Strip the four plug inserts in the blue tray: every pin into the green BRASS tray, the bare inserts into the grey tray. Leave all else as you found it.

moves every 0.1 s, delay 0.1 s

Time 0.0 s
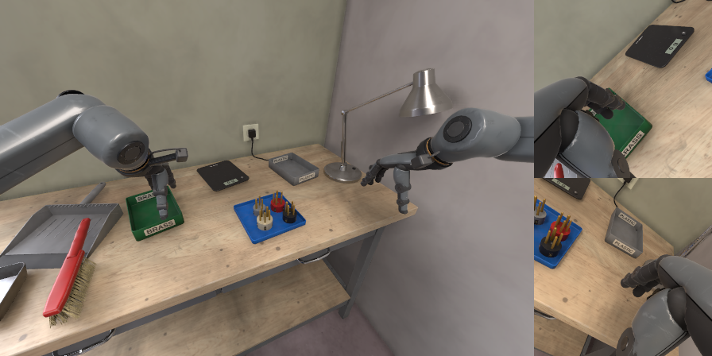C532 R574579357501600500469501595096t517487622i529606624m506607625r482607621e606507253 L439580352500600499531499405096t517513622i529394623m506393625r482393621e388549263

hold
B504500500
B515500499
B530500498
B543500496
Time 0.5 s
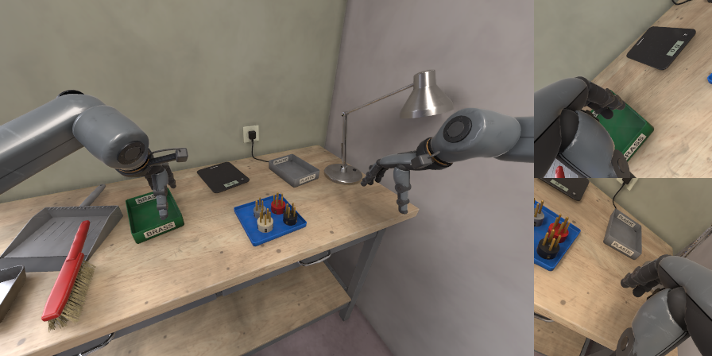C532 R574579358500600500469500595096t517487622i529606624m506607625r482607621e605508255 L439579352500600500531500405096t517513622i529394623m506393625r482393621e388550265

B552500495
B557500495
B558500495
B554500495
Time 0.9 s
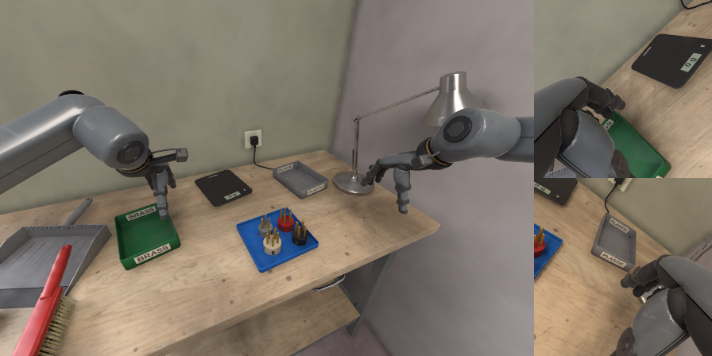C532 R574580357501600500469501595096t517487622i529606624m506607625r482607621e607507250 L439580351500600499531499405096t517513622i529394623m506393625r482393621e389549259

B546500495
B534500497
B521500498
hold
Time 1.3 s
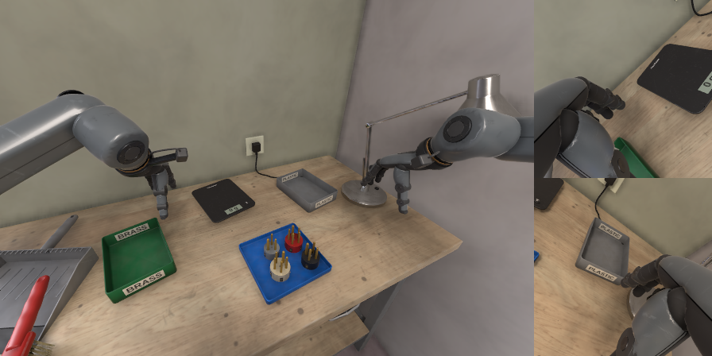C533 R574580357501600499469501595096t517487622i529606623m506607625r482607621e606507251 L439580351500600499531499405096t517513622i529394623m506393625r482393621e389549260

hold
hold
hold
hold
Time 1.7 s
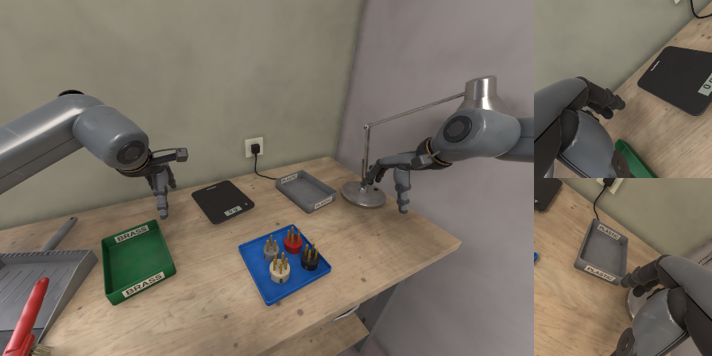C532 R574579358500600500469500595096t517487622i529606623m506607625r482607621e605508254 L439579352500600500531500405096t517513622i529394623m506393625r482393621e388549264

hold
hold
hold
hold
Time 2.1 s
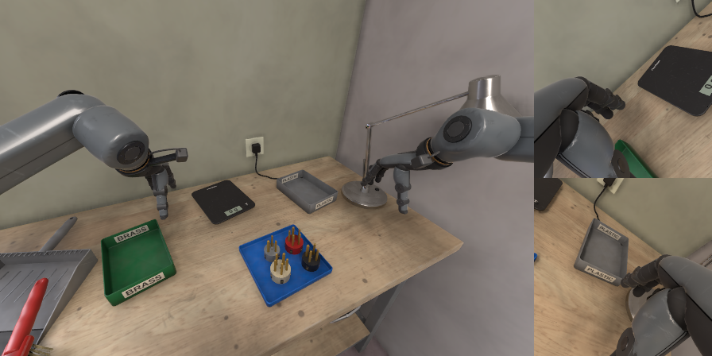C532 R574579357501600500469501595096t517487622i529606623m506607625r482607621e606507253 L439580352500600499531499405096t517513622i529394623m506393625r482393621e388549262

hold
hold
Rr500497501
Rr502477499
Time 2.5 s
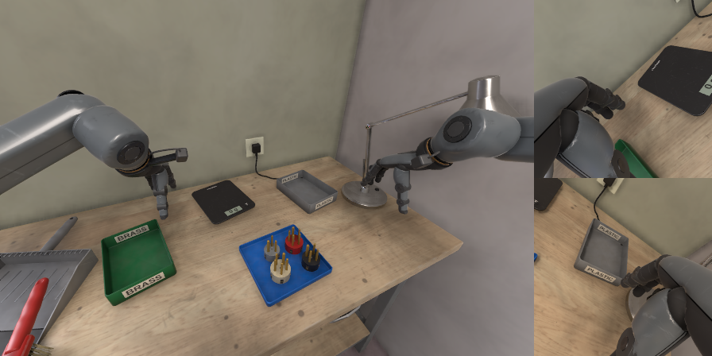C532 R574579357501600500469501595096t517487622i529606623m506607625r482607621e606507253 L439580352500600499531499405096t517513622i529394623m506393625r482393621e388549262

Rr505443481
Rr504441456
Rr502462451
hold
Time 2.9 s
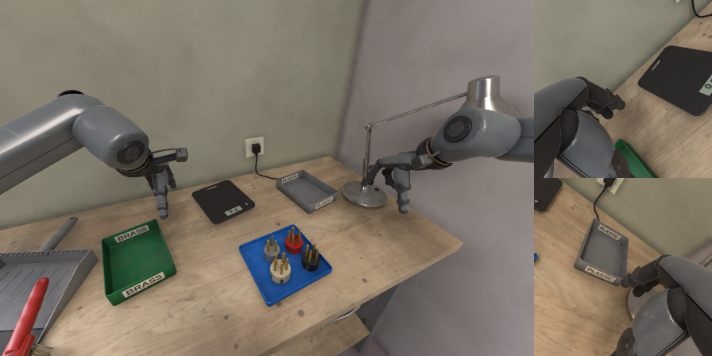C532 R574579357500600500469500595096t517487622i529606623m506607625r487544591e606507253 L439580352500600499531499405096t517513622i529394623m506393625r482393621e388549263

hold
Rr500500495
Rr500501496
Lr500504501
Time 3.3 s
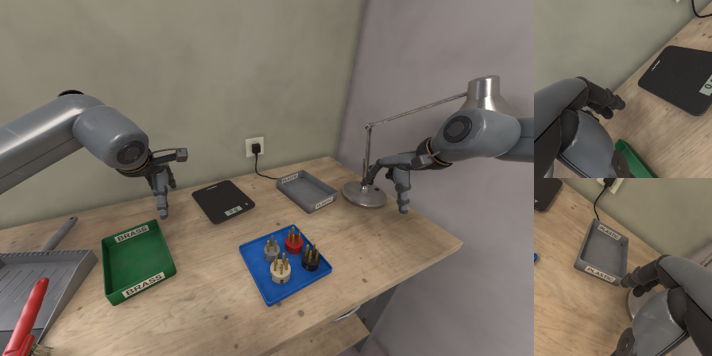C532 R574579357501600500469500595096t517487622i529606623m506607625r487540568e606507253 L439580352500600499531499405096t517513622i529394623m506393625r482393621e388549263

Lr502523500
Lr505557482
Lr504559456
Lr502538451
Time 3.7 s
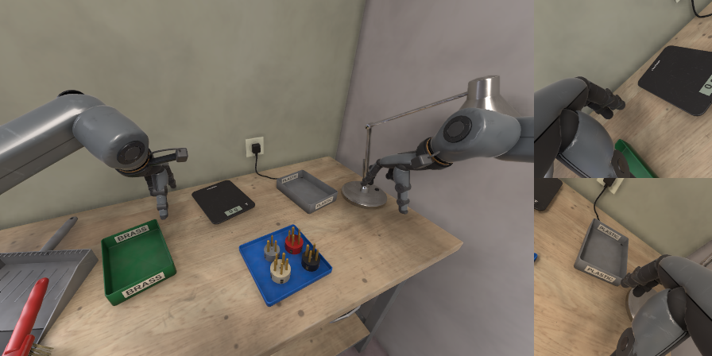C532 R574579357501600500469500595096t517487622i529606623m506607625r487541567e606507253 L439580352500600499531499405096t517513622i529394623m506393625r486437613e388549263

hold
hold
Lr500500494
L504501500t500496501i500503501m500504500
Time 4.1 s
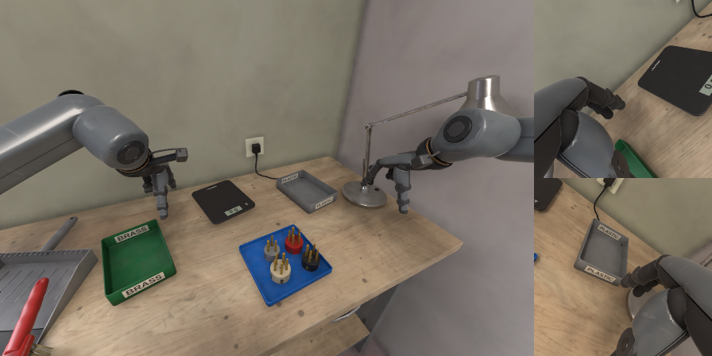C532 R574579357501600500469500595096t517487622i529606623m506607625r487541567e606507253 L439580352500600499531499405096t517513622i529394623m506393625r487460571e388549263

L516503500500502500500t500491502i499509501m500509500
L529506500500505500500t500490501i499511501m500512500r500500499
L541509501500506500500t500488501i499512500m500512500
L549511501500507500500t500488500i499511500m500512500
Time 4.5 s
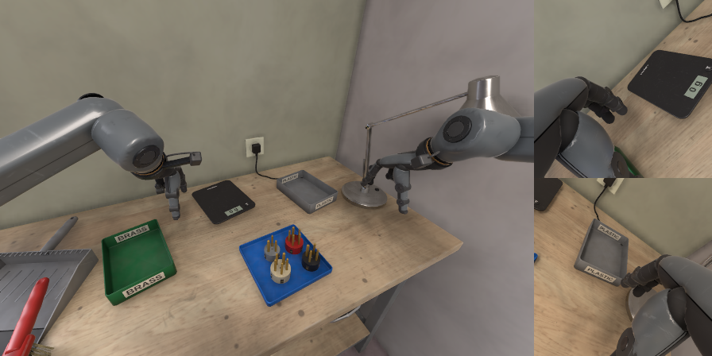C532 R574579357501600500469500595096t517487622i529606623m506607625r487541567e606507254 L448582352500600499526499403083t517503624i528405625m506404625r487460567e391550266

L552512500500507500500t500495500i500502500m500502500r500500499
L552512500501507500500t500500499i500501500m500501500
L552511500501508500500t500497500i500503500m500503500
L552511500500508500500t500488500i500506500m500507499r500500499
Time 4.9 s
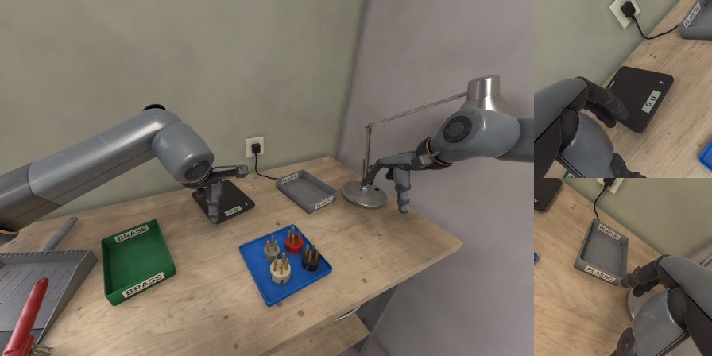C532 R574579357501600500469501595096t517487622i529606623m506607625r487541567e606507253 L471587352499600500515500401070t517496623i527411625m506410625r487460566e400551276

L552511501500508499500t500499500i500500499m500501500e531507521
L553512501500508499500t500501500i500501500m500501500r500500501e533508519
L552512500501507500500t500503500i500499500r500500501e535505517
L551511500501507500500i500501500e535503515
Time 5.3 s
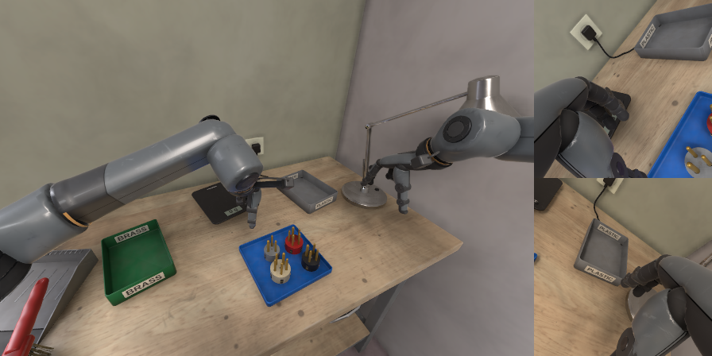C532 R574579357501600500469500595096t517487622i529606623m506607625r487541567e606507253 L494592353500600499503499400063t517492624i527414625m506413624r487460566e414554285

L551511500500508499500e536503513
Re500500500 L548510500500507499500e535504510
L538508500501505500500
L526505500501504500500
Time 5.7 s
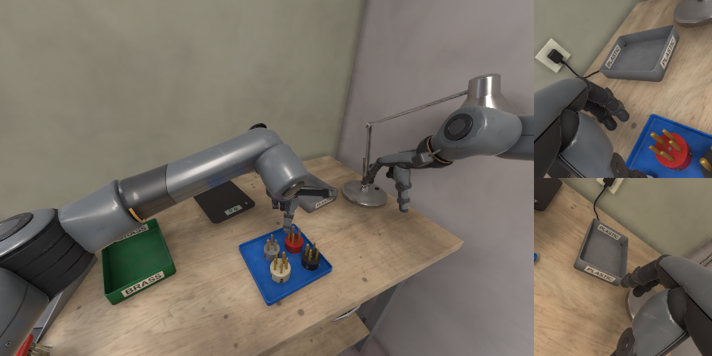C532 R574579357501600500469500595096t517487622i529606623m506607625r487541567e605507253 L517597353499600500492500400062t517492624i527414624m506414624r487460567e434555292

L512503500
hold
L498500500500500499500
hold
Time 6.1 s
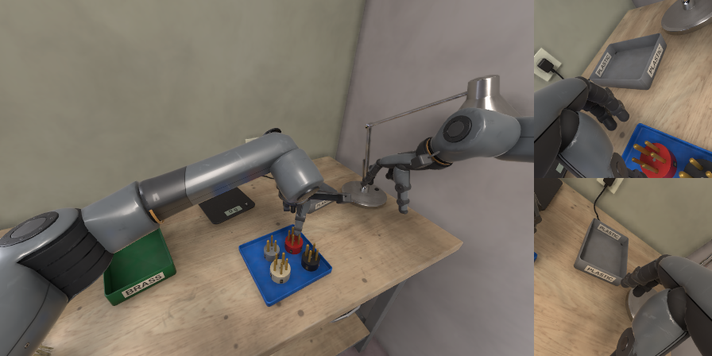C532 R574579357500600500469501595096t517487622i529606623m506607625r487541567e606507253 L521598354499600500490500400062t517492624i527414624m506414624r487460567e436555292

L500503500
L500511501
L499522502
L498532503
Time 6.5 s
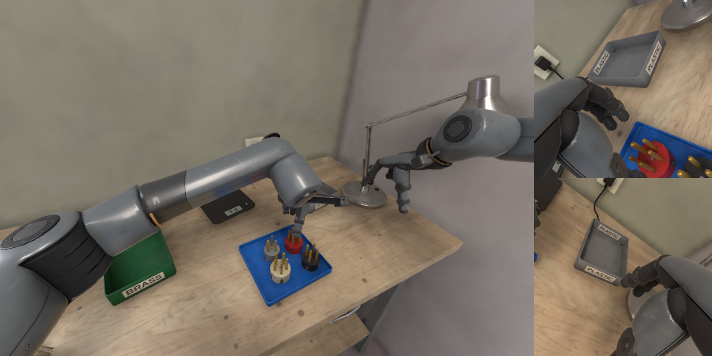C532 R574579357500600500469500595096t517487622i529606623m506607625r487541567e606507253 L521601354500600500490500400062t517492624i527414624m506414624r487460567e436556292

L498535503
L499529501
L500520500e499513498
L501509499
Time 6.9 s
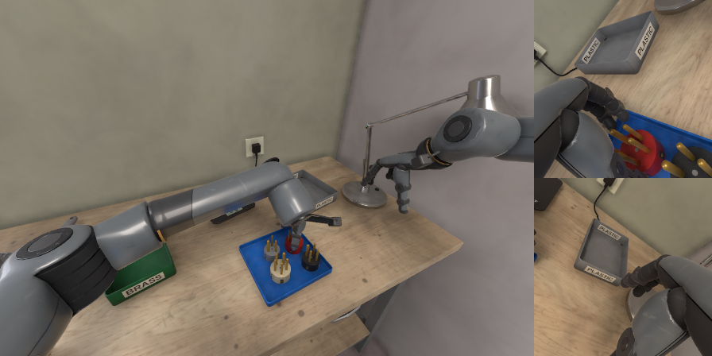C532 R574579357501600500469501595096t517487622i529606623m506607625r487541567e606507253 L520615355500600500490500400062t517492624i527414624m506414624r487460567e436562292

hold
hold
L499500500
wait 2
L500503500
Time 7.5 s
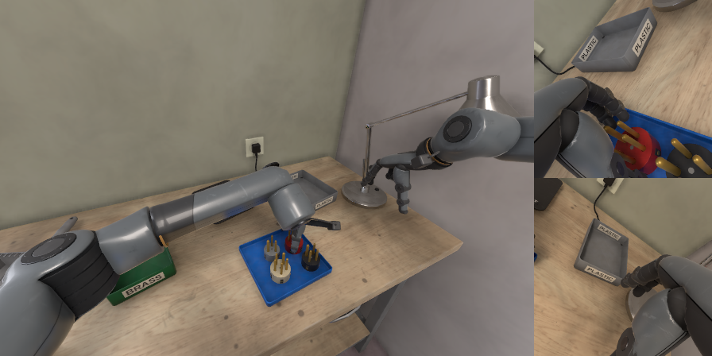C532 R574579357501600500469501595096t517487622i529606623m506607625r487541567e606507253 L520616355500600500490500400062t517492624i527414624m506414624r487460567e436564292

L500507500
L501510499
L501510499
L500507500
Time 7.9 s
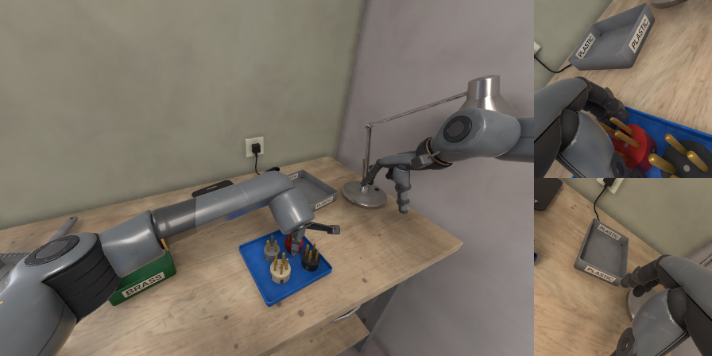C532 R574579357500600500469501595096t517487622i529606623m506607625r487541567e606507253 L521619354500600500490500401062t517492624i527414624m506414624r487460567e436565292

hold
hold
Lt500496500i500505500m500504500
Lt500495500i499506500m500505500
Lm500505500
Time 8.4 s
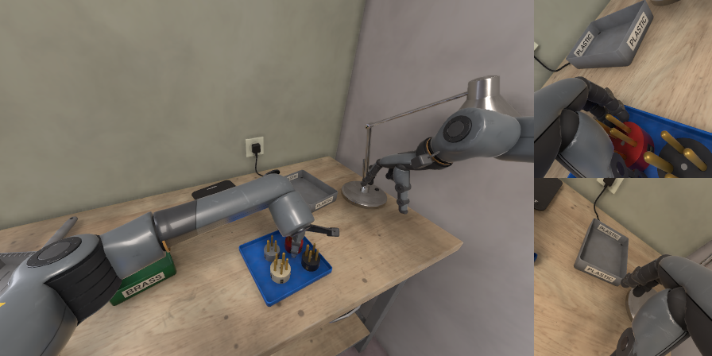C532 R574579357500600500469500595096t517487622i529606623m506607625r487541567e606507253 L520621354500600500490500400060t517492624i527415624m506415624r487460567e437566291

Lt500496500i500505500m500505500
Lt500496500i500505500m500505500
Lt500496500i500505500m500505500
Lt500501500i500499500m500505500
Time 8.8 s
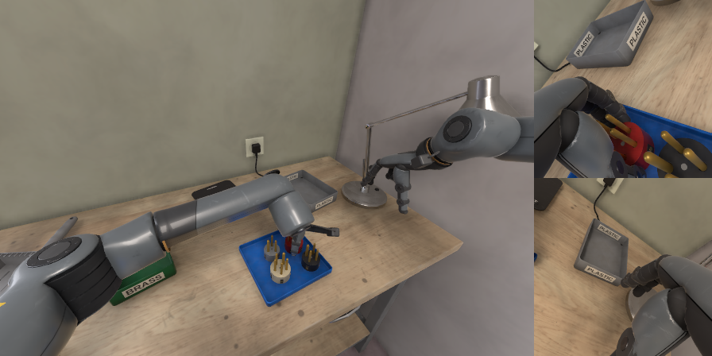C532 R574579357500600500469500595096t517487622i529606623m506607625r487541567e606507253 L520621354500600500490500400047t517487624i526423624m506423625r487460567e437566291

Lt500496500i500501500m500501500
Lt501488499i500505500m500503499r500500498
Lt501480497i499509499m500506498r500500497
Lm500508498
Lt501481497i499511499m500510498r500500497
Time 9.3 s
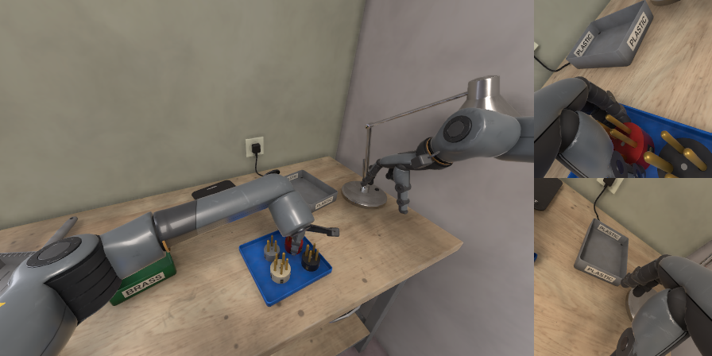C532 R574579357500600500469500595096t517487622i529606623m506607625r487541567e606507253 L520621354500600500490500400045t517485624i526423625m506423625r487460565e437566291

Lr500500497
Lt502481497i499511498r500500497
Lr500500497
R498499501500500501500t500504501i500497501m500496500 L500496499
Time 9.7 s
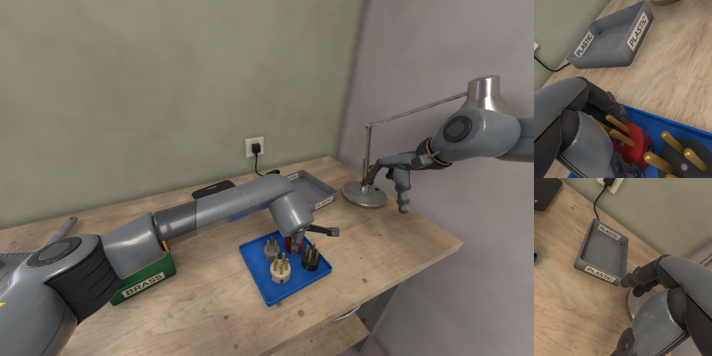C532 R574579357500600500469500595096t517487622i529606623m506607625r487541567e606507253 L520621355500600500490500400044t516484624i526424625m506424625r487460561e437566291

R493499505501499505500t500509502i499491501m500491500 L500484499r500499497
R487498509502498509500t500510501i499489501m500488500 L499469500
R482498512502497512500t500512501i499488500m500488500 L498456502500499498500
R479498515503497514500t500502500i500501500m500499500 L496452505499498495500r500499499
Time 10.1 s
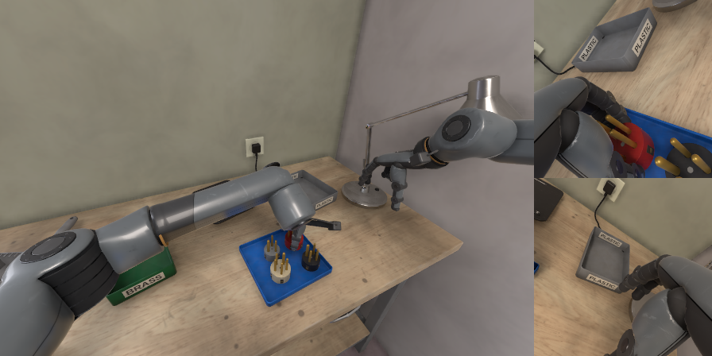C532 R570579360491600501467496594083t517497624i528595625m506596625r487541567e610512256 L520611355501600500490500400044t516485624i526424625m506424625r487459558e435560292

R477498516503496515500t500511501i500496501m500496500r500500499 L490460512497497490500e488496498
R476498517503496516500t500503500i500496500m500496500r500499500 L484472518496495486500e484507496
R476498518503497516500t500503500i500497500 L482482521495494483500e485510496
R476499517503497516500t500500499i500498499m500497500r500500501 L482487521495494483500e485511495
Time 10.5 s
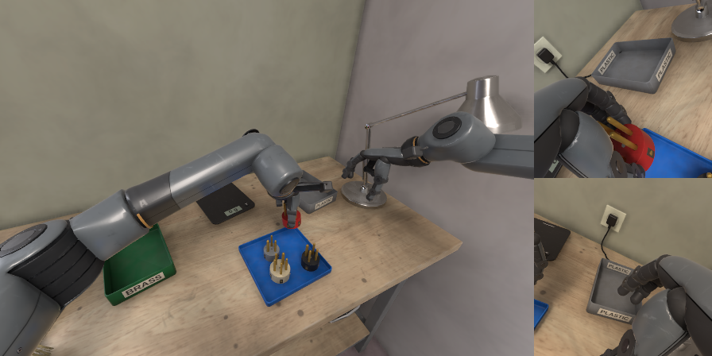C532 R560578367471596503464486592070t517505624i528591625m506592625r487540566e614520262 L517597359514599497495498400044t517485624i526425625m506424625r487458557e431560291

R477499517504496516500t500506500i500499500m500496500r500500499 L483490520496495483500e487513495
R477499516504496516500t500499500i500501500m500499500r500501500 L483490519496495483500e488512495
R477499517503497516500t500499500i500499500 L483490519495494483500
R476499517503497516500 L483490520495494483500
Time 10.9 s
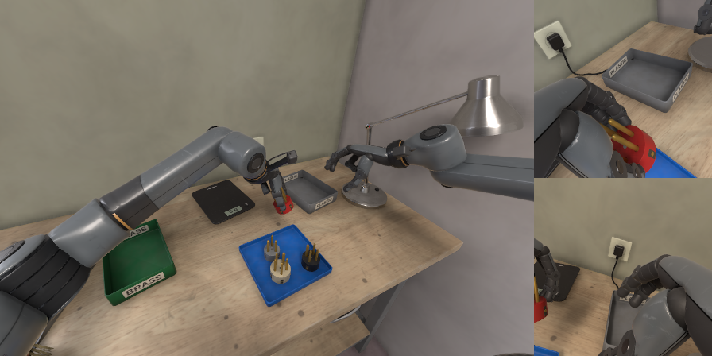C532 R548577374448585505463473589065t517507624i527590625m506588625r487540566e617529270 L510591368540591492502491400044t517485624i526425625m506424625r487458557e425564289

R476500517503497516500 L483491520496494483500
R476500517503497516500 L483491519496494483500
R476499517503497516500 L484491519496494483500
R475499517504497516500 L484491519495494483500
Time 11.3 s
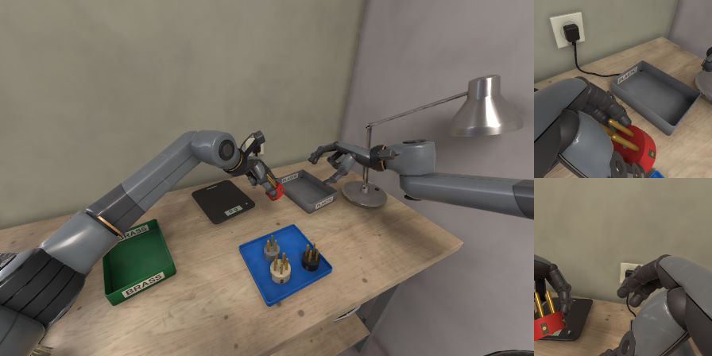C532 R537576381429570504467461586067t517505624i527588625m506588625r487541567e617537280 L503587377563577491508483402044t517485624i526425625m506424625r487458557e423569287

R475500518504497516500 L484491519495494483500
R476500518503497516500 L484492519496494483500
R476499517503497516500 L484492519496494484500
R475499517503497516500 L484491519496494484500
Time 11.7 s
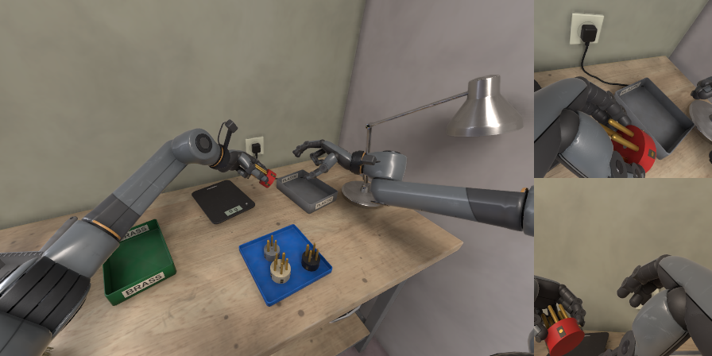C532 R525575389414550502473450582067t517505624i527588625m506588625r487541567e613547291 L497582385582557493511473404044t517485624i526425625m506424625r487458557e424573287

R475499517503497516500 L484491518496494483500
R475500518503497516500 L485492518495494483500
R475500518503497516500 L485492519495494483500
R475500517503497516500 L485491519496494483500
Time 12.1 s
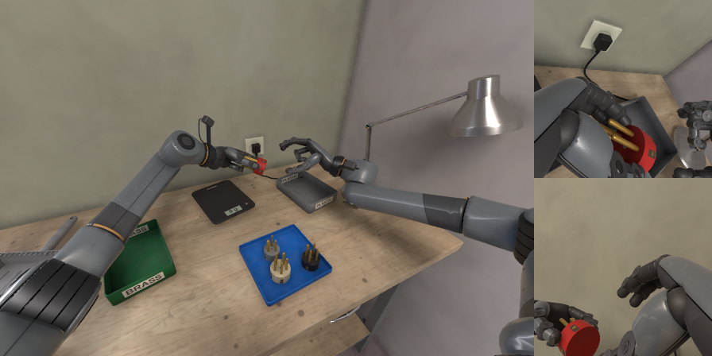C532 R513574397404528499482441579067t517505624i527588625m506588625r487541567e605561303 L490578394594535498511464408044t517485624i526425625m506424625r487458557e428574288

R476500516503497516500 L485491518496494484500
R478500515503497514500 L487492516496495485500
R481500512502498511500 L490494513497496488500
R486500508502499508500 L493495509498497491500
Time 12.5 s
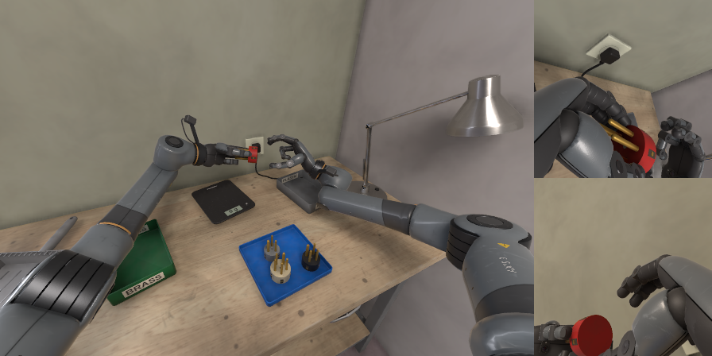C532 R503573403400505494492435575067t517505624i527588625m506588625r487541567e591573312 L484574402599511505509455411044t517485624i526425625m506424625r487458557e434571290

R493499504501499505500 L497497504499498496500t503480496m500510497r500499499
hold
hold
hold
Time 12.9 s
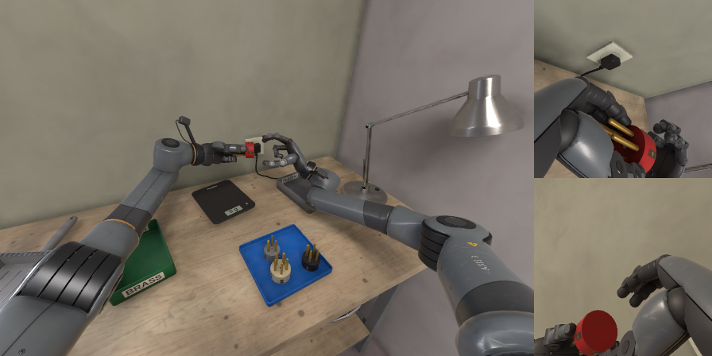C532 R499573406400497492496433574067t517505624i527588625m506588625r487541567e585576315 L482572405600503507508453412044t517484624i526425625m506424625r486457556e437568291

R492498497500501498500
R483496495500501496500
R479496495e498496502
R478497496500500498500
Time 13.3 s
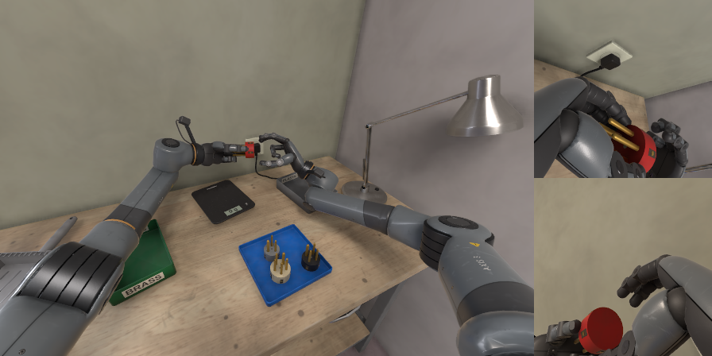C532 R495572405400500493495433574067t517505624i527588625m506588625r487541567e585576315 L482572405600503507508453412044t517485624i526425625m506424625r486457556e436569291

R480499497
R485500499
R493500500
R498499500
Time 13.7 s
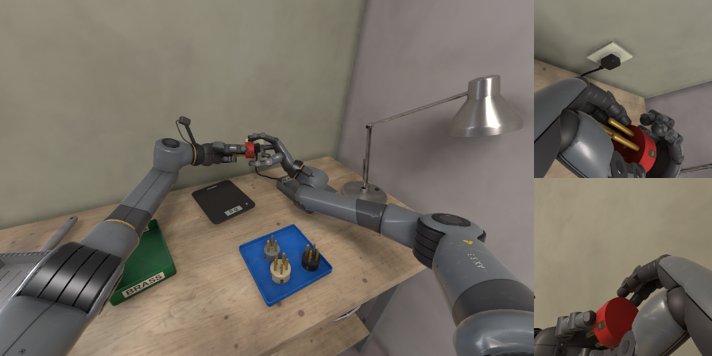C532 R487572403400501493494433574067t517505624i527588625m506588625r487541567e582576316 L482572405600503508508453412044t517485624i526425625m506424625r486457556e437569291

hold
Rt500504500i500496500m500495500
R500500499
Rt500504500i500496500m500495500
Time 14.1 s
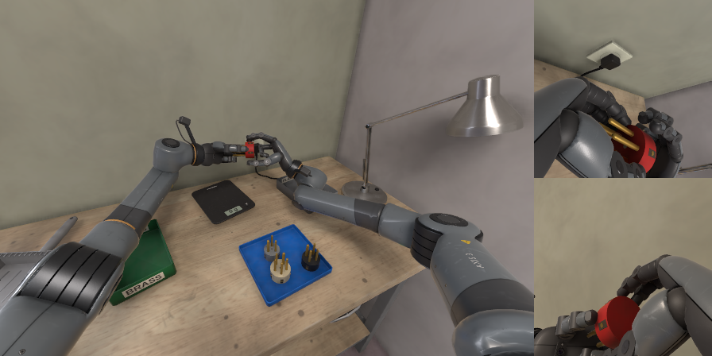C532 R486571404400501493494433574063t517506624i527586625m506586625r487541567e582576316 L482572405600503508508453412044t517485624i526425625m506424625r486457556e436569291

Rt500504500i500495500m500495500
Rt500504500m500495500
Rt500504500i500495500m500495500
Rt500504500i500495500m500495500
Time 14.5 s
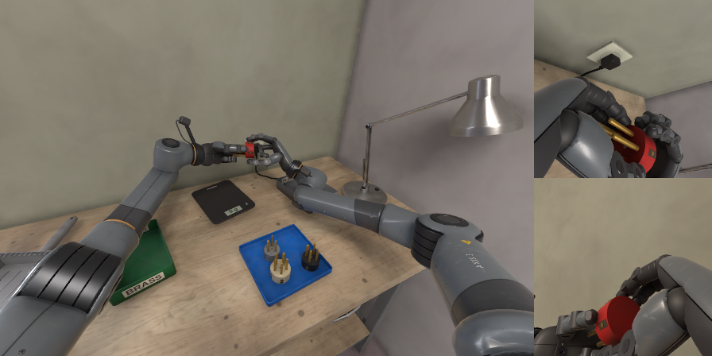C532 R486572403400501493494433574053t517511624i527581625m506580625r487541567e582576316 L482572405600503507508453412044t517485624i526425625m506424625r486457556e436569291

Rt500504500i500495500m500499500
Rt500504500i500501500m500501500
Rt500504500i500501500
Rt500504499i500496499m500496499
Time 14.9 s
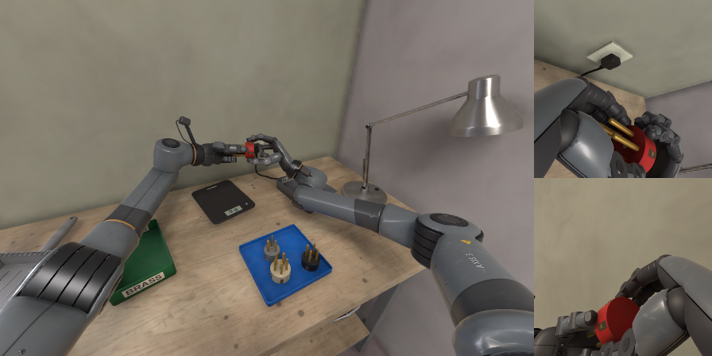C532 R486571403400501493494433574046t517516623i526579625m506579625r487541567e582576316 L482572405600503507508453412044t517485624i526425625m506424624r486457556e437569291

Rt501515497i499488498m500489497r500500498
Rt502526494i499483497m500484496r500500497
Rt502529493i499483497m500484496
Rt502530492i499482497m500484496r500500497
Rr500500497
Rr500500497
Rt503530492r500500497
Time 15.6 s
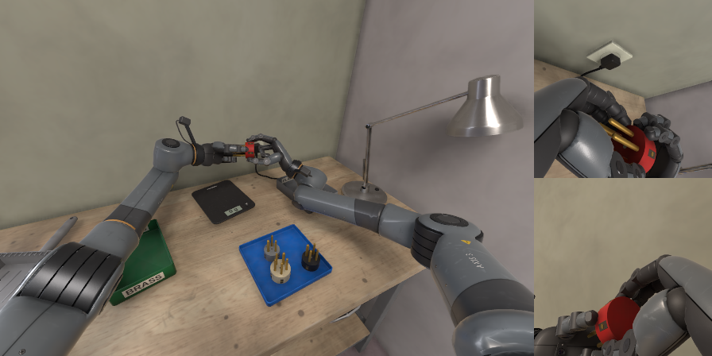C532 R486571404400501493494433574043t517517623i526577625m506577624r487541562e582576316 L482572405600503507508453412044t517485623i526425625m506424624r486457556e437569291

hold
Rm500484495r500501497 Lt501490499i500505499m500505499
Lt499500500i500501500m500501500
Lt500501500i500499500m500499500
Rr500501498 Lt500501500i500498500m500498500
Lt501501500i500498500m500498500
Lt501502500i500497500m500498500
Lt501504500i500495500m500495500r500501504
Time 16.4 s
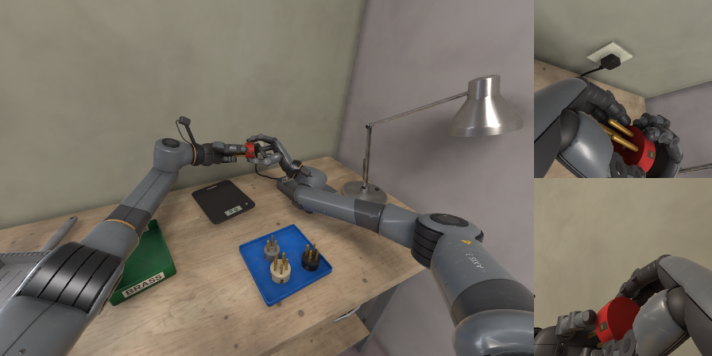C532 R486572403400501493494433574043t516517623i526577625m506577624r486542556e582576316 L482572405600503507508453412049t516487624i526422625m506421625r486457556e437569291

Lt500502500r500501505
Lr500501505
Lm500499500r500501505
L495500499t500505500i500495500m500496500r500501505
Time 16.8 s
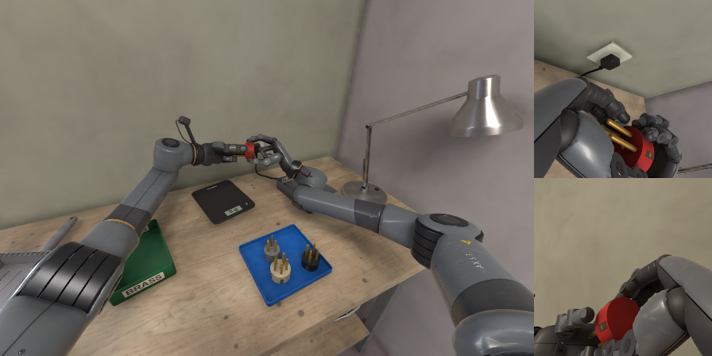C532 R486572403400501493494433574043t516517623i526577625m506577624r486543556e582576316 L482572405600503508508453412056t517489624i527418625m506417625r487458561e437569291

L486500499t500510500i501490500m500491500r500501504
L476500498
L467500497r500500501
L467500497r500500501
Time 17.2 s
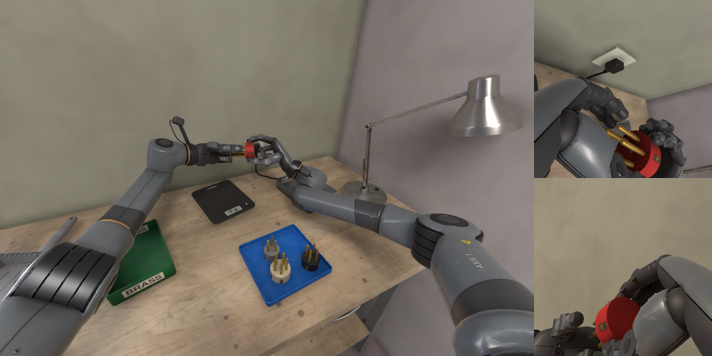C532 R486572403400501493494433574043t516517623i526577625m506577624r486543556e582576316 L476572404600503508508453412072t517497624i528409625m506409625r487460566e434568290

L474500498
Rt505531492 L485500499
hold
hold
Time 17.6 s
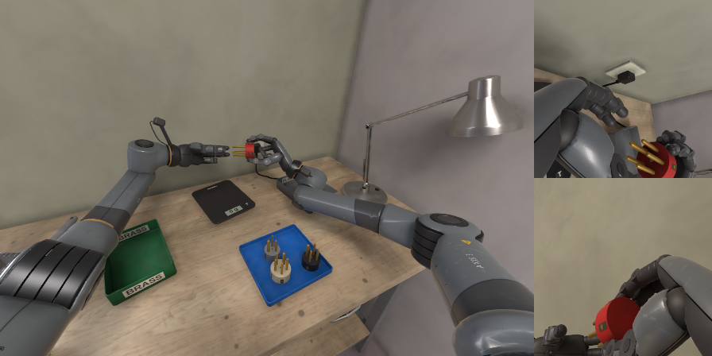C532 R486572403400501493494433574043t516517623i526577625m506577624r486543556e582576316 L465573404600503508508453412075t517499624i528408625m506408625r487460567e431566290

hold
L500499499
hold
hold
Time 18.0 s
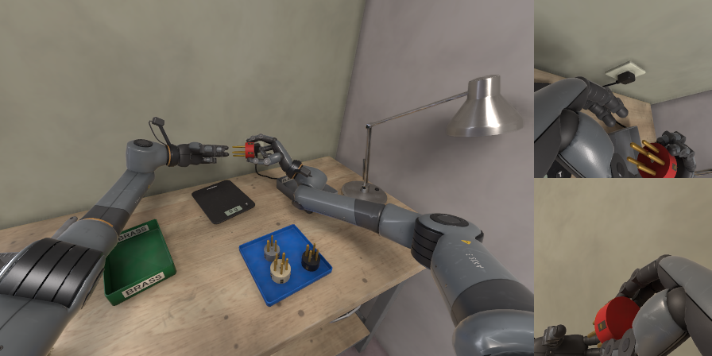C532 R486572403400501493494433574043t518517623i526577625m506576624r486543556e582576316 L465572403600503507508453412076t517499624i528408625m506408625r487460567e431566290

Li500499500
Lt500503500i500496500m500513497
Lt500508500i501491500m500535483
Lt500511499m500542464
Lt500510498i501492499m500532456
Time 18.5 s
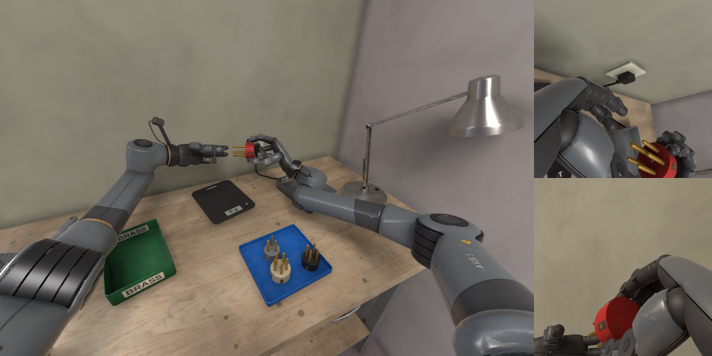C532 R486572403400501493494433574043t518517623i526577625m506576624r486543556e582576316 L465572403600503508508453412073t517503624i528403625m506424620r487460567e431566290

hold
hold
Lm500501496
hold
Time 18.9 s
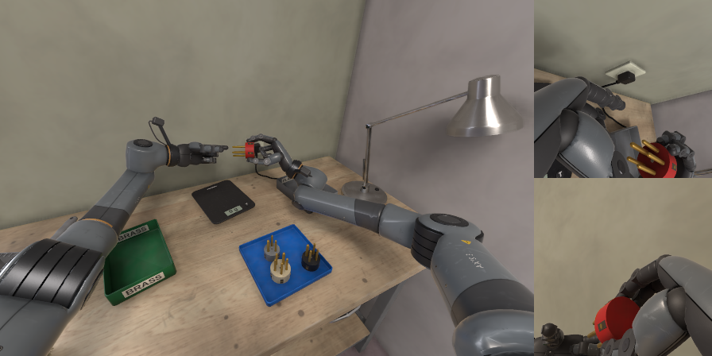C532 R486572403400501493494433574043t518517623i526577625m506576624r486543556e582576316 L465572403600503508508453412071t517513622i529395624m506456577r487460567e431566290

Lm500500499
hold
Rt502531492m500485496
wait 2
R495501494503498499500 L494501493500500502500t500488502i499505501
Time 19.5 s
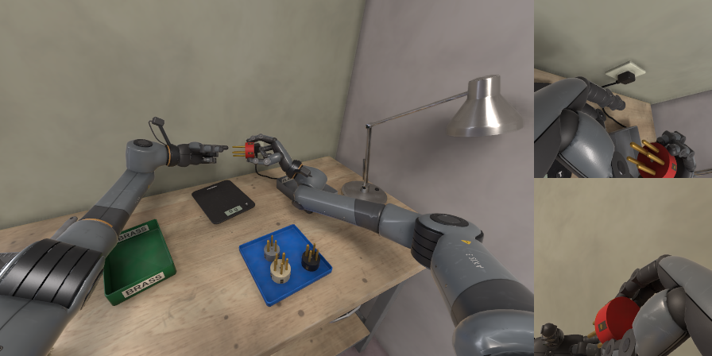C532 R486572403400501493494433574043t517517623i526577625m506576624r486543556e582576316 L465572403600503507508453412071t517513622i529395624m506456575r487460567e431566290

R490502488506495498500 L489502486500501506500t500483500i499511501
R485503484508494498500 L484504481499502509500t500484497i499512501
R484503483509493498500 L483503478499502511500t500488491i499512496
R484504482509493497500 L483504476499502512500t500488486i499512491
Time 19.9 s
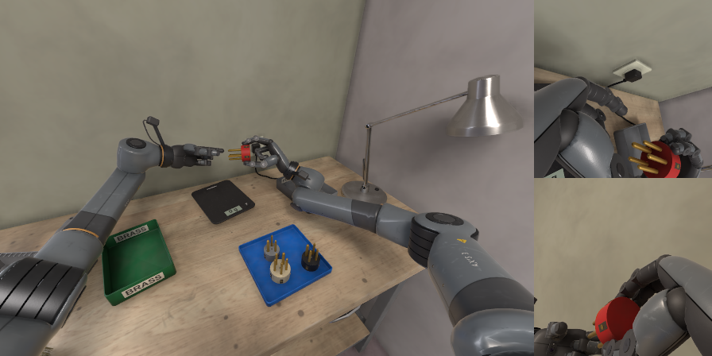C532 R483573399401504487488428569043t516517623i526577625m506576624r486543556e580576317 L461574398599511506511453412050t517497622i528405625m506456575r487460567e422572286

R484504482509493497500 L484504476499502513500t500489488i499512485e476508486
R485504482509492498500 L484503477499502514500t500490493i499511488
R484503481509492497500 L484503477499503514500t500490497i499510493
R484503481508493497500 L484504477499503513500t500489499i499510498
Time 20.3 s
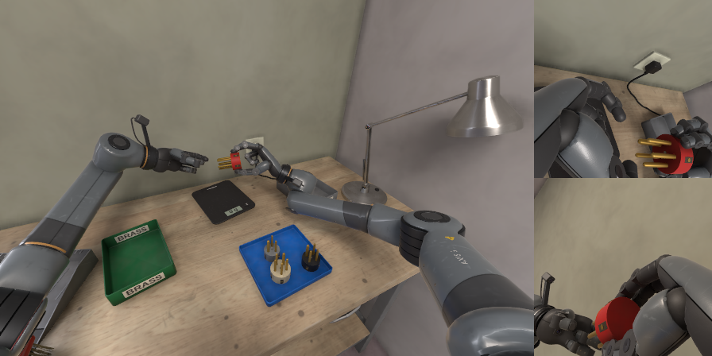C532 R476575391403510477478420556043t516517623i526577625m506576624r486543556e576576319 L453576388595531504518455413027t517483608i527422611m506456575r487460567e411577279

R484504482509493497500 L484503477499502513500t500490500i499511500
R484503482509493497500t505531492 L484503478499503513500i499511500
R484503482509492498500 L484504478499503513500i499505500
R484504482509492498500 L484504478499502514500t501500500
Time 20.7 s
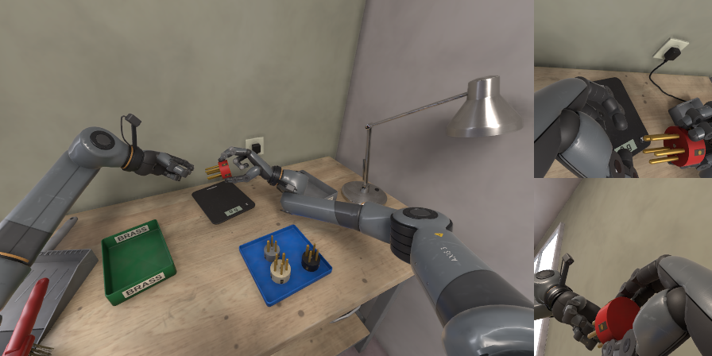C532 R469578382407519469469415542043t516517623i526577625m506576624r486543556e572575320 L446579378587549500524457413009t517471608i526435609m506456575r487460567e402576273

R483504481509493497500 L485504478499502514500t501504499i500504498m500500499r500500499
R484503481508493497500 L485503477499503513500t500503500i500502500m500500499r500501500
R484503481508493497500 L485504477498503513500t500497500m500501500r500501500
R484503482509493497500 L485505478498502514500t500496499i500502499m500500499r500500499
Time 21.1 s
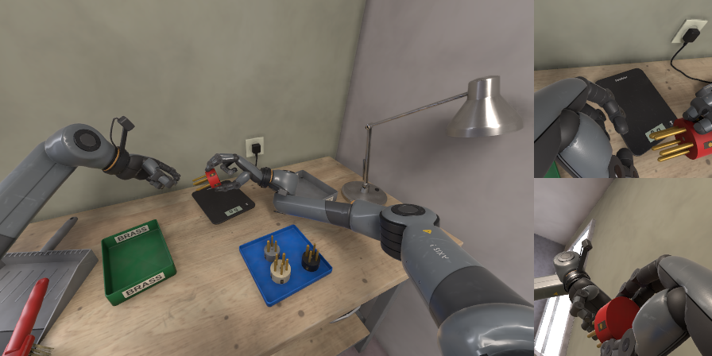C532 R462580373412527461462411526043t518517624i526577625m506576624r486543556e567575322 L439581368575566496530462413008t518473607i525440608m506456574r487460566e394573266

R484503482509492498500 L485505478499502513500t500499500i500499500m500500501r500499500
R483503482509492498500 L485504478499502512500t500500499i500501500
R484503482509493497500 L485504478499502512500t500497499i500503499m500500499r500500499
R486503484507494497500 L487503481499502509500t500499500i500501500m500499500r500500501
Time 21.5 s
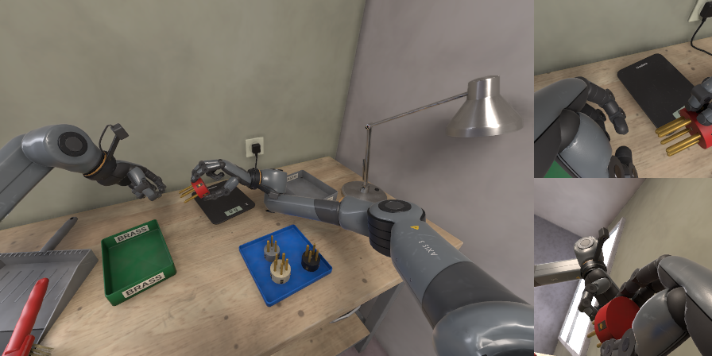C532 R454582364419537455456410507043t518517624i526577625m506576624r486543556e561573324 L431584356558581493535467412005t518470607i525440609m506456575r487460566e387569257

R490502487506495498500 L490503486499502506500t500499501i500498501m500500501
R494501493 L495502493499501504500m500500501r500500501
hold
L501499500500500500500
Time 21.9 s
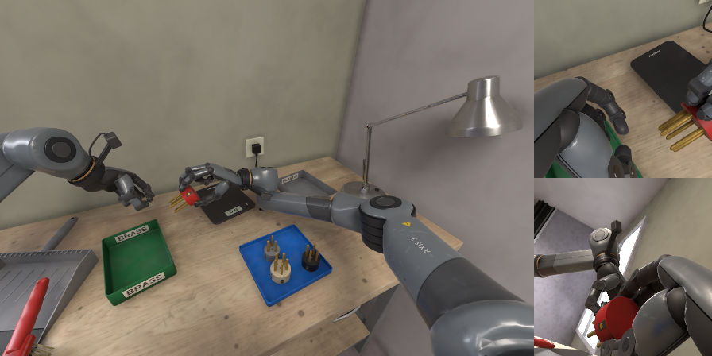C532 R451583360422542453454411497043t518517624i526577625m506576624r486543556e558572324 L427586352551585491536469412004t517468608i525440609m506456575r487460567e385568255

R501499500
Rt502531492
hold
hold
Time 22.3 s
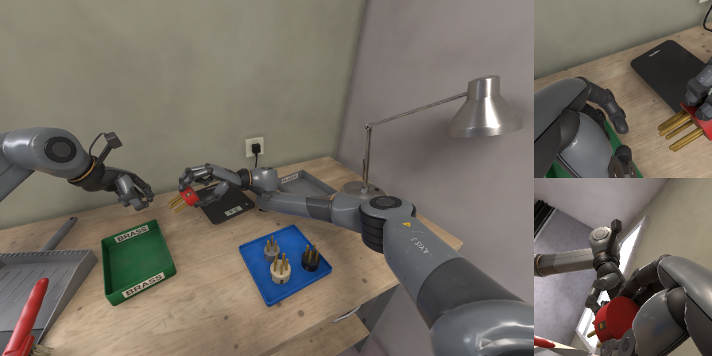C532 R450583360422542453454411498043t518517624i526577625m506576624r486543556e558572324 L427586351551585491536469412005t517468608i525439609m506456575r487460567e385568254

L511500503499501501500e506502510
Re500496501 L522500507497501501500
L524500508498501501500
L521500507
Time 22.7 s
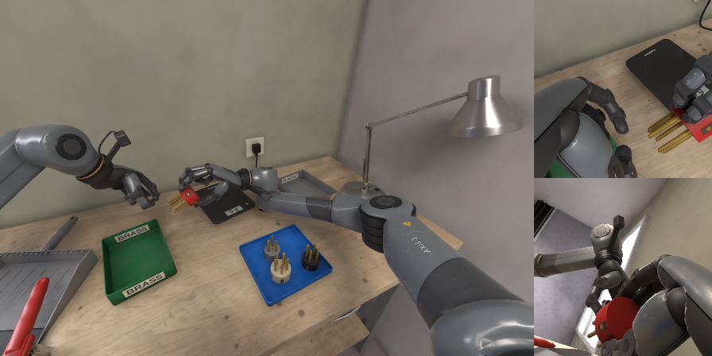C532 R451583360422542453454411498043t517517623i526577625m506576624r486543556e559571324 L431586353551585488535467412005t517468608i525439609m506456575r487460567e387568258

L512501504
hold
hold
hold
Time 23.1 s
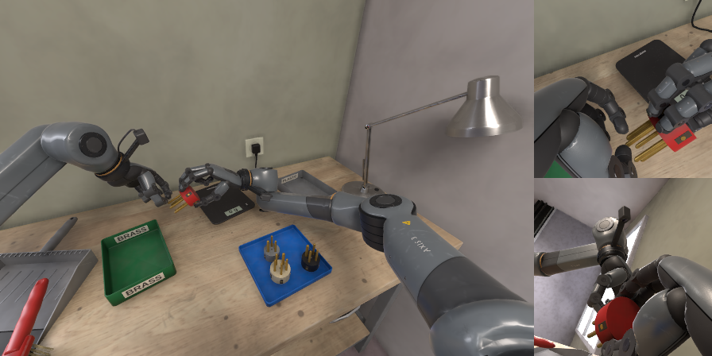C532 R451583360422542453454411498043t517517623i526577625m506576624r486543556e558571324 L437586355550586488535467412005t517468608i525439609m506456575r487460567e389568262

L506501501
L512502503501500500500t500496500i500503500
L511500504t500494500i500505500
L507498503i500505500
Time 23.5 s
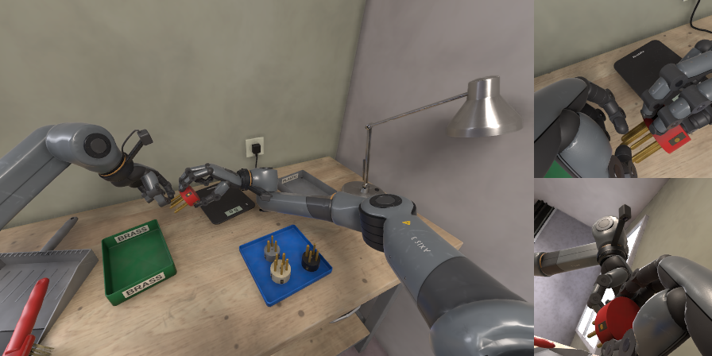C532 R451583360422542453454411498043t517517623i526577625m506576624r486543556e558571324 L440586356550586489535468412002t518467608i525441609m506456575r487460567e390568263

Lt500496500i500506500
Li500505500
Rt503524495i499487498m500488497 Lt500501499i500501499
Rt503522496i499488498m500490498 Lt501497497i500504497m500500498r500500498
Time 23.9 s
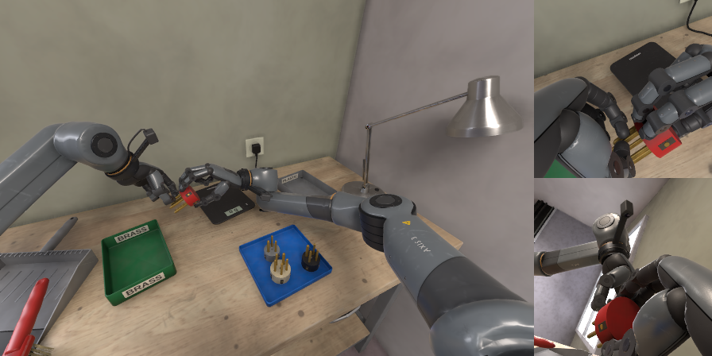C532 R451583360422542453454411498043t517517623i526577625m506576624r486543556e559571324 L441586357550586489535468412000t517463608i525446610m506456575r487460567e391568264

Rt503523495i499487498m500489497 Lt501496497m500500497r500500497
Rt503527494i499485498m500487497 Lt501493497i500506497m500500497r500500497
Rt503532492i499483497m500485496 Lm500500497r500500497
Lt501493497i500507496m500500497
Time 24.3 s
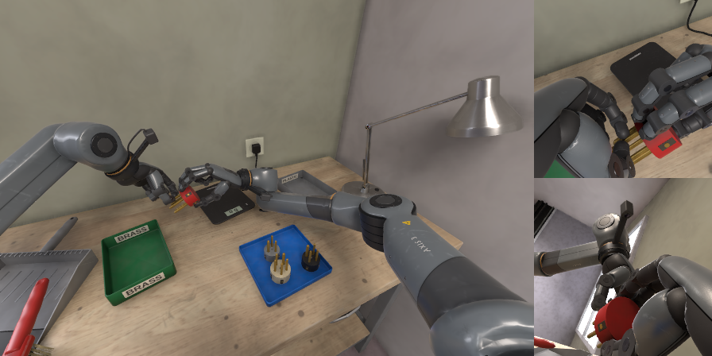C532 R451583359422542453454411498043t517517624i526577625m506576625r486543556e558571324 L441586357550586489535468412000t517463607i525446609m506456572r487460564e391568264

Ri499483496 Lt501492497i499508496m500500497r500499498
Lt501492496r500499498
Lt501491496i499509495
hold
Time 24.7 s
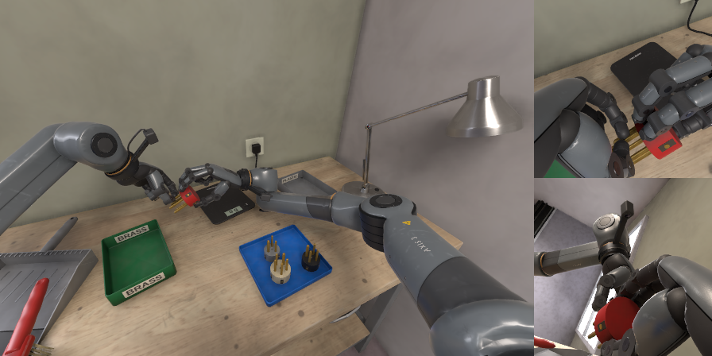C532 R451583359422542453454411498043t517516624i526576625m506576625r486543556e559571324 L441586357550586489535468412000t517462608i525446609m506456569r487459561e391568264

Lt501490495i499510494m500500499r500500499
hold
L500500499t502489494i499511493m500500498r500500499
L497501497
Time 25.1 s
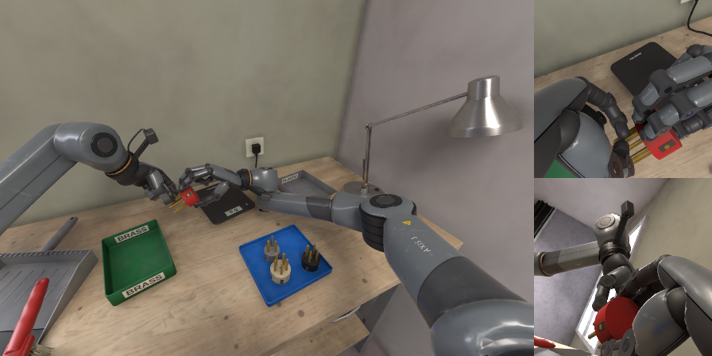C532 R451583359422542453454411498043t517516624i526576625m506576625r486543556e559571324 L441586357550586489535468412000t517462608i525446609m506456568r487459560e391568264

L493503495t502488493i499512492r500499499
L489505493
L486507492t502487492i499513491m500500499r500499499
L480510488500500500500
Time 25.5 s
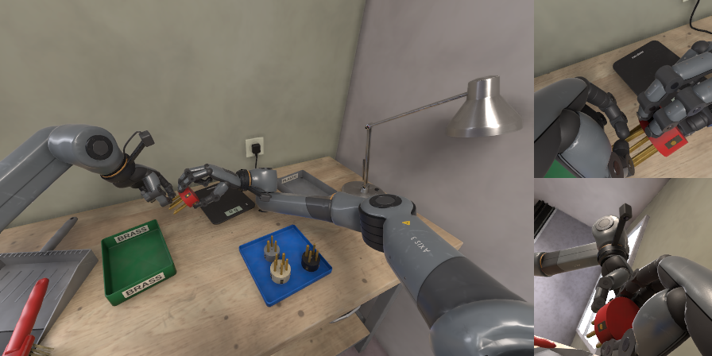C532 R450584359422542453454411497043t517517624i526576625m506576625r486543556e558571324 L438587355550586489536468412000t517461608i525446609m506456567r487458559e389568262

L473515484500500501500t503487492i499515490m500499498r500500499
Rt502525495i499487498m500489497 L469522482500500503500
Rt502522495i499488498m500490497 L470529484499500505500t504486492r500500499
L475538488497499508500
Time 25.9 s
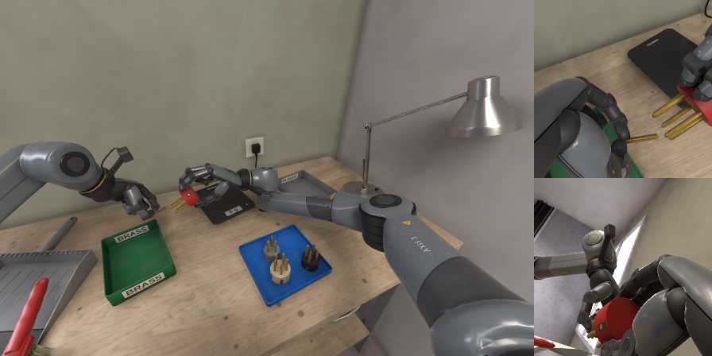C532 R451583360422542453454411498043t517516624i526576625m506576625r486543556e558571324 L428594349548587489536469412000t515460607i524447609m506455565r487458558e384571252

L480544492495499511500t505490495i499511493e498509491
Rt502526494i499487497m500489497 L482546494495499513500t505493497i500509495m500501501
Rt502529493i499485497m500487496 L484544494496499512500t504496498i499506496m500501502r500501501
Rt503532492i499484497m500486496 L489536495497499508500t504498499i500504497m500501503r500501503
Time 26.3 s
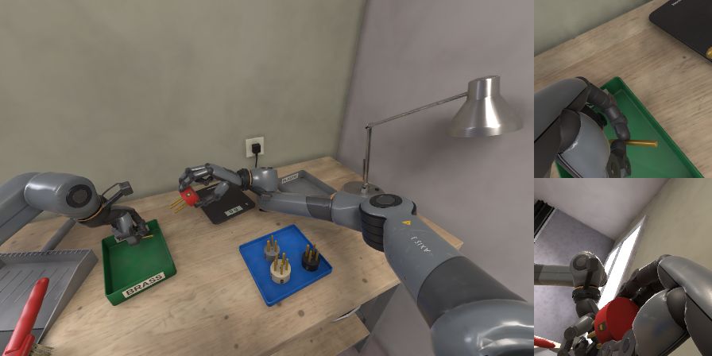C532 R451583360422542453454411498043t517516623i526576625m506576625r486543556e558571324 L416615344533593483543470415000t515460607i524448609m506456565r487458558e382574246

L495526497498499505500m500500504r500501504
L499514499
hold
L500500500t503495498i500505497m500500501
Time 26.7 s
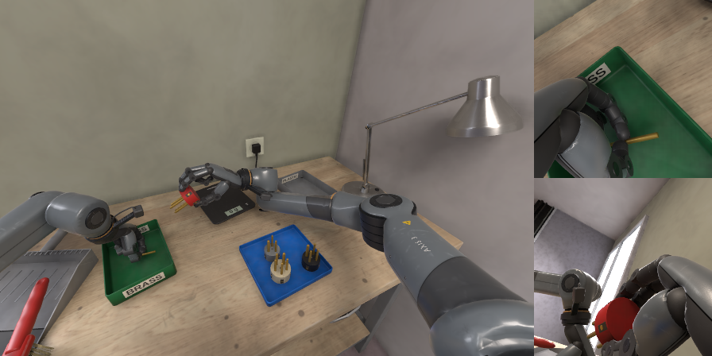C532 R451583360422542453454411498043t516516623i526576625m506576625r486543556e559571324 L414625343527594481546470416000t516462607i524447609m506456569r487459561e383576247

hold
Lt502494498i499506496
Lt502493497i499507495m500500499
R500500500498501499500 Lt501497499i500504498
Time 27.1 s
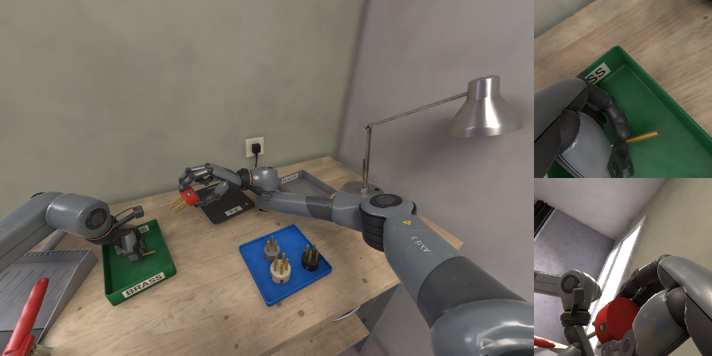C532 R451583360422542453454411498043t516516623i526576625m506576625r486543556e559571324 L414625343527594481546470416000t517462607i524447609m506456570r487459562e383576247

R500500500495502497500 L501501500t500501500i500501500m500500501
R501499500494503497500 Li500499500m500500501
R501499500494504497500 L500501500t500502500i500498500
R501499500495503497500 L501494500t500502500i500497500
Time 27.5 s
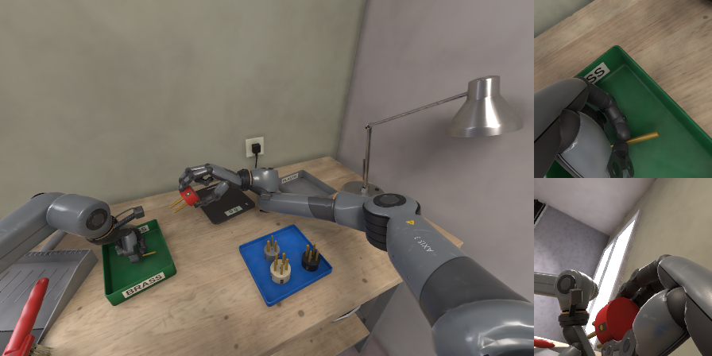C532 R450583360422542453451413504043t516516623i526576625m506576625r486543556e561570324 L414625343527594481546470416000t516463608i524447610m506456570r487459562e383576247

L502482500501500498500t501505500i501494500m500500501r500500501
L506469501502501496500i501493500m500500503r500501503
L512461503503501494500m500500503r500501504
L517456505503501492500m500500503
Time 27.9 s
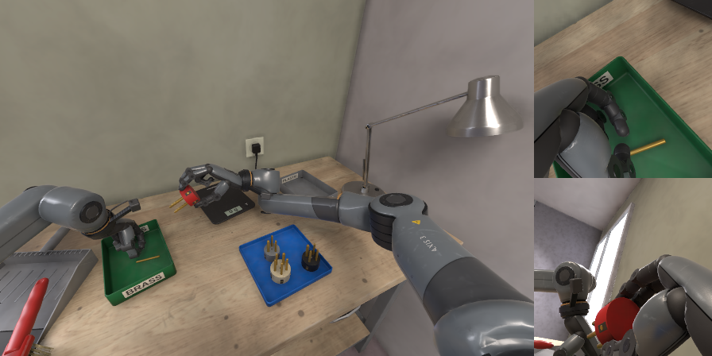C532 R451583360422542453449415509043t516516623i526576625m506576625r486543556e563570324 L415618343530594482544470415002t517467608i525441610m506456571r487459563e382574247

L520456506503501491500i500500499m500500502r500500502
L520457506503501491500e503495509
L520457505503501491500m500500501e504496510
L522463506503501492500
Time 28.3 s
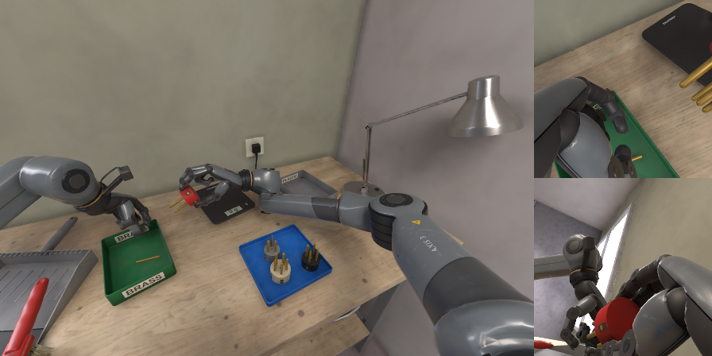C532 R451583360422542453449415509043t516516623i526576625m506576625r486543556e563570324 L424598346541590487539470413004t517468608i525439609m506456574r487460566e383570250

L526472509502500494500
L527484509501500496500
L524494509
R500500500 L516500506
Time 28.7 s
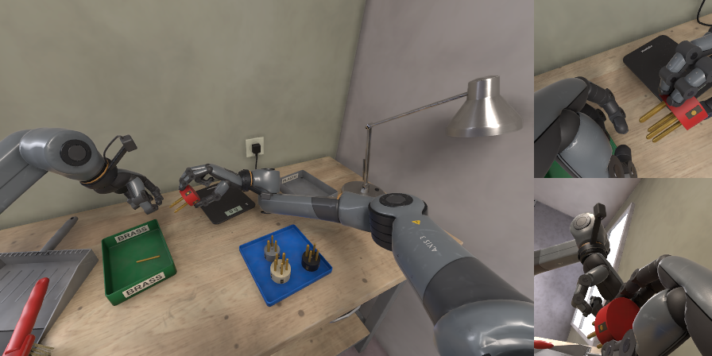C532 R451583360422542453449415509043t516516623i526576625m506576625r486543556e563570324 L435586350549586489536469412004t517468608i525439609m506456575r487460566e386568257

Rt505532492 L507500502
L501500500
hold
hold
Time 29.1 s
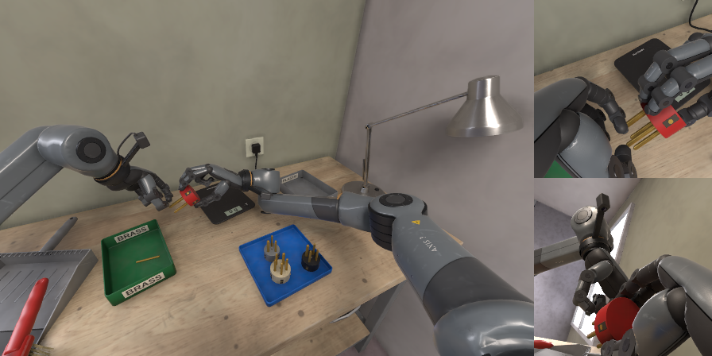C532 R451583360422542453449415509043t517516624i526576625m506576625r486543556e563570324 L439586352549586489536469412004t517468608i525439609m506456575r487460566e388568259

L506501502
L512502504499501500500t500498500i500502500
L511501504t500495500i500505500
L506499503
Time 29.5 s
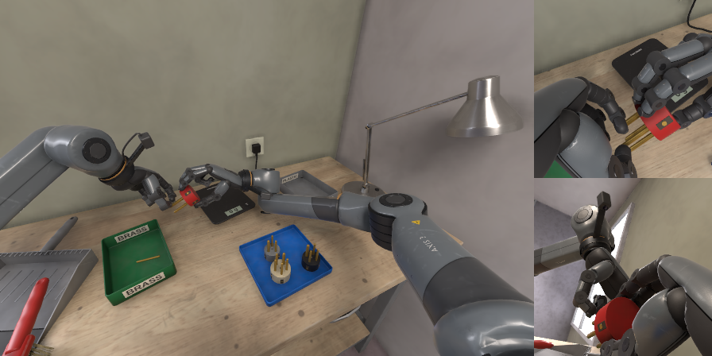C532 R451583360422542453449415509043t518516624i526576625m506576625r486543556e563570324 L442586353549586488535468412003t517467608i525440609m506456575r487460566e389568262

L502498501t500496500i500505500
L501499500t500497500i500505500
Lt500497500i500505500
Lt501498498i500502498
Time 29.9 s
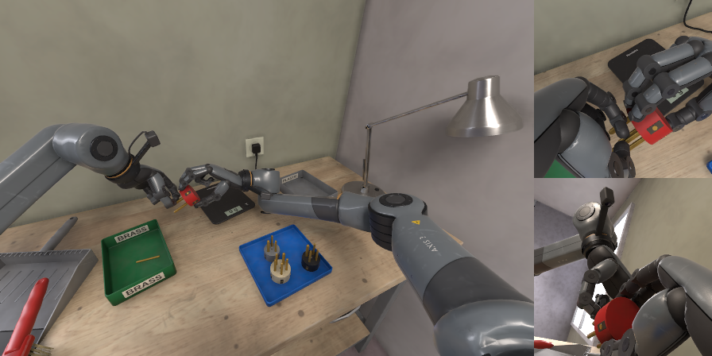C532 R451583360422542453449415509043t518516624i526576625m506576625r486543556e563570324 L443586353549586488535468412000t517463608i525446609m506456575r487460566e390568263

Lt501492495i499507495m500500497r500500498
Lt502486491i499513490r500500497
Lt503485491i499515490m500500497
Rt502532491 Lt503484491i499516489m500500497r500500497
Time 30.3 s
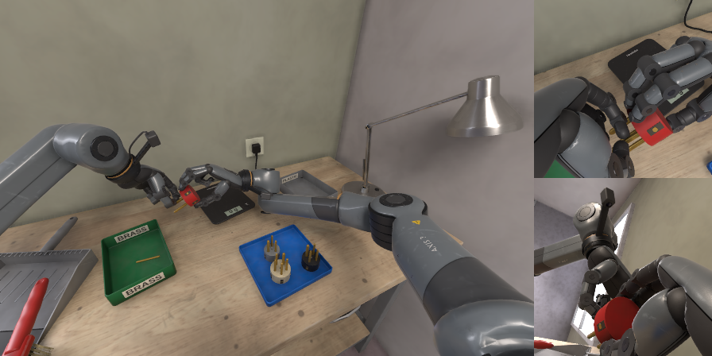C532 R451583359422542453449415509043t518516624i526576625m506575624r486543556e563570324 L443586354549586488535468412000t517462607i525446609m506456573r487460565e390568262

L499501498m500500497r500500497
L495502496m500500497
L491504494m500500497r500500497
L489505493
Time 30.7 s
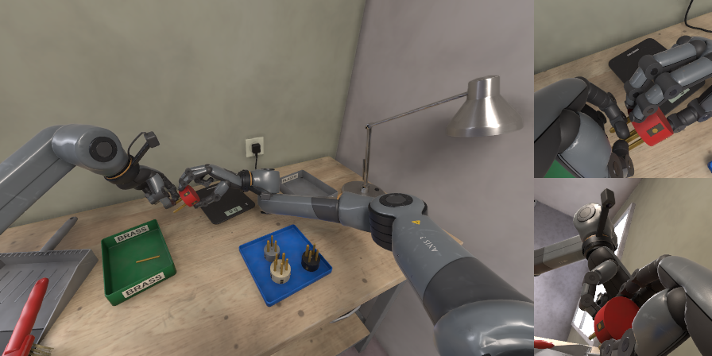C532 R450583359422542453449415509043t518517624i526577625m506576624r486543556e563570324 L442586353549586488535468412000t517462607i525445609m506456569r487460561e389568262

L484508490t503486492m500500497r500499497
L476512486
Rt501524495i499487497m500489497 L470517483500500501500i499517487m500500497r500499498
Rt501522496i499488498m500490498 L469524483499499503500e489509475
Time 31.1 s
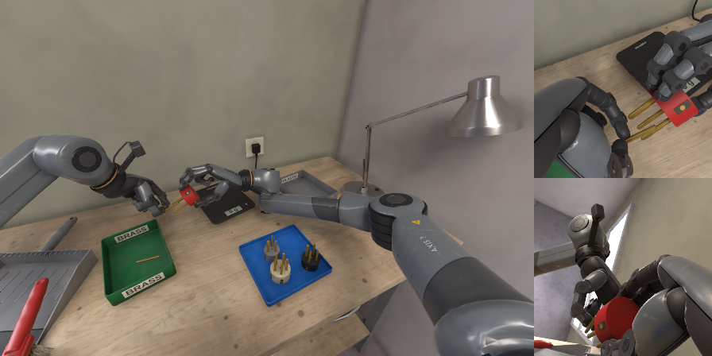C532 R451583360422542453449415509043t518517623i526577625m506576625r486543556e563570324 L435590349549586488535468412000t516461607i525445610m506456566r487459558e385570255

L472533486498499507500
L477540490496499510500m500499499r500499499
L481544492495499512500
Rt502524495i499488498m500489497 L482546493496499513500
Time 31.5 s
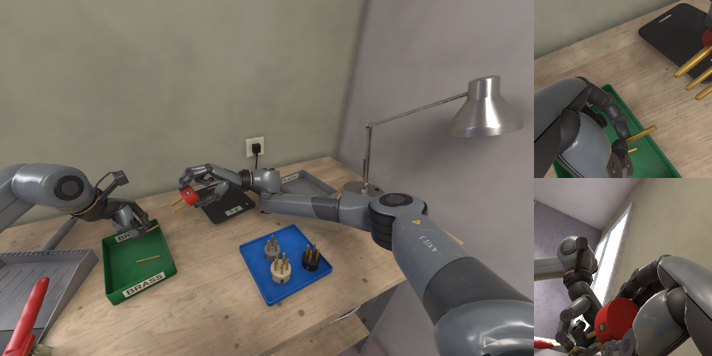C532 R451583360422542453449415509044t516516624i526576625m506576625r486543556e563570324 L421607342539591485540469414000t516461607i525445610m506455563r486458556e381573245

Rt503528493i499486497m500488496 L486541494497499511500
Rt503530492i499485497m500486496 L492532496498499507500
Rt504532492i499484497m500485496 L498520499
L500508500
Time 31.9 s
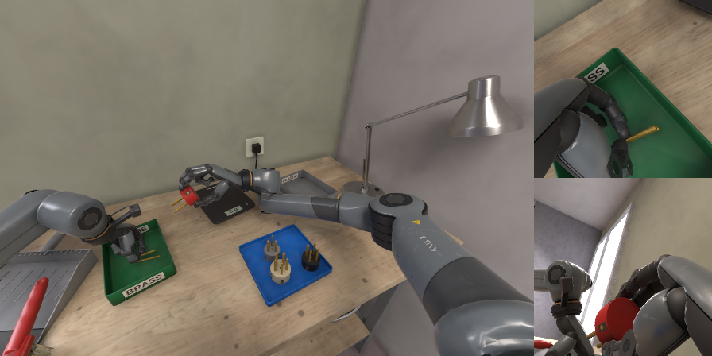C532 R451583360422542453449415509043t516516623i526576625m506576625r486543556e563570324 L416623339527594482545471416000t516461607i525445610m506455563r486457556e382575244

hold
Rt503529493i499485497m500487496
Rt503522495i499489498m500490497
hold
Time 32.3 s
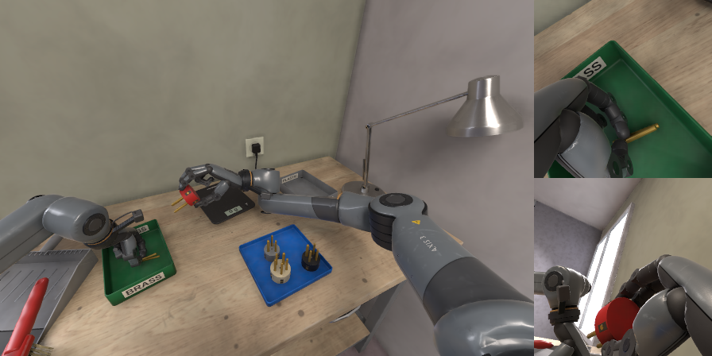C532 R451583360422542453449415509043t517516624i526576625m506576625r486543556e563570324 L416624339527595482545471416000t516461607i525445610m506455563r486457556e382576244

Rt503526494i499487498m500489497 Lt503490495i499514490
Rt503529493i499485497m500487496 L500501500t501496498i500505497
Rt503532492i499484497m500486496 Lt500501500i500499500
L501501499t500501500i500498500
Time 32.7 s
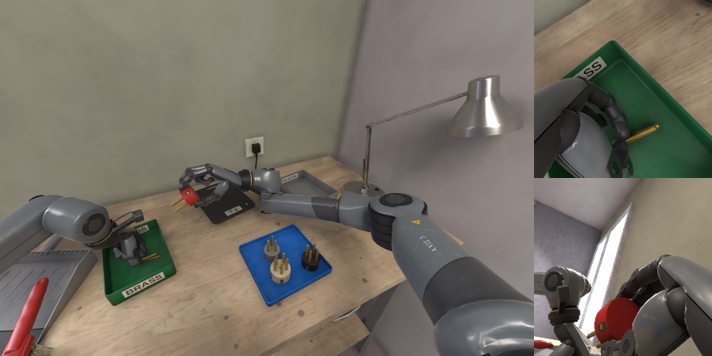C532 R451583360422542453449415509043t517516623i526576625m506576625r486543556e563570324 L416625340527595482545471416000t516461607i525446610m506455563r486457556e382576244

L501499500t500502500i500497500
L501489501500500499500t500505500i500494500m500501503r500501503
L503477503501500498500t501506500i501494499m500500506r500502506
L507467508502501495500t501505500m500500506r500503507
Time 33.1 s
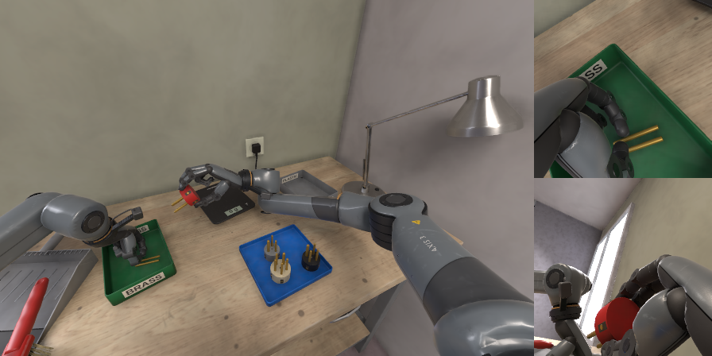C532 R451583360422542453449415509043t517516624i526576625m506576625r486543556e563570324 L416621340528594482545471416000t516464607i525441610m506456565r487458558e382575244

L512461514503501492500m500500506r500501506
L514460518503501491500m500500505r500500504e506497515
L515461518503501491500m500501505r500500503e508498518
L516461518503501491500r500500502
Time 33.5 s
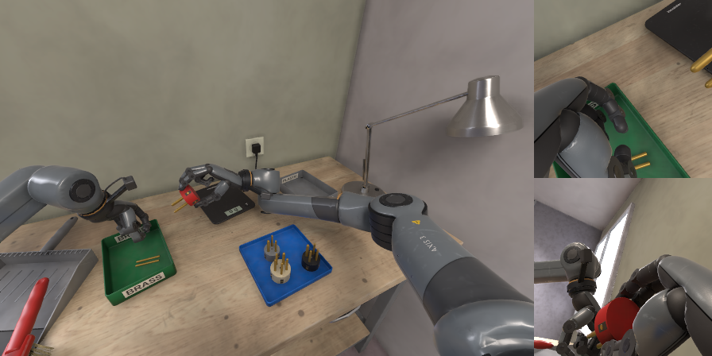C532 R451583360422542453449415509043t517516624i526576625m506576625r486543556e563570324 L423603348540591486540469414005t517468607i525438609m506456573r487460565e384572251

L517462518504501491500t500501500
L521471517503500493500
L525482515502500496500
L524492512
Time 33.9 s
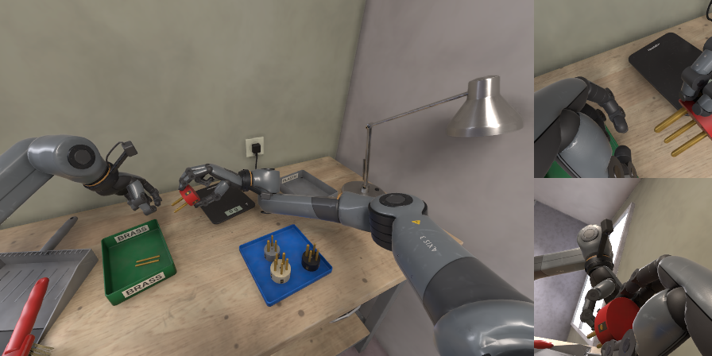C532 R451583360422542453449415509043t517516624i526576625m506576625r486543556e563570324 L431590355549587489536469412006t517469607i525438609m506457575r487460566e387570257

L519498508
L511501504
hold
hold
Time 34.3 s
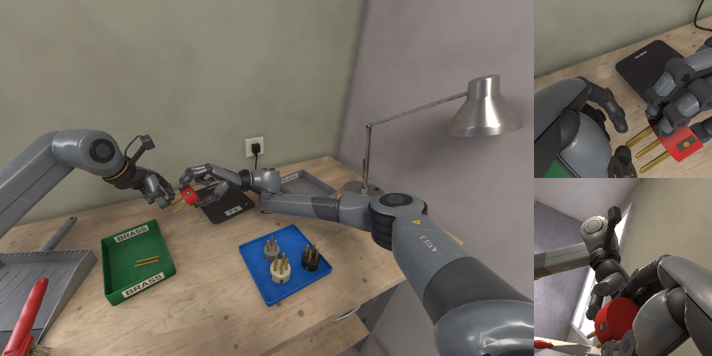C532 R451583360422542453449415509043t517516624i526576625m506576625r486543556e563570324 L437589358549587490536469412006t517469607i525438609m506457575r487460567e390569263

hold
L506501501501499500500
L511501503t500498500i500503500
L510500503501499500500t500495500i499505500
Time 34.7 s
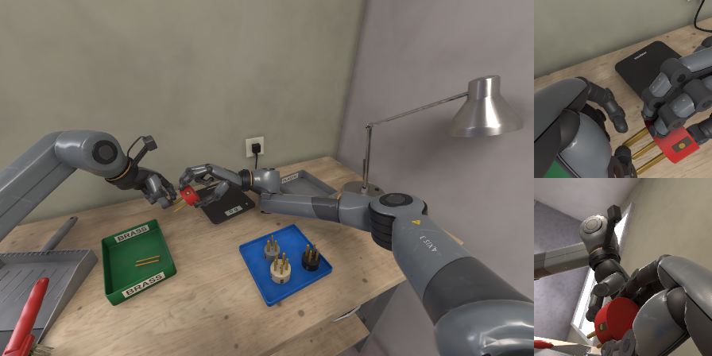C532 R451583360422542453449415509043t517516624i526576625m506576625r486543556e563570324 L439590358549587491537470412006t517469607i525438609m506457575r487460567e390569263

L507499502
L503499501i500505500
Lt500498500i500505500
Lt500498500i500505500
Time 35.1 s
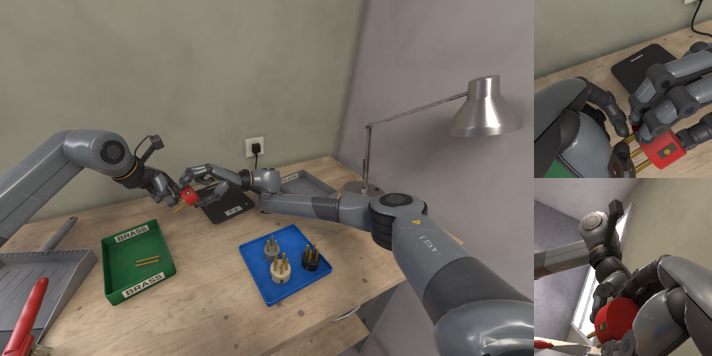C532 R451583360422542453449415509043t517516624i526576625m506576625r486543556e563570324 L441589359549587492537470412000t517465607i525444609m506457575r487460567e391569264

Lt500499499i500502498
Lt501493496i499508495m500500498r500500498
Lt502487493i499513491m500500497r500500497
L500500499t503485492i499515490m500500497
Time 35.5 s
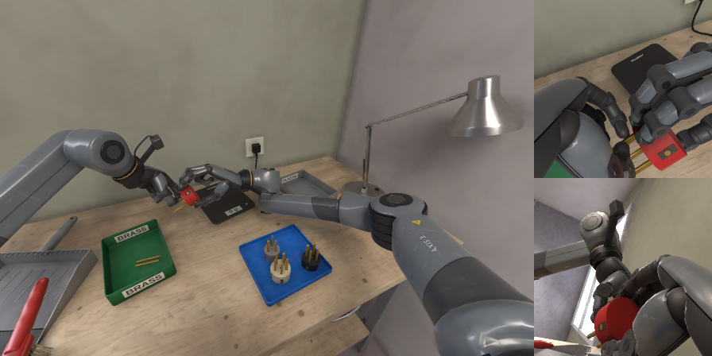C532 R451583359422542453449415509043t517516624i526576625m506576625r486543556e563570324 L441590359549587492537470412000t517464607i525445609m506456574r487460565e391569264

L497501497t503484492i499516489m500500497r500500497
L494503495m500500497r500500497
L490505493m500500497r500500497
L487507492i499517488m500500497r500500497
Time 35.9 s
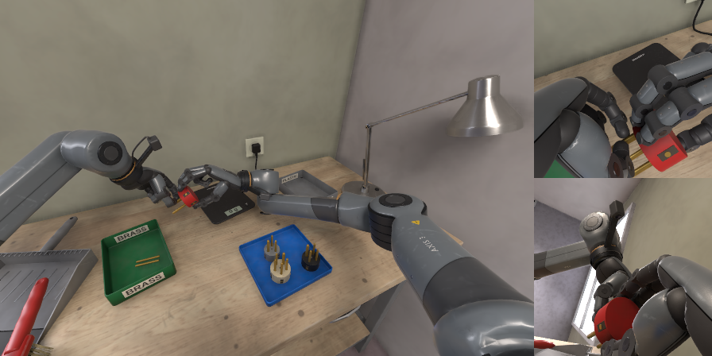C532 R450583359422542453448415509043t517517624i526577625m506576625r486543556e562570324 L439590358549587492538470412000t517463607i525444610m506456569r487460561e390570263

L479511488
L474513484t503486492m500500497r500499497
Rt503525495i499487498m499489497 L470518483499500502500
Rt503522495i499488498m499490497 L468524484498500504500t504485491i499517488m500500497e490508478
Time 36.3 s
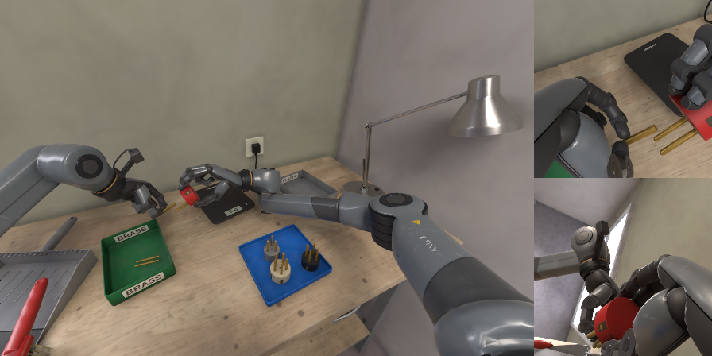C532 R451583360422542453449415509043t517517624i526577625m506576625r486543556e563570324 L430595353549587492538470412000t516462607i525446610m506456566r487459558e386571256

L470531488497500508500m500499498r500499499
L473538493495500512500
Rt503526495i499487498m499488497 L477541495494500513500
Rt503529493i499485497m500487496 L479540495494499512500
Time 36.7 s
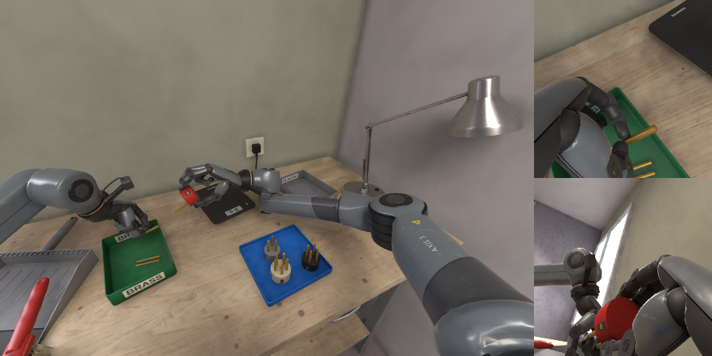C532 R451583360422542453449415509043t518516623i526577625m506576625r486543556e563570324 L417611348537592486542470414000t516463607i525446610m506455564r487458557e383574249

Rt503532492i499483497m500486496 L486533496496499508500
L493525498498500504500
L498513499
L500504500500500501500
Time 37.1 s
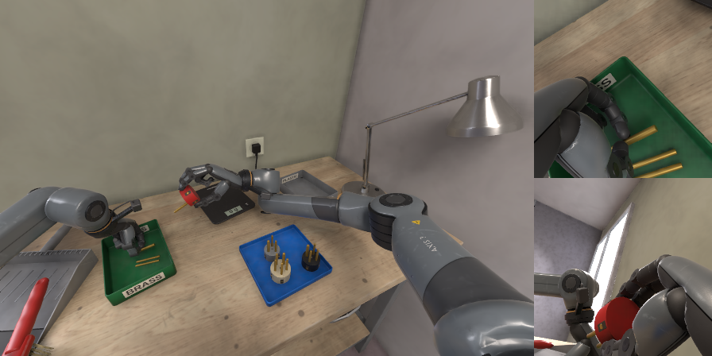C532 R451583360422542453449415509043t517516624i526576625m506576625r486543556e563570324 L412624346527594481545470416000t516463608i525446610m506455564r487458557e384575249

hold
Rt502525495i499487498m499489497
Rt502522496i500488498m499490498
Rm499490497
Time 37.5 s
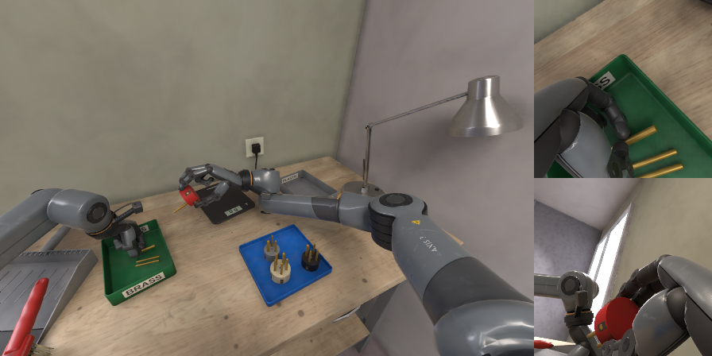C532 R451583360422542453449415509043t517516624i526576625m506576625r486543556e563570324 L412624346527595481545470416000t516463608i525446610m506455564r487458557e384576249

R500500500498501499500t502523495 Lt502492496i499509494
R500500500494503497500t502524495m499489497 L501500500t501500500i500501500
R501499500490505495500t503528493i499486497m500488496 L501501500t500501500i500499500
R501499499487507493500t503530492i499484497m500486496 L500501499t500502500i500498500
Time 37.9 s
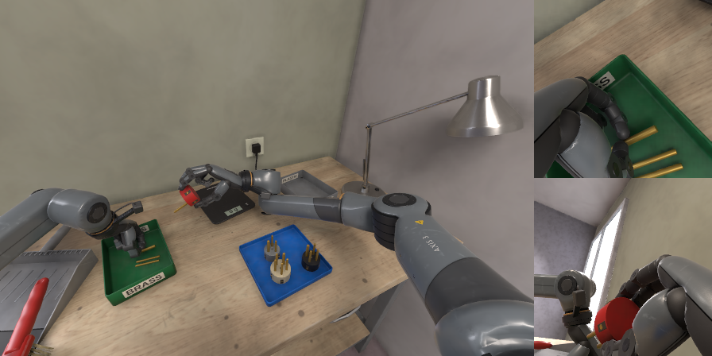C532 R451583360422541453445418519043t517516624i526576625m506576625r486543556e566570323 L412625346527595481545470416000t516463608i525446610m506455564r487458557e384576249

R501499499488507492500t503532492 L501494499t500503500i501497500
R500500499490505494500 L503482499501500498500t500506500i500493500m500501504r500501504
R500500500493503497500 L508471500502500496500t501504500m500500506r500501505
R500500500t503529493i499485497m500487496 L515464500502501494500m500500506r500501505
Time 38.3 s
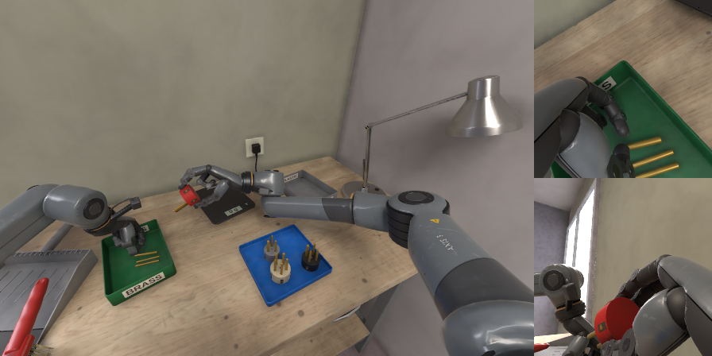C532 R451583360422542453441427534043t517516624i526576625m506576625r486543556e570568323 L413620346529594482545470416003t516467608i525441610m506456566r487459559e383575249

Rt502522496i500489498m499490498 L522460500503501492500i500499499m500500506r500501506e501497504
L525460500504501491500m500500505
L525461500503501490500
Rt503523495 L525460501503501490500m500500502
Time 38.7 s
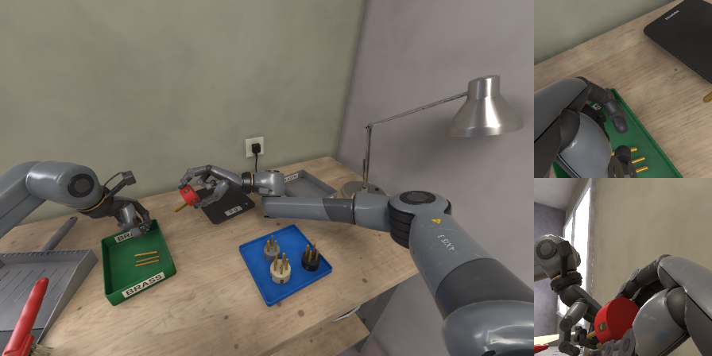C532 R451583360422541453441428536044t517516624i526576625m506576625r486543556e571568323 L423602347540591487540470413005t517469608i525439609m506456574r487460566e383573250

Rt503525495i500488498m499489497 L527466503503500492500r500500501
Rt503528493i499486497m499488496 L530477505502500494500
Rt503531492i499485497m500486496 L528487507
R500500500500500499500t503532492i499484497 L523496508
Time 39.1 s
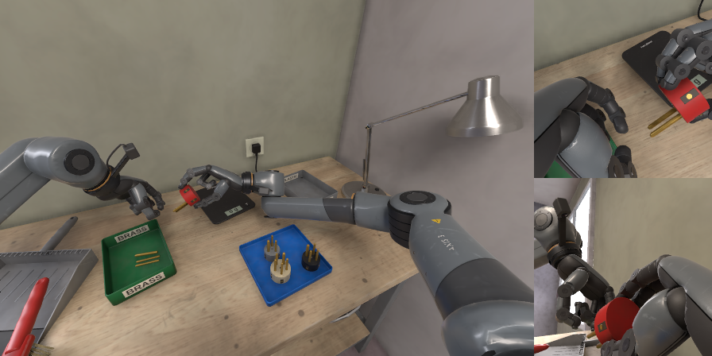C532 R451583360422541453441428535043t517516624i526576625m506576625r486543556e571568323 L437589349549586490536469412005t517469608i525439609m506456575r487460567e386570256

L516500506
L507500502501500499500
R500499499t503529493i499486497m500487496
Rt503523495i500489498m499490497
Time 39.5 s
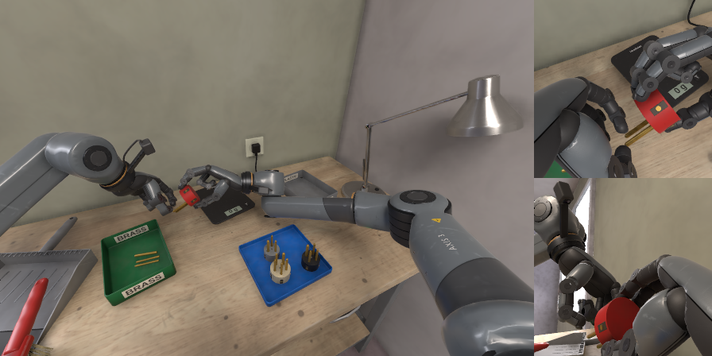C532 R450583360422542453440428535043t517516624i526576625m506576625r486543556e571567323 L441589351550586490536469412005t517469608i525439609m506456575r487460567e388570259

Ri500489498
Rt503526494i499487498m499489497 L503501502
Rt503529493i499485497m499487496 L509503504499501500500
Rt503532492i499484497m500486496 L511503504t500495500i499505500
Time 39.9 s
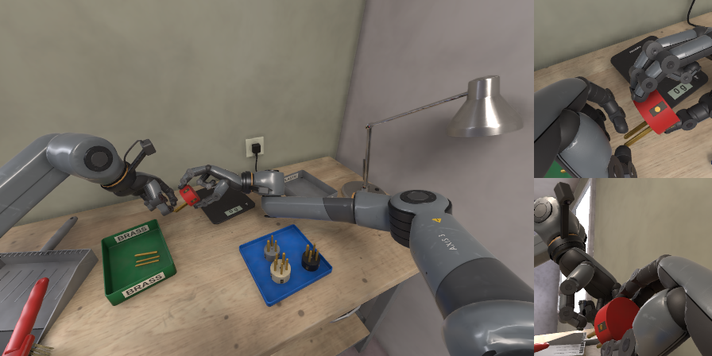C532 R451583360422542453440428535043t517516624i526576625m506576625r486543556e571567323 L443589352550586489535469412005t517469608i525439609m506456575r487460567e389570260

L508500503
L504498502i499505500
L501499500t500497500i499505500
Lt500497500i499505500
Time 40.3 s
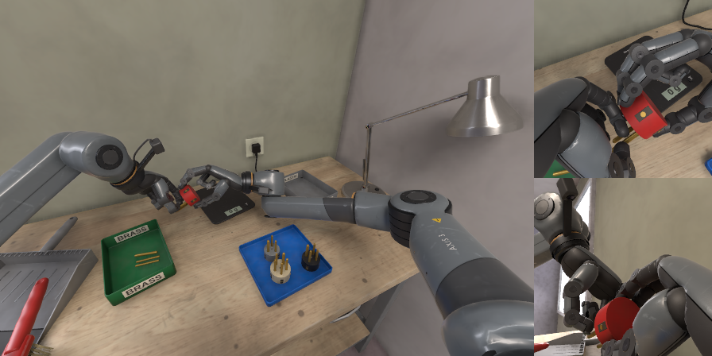C532 R451583360422542453440428535043t517516624i526576625m506576625r486543556e571567323 L445589353550586489535468412000t517464608i525445609m506456575r487460567e390570262

L499500499t500497500i499505500
L497501498t501498498i500503498
Rt503525495i500487498m499489497 L494503496t501491494i499508493m500500497r500500498
Rt503524495i500488498 L492505495t502486491i499513489r500500497
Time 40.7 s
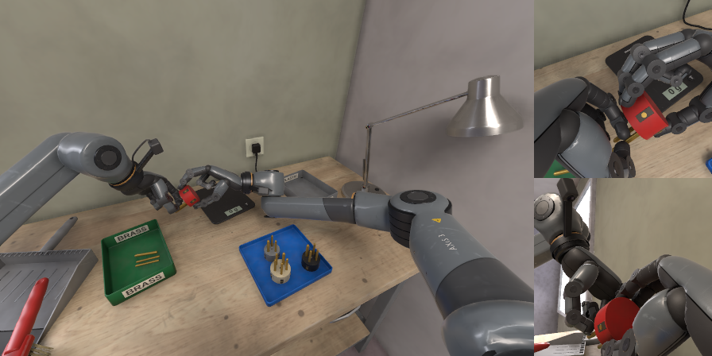C532 R450583359422542453440428535043t517516624i526576625m506576625r486543556e571567323 L444589352550586489535468412000t518463608i525446610m506456575r487460567e389570261

Rt503527493i499486497m499488496 L490505494t502485491i499515489m500500497
Rt502531492i499484497m499487496 L485506491500500500500t503485491i499516489m500500497r500500497
Rt502532492m500486496 L479511487t503485492m500500497r500500497
L473516484500500501500m500500497r500500497
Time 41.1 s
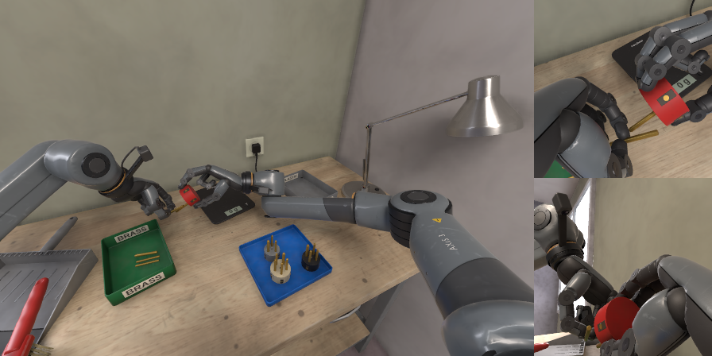C532 R451583360422542453440428536043t517516624i526576625m506576625r486543556e571567323 L437593348550586489536468412000t516461606i524447609m506456570r487460562e385572254

L469520482499500503500m500500497r500500497e489507475
Rt503529493i499485497m499487496 L471527483498500506500
Rt502522495i500489498m499490497 L476535485496499510500m500500497r500499497
L480540486495499513500
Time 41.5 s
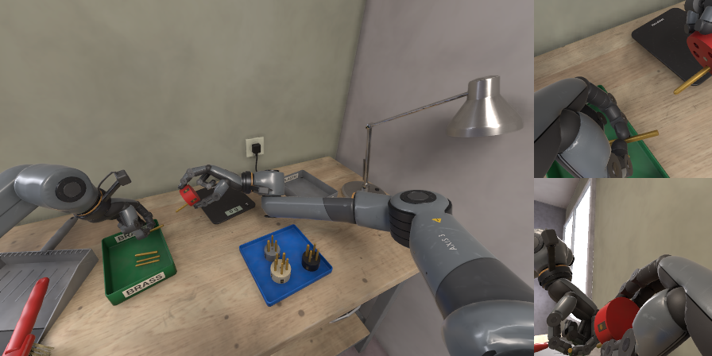C532 R451583360422542453440428535043t517516624i526576625m506576625r486543556e571567323 L425606341542590487539469413000t516461606i524447609m506456567r487460559e382574245

Rt502526494i500487498m499489497 L482541488495499514500m500500497
Rt503529493i499485497m499487496 L486537490496499511500m500499498r500499499
Rt503532492i499484497m500486496 L492529494498499506500
Ri499484497 L497519498499500503500
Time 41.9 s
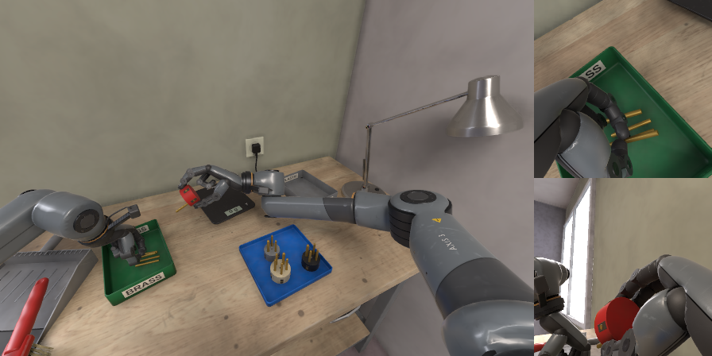C532 R451583360422542453440428535043t517516624i526576625m506576625r486543556e571567323 L418620336528594482545470416000t516461606i524447609m506455564r487458557e381574242

Ri499484497 L500508500
Ri499484497
hold
hold
hold
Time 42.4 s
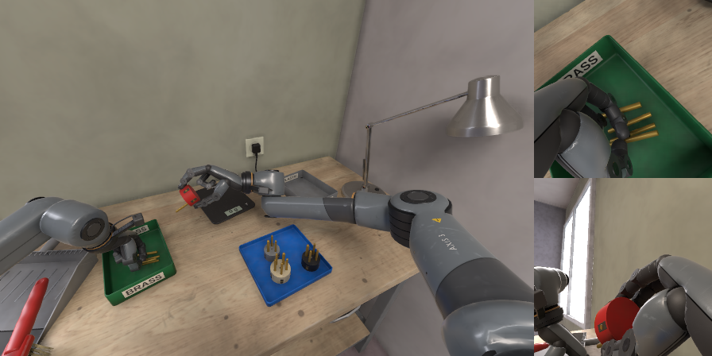C532 R451583360422542453440428535043t517516624i526576625m506576625r486543556e571567323 L418624336527594481545470416000t516461606i524447609m506455564r487458557e381576242

L500500500t503490495i499512492r500499499
L500501500t501496499i500504498r500499500
L500502500t500501500i500499500r500501500
L501499500r500501501
L502486501501500499500t500502500i500498500
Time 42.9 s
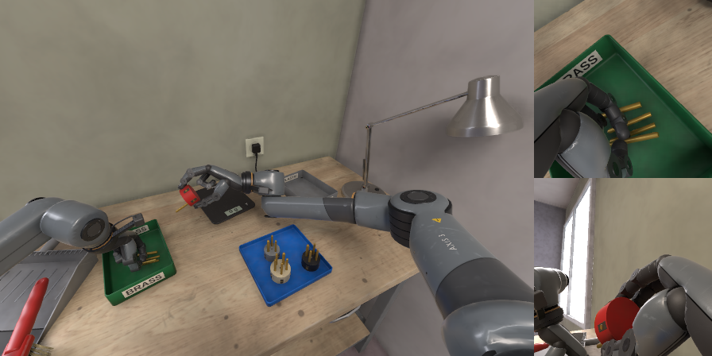C532 R451583360422542453440428535043t517516624i526576625m506576625r486543556e571567323 L418624336527594481545470416000t516461607i524447609m506455564r486458557e381576242

L505471505502500497500t500503500i500497500
L511462512503500493500t500506500i500493500m500500502r500500501
L518458519503501490500t501504501m500501505r500501505
L520457523504501489500t501503501m500502507r500501505e509499521
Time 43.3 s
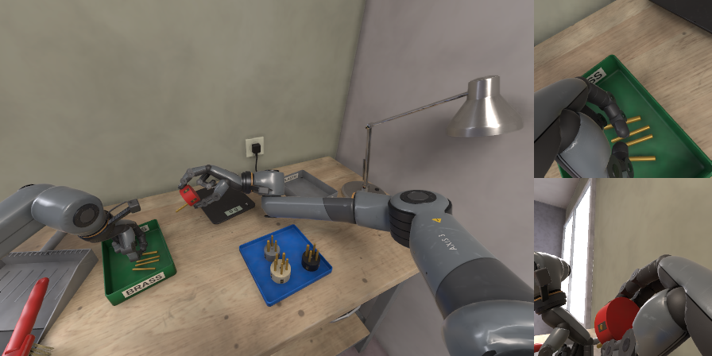C532 R451583360422542453440428535043t517516624i526576625m506576625r486543556e571567323 L421614339532593484543470415000t516465607i525443609m506455564r487458558e381573244

L522458523504501489500i500499500m500501507r500501506
L525465521504501490500m500500506r500500505
L528474519503501492500
L528486515r500500502
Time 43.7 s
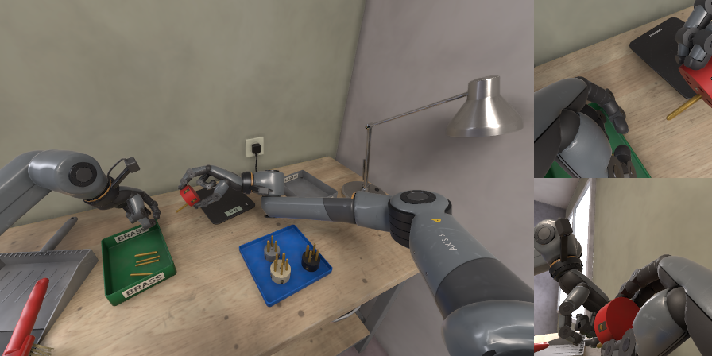C532 R451583360422542453440428535043t517516624i526576625m506576625r486543556e571567323 L433595350548587489536469412004t517468608i525439609m506457573r487460565e387572256

L524496511m500500501
L514500505
hold
hold
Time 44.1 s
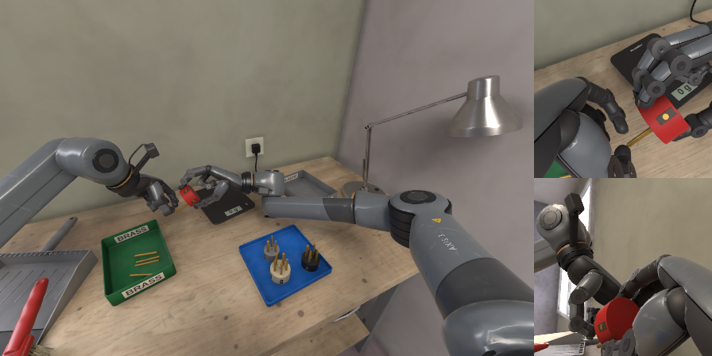C532 R451583359422542453440428535043t517516624i526576625m506576625r486543556e571567322 L440592354549586489536468412004t517468608i525439609m506457575r487460566e389571261

hold
L506501502
L512502504t501497500i500503500
L511500504t500495500i499505500
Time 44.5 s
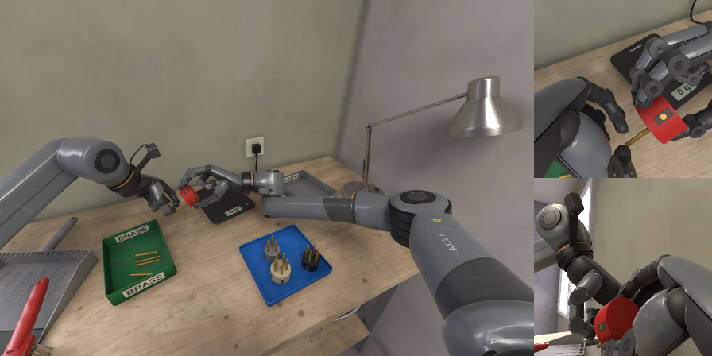C532 R451583360422542453440428535043t517516624i526576625m506576625r486543556e571567323 L442593355549586489536469412004t517468608i525439609m506457575r487460566e390572262

L506498503i499505500
Lt500496500i500505500
L499500499t500497500i499505500
Lt500497500i499505500
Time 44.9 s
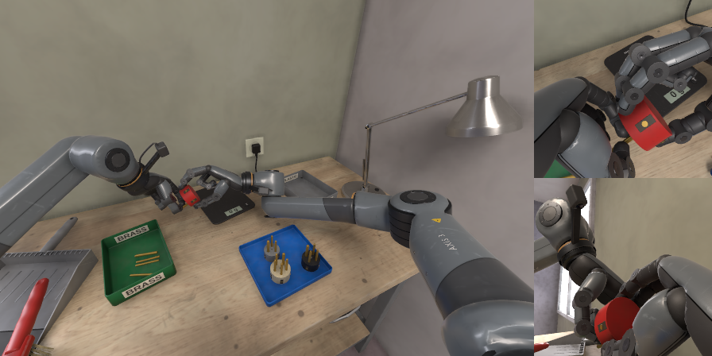C532 R451583360422542453440428535043t517516624i526576625m506576625r486543556e571567323 L445592356549586489536469412000t517463608i525445609m506457575r487460566e391571263

L498501499t501498498i500504497
L496502497t502491494i500509493m500500497r500500498
L493504495t503485491i499514489r500500497
L491505494t502485491i499515488m500500497
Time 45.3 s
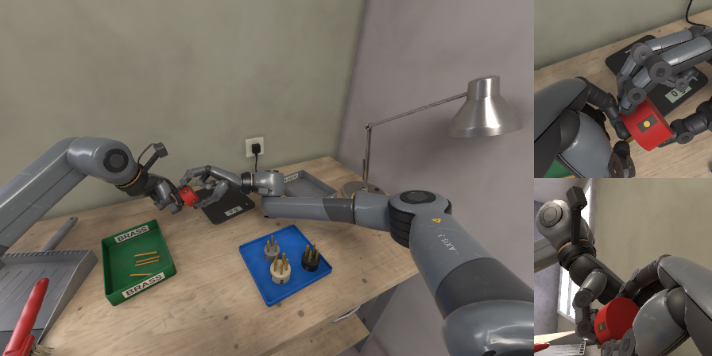C532 R450583359422542453440428535043t517516624i526576625m506576625r486543556e571567323 L444593355549586489536469412000t518463608i525446610m506457574r487460566e390571262

L489505493t503484491i499517488m500500497r500500497
L484507490m500500497r500500497
L477512487t503485492m500500497
Rt502525494i500487497m499489497 L471519487499500503500m500500497r500500497e490507480
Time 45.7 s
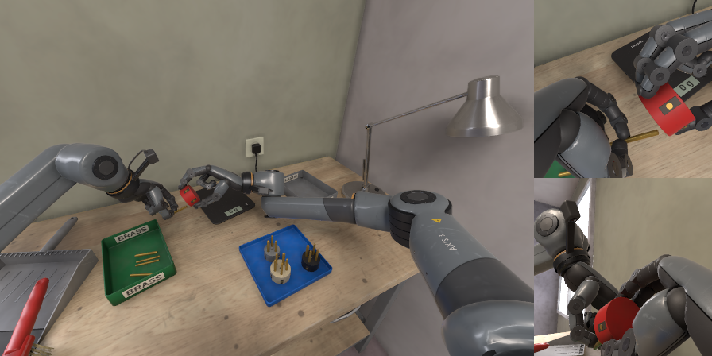C532 R451583360422542453440428536043t517516624i526576625m506576625r486543556e571567323 L439596352549586489536469412000t516461607i524447609m506456570r487460562e388573258

Rt502522496i500489498m499490498 L468525489497499507500e492506483
Ri500489498 L468530491496499509500t505489495i499512492m500500497r500499497
Rt503526494i500487498m499489497 L469532493496499511500t505492497i499510494m500499498
Rt503529493i499485497m499487496 L470534494496499512500t505495498i500507496m500499499r500499500
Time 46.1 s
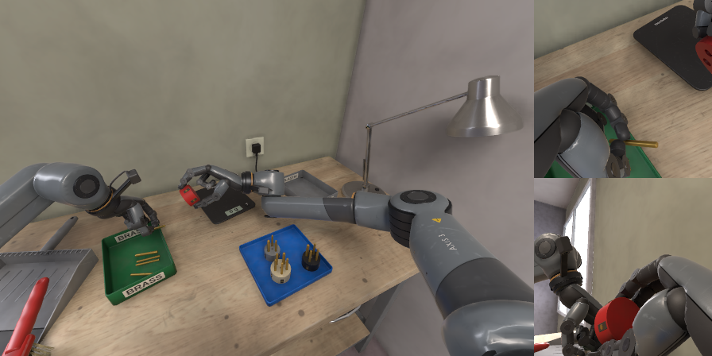C532 R451583360422542453440428535044t517516624i526576625m506576625r486543556e571567323 L423608347540591486540469414000t514460607i524448609m506456566r487459558e384574249

Rt503532492i499484497m499485496 L473533495496499511500t505498499i500504497m500500502r500500502
Ri499484497 L482529497497499508500
Ri499484497 L492522499m500500504r500500503
Ri499484497 L498512500500500502500m500500503
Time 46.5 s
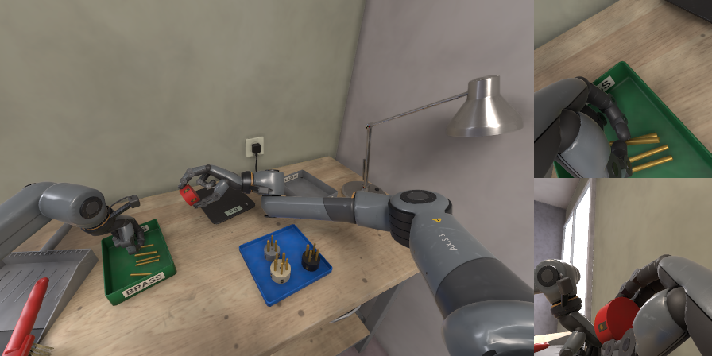C532 R451583360422542453440428535043t517517624i526576625m506576625r486543556e571567323 L413620345528594482545470416000t516462607i524447609m506456567r487459560e383575248

L500503500500500501500t502495498i499506496r500500502
hold
Lt502494497i499507495
hold
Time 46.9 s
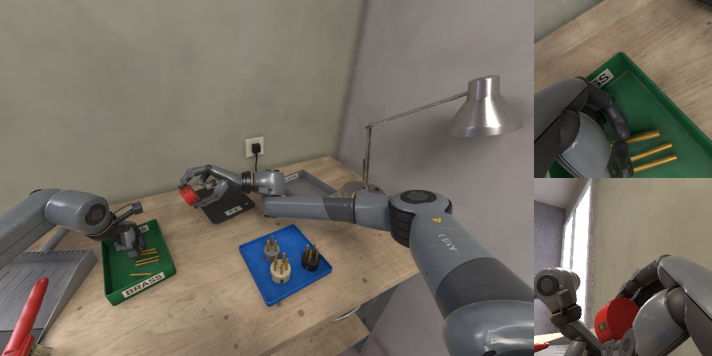C532 R451583360422542453440428535043t517517624i526576625m506576625r486543556e571567323 L413623345527595481546471416000t516462607i524447609m506456570r487459562e383576248

Lt503493497i500508495m500500499r500500499
R504500502500501499500 L500500500t502496499i500504498
R511502505501503496500 L500501499t500500501i500501500m500500501r500500501
R519503509501504493500 L501502499t500501500i500499500m500500501r500500501
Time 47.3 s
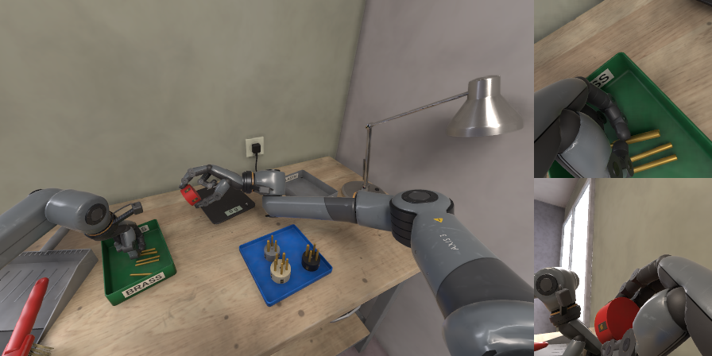C532 R453584361422544455439430536043t517517624i526576625m506576625r486543556e573566322 L413624344527595481546471416000t516462608i524447610m506456569r487459562e383576248

R524503511501505491500 Lt500502500i500498500
R528504514501507489500 L500493500t500503499i500497499
R530506514501507488500 L500478500t500504500i500495500
R530505515501507488500 L505465499t501504500i501495500m500500502r500501502
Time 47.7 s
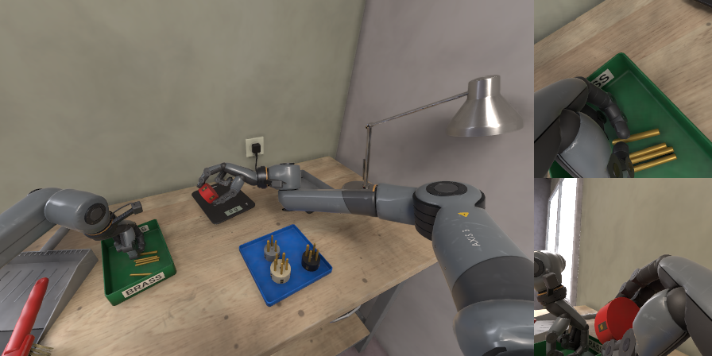C532 R464586367426557463432439541043t517517624i526576625m506576625r486543556e582559320 L413620345527595482545471416000t516465607i525444609m506456570r487459562e383574248

R530505515501508488500 L514459498501502501500t501509500i501491500m500500504r500501503
R531505515501508488500 L528465498502504502500t500513501i501487500r500501503
R531506516501507488500 L543480498502505503500t501514500i502484500r500500502e507498515
R530506516501507488500 L552492498502505503500t500515506i501483505m500500501e511504519
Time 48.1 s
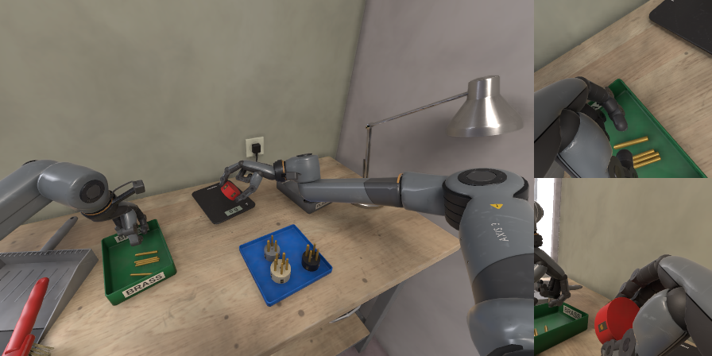C532 R476589374433569472428450548043t517517624i526576625m506576625r486543556e587553317 L422606344524596483543474414015t517476608i526432610m506456574r487460565e383570251

R530506516501507488500 L554495498503505503500t500517512i501483512m500500501r500500501
R530506516502507488500 L555495497503506502500t499518514i501483514
R529505515502507488500 L554495496503506502500t500520509i501487509
R529505515501508488500 L555495497504506503500t500513504i501490503
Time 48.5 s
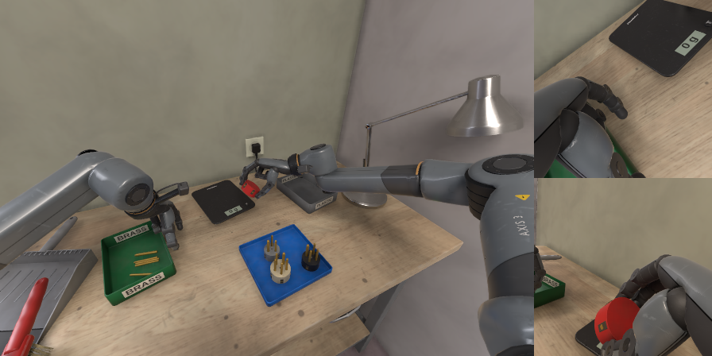C532 R490592382444581481426462555043t517517624i526576625m506576625r486543556e591545314 L445604343519597485536479409048t516497622i528409624m506456575r487460567e388571259

R529506515501508488500e501482496 L554495497504506503500
R529506516501507488500e499482496 L554495497503506503500i500497500e526501527
R529506516501507488500 L554495497503506503500
R529506516501507487500 L554495497503506502500
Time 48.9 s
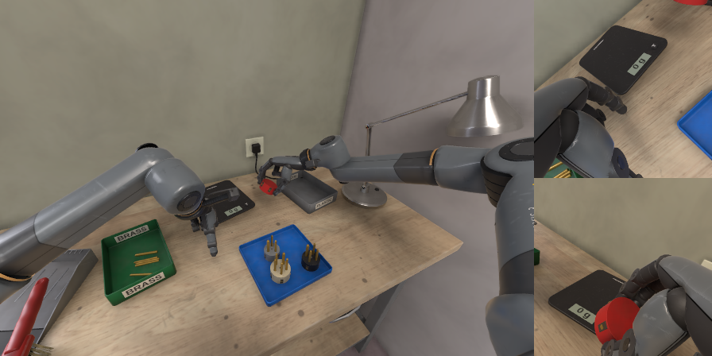C532 R503595389458590488427474563043t517517624i526576625m506576625r486543556e592538312 L469602343513599489529485405062t516507624i528401625m506456575r487460567e398570271

R529506516501507487500 L554494497503505502500
R529506515501507488500 L554495497503505503500e537495524
R529507515502508488500 L554495496504506503500e540495522
R528506516502508488500 L554495497504506502500e540493519
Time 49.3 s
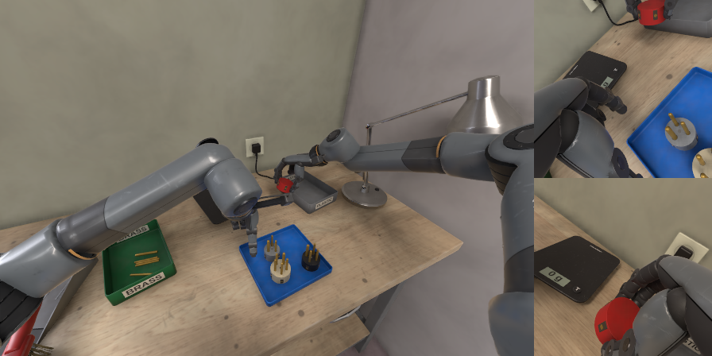C532 R517599397474596494431486571043t517517624i526576625m506576625r486543556e591532311 L493600342507599492521491403062t517507624i528401625m506456575r487460567e413568283

R528506516501507488500t504525495i500487498m499489497e495496502 L554495497503506502500e542491517
R527506515501507488500t504522495i500489498m499490497e496500503 L553495497503506503500
R525507514501506489500t504525494i500487497m499488496e495499503 L553495496504506503500e542477512
R521505512501505491500t503529493i499485497m499487496 L546495497504505502500e535470508
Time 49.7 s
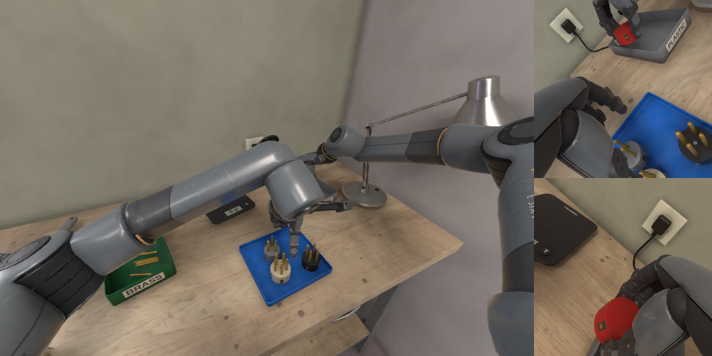C532 R530602404491600498438496578043t518516624i526577625m506576625r486543556e589530312 L517598341502600497512496401062t517507624i528401625m506456575r487460567e432564291

R517504509501505492500t502532492i499483497m499486496 L535496498503504501500e529477504
R510502506501503495500i499484497m499486496e496500502 L521498498e519489503
R504500503i499484497m499486496e500505500 L508499499
R501500500500500499500i499484497m499486496e501502499
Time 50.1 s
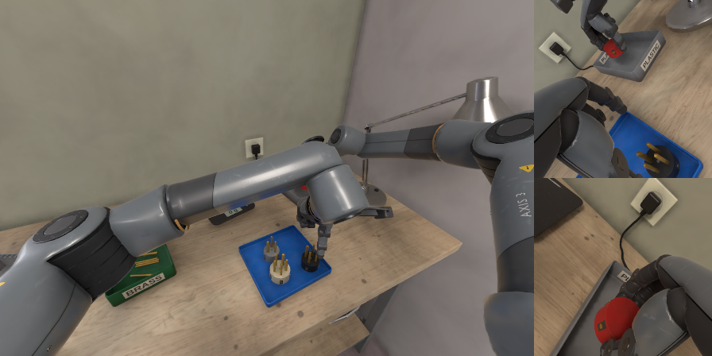C532 R537604408501600500442501582043t518517624i526577625m506576625r486543556e586529313 L530597341500600500508500400062t517507624i528401625m506456575r487460567e445554293

R499498500
hold
hold
hold
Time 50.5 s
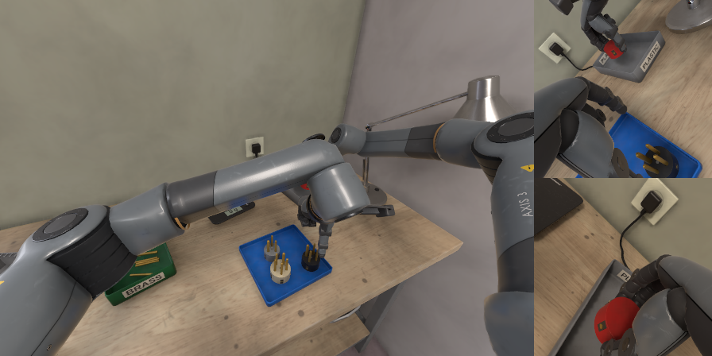C532 R537604408501600500442501582043t518517624i526577625m506576625r486543556e586530313 L530596341500600500508500400062t517507624i528401625m506456575r487460567e445554293

Li500499500m500500504
Lt500502500i500496500m500498521
Lt500505498i501495499m500477541
Lt500505499i501495499m500445543
Lt501504499m500447527
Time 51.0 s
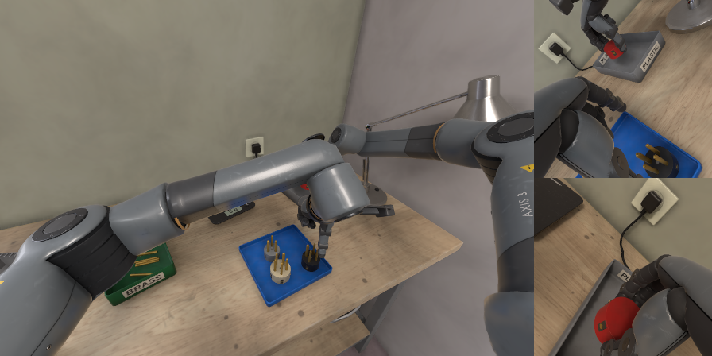C532 R537604408501600500442501582043t518517624i526577625m506576625r486543556e586530313 L530596341500600500508500400068t516509623i529397624m506453598r487460567e445554293

Lm500461507
Lm500482499
L500500499m500492499
R500501500t502530492i500485497m499487496 Lt500498501i500503501m500504500
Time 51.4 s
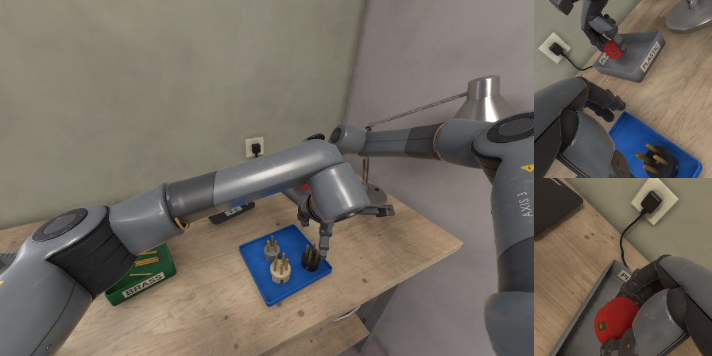C532 R537604408501600500442501582043t518517624i526577625m506576625r486543556e586530313 L530596341500600500508500400096t517513622i529395624m506396625r487460567e445554293

R501510501500499500500t501527494i500486498m499488497 L500502500t500492502i499508501m500512500
R502520503500498500500t501524494i500487498m499489497 L500505500t500489501i499511500m500512500
R502525503t502523495i500488498m499490497 L500506500t499487501i499510499m500512500
R500525502t502521495i500489498m499490497 L500506500m500512500
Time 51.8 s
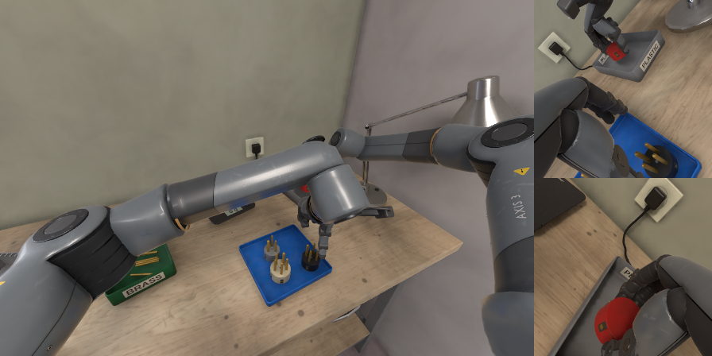C532 R538608409501600500441501581043t517517624i526577625m506576625r486543556e586532314 L530597341500600500508500400086t517507623i528404626m506405624r487460567e445555293

R500524500t502521496i500489498m499490497 L500505500t500495499i499506499m500505500
R500521499t502520496i500489498m499490497 L500505499t500496498i499505500m500505500
R500517499i500490499m499491498 L500507499t500499500i500501500m500501500
R500514499i500490499m499491498 L500508500t500496500i500504500m500505500r500500499
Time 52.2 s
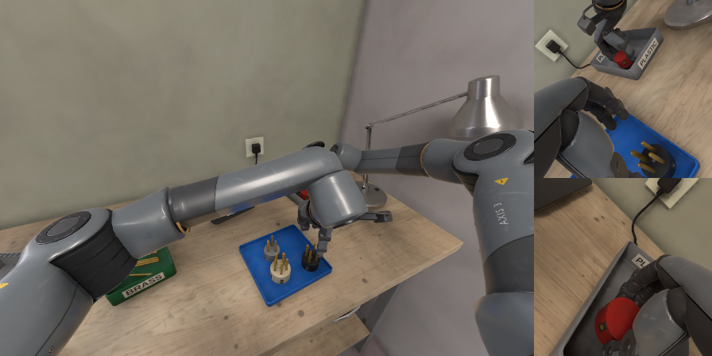C532 R537620409501600500441501580044t517516623i526577625m506576625r486543556e585539316 L531600340500600500508500400065t517495624i527414625m506415624r487460567e445556293

R500507500 L500510500t500498500i500503500m500501500r500500501
Rt502519497i500490499m499491498 L500512500t500496500r500500501
R500501499i500490499m499491498 L500515500t500498500i500502500m500501500r500500501
Ri500490498m499491498 L500519500t500492500i500505500m500504500r500500498
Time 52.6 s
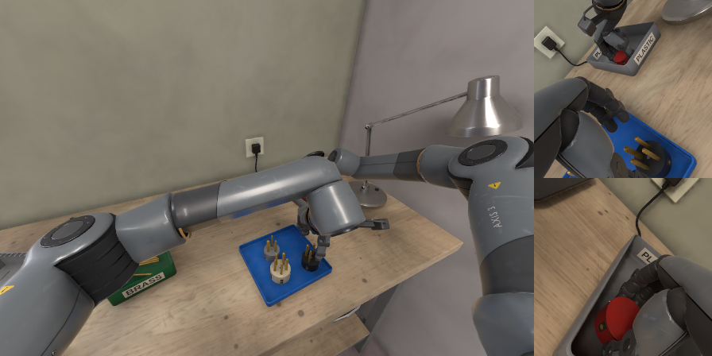C532 R537622409501600500441501581044t517516623i526577625m506576625r486543556e585540317 L531605341500600500508500400060t517492624i527416625m506417624r487460567e445558293

Ri500490498m499491498 L500524500t500499500i500501500m500499500r500500499
L500526501t500500499i500498500m500498500e501513499
L500524500t500502500r500500501e500515498
R500501500 L500520500
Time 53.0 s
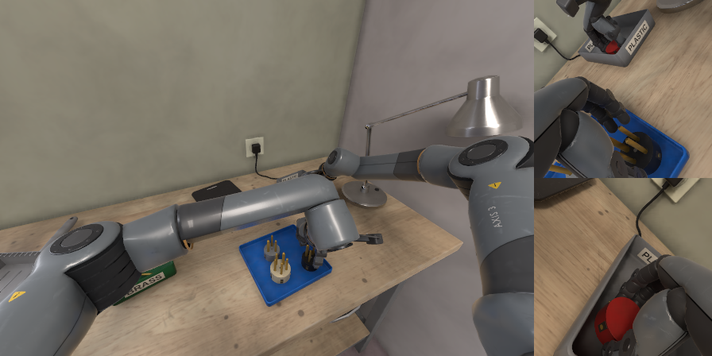C532 R537622409501600500441501581044t517516623i526577625m506576625r486543556e585540317 L531616341500600500508500400057t517490623i527417625m506417624r487460566e445563293

L500512500
hold
L500500500
Rt502514498i500493499m499493498 Lt500497500i500503500m500503500
Rt501505500i500498500m500498500 Lt500495500i499505500m500505500
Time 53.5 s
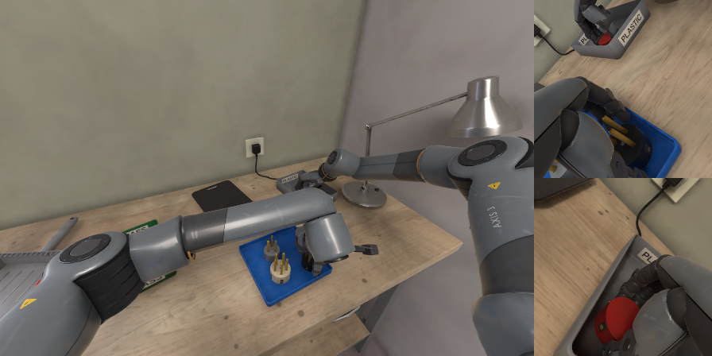C532 R537622409501600500441501581044t517516623i526577625m506576625r486543556e585540317 L531620341500600500508500400058t517490624i527416625m506416624r487460567e446565292

Rt500499500i500501500m500501500 Lt500495500i499505500m500505500
Ri500501500 Lt500496500i500505500m500505500
Rt500499500i500502500m500502500 Lt500496500i500505500m500505500
Rt500498500i500502500m500503500 Lt500496500i500505500m500505500
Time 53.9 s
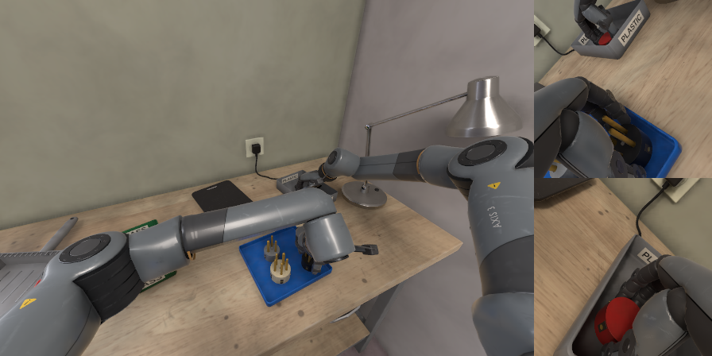C532 R537622409501600500441501581047t517514624i526578625m506578625r486543556e585540317 L531620341500600500508500400048t517486624i526422625m506422625r487460567e445565292

Rt500495500i500505500m500506500r500499502 Lt500501500i500505500m500502500
Rt500496500m500504500r500499505 Lt500497500i500501500
Rt500498500i500502500m500503500r500497506 Lt501489499i500503500m500504499r500500498
Rr500498506 Lt501481497i500506499m500507498r500500497
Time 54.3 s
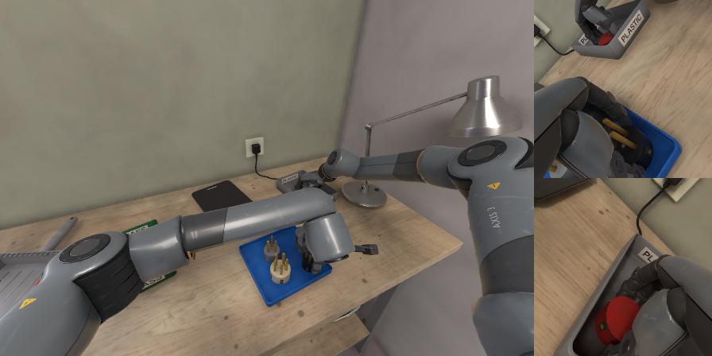C532 R537623409501600500441501580056t517510624i527583625m506583625r487541559e585540317 L531620341500600500508500400044t517485624i526425625m506425625r487460567e445565292

Rr500499505 Lt501481496i499508498m500508497
Rr500501504 Lt501481496i499511498m500511497r500500497
Lr500500497
Lr500500497
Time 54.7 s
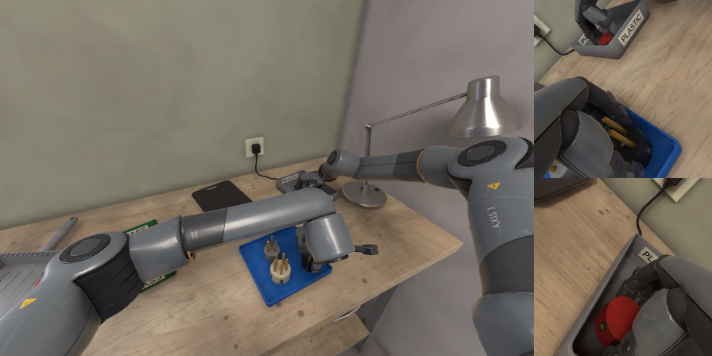C532 R537623409501600500441501581056t517510624i527583625m506583625r487540565e585540317 L531620340500600500508500400041t516482624i526425624m506425624r487460564e445565292

Rr500500501 Lt502481496r500500497
R500498500 L500498500
R500487500 L500487500i499509498r500499497
R499475500t500497500i500503500m500503500 L499473500
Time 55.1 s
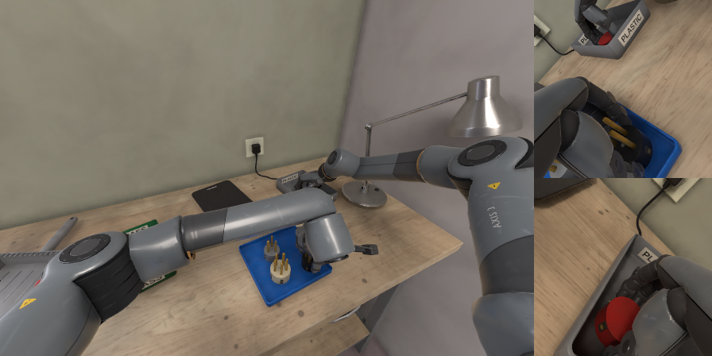C532 R537622409501600500441501580056t517510624i527583625m506583625r487540567e585540317 L531620340500600500508500400041t516483623i526426625m506425624r487460560e445565292

R496465498500499504500i500504500m500504500 L498460500
R494461497500499509500t500497500m500503500 L496453502499500497500r500499499
R492468498500499513500 L490458512498498492500e485492500
R489478499500499516500 L483468521498496486500
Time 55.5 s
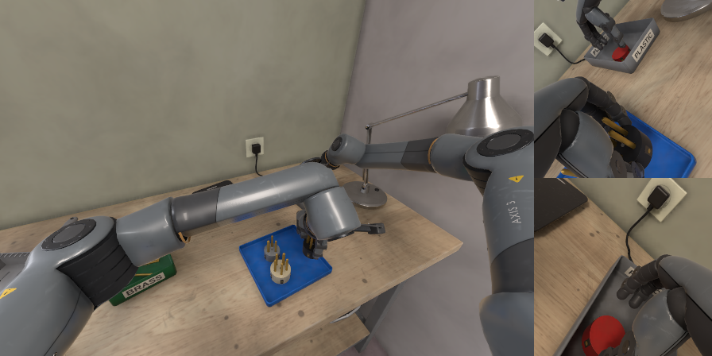C532 R536609409494600500440497580062t517508624i527586625m506587625r487540567e588535314 L530604341502600500508499400041t516483623i526426624m506425624r487459558e444558293

R488486499500499517500 L479480525497496483500
R488487499501498518500 L478486526497496483500
R489487498501498518500 L478490525497496483500
R489487497501499518500 L479490524497496483500
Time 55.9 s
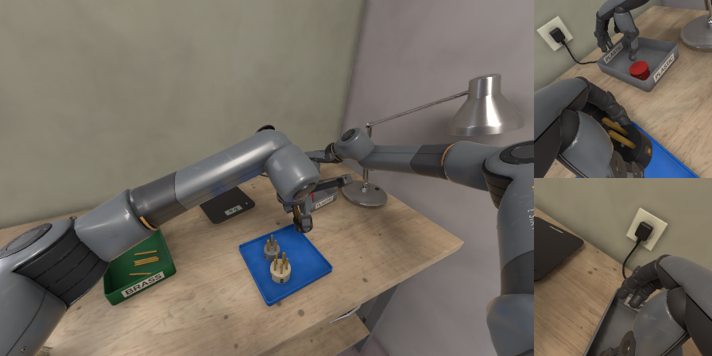C532 R529599408466594499441480578063t517507624i527587625m506587625r487540567e595541311 L522592352528596496514492401041t516483623i526426624m506425624r487458557e430561290

R489488497500499518500 L479490525497495482500
R488489498500499517500 L479491525497495482500
R487489499501499517500 L478491525497496483500e488518492
R487489498501499518500 L479491524497496483500
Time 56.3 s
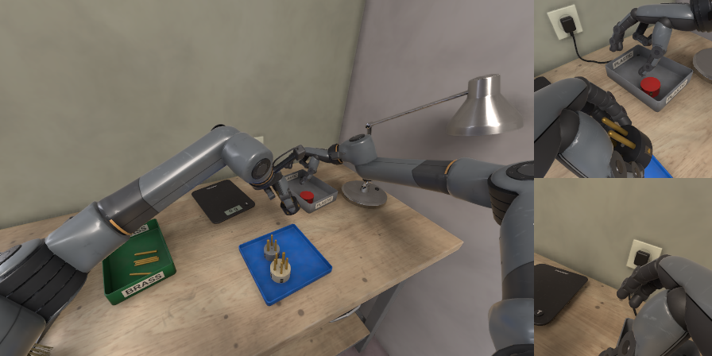C532 R523593407443582499447465577063t517507624i527587625m506587625r487540567e597548310 L513588363553585495517483403041t516483623i526426624m506425624r487458557e423568287

R488489498500499518500 L480491524497496483500
R488489498500499517500 L481491524497495483500
R487489498501498517500 L480491524497495482500
R486489497501498518500 L480492524497496482500
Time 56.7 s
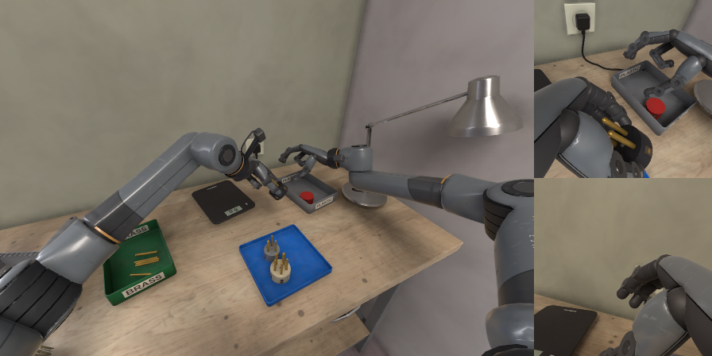C532 R517588406425566498456453577063t517507624i527587625m506587625r487540567e598554310 L505585373571570495518475405041t516483623i526426624m506425624r487458557e422573286

R487489498500499518500 L480492524497496483500
R487489498500499518500 L480492524497495483500
R487490498501499517500 L481491524497495483500
R486490497501499517500 L481491524497496483500
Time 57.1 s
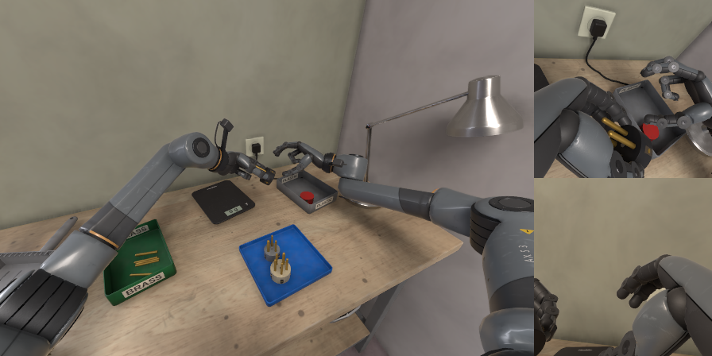C532 R510582405409541496470441575063t517507624i527587625m506587625r487540567e596564310 L496580385589545498516465408041t516483623i526426624m506425624r487458557e424577285

R486490498500499517500 L481492524498495483500
R485489498500498518500 L481492523497495483500
R486490498501499517500 L482491523497496483500
R487491498501499516500e487515504 L483492522498496484500
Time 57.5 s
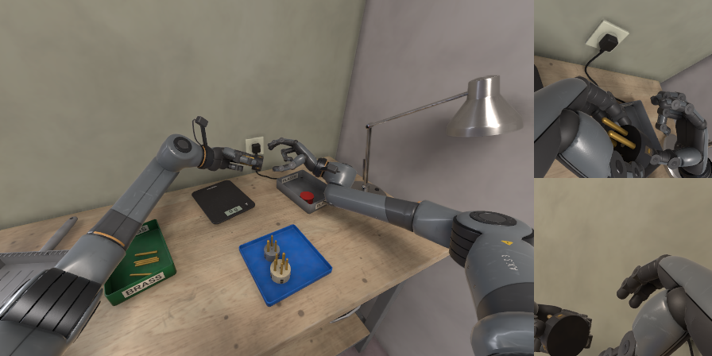C532 R504577404402519494483436575063t517507624i527587625m506587625r487540567e593571311 L489576395597524502512458410041t516483623i526426624m506425624r487458557e428577287

R489492498500499513500 L487494518498496487500
R492493499500499510500 L491495513498497491500t503481497r500499499
R496497499 L495497506499498495500
hold
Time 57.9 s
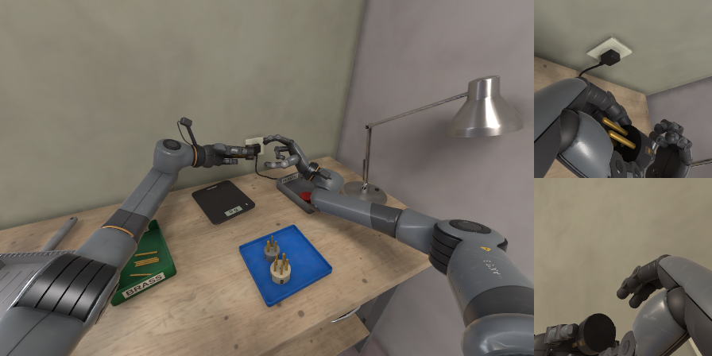C532 R500573403400499492495433574063t517507624i527587625m506587625r487540567e588577313 L483573403600504507508453412041t517483623i526426624m506425624r487458557e435572290

hold
hold
R491499499
R481498498500500499500
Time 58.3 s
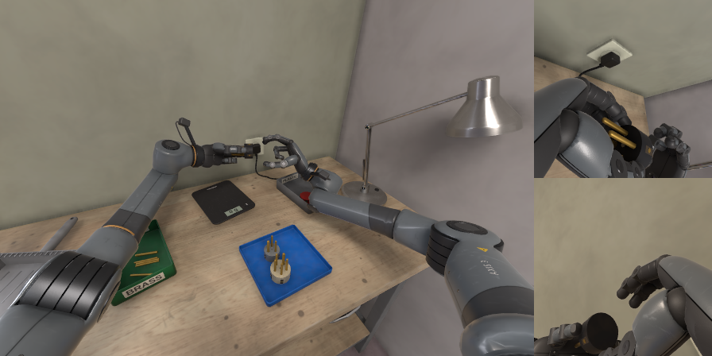C532 R499572403400498492496433574063t517507624i527587625m506587625r487540567e587577313 L482573403600503508508453412041t517483624i526426624m506426624r486457556e435572290

R476497498500500498500
R476498498
R479499498
R485500499
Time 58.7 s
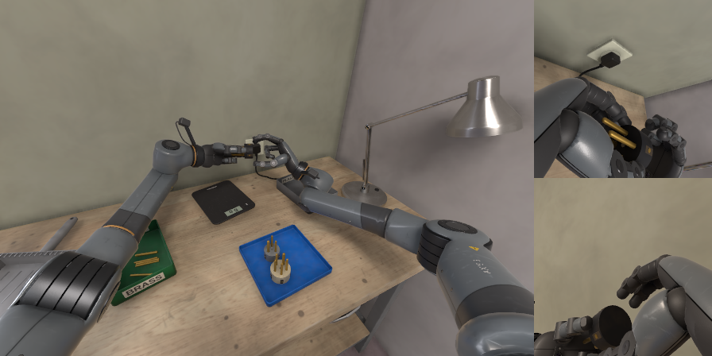C532 R489572402400499492494433574063t517507624i527587625m506587625r487540567e583579315 L482573403600503508508453412041t517483624i526426624m506426624r486457556e435572290

R492500499
hold
hold
Rt500503500i500498500m500497500
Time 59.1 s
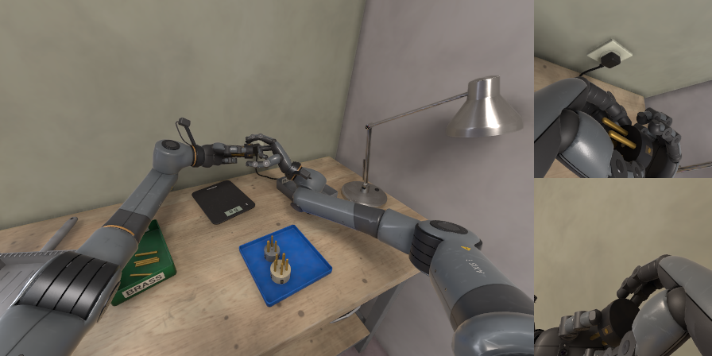C532 R486572402400499492495433574063t517507624i527587625m506587625r487540567e582579315 L482573403600503508508453412041t517483624i526426624m506426624r486457556e435572290

R500500500t500505500i500495500m500495500
Rt500505500m500495500
Rt500505500i500495500m500495500
Rt500504500i500495500m500495500
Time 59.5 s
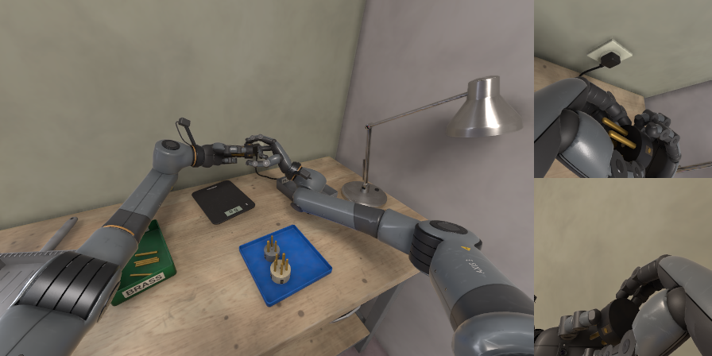C532 R486572402400500492495433574053t517512624i527582625m506581625r487540567e582579315 L482573403600503508508453412041t517483624i526426624m506426624r486457556e435572290

Rt500504500i500495500m500495500
Rt500504500i500495500m500495500
Rt500504500i500499500m500499500
Rt500504500m500501500
Ri500497499m500497499
Rt501515497i499490498m500490497r500500498
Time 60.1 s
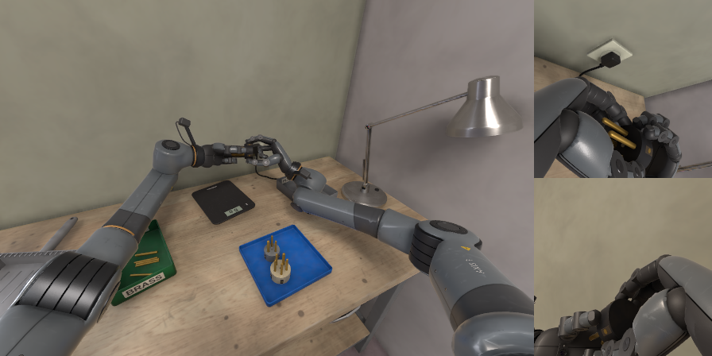C532 R486572402400499492495433574044t517517624i526578625m506578625r487540567e582579315 L482573403600503508508453412041t517483624i526426624m506426624r486457556e435572290

Rt502526493i499484497m500484495r500500497
Rt503530491i499483497m500484495
Ri499483497m500483496r500500497
Rr500500497
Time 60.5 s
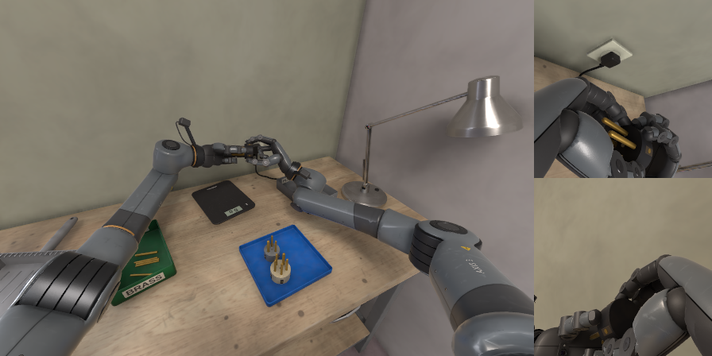C532 R486572402400499492495433574040t517520623i526576624m506576624r487540564e582579315 L482573403600503508508453412041t517483624i526426624m506426624r486457556e435572290

Rm500483495r500500497
Ri499483497r500500497
Lt501485497i500507499m500507498
Rr500501497 Lt500495500i500502500m500503500
Lt500501500i500499500m500499500
Lt501501500i500499500m500499500
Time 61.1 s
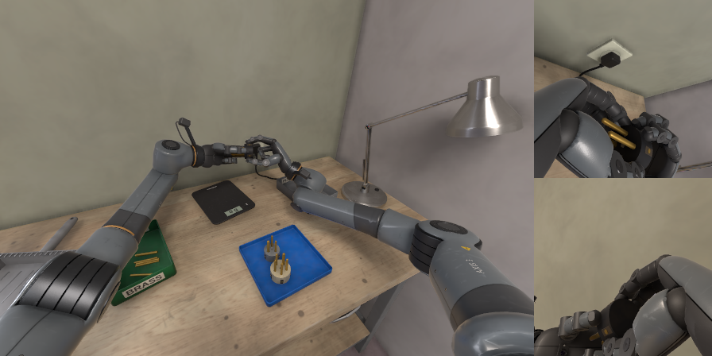C532 R486572402400499492495433574040t517519623i526576625m506576625r487541559e582579315 L482573403600503508508453412042t516484624i526426625m506425625r486457556e435572290

Rt503530492r500501498 Lt501501500i500498500m500498500
Lt501502500i500498500m500498500
Lt500504500i500495500m500496500r500501502
L500500500t500503500m500496500r500501505
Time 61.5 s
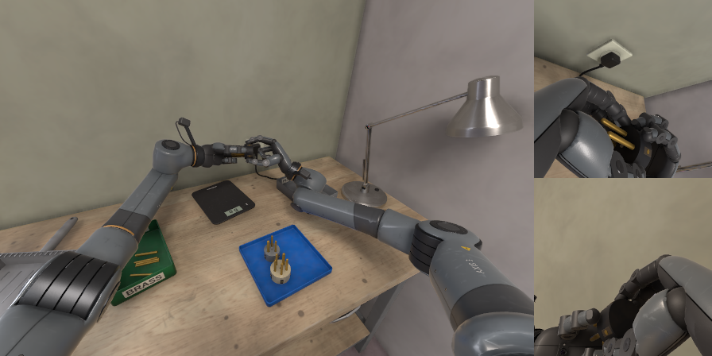C532 R486572402400500492495433574040t516519623i526575625m506576624r486542556e582579315 L482572403600503508508453412047t517486624i526423624m506422625r486457556e435572290

Lt500501500r500501505
Lm500499500r500501505
L499500499t500502500i500497500m500498500r500501505
L491500499t500507500i501492500m500492500r500501505
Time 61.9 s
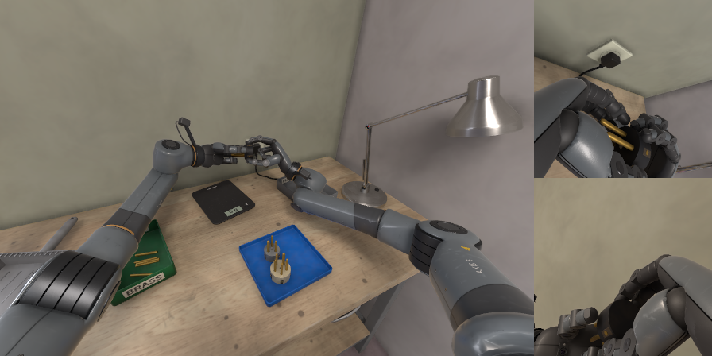C532 R486572402400500492495433574040t516519623i526575625m506575624r486542556e582579315 L482572403600503508508453412052t517488624i527420625m506419625r487459562e435572290

L481500498t500509500i501490500m500491500
L471500497m500493500
L465500497i500497500
L470500498
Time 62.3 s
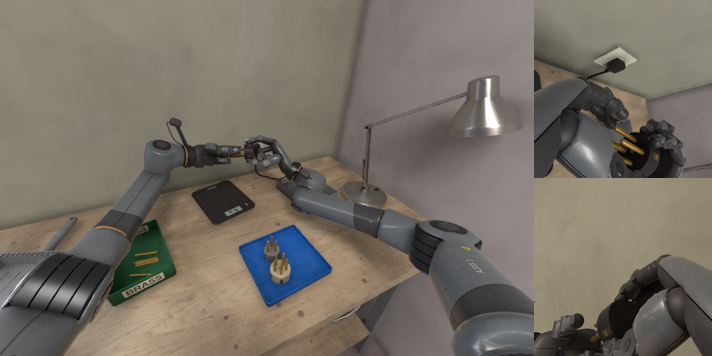C532 R486572402400500492495433574040t516519623i526575625m506575624r486542556e582579315 L475573403600503508508453412069t517496624i528410625m506410625r487460567e432572289

L480499498
L490499499
hold
hold
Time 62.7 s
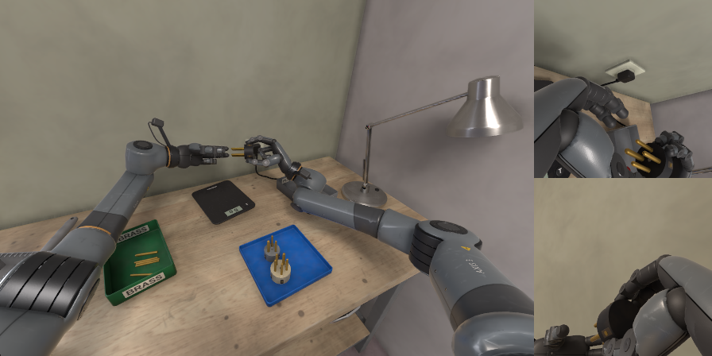C532 R486572402400500492495433574040t516519623i526575625m506575624r486542556e582579315 L465573402600503508508453412071t517497624i528409625m506410625r487460567e429570289

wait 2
Lt500501500i500499500m500501500
Lt500504500i500496501m500512497
Lt500509500i501490501m500535481
Lt500513499i501491500m500540464
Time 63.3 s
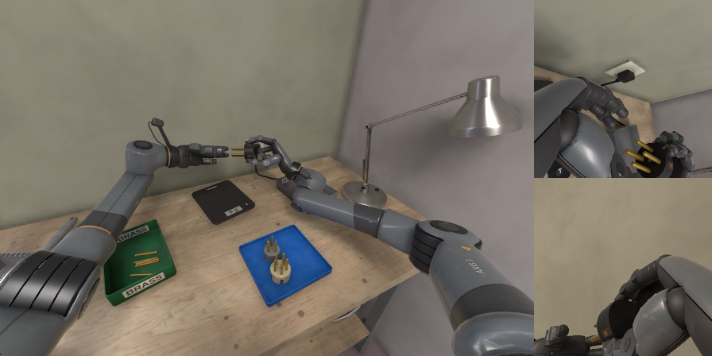C532 R486572402400500492495433574040t516519623i526575625m506575624r486542556e582579315 L465572402600503508508453412072t517498624i528408625m506413624r487460567e429570289

Lt500511498i501491498m500531460
Lm500513473
hold
Rt505531491r500501500 Lm500501494
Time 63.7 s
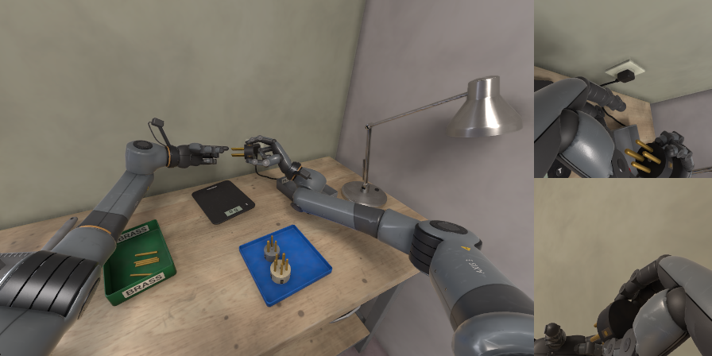C532 R486572402400500492495433574040t516519623i526575625m506575624r486542556e582579315 L465572402600503508508453412070t517512622i529396624m506456582r487460567e429570289

Lm500500496
Lm500500497
hold
hold
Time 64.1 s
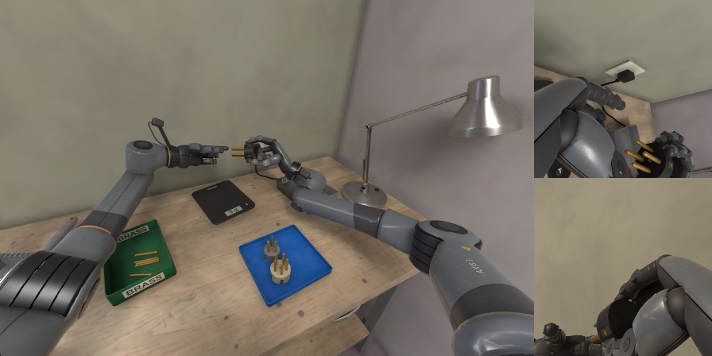C532 R486572402400500492495433574040t517518623i526575625m506575624r486543556e582579315 L465572402600503508508453412071t516512622i529395624m506456575r487460567e429570289

hold
R496501495503498499500 L495501494500500502500t500489502i499510502
R492502491506496499500 L491502489500501505500t500484501i498516501
R488502487508494498500 L487503485499501507500t500484497i498515498
R486502486509494498500 L485502482499501509500t500489492i499511492
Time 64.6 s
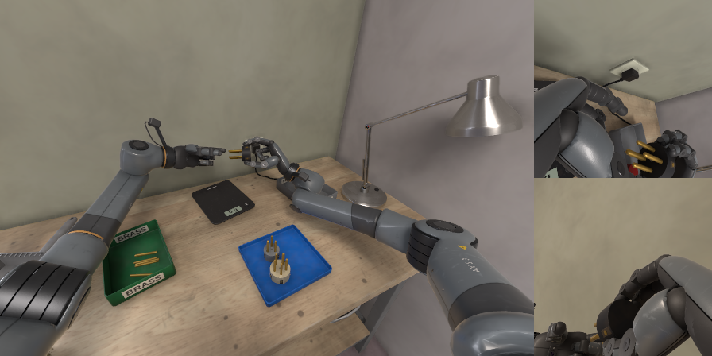C532 R483573398401502487489428569040t517518623i526575625m506575624r486543556e580579316 L462573398599509507510453412048t517497623i527410624m506456575r487460567e423574286

R486503485509494498500 L485503481499502510500t500489486i499511486e481510489
R487503485509494499500 L486503481499503511500t500489487i499511487
R487503485510493499500 L487503481499502511500t500489492i499510492
R487503486510493498500 L486504481500502512500t500490497i499510497
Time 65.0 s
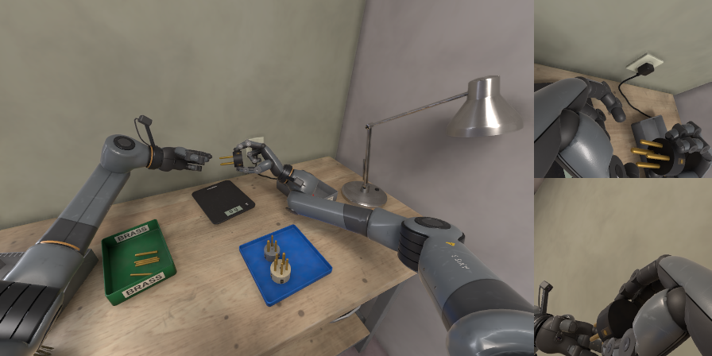C532 R478574392402506479483420558040t517518623i526575625m506575624r486543556e577579317 L456575391597523504515454413029t517485609i527423610m506456575r487460567e416577282

R485503485509494498500 L486504481499502512500t500489499i499511499
R486503485509494498500 L486503481499502511500t501490500i499511500
R486504485509494498500 L486502481499503511500i500505500
R486502485510494498500 L486503482499503512500t500496500i499504500
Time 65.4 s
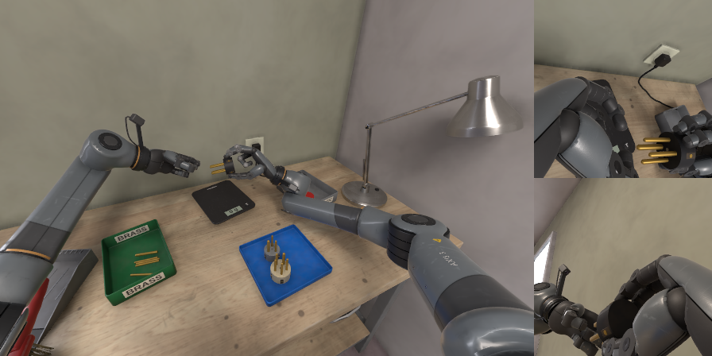C532 R472576385405512471475414544040t517518623i526575625m506575624r486543556e572579319 L450577382592540502521456413010t517472608i525436609m506456575r487460567e408578277

R486503485509493498500 L486504482499502511500t500504500i500501500
R486503485509493499500 L487504482499502511500t500503498i499506498m500500498r500500499
R486503485509494499500 L487503482499502511500t500500499i500501500m500500499r500501500
R486503485509494498500t503531491m500485496 L487503481499502511500t500497500r500500501
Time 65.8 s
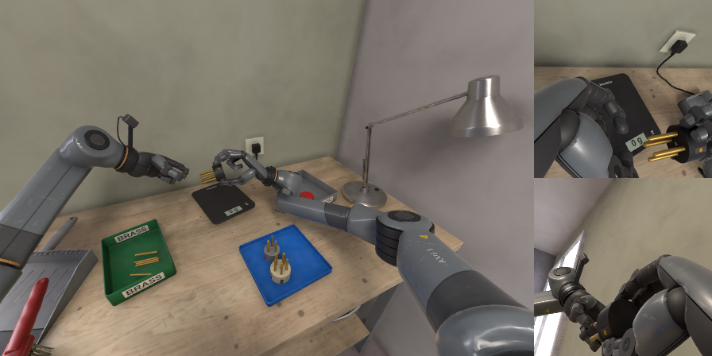C532 R466578378409519464470409528040t517518623i526575625m506575624r486543556e567578321 L444580374583555498526458413008t517473607i525440608m506456574r487460566e401576272

R487502485509494498500 L487504481499502512500t500496501m500500501r500500501
R487503484510494498500 L487503482499502512500t500499500i500501500
R486503484510493498500 L487503482499502511500t501496498i500505498m500500498r500500497
R485503485509493498500 L487504482499502511500t500500499i500501500m500499500r500500499
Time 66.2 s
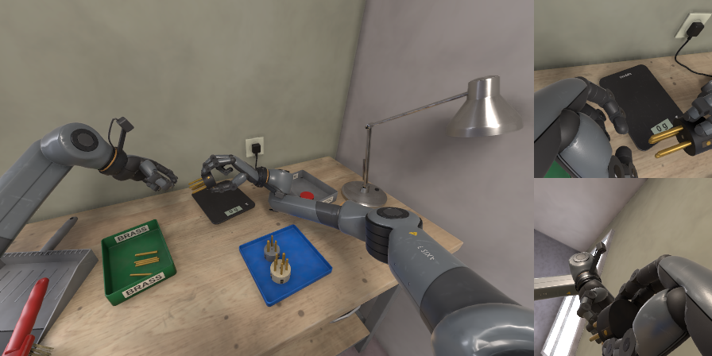C532 R459580370414528458465407509040t517519623i526575625m506575625r486543556e560577323 L437582365571570495531462413004t518469607i525441608m506456574r487460566e393574265

R486502485509494498500 L487504482499502511500t499499501i500498501m500500501
R486502485509494498500 L487504482499502511500t499500501r500500501
R487503485509494499500e488493503 L487504482499502510500r500500501
R487502485509494499500 L488504483499502509500
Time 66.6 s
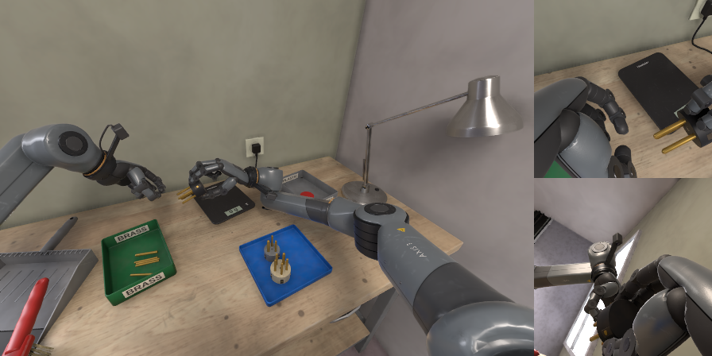C532 R453582364419536455463407493040t517519623i526575625m506575625r486543556e554574324 L430584357558581492535467412004t517468607i525439609m506456575r487460566e388571259

R488502488507495498500 L490504486499501507500
R491502490506496499500 L493502489500501505500
R496501494 L496501494500501503500e498502496
hold
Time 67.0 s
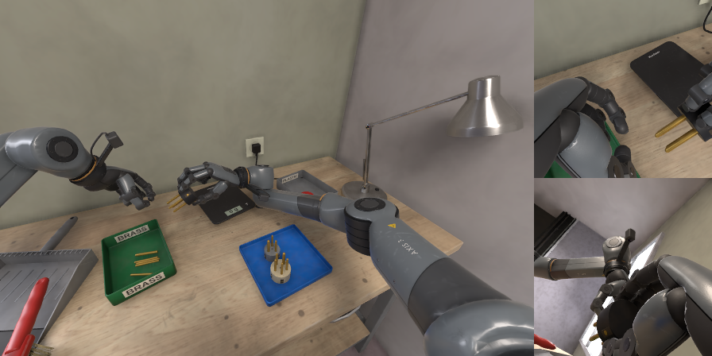C532 R450583359422542453462409483040t517519623i526575625m506575625r486543556e552573324 L427586352552585491536469412004t517468607i525439609m506456575r487460567e386570256

hold
hold
L510500502500500501500
L519500505501499502500
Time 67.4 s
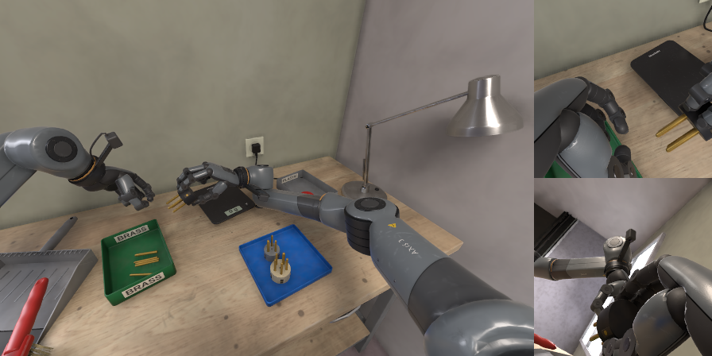C532 R450583359422542454462409483040t517519623i526575625m506575625r486543556e552573324 L428586352551586491536469412004t517468607i525439609m506456575r487460567e387571257

L521500506
L518500506
L511500504
hold
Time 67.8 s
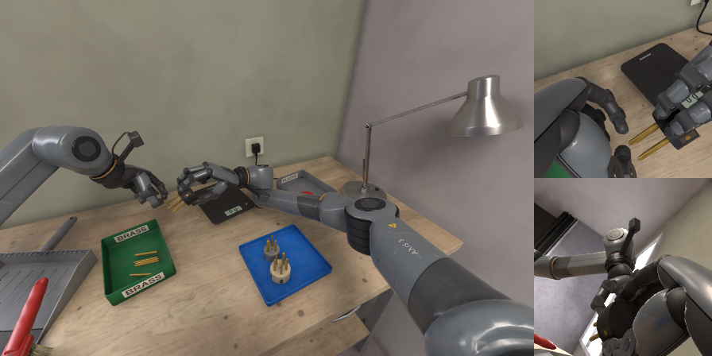C532 R450583359422541454462409483040t517519623i526575625m506575625r486543556e551573324 L435586355550586492537470412004t517468607i525439609m506456575r487460567e388570260

hold
hold
L506501502500501500500
L512502505500501499500t501497500i500503500
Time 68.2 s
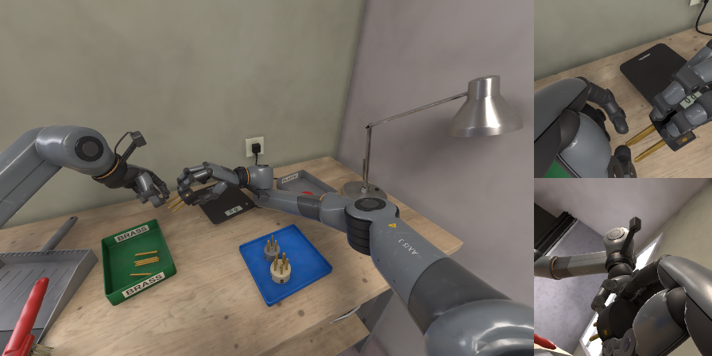C532 R450583359422542454462409483040t517519623i526575625m506575625r486543556e552573324 L436586355550586492537470412004t517468607i525439609m506456575r487460567e389570260

L511500505t500495500i499505500
L506498503i499505500
Lt500496500i500505500
Li499505500
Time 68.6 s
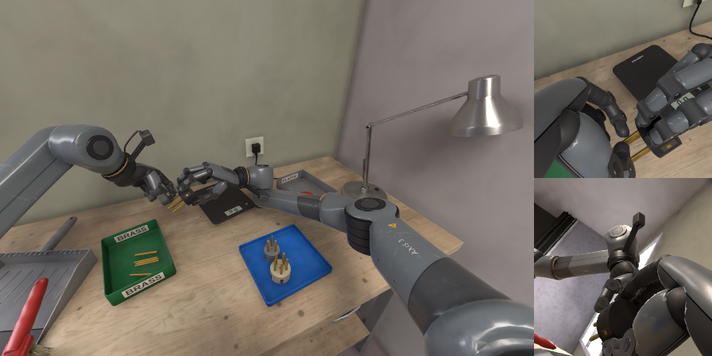C532 R450583359422541454462409483040t517519623i526575625m506575625r486543556e551573324 L440586357550586491536470412000t517463607i525445609m506456575r487460567e391570263

Lt500497500i499505500
Lt501496497i500505496m500500499r500500499
Lt502489493i499511491m500500497r500500497
Lt503484490i499515488
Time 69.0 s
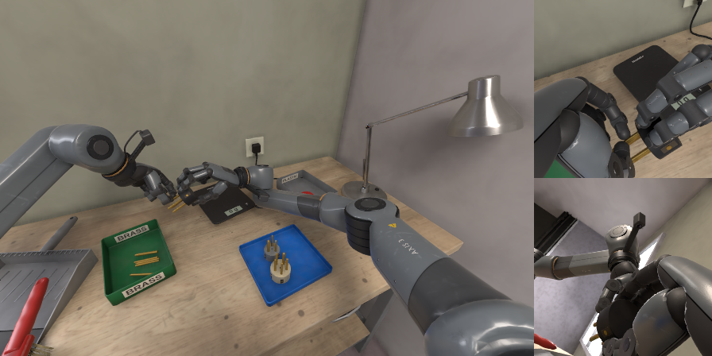C532 R450583359422542453462409483040t517519623i526575625m506575625r486543556e552573324 L440586357550586492536470412000t517463607i525446610m506456574r487460565e391570263

Lt503485492m500500497r500500497
L497501497t503485492i499517489m500500497r500500497
L494503495i499517488m500500497r500500497
R501499501500500500500 L490505493m500500497r500500497
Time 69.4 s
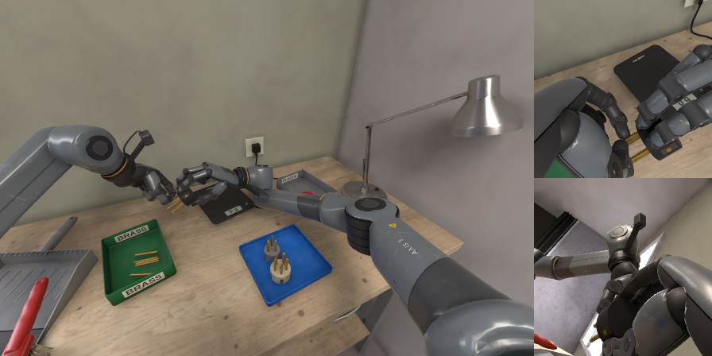C532 R449583359422542453462409482040t517519623i526575625m506575625r486543556e551573324 L439587356551586492536470412000t517461607i525445610m506456570r487460561e390571262

L487507492m500500497r500500497
L480510488
L474514484m500500497r500499498
L471520483499500502500
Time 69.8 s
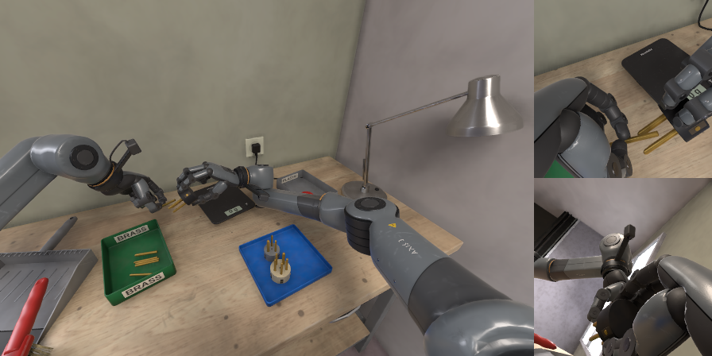C532 R450583359422542453462409482040t517519623i526575625m506575625r486543556e551573324 L430591351550586492536470412000t515461607i524448609m506456567r487459558e386573254

L471527483498500505500m500500497r500499499e490508476
R500500500 L476536485496500509500t506485492i499516488m500499498r500499499e494508482
L482542487495499512500t505488494i499514491r500499499
L486544489494499513500t505491496i499511493m500499500r500499500
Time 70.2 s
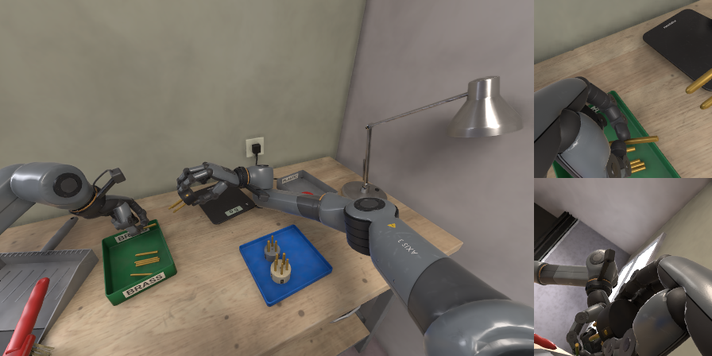C532 R450583359422542453462409482040t517519623i526575625m506575625r486543556e551573324 L420604345542590488540470413000t515461607i524448609m506456564r487458557e383576248

L487543491494499513500t504494497i499508494m500500502r500500501
L491536494496500509500t504495498i499506496m500501503r500501503
L496526497498500505500
L499513498t504494497i499507495m500500503r500501502
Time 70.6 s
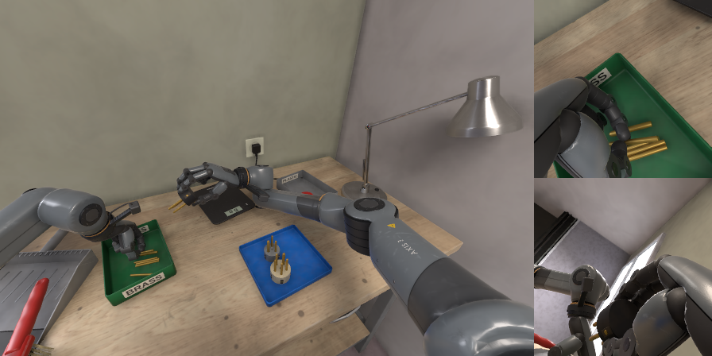C532 R450583359422542453462409482040t517519623i526575625m506575625r486543556e551573324 L415623341527594481545470416000t515461607i524448610m506456566r487459559e383578245

L500504499
Lt504492496i499509493m500500501
hold
Lt503493497i499507495
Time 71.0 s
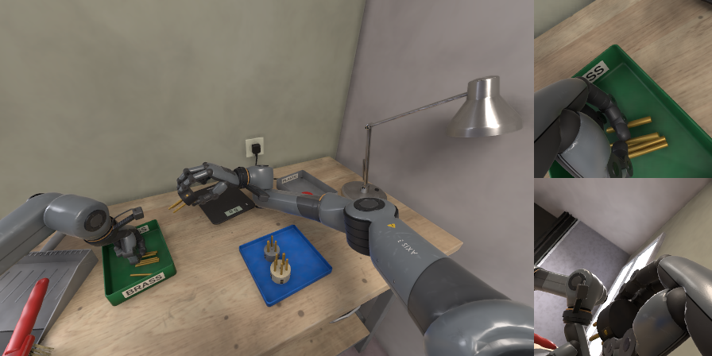C532 R450583359422542453462409482040t517519623i526575625m506575625r486543556e551573324 L415624341527595481545471416000t516462608i524448610m506456568r487459560e383578245

R500500500498501499500 L500500500t501498499i500503498
R500499500496502498500 Lt500501500i500499500
L500501500t500502500
L501499500t500502500i500498500
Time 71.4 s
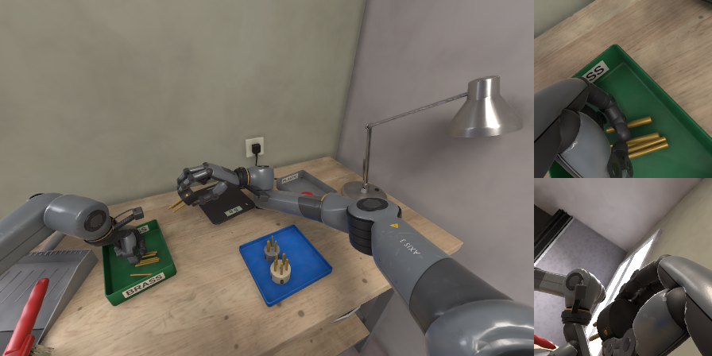C532 R450583359422542453460409486040t517519623i526575625m506575625r486543556e553573324 L415624341527595481545471416000t516463608i524447610m506456568r487459560e383578245

L501489500500500499500t500503500i500497500
L503476501501500497500t501507500i501492500m500500503r500500502
L508466503502500495500t501504500i501493499m500500505r500501504
L514460506503501492500m500500505r500501505e501496506
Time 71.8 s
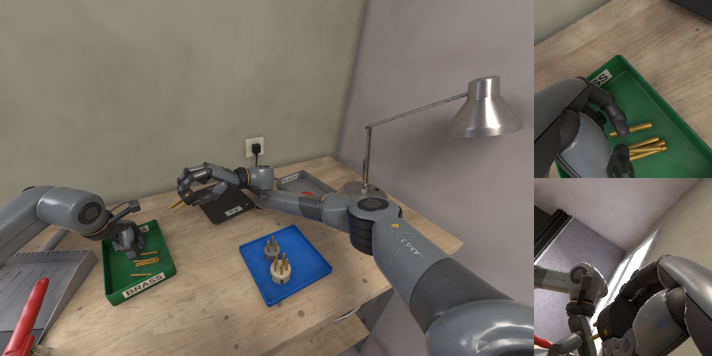C532 R450583359422542453460409486040t517519623i526575625m506575625r486543556e553573324 L417615342531594483544470415004t516468608i525440609m506456571r487459562e383575246

L517458508504501490500t501500500r500500504e502497507
R500500500 L518458508504501490500m500500502e503496509
L518458508504501490500
L519461507503501491500r500500501
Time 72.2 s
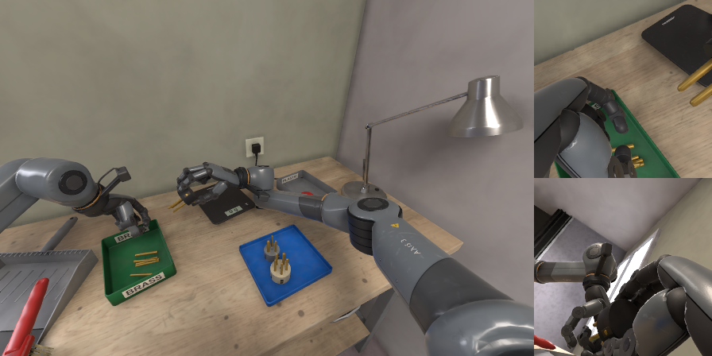C532 R449583359422541453460409486040t517519623i526575625m506575625r486543556e553573324 L424599345542590487539469413005t517468608i525439609m506456574r487460566e383574249

L523470509503501493500
L526480510502500495500
L525491510
L520498508
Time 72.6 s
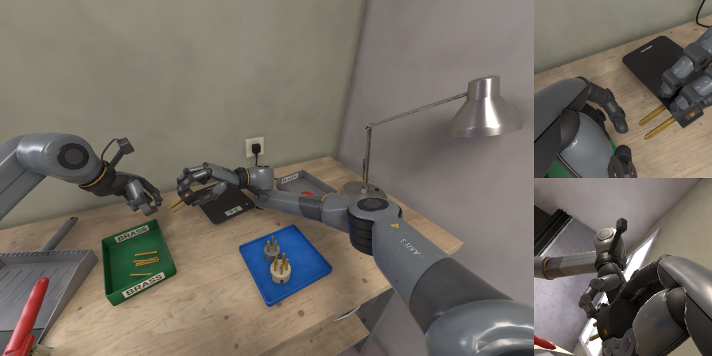C532 R449583359422542453460409486040t517519623i526575625m506575625r486543556e553573324 L434587350551586490536469412005t517468608i525439609m506456574r487460567e386572255

L511500504
hold
hold
hold
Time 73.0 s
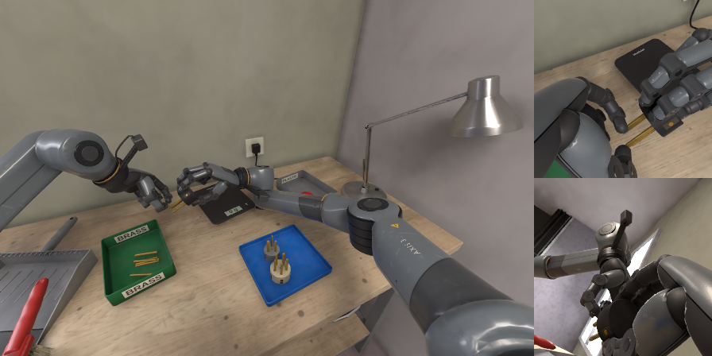C532 R449583359422542453460409486040t517519623i526575625m506575625r486543556e553573324 L438587352551586490536469412005t517468608i525439609m506456574r487460567e388571259

L506501501
L511502503501499500500t500497500i500503500
L510501503t500495500i500505500
L507499502
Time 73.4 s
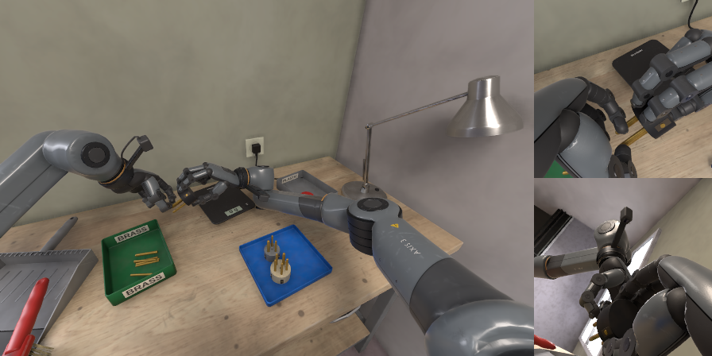C532 R449583359422542453460409486040t517519623i526575625m506575625r486543556e553573324 L441587352551586491536470412003t517467608i525440609m506456574r487460567e389572260

Lt500497500i500505500
Lt500497500i500505500
L498500500i500505500
L498500499t500501499i500501499
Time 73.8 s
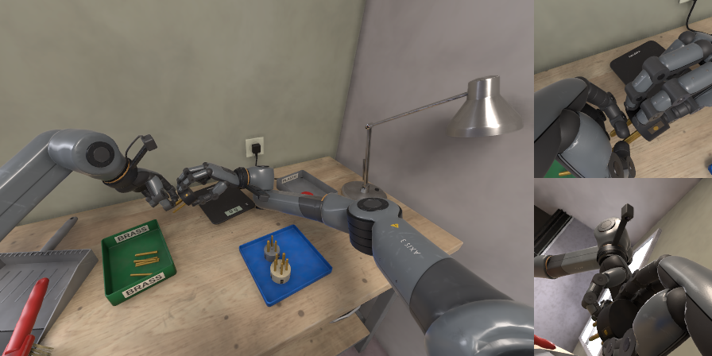C532 R449583359422542453460409486040t517519623i526575625m506575625r486543556e553573324 L442587353551586492536470412000t517463608i525445609m506456574r487460567e389571261

L496502497t501495496i500506495m500500499r500500499
L493504495t502488493i499511492m500500497r500500497
L491505494t503484491i499515489
L488505493t502485492m500500497r500500497
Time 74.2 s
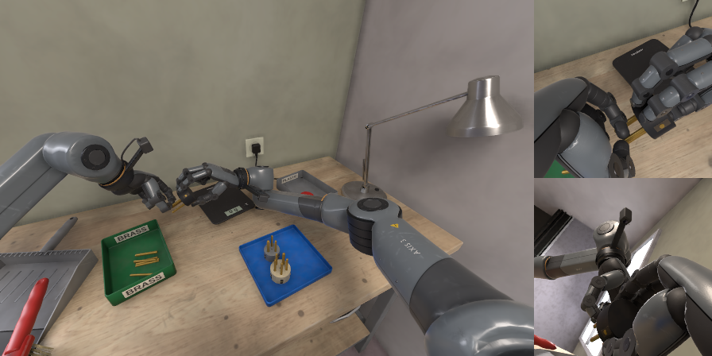C532 R449583359422541453460409486040t517519623i526575625m506575625r486543556e553573324 L440588352551586492537470412000t518462607i525445609m506456573r487460565e388572259

L482508489i499516489m500500497r500500497e492507484
L476514484m500500497r500500497e490509478
L471520482499500502500t504486492m500500497r500500497e488506474
L471525483498500505500m500500497r500500497e490505476
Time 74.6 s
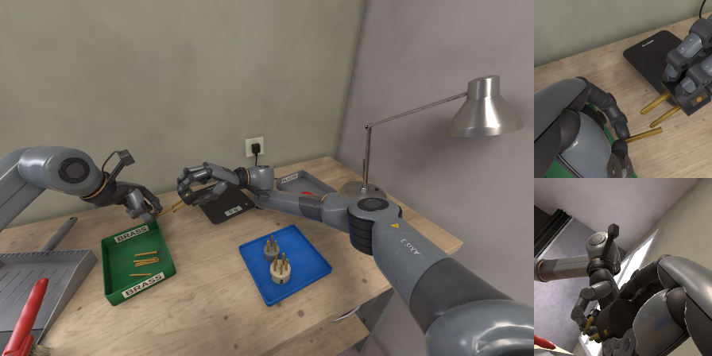C532 R449583359422541453460409486040t517519623i526575625m506575625r486543556e553573324 L431593346550586491537470412000t516461607i525446609m506456569r487460561e385575252

L476534486496500509500
L482541489495500512500m500500497r500499498
L485544491494499513500
L487543492494499513500
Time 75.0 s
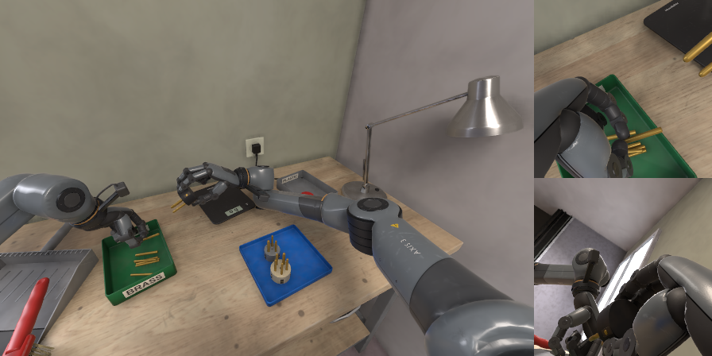C532 R449583359422542453460409486040t517519623i526575625m506575625r486543556e553573324 L421609340538592486541470414000t516461607i525446609m506456565r487459558e382576244

L491535494496500509500m500499498r500499499
L496525497499500505500
L499513499
L500503500500500501500
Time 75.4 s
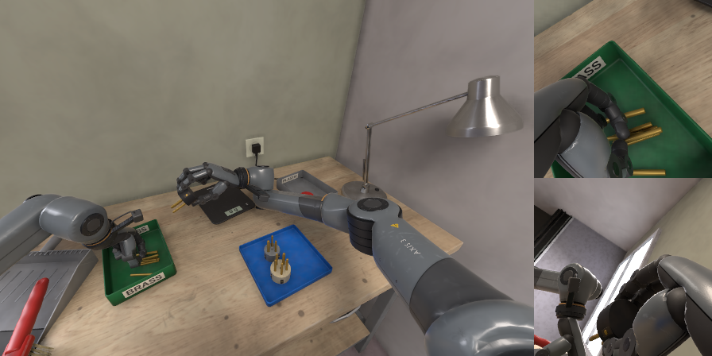C532 R449583359422542453460409486040t517519623i526575625m506575625r486543556e553573324 L417624338527595482545471416000t516461607i525446609m506455563r487458557e382578243

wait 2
L500500499
Lt503489495i499512492
R500499500502499501500 Lt501496499i500504498
R500499500504498501500 L500501500t500501500i500499500
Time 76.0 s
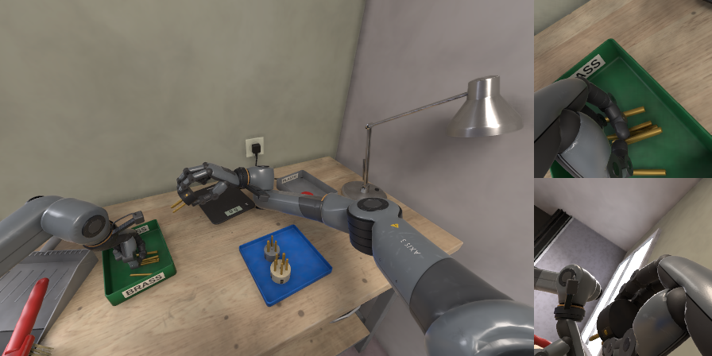C532 R449583359422542453460409486040t517519623i526575625m506575625r486543556e553573324 L417624338526595482545471416000t516461607i525446609m506455563r487458557e382578243

L500502500t500502500
L501499500t500503500i500498500
R501500500500500501500 L502486502500500498500t500503500i500497500
L504471505501500496500t501506500i501493500m500501505r500501504
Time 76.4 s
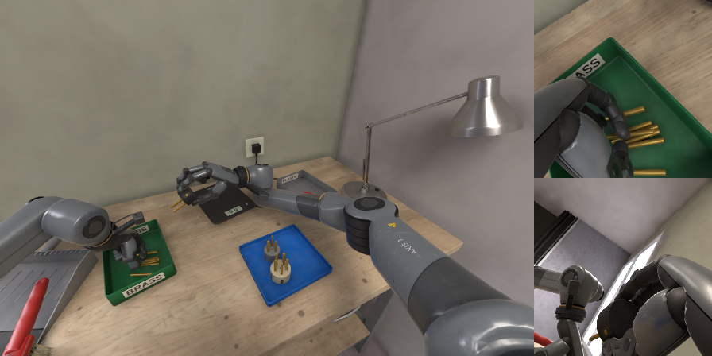C532 R449583359422542453461410482040t517519623i526575625m506575625r486543556e551573324 L417624338527595481545471416000t516463607i525445609m506455563r487458557e382578243

R500500499 L508461512503500493500m500500506r500501505e502494510
L513455520504501490500m500500506r500501505e506497517
R500500500 L516454523504501488500t500501501m500500506r500501505
L518456524505501488500m500500505r500501505
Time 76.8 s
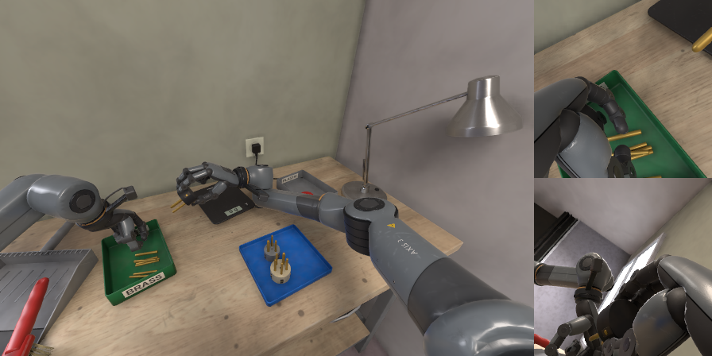C532 R449583359422542453462409482040t517519623i526575625m506575625r486543556e551573324 L421608343536592485542469414005t517468607i525439609m506455569r487459562e383575248

L522463523504500490500m500501504
L525472520503500492500
L525485515
L523495511501500498500
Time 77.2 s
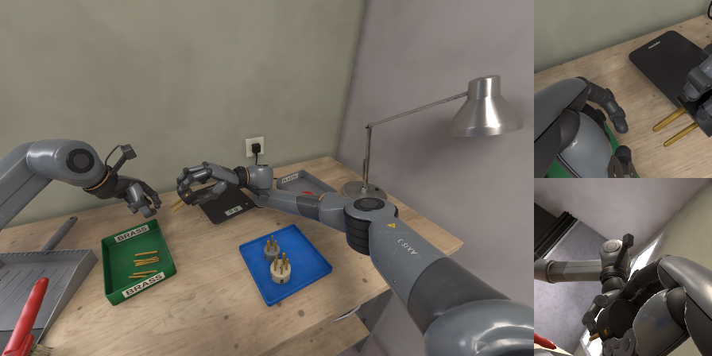C532 R449583359422542453462409482040t517519623i526575625m506575625r486543556e551573324 L430591354550586490537468412005t517469608i525438609m506456574r487460567e388573258

L514500505
hold
L500500499
hold
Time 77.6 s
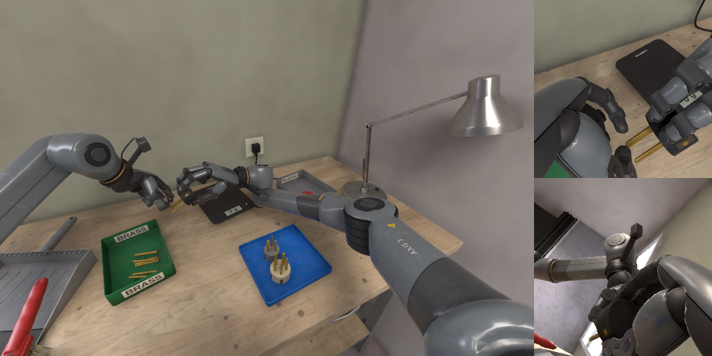C532 R449583359422542453462409482040t517519623i526575625m506575625r486543556e551573324 L437590357551585490536468412005t517469608i525438609m506456574r487460567e390572261

L501500500
L506501502
L512502504t501497500i500503500
L511500504t500495500i499505500
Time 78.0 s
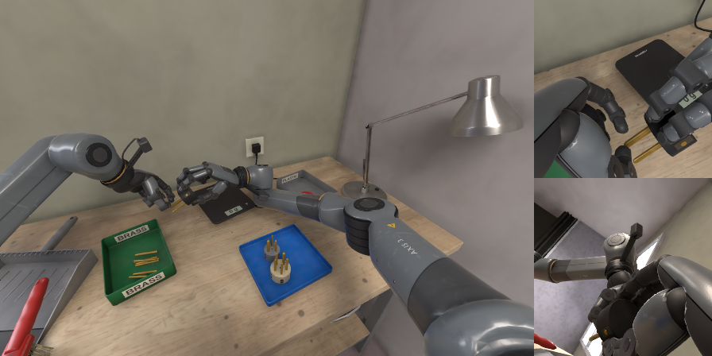C532 R449583359422542453462409482040t517519623i526575625m506575625r486543556e551573324 L438590357551585490536468412005t517469608i525438609m506456574r487460567e391572262

L506498503501500500500
Lt500497500i500505500
L500500499t500497500i499505500
Lt500497500i499505500
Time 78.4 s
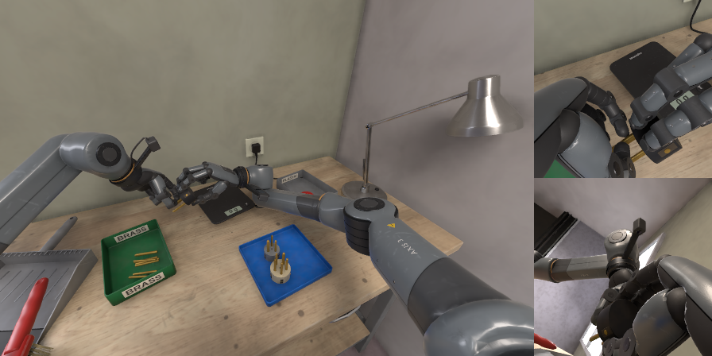C532 R449583359422542453462409482040t517519623i526575625m506575625r486543556e551573324 L441590358551585491536469412000t517464608i525444609m506456574r487460567e392572264

L499501499t501498498i500503498
L496502497t502491494i500509493m500500498r500500498
L493504495t503485490i499514489m500500497r500500497
L490505494t502484491i499515489m500500497
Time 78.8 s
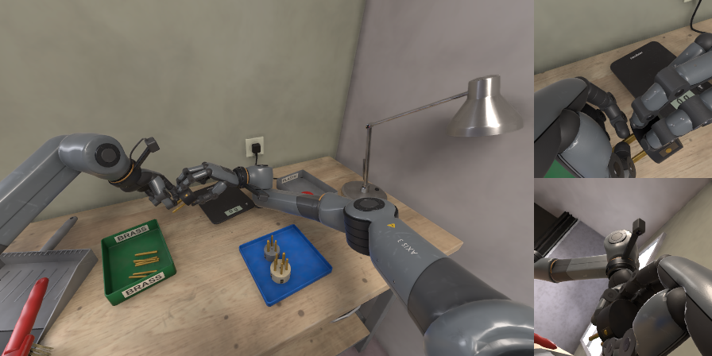C532 R449583359422542453462409482040t517519623i526575625m506575625r486543556e551573324 L440591358552585491536469412000t518464608i525444610m506456573r487460566e391573262

L488506493t502484491i499517488m500500497r500500497
L483509489m500500497r500500497e493508486
L477512486500500501500m500500497r500500497
L471518484499500502500m500500497r500500497
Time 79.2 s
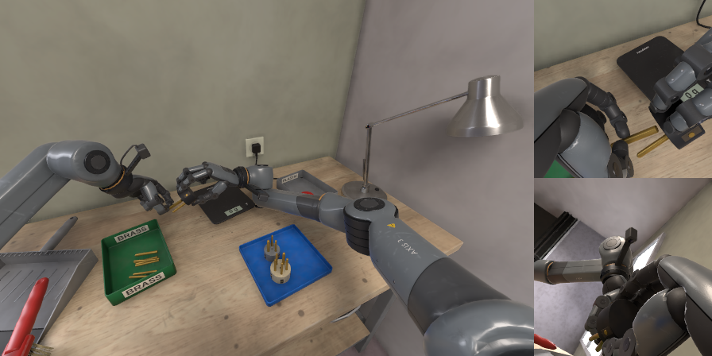C532 R449583359422542453462409482040t517519623i526575625m506575625r486543556e551573324 L435594355551585491536469412000t516462607i525445610m506456570r487460562e389575258

L469522484499500504500
L470529488497500508500m500500497r500499497
L473535493495500512500
L476539496494499514500
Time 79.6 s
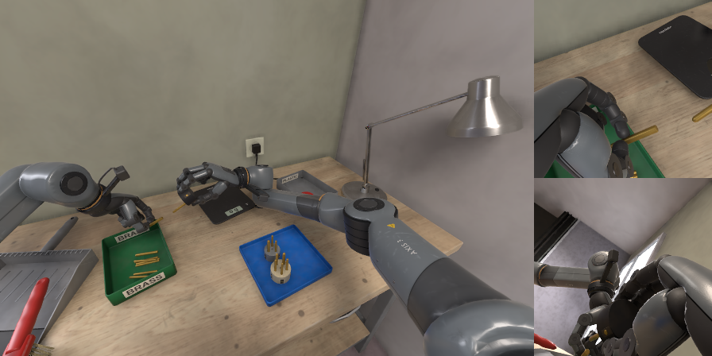C532 R449583359422542453462409482040t517519623i526575625m506575625r486543556e551573324 L422604348545588489539470413000t516462607i525445610m506456567r487460559e384577250

L479538497494499514500m500499498r500499499
L486531498496500510500
L494523499498500505500
L499513499
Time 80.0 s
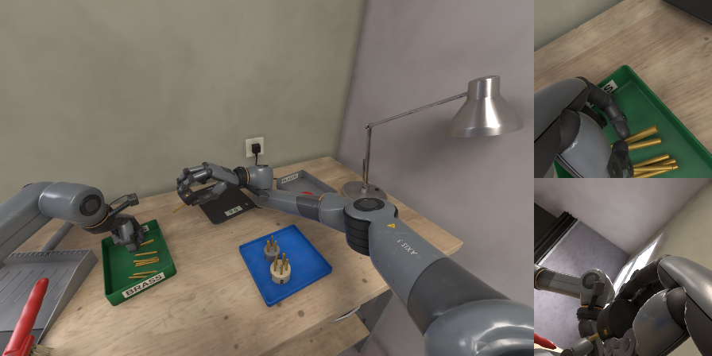C532 R449583359422542453462409482040t517519623i526575625m506575625r486543556e551573324 L412620346529594482545470416000t517462607i525445610m506455564r487458557e384577249

L500504500500500501500
hold
hold
hold
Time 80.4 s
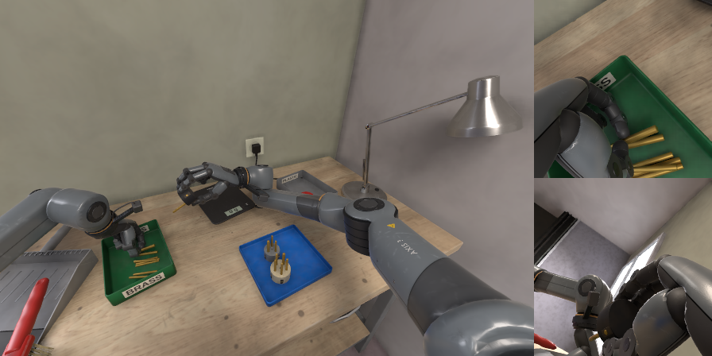C532 R449583359422542453462409482040t517519623i526575625m506575625r486543556e551573324 L412624346527595481545470416000t517462607i525445610m506455564r487458557e384578249

hold
R500499500498501498500 Lt502493496i499509494
R500499500496502497500 L501501500t501500500i500501500
R501500500495502498500 Lt500501500i500499500
R501500500496502498500 L501499499t500502500i500498500
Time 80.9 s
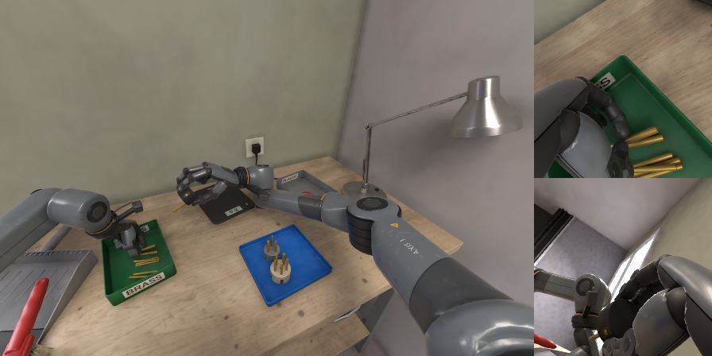C532 R449583359422542453459410487040t517519623i526575625m506575625r486543556e552573324 L412624346527594481545470416000t517463607i525445610m506455564r487458557e384578249

L502486500501500498500t499503500i500497500e500500500
L506471500502500496500t500504500i501495500m500500501r500500501
L516461501503500493500m500501505r500501505
L524457502504500490500t501503500i500497499m500502507r500501505
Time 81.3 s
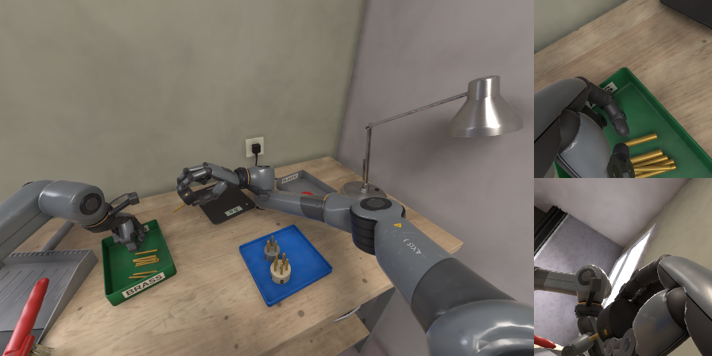C532 R450583360422542453458410489040t517519623i526575625m506575625r486543556e554573324 L414616347531594483544470415002t516466607i525441610m506455564r487458558e384577249

L529455503504501488500m500501507r500501506
L530457504504501487500m500500506r500501505
L532463506504501489500m500499504
L533473508503500492500r500500502
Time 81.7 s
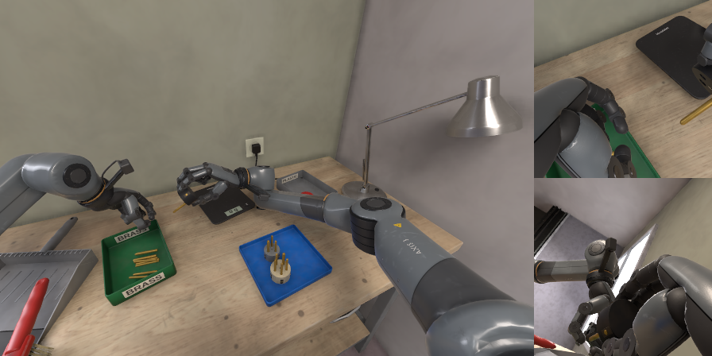C532 R449583360422542453458410489040t517519623i526575625m506575625r486543556e554573324 L427597349547588489538469413004t517468607i525439609m506457573r487460565e385574252

L530485509r500500501e510502516
L524496508m500500501
L513500505
L504500502
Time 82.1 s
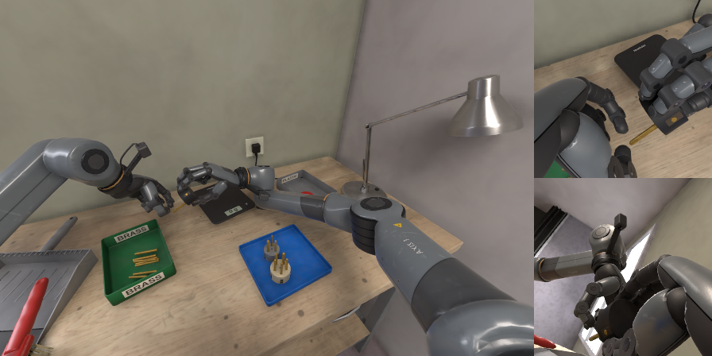C532 R449583359422542453458410489040t517519623i526575625m506575625r486543556e554573324 L439591353551586491537469412005t517469607i525439609m506456575r487460566e389574259

hold
hold
L506501502
R500500500499500500500 L512502504t500498500i500503500
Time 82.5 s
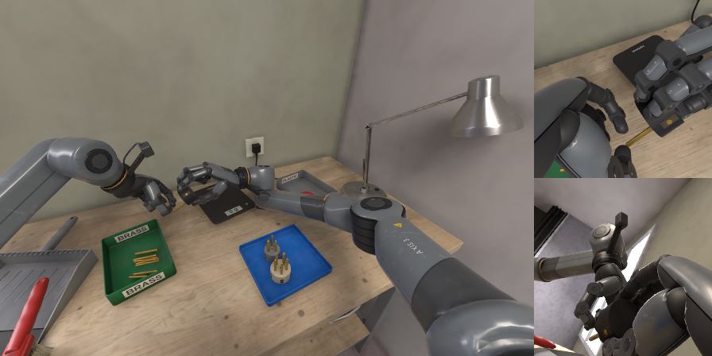C532 R450583360422542453458410489040t517519623i526575625m506575625r486543556e554573324 L440591353551586491537469412005t517469607i525439609m506456575r487460566e389574260

L511501504t500495500i499505500
L506499503
L502498501i499505500
Lt500497500i499505500
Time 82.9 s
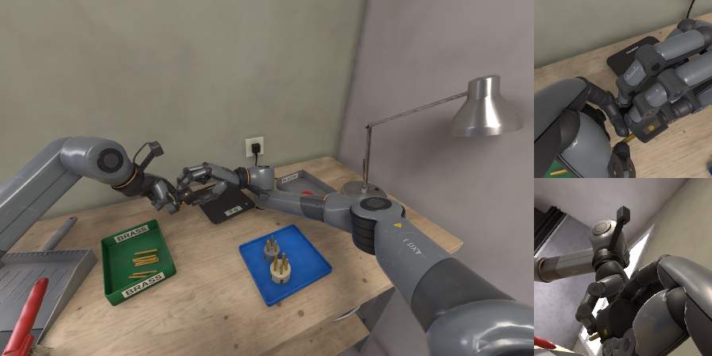C532 R449583359422542453458410490040t517519623i526575625m506575625r486543556e554573324 L444591354551586491536469412000t517464607i525444609m506456575r487460566e391574262

L499500499i499505500
L498501499t500501500i500501499
L496503497500500499500t501495497i500506496m500500498r500500499
L493504495t502489494i499511492m500500497r500500497
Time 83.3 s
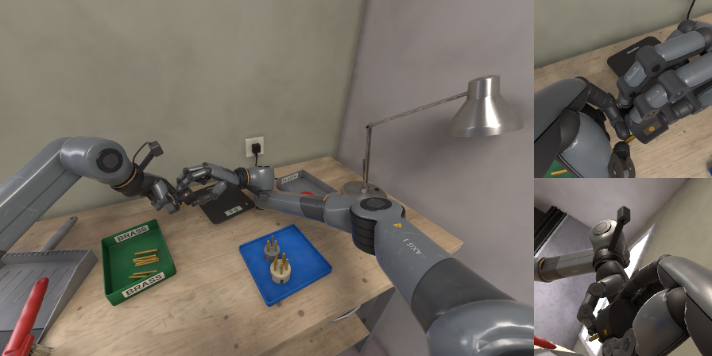C532 R449583359422542453458410490040t517519623i526575625m506575625r486543556e554573324 L443591354551585491536469412000t517464608i525446609m506456575r487460566e391574262

L491504494t503484491i499515489m500500497
L490505493t502485492m500500497r500500497
L485508490t503485492i499516489m500500497r500500497
L480512486500500501500m500500497r500500497
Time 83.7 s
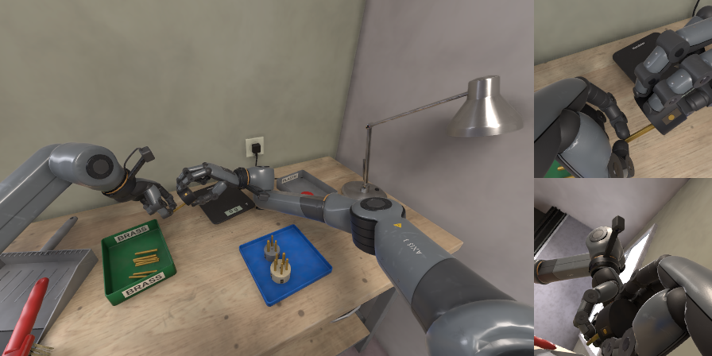C532 R449583360422542453458410490040t517519623i526575625m506575625r486543556e554573324 L438594351552585491537468412000t516462607i524447609m506456570r487460562e388575256

L475519484499500504500m500500497r500500497
L474526482498500507500m500500497r500500497
L475532481496500510500
L477534482495500512500i499515489m500500497r500499498e494503484
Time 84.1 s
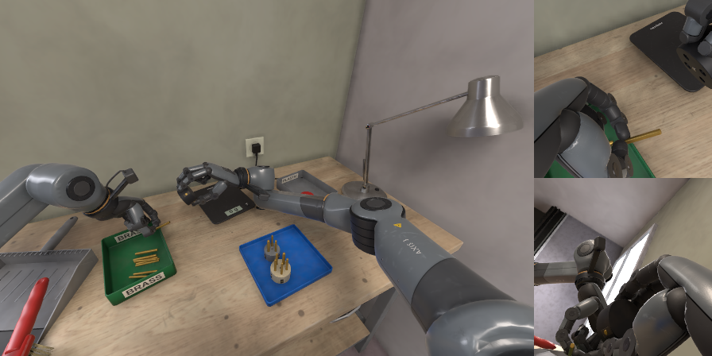C532 R449583360422542453458410490040t517519623i526575625m506575625r486543556e554573324 L427605343543590488540469414000t516462607i524447609m506456567r487460559e383576247

L479535483495500513500
L482535485495500512500
L488529490497500508500m500499498r500499499
L494522495498500504500
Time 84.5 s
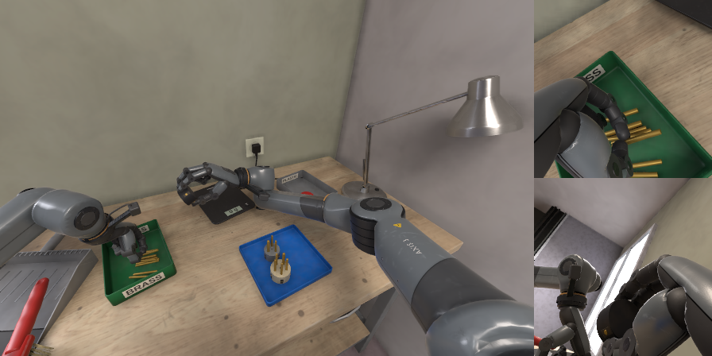C532 R449583359422542453458410490040t517519623i526575625m506575625r486543556e554573324 L419619337529594482544470415000t516462607i524447609m506456565r487459557e382577243

L499512498
L501504500
hold
L500499500
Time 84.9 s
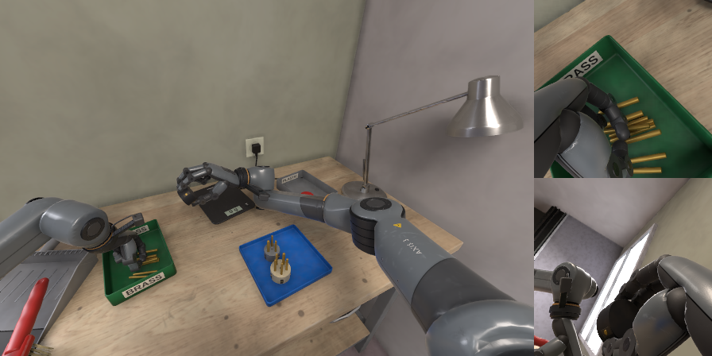C532 R449583359422542453458410490040t517519623i526575625m506575625r486543556e554573324 L418624336527594481545470416000t516462607i524447609m506455563r487458557e382578242

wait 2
R511501505500503497500 L500500500t502492497i499508495
R522503511500507493500 L500501500t500501500i500501500
R532505516500509489500 L501501500i500499500
R538506519499511487500 L502499499t500502500i500498500
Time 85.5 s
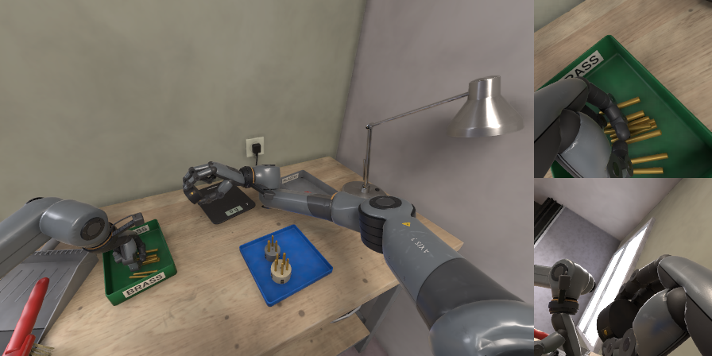C532 R454584362422546457453412492040t517519623i526575625m506575625r486543556e560571324 L418624336527594481545470416000t516462607i524447609m506455563r487458557e382578242

R541506521499512486500 L500487499t500502500i500497500
R541506520499512486500 L501473500t500501500i500499500m500500501r500500501
R540506520499512486500 L507462501501502501500t501506500i501493500m500501505r500501505
R540506521499512486500 L516460501501504501500t501511501i501489500m500500506r500501505
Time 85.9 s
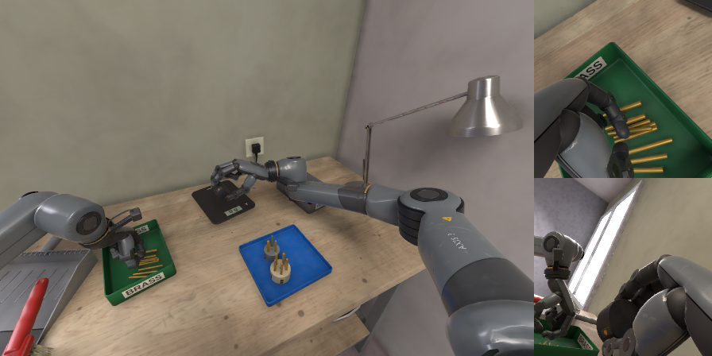C532 R471587372427561470435424503040t517519623i526575625m506575625r486543556e576565321 L418618336527594481545471416000t516464607i525445609m506455563r487458557e381576242

R540506521499512486500 L530471503503508502500t501516501i502484500m500500506r500501506e506496517
R540507522499512486500 L544485504504513502500t501516502i502483500m500500506r500501505
R540507522500511486500e515479492 L550492505505515503500t500515508i501483507m500500505r500501504
R539507522500511486500 L551493506505515503500t499516513i501483514m500500504
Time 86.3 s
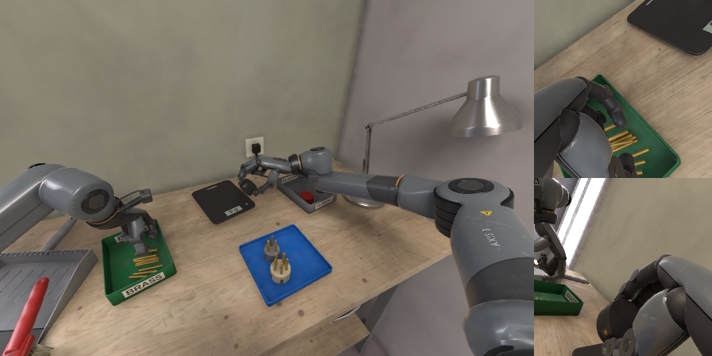C532 R489591382437576482422440518040t517519623i526575625m506575625r486543556e586557318 L431606338522596482535475410021t517480608i526429609m506456571r487460564e383574249

R539506521499512486500 L552494506505514503500t499518513i501484514r500500501
R539506521499513486500 L552494505505514503500t500518508i501485508
R539507522500512486500t503530492i499484496m500484494 L550494505505514502500t501510503i501491502
R539507522499512486500 L551493505505515502500e522503525
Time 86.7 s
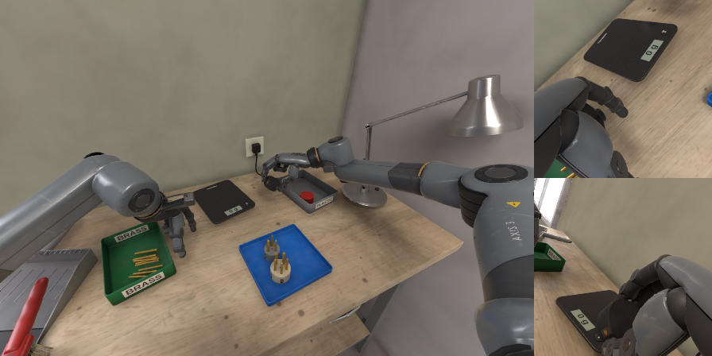C532 R509595394454589493416459535040t517519623i526575625m506575625r486543556e591548314 L456602341513598486512485402058t516504624i528403626m506456575r487460566e392573264

R538507522499512486500 L550493505505515502500t500501500
R538507522500512486500 L550494505505514502500
R539508522499512485500 L551493505506514503500
R538508522499512486500 L551493504506515503500
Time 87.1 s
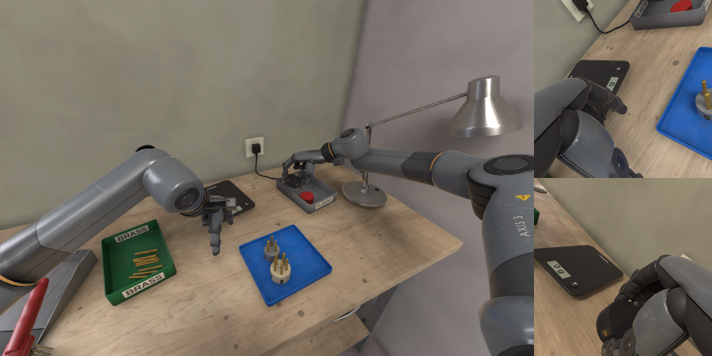C532 R525599403471596499417475549040t517518624i526574624m506574624r486543556e592545314 L475600343507599490493491401061t517506624i528402625m506456575r487460566e400574272

R536507521499512486500 L549494505505514502500e529497521
R534507520500511487500 L546494505504513502500e530498519
R529505517500509489500 L538495503504511502500
R522505512500507492500 L527496502504508501500
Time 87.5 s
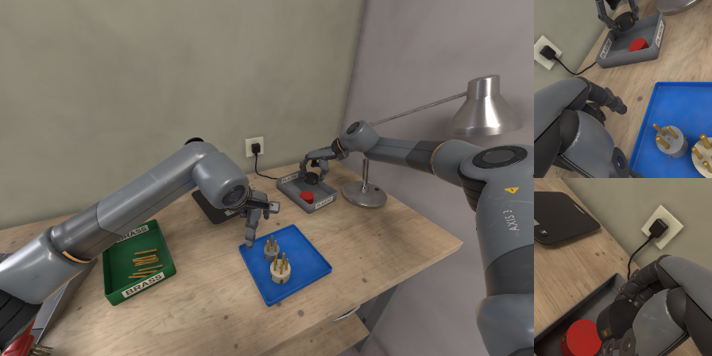C532 R544602414493600501425494565040t517518624i526574624m506574624r486543556e587542316 L499597346501600498470498405061t517506624i528401625m506456575r487460566e416570284

R511502507500504495500 L514498501502504500500
R502500502
hold
R500499499
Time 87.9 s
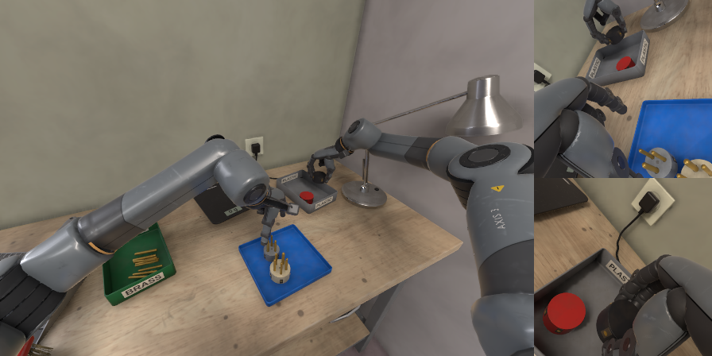C532 R548603417500600501428499569040t517518624i526574624m506574624r486543556e586542317 L504596347500600500465500406061t517506624i528401625m506456575r487460566e418570285

hold
Lt500501500i500499500m500500504
Lt500503499i500496499m500495521
Lt500505499i501494499m500473542
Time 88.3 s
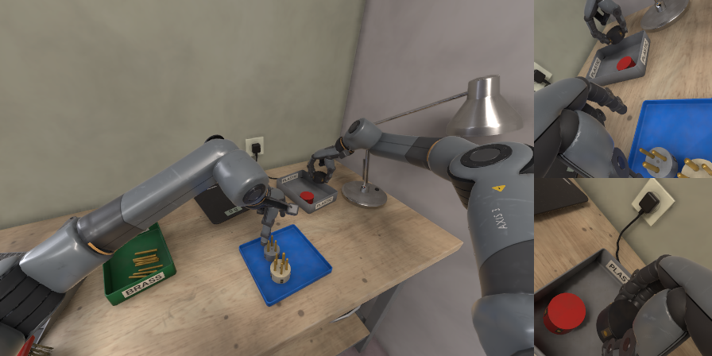C532 R548603417500600501428499569040t517518624i526574624m506574624r486543556e586542317 L504596347500600500465500406062t517507624i528401625m506456578r487460566e418570285

Lt500505498i501494498m500449543
Lt500504499m500448526
Lm500463507
Lm500482500
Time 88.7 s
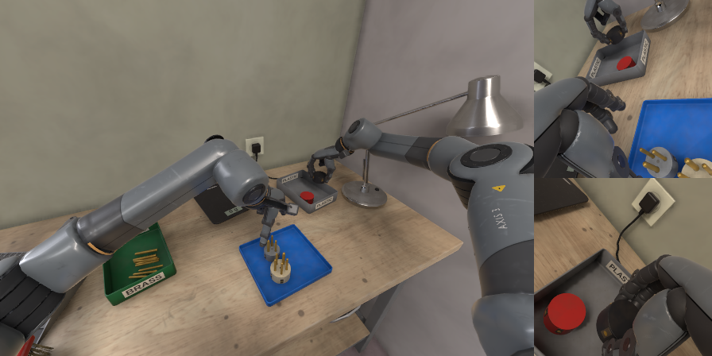C532 R548603417500600501428499569040t517518624i526574624m506574624r486543556e586542317 L504596347500600500465500406092t517512622i529397624m506411625r487460566e418570285

hold
R500501500t503529492i500486497m499486496 Lt500497501i500501500m500503500
R503510500500499500500t502526494i500488498m499488497 L500503499500501500500t500491502i499506500m500511500
R505520501500498500500t502524495i500489498m499489497 L501507499500502500500t500489502i499510500m500511500
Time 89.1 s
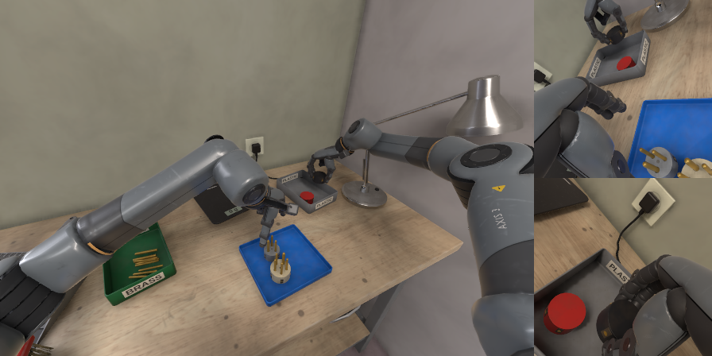C532 R549604417500600501428499569040t517518624i526574624m506574624r486543556e586543317 L504596347500600500465500406096t517511622i528400626m506396625r487460566e418570285

R504524501t502522495i500489498m499489497 L501509500500503500500t500489501m500511500
R502525500t503521496i500490498m499490497 L500508501500503500500t500489500i499508499m500511500
R500524500t503520496i500490498m499490497 L499508500500502500500t500491500i499509500m500512500
R500521500i500491498m499490497 L499509499500502500500t500491500i500503500m500505500
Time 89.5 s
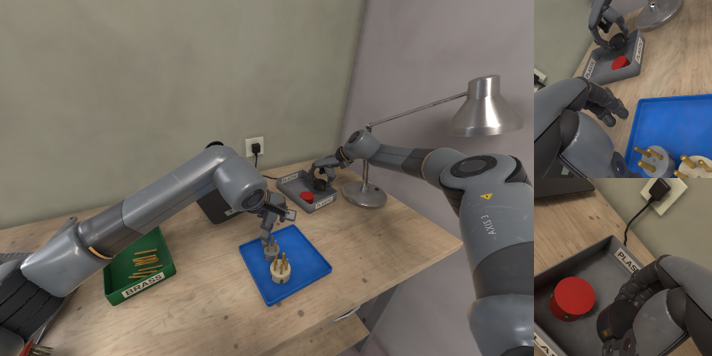C532 R550614417499600501426499568040t516518624i526575625m506575625r486543556e585548318 L504600347500600500461500408072t517498624i527410625m506410625r487460566e417571284

R500517499t502520496i500491498m499491497 L500511499500503500500t500497500i500504500m500505500
R500514499t502519496i500491498m499491497 L501514500t500498500i500503500
R500508500i500491498m499491497 L500517500500502500500t500498500
Ri500491499m499491498 L500520499e499513495
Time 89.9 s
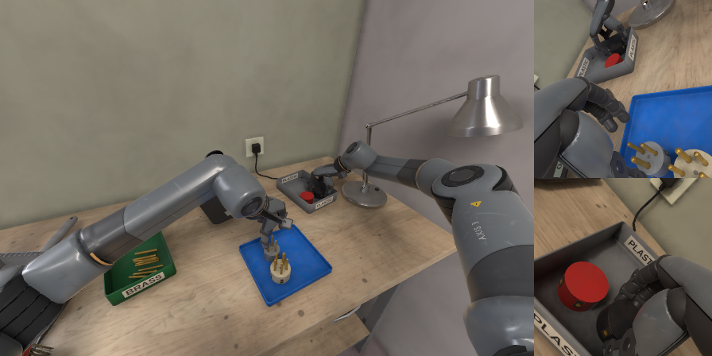C532 R550622417499600501426499568041t517518623i526575624m506575624r486543556e585552318 L504605347500600500458500409058t517491624i527417625m506418625r487460566e417574283

Ri500491499m499491498 L499524500500501500500t500502500i500499500
L500525501t500498499i500502499m500502499
L500523500t500500499i500500499m500500499
L500519500t500498500i500501500m500501500
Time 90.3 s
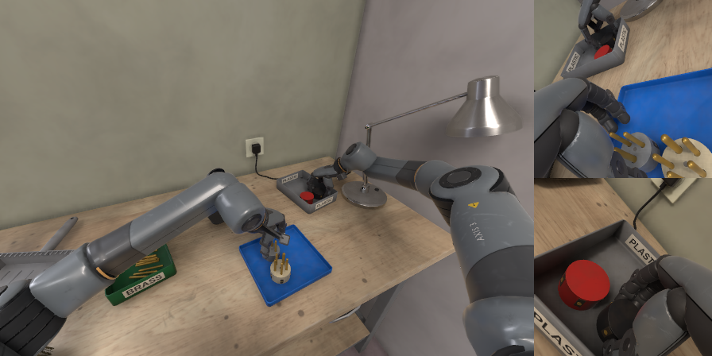C532 R550622417500600501426499568041t517518623i526575625m506575625r486543556e584553319 L504615347500600500456500410056t517490624i527418625m506419625r487460566e417579282

L500511500t500499500i500499500m500499500
L500504500
Lm500499500
Rt501514498i500493499m499493498 Lt500497500i500503500m500503500
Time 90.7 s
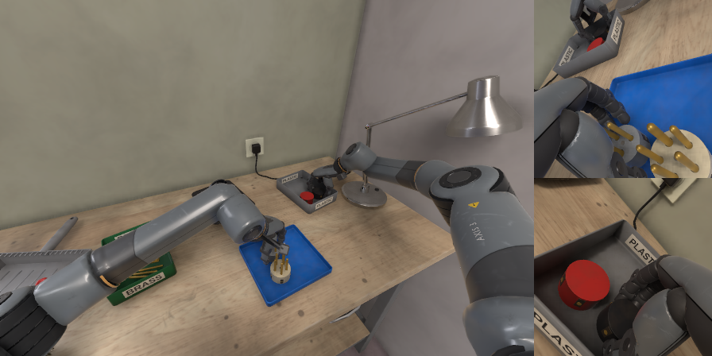C532 R550622417500600501426499568041t517518623i526575625m506575625r486543556e584553319 L504620347500600500457500410054t517488624i527418624m506419624r487460566e416581281

Rt500505500i500498500m500498500 Lt500495500i500505500m500505500
Rt500499500i500501500m500501500 Li500505500
Rt500499500i500501500m500501500 Lt500496500i500505500m500505500
Rt500499500i500502500m500502500 Lt500496500i500505500m500505500
Rt500498500i500502500m500502500 Lt500496500i500504500
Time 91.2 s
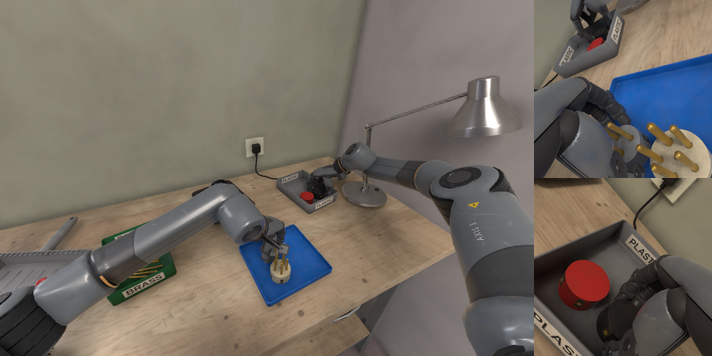C532 R550622417500600501426499568044t517516623i526577625m506577625r486543556e584553319 L504620347500600500457500410044t517484624i526424624m506424624r487460566e416581281

Rt500496500i500504500m500504500 Lt499500500i500504500m500505500
L500500500t500497500i500501500m500501500
Rt500498500i500502500r500498504 Lt501489498i500504499m500504499r500499498
Rr500497506 Lt501482497i500506499m500506498r500500497
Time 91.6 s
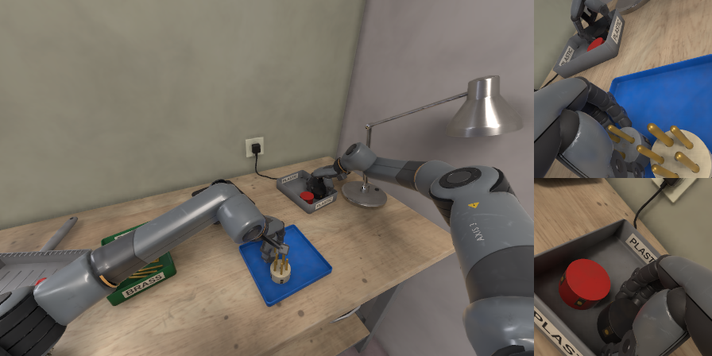C532 R550622417499600501426499568051t517513624i527580625m506580625r486543556e584553318 L504620347500600500457500410040t517483624i526427625m506428625r487460566e416581281

Rr500498507 Lt501481496i499507498m500508497r500500497
Rr500499506 Lt501481496i499510498m500510497r500500497
Rr500500504 Lr500500497
Rr500500503 Lr500500497
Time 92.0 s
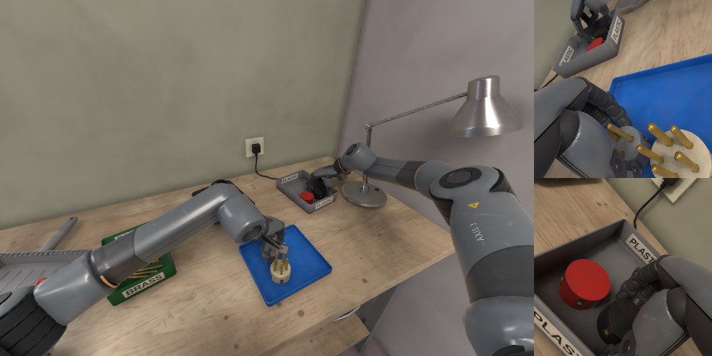C532 R550622417499600501426499568052t516512624i527581625m506581625r487540564e584553318 L504620347500600500457500410037t517480623i526427624m506427624r487460563e416581281

Lr500500497
R500498500 L500498500
R500489500 L500487500r500499498
R499477499t500498500i500503500m500503500 L500472500
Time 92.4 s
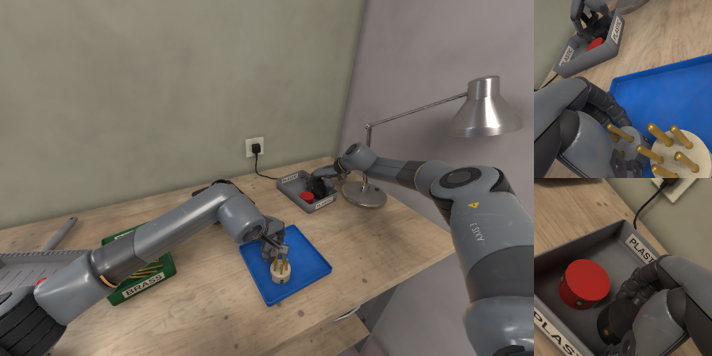C532 R550622417499600501426499568052t516512624i527581625m506581625r487540567e584553318 L504620347500600500457500410037t517480623i526428624m506428624r487460559e416581281

R496465498500500502500t500496500i500504500m500504500 L499459501500499498500e500487505
R491460497500499505500 L498452503499498496500t502481496r500499499e501485506
R483463495499499510500 L494458510496496492500e501489504
R475472493498500514500 L491470518494493488500
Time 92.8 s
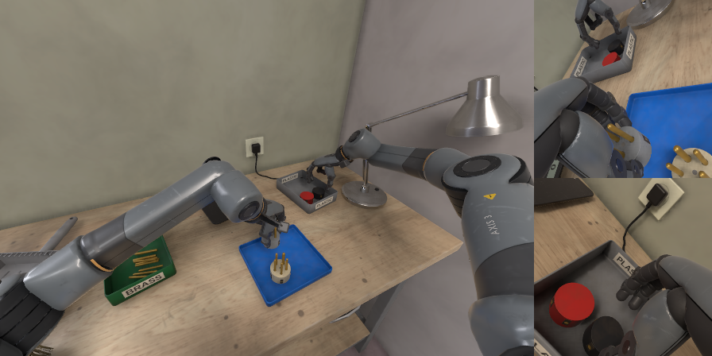C532 R547606416494600501426494567059t516509624i527584625m506585625r487540567e587545317 L504601348505600499459501409037t517480623i526428624m506428624r487458557e416574283

R472477493498500516500 L490482522493492486500
R472480493499500516500 L490488522493492485500
R475481494499500516500 L490490521493492485500
R477483493499500517500 L491490520493492485500
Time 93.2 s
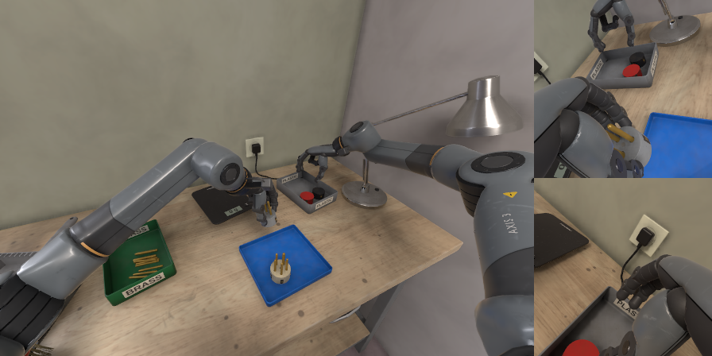C532 R536597413474596499429481568060t516509624i527584625m506585625r487540567e589545315 L501594356524597491468499405037t517480623i526428624m506428624r487458557e417575283

R480486494499500517500e506504496 L491491520493492485500
R482488495498500517500 L490492521493491485500
R483488496498500516500 L490492521493491485500
R484489496499500516500 L490492520494492485500
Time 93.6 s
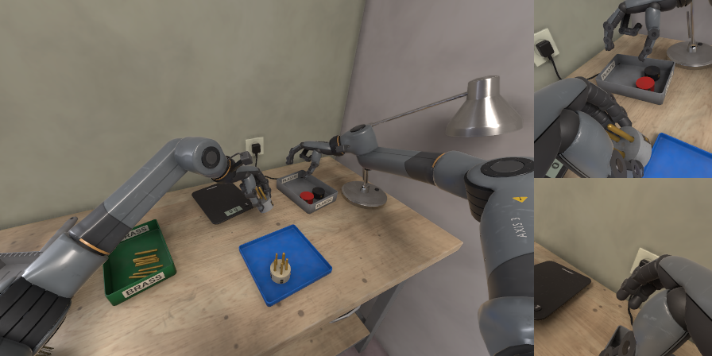C532 R525590410450587497435466568060t516508624i527584625m506585625r487540567e591547314 L497590365547587485480494402037t517480623i526428624m506428624r487458557e418577283

R485490495499500517500 L491492520494492485500
R486491495499501516500 L491492520493492486500
R487491496499501516500 L491492519493492486500
R487492496499500517500 L491491519493491485500
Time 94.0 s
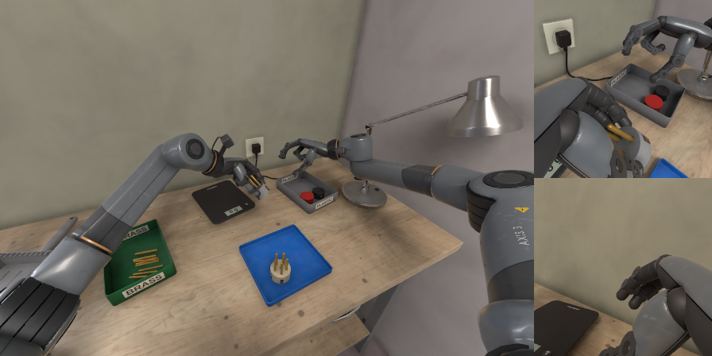C532 R517584408428570495447451570060t516508624i527584625m506585625r487540567e594553313 L493585375569571484491486401037t517480623i526428624m506428624r487458557e421579284

R487493496499500516500 L490492520494491485500
R487493497499500516500 L491492520494492485500
R488493497499500516500 L491492519493492485500
R488494496498500517500 L492492519493491485500
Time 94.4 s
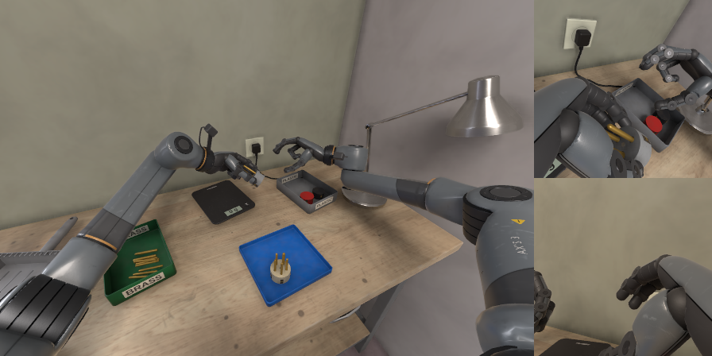C532 R512581407415552494459442571060t516508624i527584625m506585625r487540567e594559313 L490582383583554487498478402037t517480623i526428624m506428624r487458557e424579285

R488493496498500517500 L492493519493491486500
R487494496499500516500 L492492519493492486500
R487494497499500516500 L491492519493492485500
R487494496499500516500 L492493519494492485500
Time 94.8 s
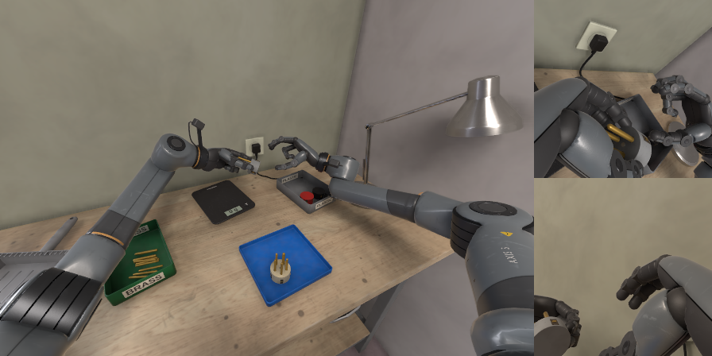C532 R506577405405530493474436572060t516508624i527584625m506585625r487540567e593567313 L487578392594532493505467406037t517480623i526428624m506428624r487458557e428577287

R487494496499500516500 L492493518494491486500
R487494497499500515500 L494492517494492487500
R490495497499500512500 L494494514495494489500
R494497498499500509500 L496496510496495492500
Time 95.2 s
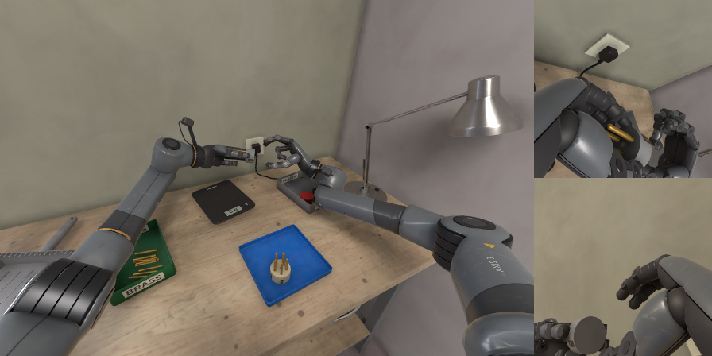C532 R500573403400506492490433574060t516508624i527584625m506585625r487540567e589575313 L483574400599511503507457410037t517480623i526428624m506428624r487458557e433574289

R497498499 L498497506498497495500
L500499501499499498500
hold
hold
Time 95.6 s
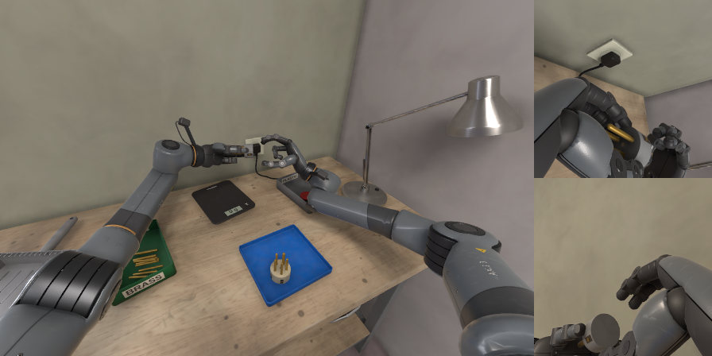C532 R498572403400498492496433574060t516508624i527584625m506585625r487540567e587578313 L482572403600502507508453412037t517480623i526428624m506428624r487458557e435572290

L500499500
hold
R495499499
R487499499500500499500
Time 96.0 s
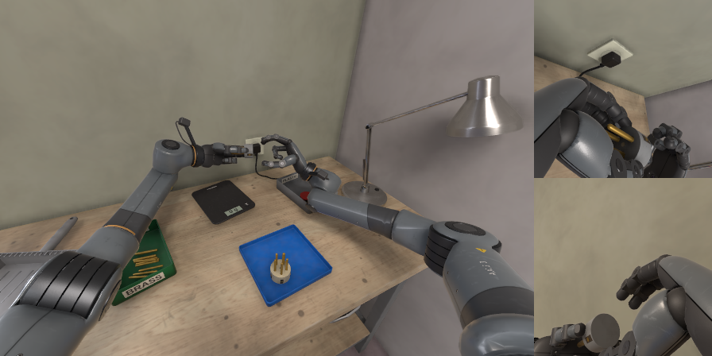C532 R498572403400498492495433574060t516508624i527584625m506585625r487540567e587578313 L482573403600503508508453412037t517480623i526428624m506428624r487458557e435572290

R481499499500500498500
R478499498
R479499498
R483499499e492500504
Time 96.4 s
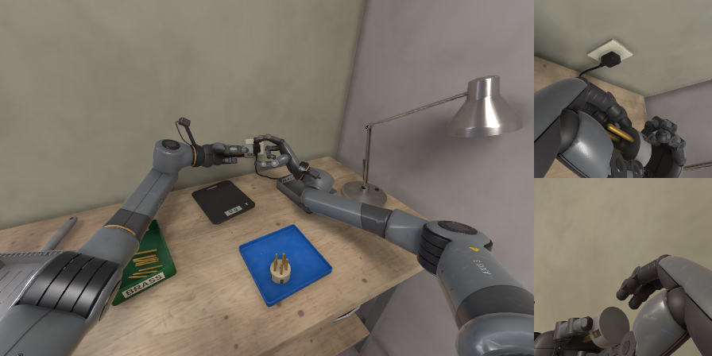C532 R491572402400500492494433574060t516508624i527584625m506585625r487540567e584579314 L482572403600503507508453412037t517480623i526428624m506428624r487458557e435572290

R489499499
hold
hold
R500500500
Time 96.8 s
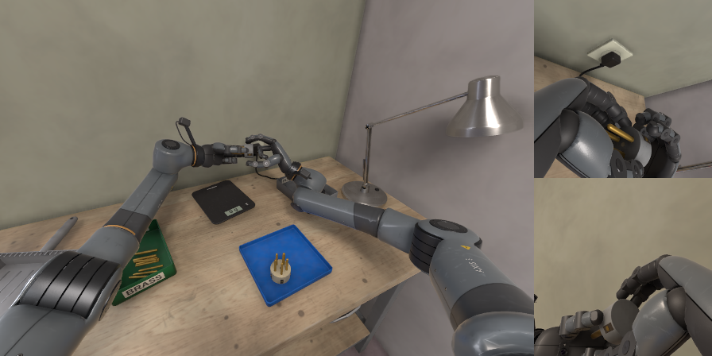C532 R486572402400500492494433574060t516508624i527584625m506585625r487540567e582579315 L482573403600503507508453412037t517480623i526428624m506428624r487458557e435572290

Rt500506500i500495500m500495500
hold
Rt500506500i500495500m500495500
Rt500504500i500495500m500495500
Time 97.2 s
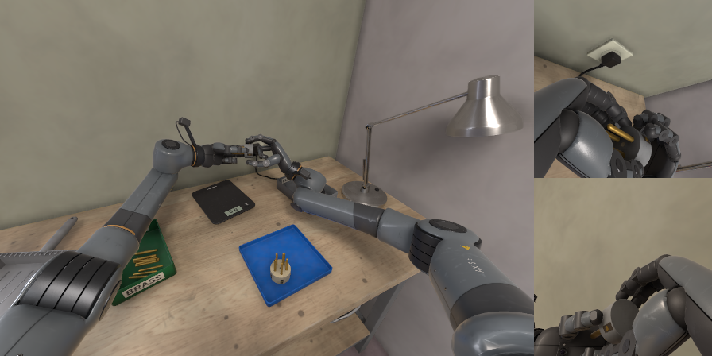C532 R486572402400500492494433574051t516513624i527580625m506581625r487540567e582579315 L482573403600503507508453412037t517480623i526428624m506428624r487458557e435572290

Rt500504500i500495500m500495500 Lt503481496r500499499
Rt500504500i500495500m500495500
Rt500504500i500498500m500494500
R500500499t500504500i500500499m500494500
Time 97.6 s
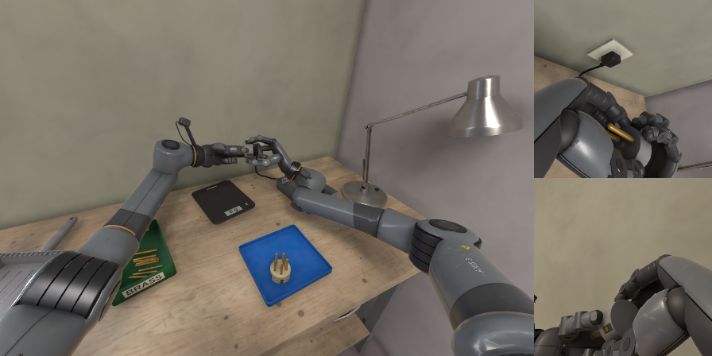C532 R486572402400499492494433574041t517518624i526576625m506576625r487540567e582579315 L482573403600503507508452412036t517481623i526428624m506428624r486457556e435572290

Rt500504500i500501500m500499500
Ri500497500m500496499
Rt501515497i499490499m500490497r500500498
Rt502526493i499485497m500484494r500500497
Rt503529491i499484497m500482494
Rt503530490i499483496m500481493r500500497
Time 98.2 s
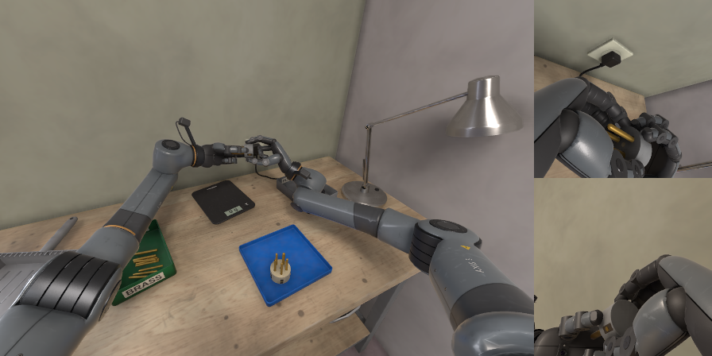C532 R486572402400499492494433574035t516522623i526574625m506574625r487540564e582579315 L482573403600503507508452412036t518481624i526428624m506428624r486457556e435572290

Rm500481494r500500497
Rt503526493i499484497m500483495r500500497
Rt504529491i499483496m500481494r500500497
Lt501490499i500504500m500505499
Rr500501497 Lt500499500i500501500m500501500
Rm500482494 Lt500501500i500499500m500499500
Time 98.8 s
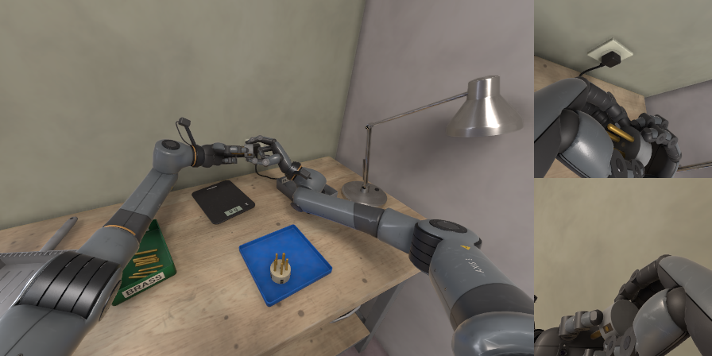C532 R486572402400499492494433574035t516522623i526574625m506574625r487541558e582579315 L482573403600503507508452412039t517482624i526427625m506427625r486457556e435572290

Lt500501500i500498500m500498500
Rr500501499 Lt500502500i500498500m500498500
Rt503526492i499485497m500483495r500501499 Lt500502500i500497500m500497500
Rt502520495i499488498m500486496r500501499 Lt500503500i500496500m500496500
Rr500501499 Lm500497500
Rt502521495m500487496 Li500497500m500499500
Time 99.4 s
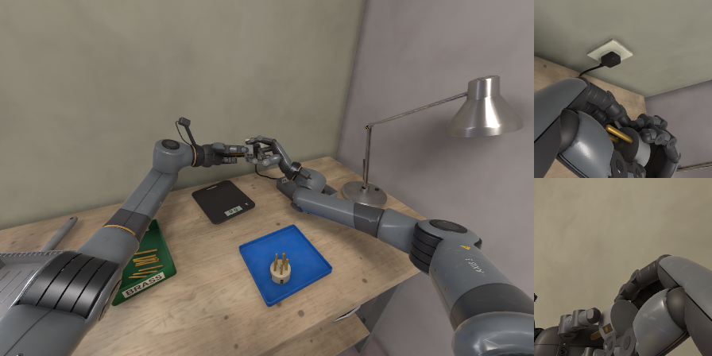C532 R486572402400500492494433574035t516521623i526573625m506573625r486542557e582579315 L482572403600503507508453412045t517484624i526423625m506423625r486457556e435572290

Li500499500
L495500499t500505500i500496500m500495500r500502504
L486500499t500510500i501491500m500489500r500503506
L476500498i501491500r500503507
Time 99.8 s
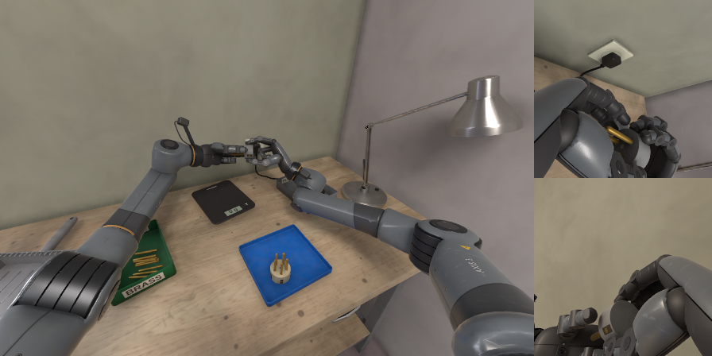C532 R486572402400500492494433574036t516521624i526573625m506573625r486543556e582579315 L480572403600503507508452412057t517490624i527417625m506417625r487459560e434572290

L467500497r500501506
L466500497r500500504
L473500498
L485500498r500500501
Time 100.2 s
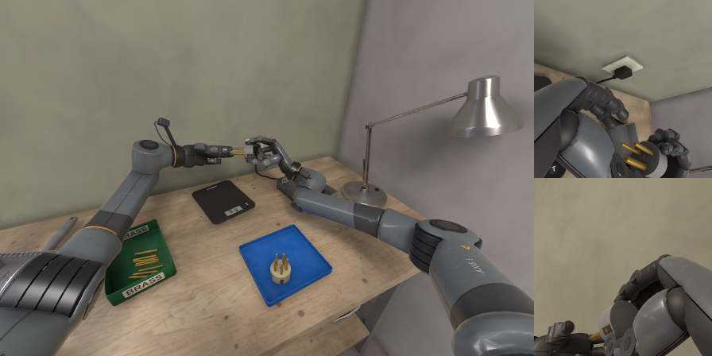C532 R486572402400500492494433574036t516521624i526573625m506573625r486543556e582579315 L468572402600502508508453412068t517496624i527412625m506411625r487460565e430571289

Lr500500501
hold
hold
Rt503523494m500488496
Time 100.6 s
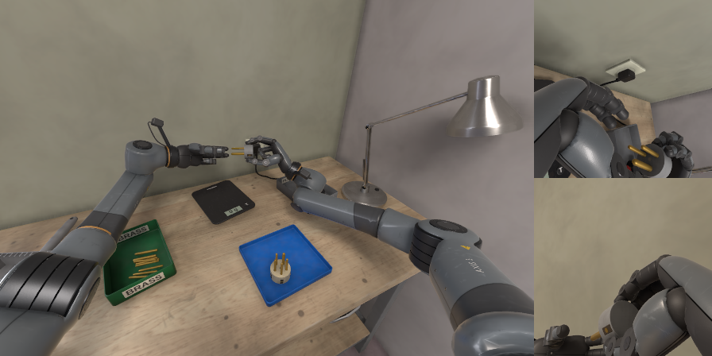C532 R486572402400500492494433574036t516521624i526573625m506573625r486543556e582579315 L465572402600503507508453412068t517496624i527412625m506411625r487460567e429570289

Li500499500m500501500
Lt500504500i501495501m500513496
Lt500510500i501490501m500534481
Lt500514499i501489500m500539463
Lt500513498i501489498m500529460
Lm500512474
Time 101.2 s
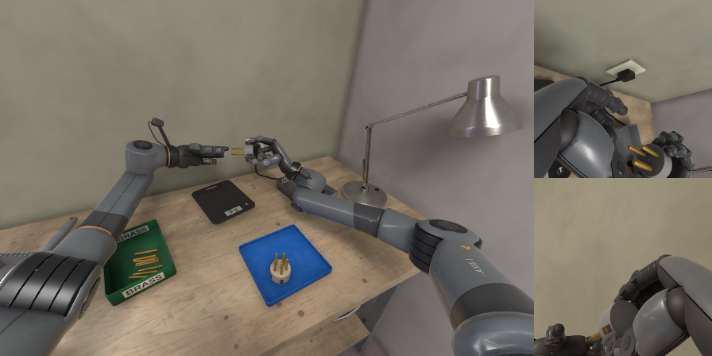C532 R486572402400500492494433574036t516521623i526573625m506573625r486543556e582579315 L465572402600503507508453412067t517508623i528400625m506450596r487460567e429570289

hold
Lm500501494
hold
R497500496501498499500 L496500496500500502500t500495501i499510501m500500497
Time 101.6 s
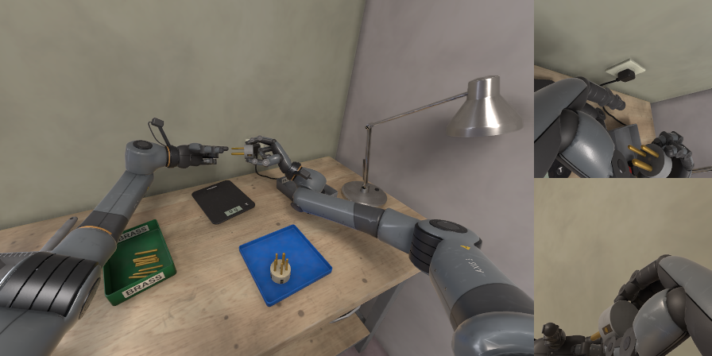C532 R486572402400500492494433574036t516521623i526573625m506573625r486543556e582579315 L465573402600503507508453412071t517513622i529395624m506457577r487460567e429570289

R491502491504496498500 L490501489500501505500t500489502i498515501
R486503486506495497500 L485503482500501508500t500486502i499514499e479518489
R483504482507494496500 L482504477499502511500t500488501i499512491e476517485
R482504480507493496500 L481504475499502514500t500493500i499513484e474512485
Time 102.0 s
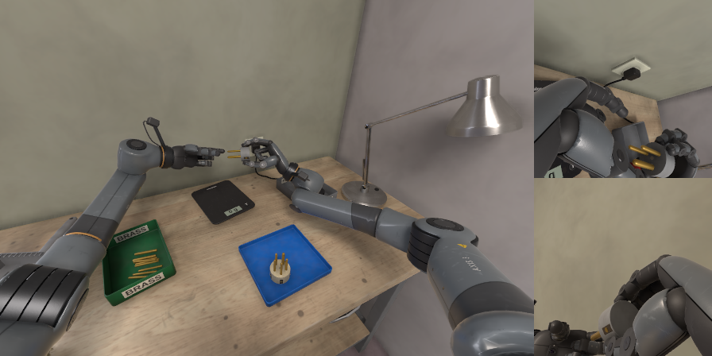C532 R482573398401503487489430570036t516521623i526573625m506573625r486543556e581578316 L462573397599510507511453412055t517504623i528409624m506456575r487460567e423575285

R482504480508492496500 L482504474499503515500i499511487
R483504481508492496500 L483504475499503515500t500499496i499510493
R483504481507492496500 L482504476499503515500t500494491i499510498
R482504481507493496500 L482504475499503515500t500489485i499512500
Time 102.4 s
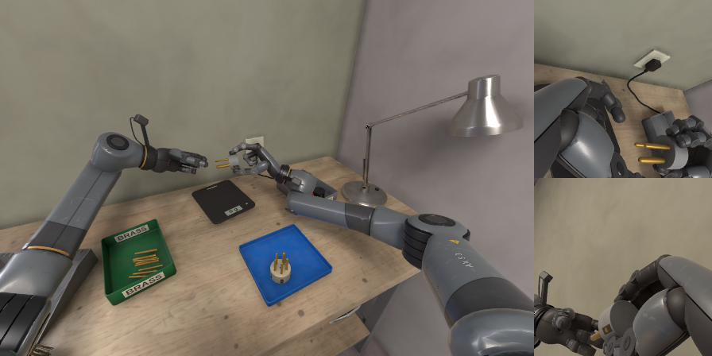C532 R475575389403511477477423559036t516521623i526573625m506573625r486543556e578577318 L454576386595531503518455413040t517496623i527425609m506456575r487460567e412579279

R481504480508493496500 L483504475499503515500t500490487i499511500
R482504480508492496500 L483504475498502514500t500491492i499505500
R482503481508492496500 L483504475498502514500t500490497i500503500
R482504481507493496500 L483505476499503515500t500489499
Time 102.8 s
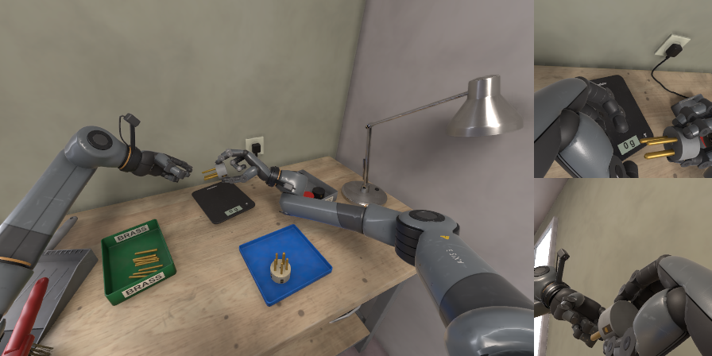C532 R467577380407520468466418547036t516521623i526573625m506573625r486543556e575576319 L446579375586552499525458413020t517484609i525438609m506456575r487460567e402578272

R482504481507493496500 L483504476499503515500t500489500
R482505480507492496500 L483505475499503515500t500499500i500502499
R482503480508492497500 L484505475499503515500t501500499i500505498m500500498r500500499
R481504480508493496500 L484505476498503514500t500499500i500500499m500500499r500499500e487495486
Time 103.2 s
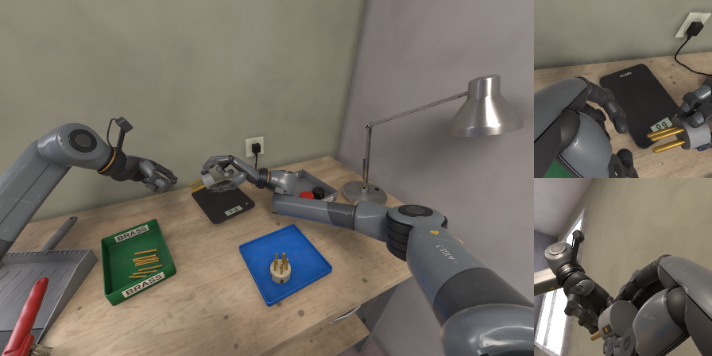C532 R459580371413529460457416533036t516521623i526573625m506573625r486543556e570574321 L438582364572570496531463413008t517472608i525439609m506456575r487460567e394576265

R482503481508493496500 L484505476498502514500t500496500i500499501r500500501e488495486
R483504482507493496500 L485505478499502512500t500496500m500500501r500500501e489496486
R486503484506494497500 L487504482499502509500t500499499i500501500
R490503489504496498500 L491502488499501506500t501495498i500505498m500500498r500500497
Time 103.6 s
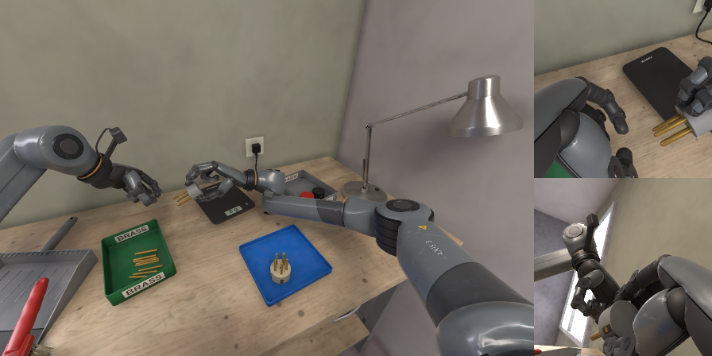C532 R452582362420539455449416518036t516521623i526573625m506573625r486543556e565572323 L430585354556583492535468412006t517471608i525440609m506456574r487460567e388574258

R496500496 L496501494t500498500i500499500m500499500r500500499
Lm500500501
Lr500500502
Lr500500501
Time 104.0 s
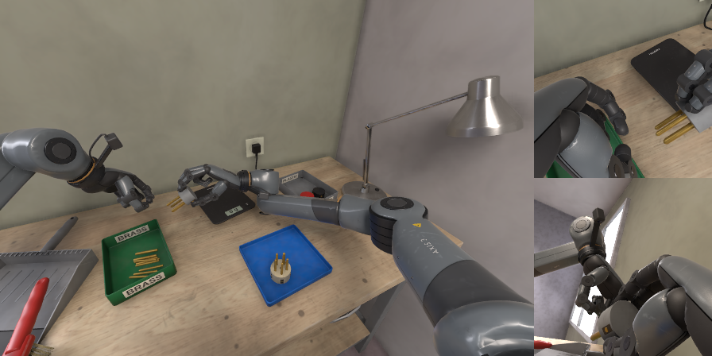C532 R449583360422542454447416513036t516521623i526573625m506573625r486543556e563572323 L427586350551585491536469412004t518468607i525440609m506456575r487460566e386573255

hold
L502500501
L510502505499502500500
L518503508498503499500
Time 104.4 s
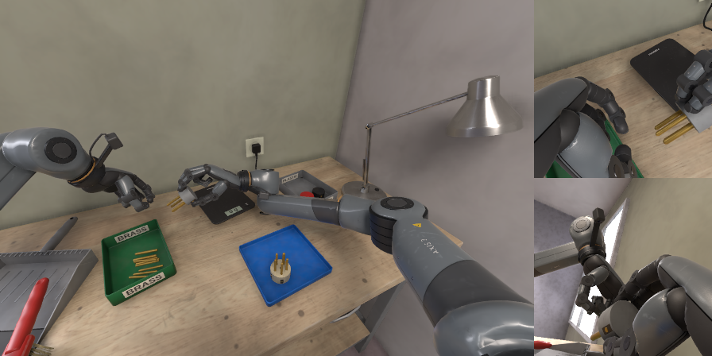C532 R449583360422542454447416513036t516521623i526573625m506573625r486543556e563572323 L428586351551585491536469412004t518468608i525439609m506456575r487460567e387573256

L520502509498502499500
L518500507
L511500503
hold
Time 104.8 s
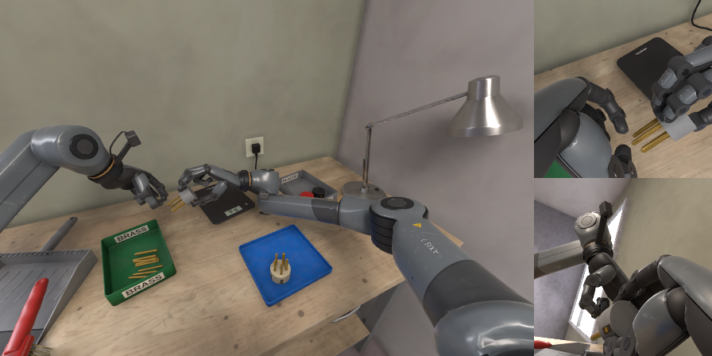C532 R449583360422542454447416513036t516521623i526573625m506573625r486543556e563572323 L436587354552585487533466412004t518468608i525439609m506456575r487460567e390573262

hold
hold
L506501502
L511502504500501499500t500497500i500503500
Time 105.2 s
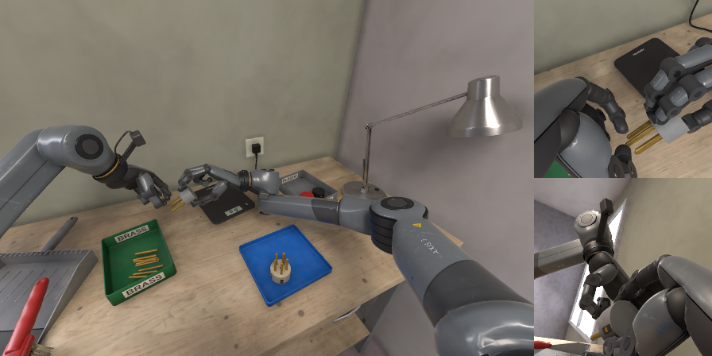C532 R449583360422542454447416513036t516521623i526573625m506573625r486543556e563572323 L437587354552585487533466412004t518468608i525439609m506456575r487460567e391573262

L510500504t500495500i500505500
L506499502i500505500
L503499500t500497500i500505500
L501499500t500497500i500505500
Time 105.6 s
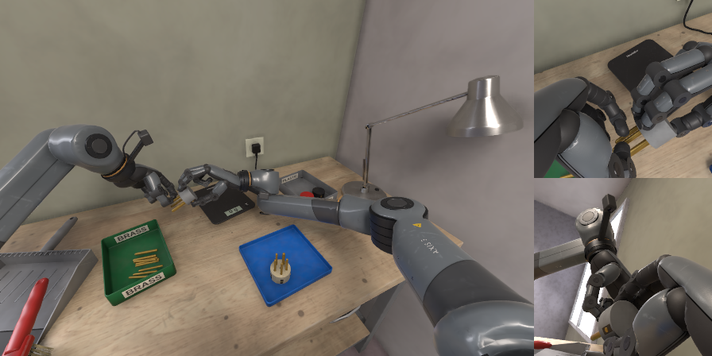C532 R449583360422542454447416513036t516521623i526573625m506573625r486543556e563572323 L440587356552584487532466412000t518464608i525443609m506456575r487460567e392573264

Lt500497500i500505500
Lt500498498i500503498m500500499
Lt501492495i499508494m500500497r500500498
Lt502486491i499513490r500500497
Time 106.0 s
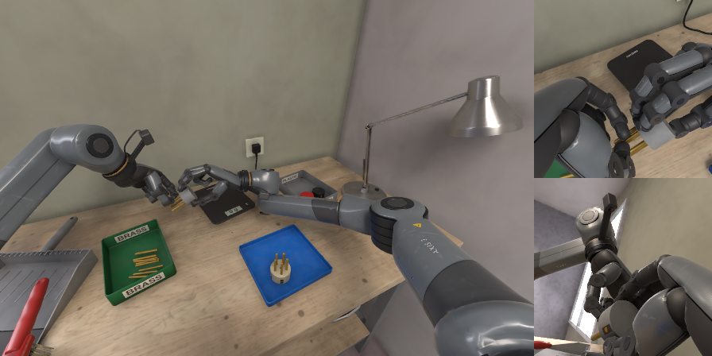C532 R449583360422542454447416513036t516521623i526573625m506573625r486543556e563572323 L441587356552584487532466412000t517463608i525446610m506456575r487460567e392573264

L499500499t503485491i499515489m500500497r500500497
R500500500t502524494i499488497 L497501497t503484491i499516489m500500497r500500497
Rt502527492i499487496m500487496 L493503495m500500497r500500497
Rt503530491i499485496m500485495 L490505494m500500497r500500497
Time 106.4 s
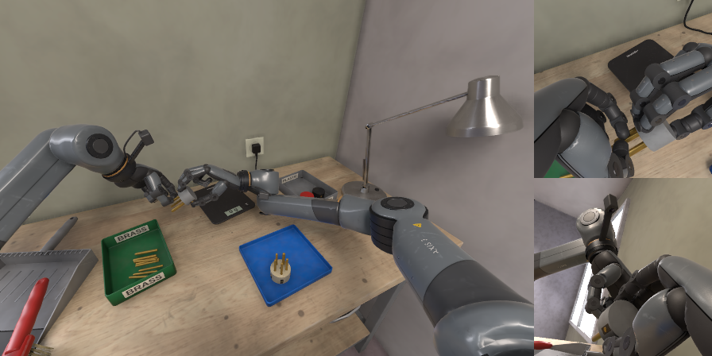C532 R449583359422542453447416513036t517521624i526573625m506573625r486543556e563572323 L440587356552584487533466412000t517462607i525446609m506456571r487460563e392573264

Rt503531490i499484496 L488506492m500500497r500500497
L481510488
L474514485501500501500m500500497r500499497
Rt502524494i499488498m500488497 L470521483500500502500e488510475
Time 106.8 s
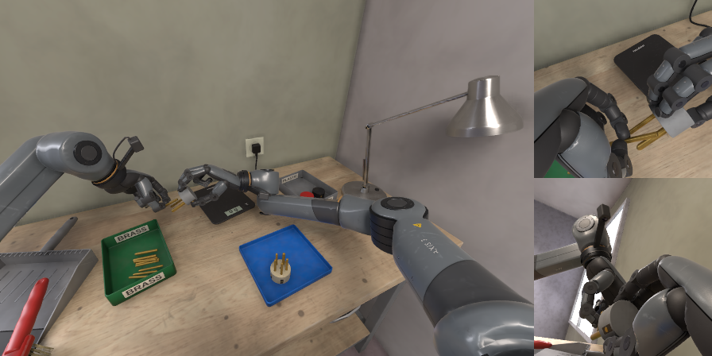C532 R449583360422542454447416513035t516521623i526573624m506573625r486543556e563572323 L434590352552584487533466412000t516461607i524447609m506456567r487460560e389574259

Rt502522495i499489498m500489497 L471527483498499505500e490509477
L476535486497498510500m500499498r500499499e492506481
L481541489496498513500
L483543491496498514500
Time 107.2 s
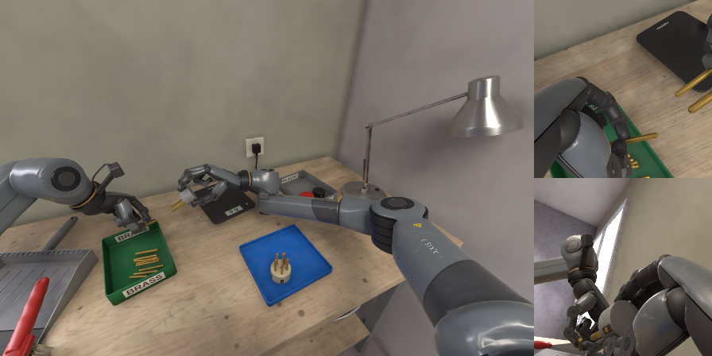C532 R449583360422542454447416513036t516521624i526573625m506573625r486543556e564572324 L422602345545588486537467413000t516461607i524447609m506456565r487459557e385578249

L485542492496499514500
L490536494497499510500
L496525498499499505500
L499514499
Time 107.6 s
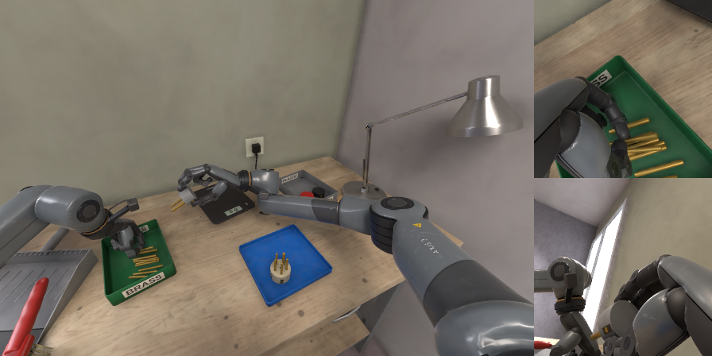C532 R449583360422542454447416513036t516521624i526573625m506573625r486543556e563572323 L415621341528594481545470416000t516461607i524447609m506455564r487458557e384580245

hold
hold
hold
hold
R500500500502498501500 L500500500t504489495i499512492r500499500
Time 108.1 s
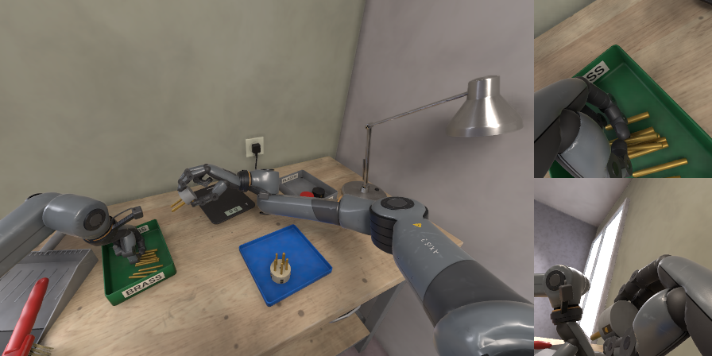C532 R449583360422542454447416513036t516521624i526573625m506573625r486543556e563572323 L415624341527594481545470416000t516461607i524447609m506455564r487458557e384580245

R500500500505497503500 L500501500t501496498i499504497r500499500
R500500500508496505500 L500502500t500501500i500499500r500501500
R500499499510495506500 L501499500t500502500r500501500
R500499499509495505500 L502486501501500499500t500502500i500498500
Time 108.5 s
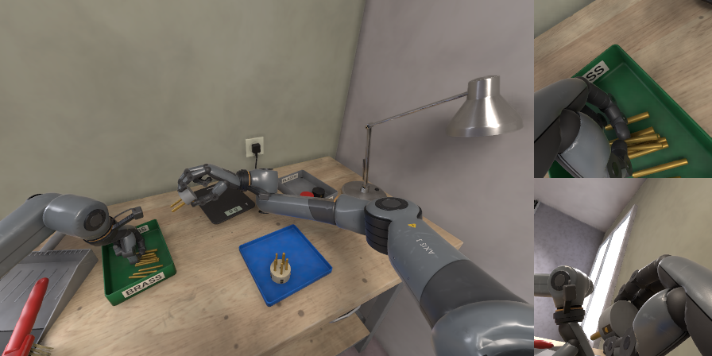C532 R449583360422542453451413505036t516521624i526573625m506573625r486543556e560573324 L415624341527594481545470416000t516461607i524447609m506455564r486457557e384580245

R500499500506497503500 L504470504502500497500t500503500i500497500e500494505
R500499500503499502500 L510459510503501493500t501506500i501493500m500501502r500500502e503495510
L517455516504502489500t501504501m500500506r500501505
L519454519504502488500t501503501m500501507r500502506
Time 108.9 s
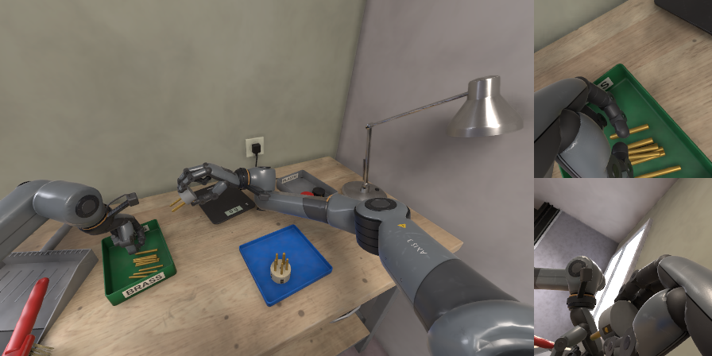C532 R449583360422542454456411494036t516521624i526573625m506573625r486543556e556573324 L417613344532593484543470415000t516465607i525443609m506456564r487458557e384578247

L520455519504501488500m500500507r500501506
L524462518504501490500m500500505r500500505
R500500499 L527472517504501493500
L527485514502500496500m500500502r500500502
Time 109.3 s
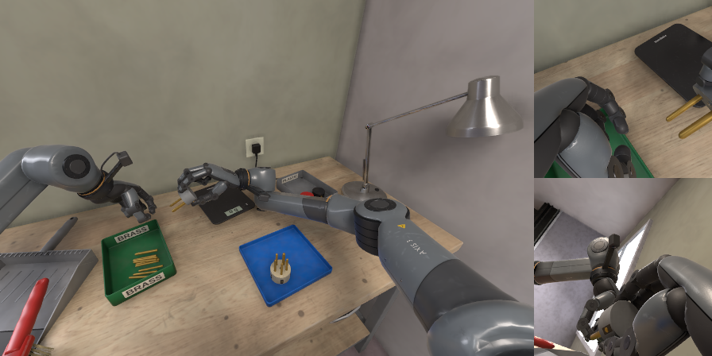C532 R449583360422542454456411494036t516521624i526573625m506573625r486543556e556573324 L427594352547587489536469412004t517468608i525439609m506456573r487460565e387575256

L523495510
L514499505
hold
hold
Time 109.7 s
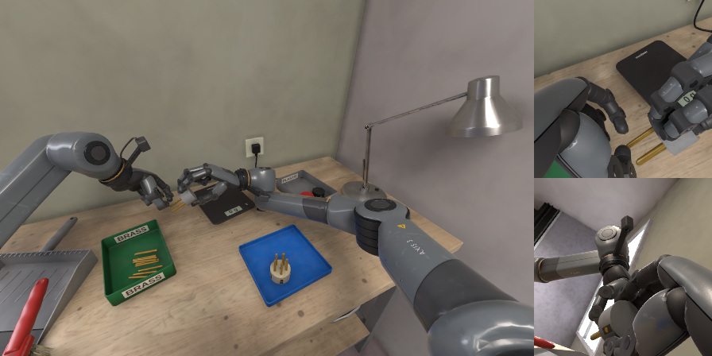C532 R449583359422542454456410494036t516521624i526573625m506573625r486543556e556573324 L436590357550586490535469412004t517468608i525439609m506456575r487460567e391574262

hold
L506501501501500500500
L512502502502499501500t501497500i500503500e504504504
L511500502t501495500i500505500
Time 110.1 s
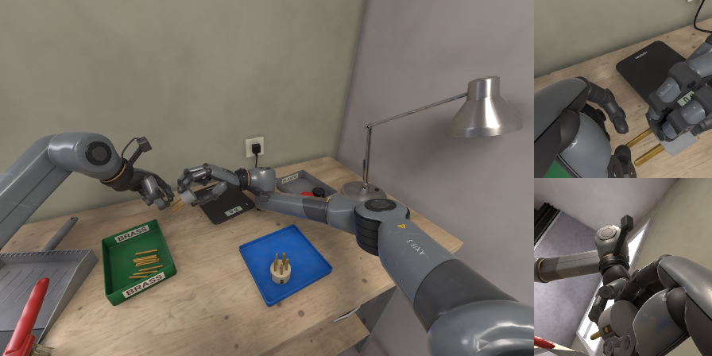C532 R449583359422542454456411494036t516521624i526573625m506573625r486543556e556573324 L437590358550586491535470411004t517468608i525439609m506456575r487460567e391574263

L506498502i499505500
L502499501t500496500i500506500
Lt500497500i500506500
L499500499t500497500
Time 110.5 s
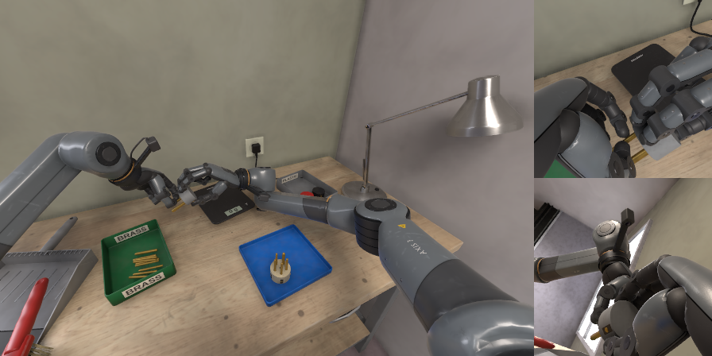C532 R449583359422542454456411494036t516521624i526573625m506573625r486543556e556573324 L440590358550587492536471411000t518463608i525445609m506456575r487460567e392574264

L498501499t501495496i500505496m500500499r500500499
L496502497t501489492i499510491m500500497r500500497
Rt503524493m500488496 L493504495t503484489i499515488
R501499501500500500500t503527492i499487497m500486496 L490505494t502485491m500500497r500500497
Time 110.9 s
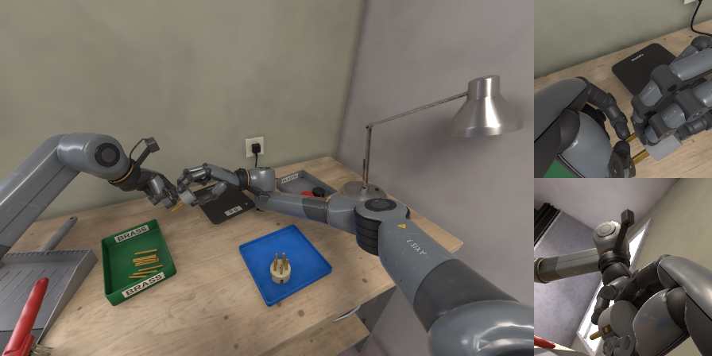C532 R449583359422542453456411494036t516521624i526573625m506573625r486543556e556573324 L440590358550586492536471411000t518463608i525446609m506456574r487460565e392575263

Rt503530491i499485496m500485495 L488506493t502484491m500500497r500500497
Rt503531490i499484496m500484495 L482509490m500500497r500500497
Ri499484496 L476512486t503486492m500500497r500500497
Rt503524493i499488497m500487496 L471517484499500501500t505487493i499514490m500500497r500500497
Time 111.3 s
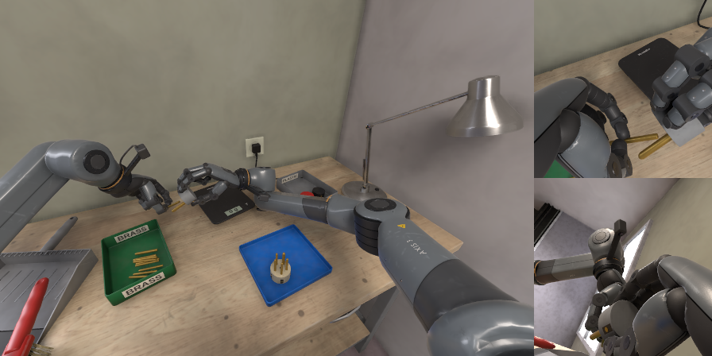C532 R449583359422542453456411494035t516521624i526573625m506573625r486543556e556573324 L434593355549587492536471411000t515460606i524447608m506456570r487460561e389576258

Rt502522495i500489498m500489497 L469523485498500504500t504490495i499512492m500500497
L471531489496499508500t504493497i499509495m500500497r500499498e494505485
Ri500489498 L475537493494499512500t504496498i500506496m500500499r500498500e498504493
L478540495493499514500t504499500i500504498m500500501r500499501
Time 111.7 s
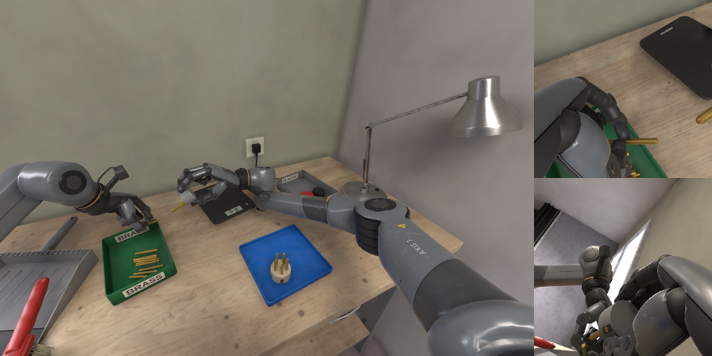C532 R449583359422542453456411494036t516521624i526573625m506573625r486543556e556573324 L421604349544589490539471413000t515460606i524448609m506456566r487459558e385578250

L480539496494499513500t503499500i500503498m500500503r500500503
L487532498496499509500m500500504r500501503
L494524499498500505500r500501503
L498512499t502496498i500504497
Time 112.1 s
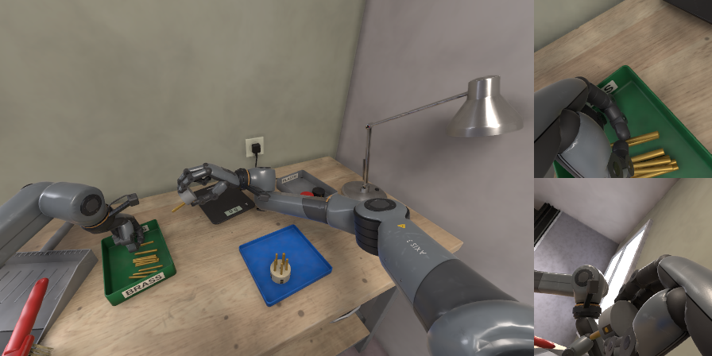C532 R449583359422542453456411494036t516521624i526573625m506573625r486543556e556573324 L412620346528594482545470416000t517462607i524447609m506456568r487459561e385579249

L500503500i500505497
hold
Lt502495498i500506496r500500499
Lt502494497i499507495m500500499
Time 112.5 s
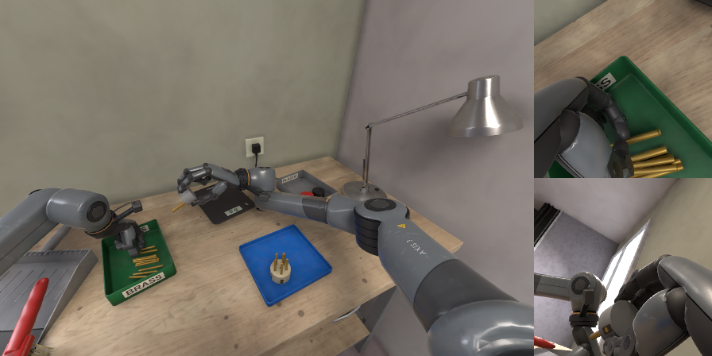C532 R449583359422542453456411494036t516521624i526573625m506573625r486543556e556573324 L412624346527595481545471416000t517462607i524447609m506456570r487459562e385580249

hold
Lt501497499i500504498
L500501499t500500501i500500501m500500501r500500501
Lt500501500i500499500m500500501
L500501500t500502500i500498500
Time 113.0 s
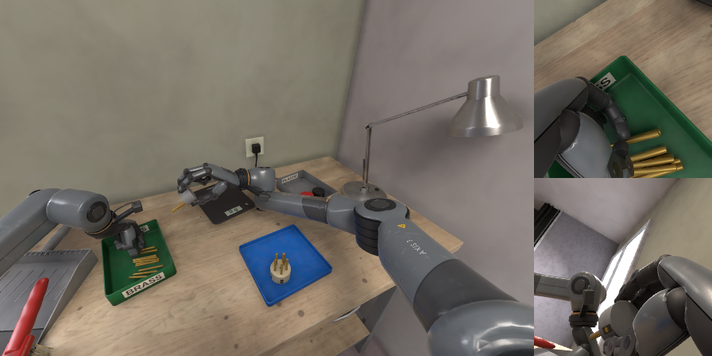C532 R449583359422542453456411494036t516521624i526573625m506573625r486543556e556573324 L412624346527595481545471416000t517462608i524447610m506456569r487459562e385580249

L502493500500500499500t500503499i500497499
L504479500501500498500t500504500i500494500m500500501
L511465501502500495500t501505500i501493500m500500503r500500502
L520458502504501491500m500500504r500500503e501496505
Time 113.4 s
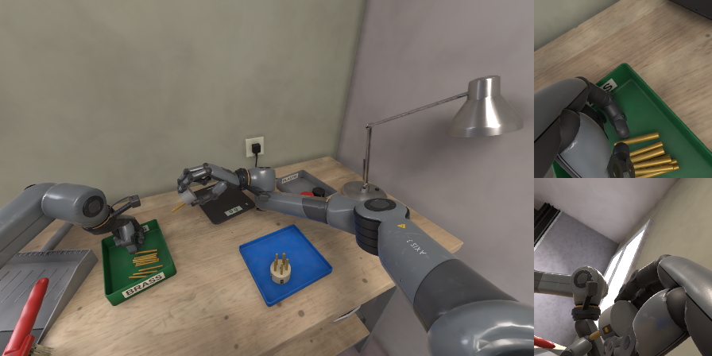C532 R449583359422542453456411494036t516521624i526573625m506573625r486543556e556573324 L413618346529594482545471415000t517466607i525442609m506456570r487459563e385579249

L526455503504501489500r500500503
L528455504504501488500t500501500m500500502r500500502
L530459505504501489500
L533468507504501491500m500500501r500500501
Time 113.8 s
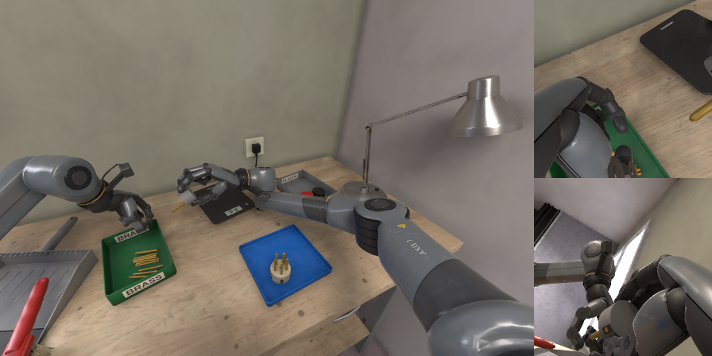C532 R449583359422542453456411494036t516521624i526573625m506573625r486543556e556573324 L425598349544589488538469413005t518469607i525438609m506456574r487460566e386576252

L532479508503501494500
L528491509
L519499507
L508500503
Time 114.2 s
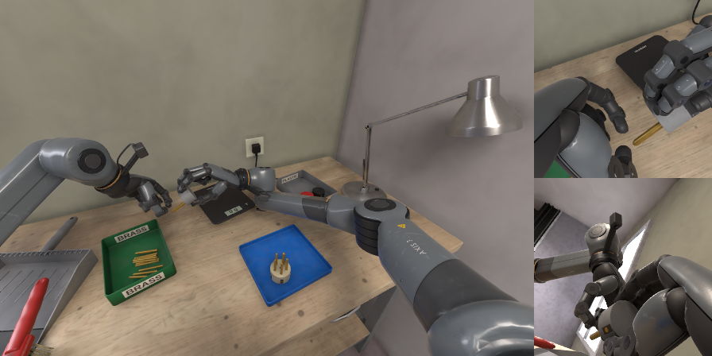C532 R449583359422542453456411494036t516521624i526573625m506573625r486543556e556573324 L438591352550586490535470411006t518469607i525438609m506456575r487460567e389575258

L501500500
hold
hold
L507501502500499500500
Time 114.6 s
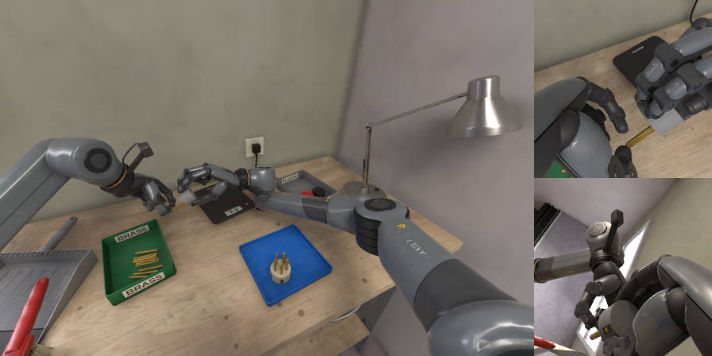C532 R449583359422542453456411494036t516521624i526573625m506573625r486543556e556573324 L439591353550586491535470412006t518469607i525438609m506456575r487459567e390575260

L513502503501498500500t500498500i500503499e505504505
L511500503501498500500t500495500i500505499e505504505
L506499502i500505500
L502499501i500505500
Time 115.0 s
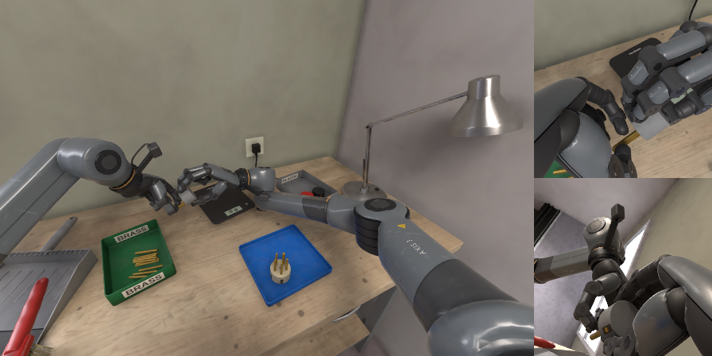C532 R449583359422542453456411494036t516521624i526573625m506573625r486543556e556573324 L443591354550586492538470412000t518465607i525442609m506456575r487459567e391576262

Lt500498500i500505500
L499500499t500497500i500505500
L498501499t500499498i500502498
L496502497t501492495i499508494m500500497r500500498
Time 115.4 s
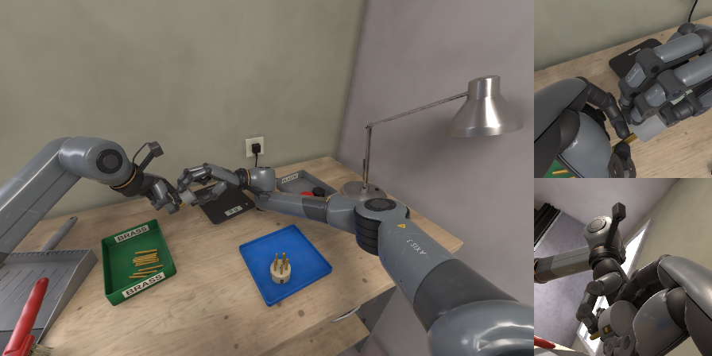C532 R449583359422542453456411494036t516521624i526573625m506573625r486543556e556573324 L443591354550586493538470412000t517464608i525446610m506456575r487459567e392576262

Rt503524493i500488497m499488496 L493504495t502486492i499513491r500500497
Rt503527492i499486497m499486496 L491504494t502485492i499514490m500500497
Rt503530491i499485497m500485495 L489505493t503485492i499515490m500500497r500500497
Rt502531490i499484496m500484495 L484508490t503485492i499516490m500500497r500500497
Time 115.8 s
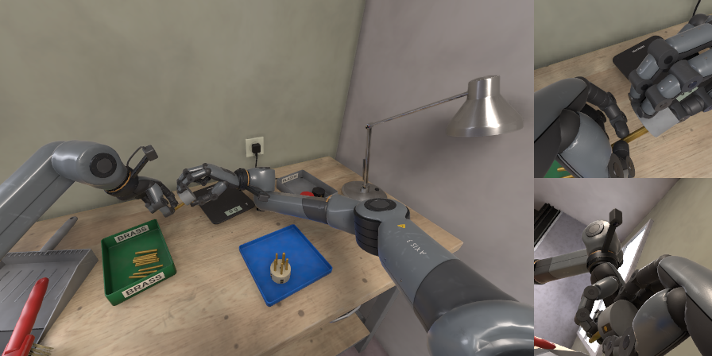C532 R449583359422542453456410494035t517521624i526574625m506573625r486543556e556573324 L440593353550586492538470412000t517463607i525445609m506456571r487459564e390577260

Rt502528491i499485496m500486495 L478512487500500501500m500500497
Rt502521494i500489497m499489496 L473520487499500504500m500500497r500500497
Ri500489498 L471527488497500506500
Ri500489498 L470532491495500509500i499515489m500500497r500499497
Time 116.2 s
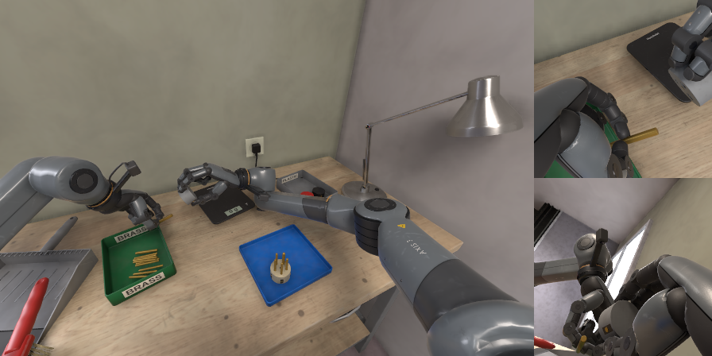C532 R449583359422542453456411494036t516521623i526573624m506573625r486543556e556573324 L430600347547588491539471413000t516462607i525446609m506456567r487459560e386578252

Rt503522495i500489498 L471534494494500512500
L473535495495500512500e499503495
L477535495495500511500m500499498r500499498
L485530496496500508500
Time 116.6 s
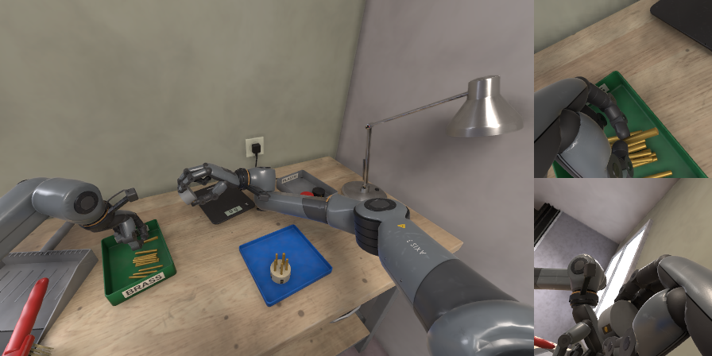C532 R449583359422542453456411494036t517521623i526573624m506573625r486543556e556573324 L416617343530594483544470415000t516462607i525446609m506456565r487458557e384579247

L493522498
L498512499500500502500
L500504500
hold
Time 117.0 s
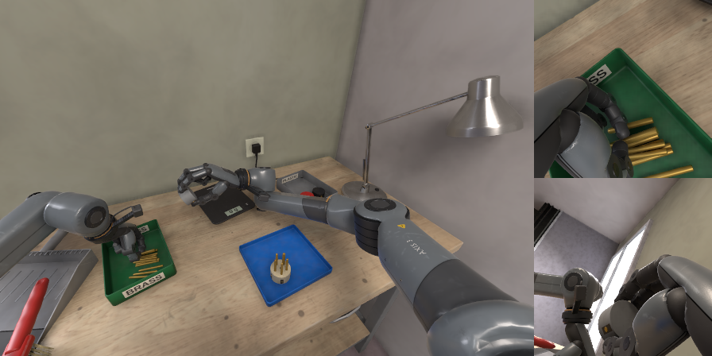C532 R449583359422542453456411494036t517521623i526573624m506573625r486543556e556573324 L414624343526595481545471416000t516462607i525446609m506455564r486458556e384581246

hold
hold
L500499500
hold
L500498500
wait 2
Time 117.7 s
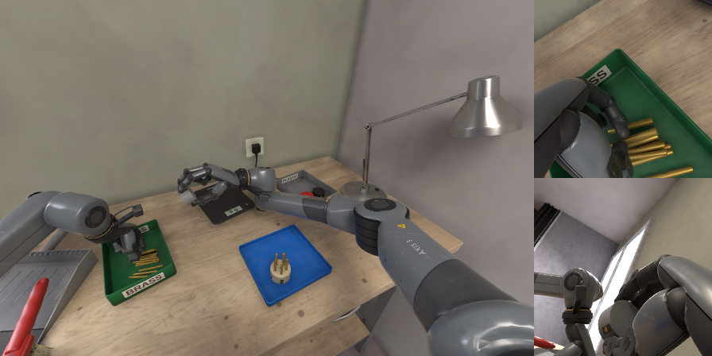C532 R449583359422542453456411494036t517521623i526573624m506573625r486543556e556573324 L414623343526595481545471416000t516462607i525446609m506455564r486458556e384580246

Rt501523494i500489498m499489497
hold
R504500503500502498500 Lt502493497i499508495
R511502508499505495500 L500501500t500501500i500501500
R518503513498508492500 L501501500i500499500
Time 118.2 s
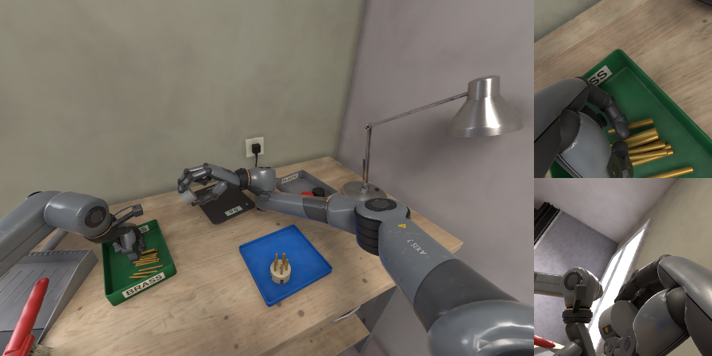C532 R450583360422543454455411495036t516521623i526573624m506573625r486543556e557573324 L414623343526595481545471416000t516463607i525446609m506455564r486458556e384580246

R523504516498510490500e529486498 L501502499t500502500i500498500
R526505518498512489500 L501495499t500502500i500497500
R527505519497513488500 L500483499t500505500i500494500m500501502r500501502
R527506519497513488500t503522495i500489498m499489497 L502470500t501505500m500500506r500501505
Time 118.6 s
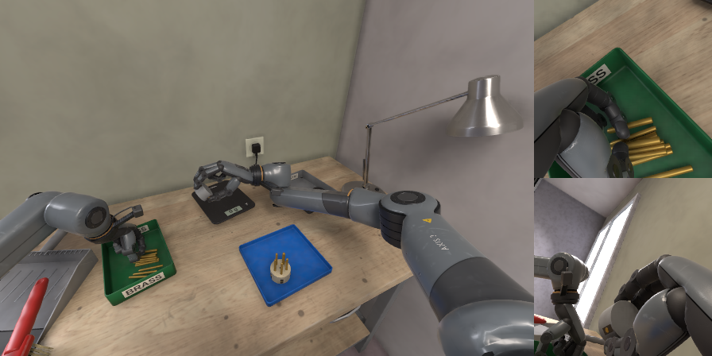C532 R459586367423553465442418505036t516521623i526573624m506573625r486543556e569568323 L414623343526595481545471416000t516465607i525444609m506455564r486458556e384580246

R526505519498513488500t503525493i500488497m499487496 L505461499500501500500t501509501i501491499m500500506r500502508
R526505520498513488500t503524494i500488498m499488497 L515465498501503501500t501513501i501487500m500500506
R526505520497513488500i500488498 L531477496502506502500t501515502i502484500m500500505r500501505
R526505520497513488500t503522495i500489498m499489497 L542488494503509502500t500516508i501483507m500501504r500500503e506502510
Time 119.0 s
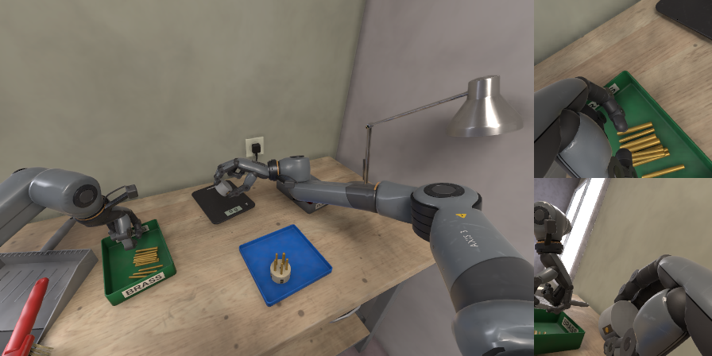C532 R472589378429567479430433523036t516521623i526573625m506573625r486543556e582560320 L419607342525595482543473414017t517477608i526431609m506456571r487460564e384574250

R526505520498513488500i500489498 L546492494504510502500t499516513i501483514m500500503e507506510
R526506520498513488500i500489498 L546494494504509502500t499520513i501484514
R525505519497513488500 L546495494503509503500t500519508i501488508m500500501
R525505520497513488500 L546495494503510503500t501511503
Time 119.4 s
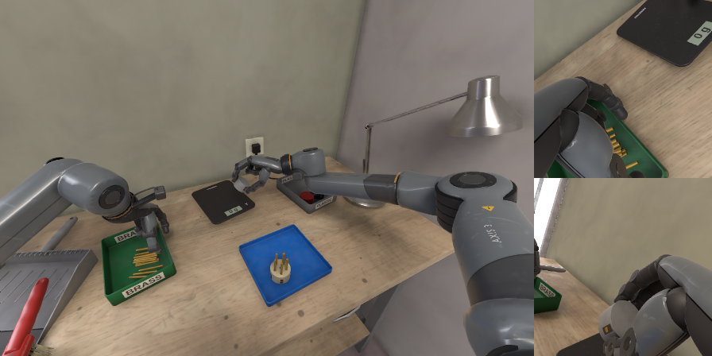C532 R482592386438577489425445538036t516521623i526573625m506573625r486543556e586554318 L436604340520597484533478408046t516496621i528410623m506456574r487460566e386576254

R525506521498513488500 L545495494504510502500i501495500
R525506521498513488500 L546495494504509502500
R525505520497513488500 L546495494504509502500e518503521
R524505520497513488500 L546494494504510502500
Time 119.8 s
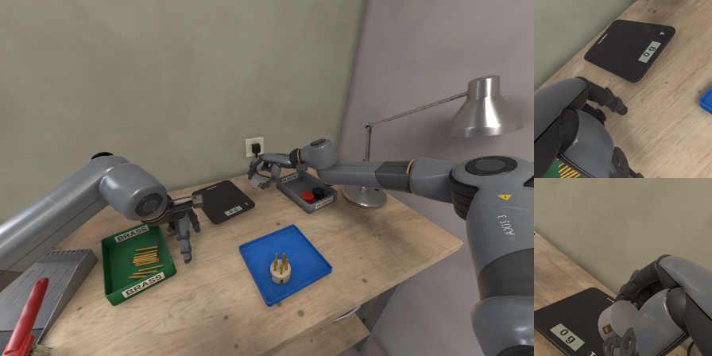C532 R494595396451587497426461555036t516521623i526573625m506573625r486543556e587546316 L456602338513598487519485403061t517507624i528402625m506456575r487460566e391575262

R524506521497513487500 L545494494504510502500
R524507520497512487500 L545495494504509503500
R524506520498512488500 L545495494504509503500e524498522
R524506521498513488500 L546495494504510502500e526499521
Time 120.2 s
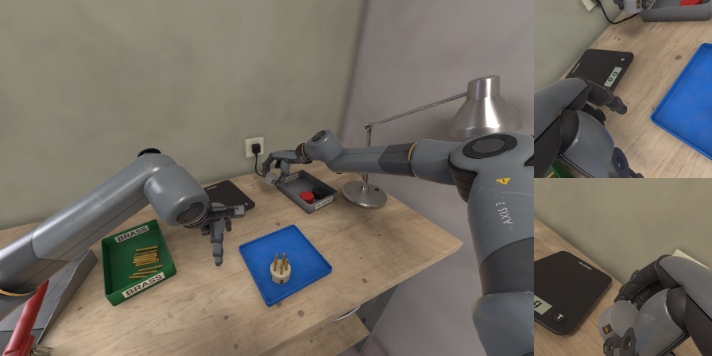C532 R507599407471596501434479572036t516521623i526573625m506573625r486543556e582536317 L479600336507599492504492400062t517507624i528402625m506456575r487460566e403575274

R524506521497513488500 L546495494503510502500e527495521
R523506520497513488500t503525493i500487497m499487496 L545495494504509502500e528494520
R522506519498512488500t503528492i500486497m499485495e479495506 L543495494504509502500e528495517
R520505517498511489500t504531490i499484496m499484494e482501507 L537495494503508502500e525495514
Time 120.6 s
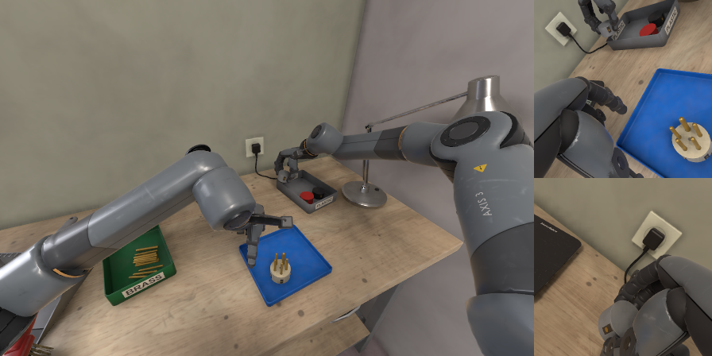C532 R518602416489599502447492585036t516521623i526573625m506573625r486543556e573531320 L499597334502600497489497401062t517507624i528402625m506456575r487460566e415572283

R516505515498509491500t503528492i500486497m499486495e484504506 L528496495502506501500
R511504510499506494500t503525493i500488497m499487496e490504504 L517498498502504500500
Rt503522495i500489498m499489497 L507499499
Ri500489498m499489497
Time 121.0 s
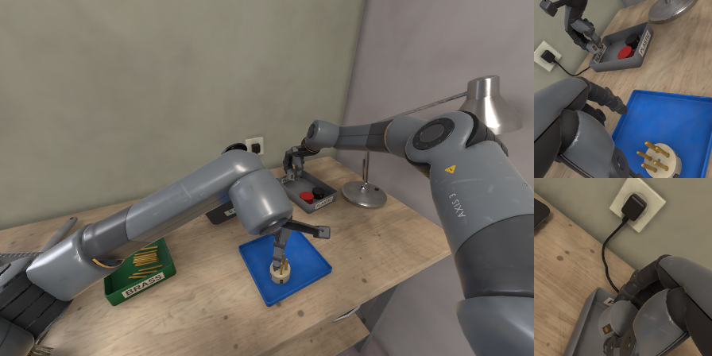C532 R525604422500600501457499590035t516521623i526573625m506573625r486543556e568533321 L509596332500600500482500402062t517507624i528402625m506456575r487460566e420571286

Ri500489498m499489497
hold
hold
hold
L499501500
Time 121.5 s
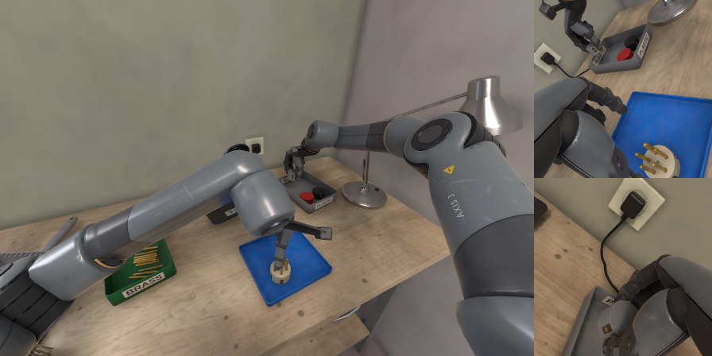C532 R525604422500600501457499590036t517521624i526573625m506573625r486543556e568533321 L510596332500600500481500402062t517507624i528402625m506456575r487460566e421571286

hold
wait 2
Li500499500m500500501
Lt500501500i500497500m500499512
L500500500t500504499i500495499m500489531
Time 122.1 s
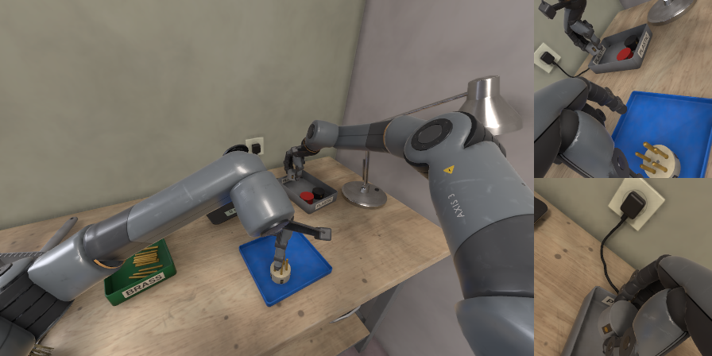C532 R525604422500600501457499590036t517521624i526573625m506573625r486543556e568533321 L509597332501600500481500402062t517507624i528401625m506456576r487460566e420571286

Lt500505499i501494499m500461545
Lt500505498m500441535
Lt500503499m500456517
Lm500475501
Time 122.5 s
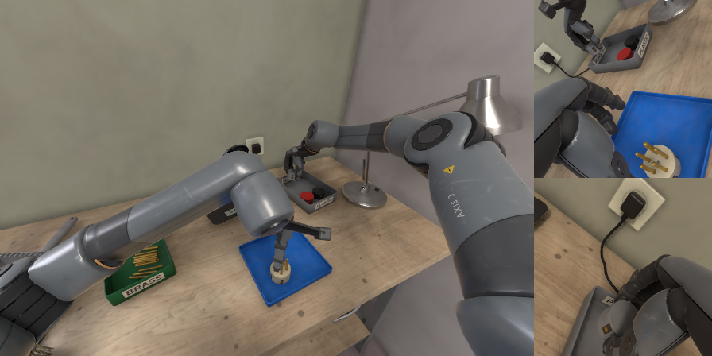C532 R525604422500600501457499590036t517521624i526573625m506573625r486543556e568533321 L509597332500600500481500402093t517512622i529394623m506410625r487460566e420571286

Lm500489499
hold
hold
hold
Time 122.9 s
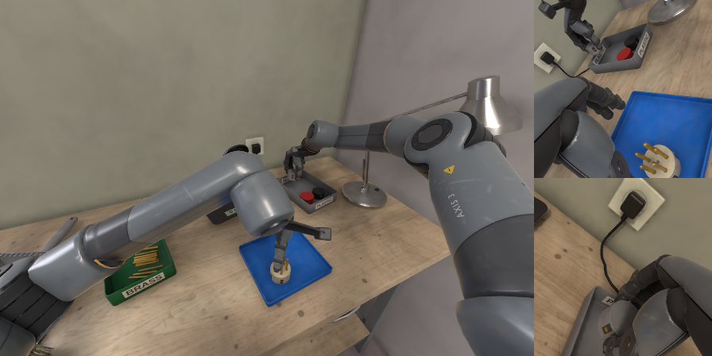C532 R525604422500600501457499590036t517521624i526573625m506573625r486543556e568533321 L510597332501600500481500402096t517513622i529394623m506393624r487460566e420571286

hold
R502510502500501500500t501519496i500490498m499490497 L500511500t500495501i499509501m500506500
R503520503t501517496i500491498m499491497 L501524500t500490501i499515501m500512500
R502525502500501500500t501516496i500492498m499492497 L501531500t500486501i499514500m500513500
R501525502t501516497i500493499m499492498 L500533500t500486501i499511500m500512500e500515495
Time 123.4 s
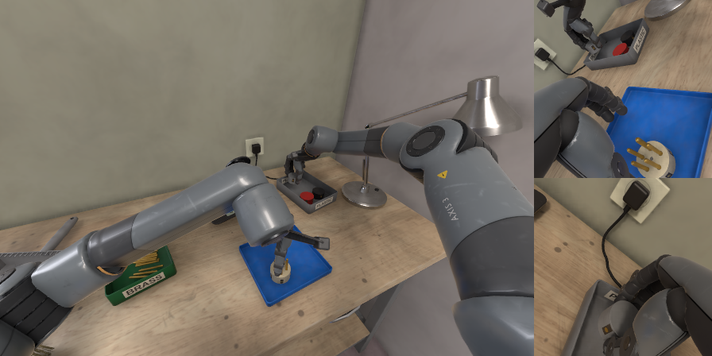C532 R526611423500600501458500591036t516520623i526573624m506573625r486543556e568537323 L510605332501600500481500402080t517503623i528408625m506404624r487460566e420575284

R500524500t501515497i500493499m499493498 L500531500t500493500m500506500e499516494
R500521499i500493499m499493498 L500527500t500494500m500505500e499513495
R500517499t501514498i500493499m499492498 L500524499t500498500m500501500e499510496
R500514500i500493499m499492498 L499520499t500492500i500504500m500504500r500500499e500509496
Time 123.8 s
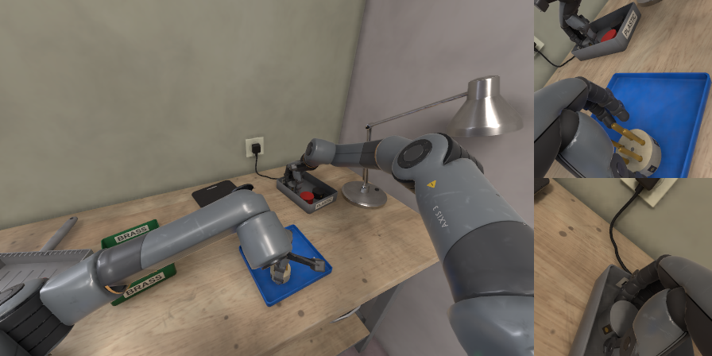C532 R526620423500600501458500591036t516520623i526573625m506573625r486543556e567543324 L510618332500600500481500402065t517494623i527414625m506411624r487460566e419580282

R500507500 L500511500t500499500i500501500m500501500r500500501
Lt500493500i500503500m500504500r500500499
Rt502516497i500493499m499492498 Lt500502500i500498500m500501500r500500501
Rt501513498i500494499m499494498 Lt500498500i500503500m500502500
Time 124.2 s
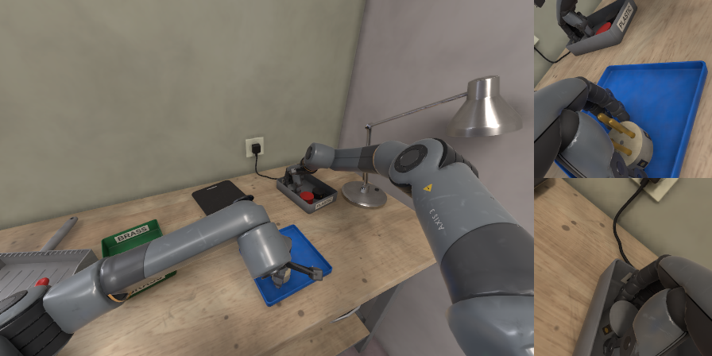C532 R526622423500600501458499591036t516520624i526573625m506573625r486543556e567544324 L510621332501600500481500402058t517489624i527417625m506414624r487460566e419582282

Rt500504500i500498500m500498500 Lt500496500i500505500m500505500
Rt500499500i500501500m500501500
Rt500499500i500501500m500501500 Lt500496500i500505500m500505500
Rt500498500i500502500m500502500 Lt500496500i500505500m500505500
Rt500498500i500502500m500502500 Lt500501500i500501500m500505500
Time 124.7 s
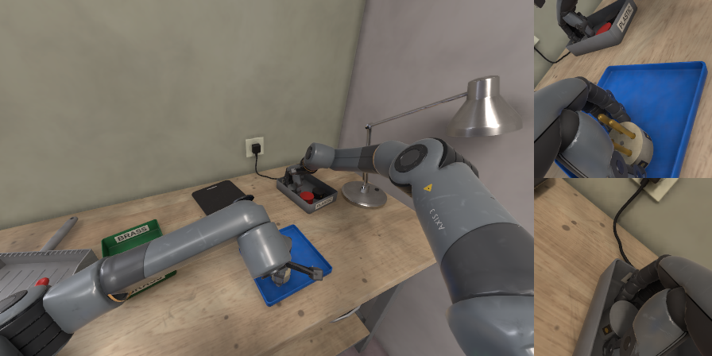C532 R526622423500600501458499591040t516518624i526575625m506575625r486543556e567544324 L510621332501600500481500402049t517486624i526422625m506420624r487460567e419582282

R500501500t500495500i500505500m500506500r500499502 Li500499500m500505500
Rt501496500i500504500m500504500r500499505 Lt500496500i500502500m500501500r500500499
Rt501498500i500502500m500502499r500499505 Lt500487499i500506499m500503499r500500497
Rr500499505 Lt501480497i499509498m500506498
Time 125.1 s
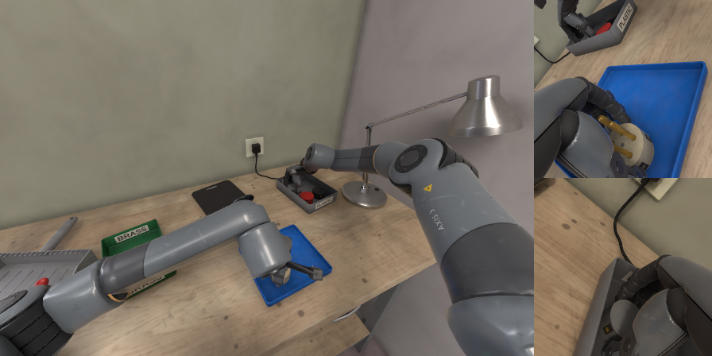C532 R526622423500600501458499591049t516514624i526579625m506579625r487542559e567544324 L510621332501600500481500402048t517486624i526423625m506423625r487460567e419582282

Rr500499505 Lt501481497i499509499m500508498r500500497
Rr500499505 Lt502481497i499511499m500510498r500500497
Lr500500497
Lr500500497
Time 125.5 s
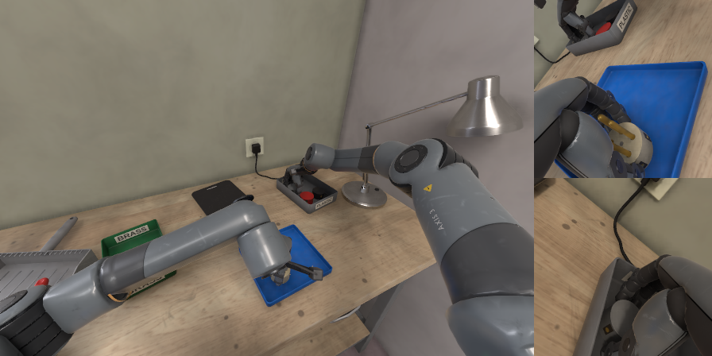C532 R526622423500600501458499591048t517514624i526579625m506579625r487541565e567544324 L510621332501600500481500402045t517484624i526423625m506423624r487460563e419582282

Lm500509498r500500497
R500497500 L500498500
R500487500 L500487500i499510498r500499497
R500475500t500498500i500502500m500503500 L499474501500499500500
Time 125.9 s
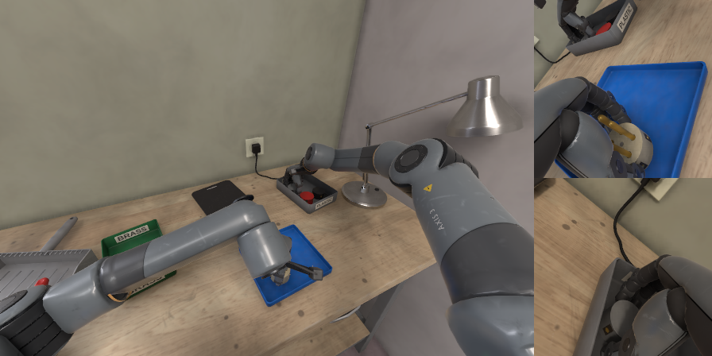C532 R526622423500600501458499591048t517514624i526579625m506579625r487541566e567544324 L510620332501600500481500402045t517484624i526424625m506423625r487460559e419582282

R498464497501499504500t500492500i501508500m500508500 L496464507498498496500
R495461495501498509500t500491500i501509500m500509500 L493459515497497491500r500499499e496492501
R494468494501498513500 L490468522496495487500e492502496
R492479493502497516500 L488479526495494485500e493507494
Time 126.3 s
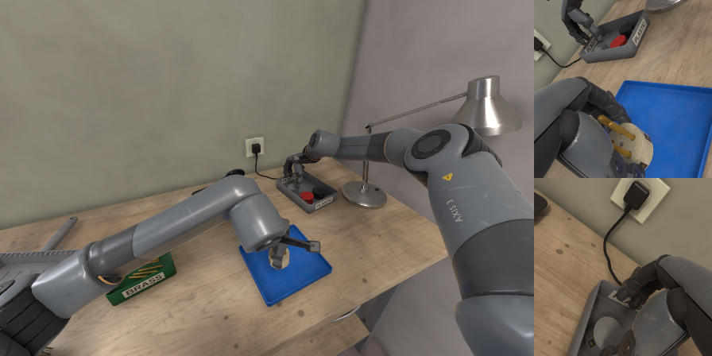C532 R525608422494600502457496590061t517508624i527586625m506586625r487541566e571537322 L509606336507600498484499401045t516484624i526424625m506423625r487459557e418577283

R492485493502497517500 L488486527495494484500
R493487493502497518500 L488487527495493484500
R493488492502497518500 L488488526495493484500
R493487492502497517500 L488488526495494484500
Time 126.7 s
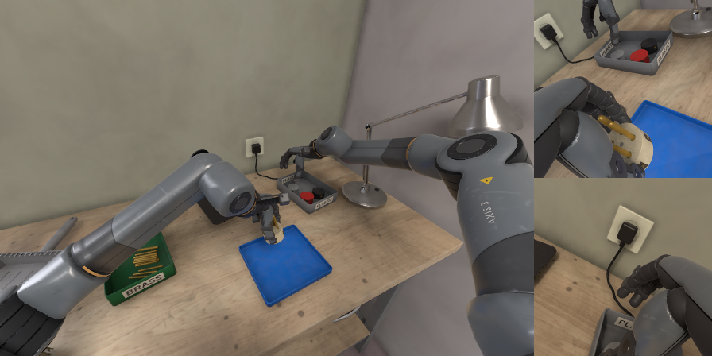C532 R520600419469595503456482588067t516505624i527588625m506588624r487541566e582540318 L504599347531595492493494400045t516484624i526424625m506423625r487458557e416580280

R492487493502497517500 L488489527495494484500
R492489493502497518500 L488488527495493484500
R492489493503497518500 L488489526495493483500e506510499
R492489493503496517500 L489489526496494484500
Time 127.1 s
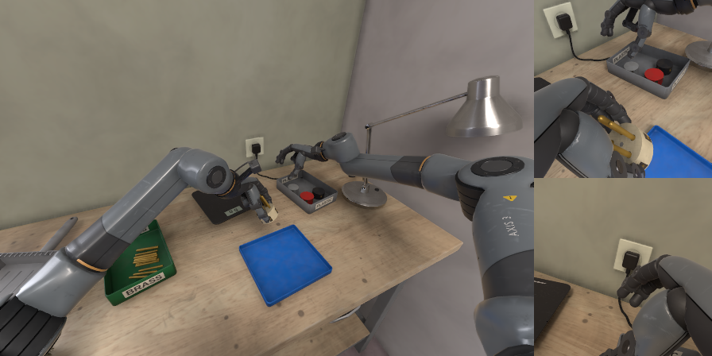C532 R516594416445583503458469585067t516505624i527588625m506588624r487541566e590548315 L500593359554583489500487401045t516484624i526424625m506423625r487458557e416583280

R492489492502496517500 L489489526496494484500
R491489492502497518500 L488488526495493484500
R491490492502497518500 L488489526495493484500
R490490493502497517500 L489489525496493484500
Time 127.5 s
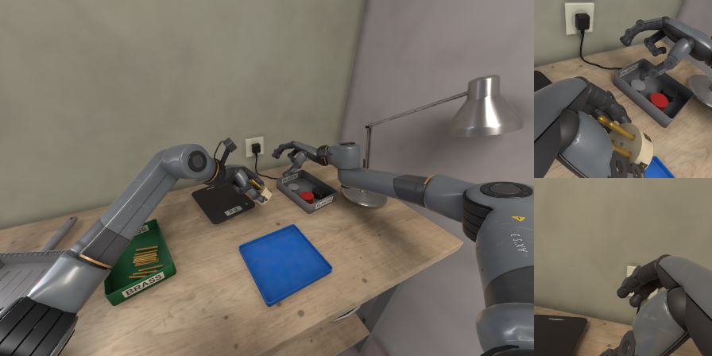C532 R511587412422563502465454581067t516505624i527588625m506588624r487541566e595560312 L494587372576564490506477403045t516484624i526424625m506423625r487458557e420585281

R490490493502497517500 L489489525495493484500
R490490492502496518500 L489489526495494484500t503480497r500499500
R490490492502496518500 L490489526495494484500
R490489493502497517500 L490489526495493484500
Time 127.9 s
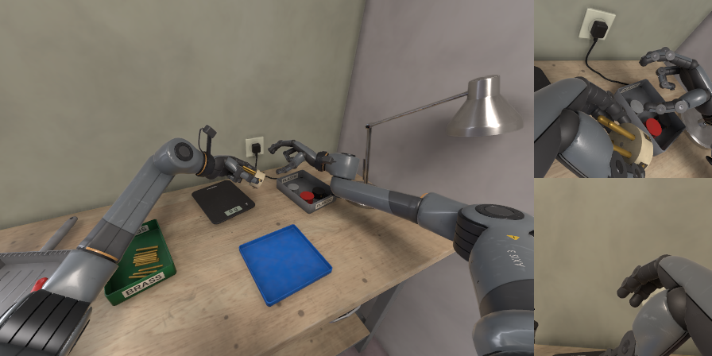C532 R506582409410544500473445579067t516505624i527588625m506588624r487541566e594568311 L491582382589546493508469405045t517484624i526424625m506423625r486458557e424584283

R490489493502497517500 L490489525495493484500
R490490493502497517500 L490489525495493484500
R490491493502497517500 L490489524496493485500
R490491493502497516500 L491490523496494486500
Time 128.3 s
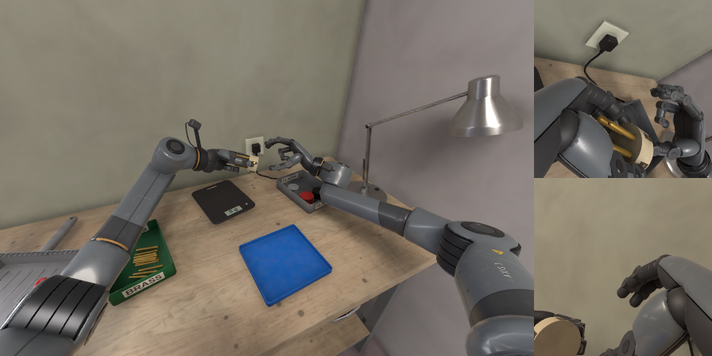C532 R502577406402519496485437576067t516505624i527588625m506588624r487541566e591577311 L486576394598522500509460409045t517484624i526424625m506423625r486457557e430580286

R491492495502498513500 L493492519496495488500
R494494496501498510500 L495494514497496491500
R497496497 L497497507499497495500
L499498502
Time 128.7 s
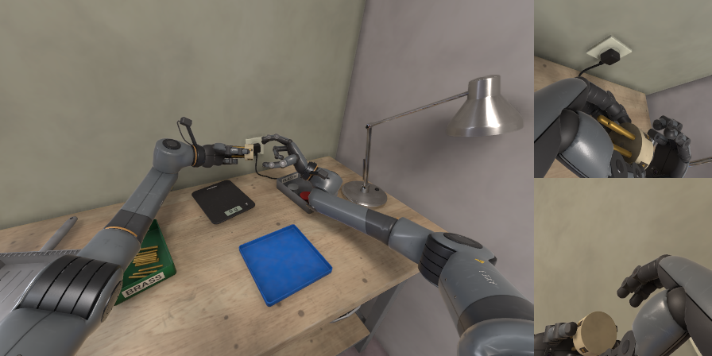C532 R498572403400499492495433574067t516505624i527588625m506588624r487541566e586584311 L483573403600504506507453412045t517484624i526424625m506423625r486457557e436572290

hold
hold
hold
hold
R491498499
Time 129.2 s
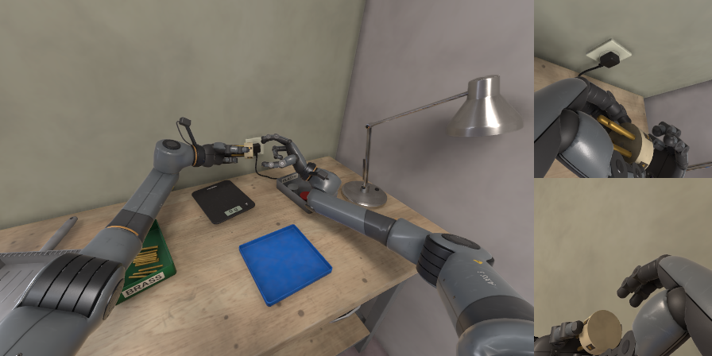C532 R498572403400498492495433574067t516505624i527588625m506588624r487541566e586584311 L483572403600502508508453412045t517484624i526424625m506423625r486457557e436572290

R483497499501500498500
R479498499
R478499499500500499500
R481500498
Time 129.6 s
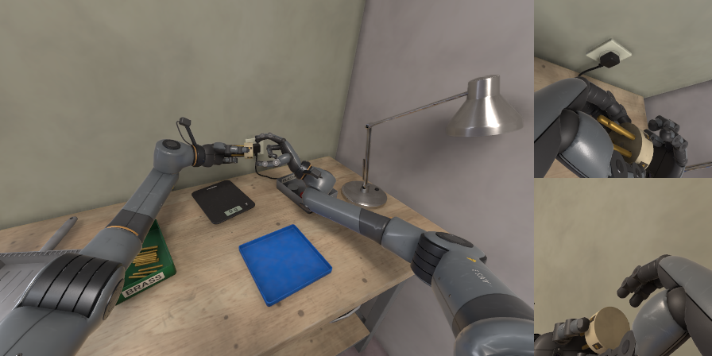C532 R491572403400500492494433574067t516505624i527588625m506588624r487541566e582585313 L483572403600503508508453412045t517484624i526424625m506423625r486457557e436572290

R486500498
R492499499
hold
hold
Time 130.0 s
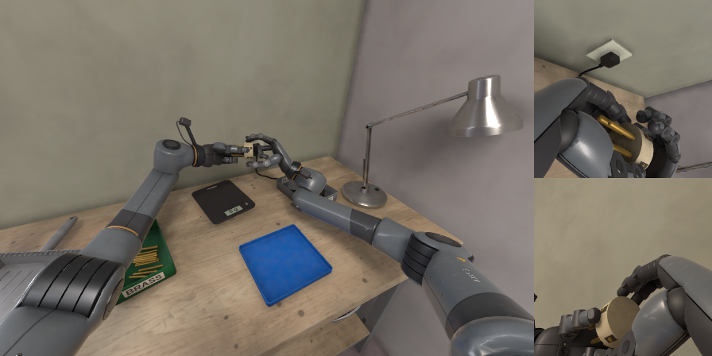C532 R485571402400500492494433574067t516505624i527588625m506588624r487541566e580585314 L483572403600503508508453412045t517484624i526424625m506423625r486457557e436572290

Rt500501500i500498500m500497500
Rt500504500i500496500m500495500
Ri500496500m500495500
Rt500504500i500496500m500495500
Rt500503500i500496500m500495500
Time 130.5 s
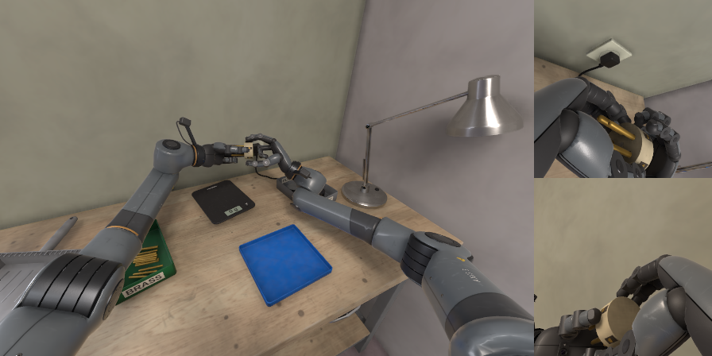C532 R486571402400500492494433574059t517508624i527585625m506584625r487541566e580585314 L483572403600503508508453412045t517484624i526424625m506423625r486457557e436572290

Rt500503500i500495500m500495500
Rt500503500i500495500m500495500
Rt500504500i500495500m500499500
Ri500495500m500501500
Rt500504500i500500499m500501500
Rt500504500i500501500
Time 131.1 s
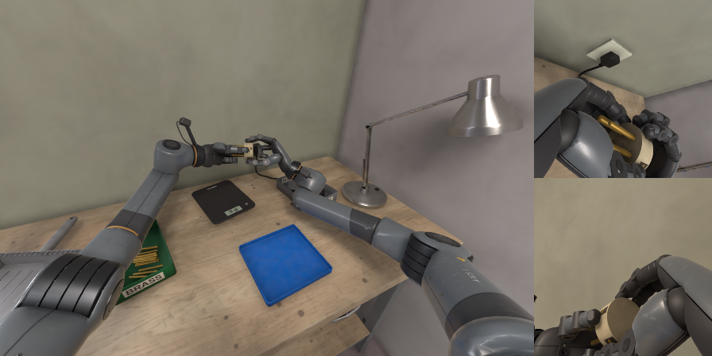C532 R486571402400500492494433574048t517515624i527580625m506580625r487541566e580585314 L483572403600503508508453412045t517484624i526424625m506423625r486457557e436573290

Rt500501500i500499500m500499500
Rt501511498i499491499m500493498r500500499
Rt502522496i499485498m500488497r500500497
Rt502530492i499482497m500485496
Rr500500497
Rt503531492i499482496m500484496r500500497
hold
Rr500500497
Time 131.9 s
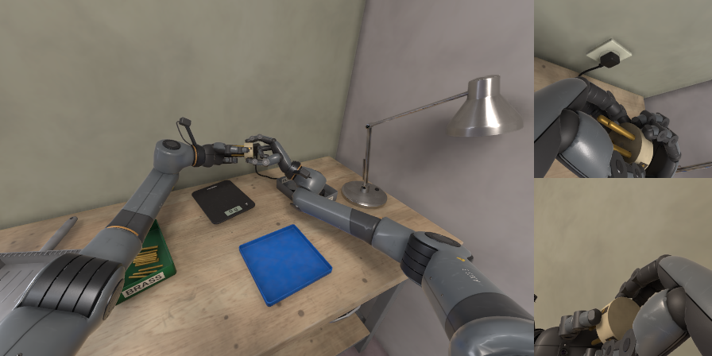C532 R485571402400500492494433574044t517517624i526577625m506578624r487541562e580585314 L483572403600503508508453412045t517484624i526424625m506423625r486457557e436572290

Lt503485498i499507499m500507498
Rr500501497 Lt501495500i500502500m500502500
Lt500501500i500499500m500499500
Lt500501500i500499500m500499500
Rr500501498 Lt500502500i500498500m500498500
Lt500502500i500498500m500498500
Lt500504500i500496500m500496500r500501501
Lm500496500r500501505
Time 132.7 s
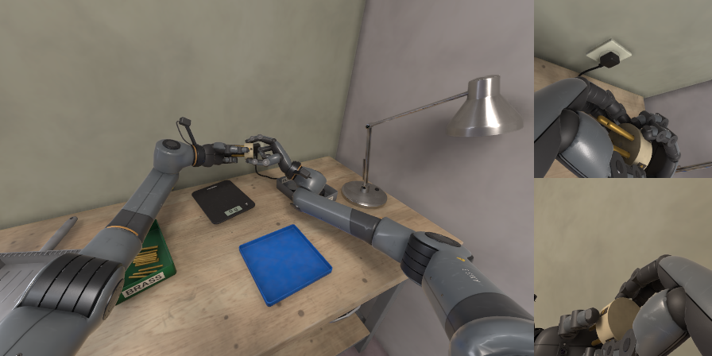C532 R486571402400500492494433574044t516517624i526577624m506577624r486542556e580585314 L483572403600502508508453412051t516487624i527420625m506419625r486457557e436572290

Lt501502500m500498500r500503507
Lr500502507
L498500500t500502500i500497500m500498500r500501505
L491500499t500508500i501491500m500492500
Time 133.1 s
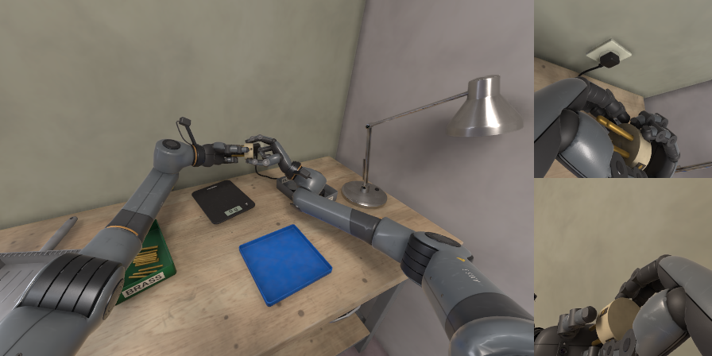C532 R486571402400500492494433574044t516517624i526577624m506577624r486542556e580585314 L483572403600503508508453412056t517490624i527418625m506417625r487460564e436572290

L481500498t500509500i501490500m500491500
L471500497r500500501
L466500497
L470499498
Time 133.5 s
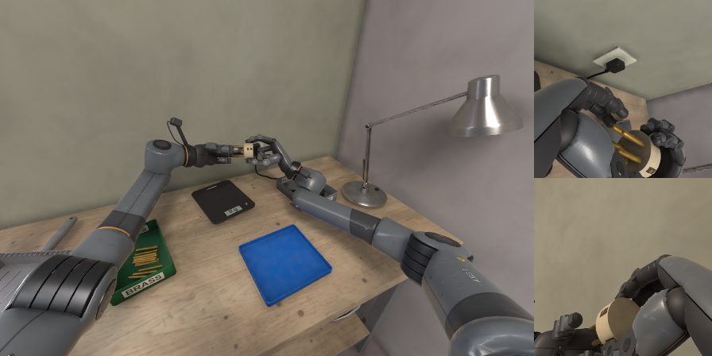C532 R486571402400500492494433574044t516517624i526577624m506577624r486542556e580585314 L475572403600503508508453412074t517498624i528408625m506408625r487460566e433572289

L479499498
L490500499
L498500499
hold
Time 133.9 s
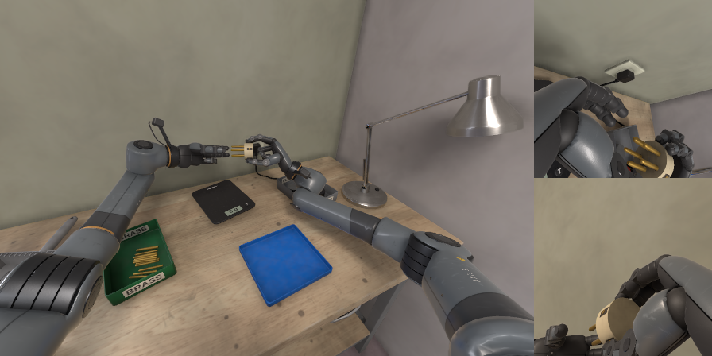C532 R486571402400500492494433574044t516517624i526577624m506577624r486542556e580585314 L465572402600502508508453412075t517499624i528407625m506408625r487460567e429571289

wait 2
Lt500502500i500498500m500505499
Lt500506499i500494500m500523491
Lt500510499i501490500m500543471
Lt500511498i501491499m500540457
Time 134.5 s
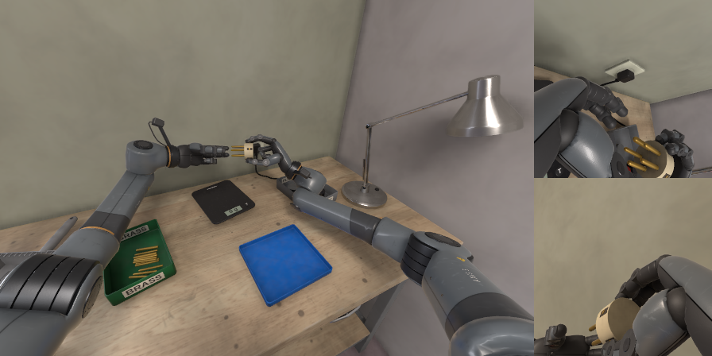C532 R486571402400500492494433574044t516517624i526577624m506577624r486542556e580585314 L465572402600503508508453412075t517501624i528405625m506416623r487460567e429571289

Li500494499m500523465
Lt500504499
Lm500502493
Lm500500495
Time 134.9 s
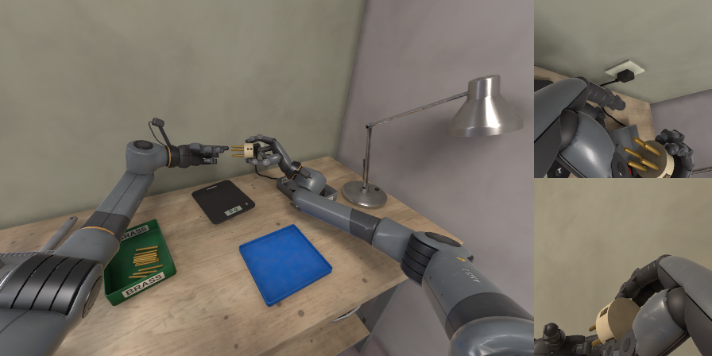C532 R486571402400500492494433574044t516517624i526577624m506577624r486542556e580585314 L465572402600503508508453412071t516513622i529395624m506456579r487460567e429571289

hold
R499500498500499499500 L499500498500500501500t501497501i500503501
R493502491501497498500 L492501490499501505500t500492502i499508501
R485503484502495496500 L483503480499502509500t500489502i499511501
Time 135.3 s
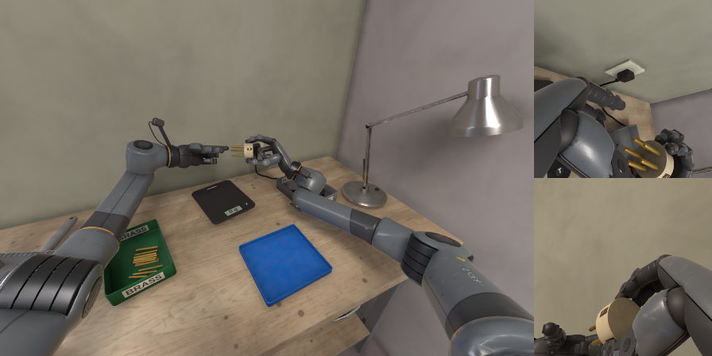C532 R485572402400501491493433574044t516517624i526577624m506577624r486542556e580585314 L465572402600503508508453412070t517512622i529395624m506456575r487460567e429571289

R479505478503493494500 L478504473499502513500t500489501i499512500e474521484
R477504475504492493500 L476505470499502517500t500489497i499511494
R478505475504492493500 L477505469499503519500t500490493i499512489
R478505476504492494500 L478506469498504519500t500489487i499512485
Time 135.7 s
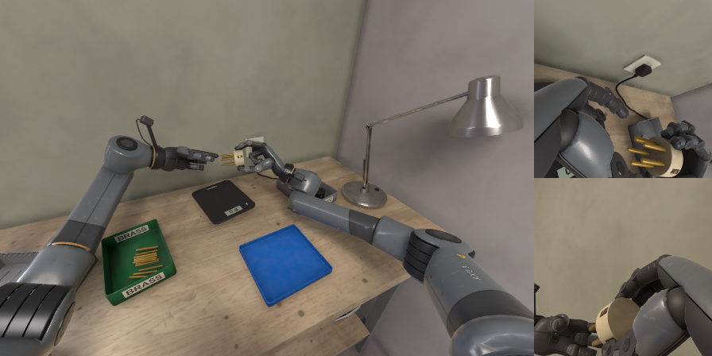C532 R478574393402509482481431570044t516517624i526577624m506577624r486542556e581584314 L457575391597522505515454413048t517498624i527411624m506456575r487460567e418579282

R478505476504491494500 L478506469498504519500t500489486i499510489
R477505476504491493500 L477506469499504519500t500490491i499510495
R477505476504492493500 L477505470499503518500t500490496i499509499
R478505475504492493500t505531491m500485496 L477505470498503518500t500490499i499512500
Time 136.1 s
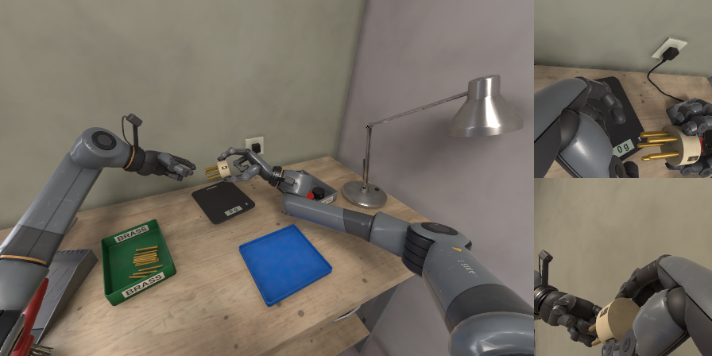C532 R468577382407520471465429562044t516517624i526577624m506577624r486542556e579581316 L447579377587549500524457413026t517484609i526426609m506456575r487460567e405580274

R478505475503492493500 L478505470498504519500t500490499i499505500
R478505476503492493500 L479506470498504519500t500493500i499505500
R477505476504492494500e491489507 L479505470498503518500t500494500i499503500
R477504476504492494500 L479506470499503517500t500505499i500502499e483496482
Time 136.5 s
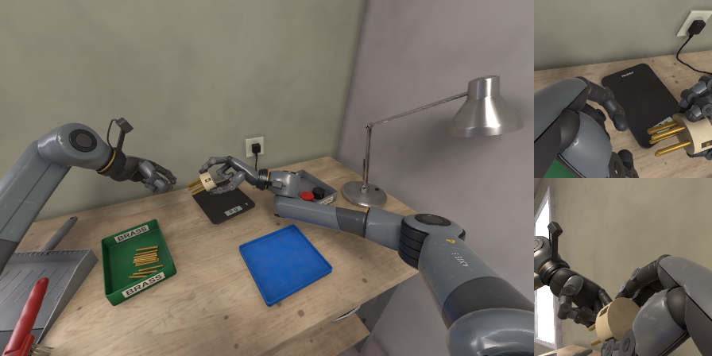C532 R457581369414533460449431552044t517517623i526577624m506577624r486542556e575576319 L435583362567574494532464413009t517471608i525436609m506456575r487460567e393577263

R480504478503492494500 L481506473499503514500t501501499i500506498m500500498r500500498
R484504482503494495500 L485504479499502510500t500499500i500501500m500501500r500500501
R491502490502497497500 L492502489499501506500t500497501m500500501r500500501
L498501497t500497500m500500501r500500501
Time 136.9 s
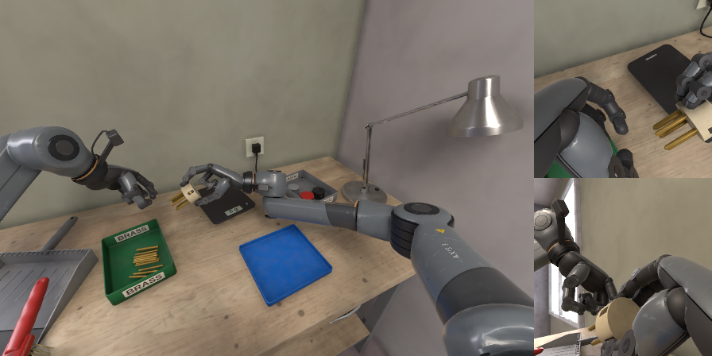C532 R450583360422542454439433542044t517517623i526577624m506577624r486542556e572573321 L427585352552585492536469412007t517471608i525440608m506457574r487460566e388576257

R501499500 Lt500499499i500502499
Lt501495498i500505498m500500497r500500497
R500499500 Lt500499500i500501500m500499500r500500499
Li500497501m500500501r500500501
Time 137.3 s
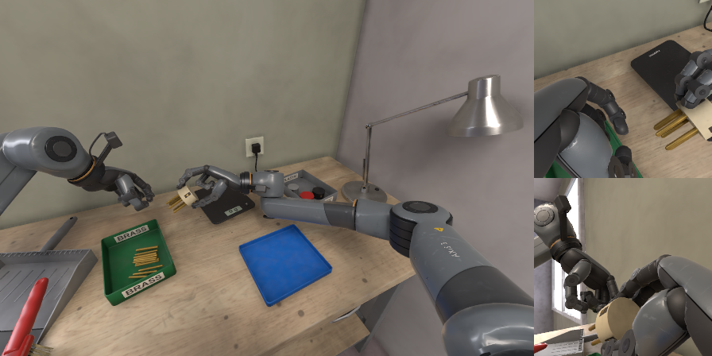C532 R449583359422542453439433542044t517517623i526577624m506577624r486542556e572573321 L427585351551585491536469412004t518469607i525442608m506456574r487460566e388576257

L505500501499501500500
L514501506498501500500r500500501
Rt503531492i499483497 L520501508498501500500
L521500508
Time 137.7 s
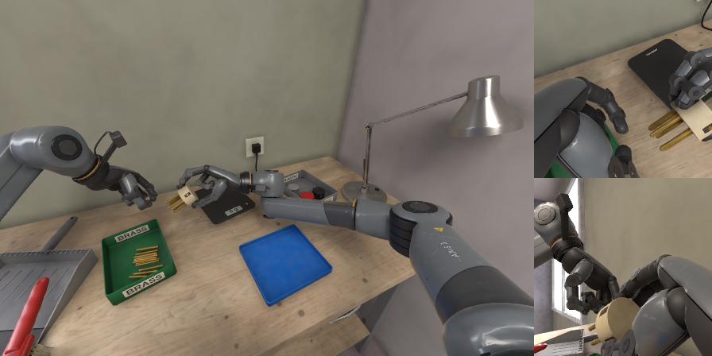C532 R449583360422542454439433542044t517517623i526577624m506577624r486542556e572573321 L431586353551585489535467412005t518469608i525439609m506456575r487460567e391575261

L515500505
L507500502
hold
hold
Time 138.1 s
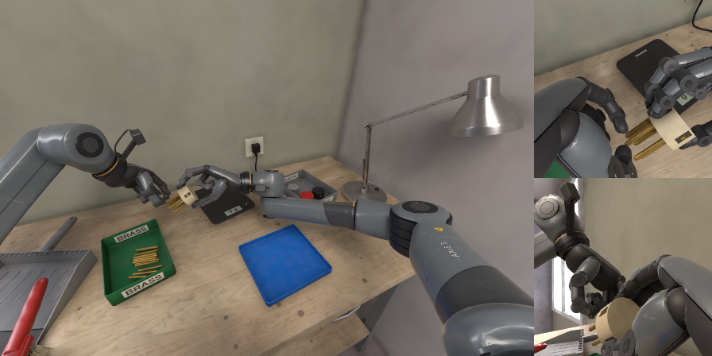C532 R449583360422542454439433542044t517517623i526577625m506577624r486542556e572573321 L436586355551585488535467412005t518469608i525439609m506456575r487460567e392575263

hold
L506501501
L511501503501501500500t500497500i500503500
L510500504t500495500i500505500
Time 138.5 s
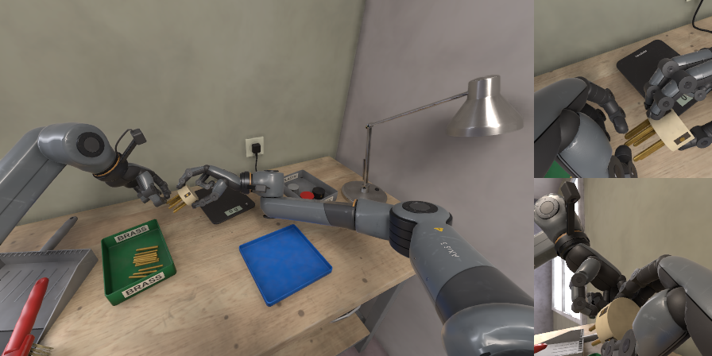C532 R449583360422542454439433542044t517517623i526577625m506577624r486542556e572573321 L437586355551585488535467412005t518469608i525439609m506456575r487460567e392575263

L506499503501500500500t500495500
Li500505500
Lt500497500i500505500
L500499499i500505500
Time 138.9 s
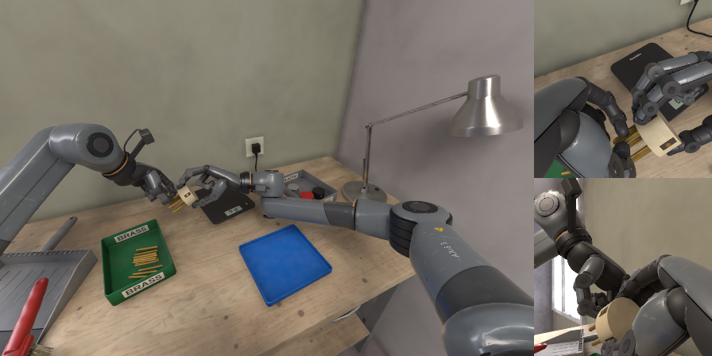C532 R449583360422542454439433542044t517517623i526577625m506577624r486542556e572573321 L440586357551585489534468412000t518464608i525444609m506456575r487460567e393575265

Lt500501499i500501499
Lt501495497i500506496m500500498r500500498
Lt502488493i499511492m500500497r500500497
Lt502484491i499515489m500500497r500500497
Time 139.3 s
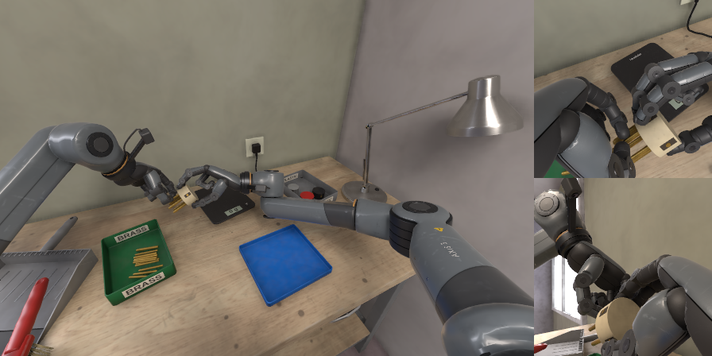C532 R449583359422542453439433542044t517517623i526577625m506577624r486542556e572573321 L440586357551585489534468412000t518464607i525446609m506456574r487460566e393575265

Lm500500497r500500497
L499500498t503484491i499516489m500500497r500500497
L496502496m500500497r500500497
Rt502531491 L492504494m500500497r500500497
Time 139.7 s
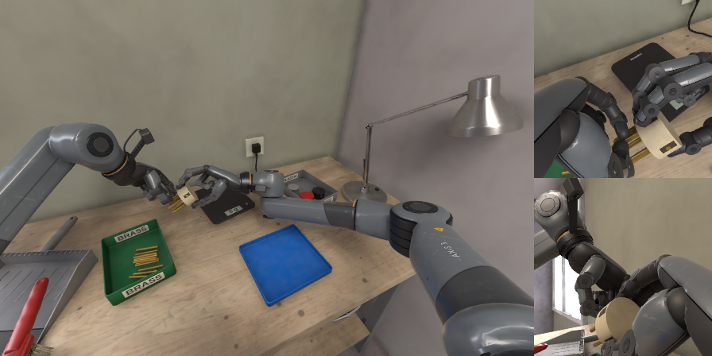C532 R449583359422542453439433542044t517517623i526577625m506577624r486542556e572573321 L439586356551585489535468412000t517462607i525446609m506456570r487460562e393575264

L489506493t503485491m500500497r500500497e496507492
L484508490
L477512486m500500497r500499498
L471518483500500501500
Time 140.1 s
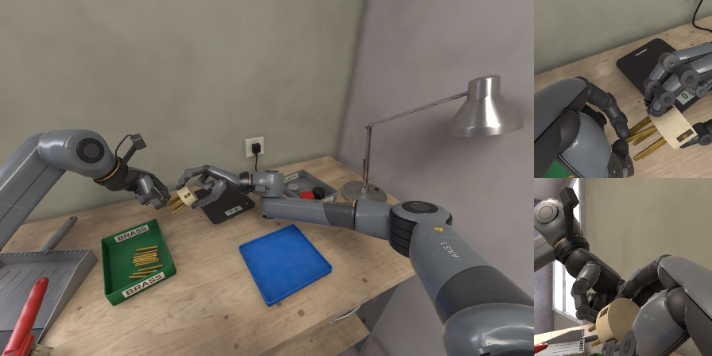C532 R449583359422542454439433542044t516517623i526576625m506577624r486542556e572573321 L435588354551585489535468412000t517461607i524447609m506456567r487460559e391577261

L471524481499500503500
L475531481497500507500i499515489m500499498r500499499
L482539482496499511500e493507481
L488544483496498514500e495507483
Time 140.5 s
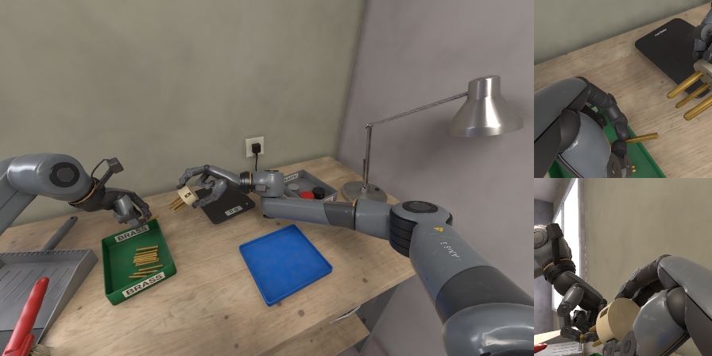C532 R450583360422542454439433542044t515517623i526576625m506577624r486542556e572572321 L423599346547588487537468413000t516461607i524447609m506456565r487459558e386580250

Rt505531492 L490545484495498514500e496505486
L492539487496499511500e498505490
L495531492498500507500
L498520497499500503500
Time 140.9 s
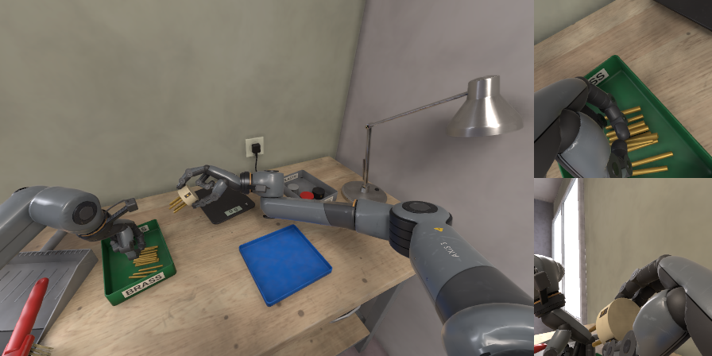C532 R449583360422542454439433542044t516516623i526576625m506577624r486542556e572573321 L417618338530594482544470416000t516461607i524447609m506455563r487458557e384583243

L500509499
hold
L501499500500500501500
hold
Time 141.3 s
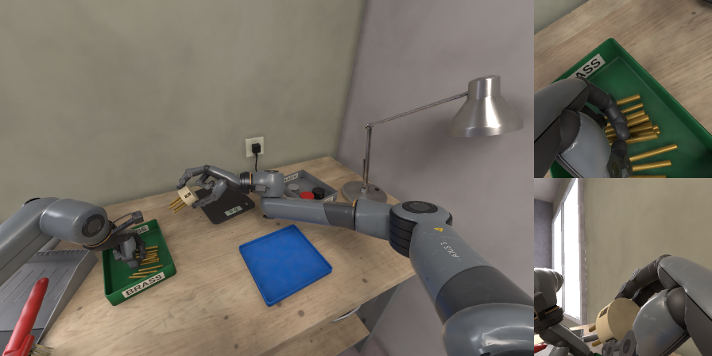C532 R449583360422542454439433542044t516516623i526576625m506577624r486542556e572573321 L417624338527594481545471416000t516461607i524447609m506455563r487458557e384584243

hold
hold
R500499500503498502500 L500500500t504489495i499512492r500499500
R500499500507496504500 L500501500t501496498i499504497
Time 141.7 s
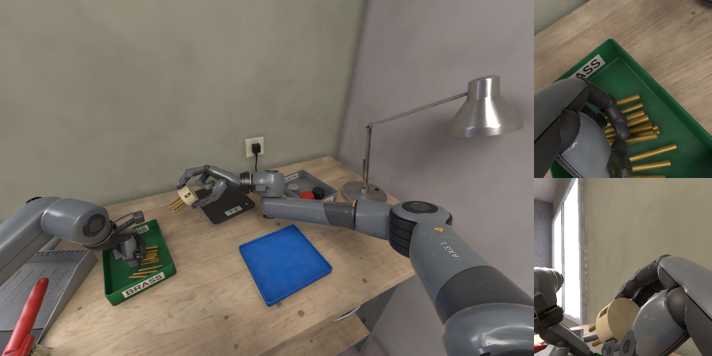C532 R449583360422542454439433542044t516516623i526576625m506577624r486542556e572573321 L417624338526595481545471416000t516461607i524447609m506455563r487458557e384584243

R500500500510495506500 L500502500t500501500i500499500r500501500
R500500500512494507500 L500500500t500502500r500501500
R500500500513493508500 L500488501500500499500t500502500i500498500
R500499499513493508500 L502475503501500497500t500503500i500497500
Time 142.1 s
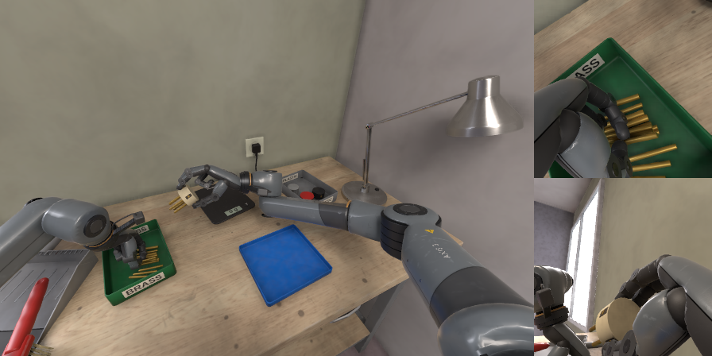C532 R450583360422542453442423528044t516516623i526576625m506577624r486542556e568575322 L417624338526595481545471416000t516462607i525446609m506455563r487458557e384584243

R500499499510495506500 L505467509502501494500t500506500i500493500m500500502r500500501
R500499500507496504500 L509461515503501492500t501505500i501493500m500501506r500501505
R500500500504498502500 L511459519504500491500m500502507r500502506e507495519
L511459521504500490500m500501507r500501506e508495520
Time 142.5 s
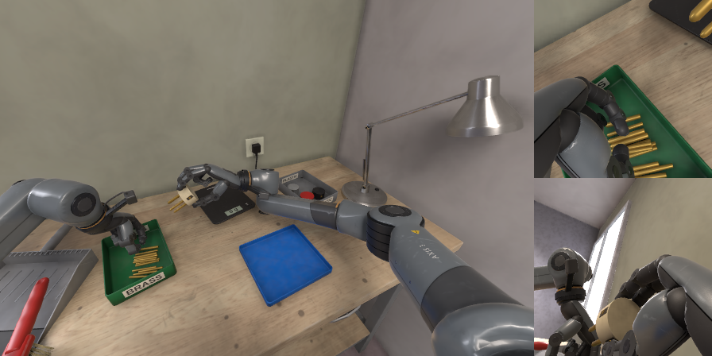C532 R449583360422542453449415509044t516516623i526576625m506577624r486542556e561576323 L420608343535592485542470414004t516468607i525439609m506456567r487459560e385580249

L512460520503501490500t501501501m500500505r500500505e508492520
L513461519504501491500m500499504e509491521
L518471518503501493500r500500502e510494519
L523481516502500495500e511495519
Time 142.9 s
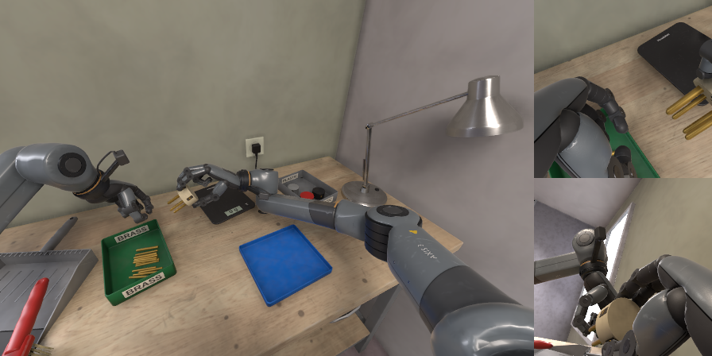C532 R449583359422542453449415509044t516516623i526576625m506577624r486542556e561576323 L425593351547588489537469413005t517469608i525438609m506456574r487460566e388578256

L523491512501500498500e510497515
R501499500 L519498508e508499511
L511500504
hold
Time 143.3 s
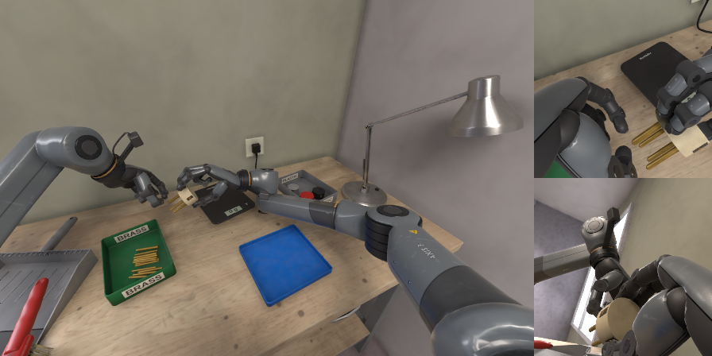C532 R449583360422542453449415509044t516516623i526576625m506577624r486542556e561576322 L434587357550586490535469412006t517469608i525438609m506456575r487460566e392576263

hold
hold
L507501502501500500500
L513502504t500497500i500503500
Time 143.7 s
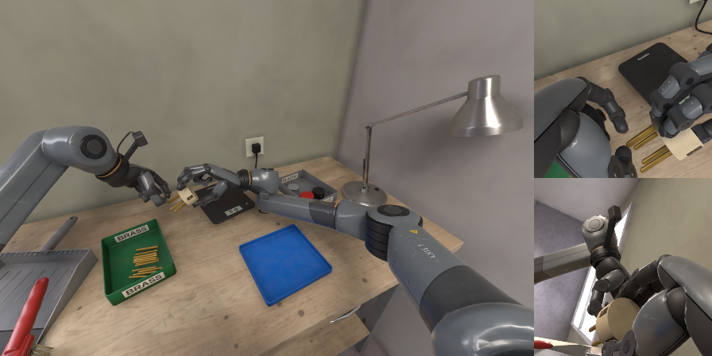C532 R449583360422542453449415509044t516516623i526576625m506577624r486542556e561576323 L435587357550586490535469412006t517469608i525438609m506456575r487460566e393576264

L511501504501500500500t500495500i499505500
L506499502i499505500
Lt500496500i499505500
Lt500497500i499505500
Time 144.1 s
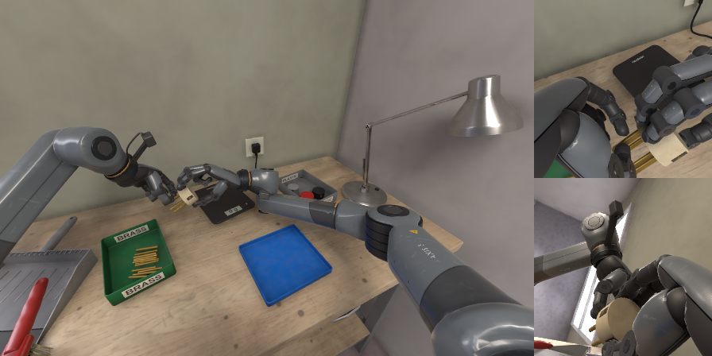C532 R449583360422542453449415509044t516516623i526576625m506577624r486542556e561576322 L439588359550586491535470411000t517465608i525442609m506456575r487460566e394576265

L499500499t500497500i499505500
L499501499t501498498i500503498
L496503497t501491494i499509493m500500497r500500498
L493504495t502485490i499514489r500500497
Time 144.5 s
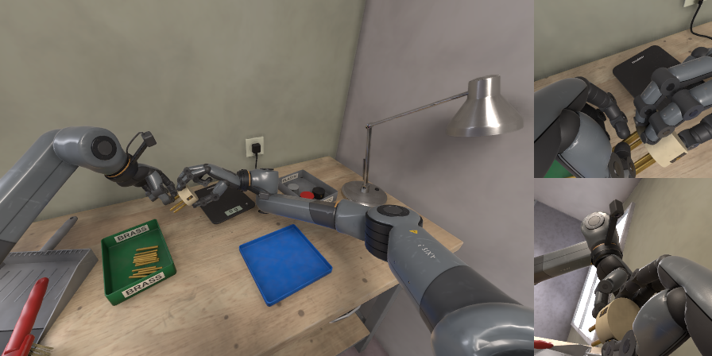C532 R449583359422542453449415509044t517516623i526576625m506577624r486542556e561576323 L439588359551586491535470411000t517464609i525445610m506456575r487460566e394576265

L490505494t502484491i499515489m500500497
L487506493t503484491i499517489m500500497r500500497
L481509489500500500500m500500497r500500497
L475513485m500500497
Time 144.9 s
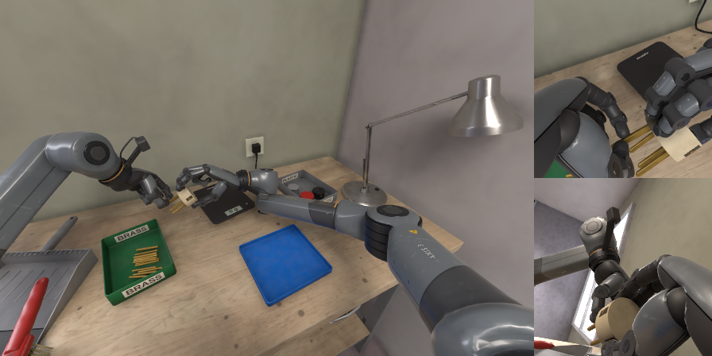C532 R449583359422542453449415509044t517516623i526576625m506577624r486542556e561576323 L435590357551586491536470412000t516462607i525446609m506456571r487460563e392577262

L471520482499500502500m500500497r500500497e488511475
L472525480498500504500e490510476
L478532480496499508500i499515488m500500497r500499497e491506478
L484539481495499513500e493504483
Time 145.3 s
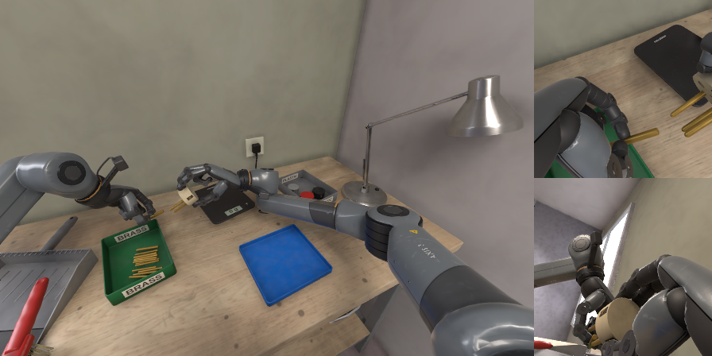C532 R450583360422542453449415509044t517516623i526576625m506577624r486542556e562576323 L424599349548587490537470412000t516462607i524446609m506456567r487460559e387581252

L488542482494499514500
L489541484494499513500m500499498r500499499
L493534490496500509500
L497525495498500505500
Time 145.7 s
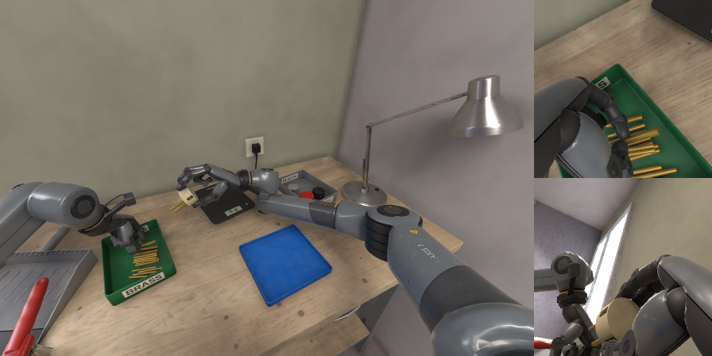C532 R449583360422542453449415509044t517516623i526576625m506577624r486542556e561576323 L417617341531594483544470415000t516462607i525446609m506456565r487459557e385583245

L499513498
hold
hold
hold
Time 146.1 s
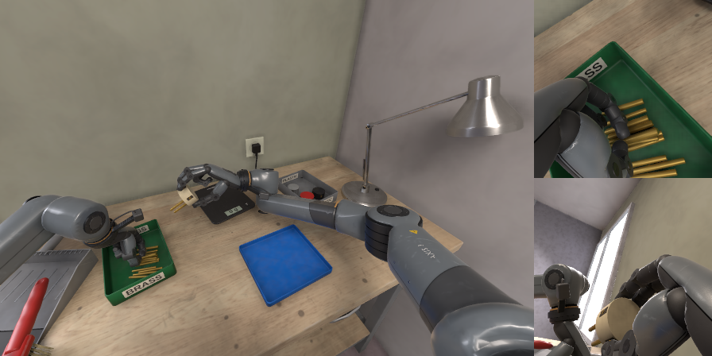C532 R449583360422542453449415509044t517516623i526576625m506577624r486542556e561576323 L416624339527595481545471416000t516462607i525446609m506455563r487458557e385584244

hold
L500500500t503489494i499512491r500499500
L500501500t501496498i500504497r500499500
L501502500t500501500i500499500r500501500
L501500500t500502500r500501500
L501489500500500499500t500502500i500498500
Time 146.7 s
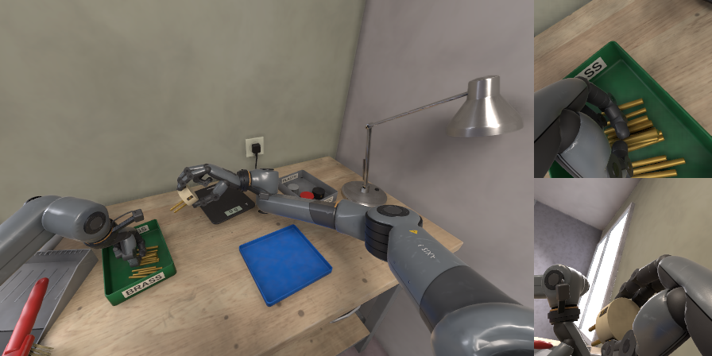C532 R449583360422542453449415509044t517516623i526576625m506577624r486542556e561576323 L416624339527595481545471416000t516463607i525446609m506455563r487458557e385584244

L503476501501500497500t500503500i500497500
L508466504502500494500t501505500i501493500m500501503r500501503
L514461508503501492500t501503501i501495500m500501507r500501505e503496510
L517459509504501491500m500502507r500501505e505498512
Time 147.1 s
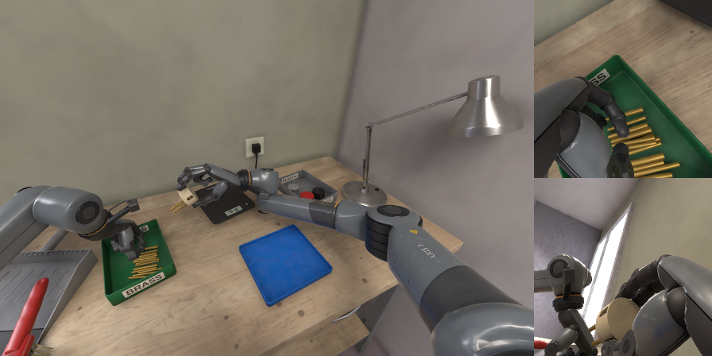C532 R449583360422542453449415509044t517516623i526576625m506577624r486542556e561576323 L418615340531593483544470415001t516466607i525442609m506455564r487459558e384582245

L518459510504501490500t500501500m500500507r500501506
L518461510504501490500m500500505r500500505
L519462510504501490500t501501500
L523471511503500492500
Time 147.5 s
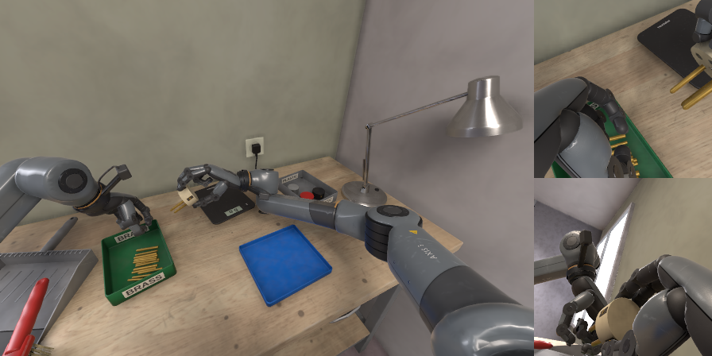C532 R449583360422542453449415509044t517516623i526576625m506577624r486542556e561576322 L426597345544589488538469413004t517468607i525439609m506456573r487460565e386580251

L526482511502500495500
L525492510
L519498508
L510500504
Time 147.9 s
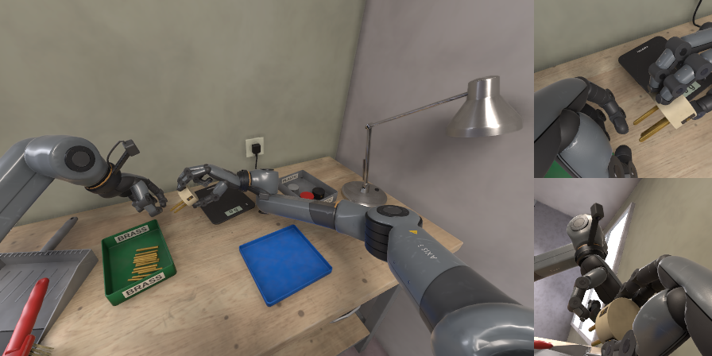C532 R449583360422542453449415509044t517516623i526576625m506577624r486542556e561576322 L437588350551585491535469412005t518469608i525439609m506456574r487459566e390578258

L503500500
hold
hold
L506501502499500500500
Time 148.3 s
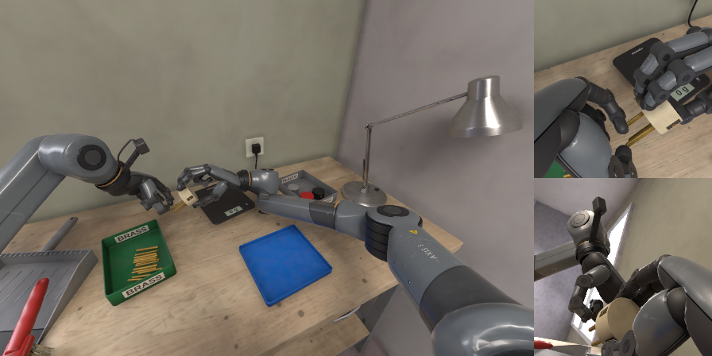C532 R449583360422542453449415509044t517516623i526576625m506577624r486542556e561576323 L439588351551585491535469412005t518469608i525439609m506456574r487459566e391578260

L512502504t500497500i500503500e507503508
L511500504t500495500i500506500
L506498502
Lt500496500i500506499
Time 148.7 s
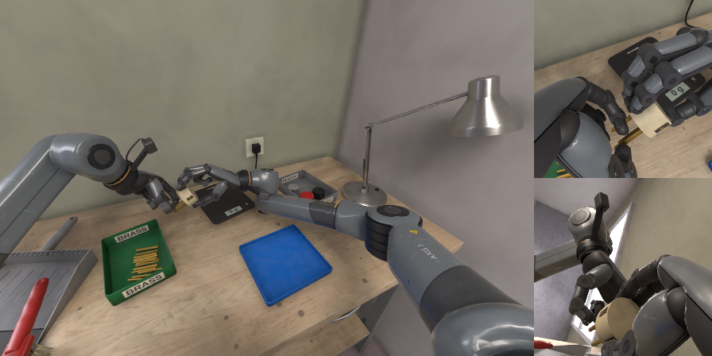C532 R449583360422542453449415509044t517516623i526576625m506577624r486542556e561576322 L443588353551585490535468412000t518465608i525443610m506456574r487459566e393578262

Lt500497500i500506499
L499500499t500497500i500502500
L498501499t501496497i500506496m500500499r500500499
L496503498t501490493i499511492m500500497r500500497
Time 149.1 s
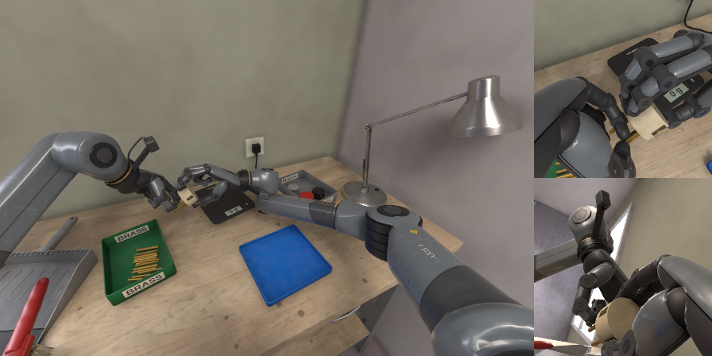C532 R449583359422542453449415509044t517516623i526576625m506577624r486542556e561576323 L443588353551585490535469412000t518463608i525446610m506456574r487459566e393578262

L493504495t502485490i499516488
L491504494m500500497r500500497
L489505493i499517488m500500497r500500497
L483509489500501500500t503485492m500500497
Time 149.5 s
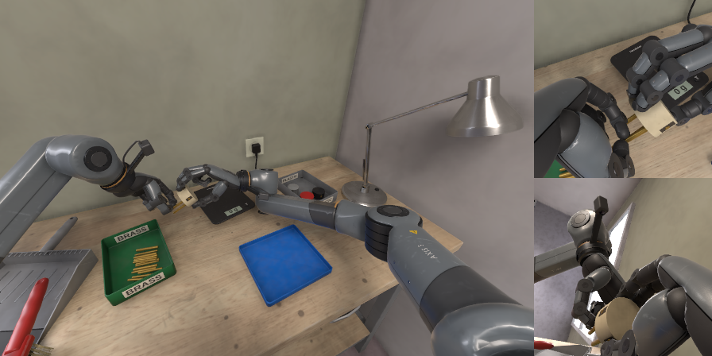C532 R449583359422542453449415509044t518516623i526577625m506577624r486542556e561576323 L440590351551585490536468412000t517462607i525446610m506456571r487459563e392579260

L475514485m500500497r500500497
L471519483499500501500i499515489m500500497
L471524482498500504500m500500497r500499497e490508475
L476533483497500509500e492507478
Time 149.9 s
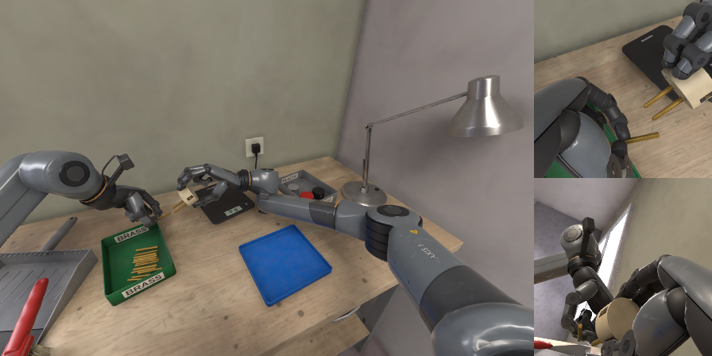C532 R449583360422542453449415509044t517516623i526576625m506577624r486542556e561576323 L431596345550586489536468412000t516461606i524448609m506456567r487459560e387581251

L481540485496499513500m500500497r500499498e494503484
L484542487495498514500e496503488
L486540489495499513500
L490534492496499510500
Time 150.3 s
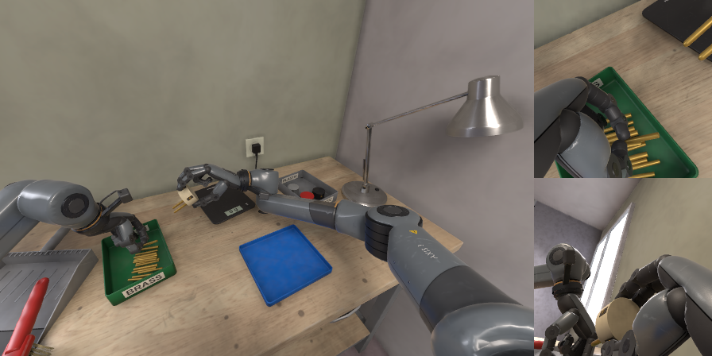C532 R449583360422542453449415509044t517516623i526576625m506577624r486542556e561576323 L421612338536592485542470414000t516461607i524448609m506456564r487458557e384583243

L496525496498499506500
L499513499
L501504500
hold
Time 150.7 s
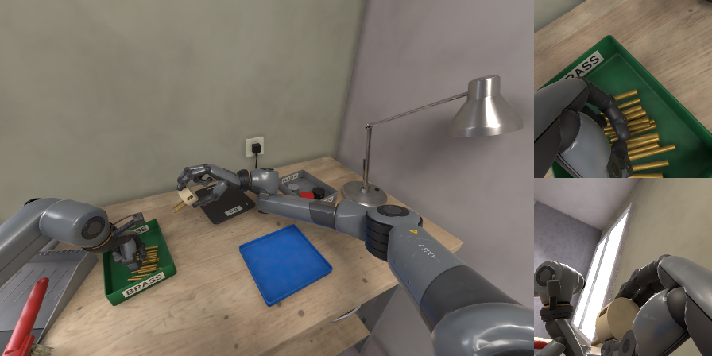C532 R449583360422542453449415509044t517516623i526576625m506577624r486542556e561576323 L418624336527595481546471416000t516461607i524448609m506456564r487458557e384585242

hold
hold
hold
R500499500503498502500 L500500500t502493497i499508495m500499500
R500499500506497503500 L500501500t500501500i500501500m500500501
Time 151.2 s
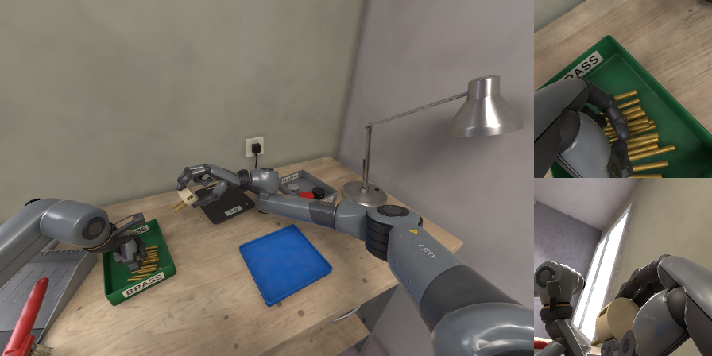C532 R449583360422542453449414509044t517516623i526576625m506577624r486542556e561576323 L418624336527595481546471416000t516461607i524448609m506456564r487458557e384585242

R500500500507497504500 L500502500i500499500m500501500
R500500499506497504500 L500499500t500502500i500498500m500501500
L501486502501501498500t500502500i500497500
R500499500501499500500 L503471506502501496500t500503500i500497500
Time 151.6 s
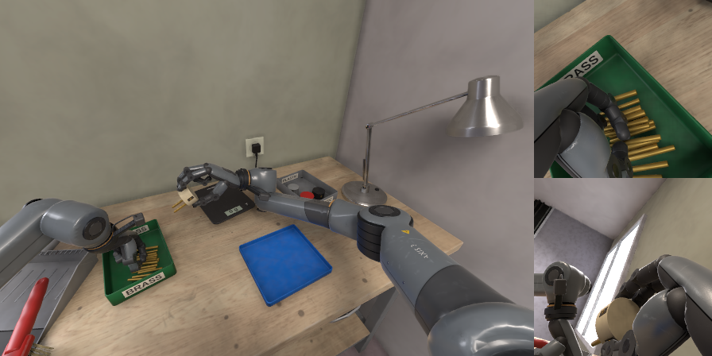C532 R449583359422542454454411498044t517516623i526576625m506577624r486542556e558577323 L418623336527594481545470416000t516463607i524447609m506457564r487458557e384585242

L508461515503500493500t501505500i501493500m500500504r500501504
L513457523504501490500t501503501m500500506r500501505e508495523
L515456528504501488500m500499507r500501505e511496526
L516458528504501488500m500500506r500501505e512494527
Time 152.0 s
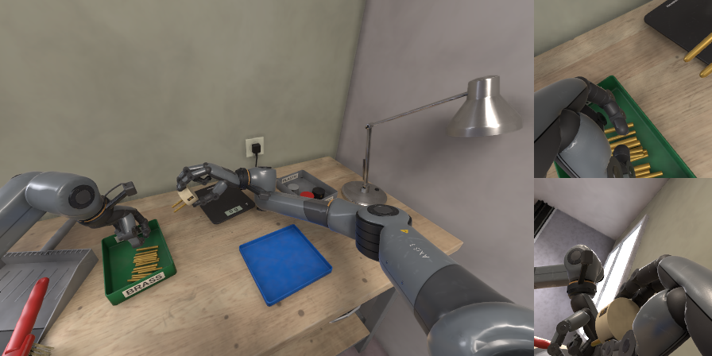C532 R449583360422542453453412498044t517516623i526576625m506577624r486542556e557576323 L423606344538591486540470414003t516468607i525440609m506457568r487459561e385582248

L520464526504501490500t501501500m500500505r500501504
L525472522504501492500r500500503
L526484517r500500502
L523495511
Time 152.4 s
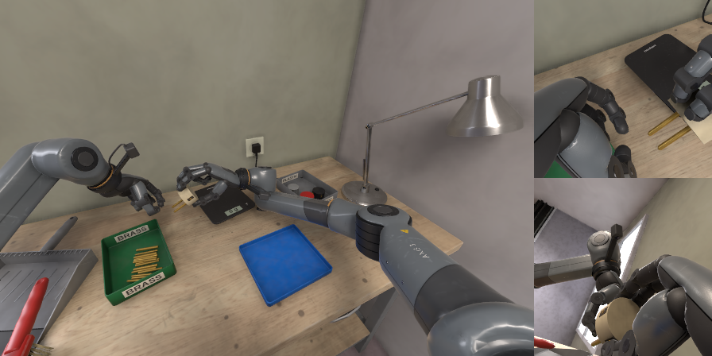C532 R449583360422542453453412498044t517516623i526576625m506577624r486542556e557576323 L433591356551586490535469412004t517468608i525439609m506457574r487460566e392578261

Rt502531492i499483496 L514500505
hold
hold
hold
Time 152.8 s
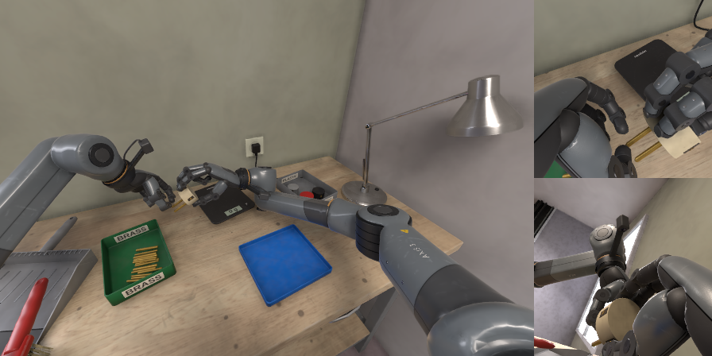C532 R449583360422542453453412498044t516516623i526576624m506577624r486542556e557576323 L437591358550586490535469412004t517468608i525439609m506457574r487460567e393578263

hold
hold
L506500501503497502500
L511501502506494504500t500497500i500503500
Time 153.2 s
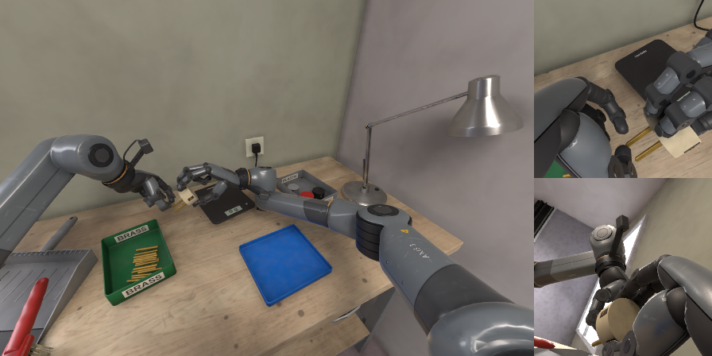C532 R449583360422542453453412498044t516516623i526576624m506577624r486542556e557576323 L437591358550586491536470412004t517468608i525439609m506457574r487460567e393578263

L510500502505496503500t500495500i500505500
L507498502i500506500
R500500500 Lt500496500i500506499
L499500500t500497500i500506499
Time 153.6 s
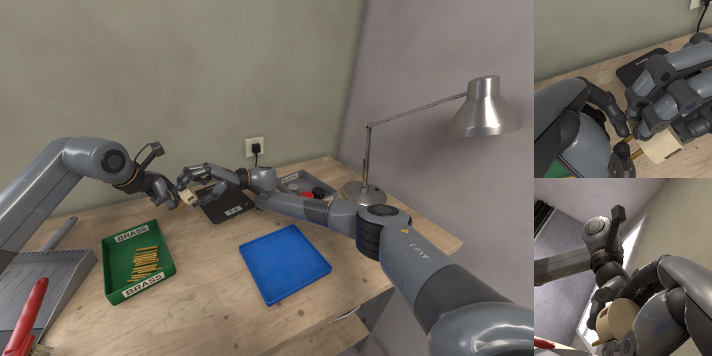C532 R449583359422542453453412498044t516516623i526576624m506577624r486542556e557576323 L441591359547588498541476412000t517464608i525445609m506457574r487460567e393578263

Rt505532492 Lt500501500i500500499
L498501499t501496497i500506496m500500499r500500499
L496502497t502489494i499511492m500500497r500500497
L493503495t503485491i499515489
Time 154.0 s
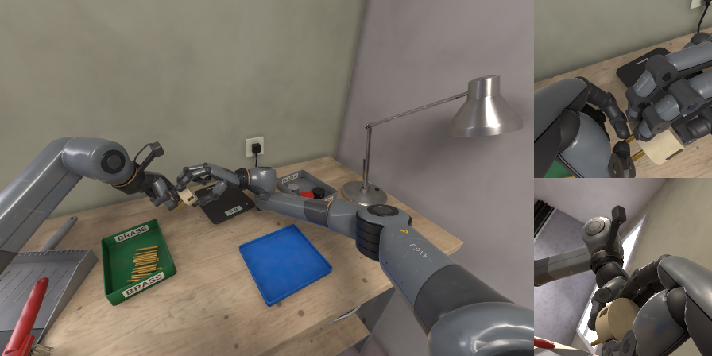C532 R449583359422542453453412498044t517516623i526576624m506577624r486542556e557576323 L440591359547588498541476412000t518463607i525446609m506457574r487460566e393578263

L491505494m500500497r500500497
L488506493t502485492i499517489m500500497r500500497
L482509489500500500500m500500497r500500497e493508485
L477512485m500500497r500500497e490510479
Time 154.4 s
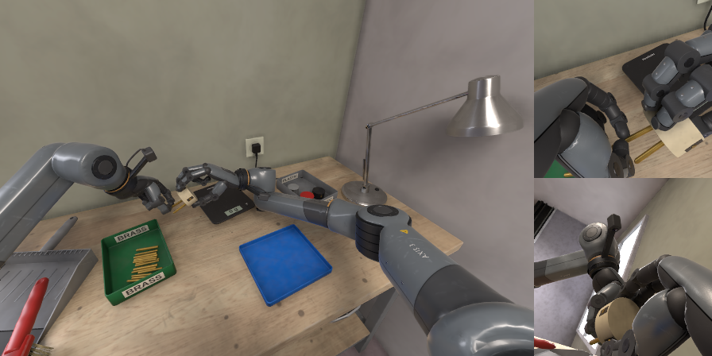C532 R449583359422542453454411498044t517516623i526576624m506577624r486542556e557576323 L436594356547588498541476412000t517462607i525446609m506457570r487460562e391579260

L472517484499500501500m500500497r500500497e489508477
L469522484497501503500
L470529488495501507500m500500497r500499498
L473535493492501511500
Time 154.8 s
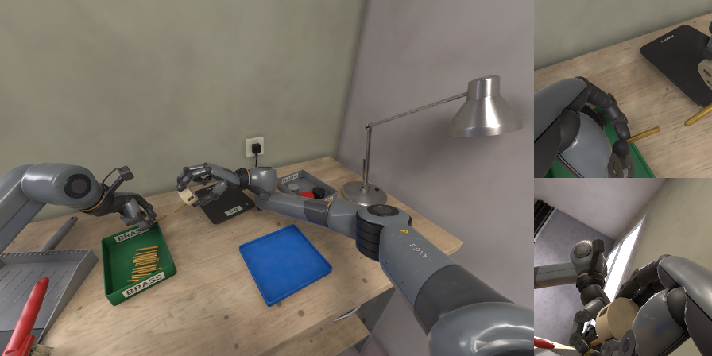C532 R449583360422542453453412498044t517516623i526576624m506577624r486542556e557576323 L423602349544590495542475413000t517462607i524447610m506457566r487460559e387583250

L476537496491501512500
L479537497491501511500i499516488m500499499r500499499
L486532497494501508500
L494523498497500504500e503507500
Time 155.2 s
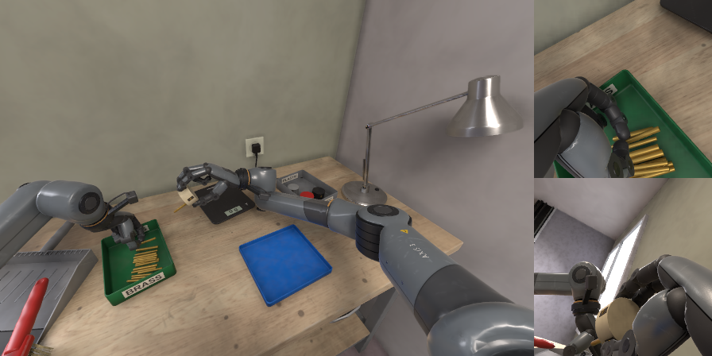C532 R449583359422542453453412498044t517516623i526576624m506577624r486542556e557576323 L413619346529594483545471416000t517462607i524447610m506456564r487458557e386582249

L498512499499500502500
L500503500
Rt502532492
hold
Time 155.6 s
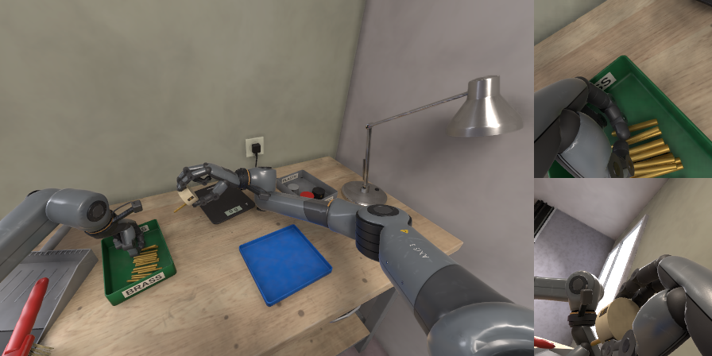C532 R449583360422542453453412498044t517516623i526576624m506577624r486542556e557576323 L412624346527595481545471416000t517462607i524447610m506456564r487458557e387584249

L500500500t502489494i499512491r500499500
Lt501496498i500505497
L500501500t500501500i500499500r500501500
L501502500t500502500r500501500
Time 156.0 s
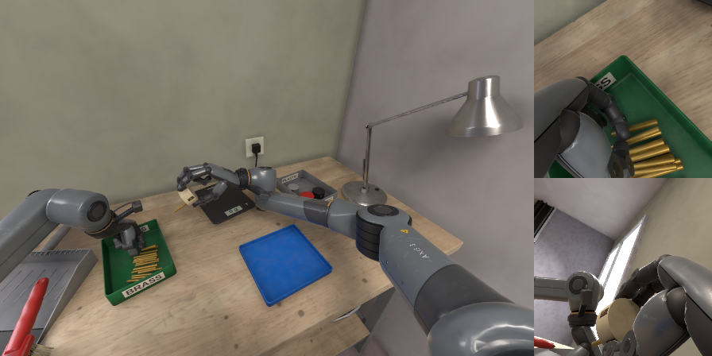C532 R449583360422542453453412498044t515516623i526576624m506577624r486542556e557576323 L412624346527595481545471416000t517462607i524447610m506456564r487458557e387584249

L501499500t500502500i500497500
L503486500501500498500t500503500i500496500m500500501
L506471501502500496500t500505500i501493500m500501505r500501505
L516462502503500493500t500504500m500501507
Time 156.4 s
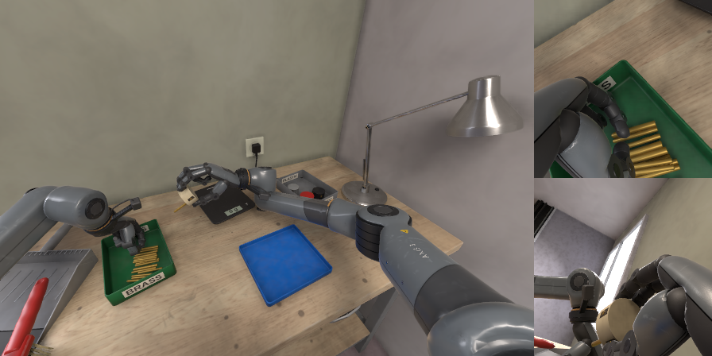C532 R449583359422542453453412498044t515516623i526576624m506577624r486542556e557576323 L413620346529594482545471416000t517465607i525443610m506456564r487459557e387583249

Rt505532492 L525458503503500490500m500501507r500500506
L529456505504500488500i500499499m500500506r500500505e505498511
L530458506504500488500r500500504
L532466507503501490500
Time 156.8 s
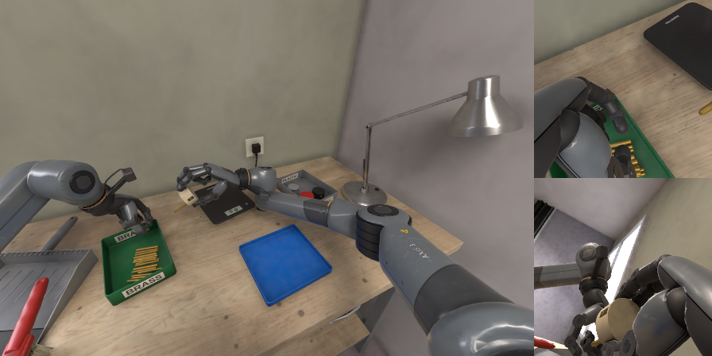C532 R449583360422542453453412498044t516516623i526576624m506577624r486542556e557576323 L426599349545589488540469414004t517468607i525439609m506457574r487459565e388580254

L533474509503501492500
L530486509r500500501
L524496508m500500501
L513500505
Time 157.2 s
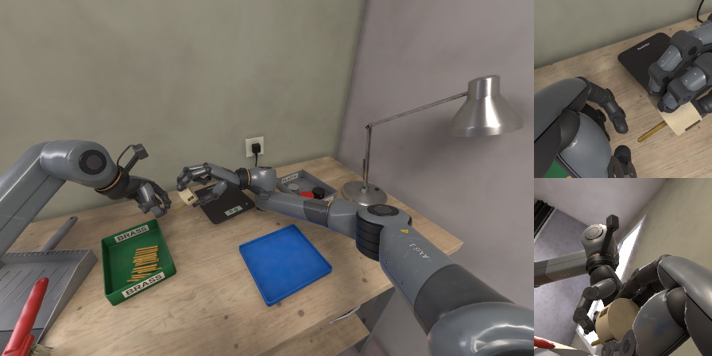C532 R449583360422542453453412498044t516516623i526576624m506577624r486542556e557576323 L439592353550586490537468413004t517469607i525439609m506457574r487459567e392579261

L503501502
hold
hold
L506501502495503497500
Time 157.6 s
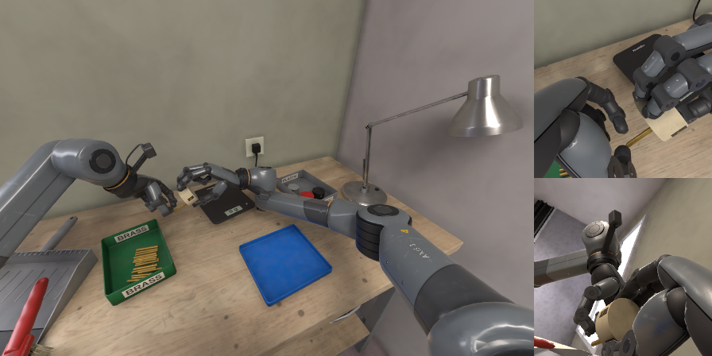C532 R449583360422542453453412498044t516516623i526576624m506577624r486542556e557576323 L440592354551586490537468413004t517468607i525439609m506457575r487459567e392579261

L512501505491505495500t500498500i500502500
L511500505493504496500t500495500i499504500
L507498503i499504500
Li499505500
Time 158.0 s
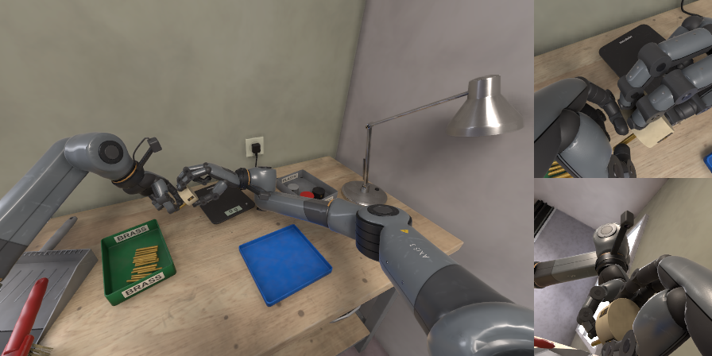C532 R449583359422542453453412498044t516516623i526576624m506577624r486542556e557576323 L444592355554581480530458414000t517465607i525442609m506457575r487459567e396577266

L500499499t500497500i499505500
L499500499i499505500
L498501499t500502500i500501500
L496503498t501495497i499505496m500500498r500500499
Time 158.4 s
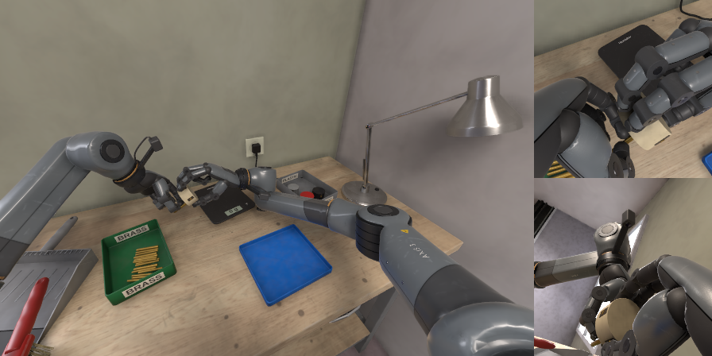C532 R449583359422542453453412498044t517516623i526576624m506576624r486542556e557576323 L444592355554581480530459414000t517464608i525446610m506457575r487459567e396577266

L493504496t502489494i499511492m500500497r500500497
L492504494t503484491i499514489m500500497e497506493
L490504493t502486492m500500497r500500497
L483508490t503486493i499516489m500500497r500500497
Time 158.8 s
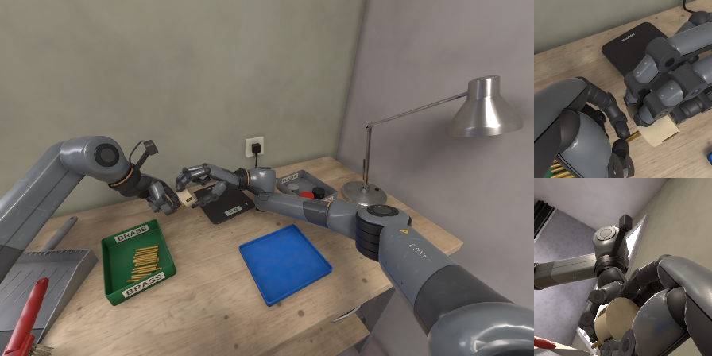C532 R449583359422542453454411498044t517516623i526576624m506576624r486542556e557576323 L440594353554581480530459414000t517461605i525445610m506457572r487459564e395579264

L477513487500500501500t502488495i499517488m500500497r500500497
L473519486500499504500t502488495m500500497r500500497
L470525487500499508500t503488494i499513491m500500497r500500497
L470529489500499511500m500500497
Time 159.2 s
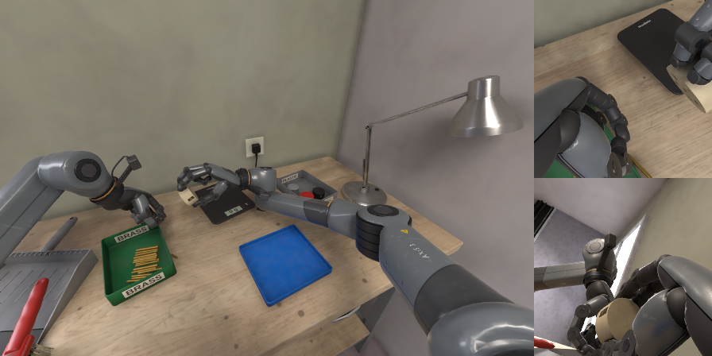C532 R449583360422542453453412498044t517516623i526576624m506576624r486542556e557576323 L430601348551584480533460414000t517458605i524450607m506456568r487459560e391581257

L482519494500499508500t503488494i499513491m500500497r500499498
L495506498t503487494i499513491r500499498
L501500500500500501500m500499498
Li499513491r500499498
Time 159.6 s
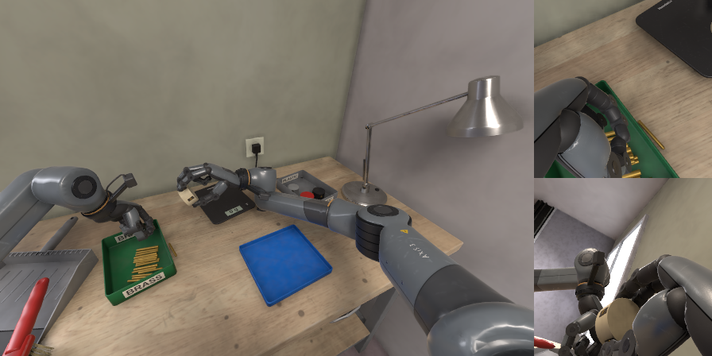C532 R449583360422542453453412498044t517516623i526576624m506576624r486542556e557576323 L424608346543588481537463415000t516458606i524450608m506456565r487458557e387582252

Lt502492496i499509494m500500497r500499498
Lt502496498i500505496m500500497r500499498
R506501504500502498500 L501500500500500501500t502501502i500500502m500500499r500501500
R514502510499506495500 L502500501501501503500t499518513i502481513m500501506r500501505
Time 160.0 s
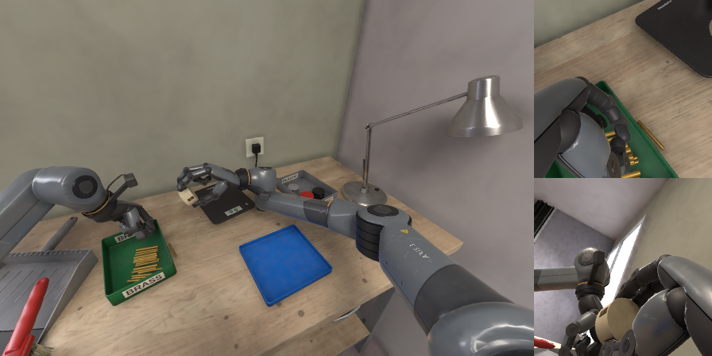C532 R450583360422542453453412498044t517516623i526576624m506576624r486542556e557576323 L424607346543588481537463415000t516458606i524450608m506456562r486457555e387582252

R523503516498509492500 L504500502502502504500t497536517i503464516m500501508r500501508
R528504519498511490500 L505499502502502505500t499539513i503462511m500500511r500501506
R530505521498512488500 L505500502502503506500t501528505i502476504m500499507r500500506
R530506522497512488500 L506501502503503506500i501488501m500499505r500501505
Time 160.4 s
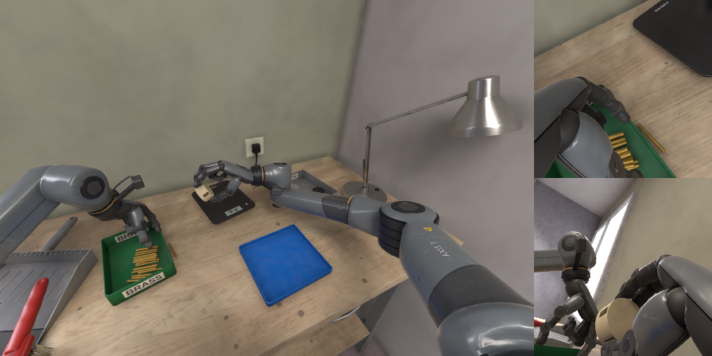C532 R459585368422552464442419508044t517516623i526576624m506576624r486542556e567573322 L425608347536591482537468413043t514494623i527413625m506457572r487459563e387581253

R531505523497512488500 L506500503503503507500t502504500
R531506523498513488500 L506500503503504508500i500499500
R530505523498513488500 L507501503503504508500
R530505522498512488500 L507500503503503507500i500501499
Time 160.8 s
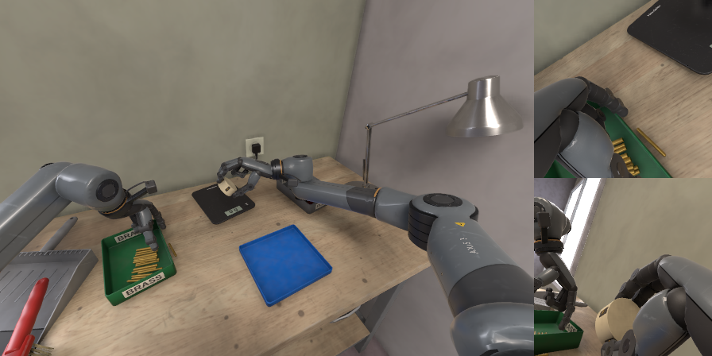C532 R473589379427565476431431523044t517516623i526576624m506576624r486542556e579567320 L427608348525596484535476410054t517501623i528406626m506456575r487460567e388579254

R530505523498512487500 L507500503503503507500t500499500
R530506523497513487500 L506501503503504508500
R530505523498513488500 L506501503503504508500
R530505523498513488500 L507500503503503507500
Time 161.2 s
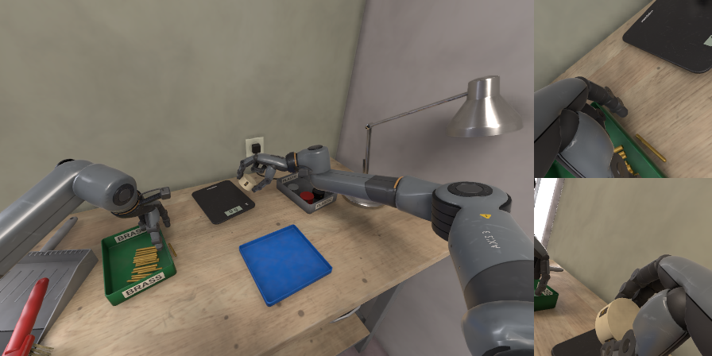C532 R488592391439578488425448541044t517516623i526576624m506576624r486542556e586558317 L430609350511599488532485407053t517500624i528407625m506456575r487460567e389578257

R530505523498513488500 L507501503503503507500
R529505523498512488500 L506501503503503508500
R528506523498512488500 L506501503503504508500
R528506523497513488500 L506501503503504507500
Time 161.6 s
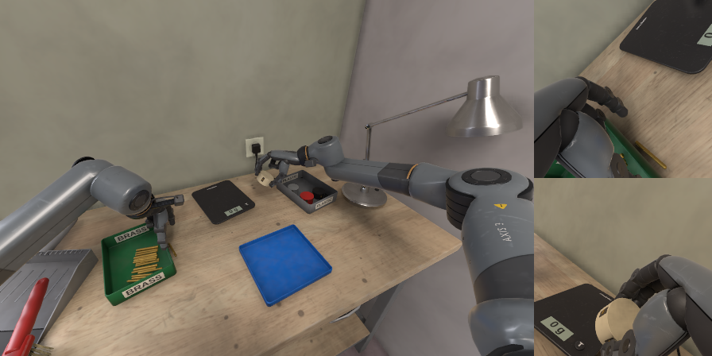C532 R500595401451587496426461555044t517516623i526576624m506576624r486542556e588552317 L432609351501600491529492405053t517500624i528407625m506456575r487460567e390577259

R529506523497513488500 L506501502503503507500
R529506523498512487500 L506501502503503508500
R528506523498512487500 L506501503503503508500
R528506524498513488500 L507501503503504508500
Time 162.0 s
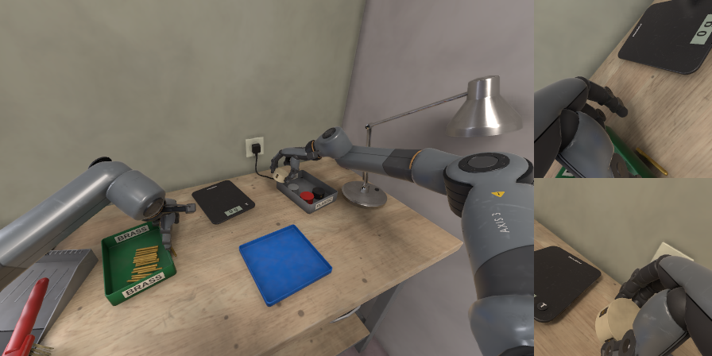C532 R514598412468595500433477570044t517516623i526576624m506576624r486542556e585546318 L434610353489599496525499403053t517500624i528407625m506456575r487460567e391575261

R528507524498513488500 L507502503502504507500
R529507524498513487500 L506501503502503507500
R528506523498512488500 L504501502503502506500
R526506522498511489500 L504501501503502505500
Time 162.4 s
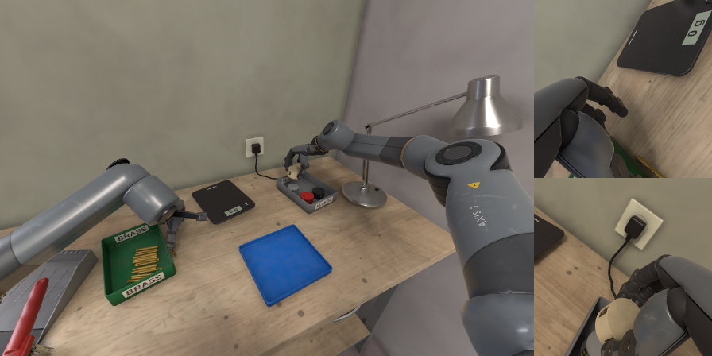C532 R527601423486599502445491583044t517516623i526576624m506576624r486542556e578543320 L437610354477597501520505402053t517500624i528407625m506456575r487460567e392574263

R522506519498510490500 L504501501501502504500e503504502
R518505516498508491500 L503500501501502503500e503503502
R511503509499505494500 L501500501501501502500
hold
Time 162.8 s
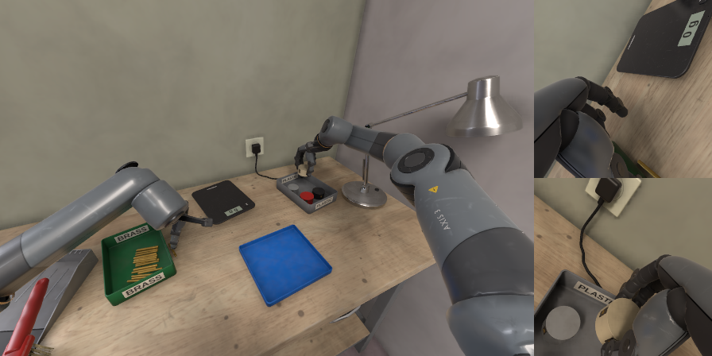C532 R537604431501600500457501590044t517516623i526576624m506576624r486542556e567547324 L438611355472596504516509402053t517500624i528407625m506456575r487460567e393575264

R501499500
hold
Rt502531492i499484497
R500507500t502527494i500486498m499488497 L500507499
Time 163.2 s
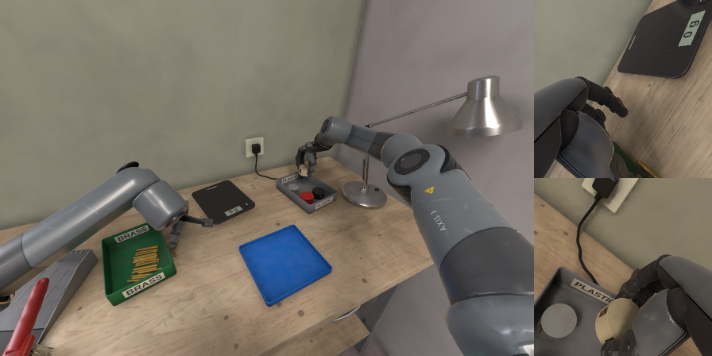C532 R537604431501600500457500590044t517516623i526576624m506576624r486542556e567547324 L438610355472596504516509402053t517500624i528407625m506456575r487460567e393575265

R500517500t502525495i500487498m499489497 L499515498
R500524499t502523496i500488498m499490497 L498521498
R501525499t502522496i500488498 L498523498
R500524500t502521496i500489498m499491497 L498519498
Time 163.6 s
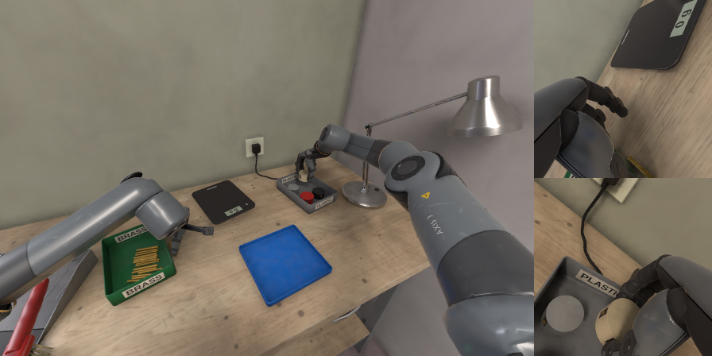C532 R538612431501600500457500590044t516516624i526576625m506577624r486542556e567550325 L437618354472596504516509402053t517500624i528407625m506456575r487460567e393577263

R500523500i500489498m499491498 L498513498
R500520500i500489498m499491498 L498509499
R500515500t502518497i500491498m499492498 L499507499
R500508499t501508499i500496499m500496499 L500505499
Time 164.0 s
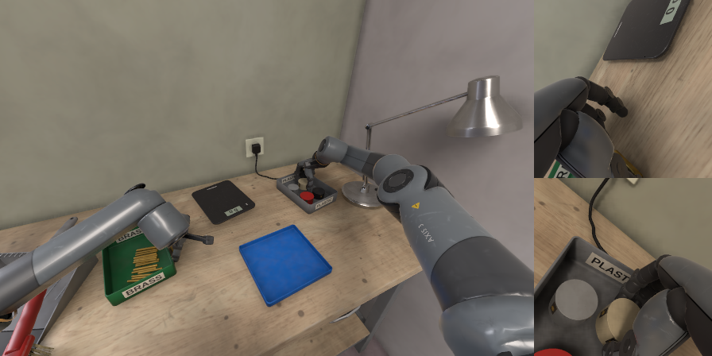C532 R537622431501600500457500590044t516516623i526577624m506577624r486542556e565558325 L437623354472596504516509402052t517500624i528407625m506456575r487460567e393579262

Rt500499500i500500501m500500499 Lt500501500
Ri500501500m500501500
Rt500499500i500501500m500501500
R500501501t500498500i500502500m500502500
Rt500496500i500504500m500504500 Lt501502500
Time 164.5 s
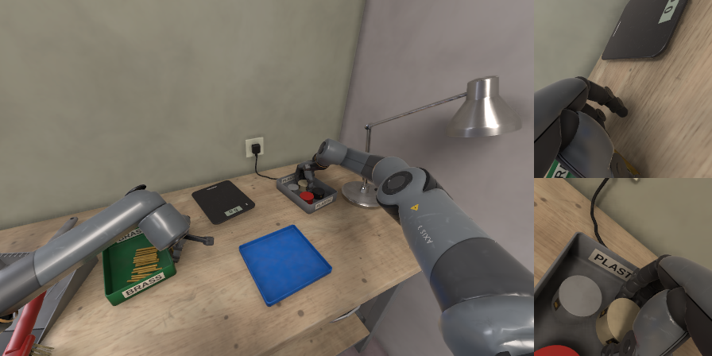C532 R537622431501600500457500590049t516513623i526578625m506579624r486542556e566558325 L437624354472596504517509402052t516500624i528407625m506456575r487460567e393579262

Rt501496500i500504500m500505500r500499504
Rt501498500m500502500r500498506 Lt501502500
Rr500498507
Rr500499506
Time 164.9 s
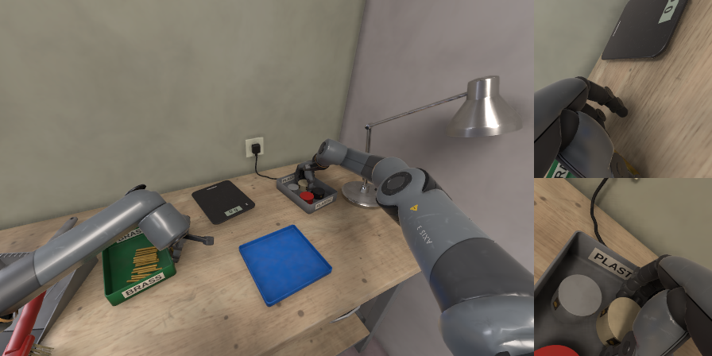C532 R538623431501600500457500590056t517510623i527582625m506583624r487541561e566558325 L437624354472596503517508402052t516500624i528407625m506456575r487460567e393579262

Rt500501500r500500504 Lt501503500
hold
Rr500500501
Rr500500501
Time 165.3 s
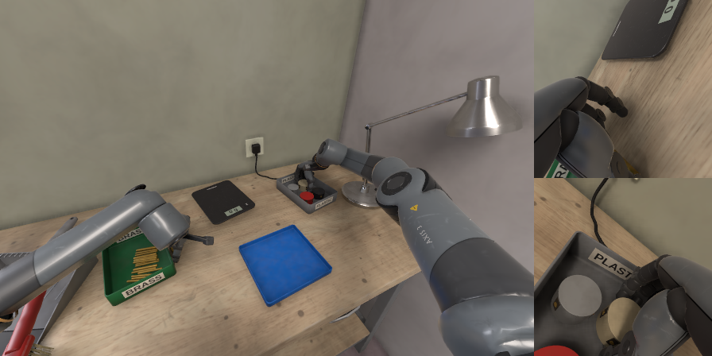C532 R537622431501600500457500590055t517511623i527582625m506583624r487540566e566558325 L437623354472596504517508402052t516500624i528407625m506456575r487460567e393579262

Lt502503499
R499491500 L498501501
R499479500t500499500i500501500m500501500 L496500504
R501465498t500493500i501507500m500507500 L496499508t501502500
R502456494t500488500i501512500m500512500 L499499510
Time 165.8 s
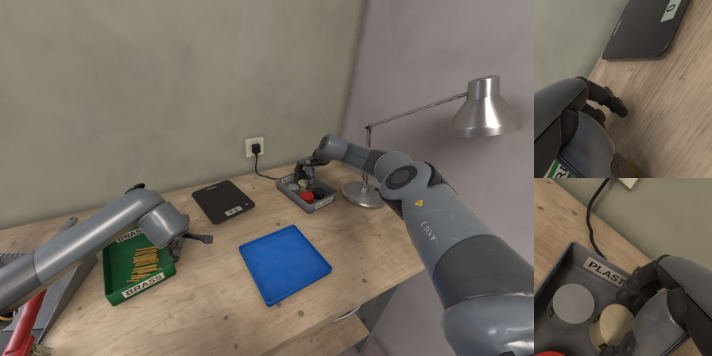C532 R537616431501600500457500590056t517510623i527583625m506583624r487540567e566555325 L436623355472596503517508402056t518503623i528407625m506456575r487460567e393579262

R506453486e520454489 L501500511t499498500
R510458476 L501500511
R511467475 L501499511t499497500
R508476481 L501499511t499497501
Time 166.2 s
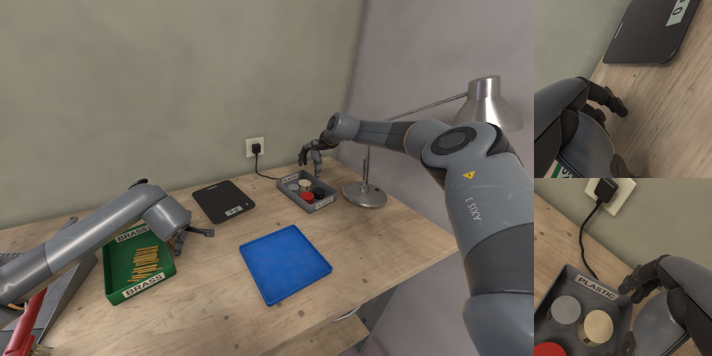C532 R541596423501600501457500590079t517499623i528594625m506594624r487540567e578533318 L436623361472596503517508402054t517502623i528407625m506456575r487460567e396579266

R505487489 L501500511t500499500e504494507
L500501511e504492508
L499500508e503495505
L500500503
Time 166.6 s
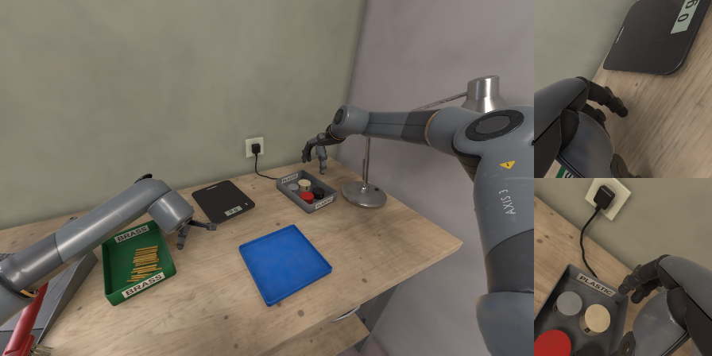C532 R543592419501600500457500590079t517498623i528594625m506594624r487540567e581529316 L436623365472596503517509402053t517501623i528407625m506456575r487460567e397576268

hold
hold
L497495498
L492490496
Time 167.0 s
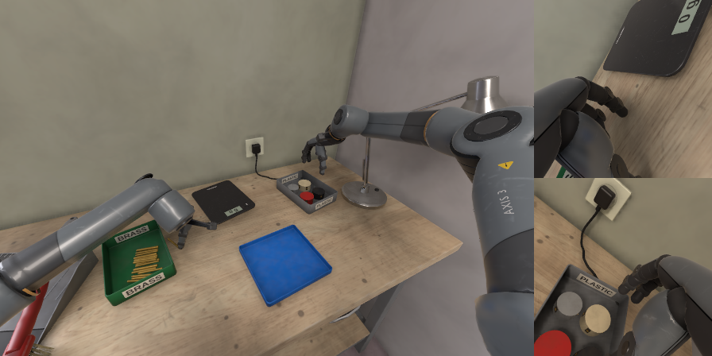C532 R543593420501600500457500590079t517498623i528594625m506594624r487540567e581530316 L436623365472596504516509402053t517501623i528407625m506456575r487460567e397576268

L488494495
L486501495
L488506499
L492508503
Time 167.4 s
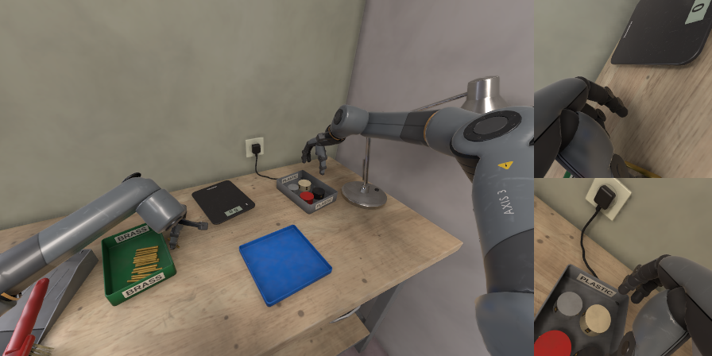C532 R543593420501600500457500590079t517499623i528594625m506594624r487540567e581530316 L431622363472596504516509402053t517501623i528407625m506456575r487460567e394575266

L494506506
L495502508
L498500508t500500501
L500500508
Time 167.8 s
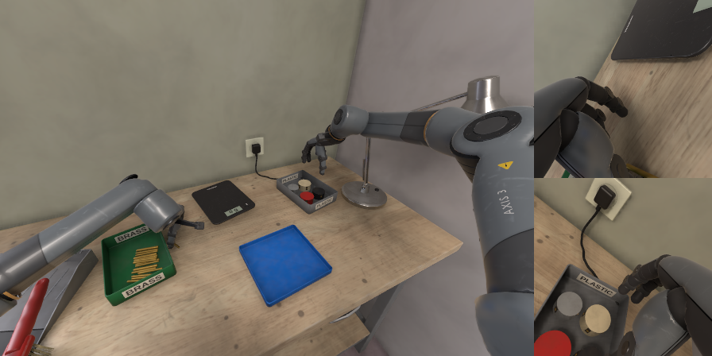C532 R543593420501600500457500590079t517499623i528594625m506594624r487540567e581530316 L428624366472596504517509402053t517501623i528407625m506456575r487460567e395575266

L503500509
L506500509t500498500
L507500509
L507500508
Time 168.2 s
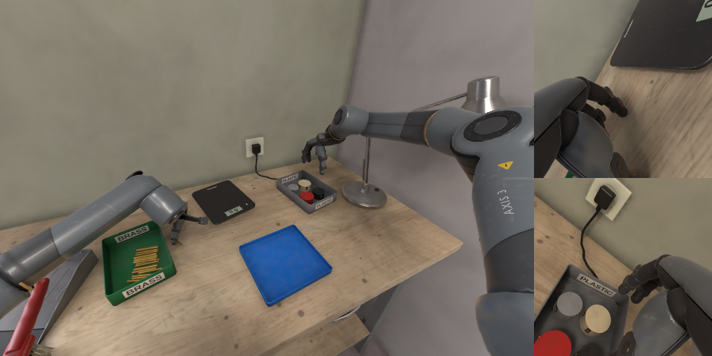C532 R543593420501600500457500590079t517499623i528594625m506594624r487540567e581530316 L430624371472596504516508402053t517501624i528407625m506456575r487460567e398575270

L507500508
L506500507
L503500504
hold
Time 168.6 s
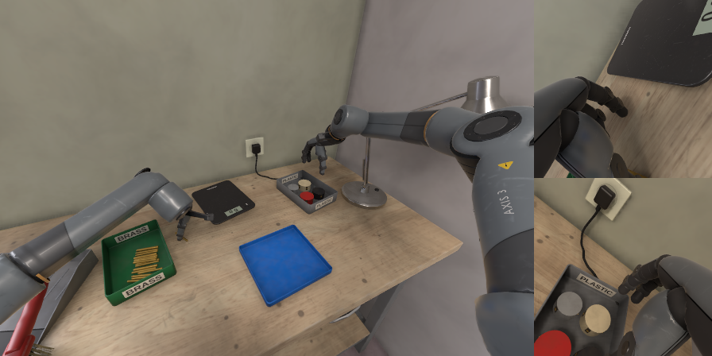C532 R543593420501600500457500590079t517499623i528594625m506594624r487540567e581530316 L433624373472596504516508402053t516500624i528407625m506456575r487460567e401575272

hold
hold
L500500500
hold
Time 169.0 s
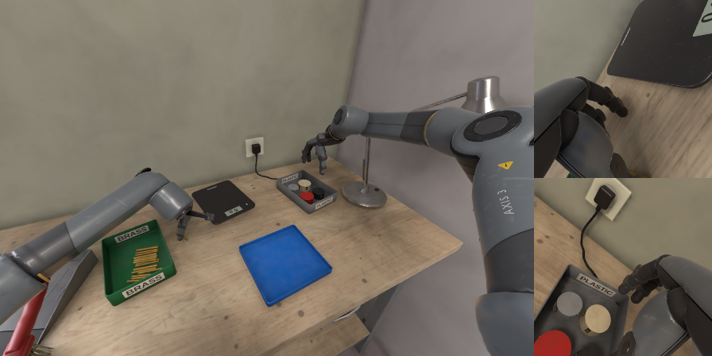C532 R543593420501600500457500590079t517499623i528594625m506594624r487540567e581530316 L433624373472596504516509402053t517500623i528407625m506456575r487460567e401575272

hold
hold
Lt501500500
L501500498
L505500494
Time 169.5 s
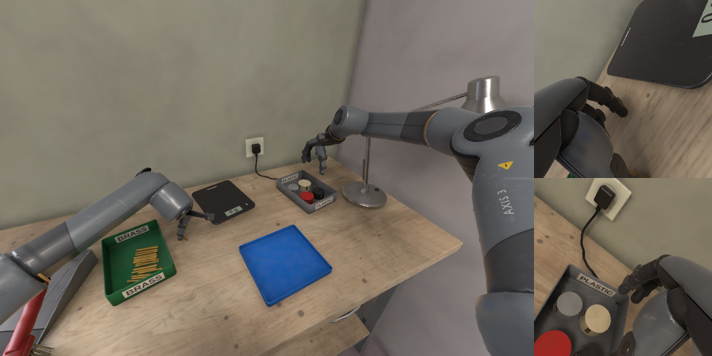C532 R543593420501600500457500590079t517499623i528594625m506594624r487540567e581530316 L433624374472596504516509402053t517500623i528407625m506456575r487460567e401575272

L507500495500498499500
L506500503501495496500
L504500509501494494500
L502500509501493494500
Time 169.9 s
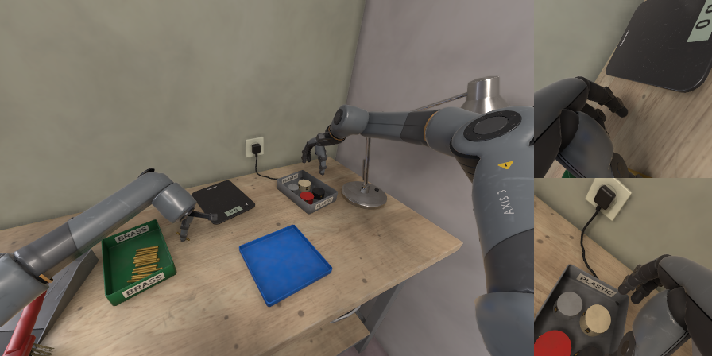C532 R543593420501600500457500590079t517499623i528594625m506594624r487540567e581530316 L435624373475597503522509403053t517500623i528407625m506456575r487460567e402576274

L500500509501493495500
L499500509501493495500t499500500
L498500508501493494500
L497500508501494495500
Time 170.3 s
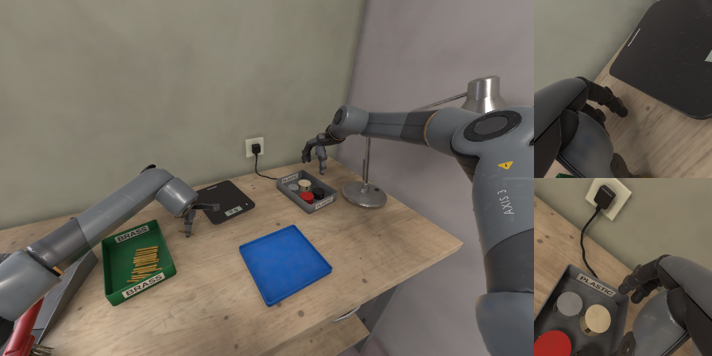C532 R543593420501600500457500590079t517499623i528594625m506594624r487540567e581530316 L436624377483599502533507406053t517501623i528407625m506456575r487460567e405576276

L498498505501496496500t500495498i499507495
L501495499t500499500i499513487
L502494494i499514485
L502494491500500499500t500502501i499511490
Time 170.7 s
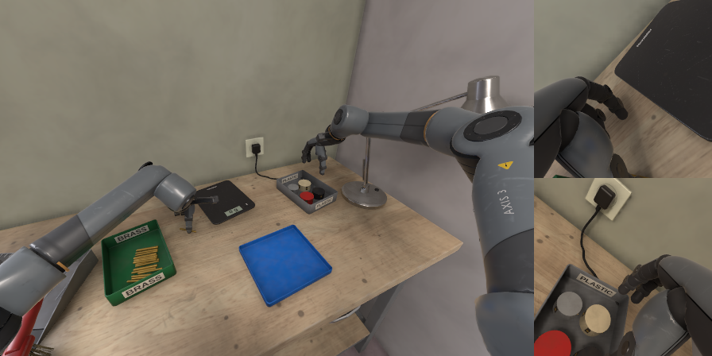C532 R543593419501600500457500590079t517499623i528594625m506594624r487540567e581530316 L435623379488599502538506408046t517498623i527416619m506456575r487460567e406576276

L501495490500500498500i499510496
L498497491500500497500i499510499
L496500491499499497500t501496500i500503500
L496501490499499496500t501489497i500502499m500500499r500500499
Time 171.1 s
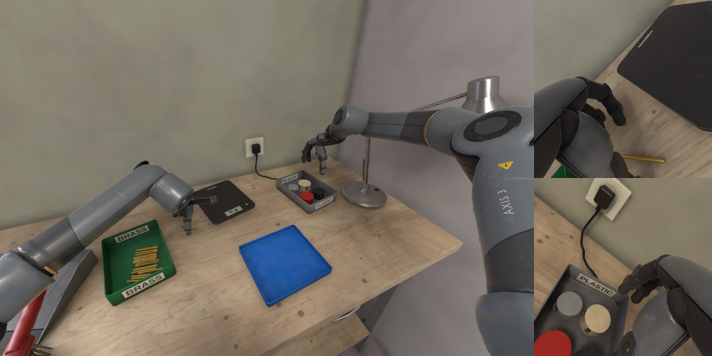C532 R543593420501600500457500590079t517499623i528594625m506594624r487540567e581530316 L436621375491600502538506408041t516500623i526430609m506456575r487460567e403576274

L496500490499500496500t501495496i500502500m500501500
L496500491499500496500t500494490i500505500m500501500
L496501491499500496500t500491486
L497500492499500497500t500489489i500503500r500500501
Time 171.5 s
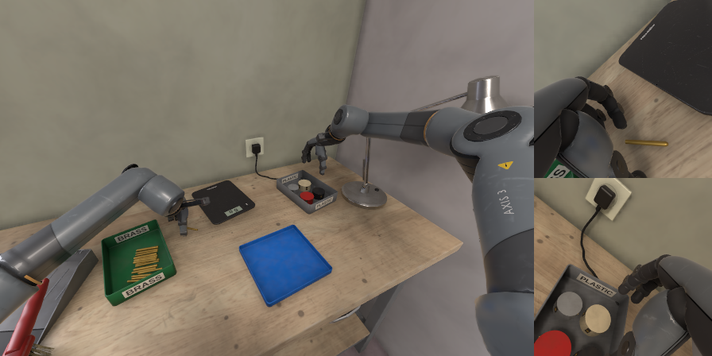C532 R543593420501600500457500590079t517499623i528594625m506594624r487540567e581530316 L434621370497600501539502408028t517490616i526434609m506457575r487460566e398577269

L497500495499500498500t500490494i500502500m500499500
L499500498t500491498
Lt500489499
Lt500498499i500504499m500500499r500500499
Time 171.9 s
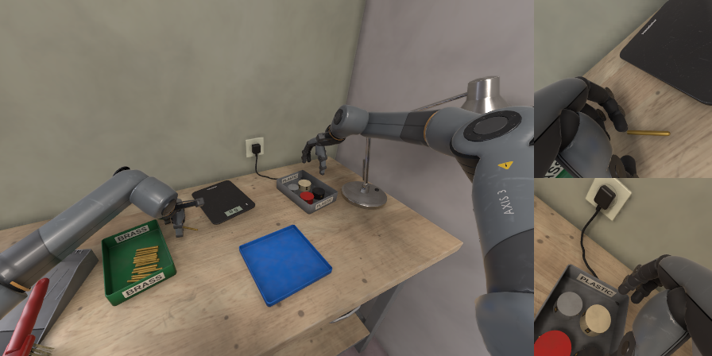C532 R543593420501600500457500590079t517499623i528594625m506594624r487540567e581530316 L433621368500600500539500408016t517478608i525437609m506456575r487460567e397577268

Lt500501500i500500501m500501500
Lt500498500i500499500
L501501500500502500500m500500501
L501502502500506500500t500496500r500500501
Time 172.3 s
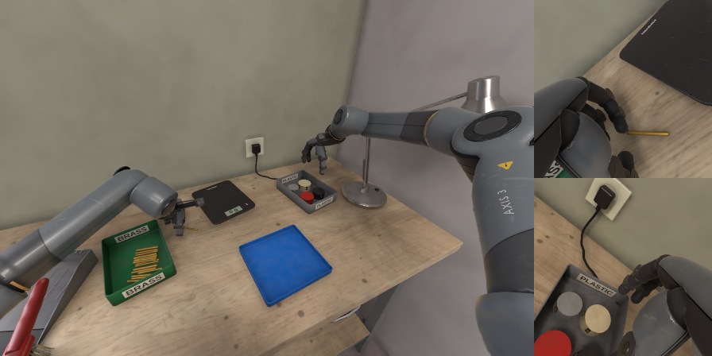C532 R543593420501600500457500590079t517499623i528594625m506594624r487540567e581530316 L433621368500600500539500408011t517475608i525438609m506457575r487460566e397577268

L502503504500511500500t500498499i500503499m500500499r500500499
L503503505500514500500t500499500i500500501m500499500r500500501
L503504506500516500500t500499499i500502499m500500499r500500499
L504504506500517500500t500500501i500498500m500500501r500500501
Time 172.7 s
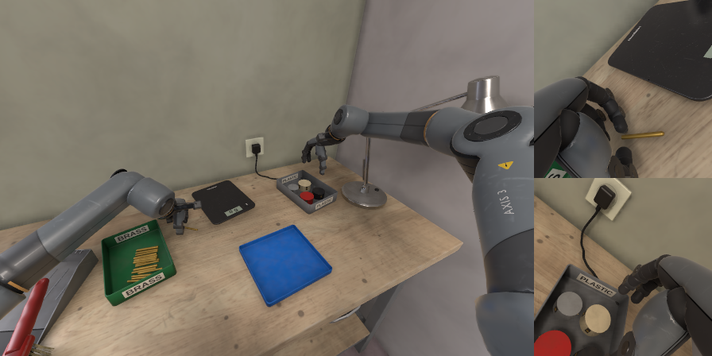C532 R543593420501600500457500590079t517499623i528594625m506594624r487540567e581530316 L435623370500600500522500402007t518471607i525438609m506456575r487460566e397578268

L504505506501516500500
L503506505501514500500
L502507503500510500500
L501508501500505499500
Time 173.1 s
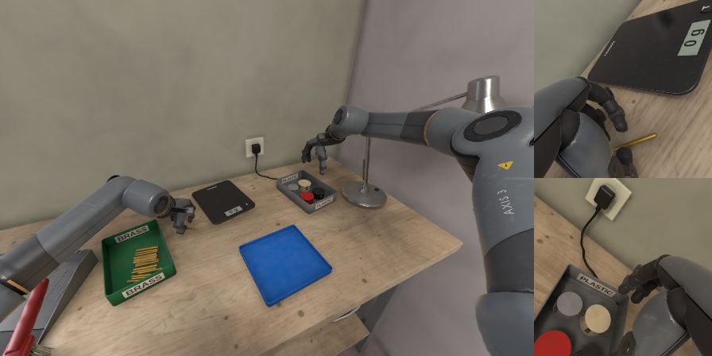C532 R543593420501600500457500590079t517499623i528594625m506594624r487540567e581530316 L436625372499600500501500400008t518471608i525437609m506456575r487460567e398579268

L500509500500502499500
L500508500
L500506500
hold
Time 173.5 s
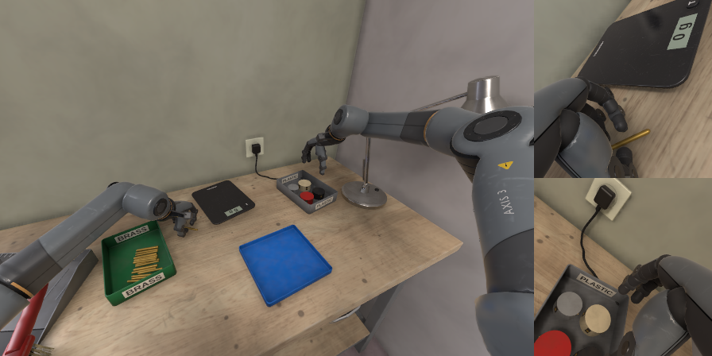C532 R543593420501600500457500590079t517499623i528594625m506594624r487540567e581530316 L436629373500600500496500400008t518471608i525437609m506456575r487460567e398580268

hold
Lt500497500i500502501
Lt500495500i500504501
Li500505500
Li500506500
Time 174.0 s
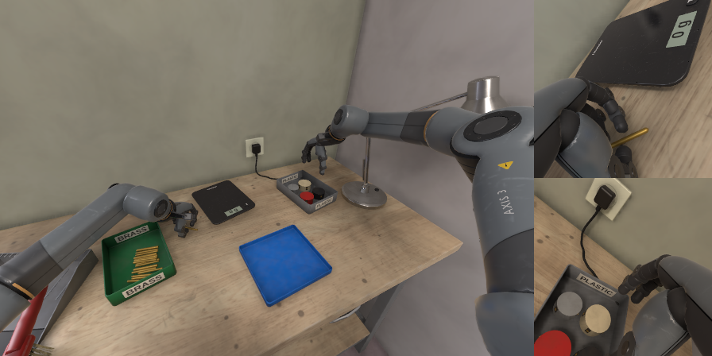C532 R543593420501600500457500590079t517499623i528594625m506594624r487540567e581530316 L436629373500600500496500400005t518468608i525438609m506456575r487460567e398580268

Lt500498500i500505500
Lt500498500i500505500
L500501500t500497500i500505500
Lt500496500i500505500
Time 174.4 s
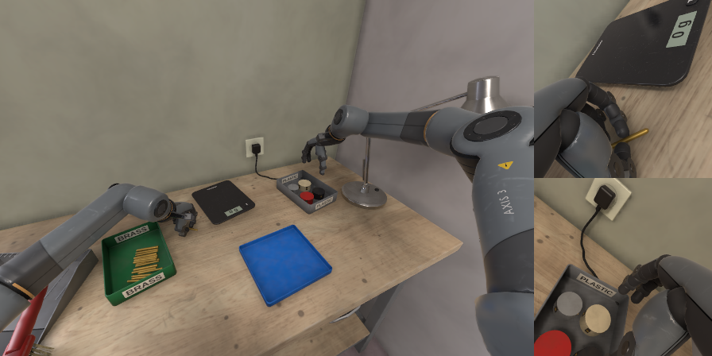C532 R543593420501600500457500590079t517499623i528594625m506594624r487540567e581530316 L436629373500600500496500400000t518465608i525445609m506456575r487460567e398580268

Lt500496500i500501500
Lt500500499i500502499m500500499r500500499
L500502500t501498498i500504497m500500497r500500497
hold
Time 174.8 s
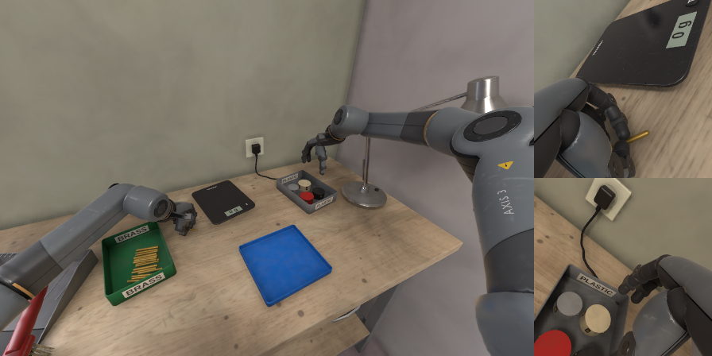C532 R543593420501600500457500590079t517499623i528594625m506594624r487540567e581530316 L436629373500600500496500400000t517463608i524447610m506456575r487460567e398581268

Lt501496499i500504498m500500497r500500497
Lt500496499m500500497r500500497
Lm500500497r500500497
Lm500500497r500500497
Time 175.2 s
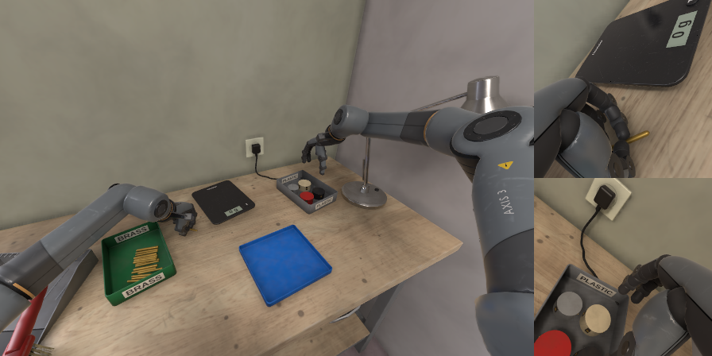C532 R543593420501600500457500590079t517499623i528594625m506594624r487540567e581530316 L436629373500600500496500400000t518463607i524448609m506456571r487460563e398581268

hold
L500499500m500500497r500499498
L500497500
L500493500
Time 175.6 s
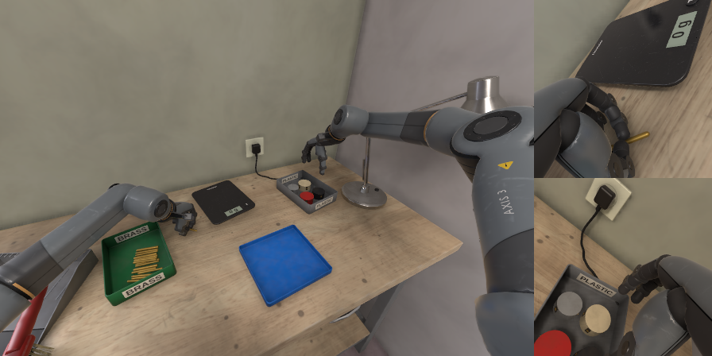C532 R543593420501600500457500590079t517499623i528594625m506594624r487540567e581530316 L436629373500600500496500400000t517463607i524448609m506456568r487460560e398580268

L500490499m500499498r500499499
L500490499
L500488500
L500486500
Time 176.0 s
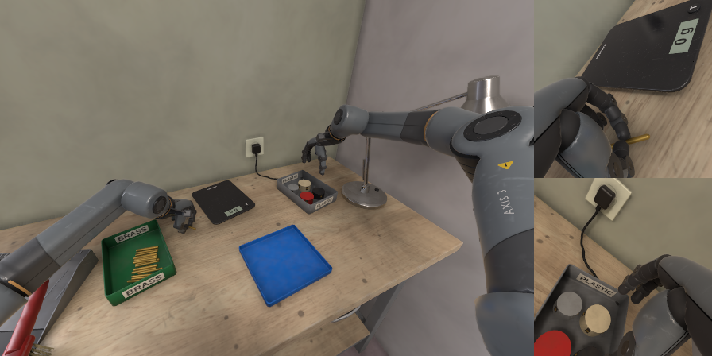C532 R543593420501600500457500590079t517499623i528594625m506594624r487540567e581530316 L436626373500600500496500400000t517463607i524448609m506455565r487458559e398579268

L500491500
hold
L500499500
hold
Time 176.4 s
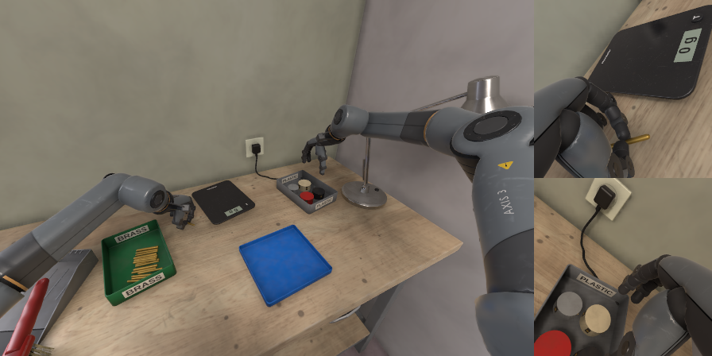C532 R543593420501600500457500590079t517499623i528594625m506594624r487540567e581530316 L436622373500600500496500400000t517463607i524448609m506455565r487458558e397577268

L500498500
L500488499
L498477497500499500500
L491475490500494500500
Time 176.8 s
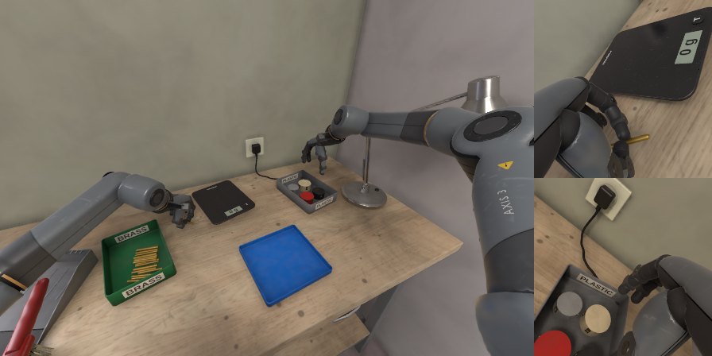C532 R543593419501600500457500590079t517499623i528594625m506594624r487540567e581530316 L436618373500600500496500400000t517463607i524448609m506455565r487458558e396575268

L482479482500489500500
L477488478500487500500
L476497477499486500500
L476501476499486500500e486500480
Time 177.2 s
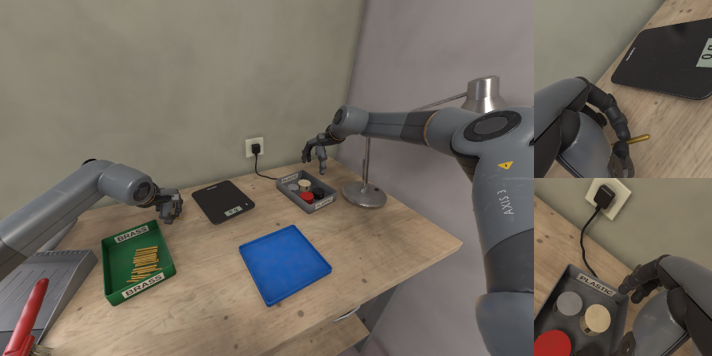C532 R543593420501600500457500590079t517499623i528594625m506594624r487540567e581530316 L430611366500600501510501400000t517463607i524448609m506455565r487458558e391572263

L476500476500486500500
L476500476500485501500
L476500477499485501500
L477500477499486500500
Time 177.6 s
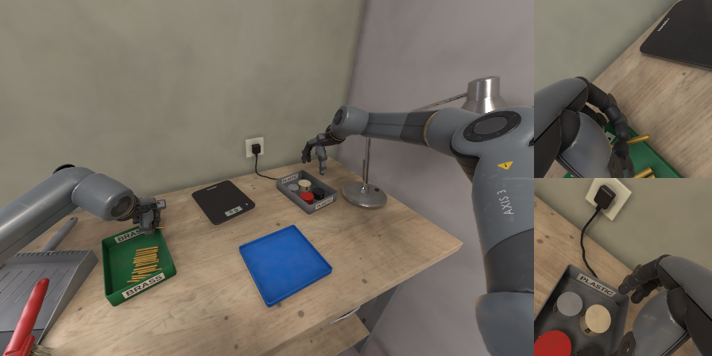C532 R543593420501600500457500590079t517499623i528594625m506594624r487540567e581530316 L419611355500600501532501405000t517463607i524448609m506455565r487458558e384571253

L478503478499487500500
L483511483500490500500
L488519488500493500500
L494522494
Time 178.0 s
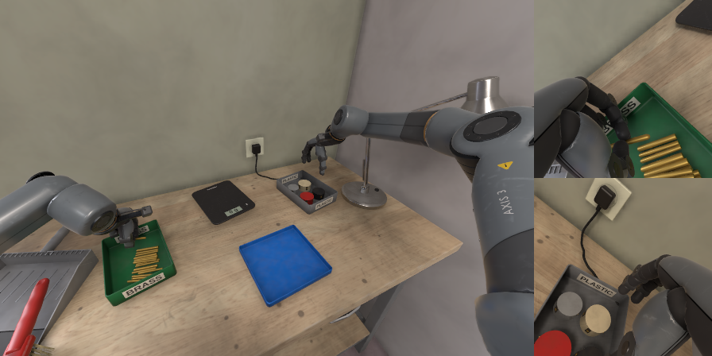C532 R543593420501600500457500590079t517499623i528594625m506594624r487540567e581530316 L409615346500600500550500414000t517463607i524448609m506455565r487458558e380570244

L498522499499499500500t502497499i500505497
L500522500
L500519501
L501511500
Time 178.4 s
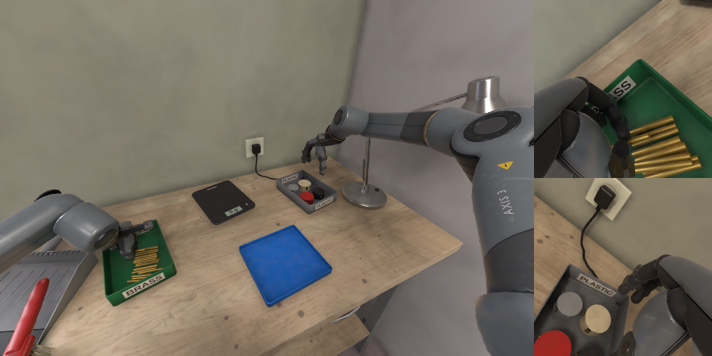C532 R543593419501600500457500590079t517499623i528594625m506594624r487540567e581530316 L408623345500600499552500415000t517463607i524448609m506455565r487458558e381573243

hold
hold
hold
hold
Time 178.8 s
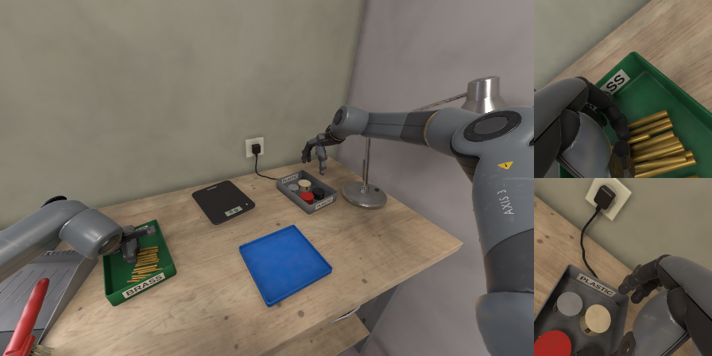C532 R543593420501600500457500590079t517499623i528594625m506594624r487540567e581530316 L408626345500600499552500415000t517463607i524448609m506455565r487458558e381574243

L500500500t501498499i500504498
L500501500t500499500i500501499
L500502500t500501500i500499500
L500499500
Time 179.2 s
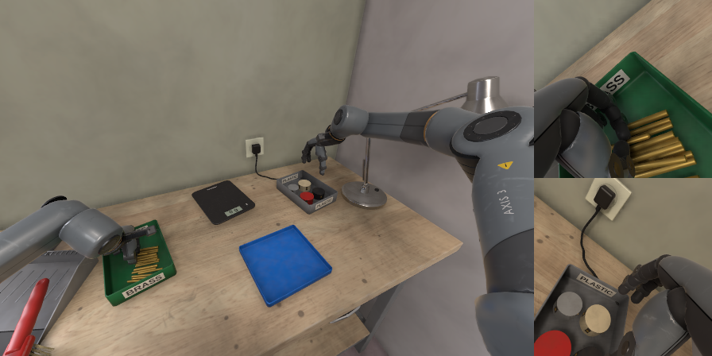C532 R543593420501600500457500590079t517499623i528594625m506594624r487540567e581530316 L408626345500600499552500415000t517463608i524448609m506455565r487458558e381574243

L500487499i500499500
L500472499e498493500
L502459498t500504500i501494500m500501503r500501503
L504452494t500510501i501489500m500500506r500501505
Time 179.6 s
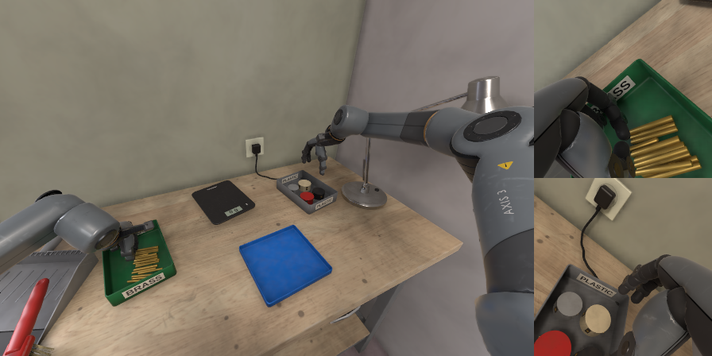C532 R543593419501600500457500590079t517499623i528594625m506594624r487540567e581530316 L408620344500600500552500415000t517464607i524447609m506455565r487458558e380572243

L508452488t500515500i501485499m500500506r500501505
L513456482500500500500t500516501i502483500m500500506r500501505
L512465483t500514505i501483504
L509476488t500515510i501485508m500500503
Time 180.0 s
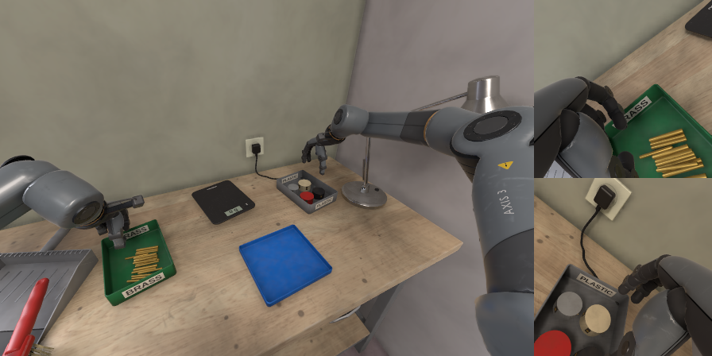C532 R543593420501600500457500590079t517499623i528594625m506594624r487540567e581530316 L412600340500600500552500415019t517478608i526431609m506456572r487460564e379564242

L505487494t500509506r500500501
Lm500500501
hold
hold
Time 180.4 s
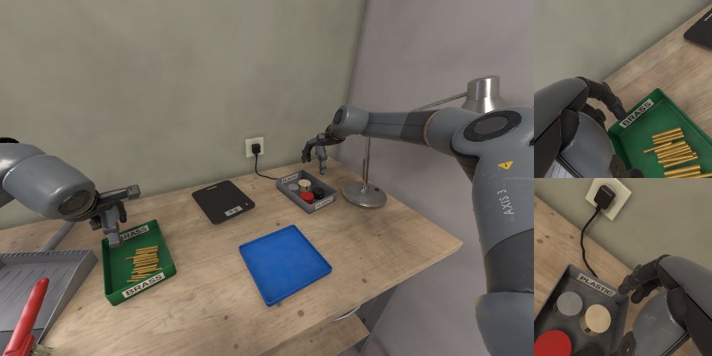C532 R543593420501600500457500590079t517499623i528594625m506594624r487540567e581530316 L414593337500600500552500415039t517491616i527416617m506456575r487460566e378561242

hold
hold
hold
hold
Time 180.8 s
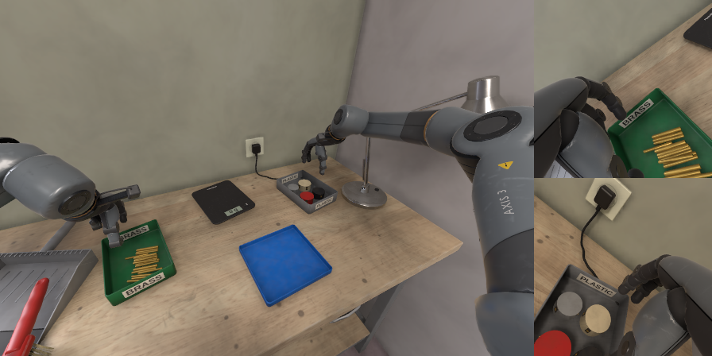C532 R543593420501600500457500590079t517499623i528594625m506594624r487540567e581530316 L414593337500600500552500415039t517491615i527416617m506456575r487460566e378561242

hold
hold
hold
hold
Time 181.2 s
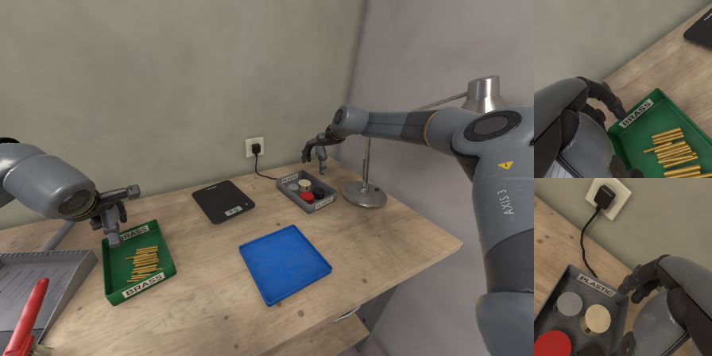C532 R543593420501600500457500590079t517499623i528594625m506594624r487540567e581530316 L414593337500600500552500415039t517491615i527416617m506456575r487460566e378561242

done
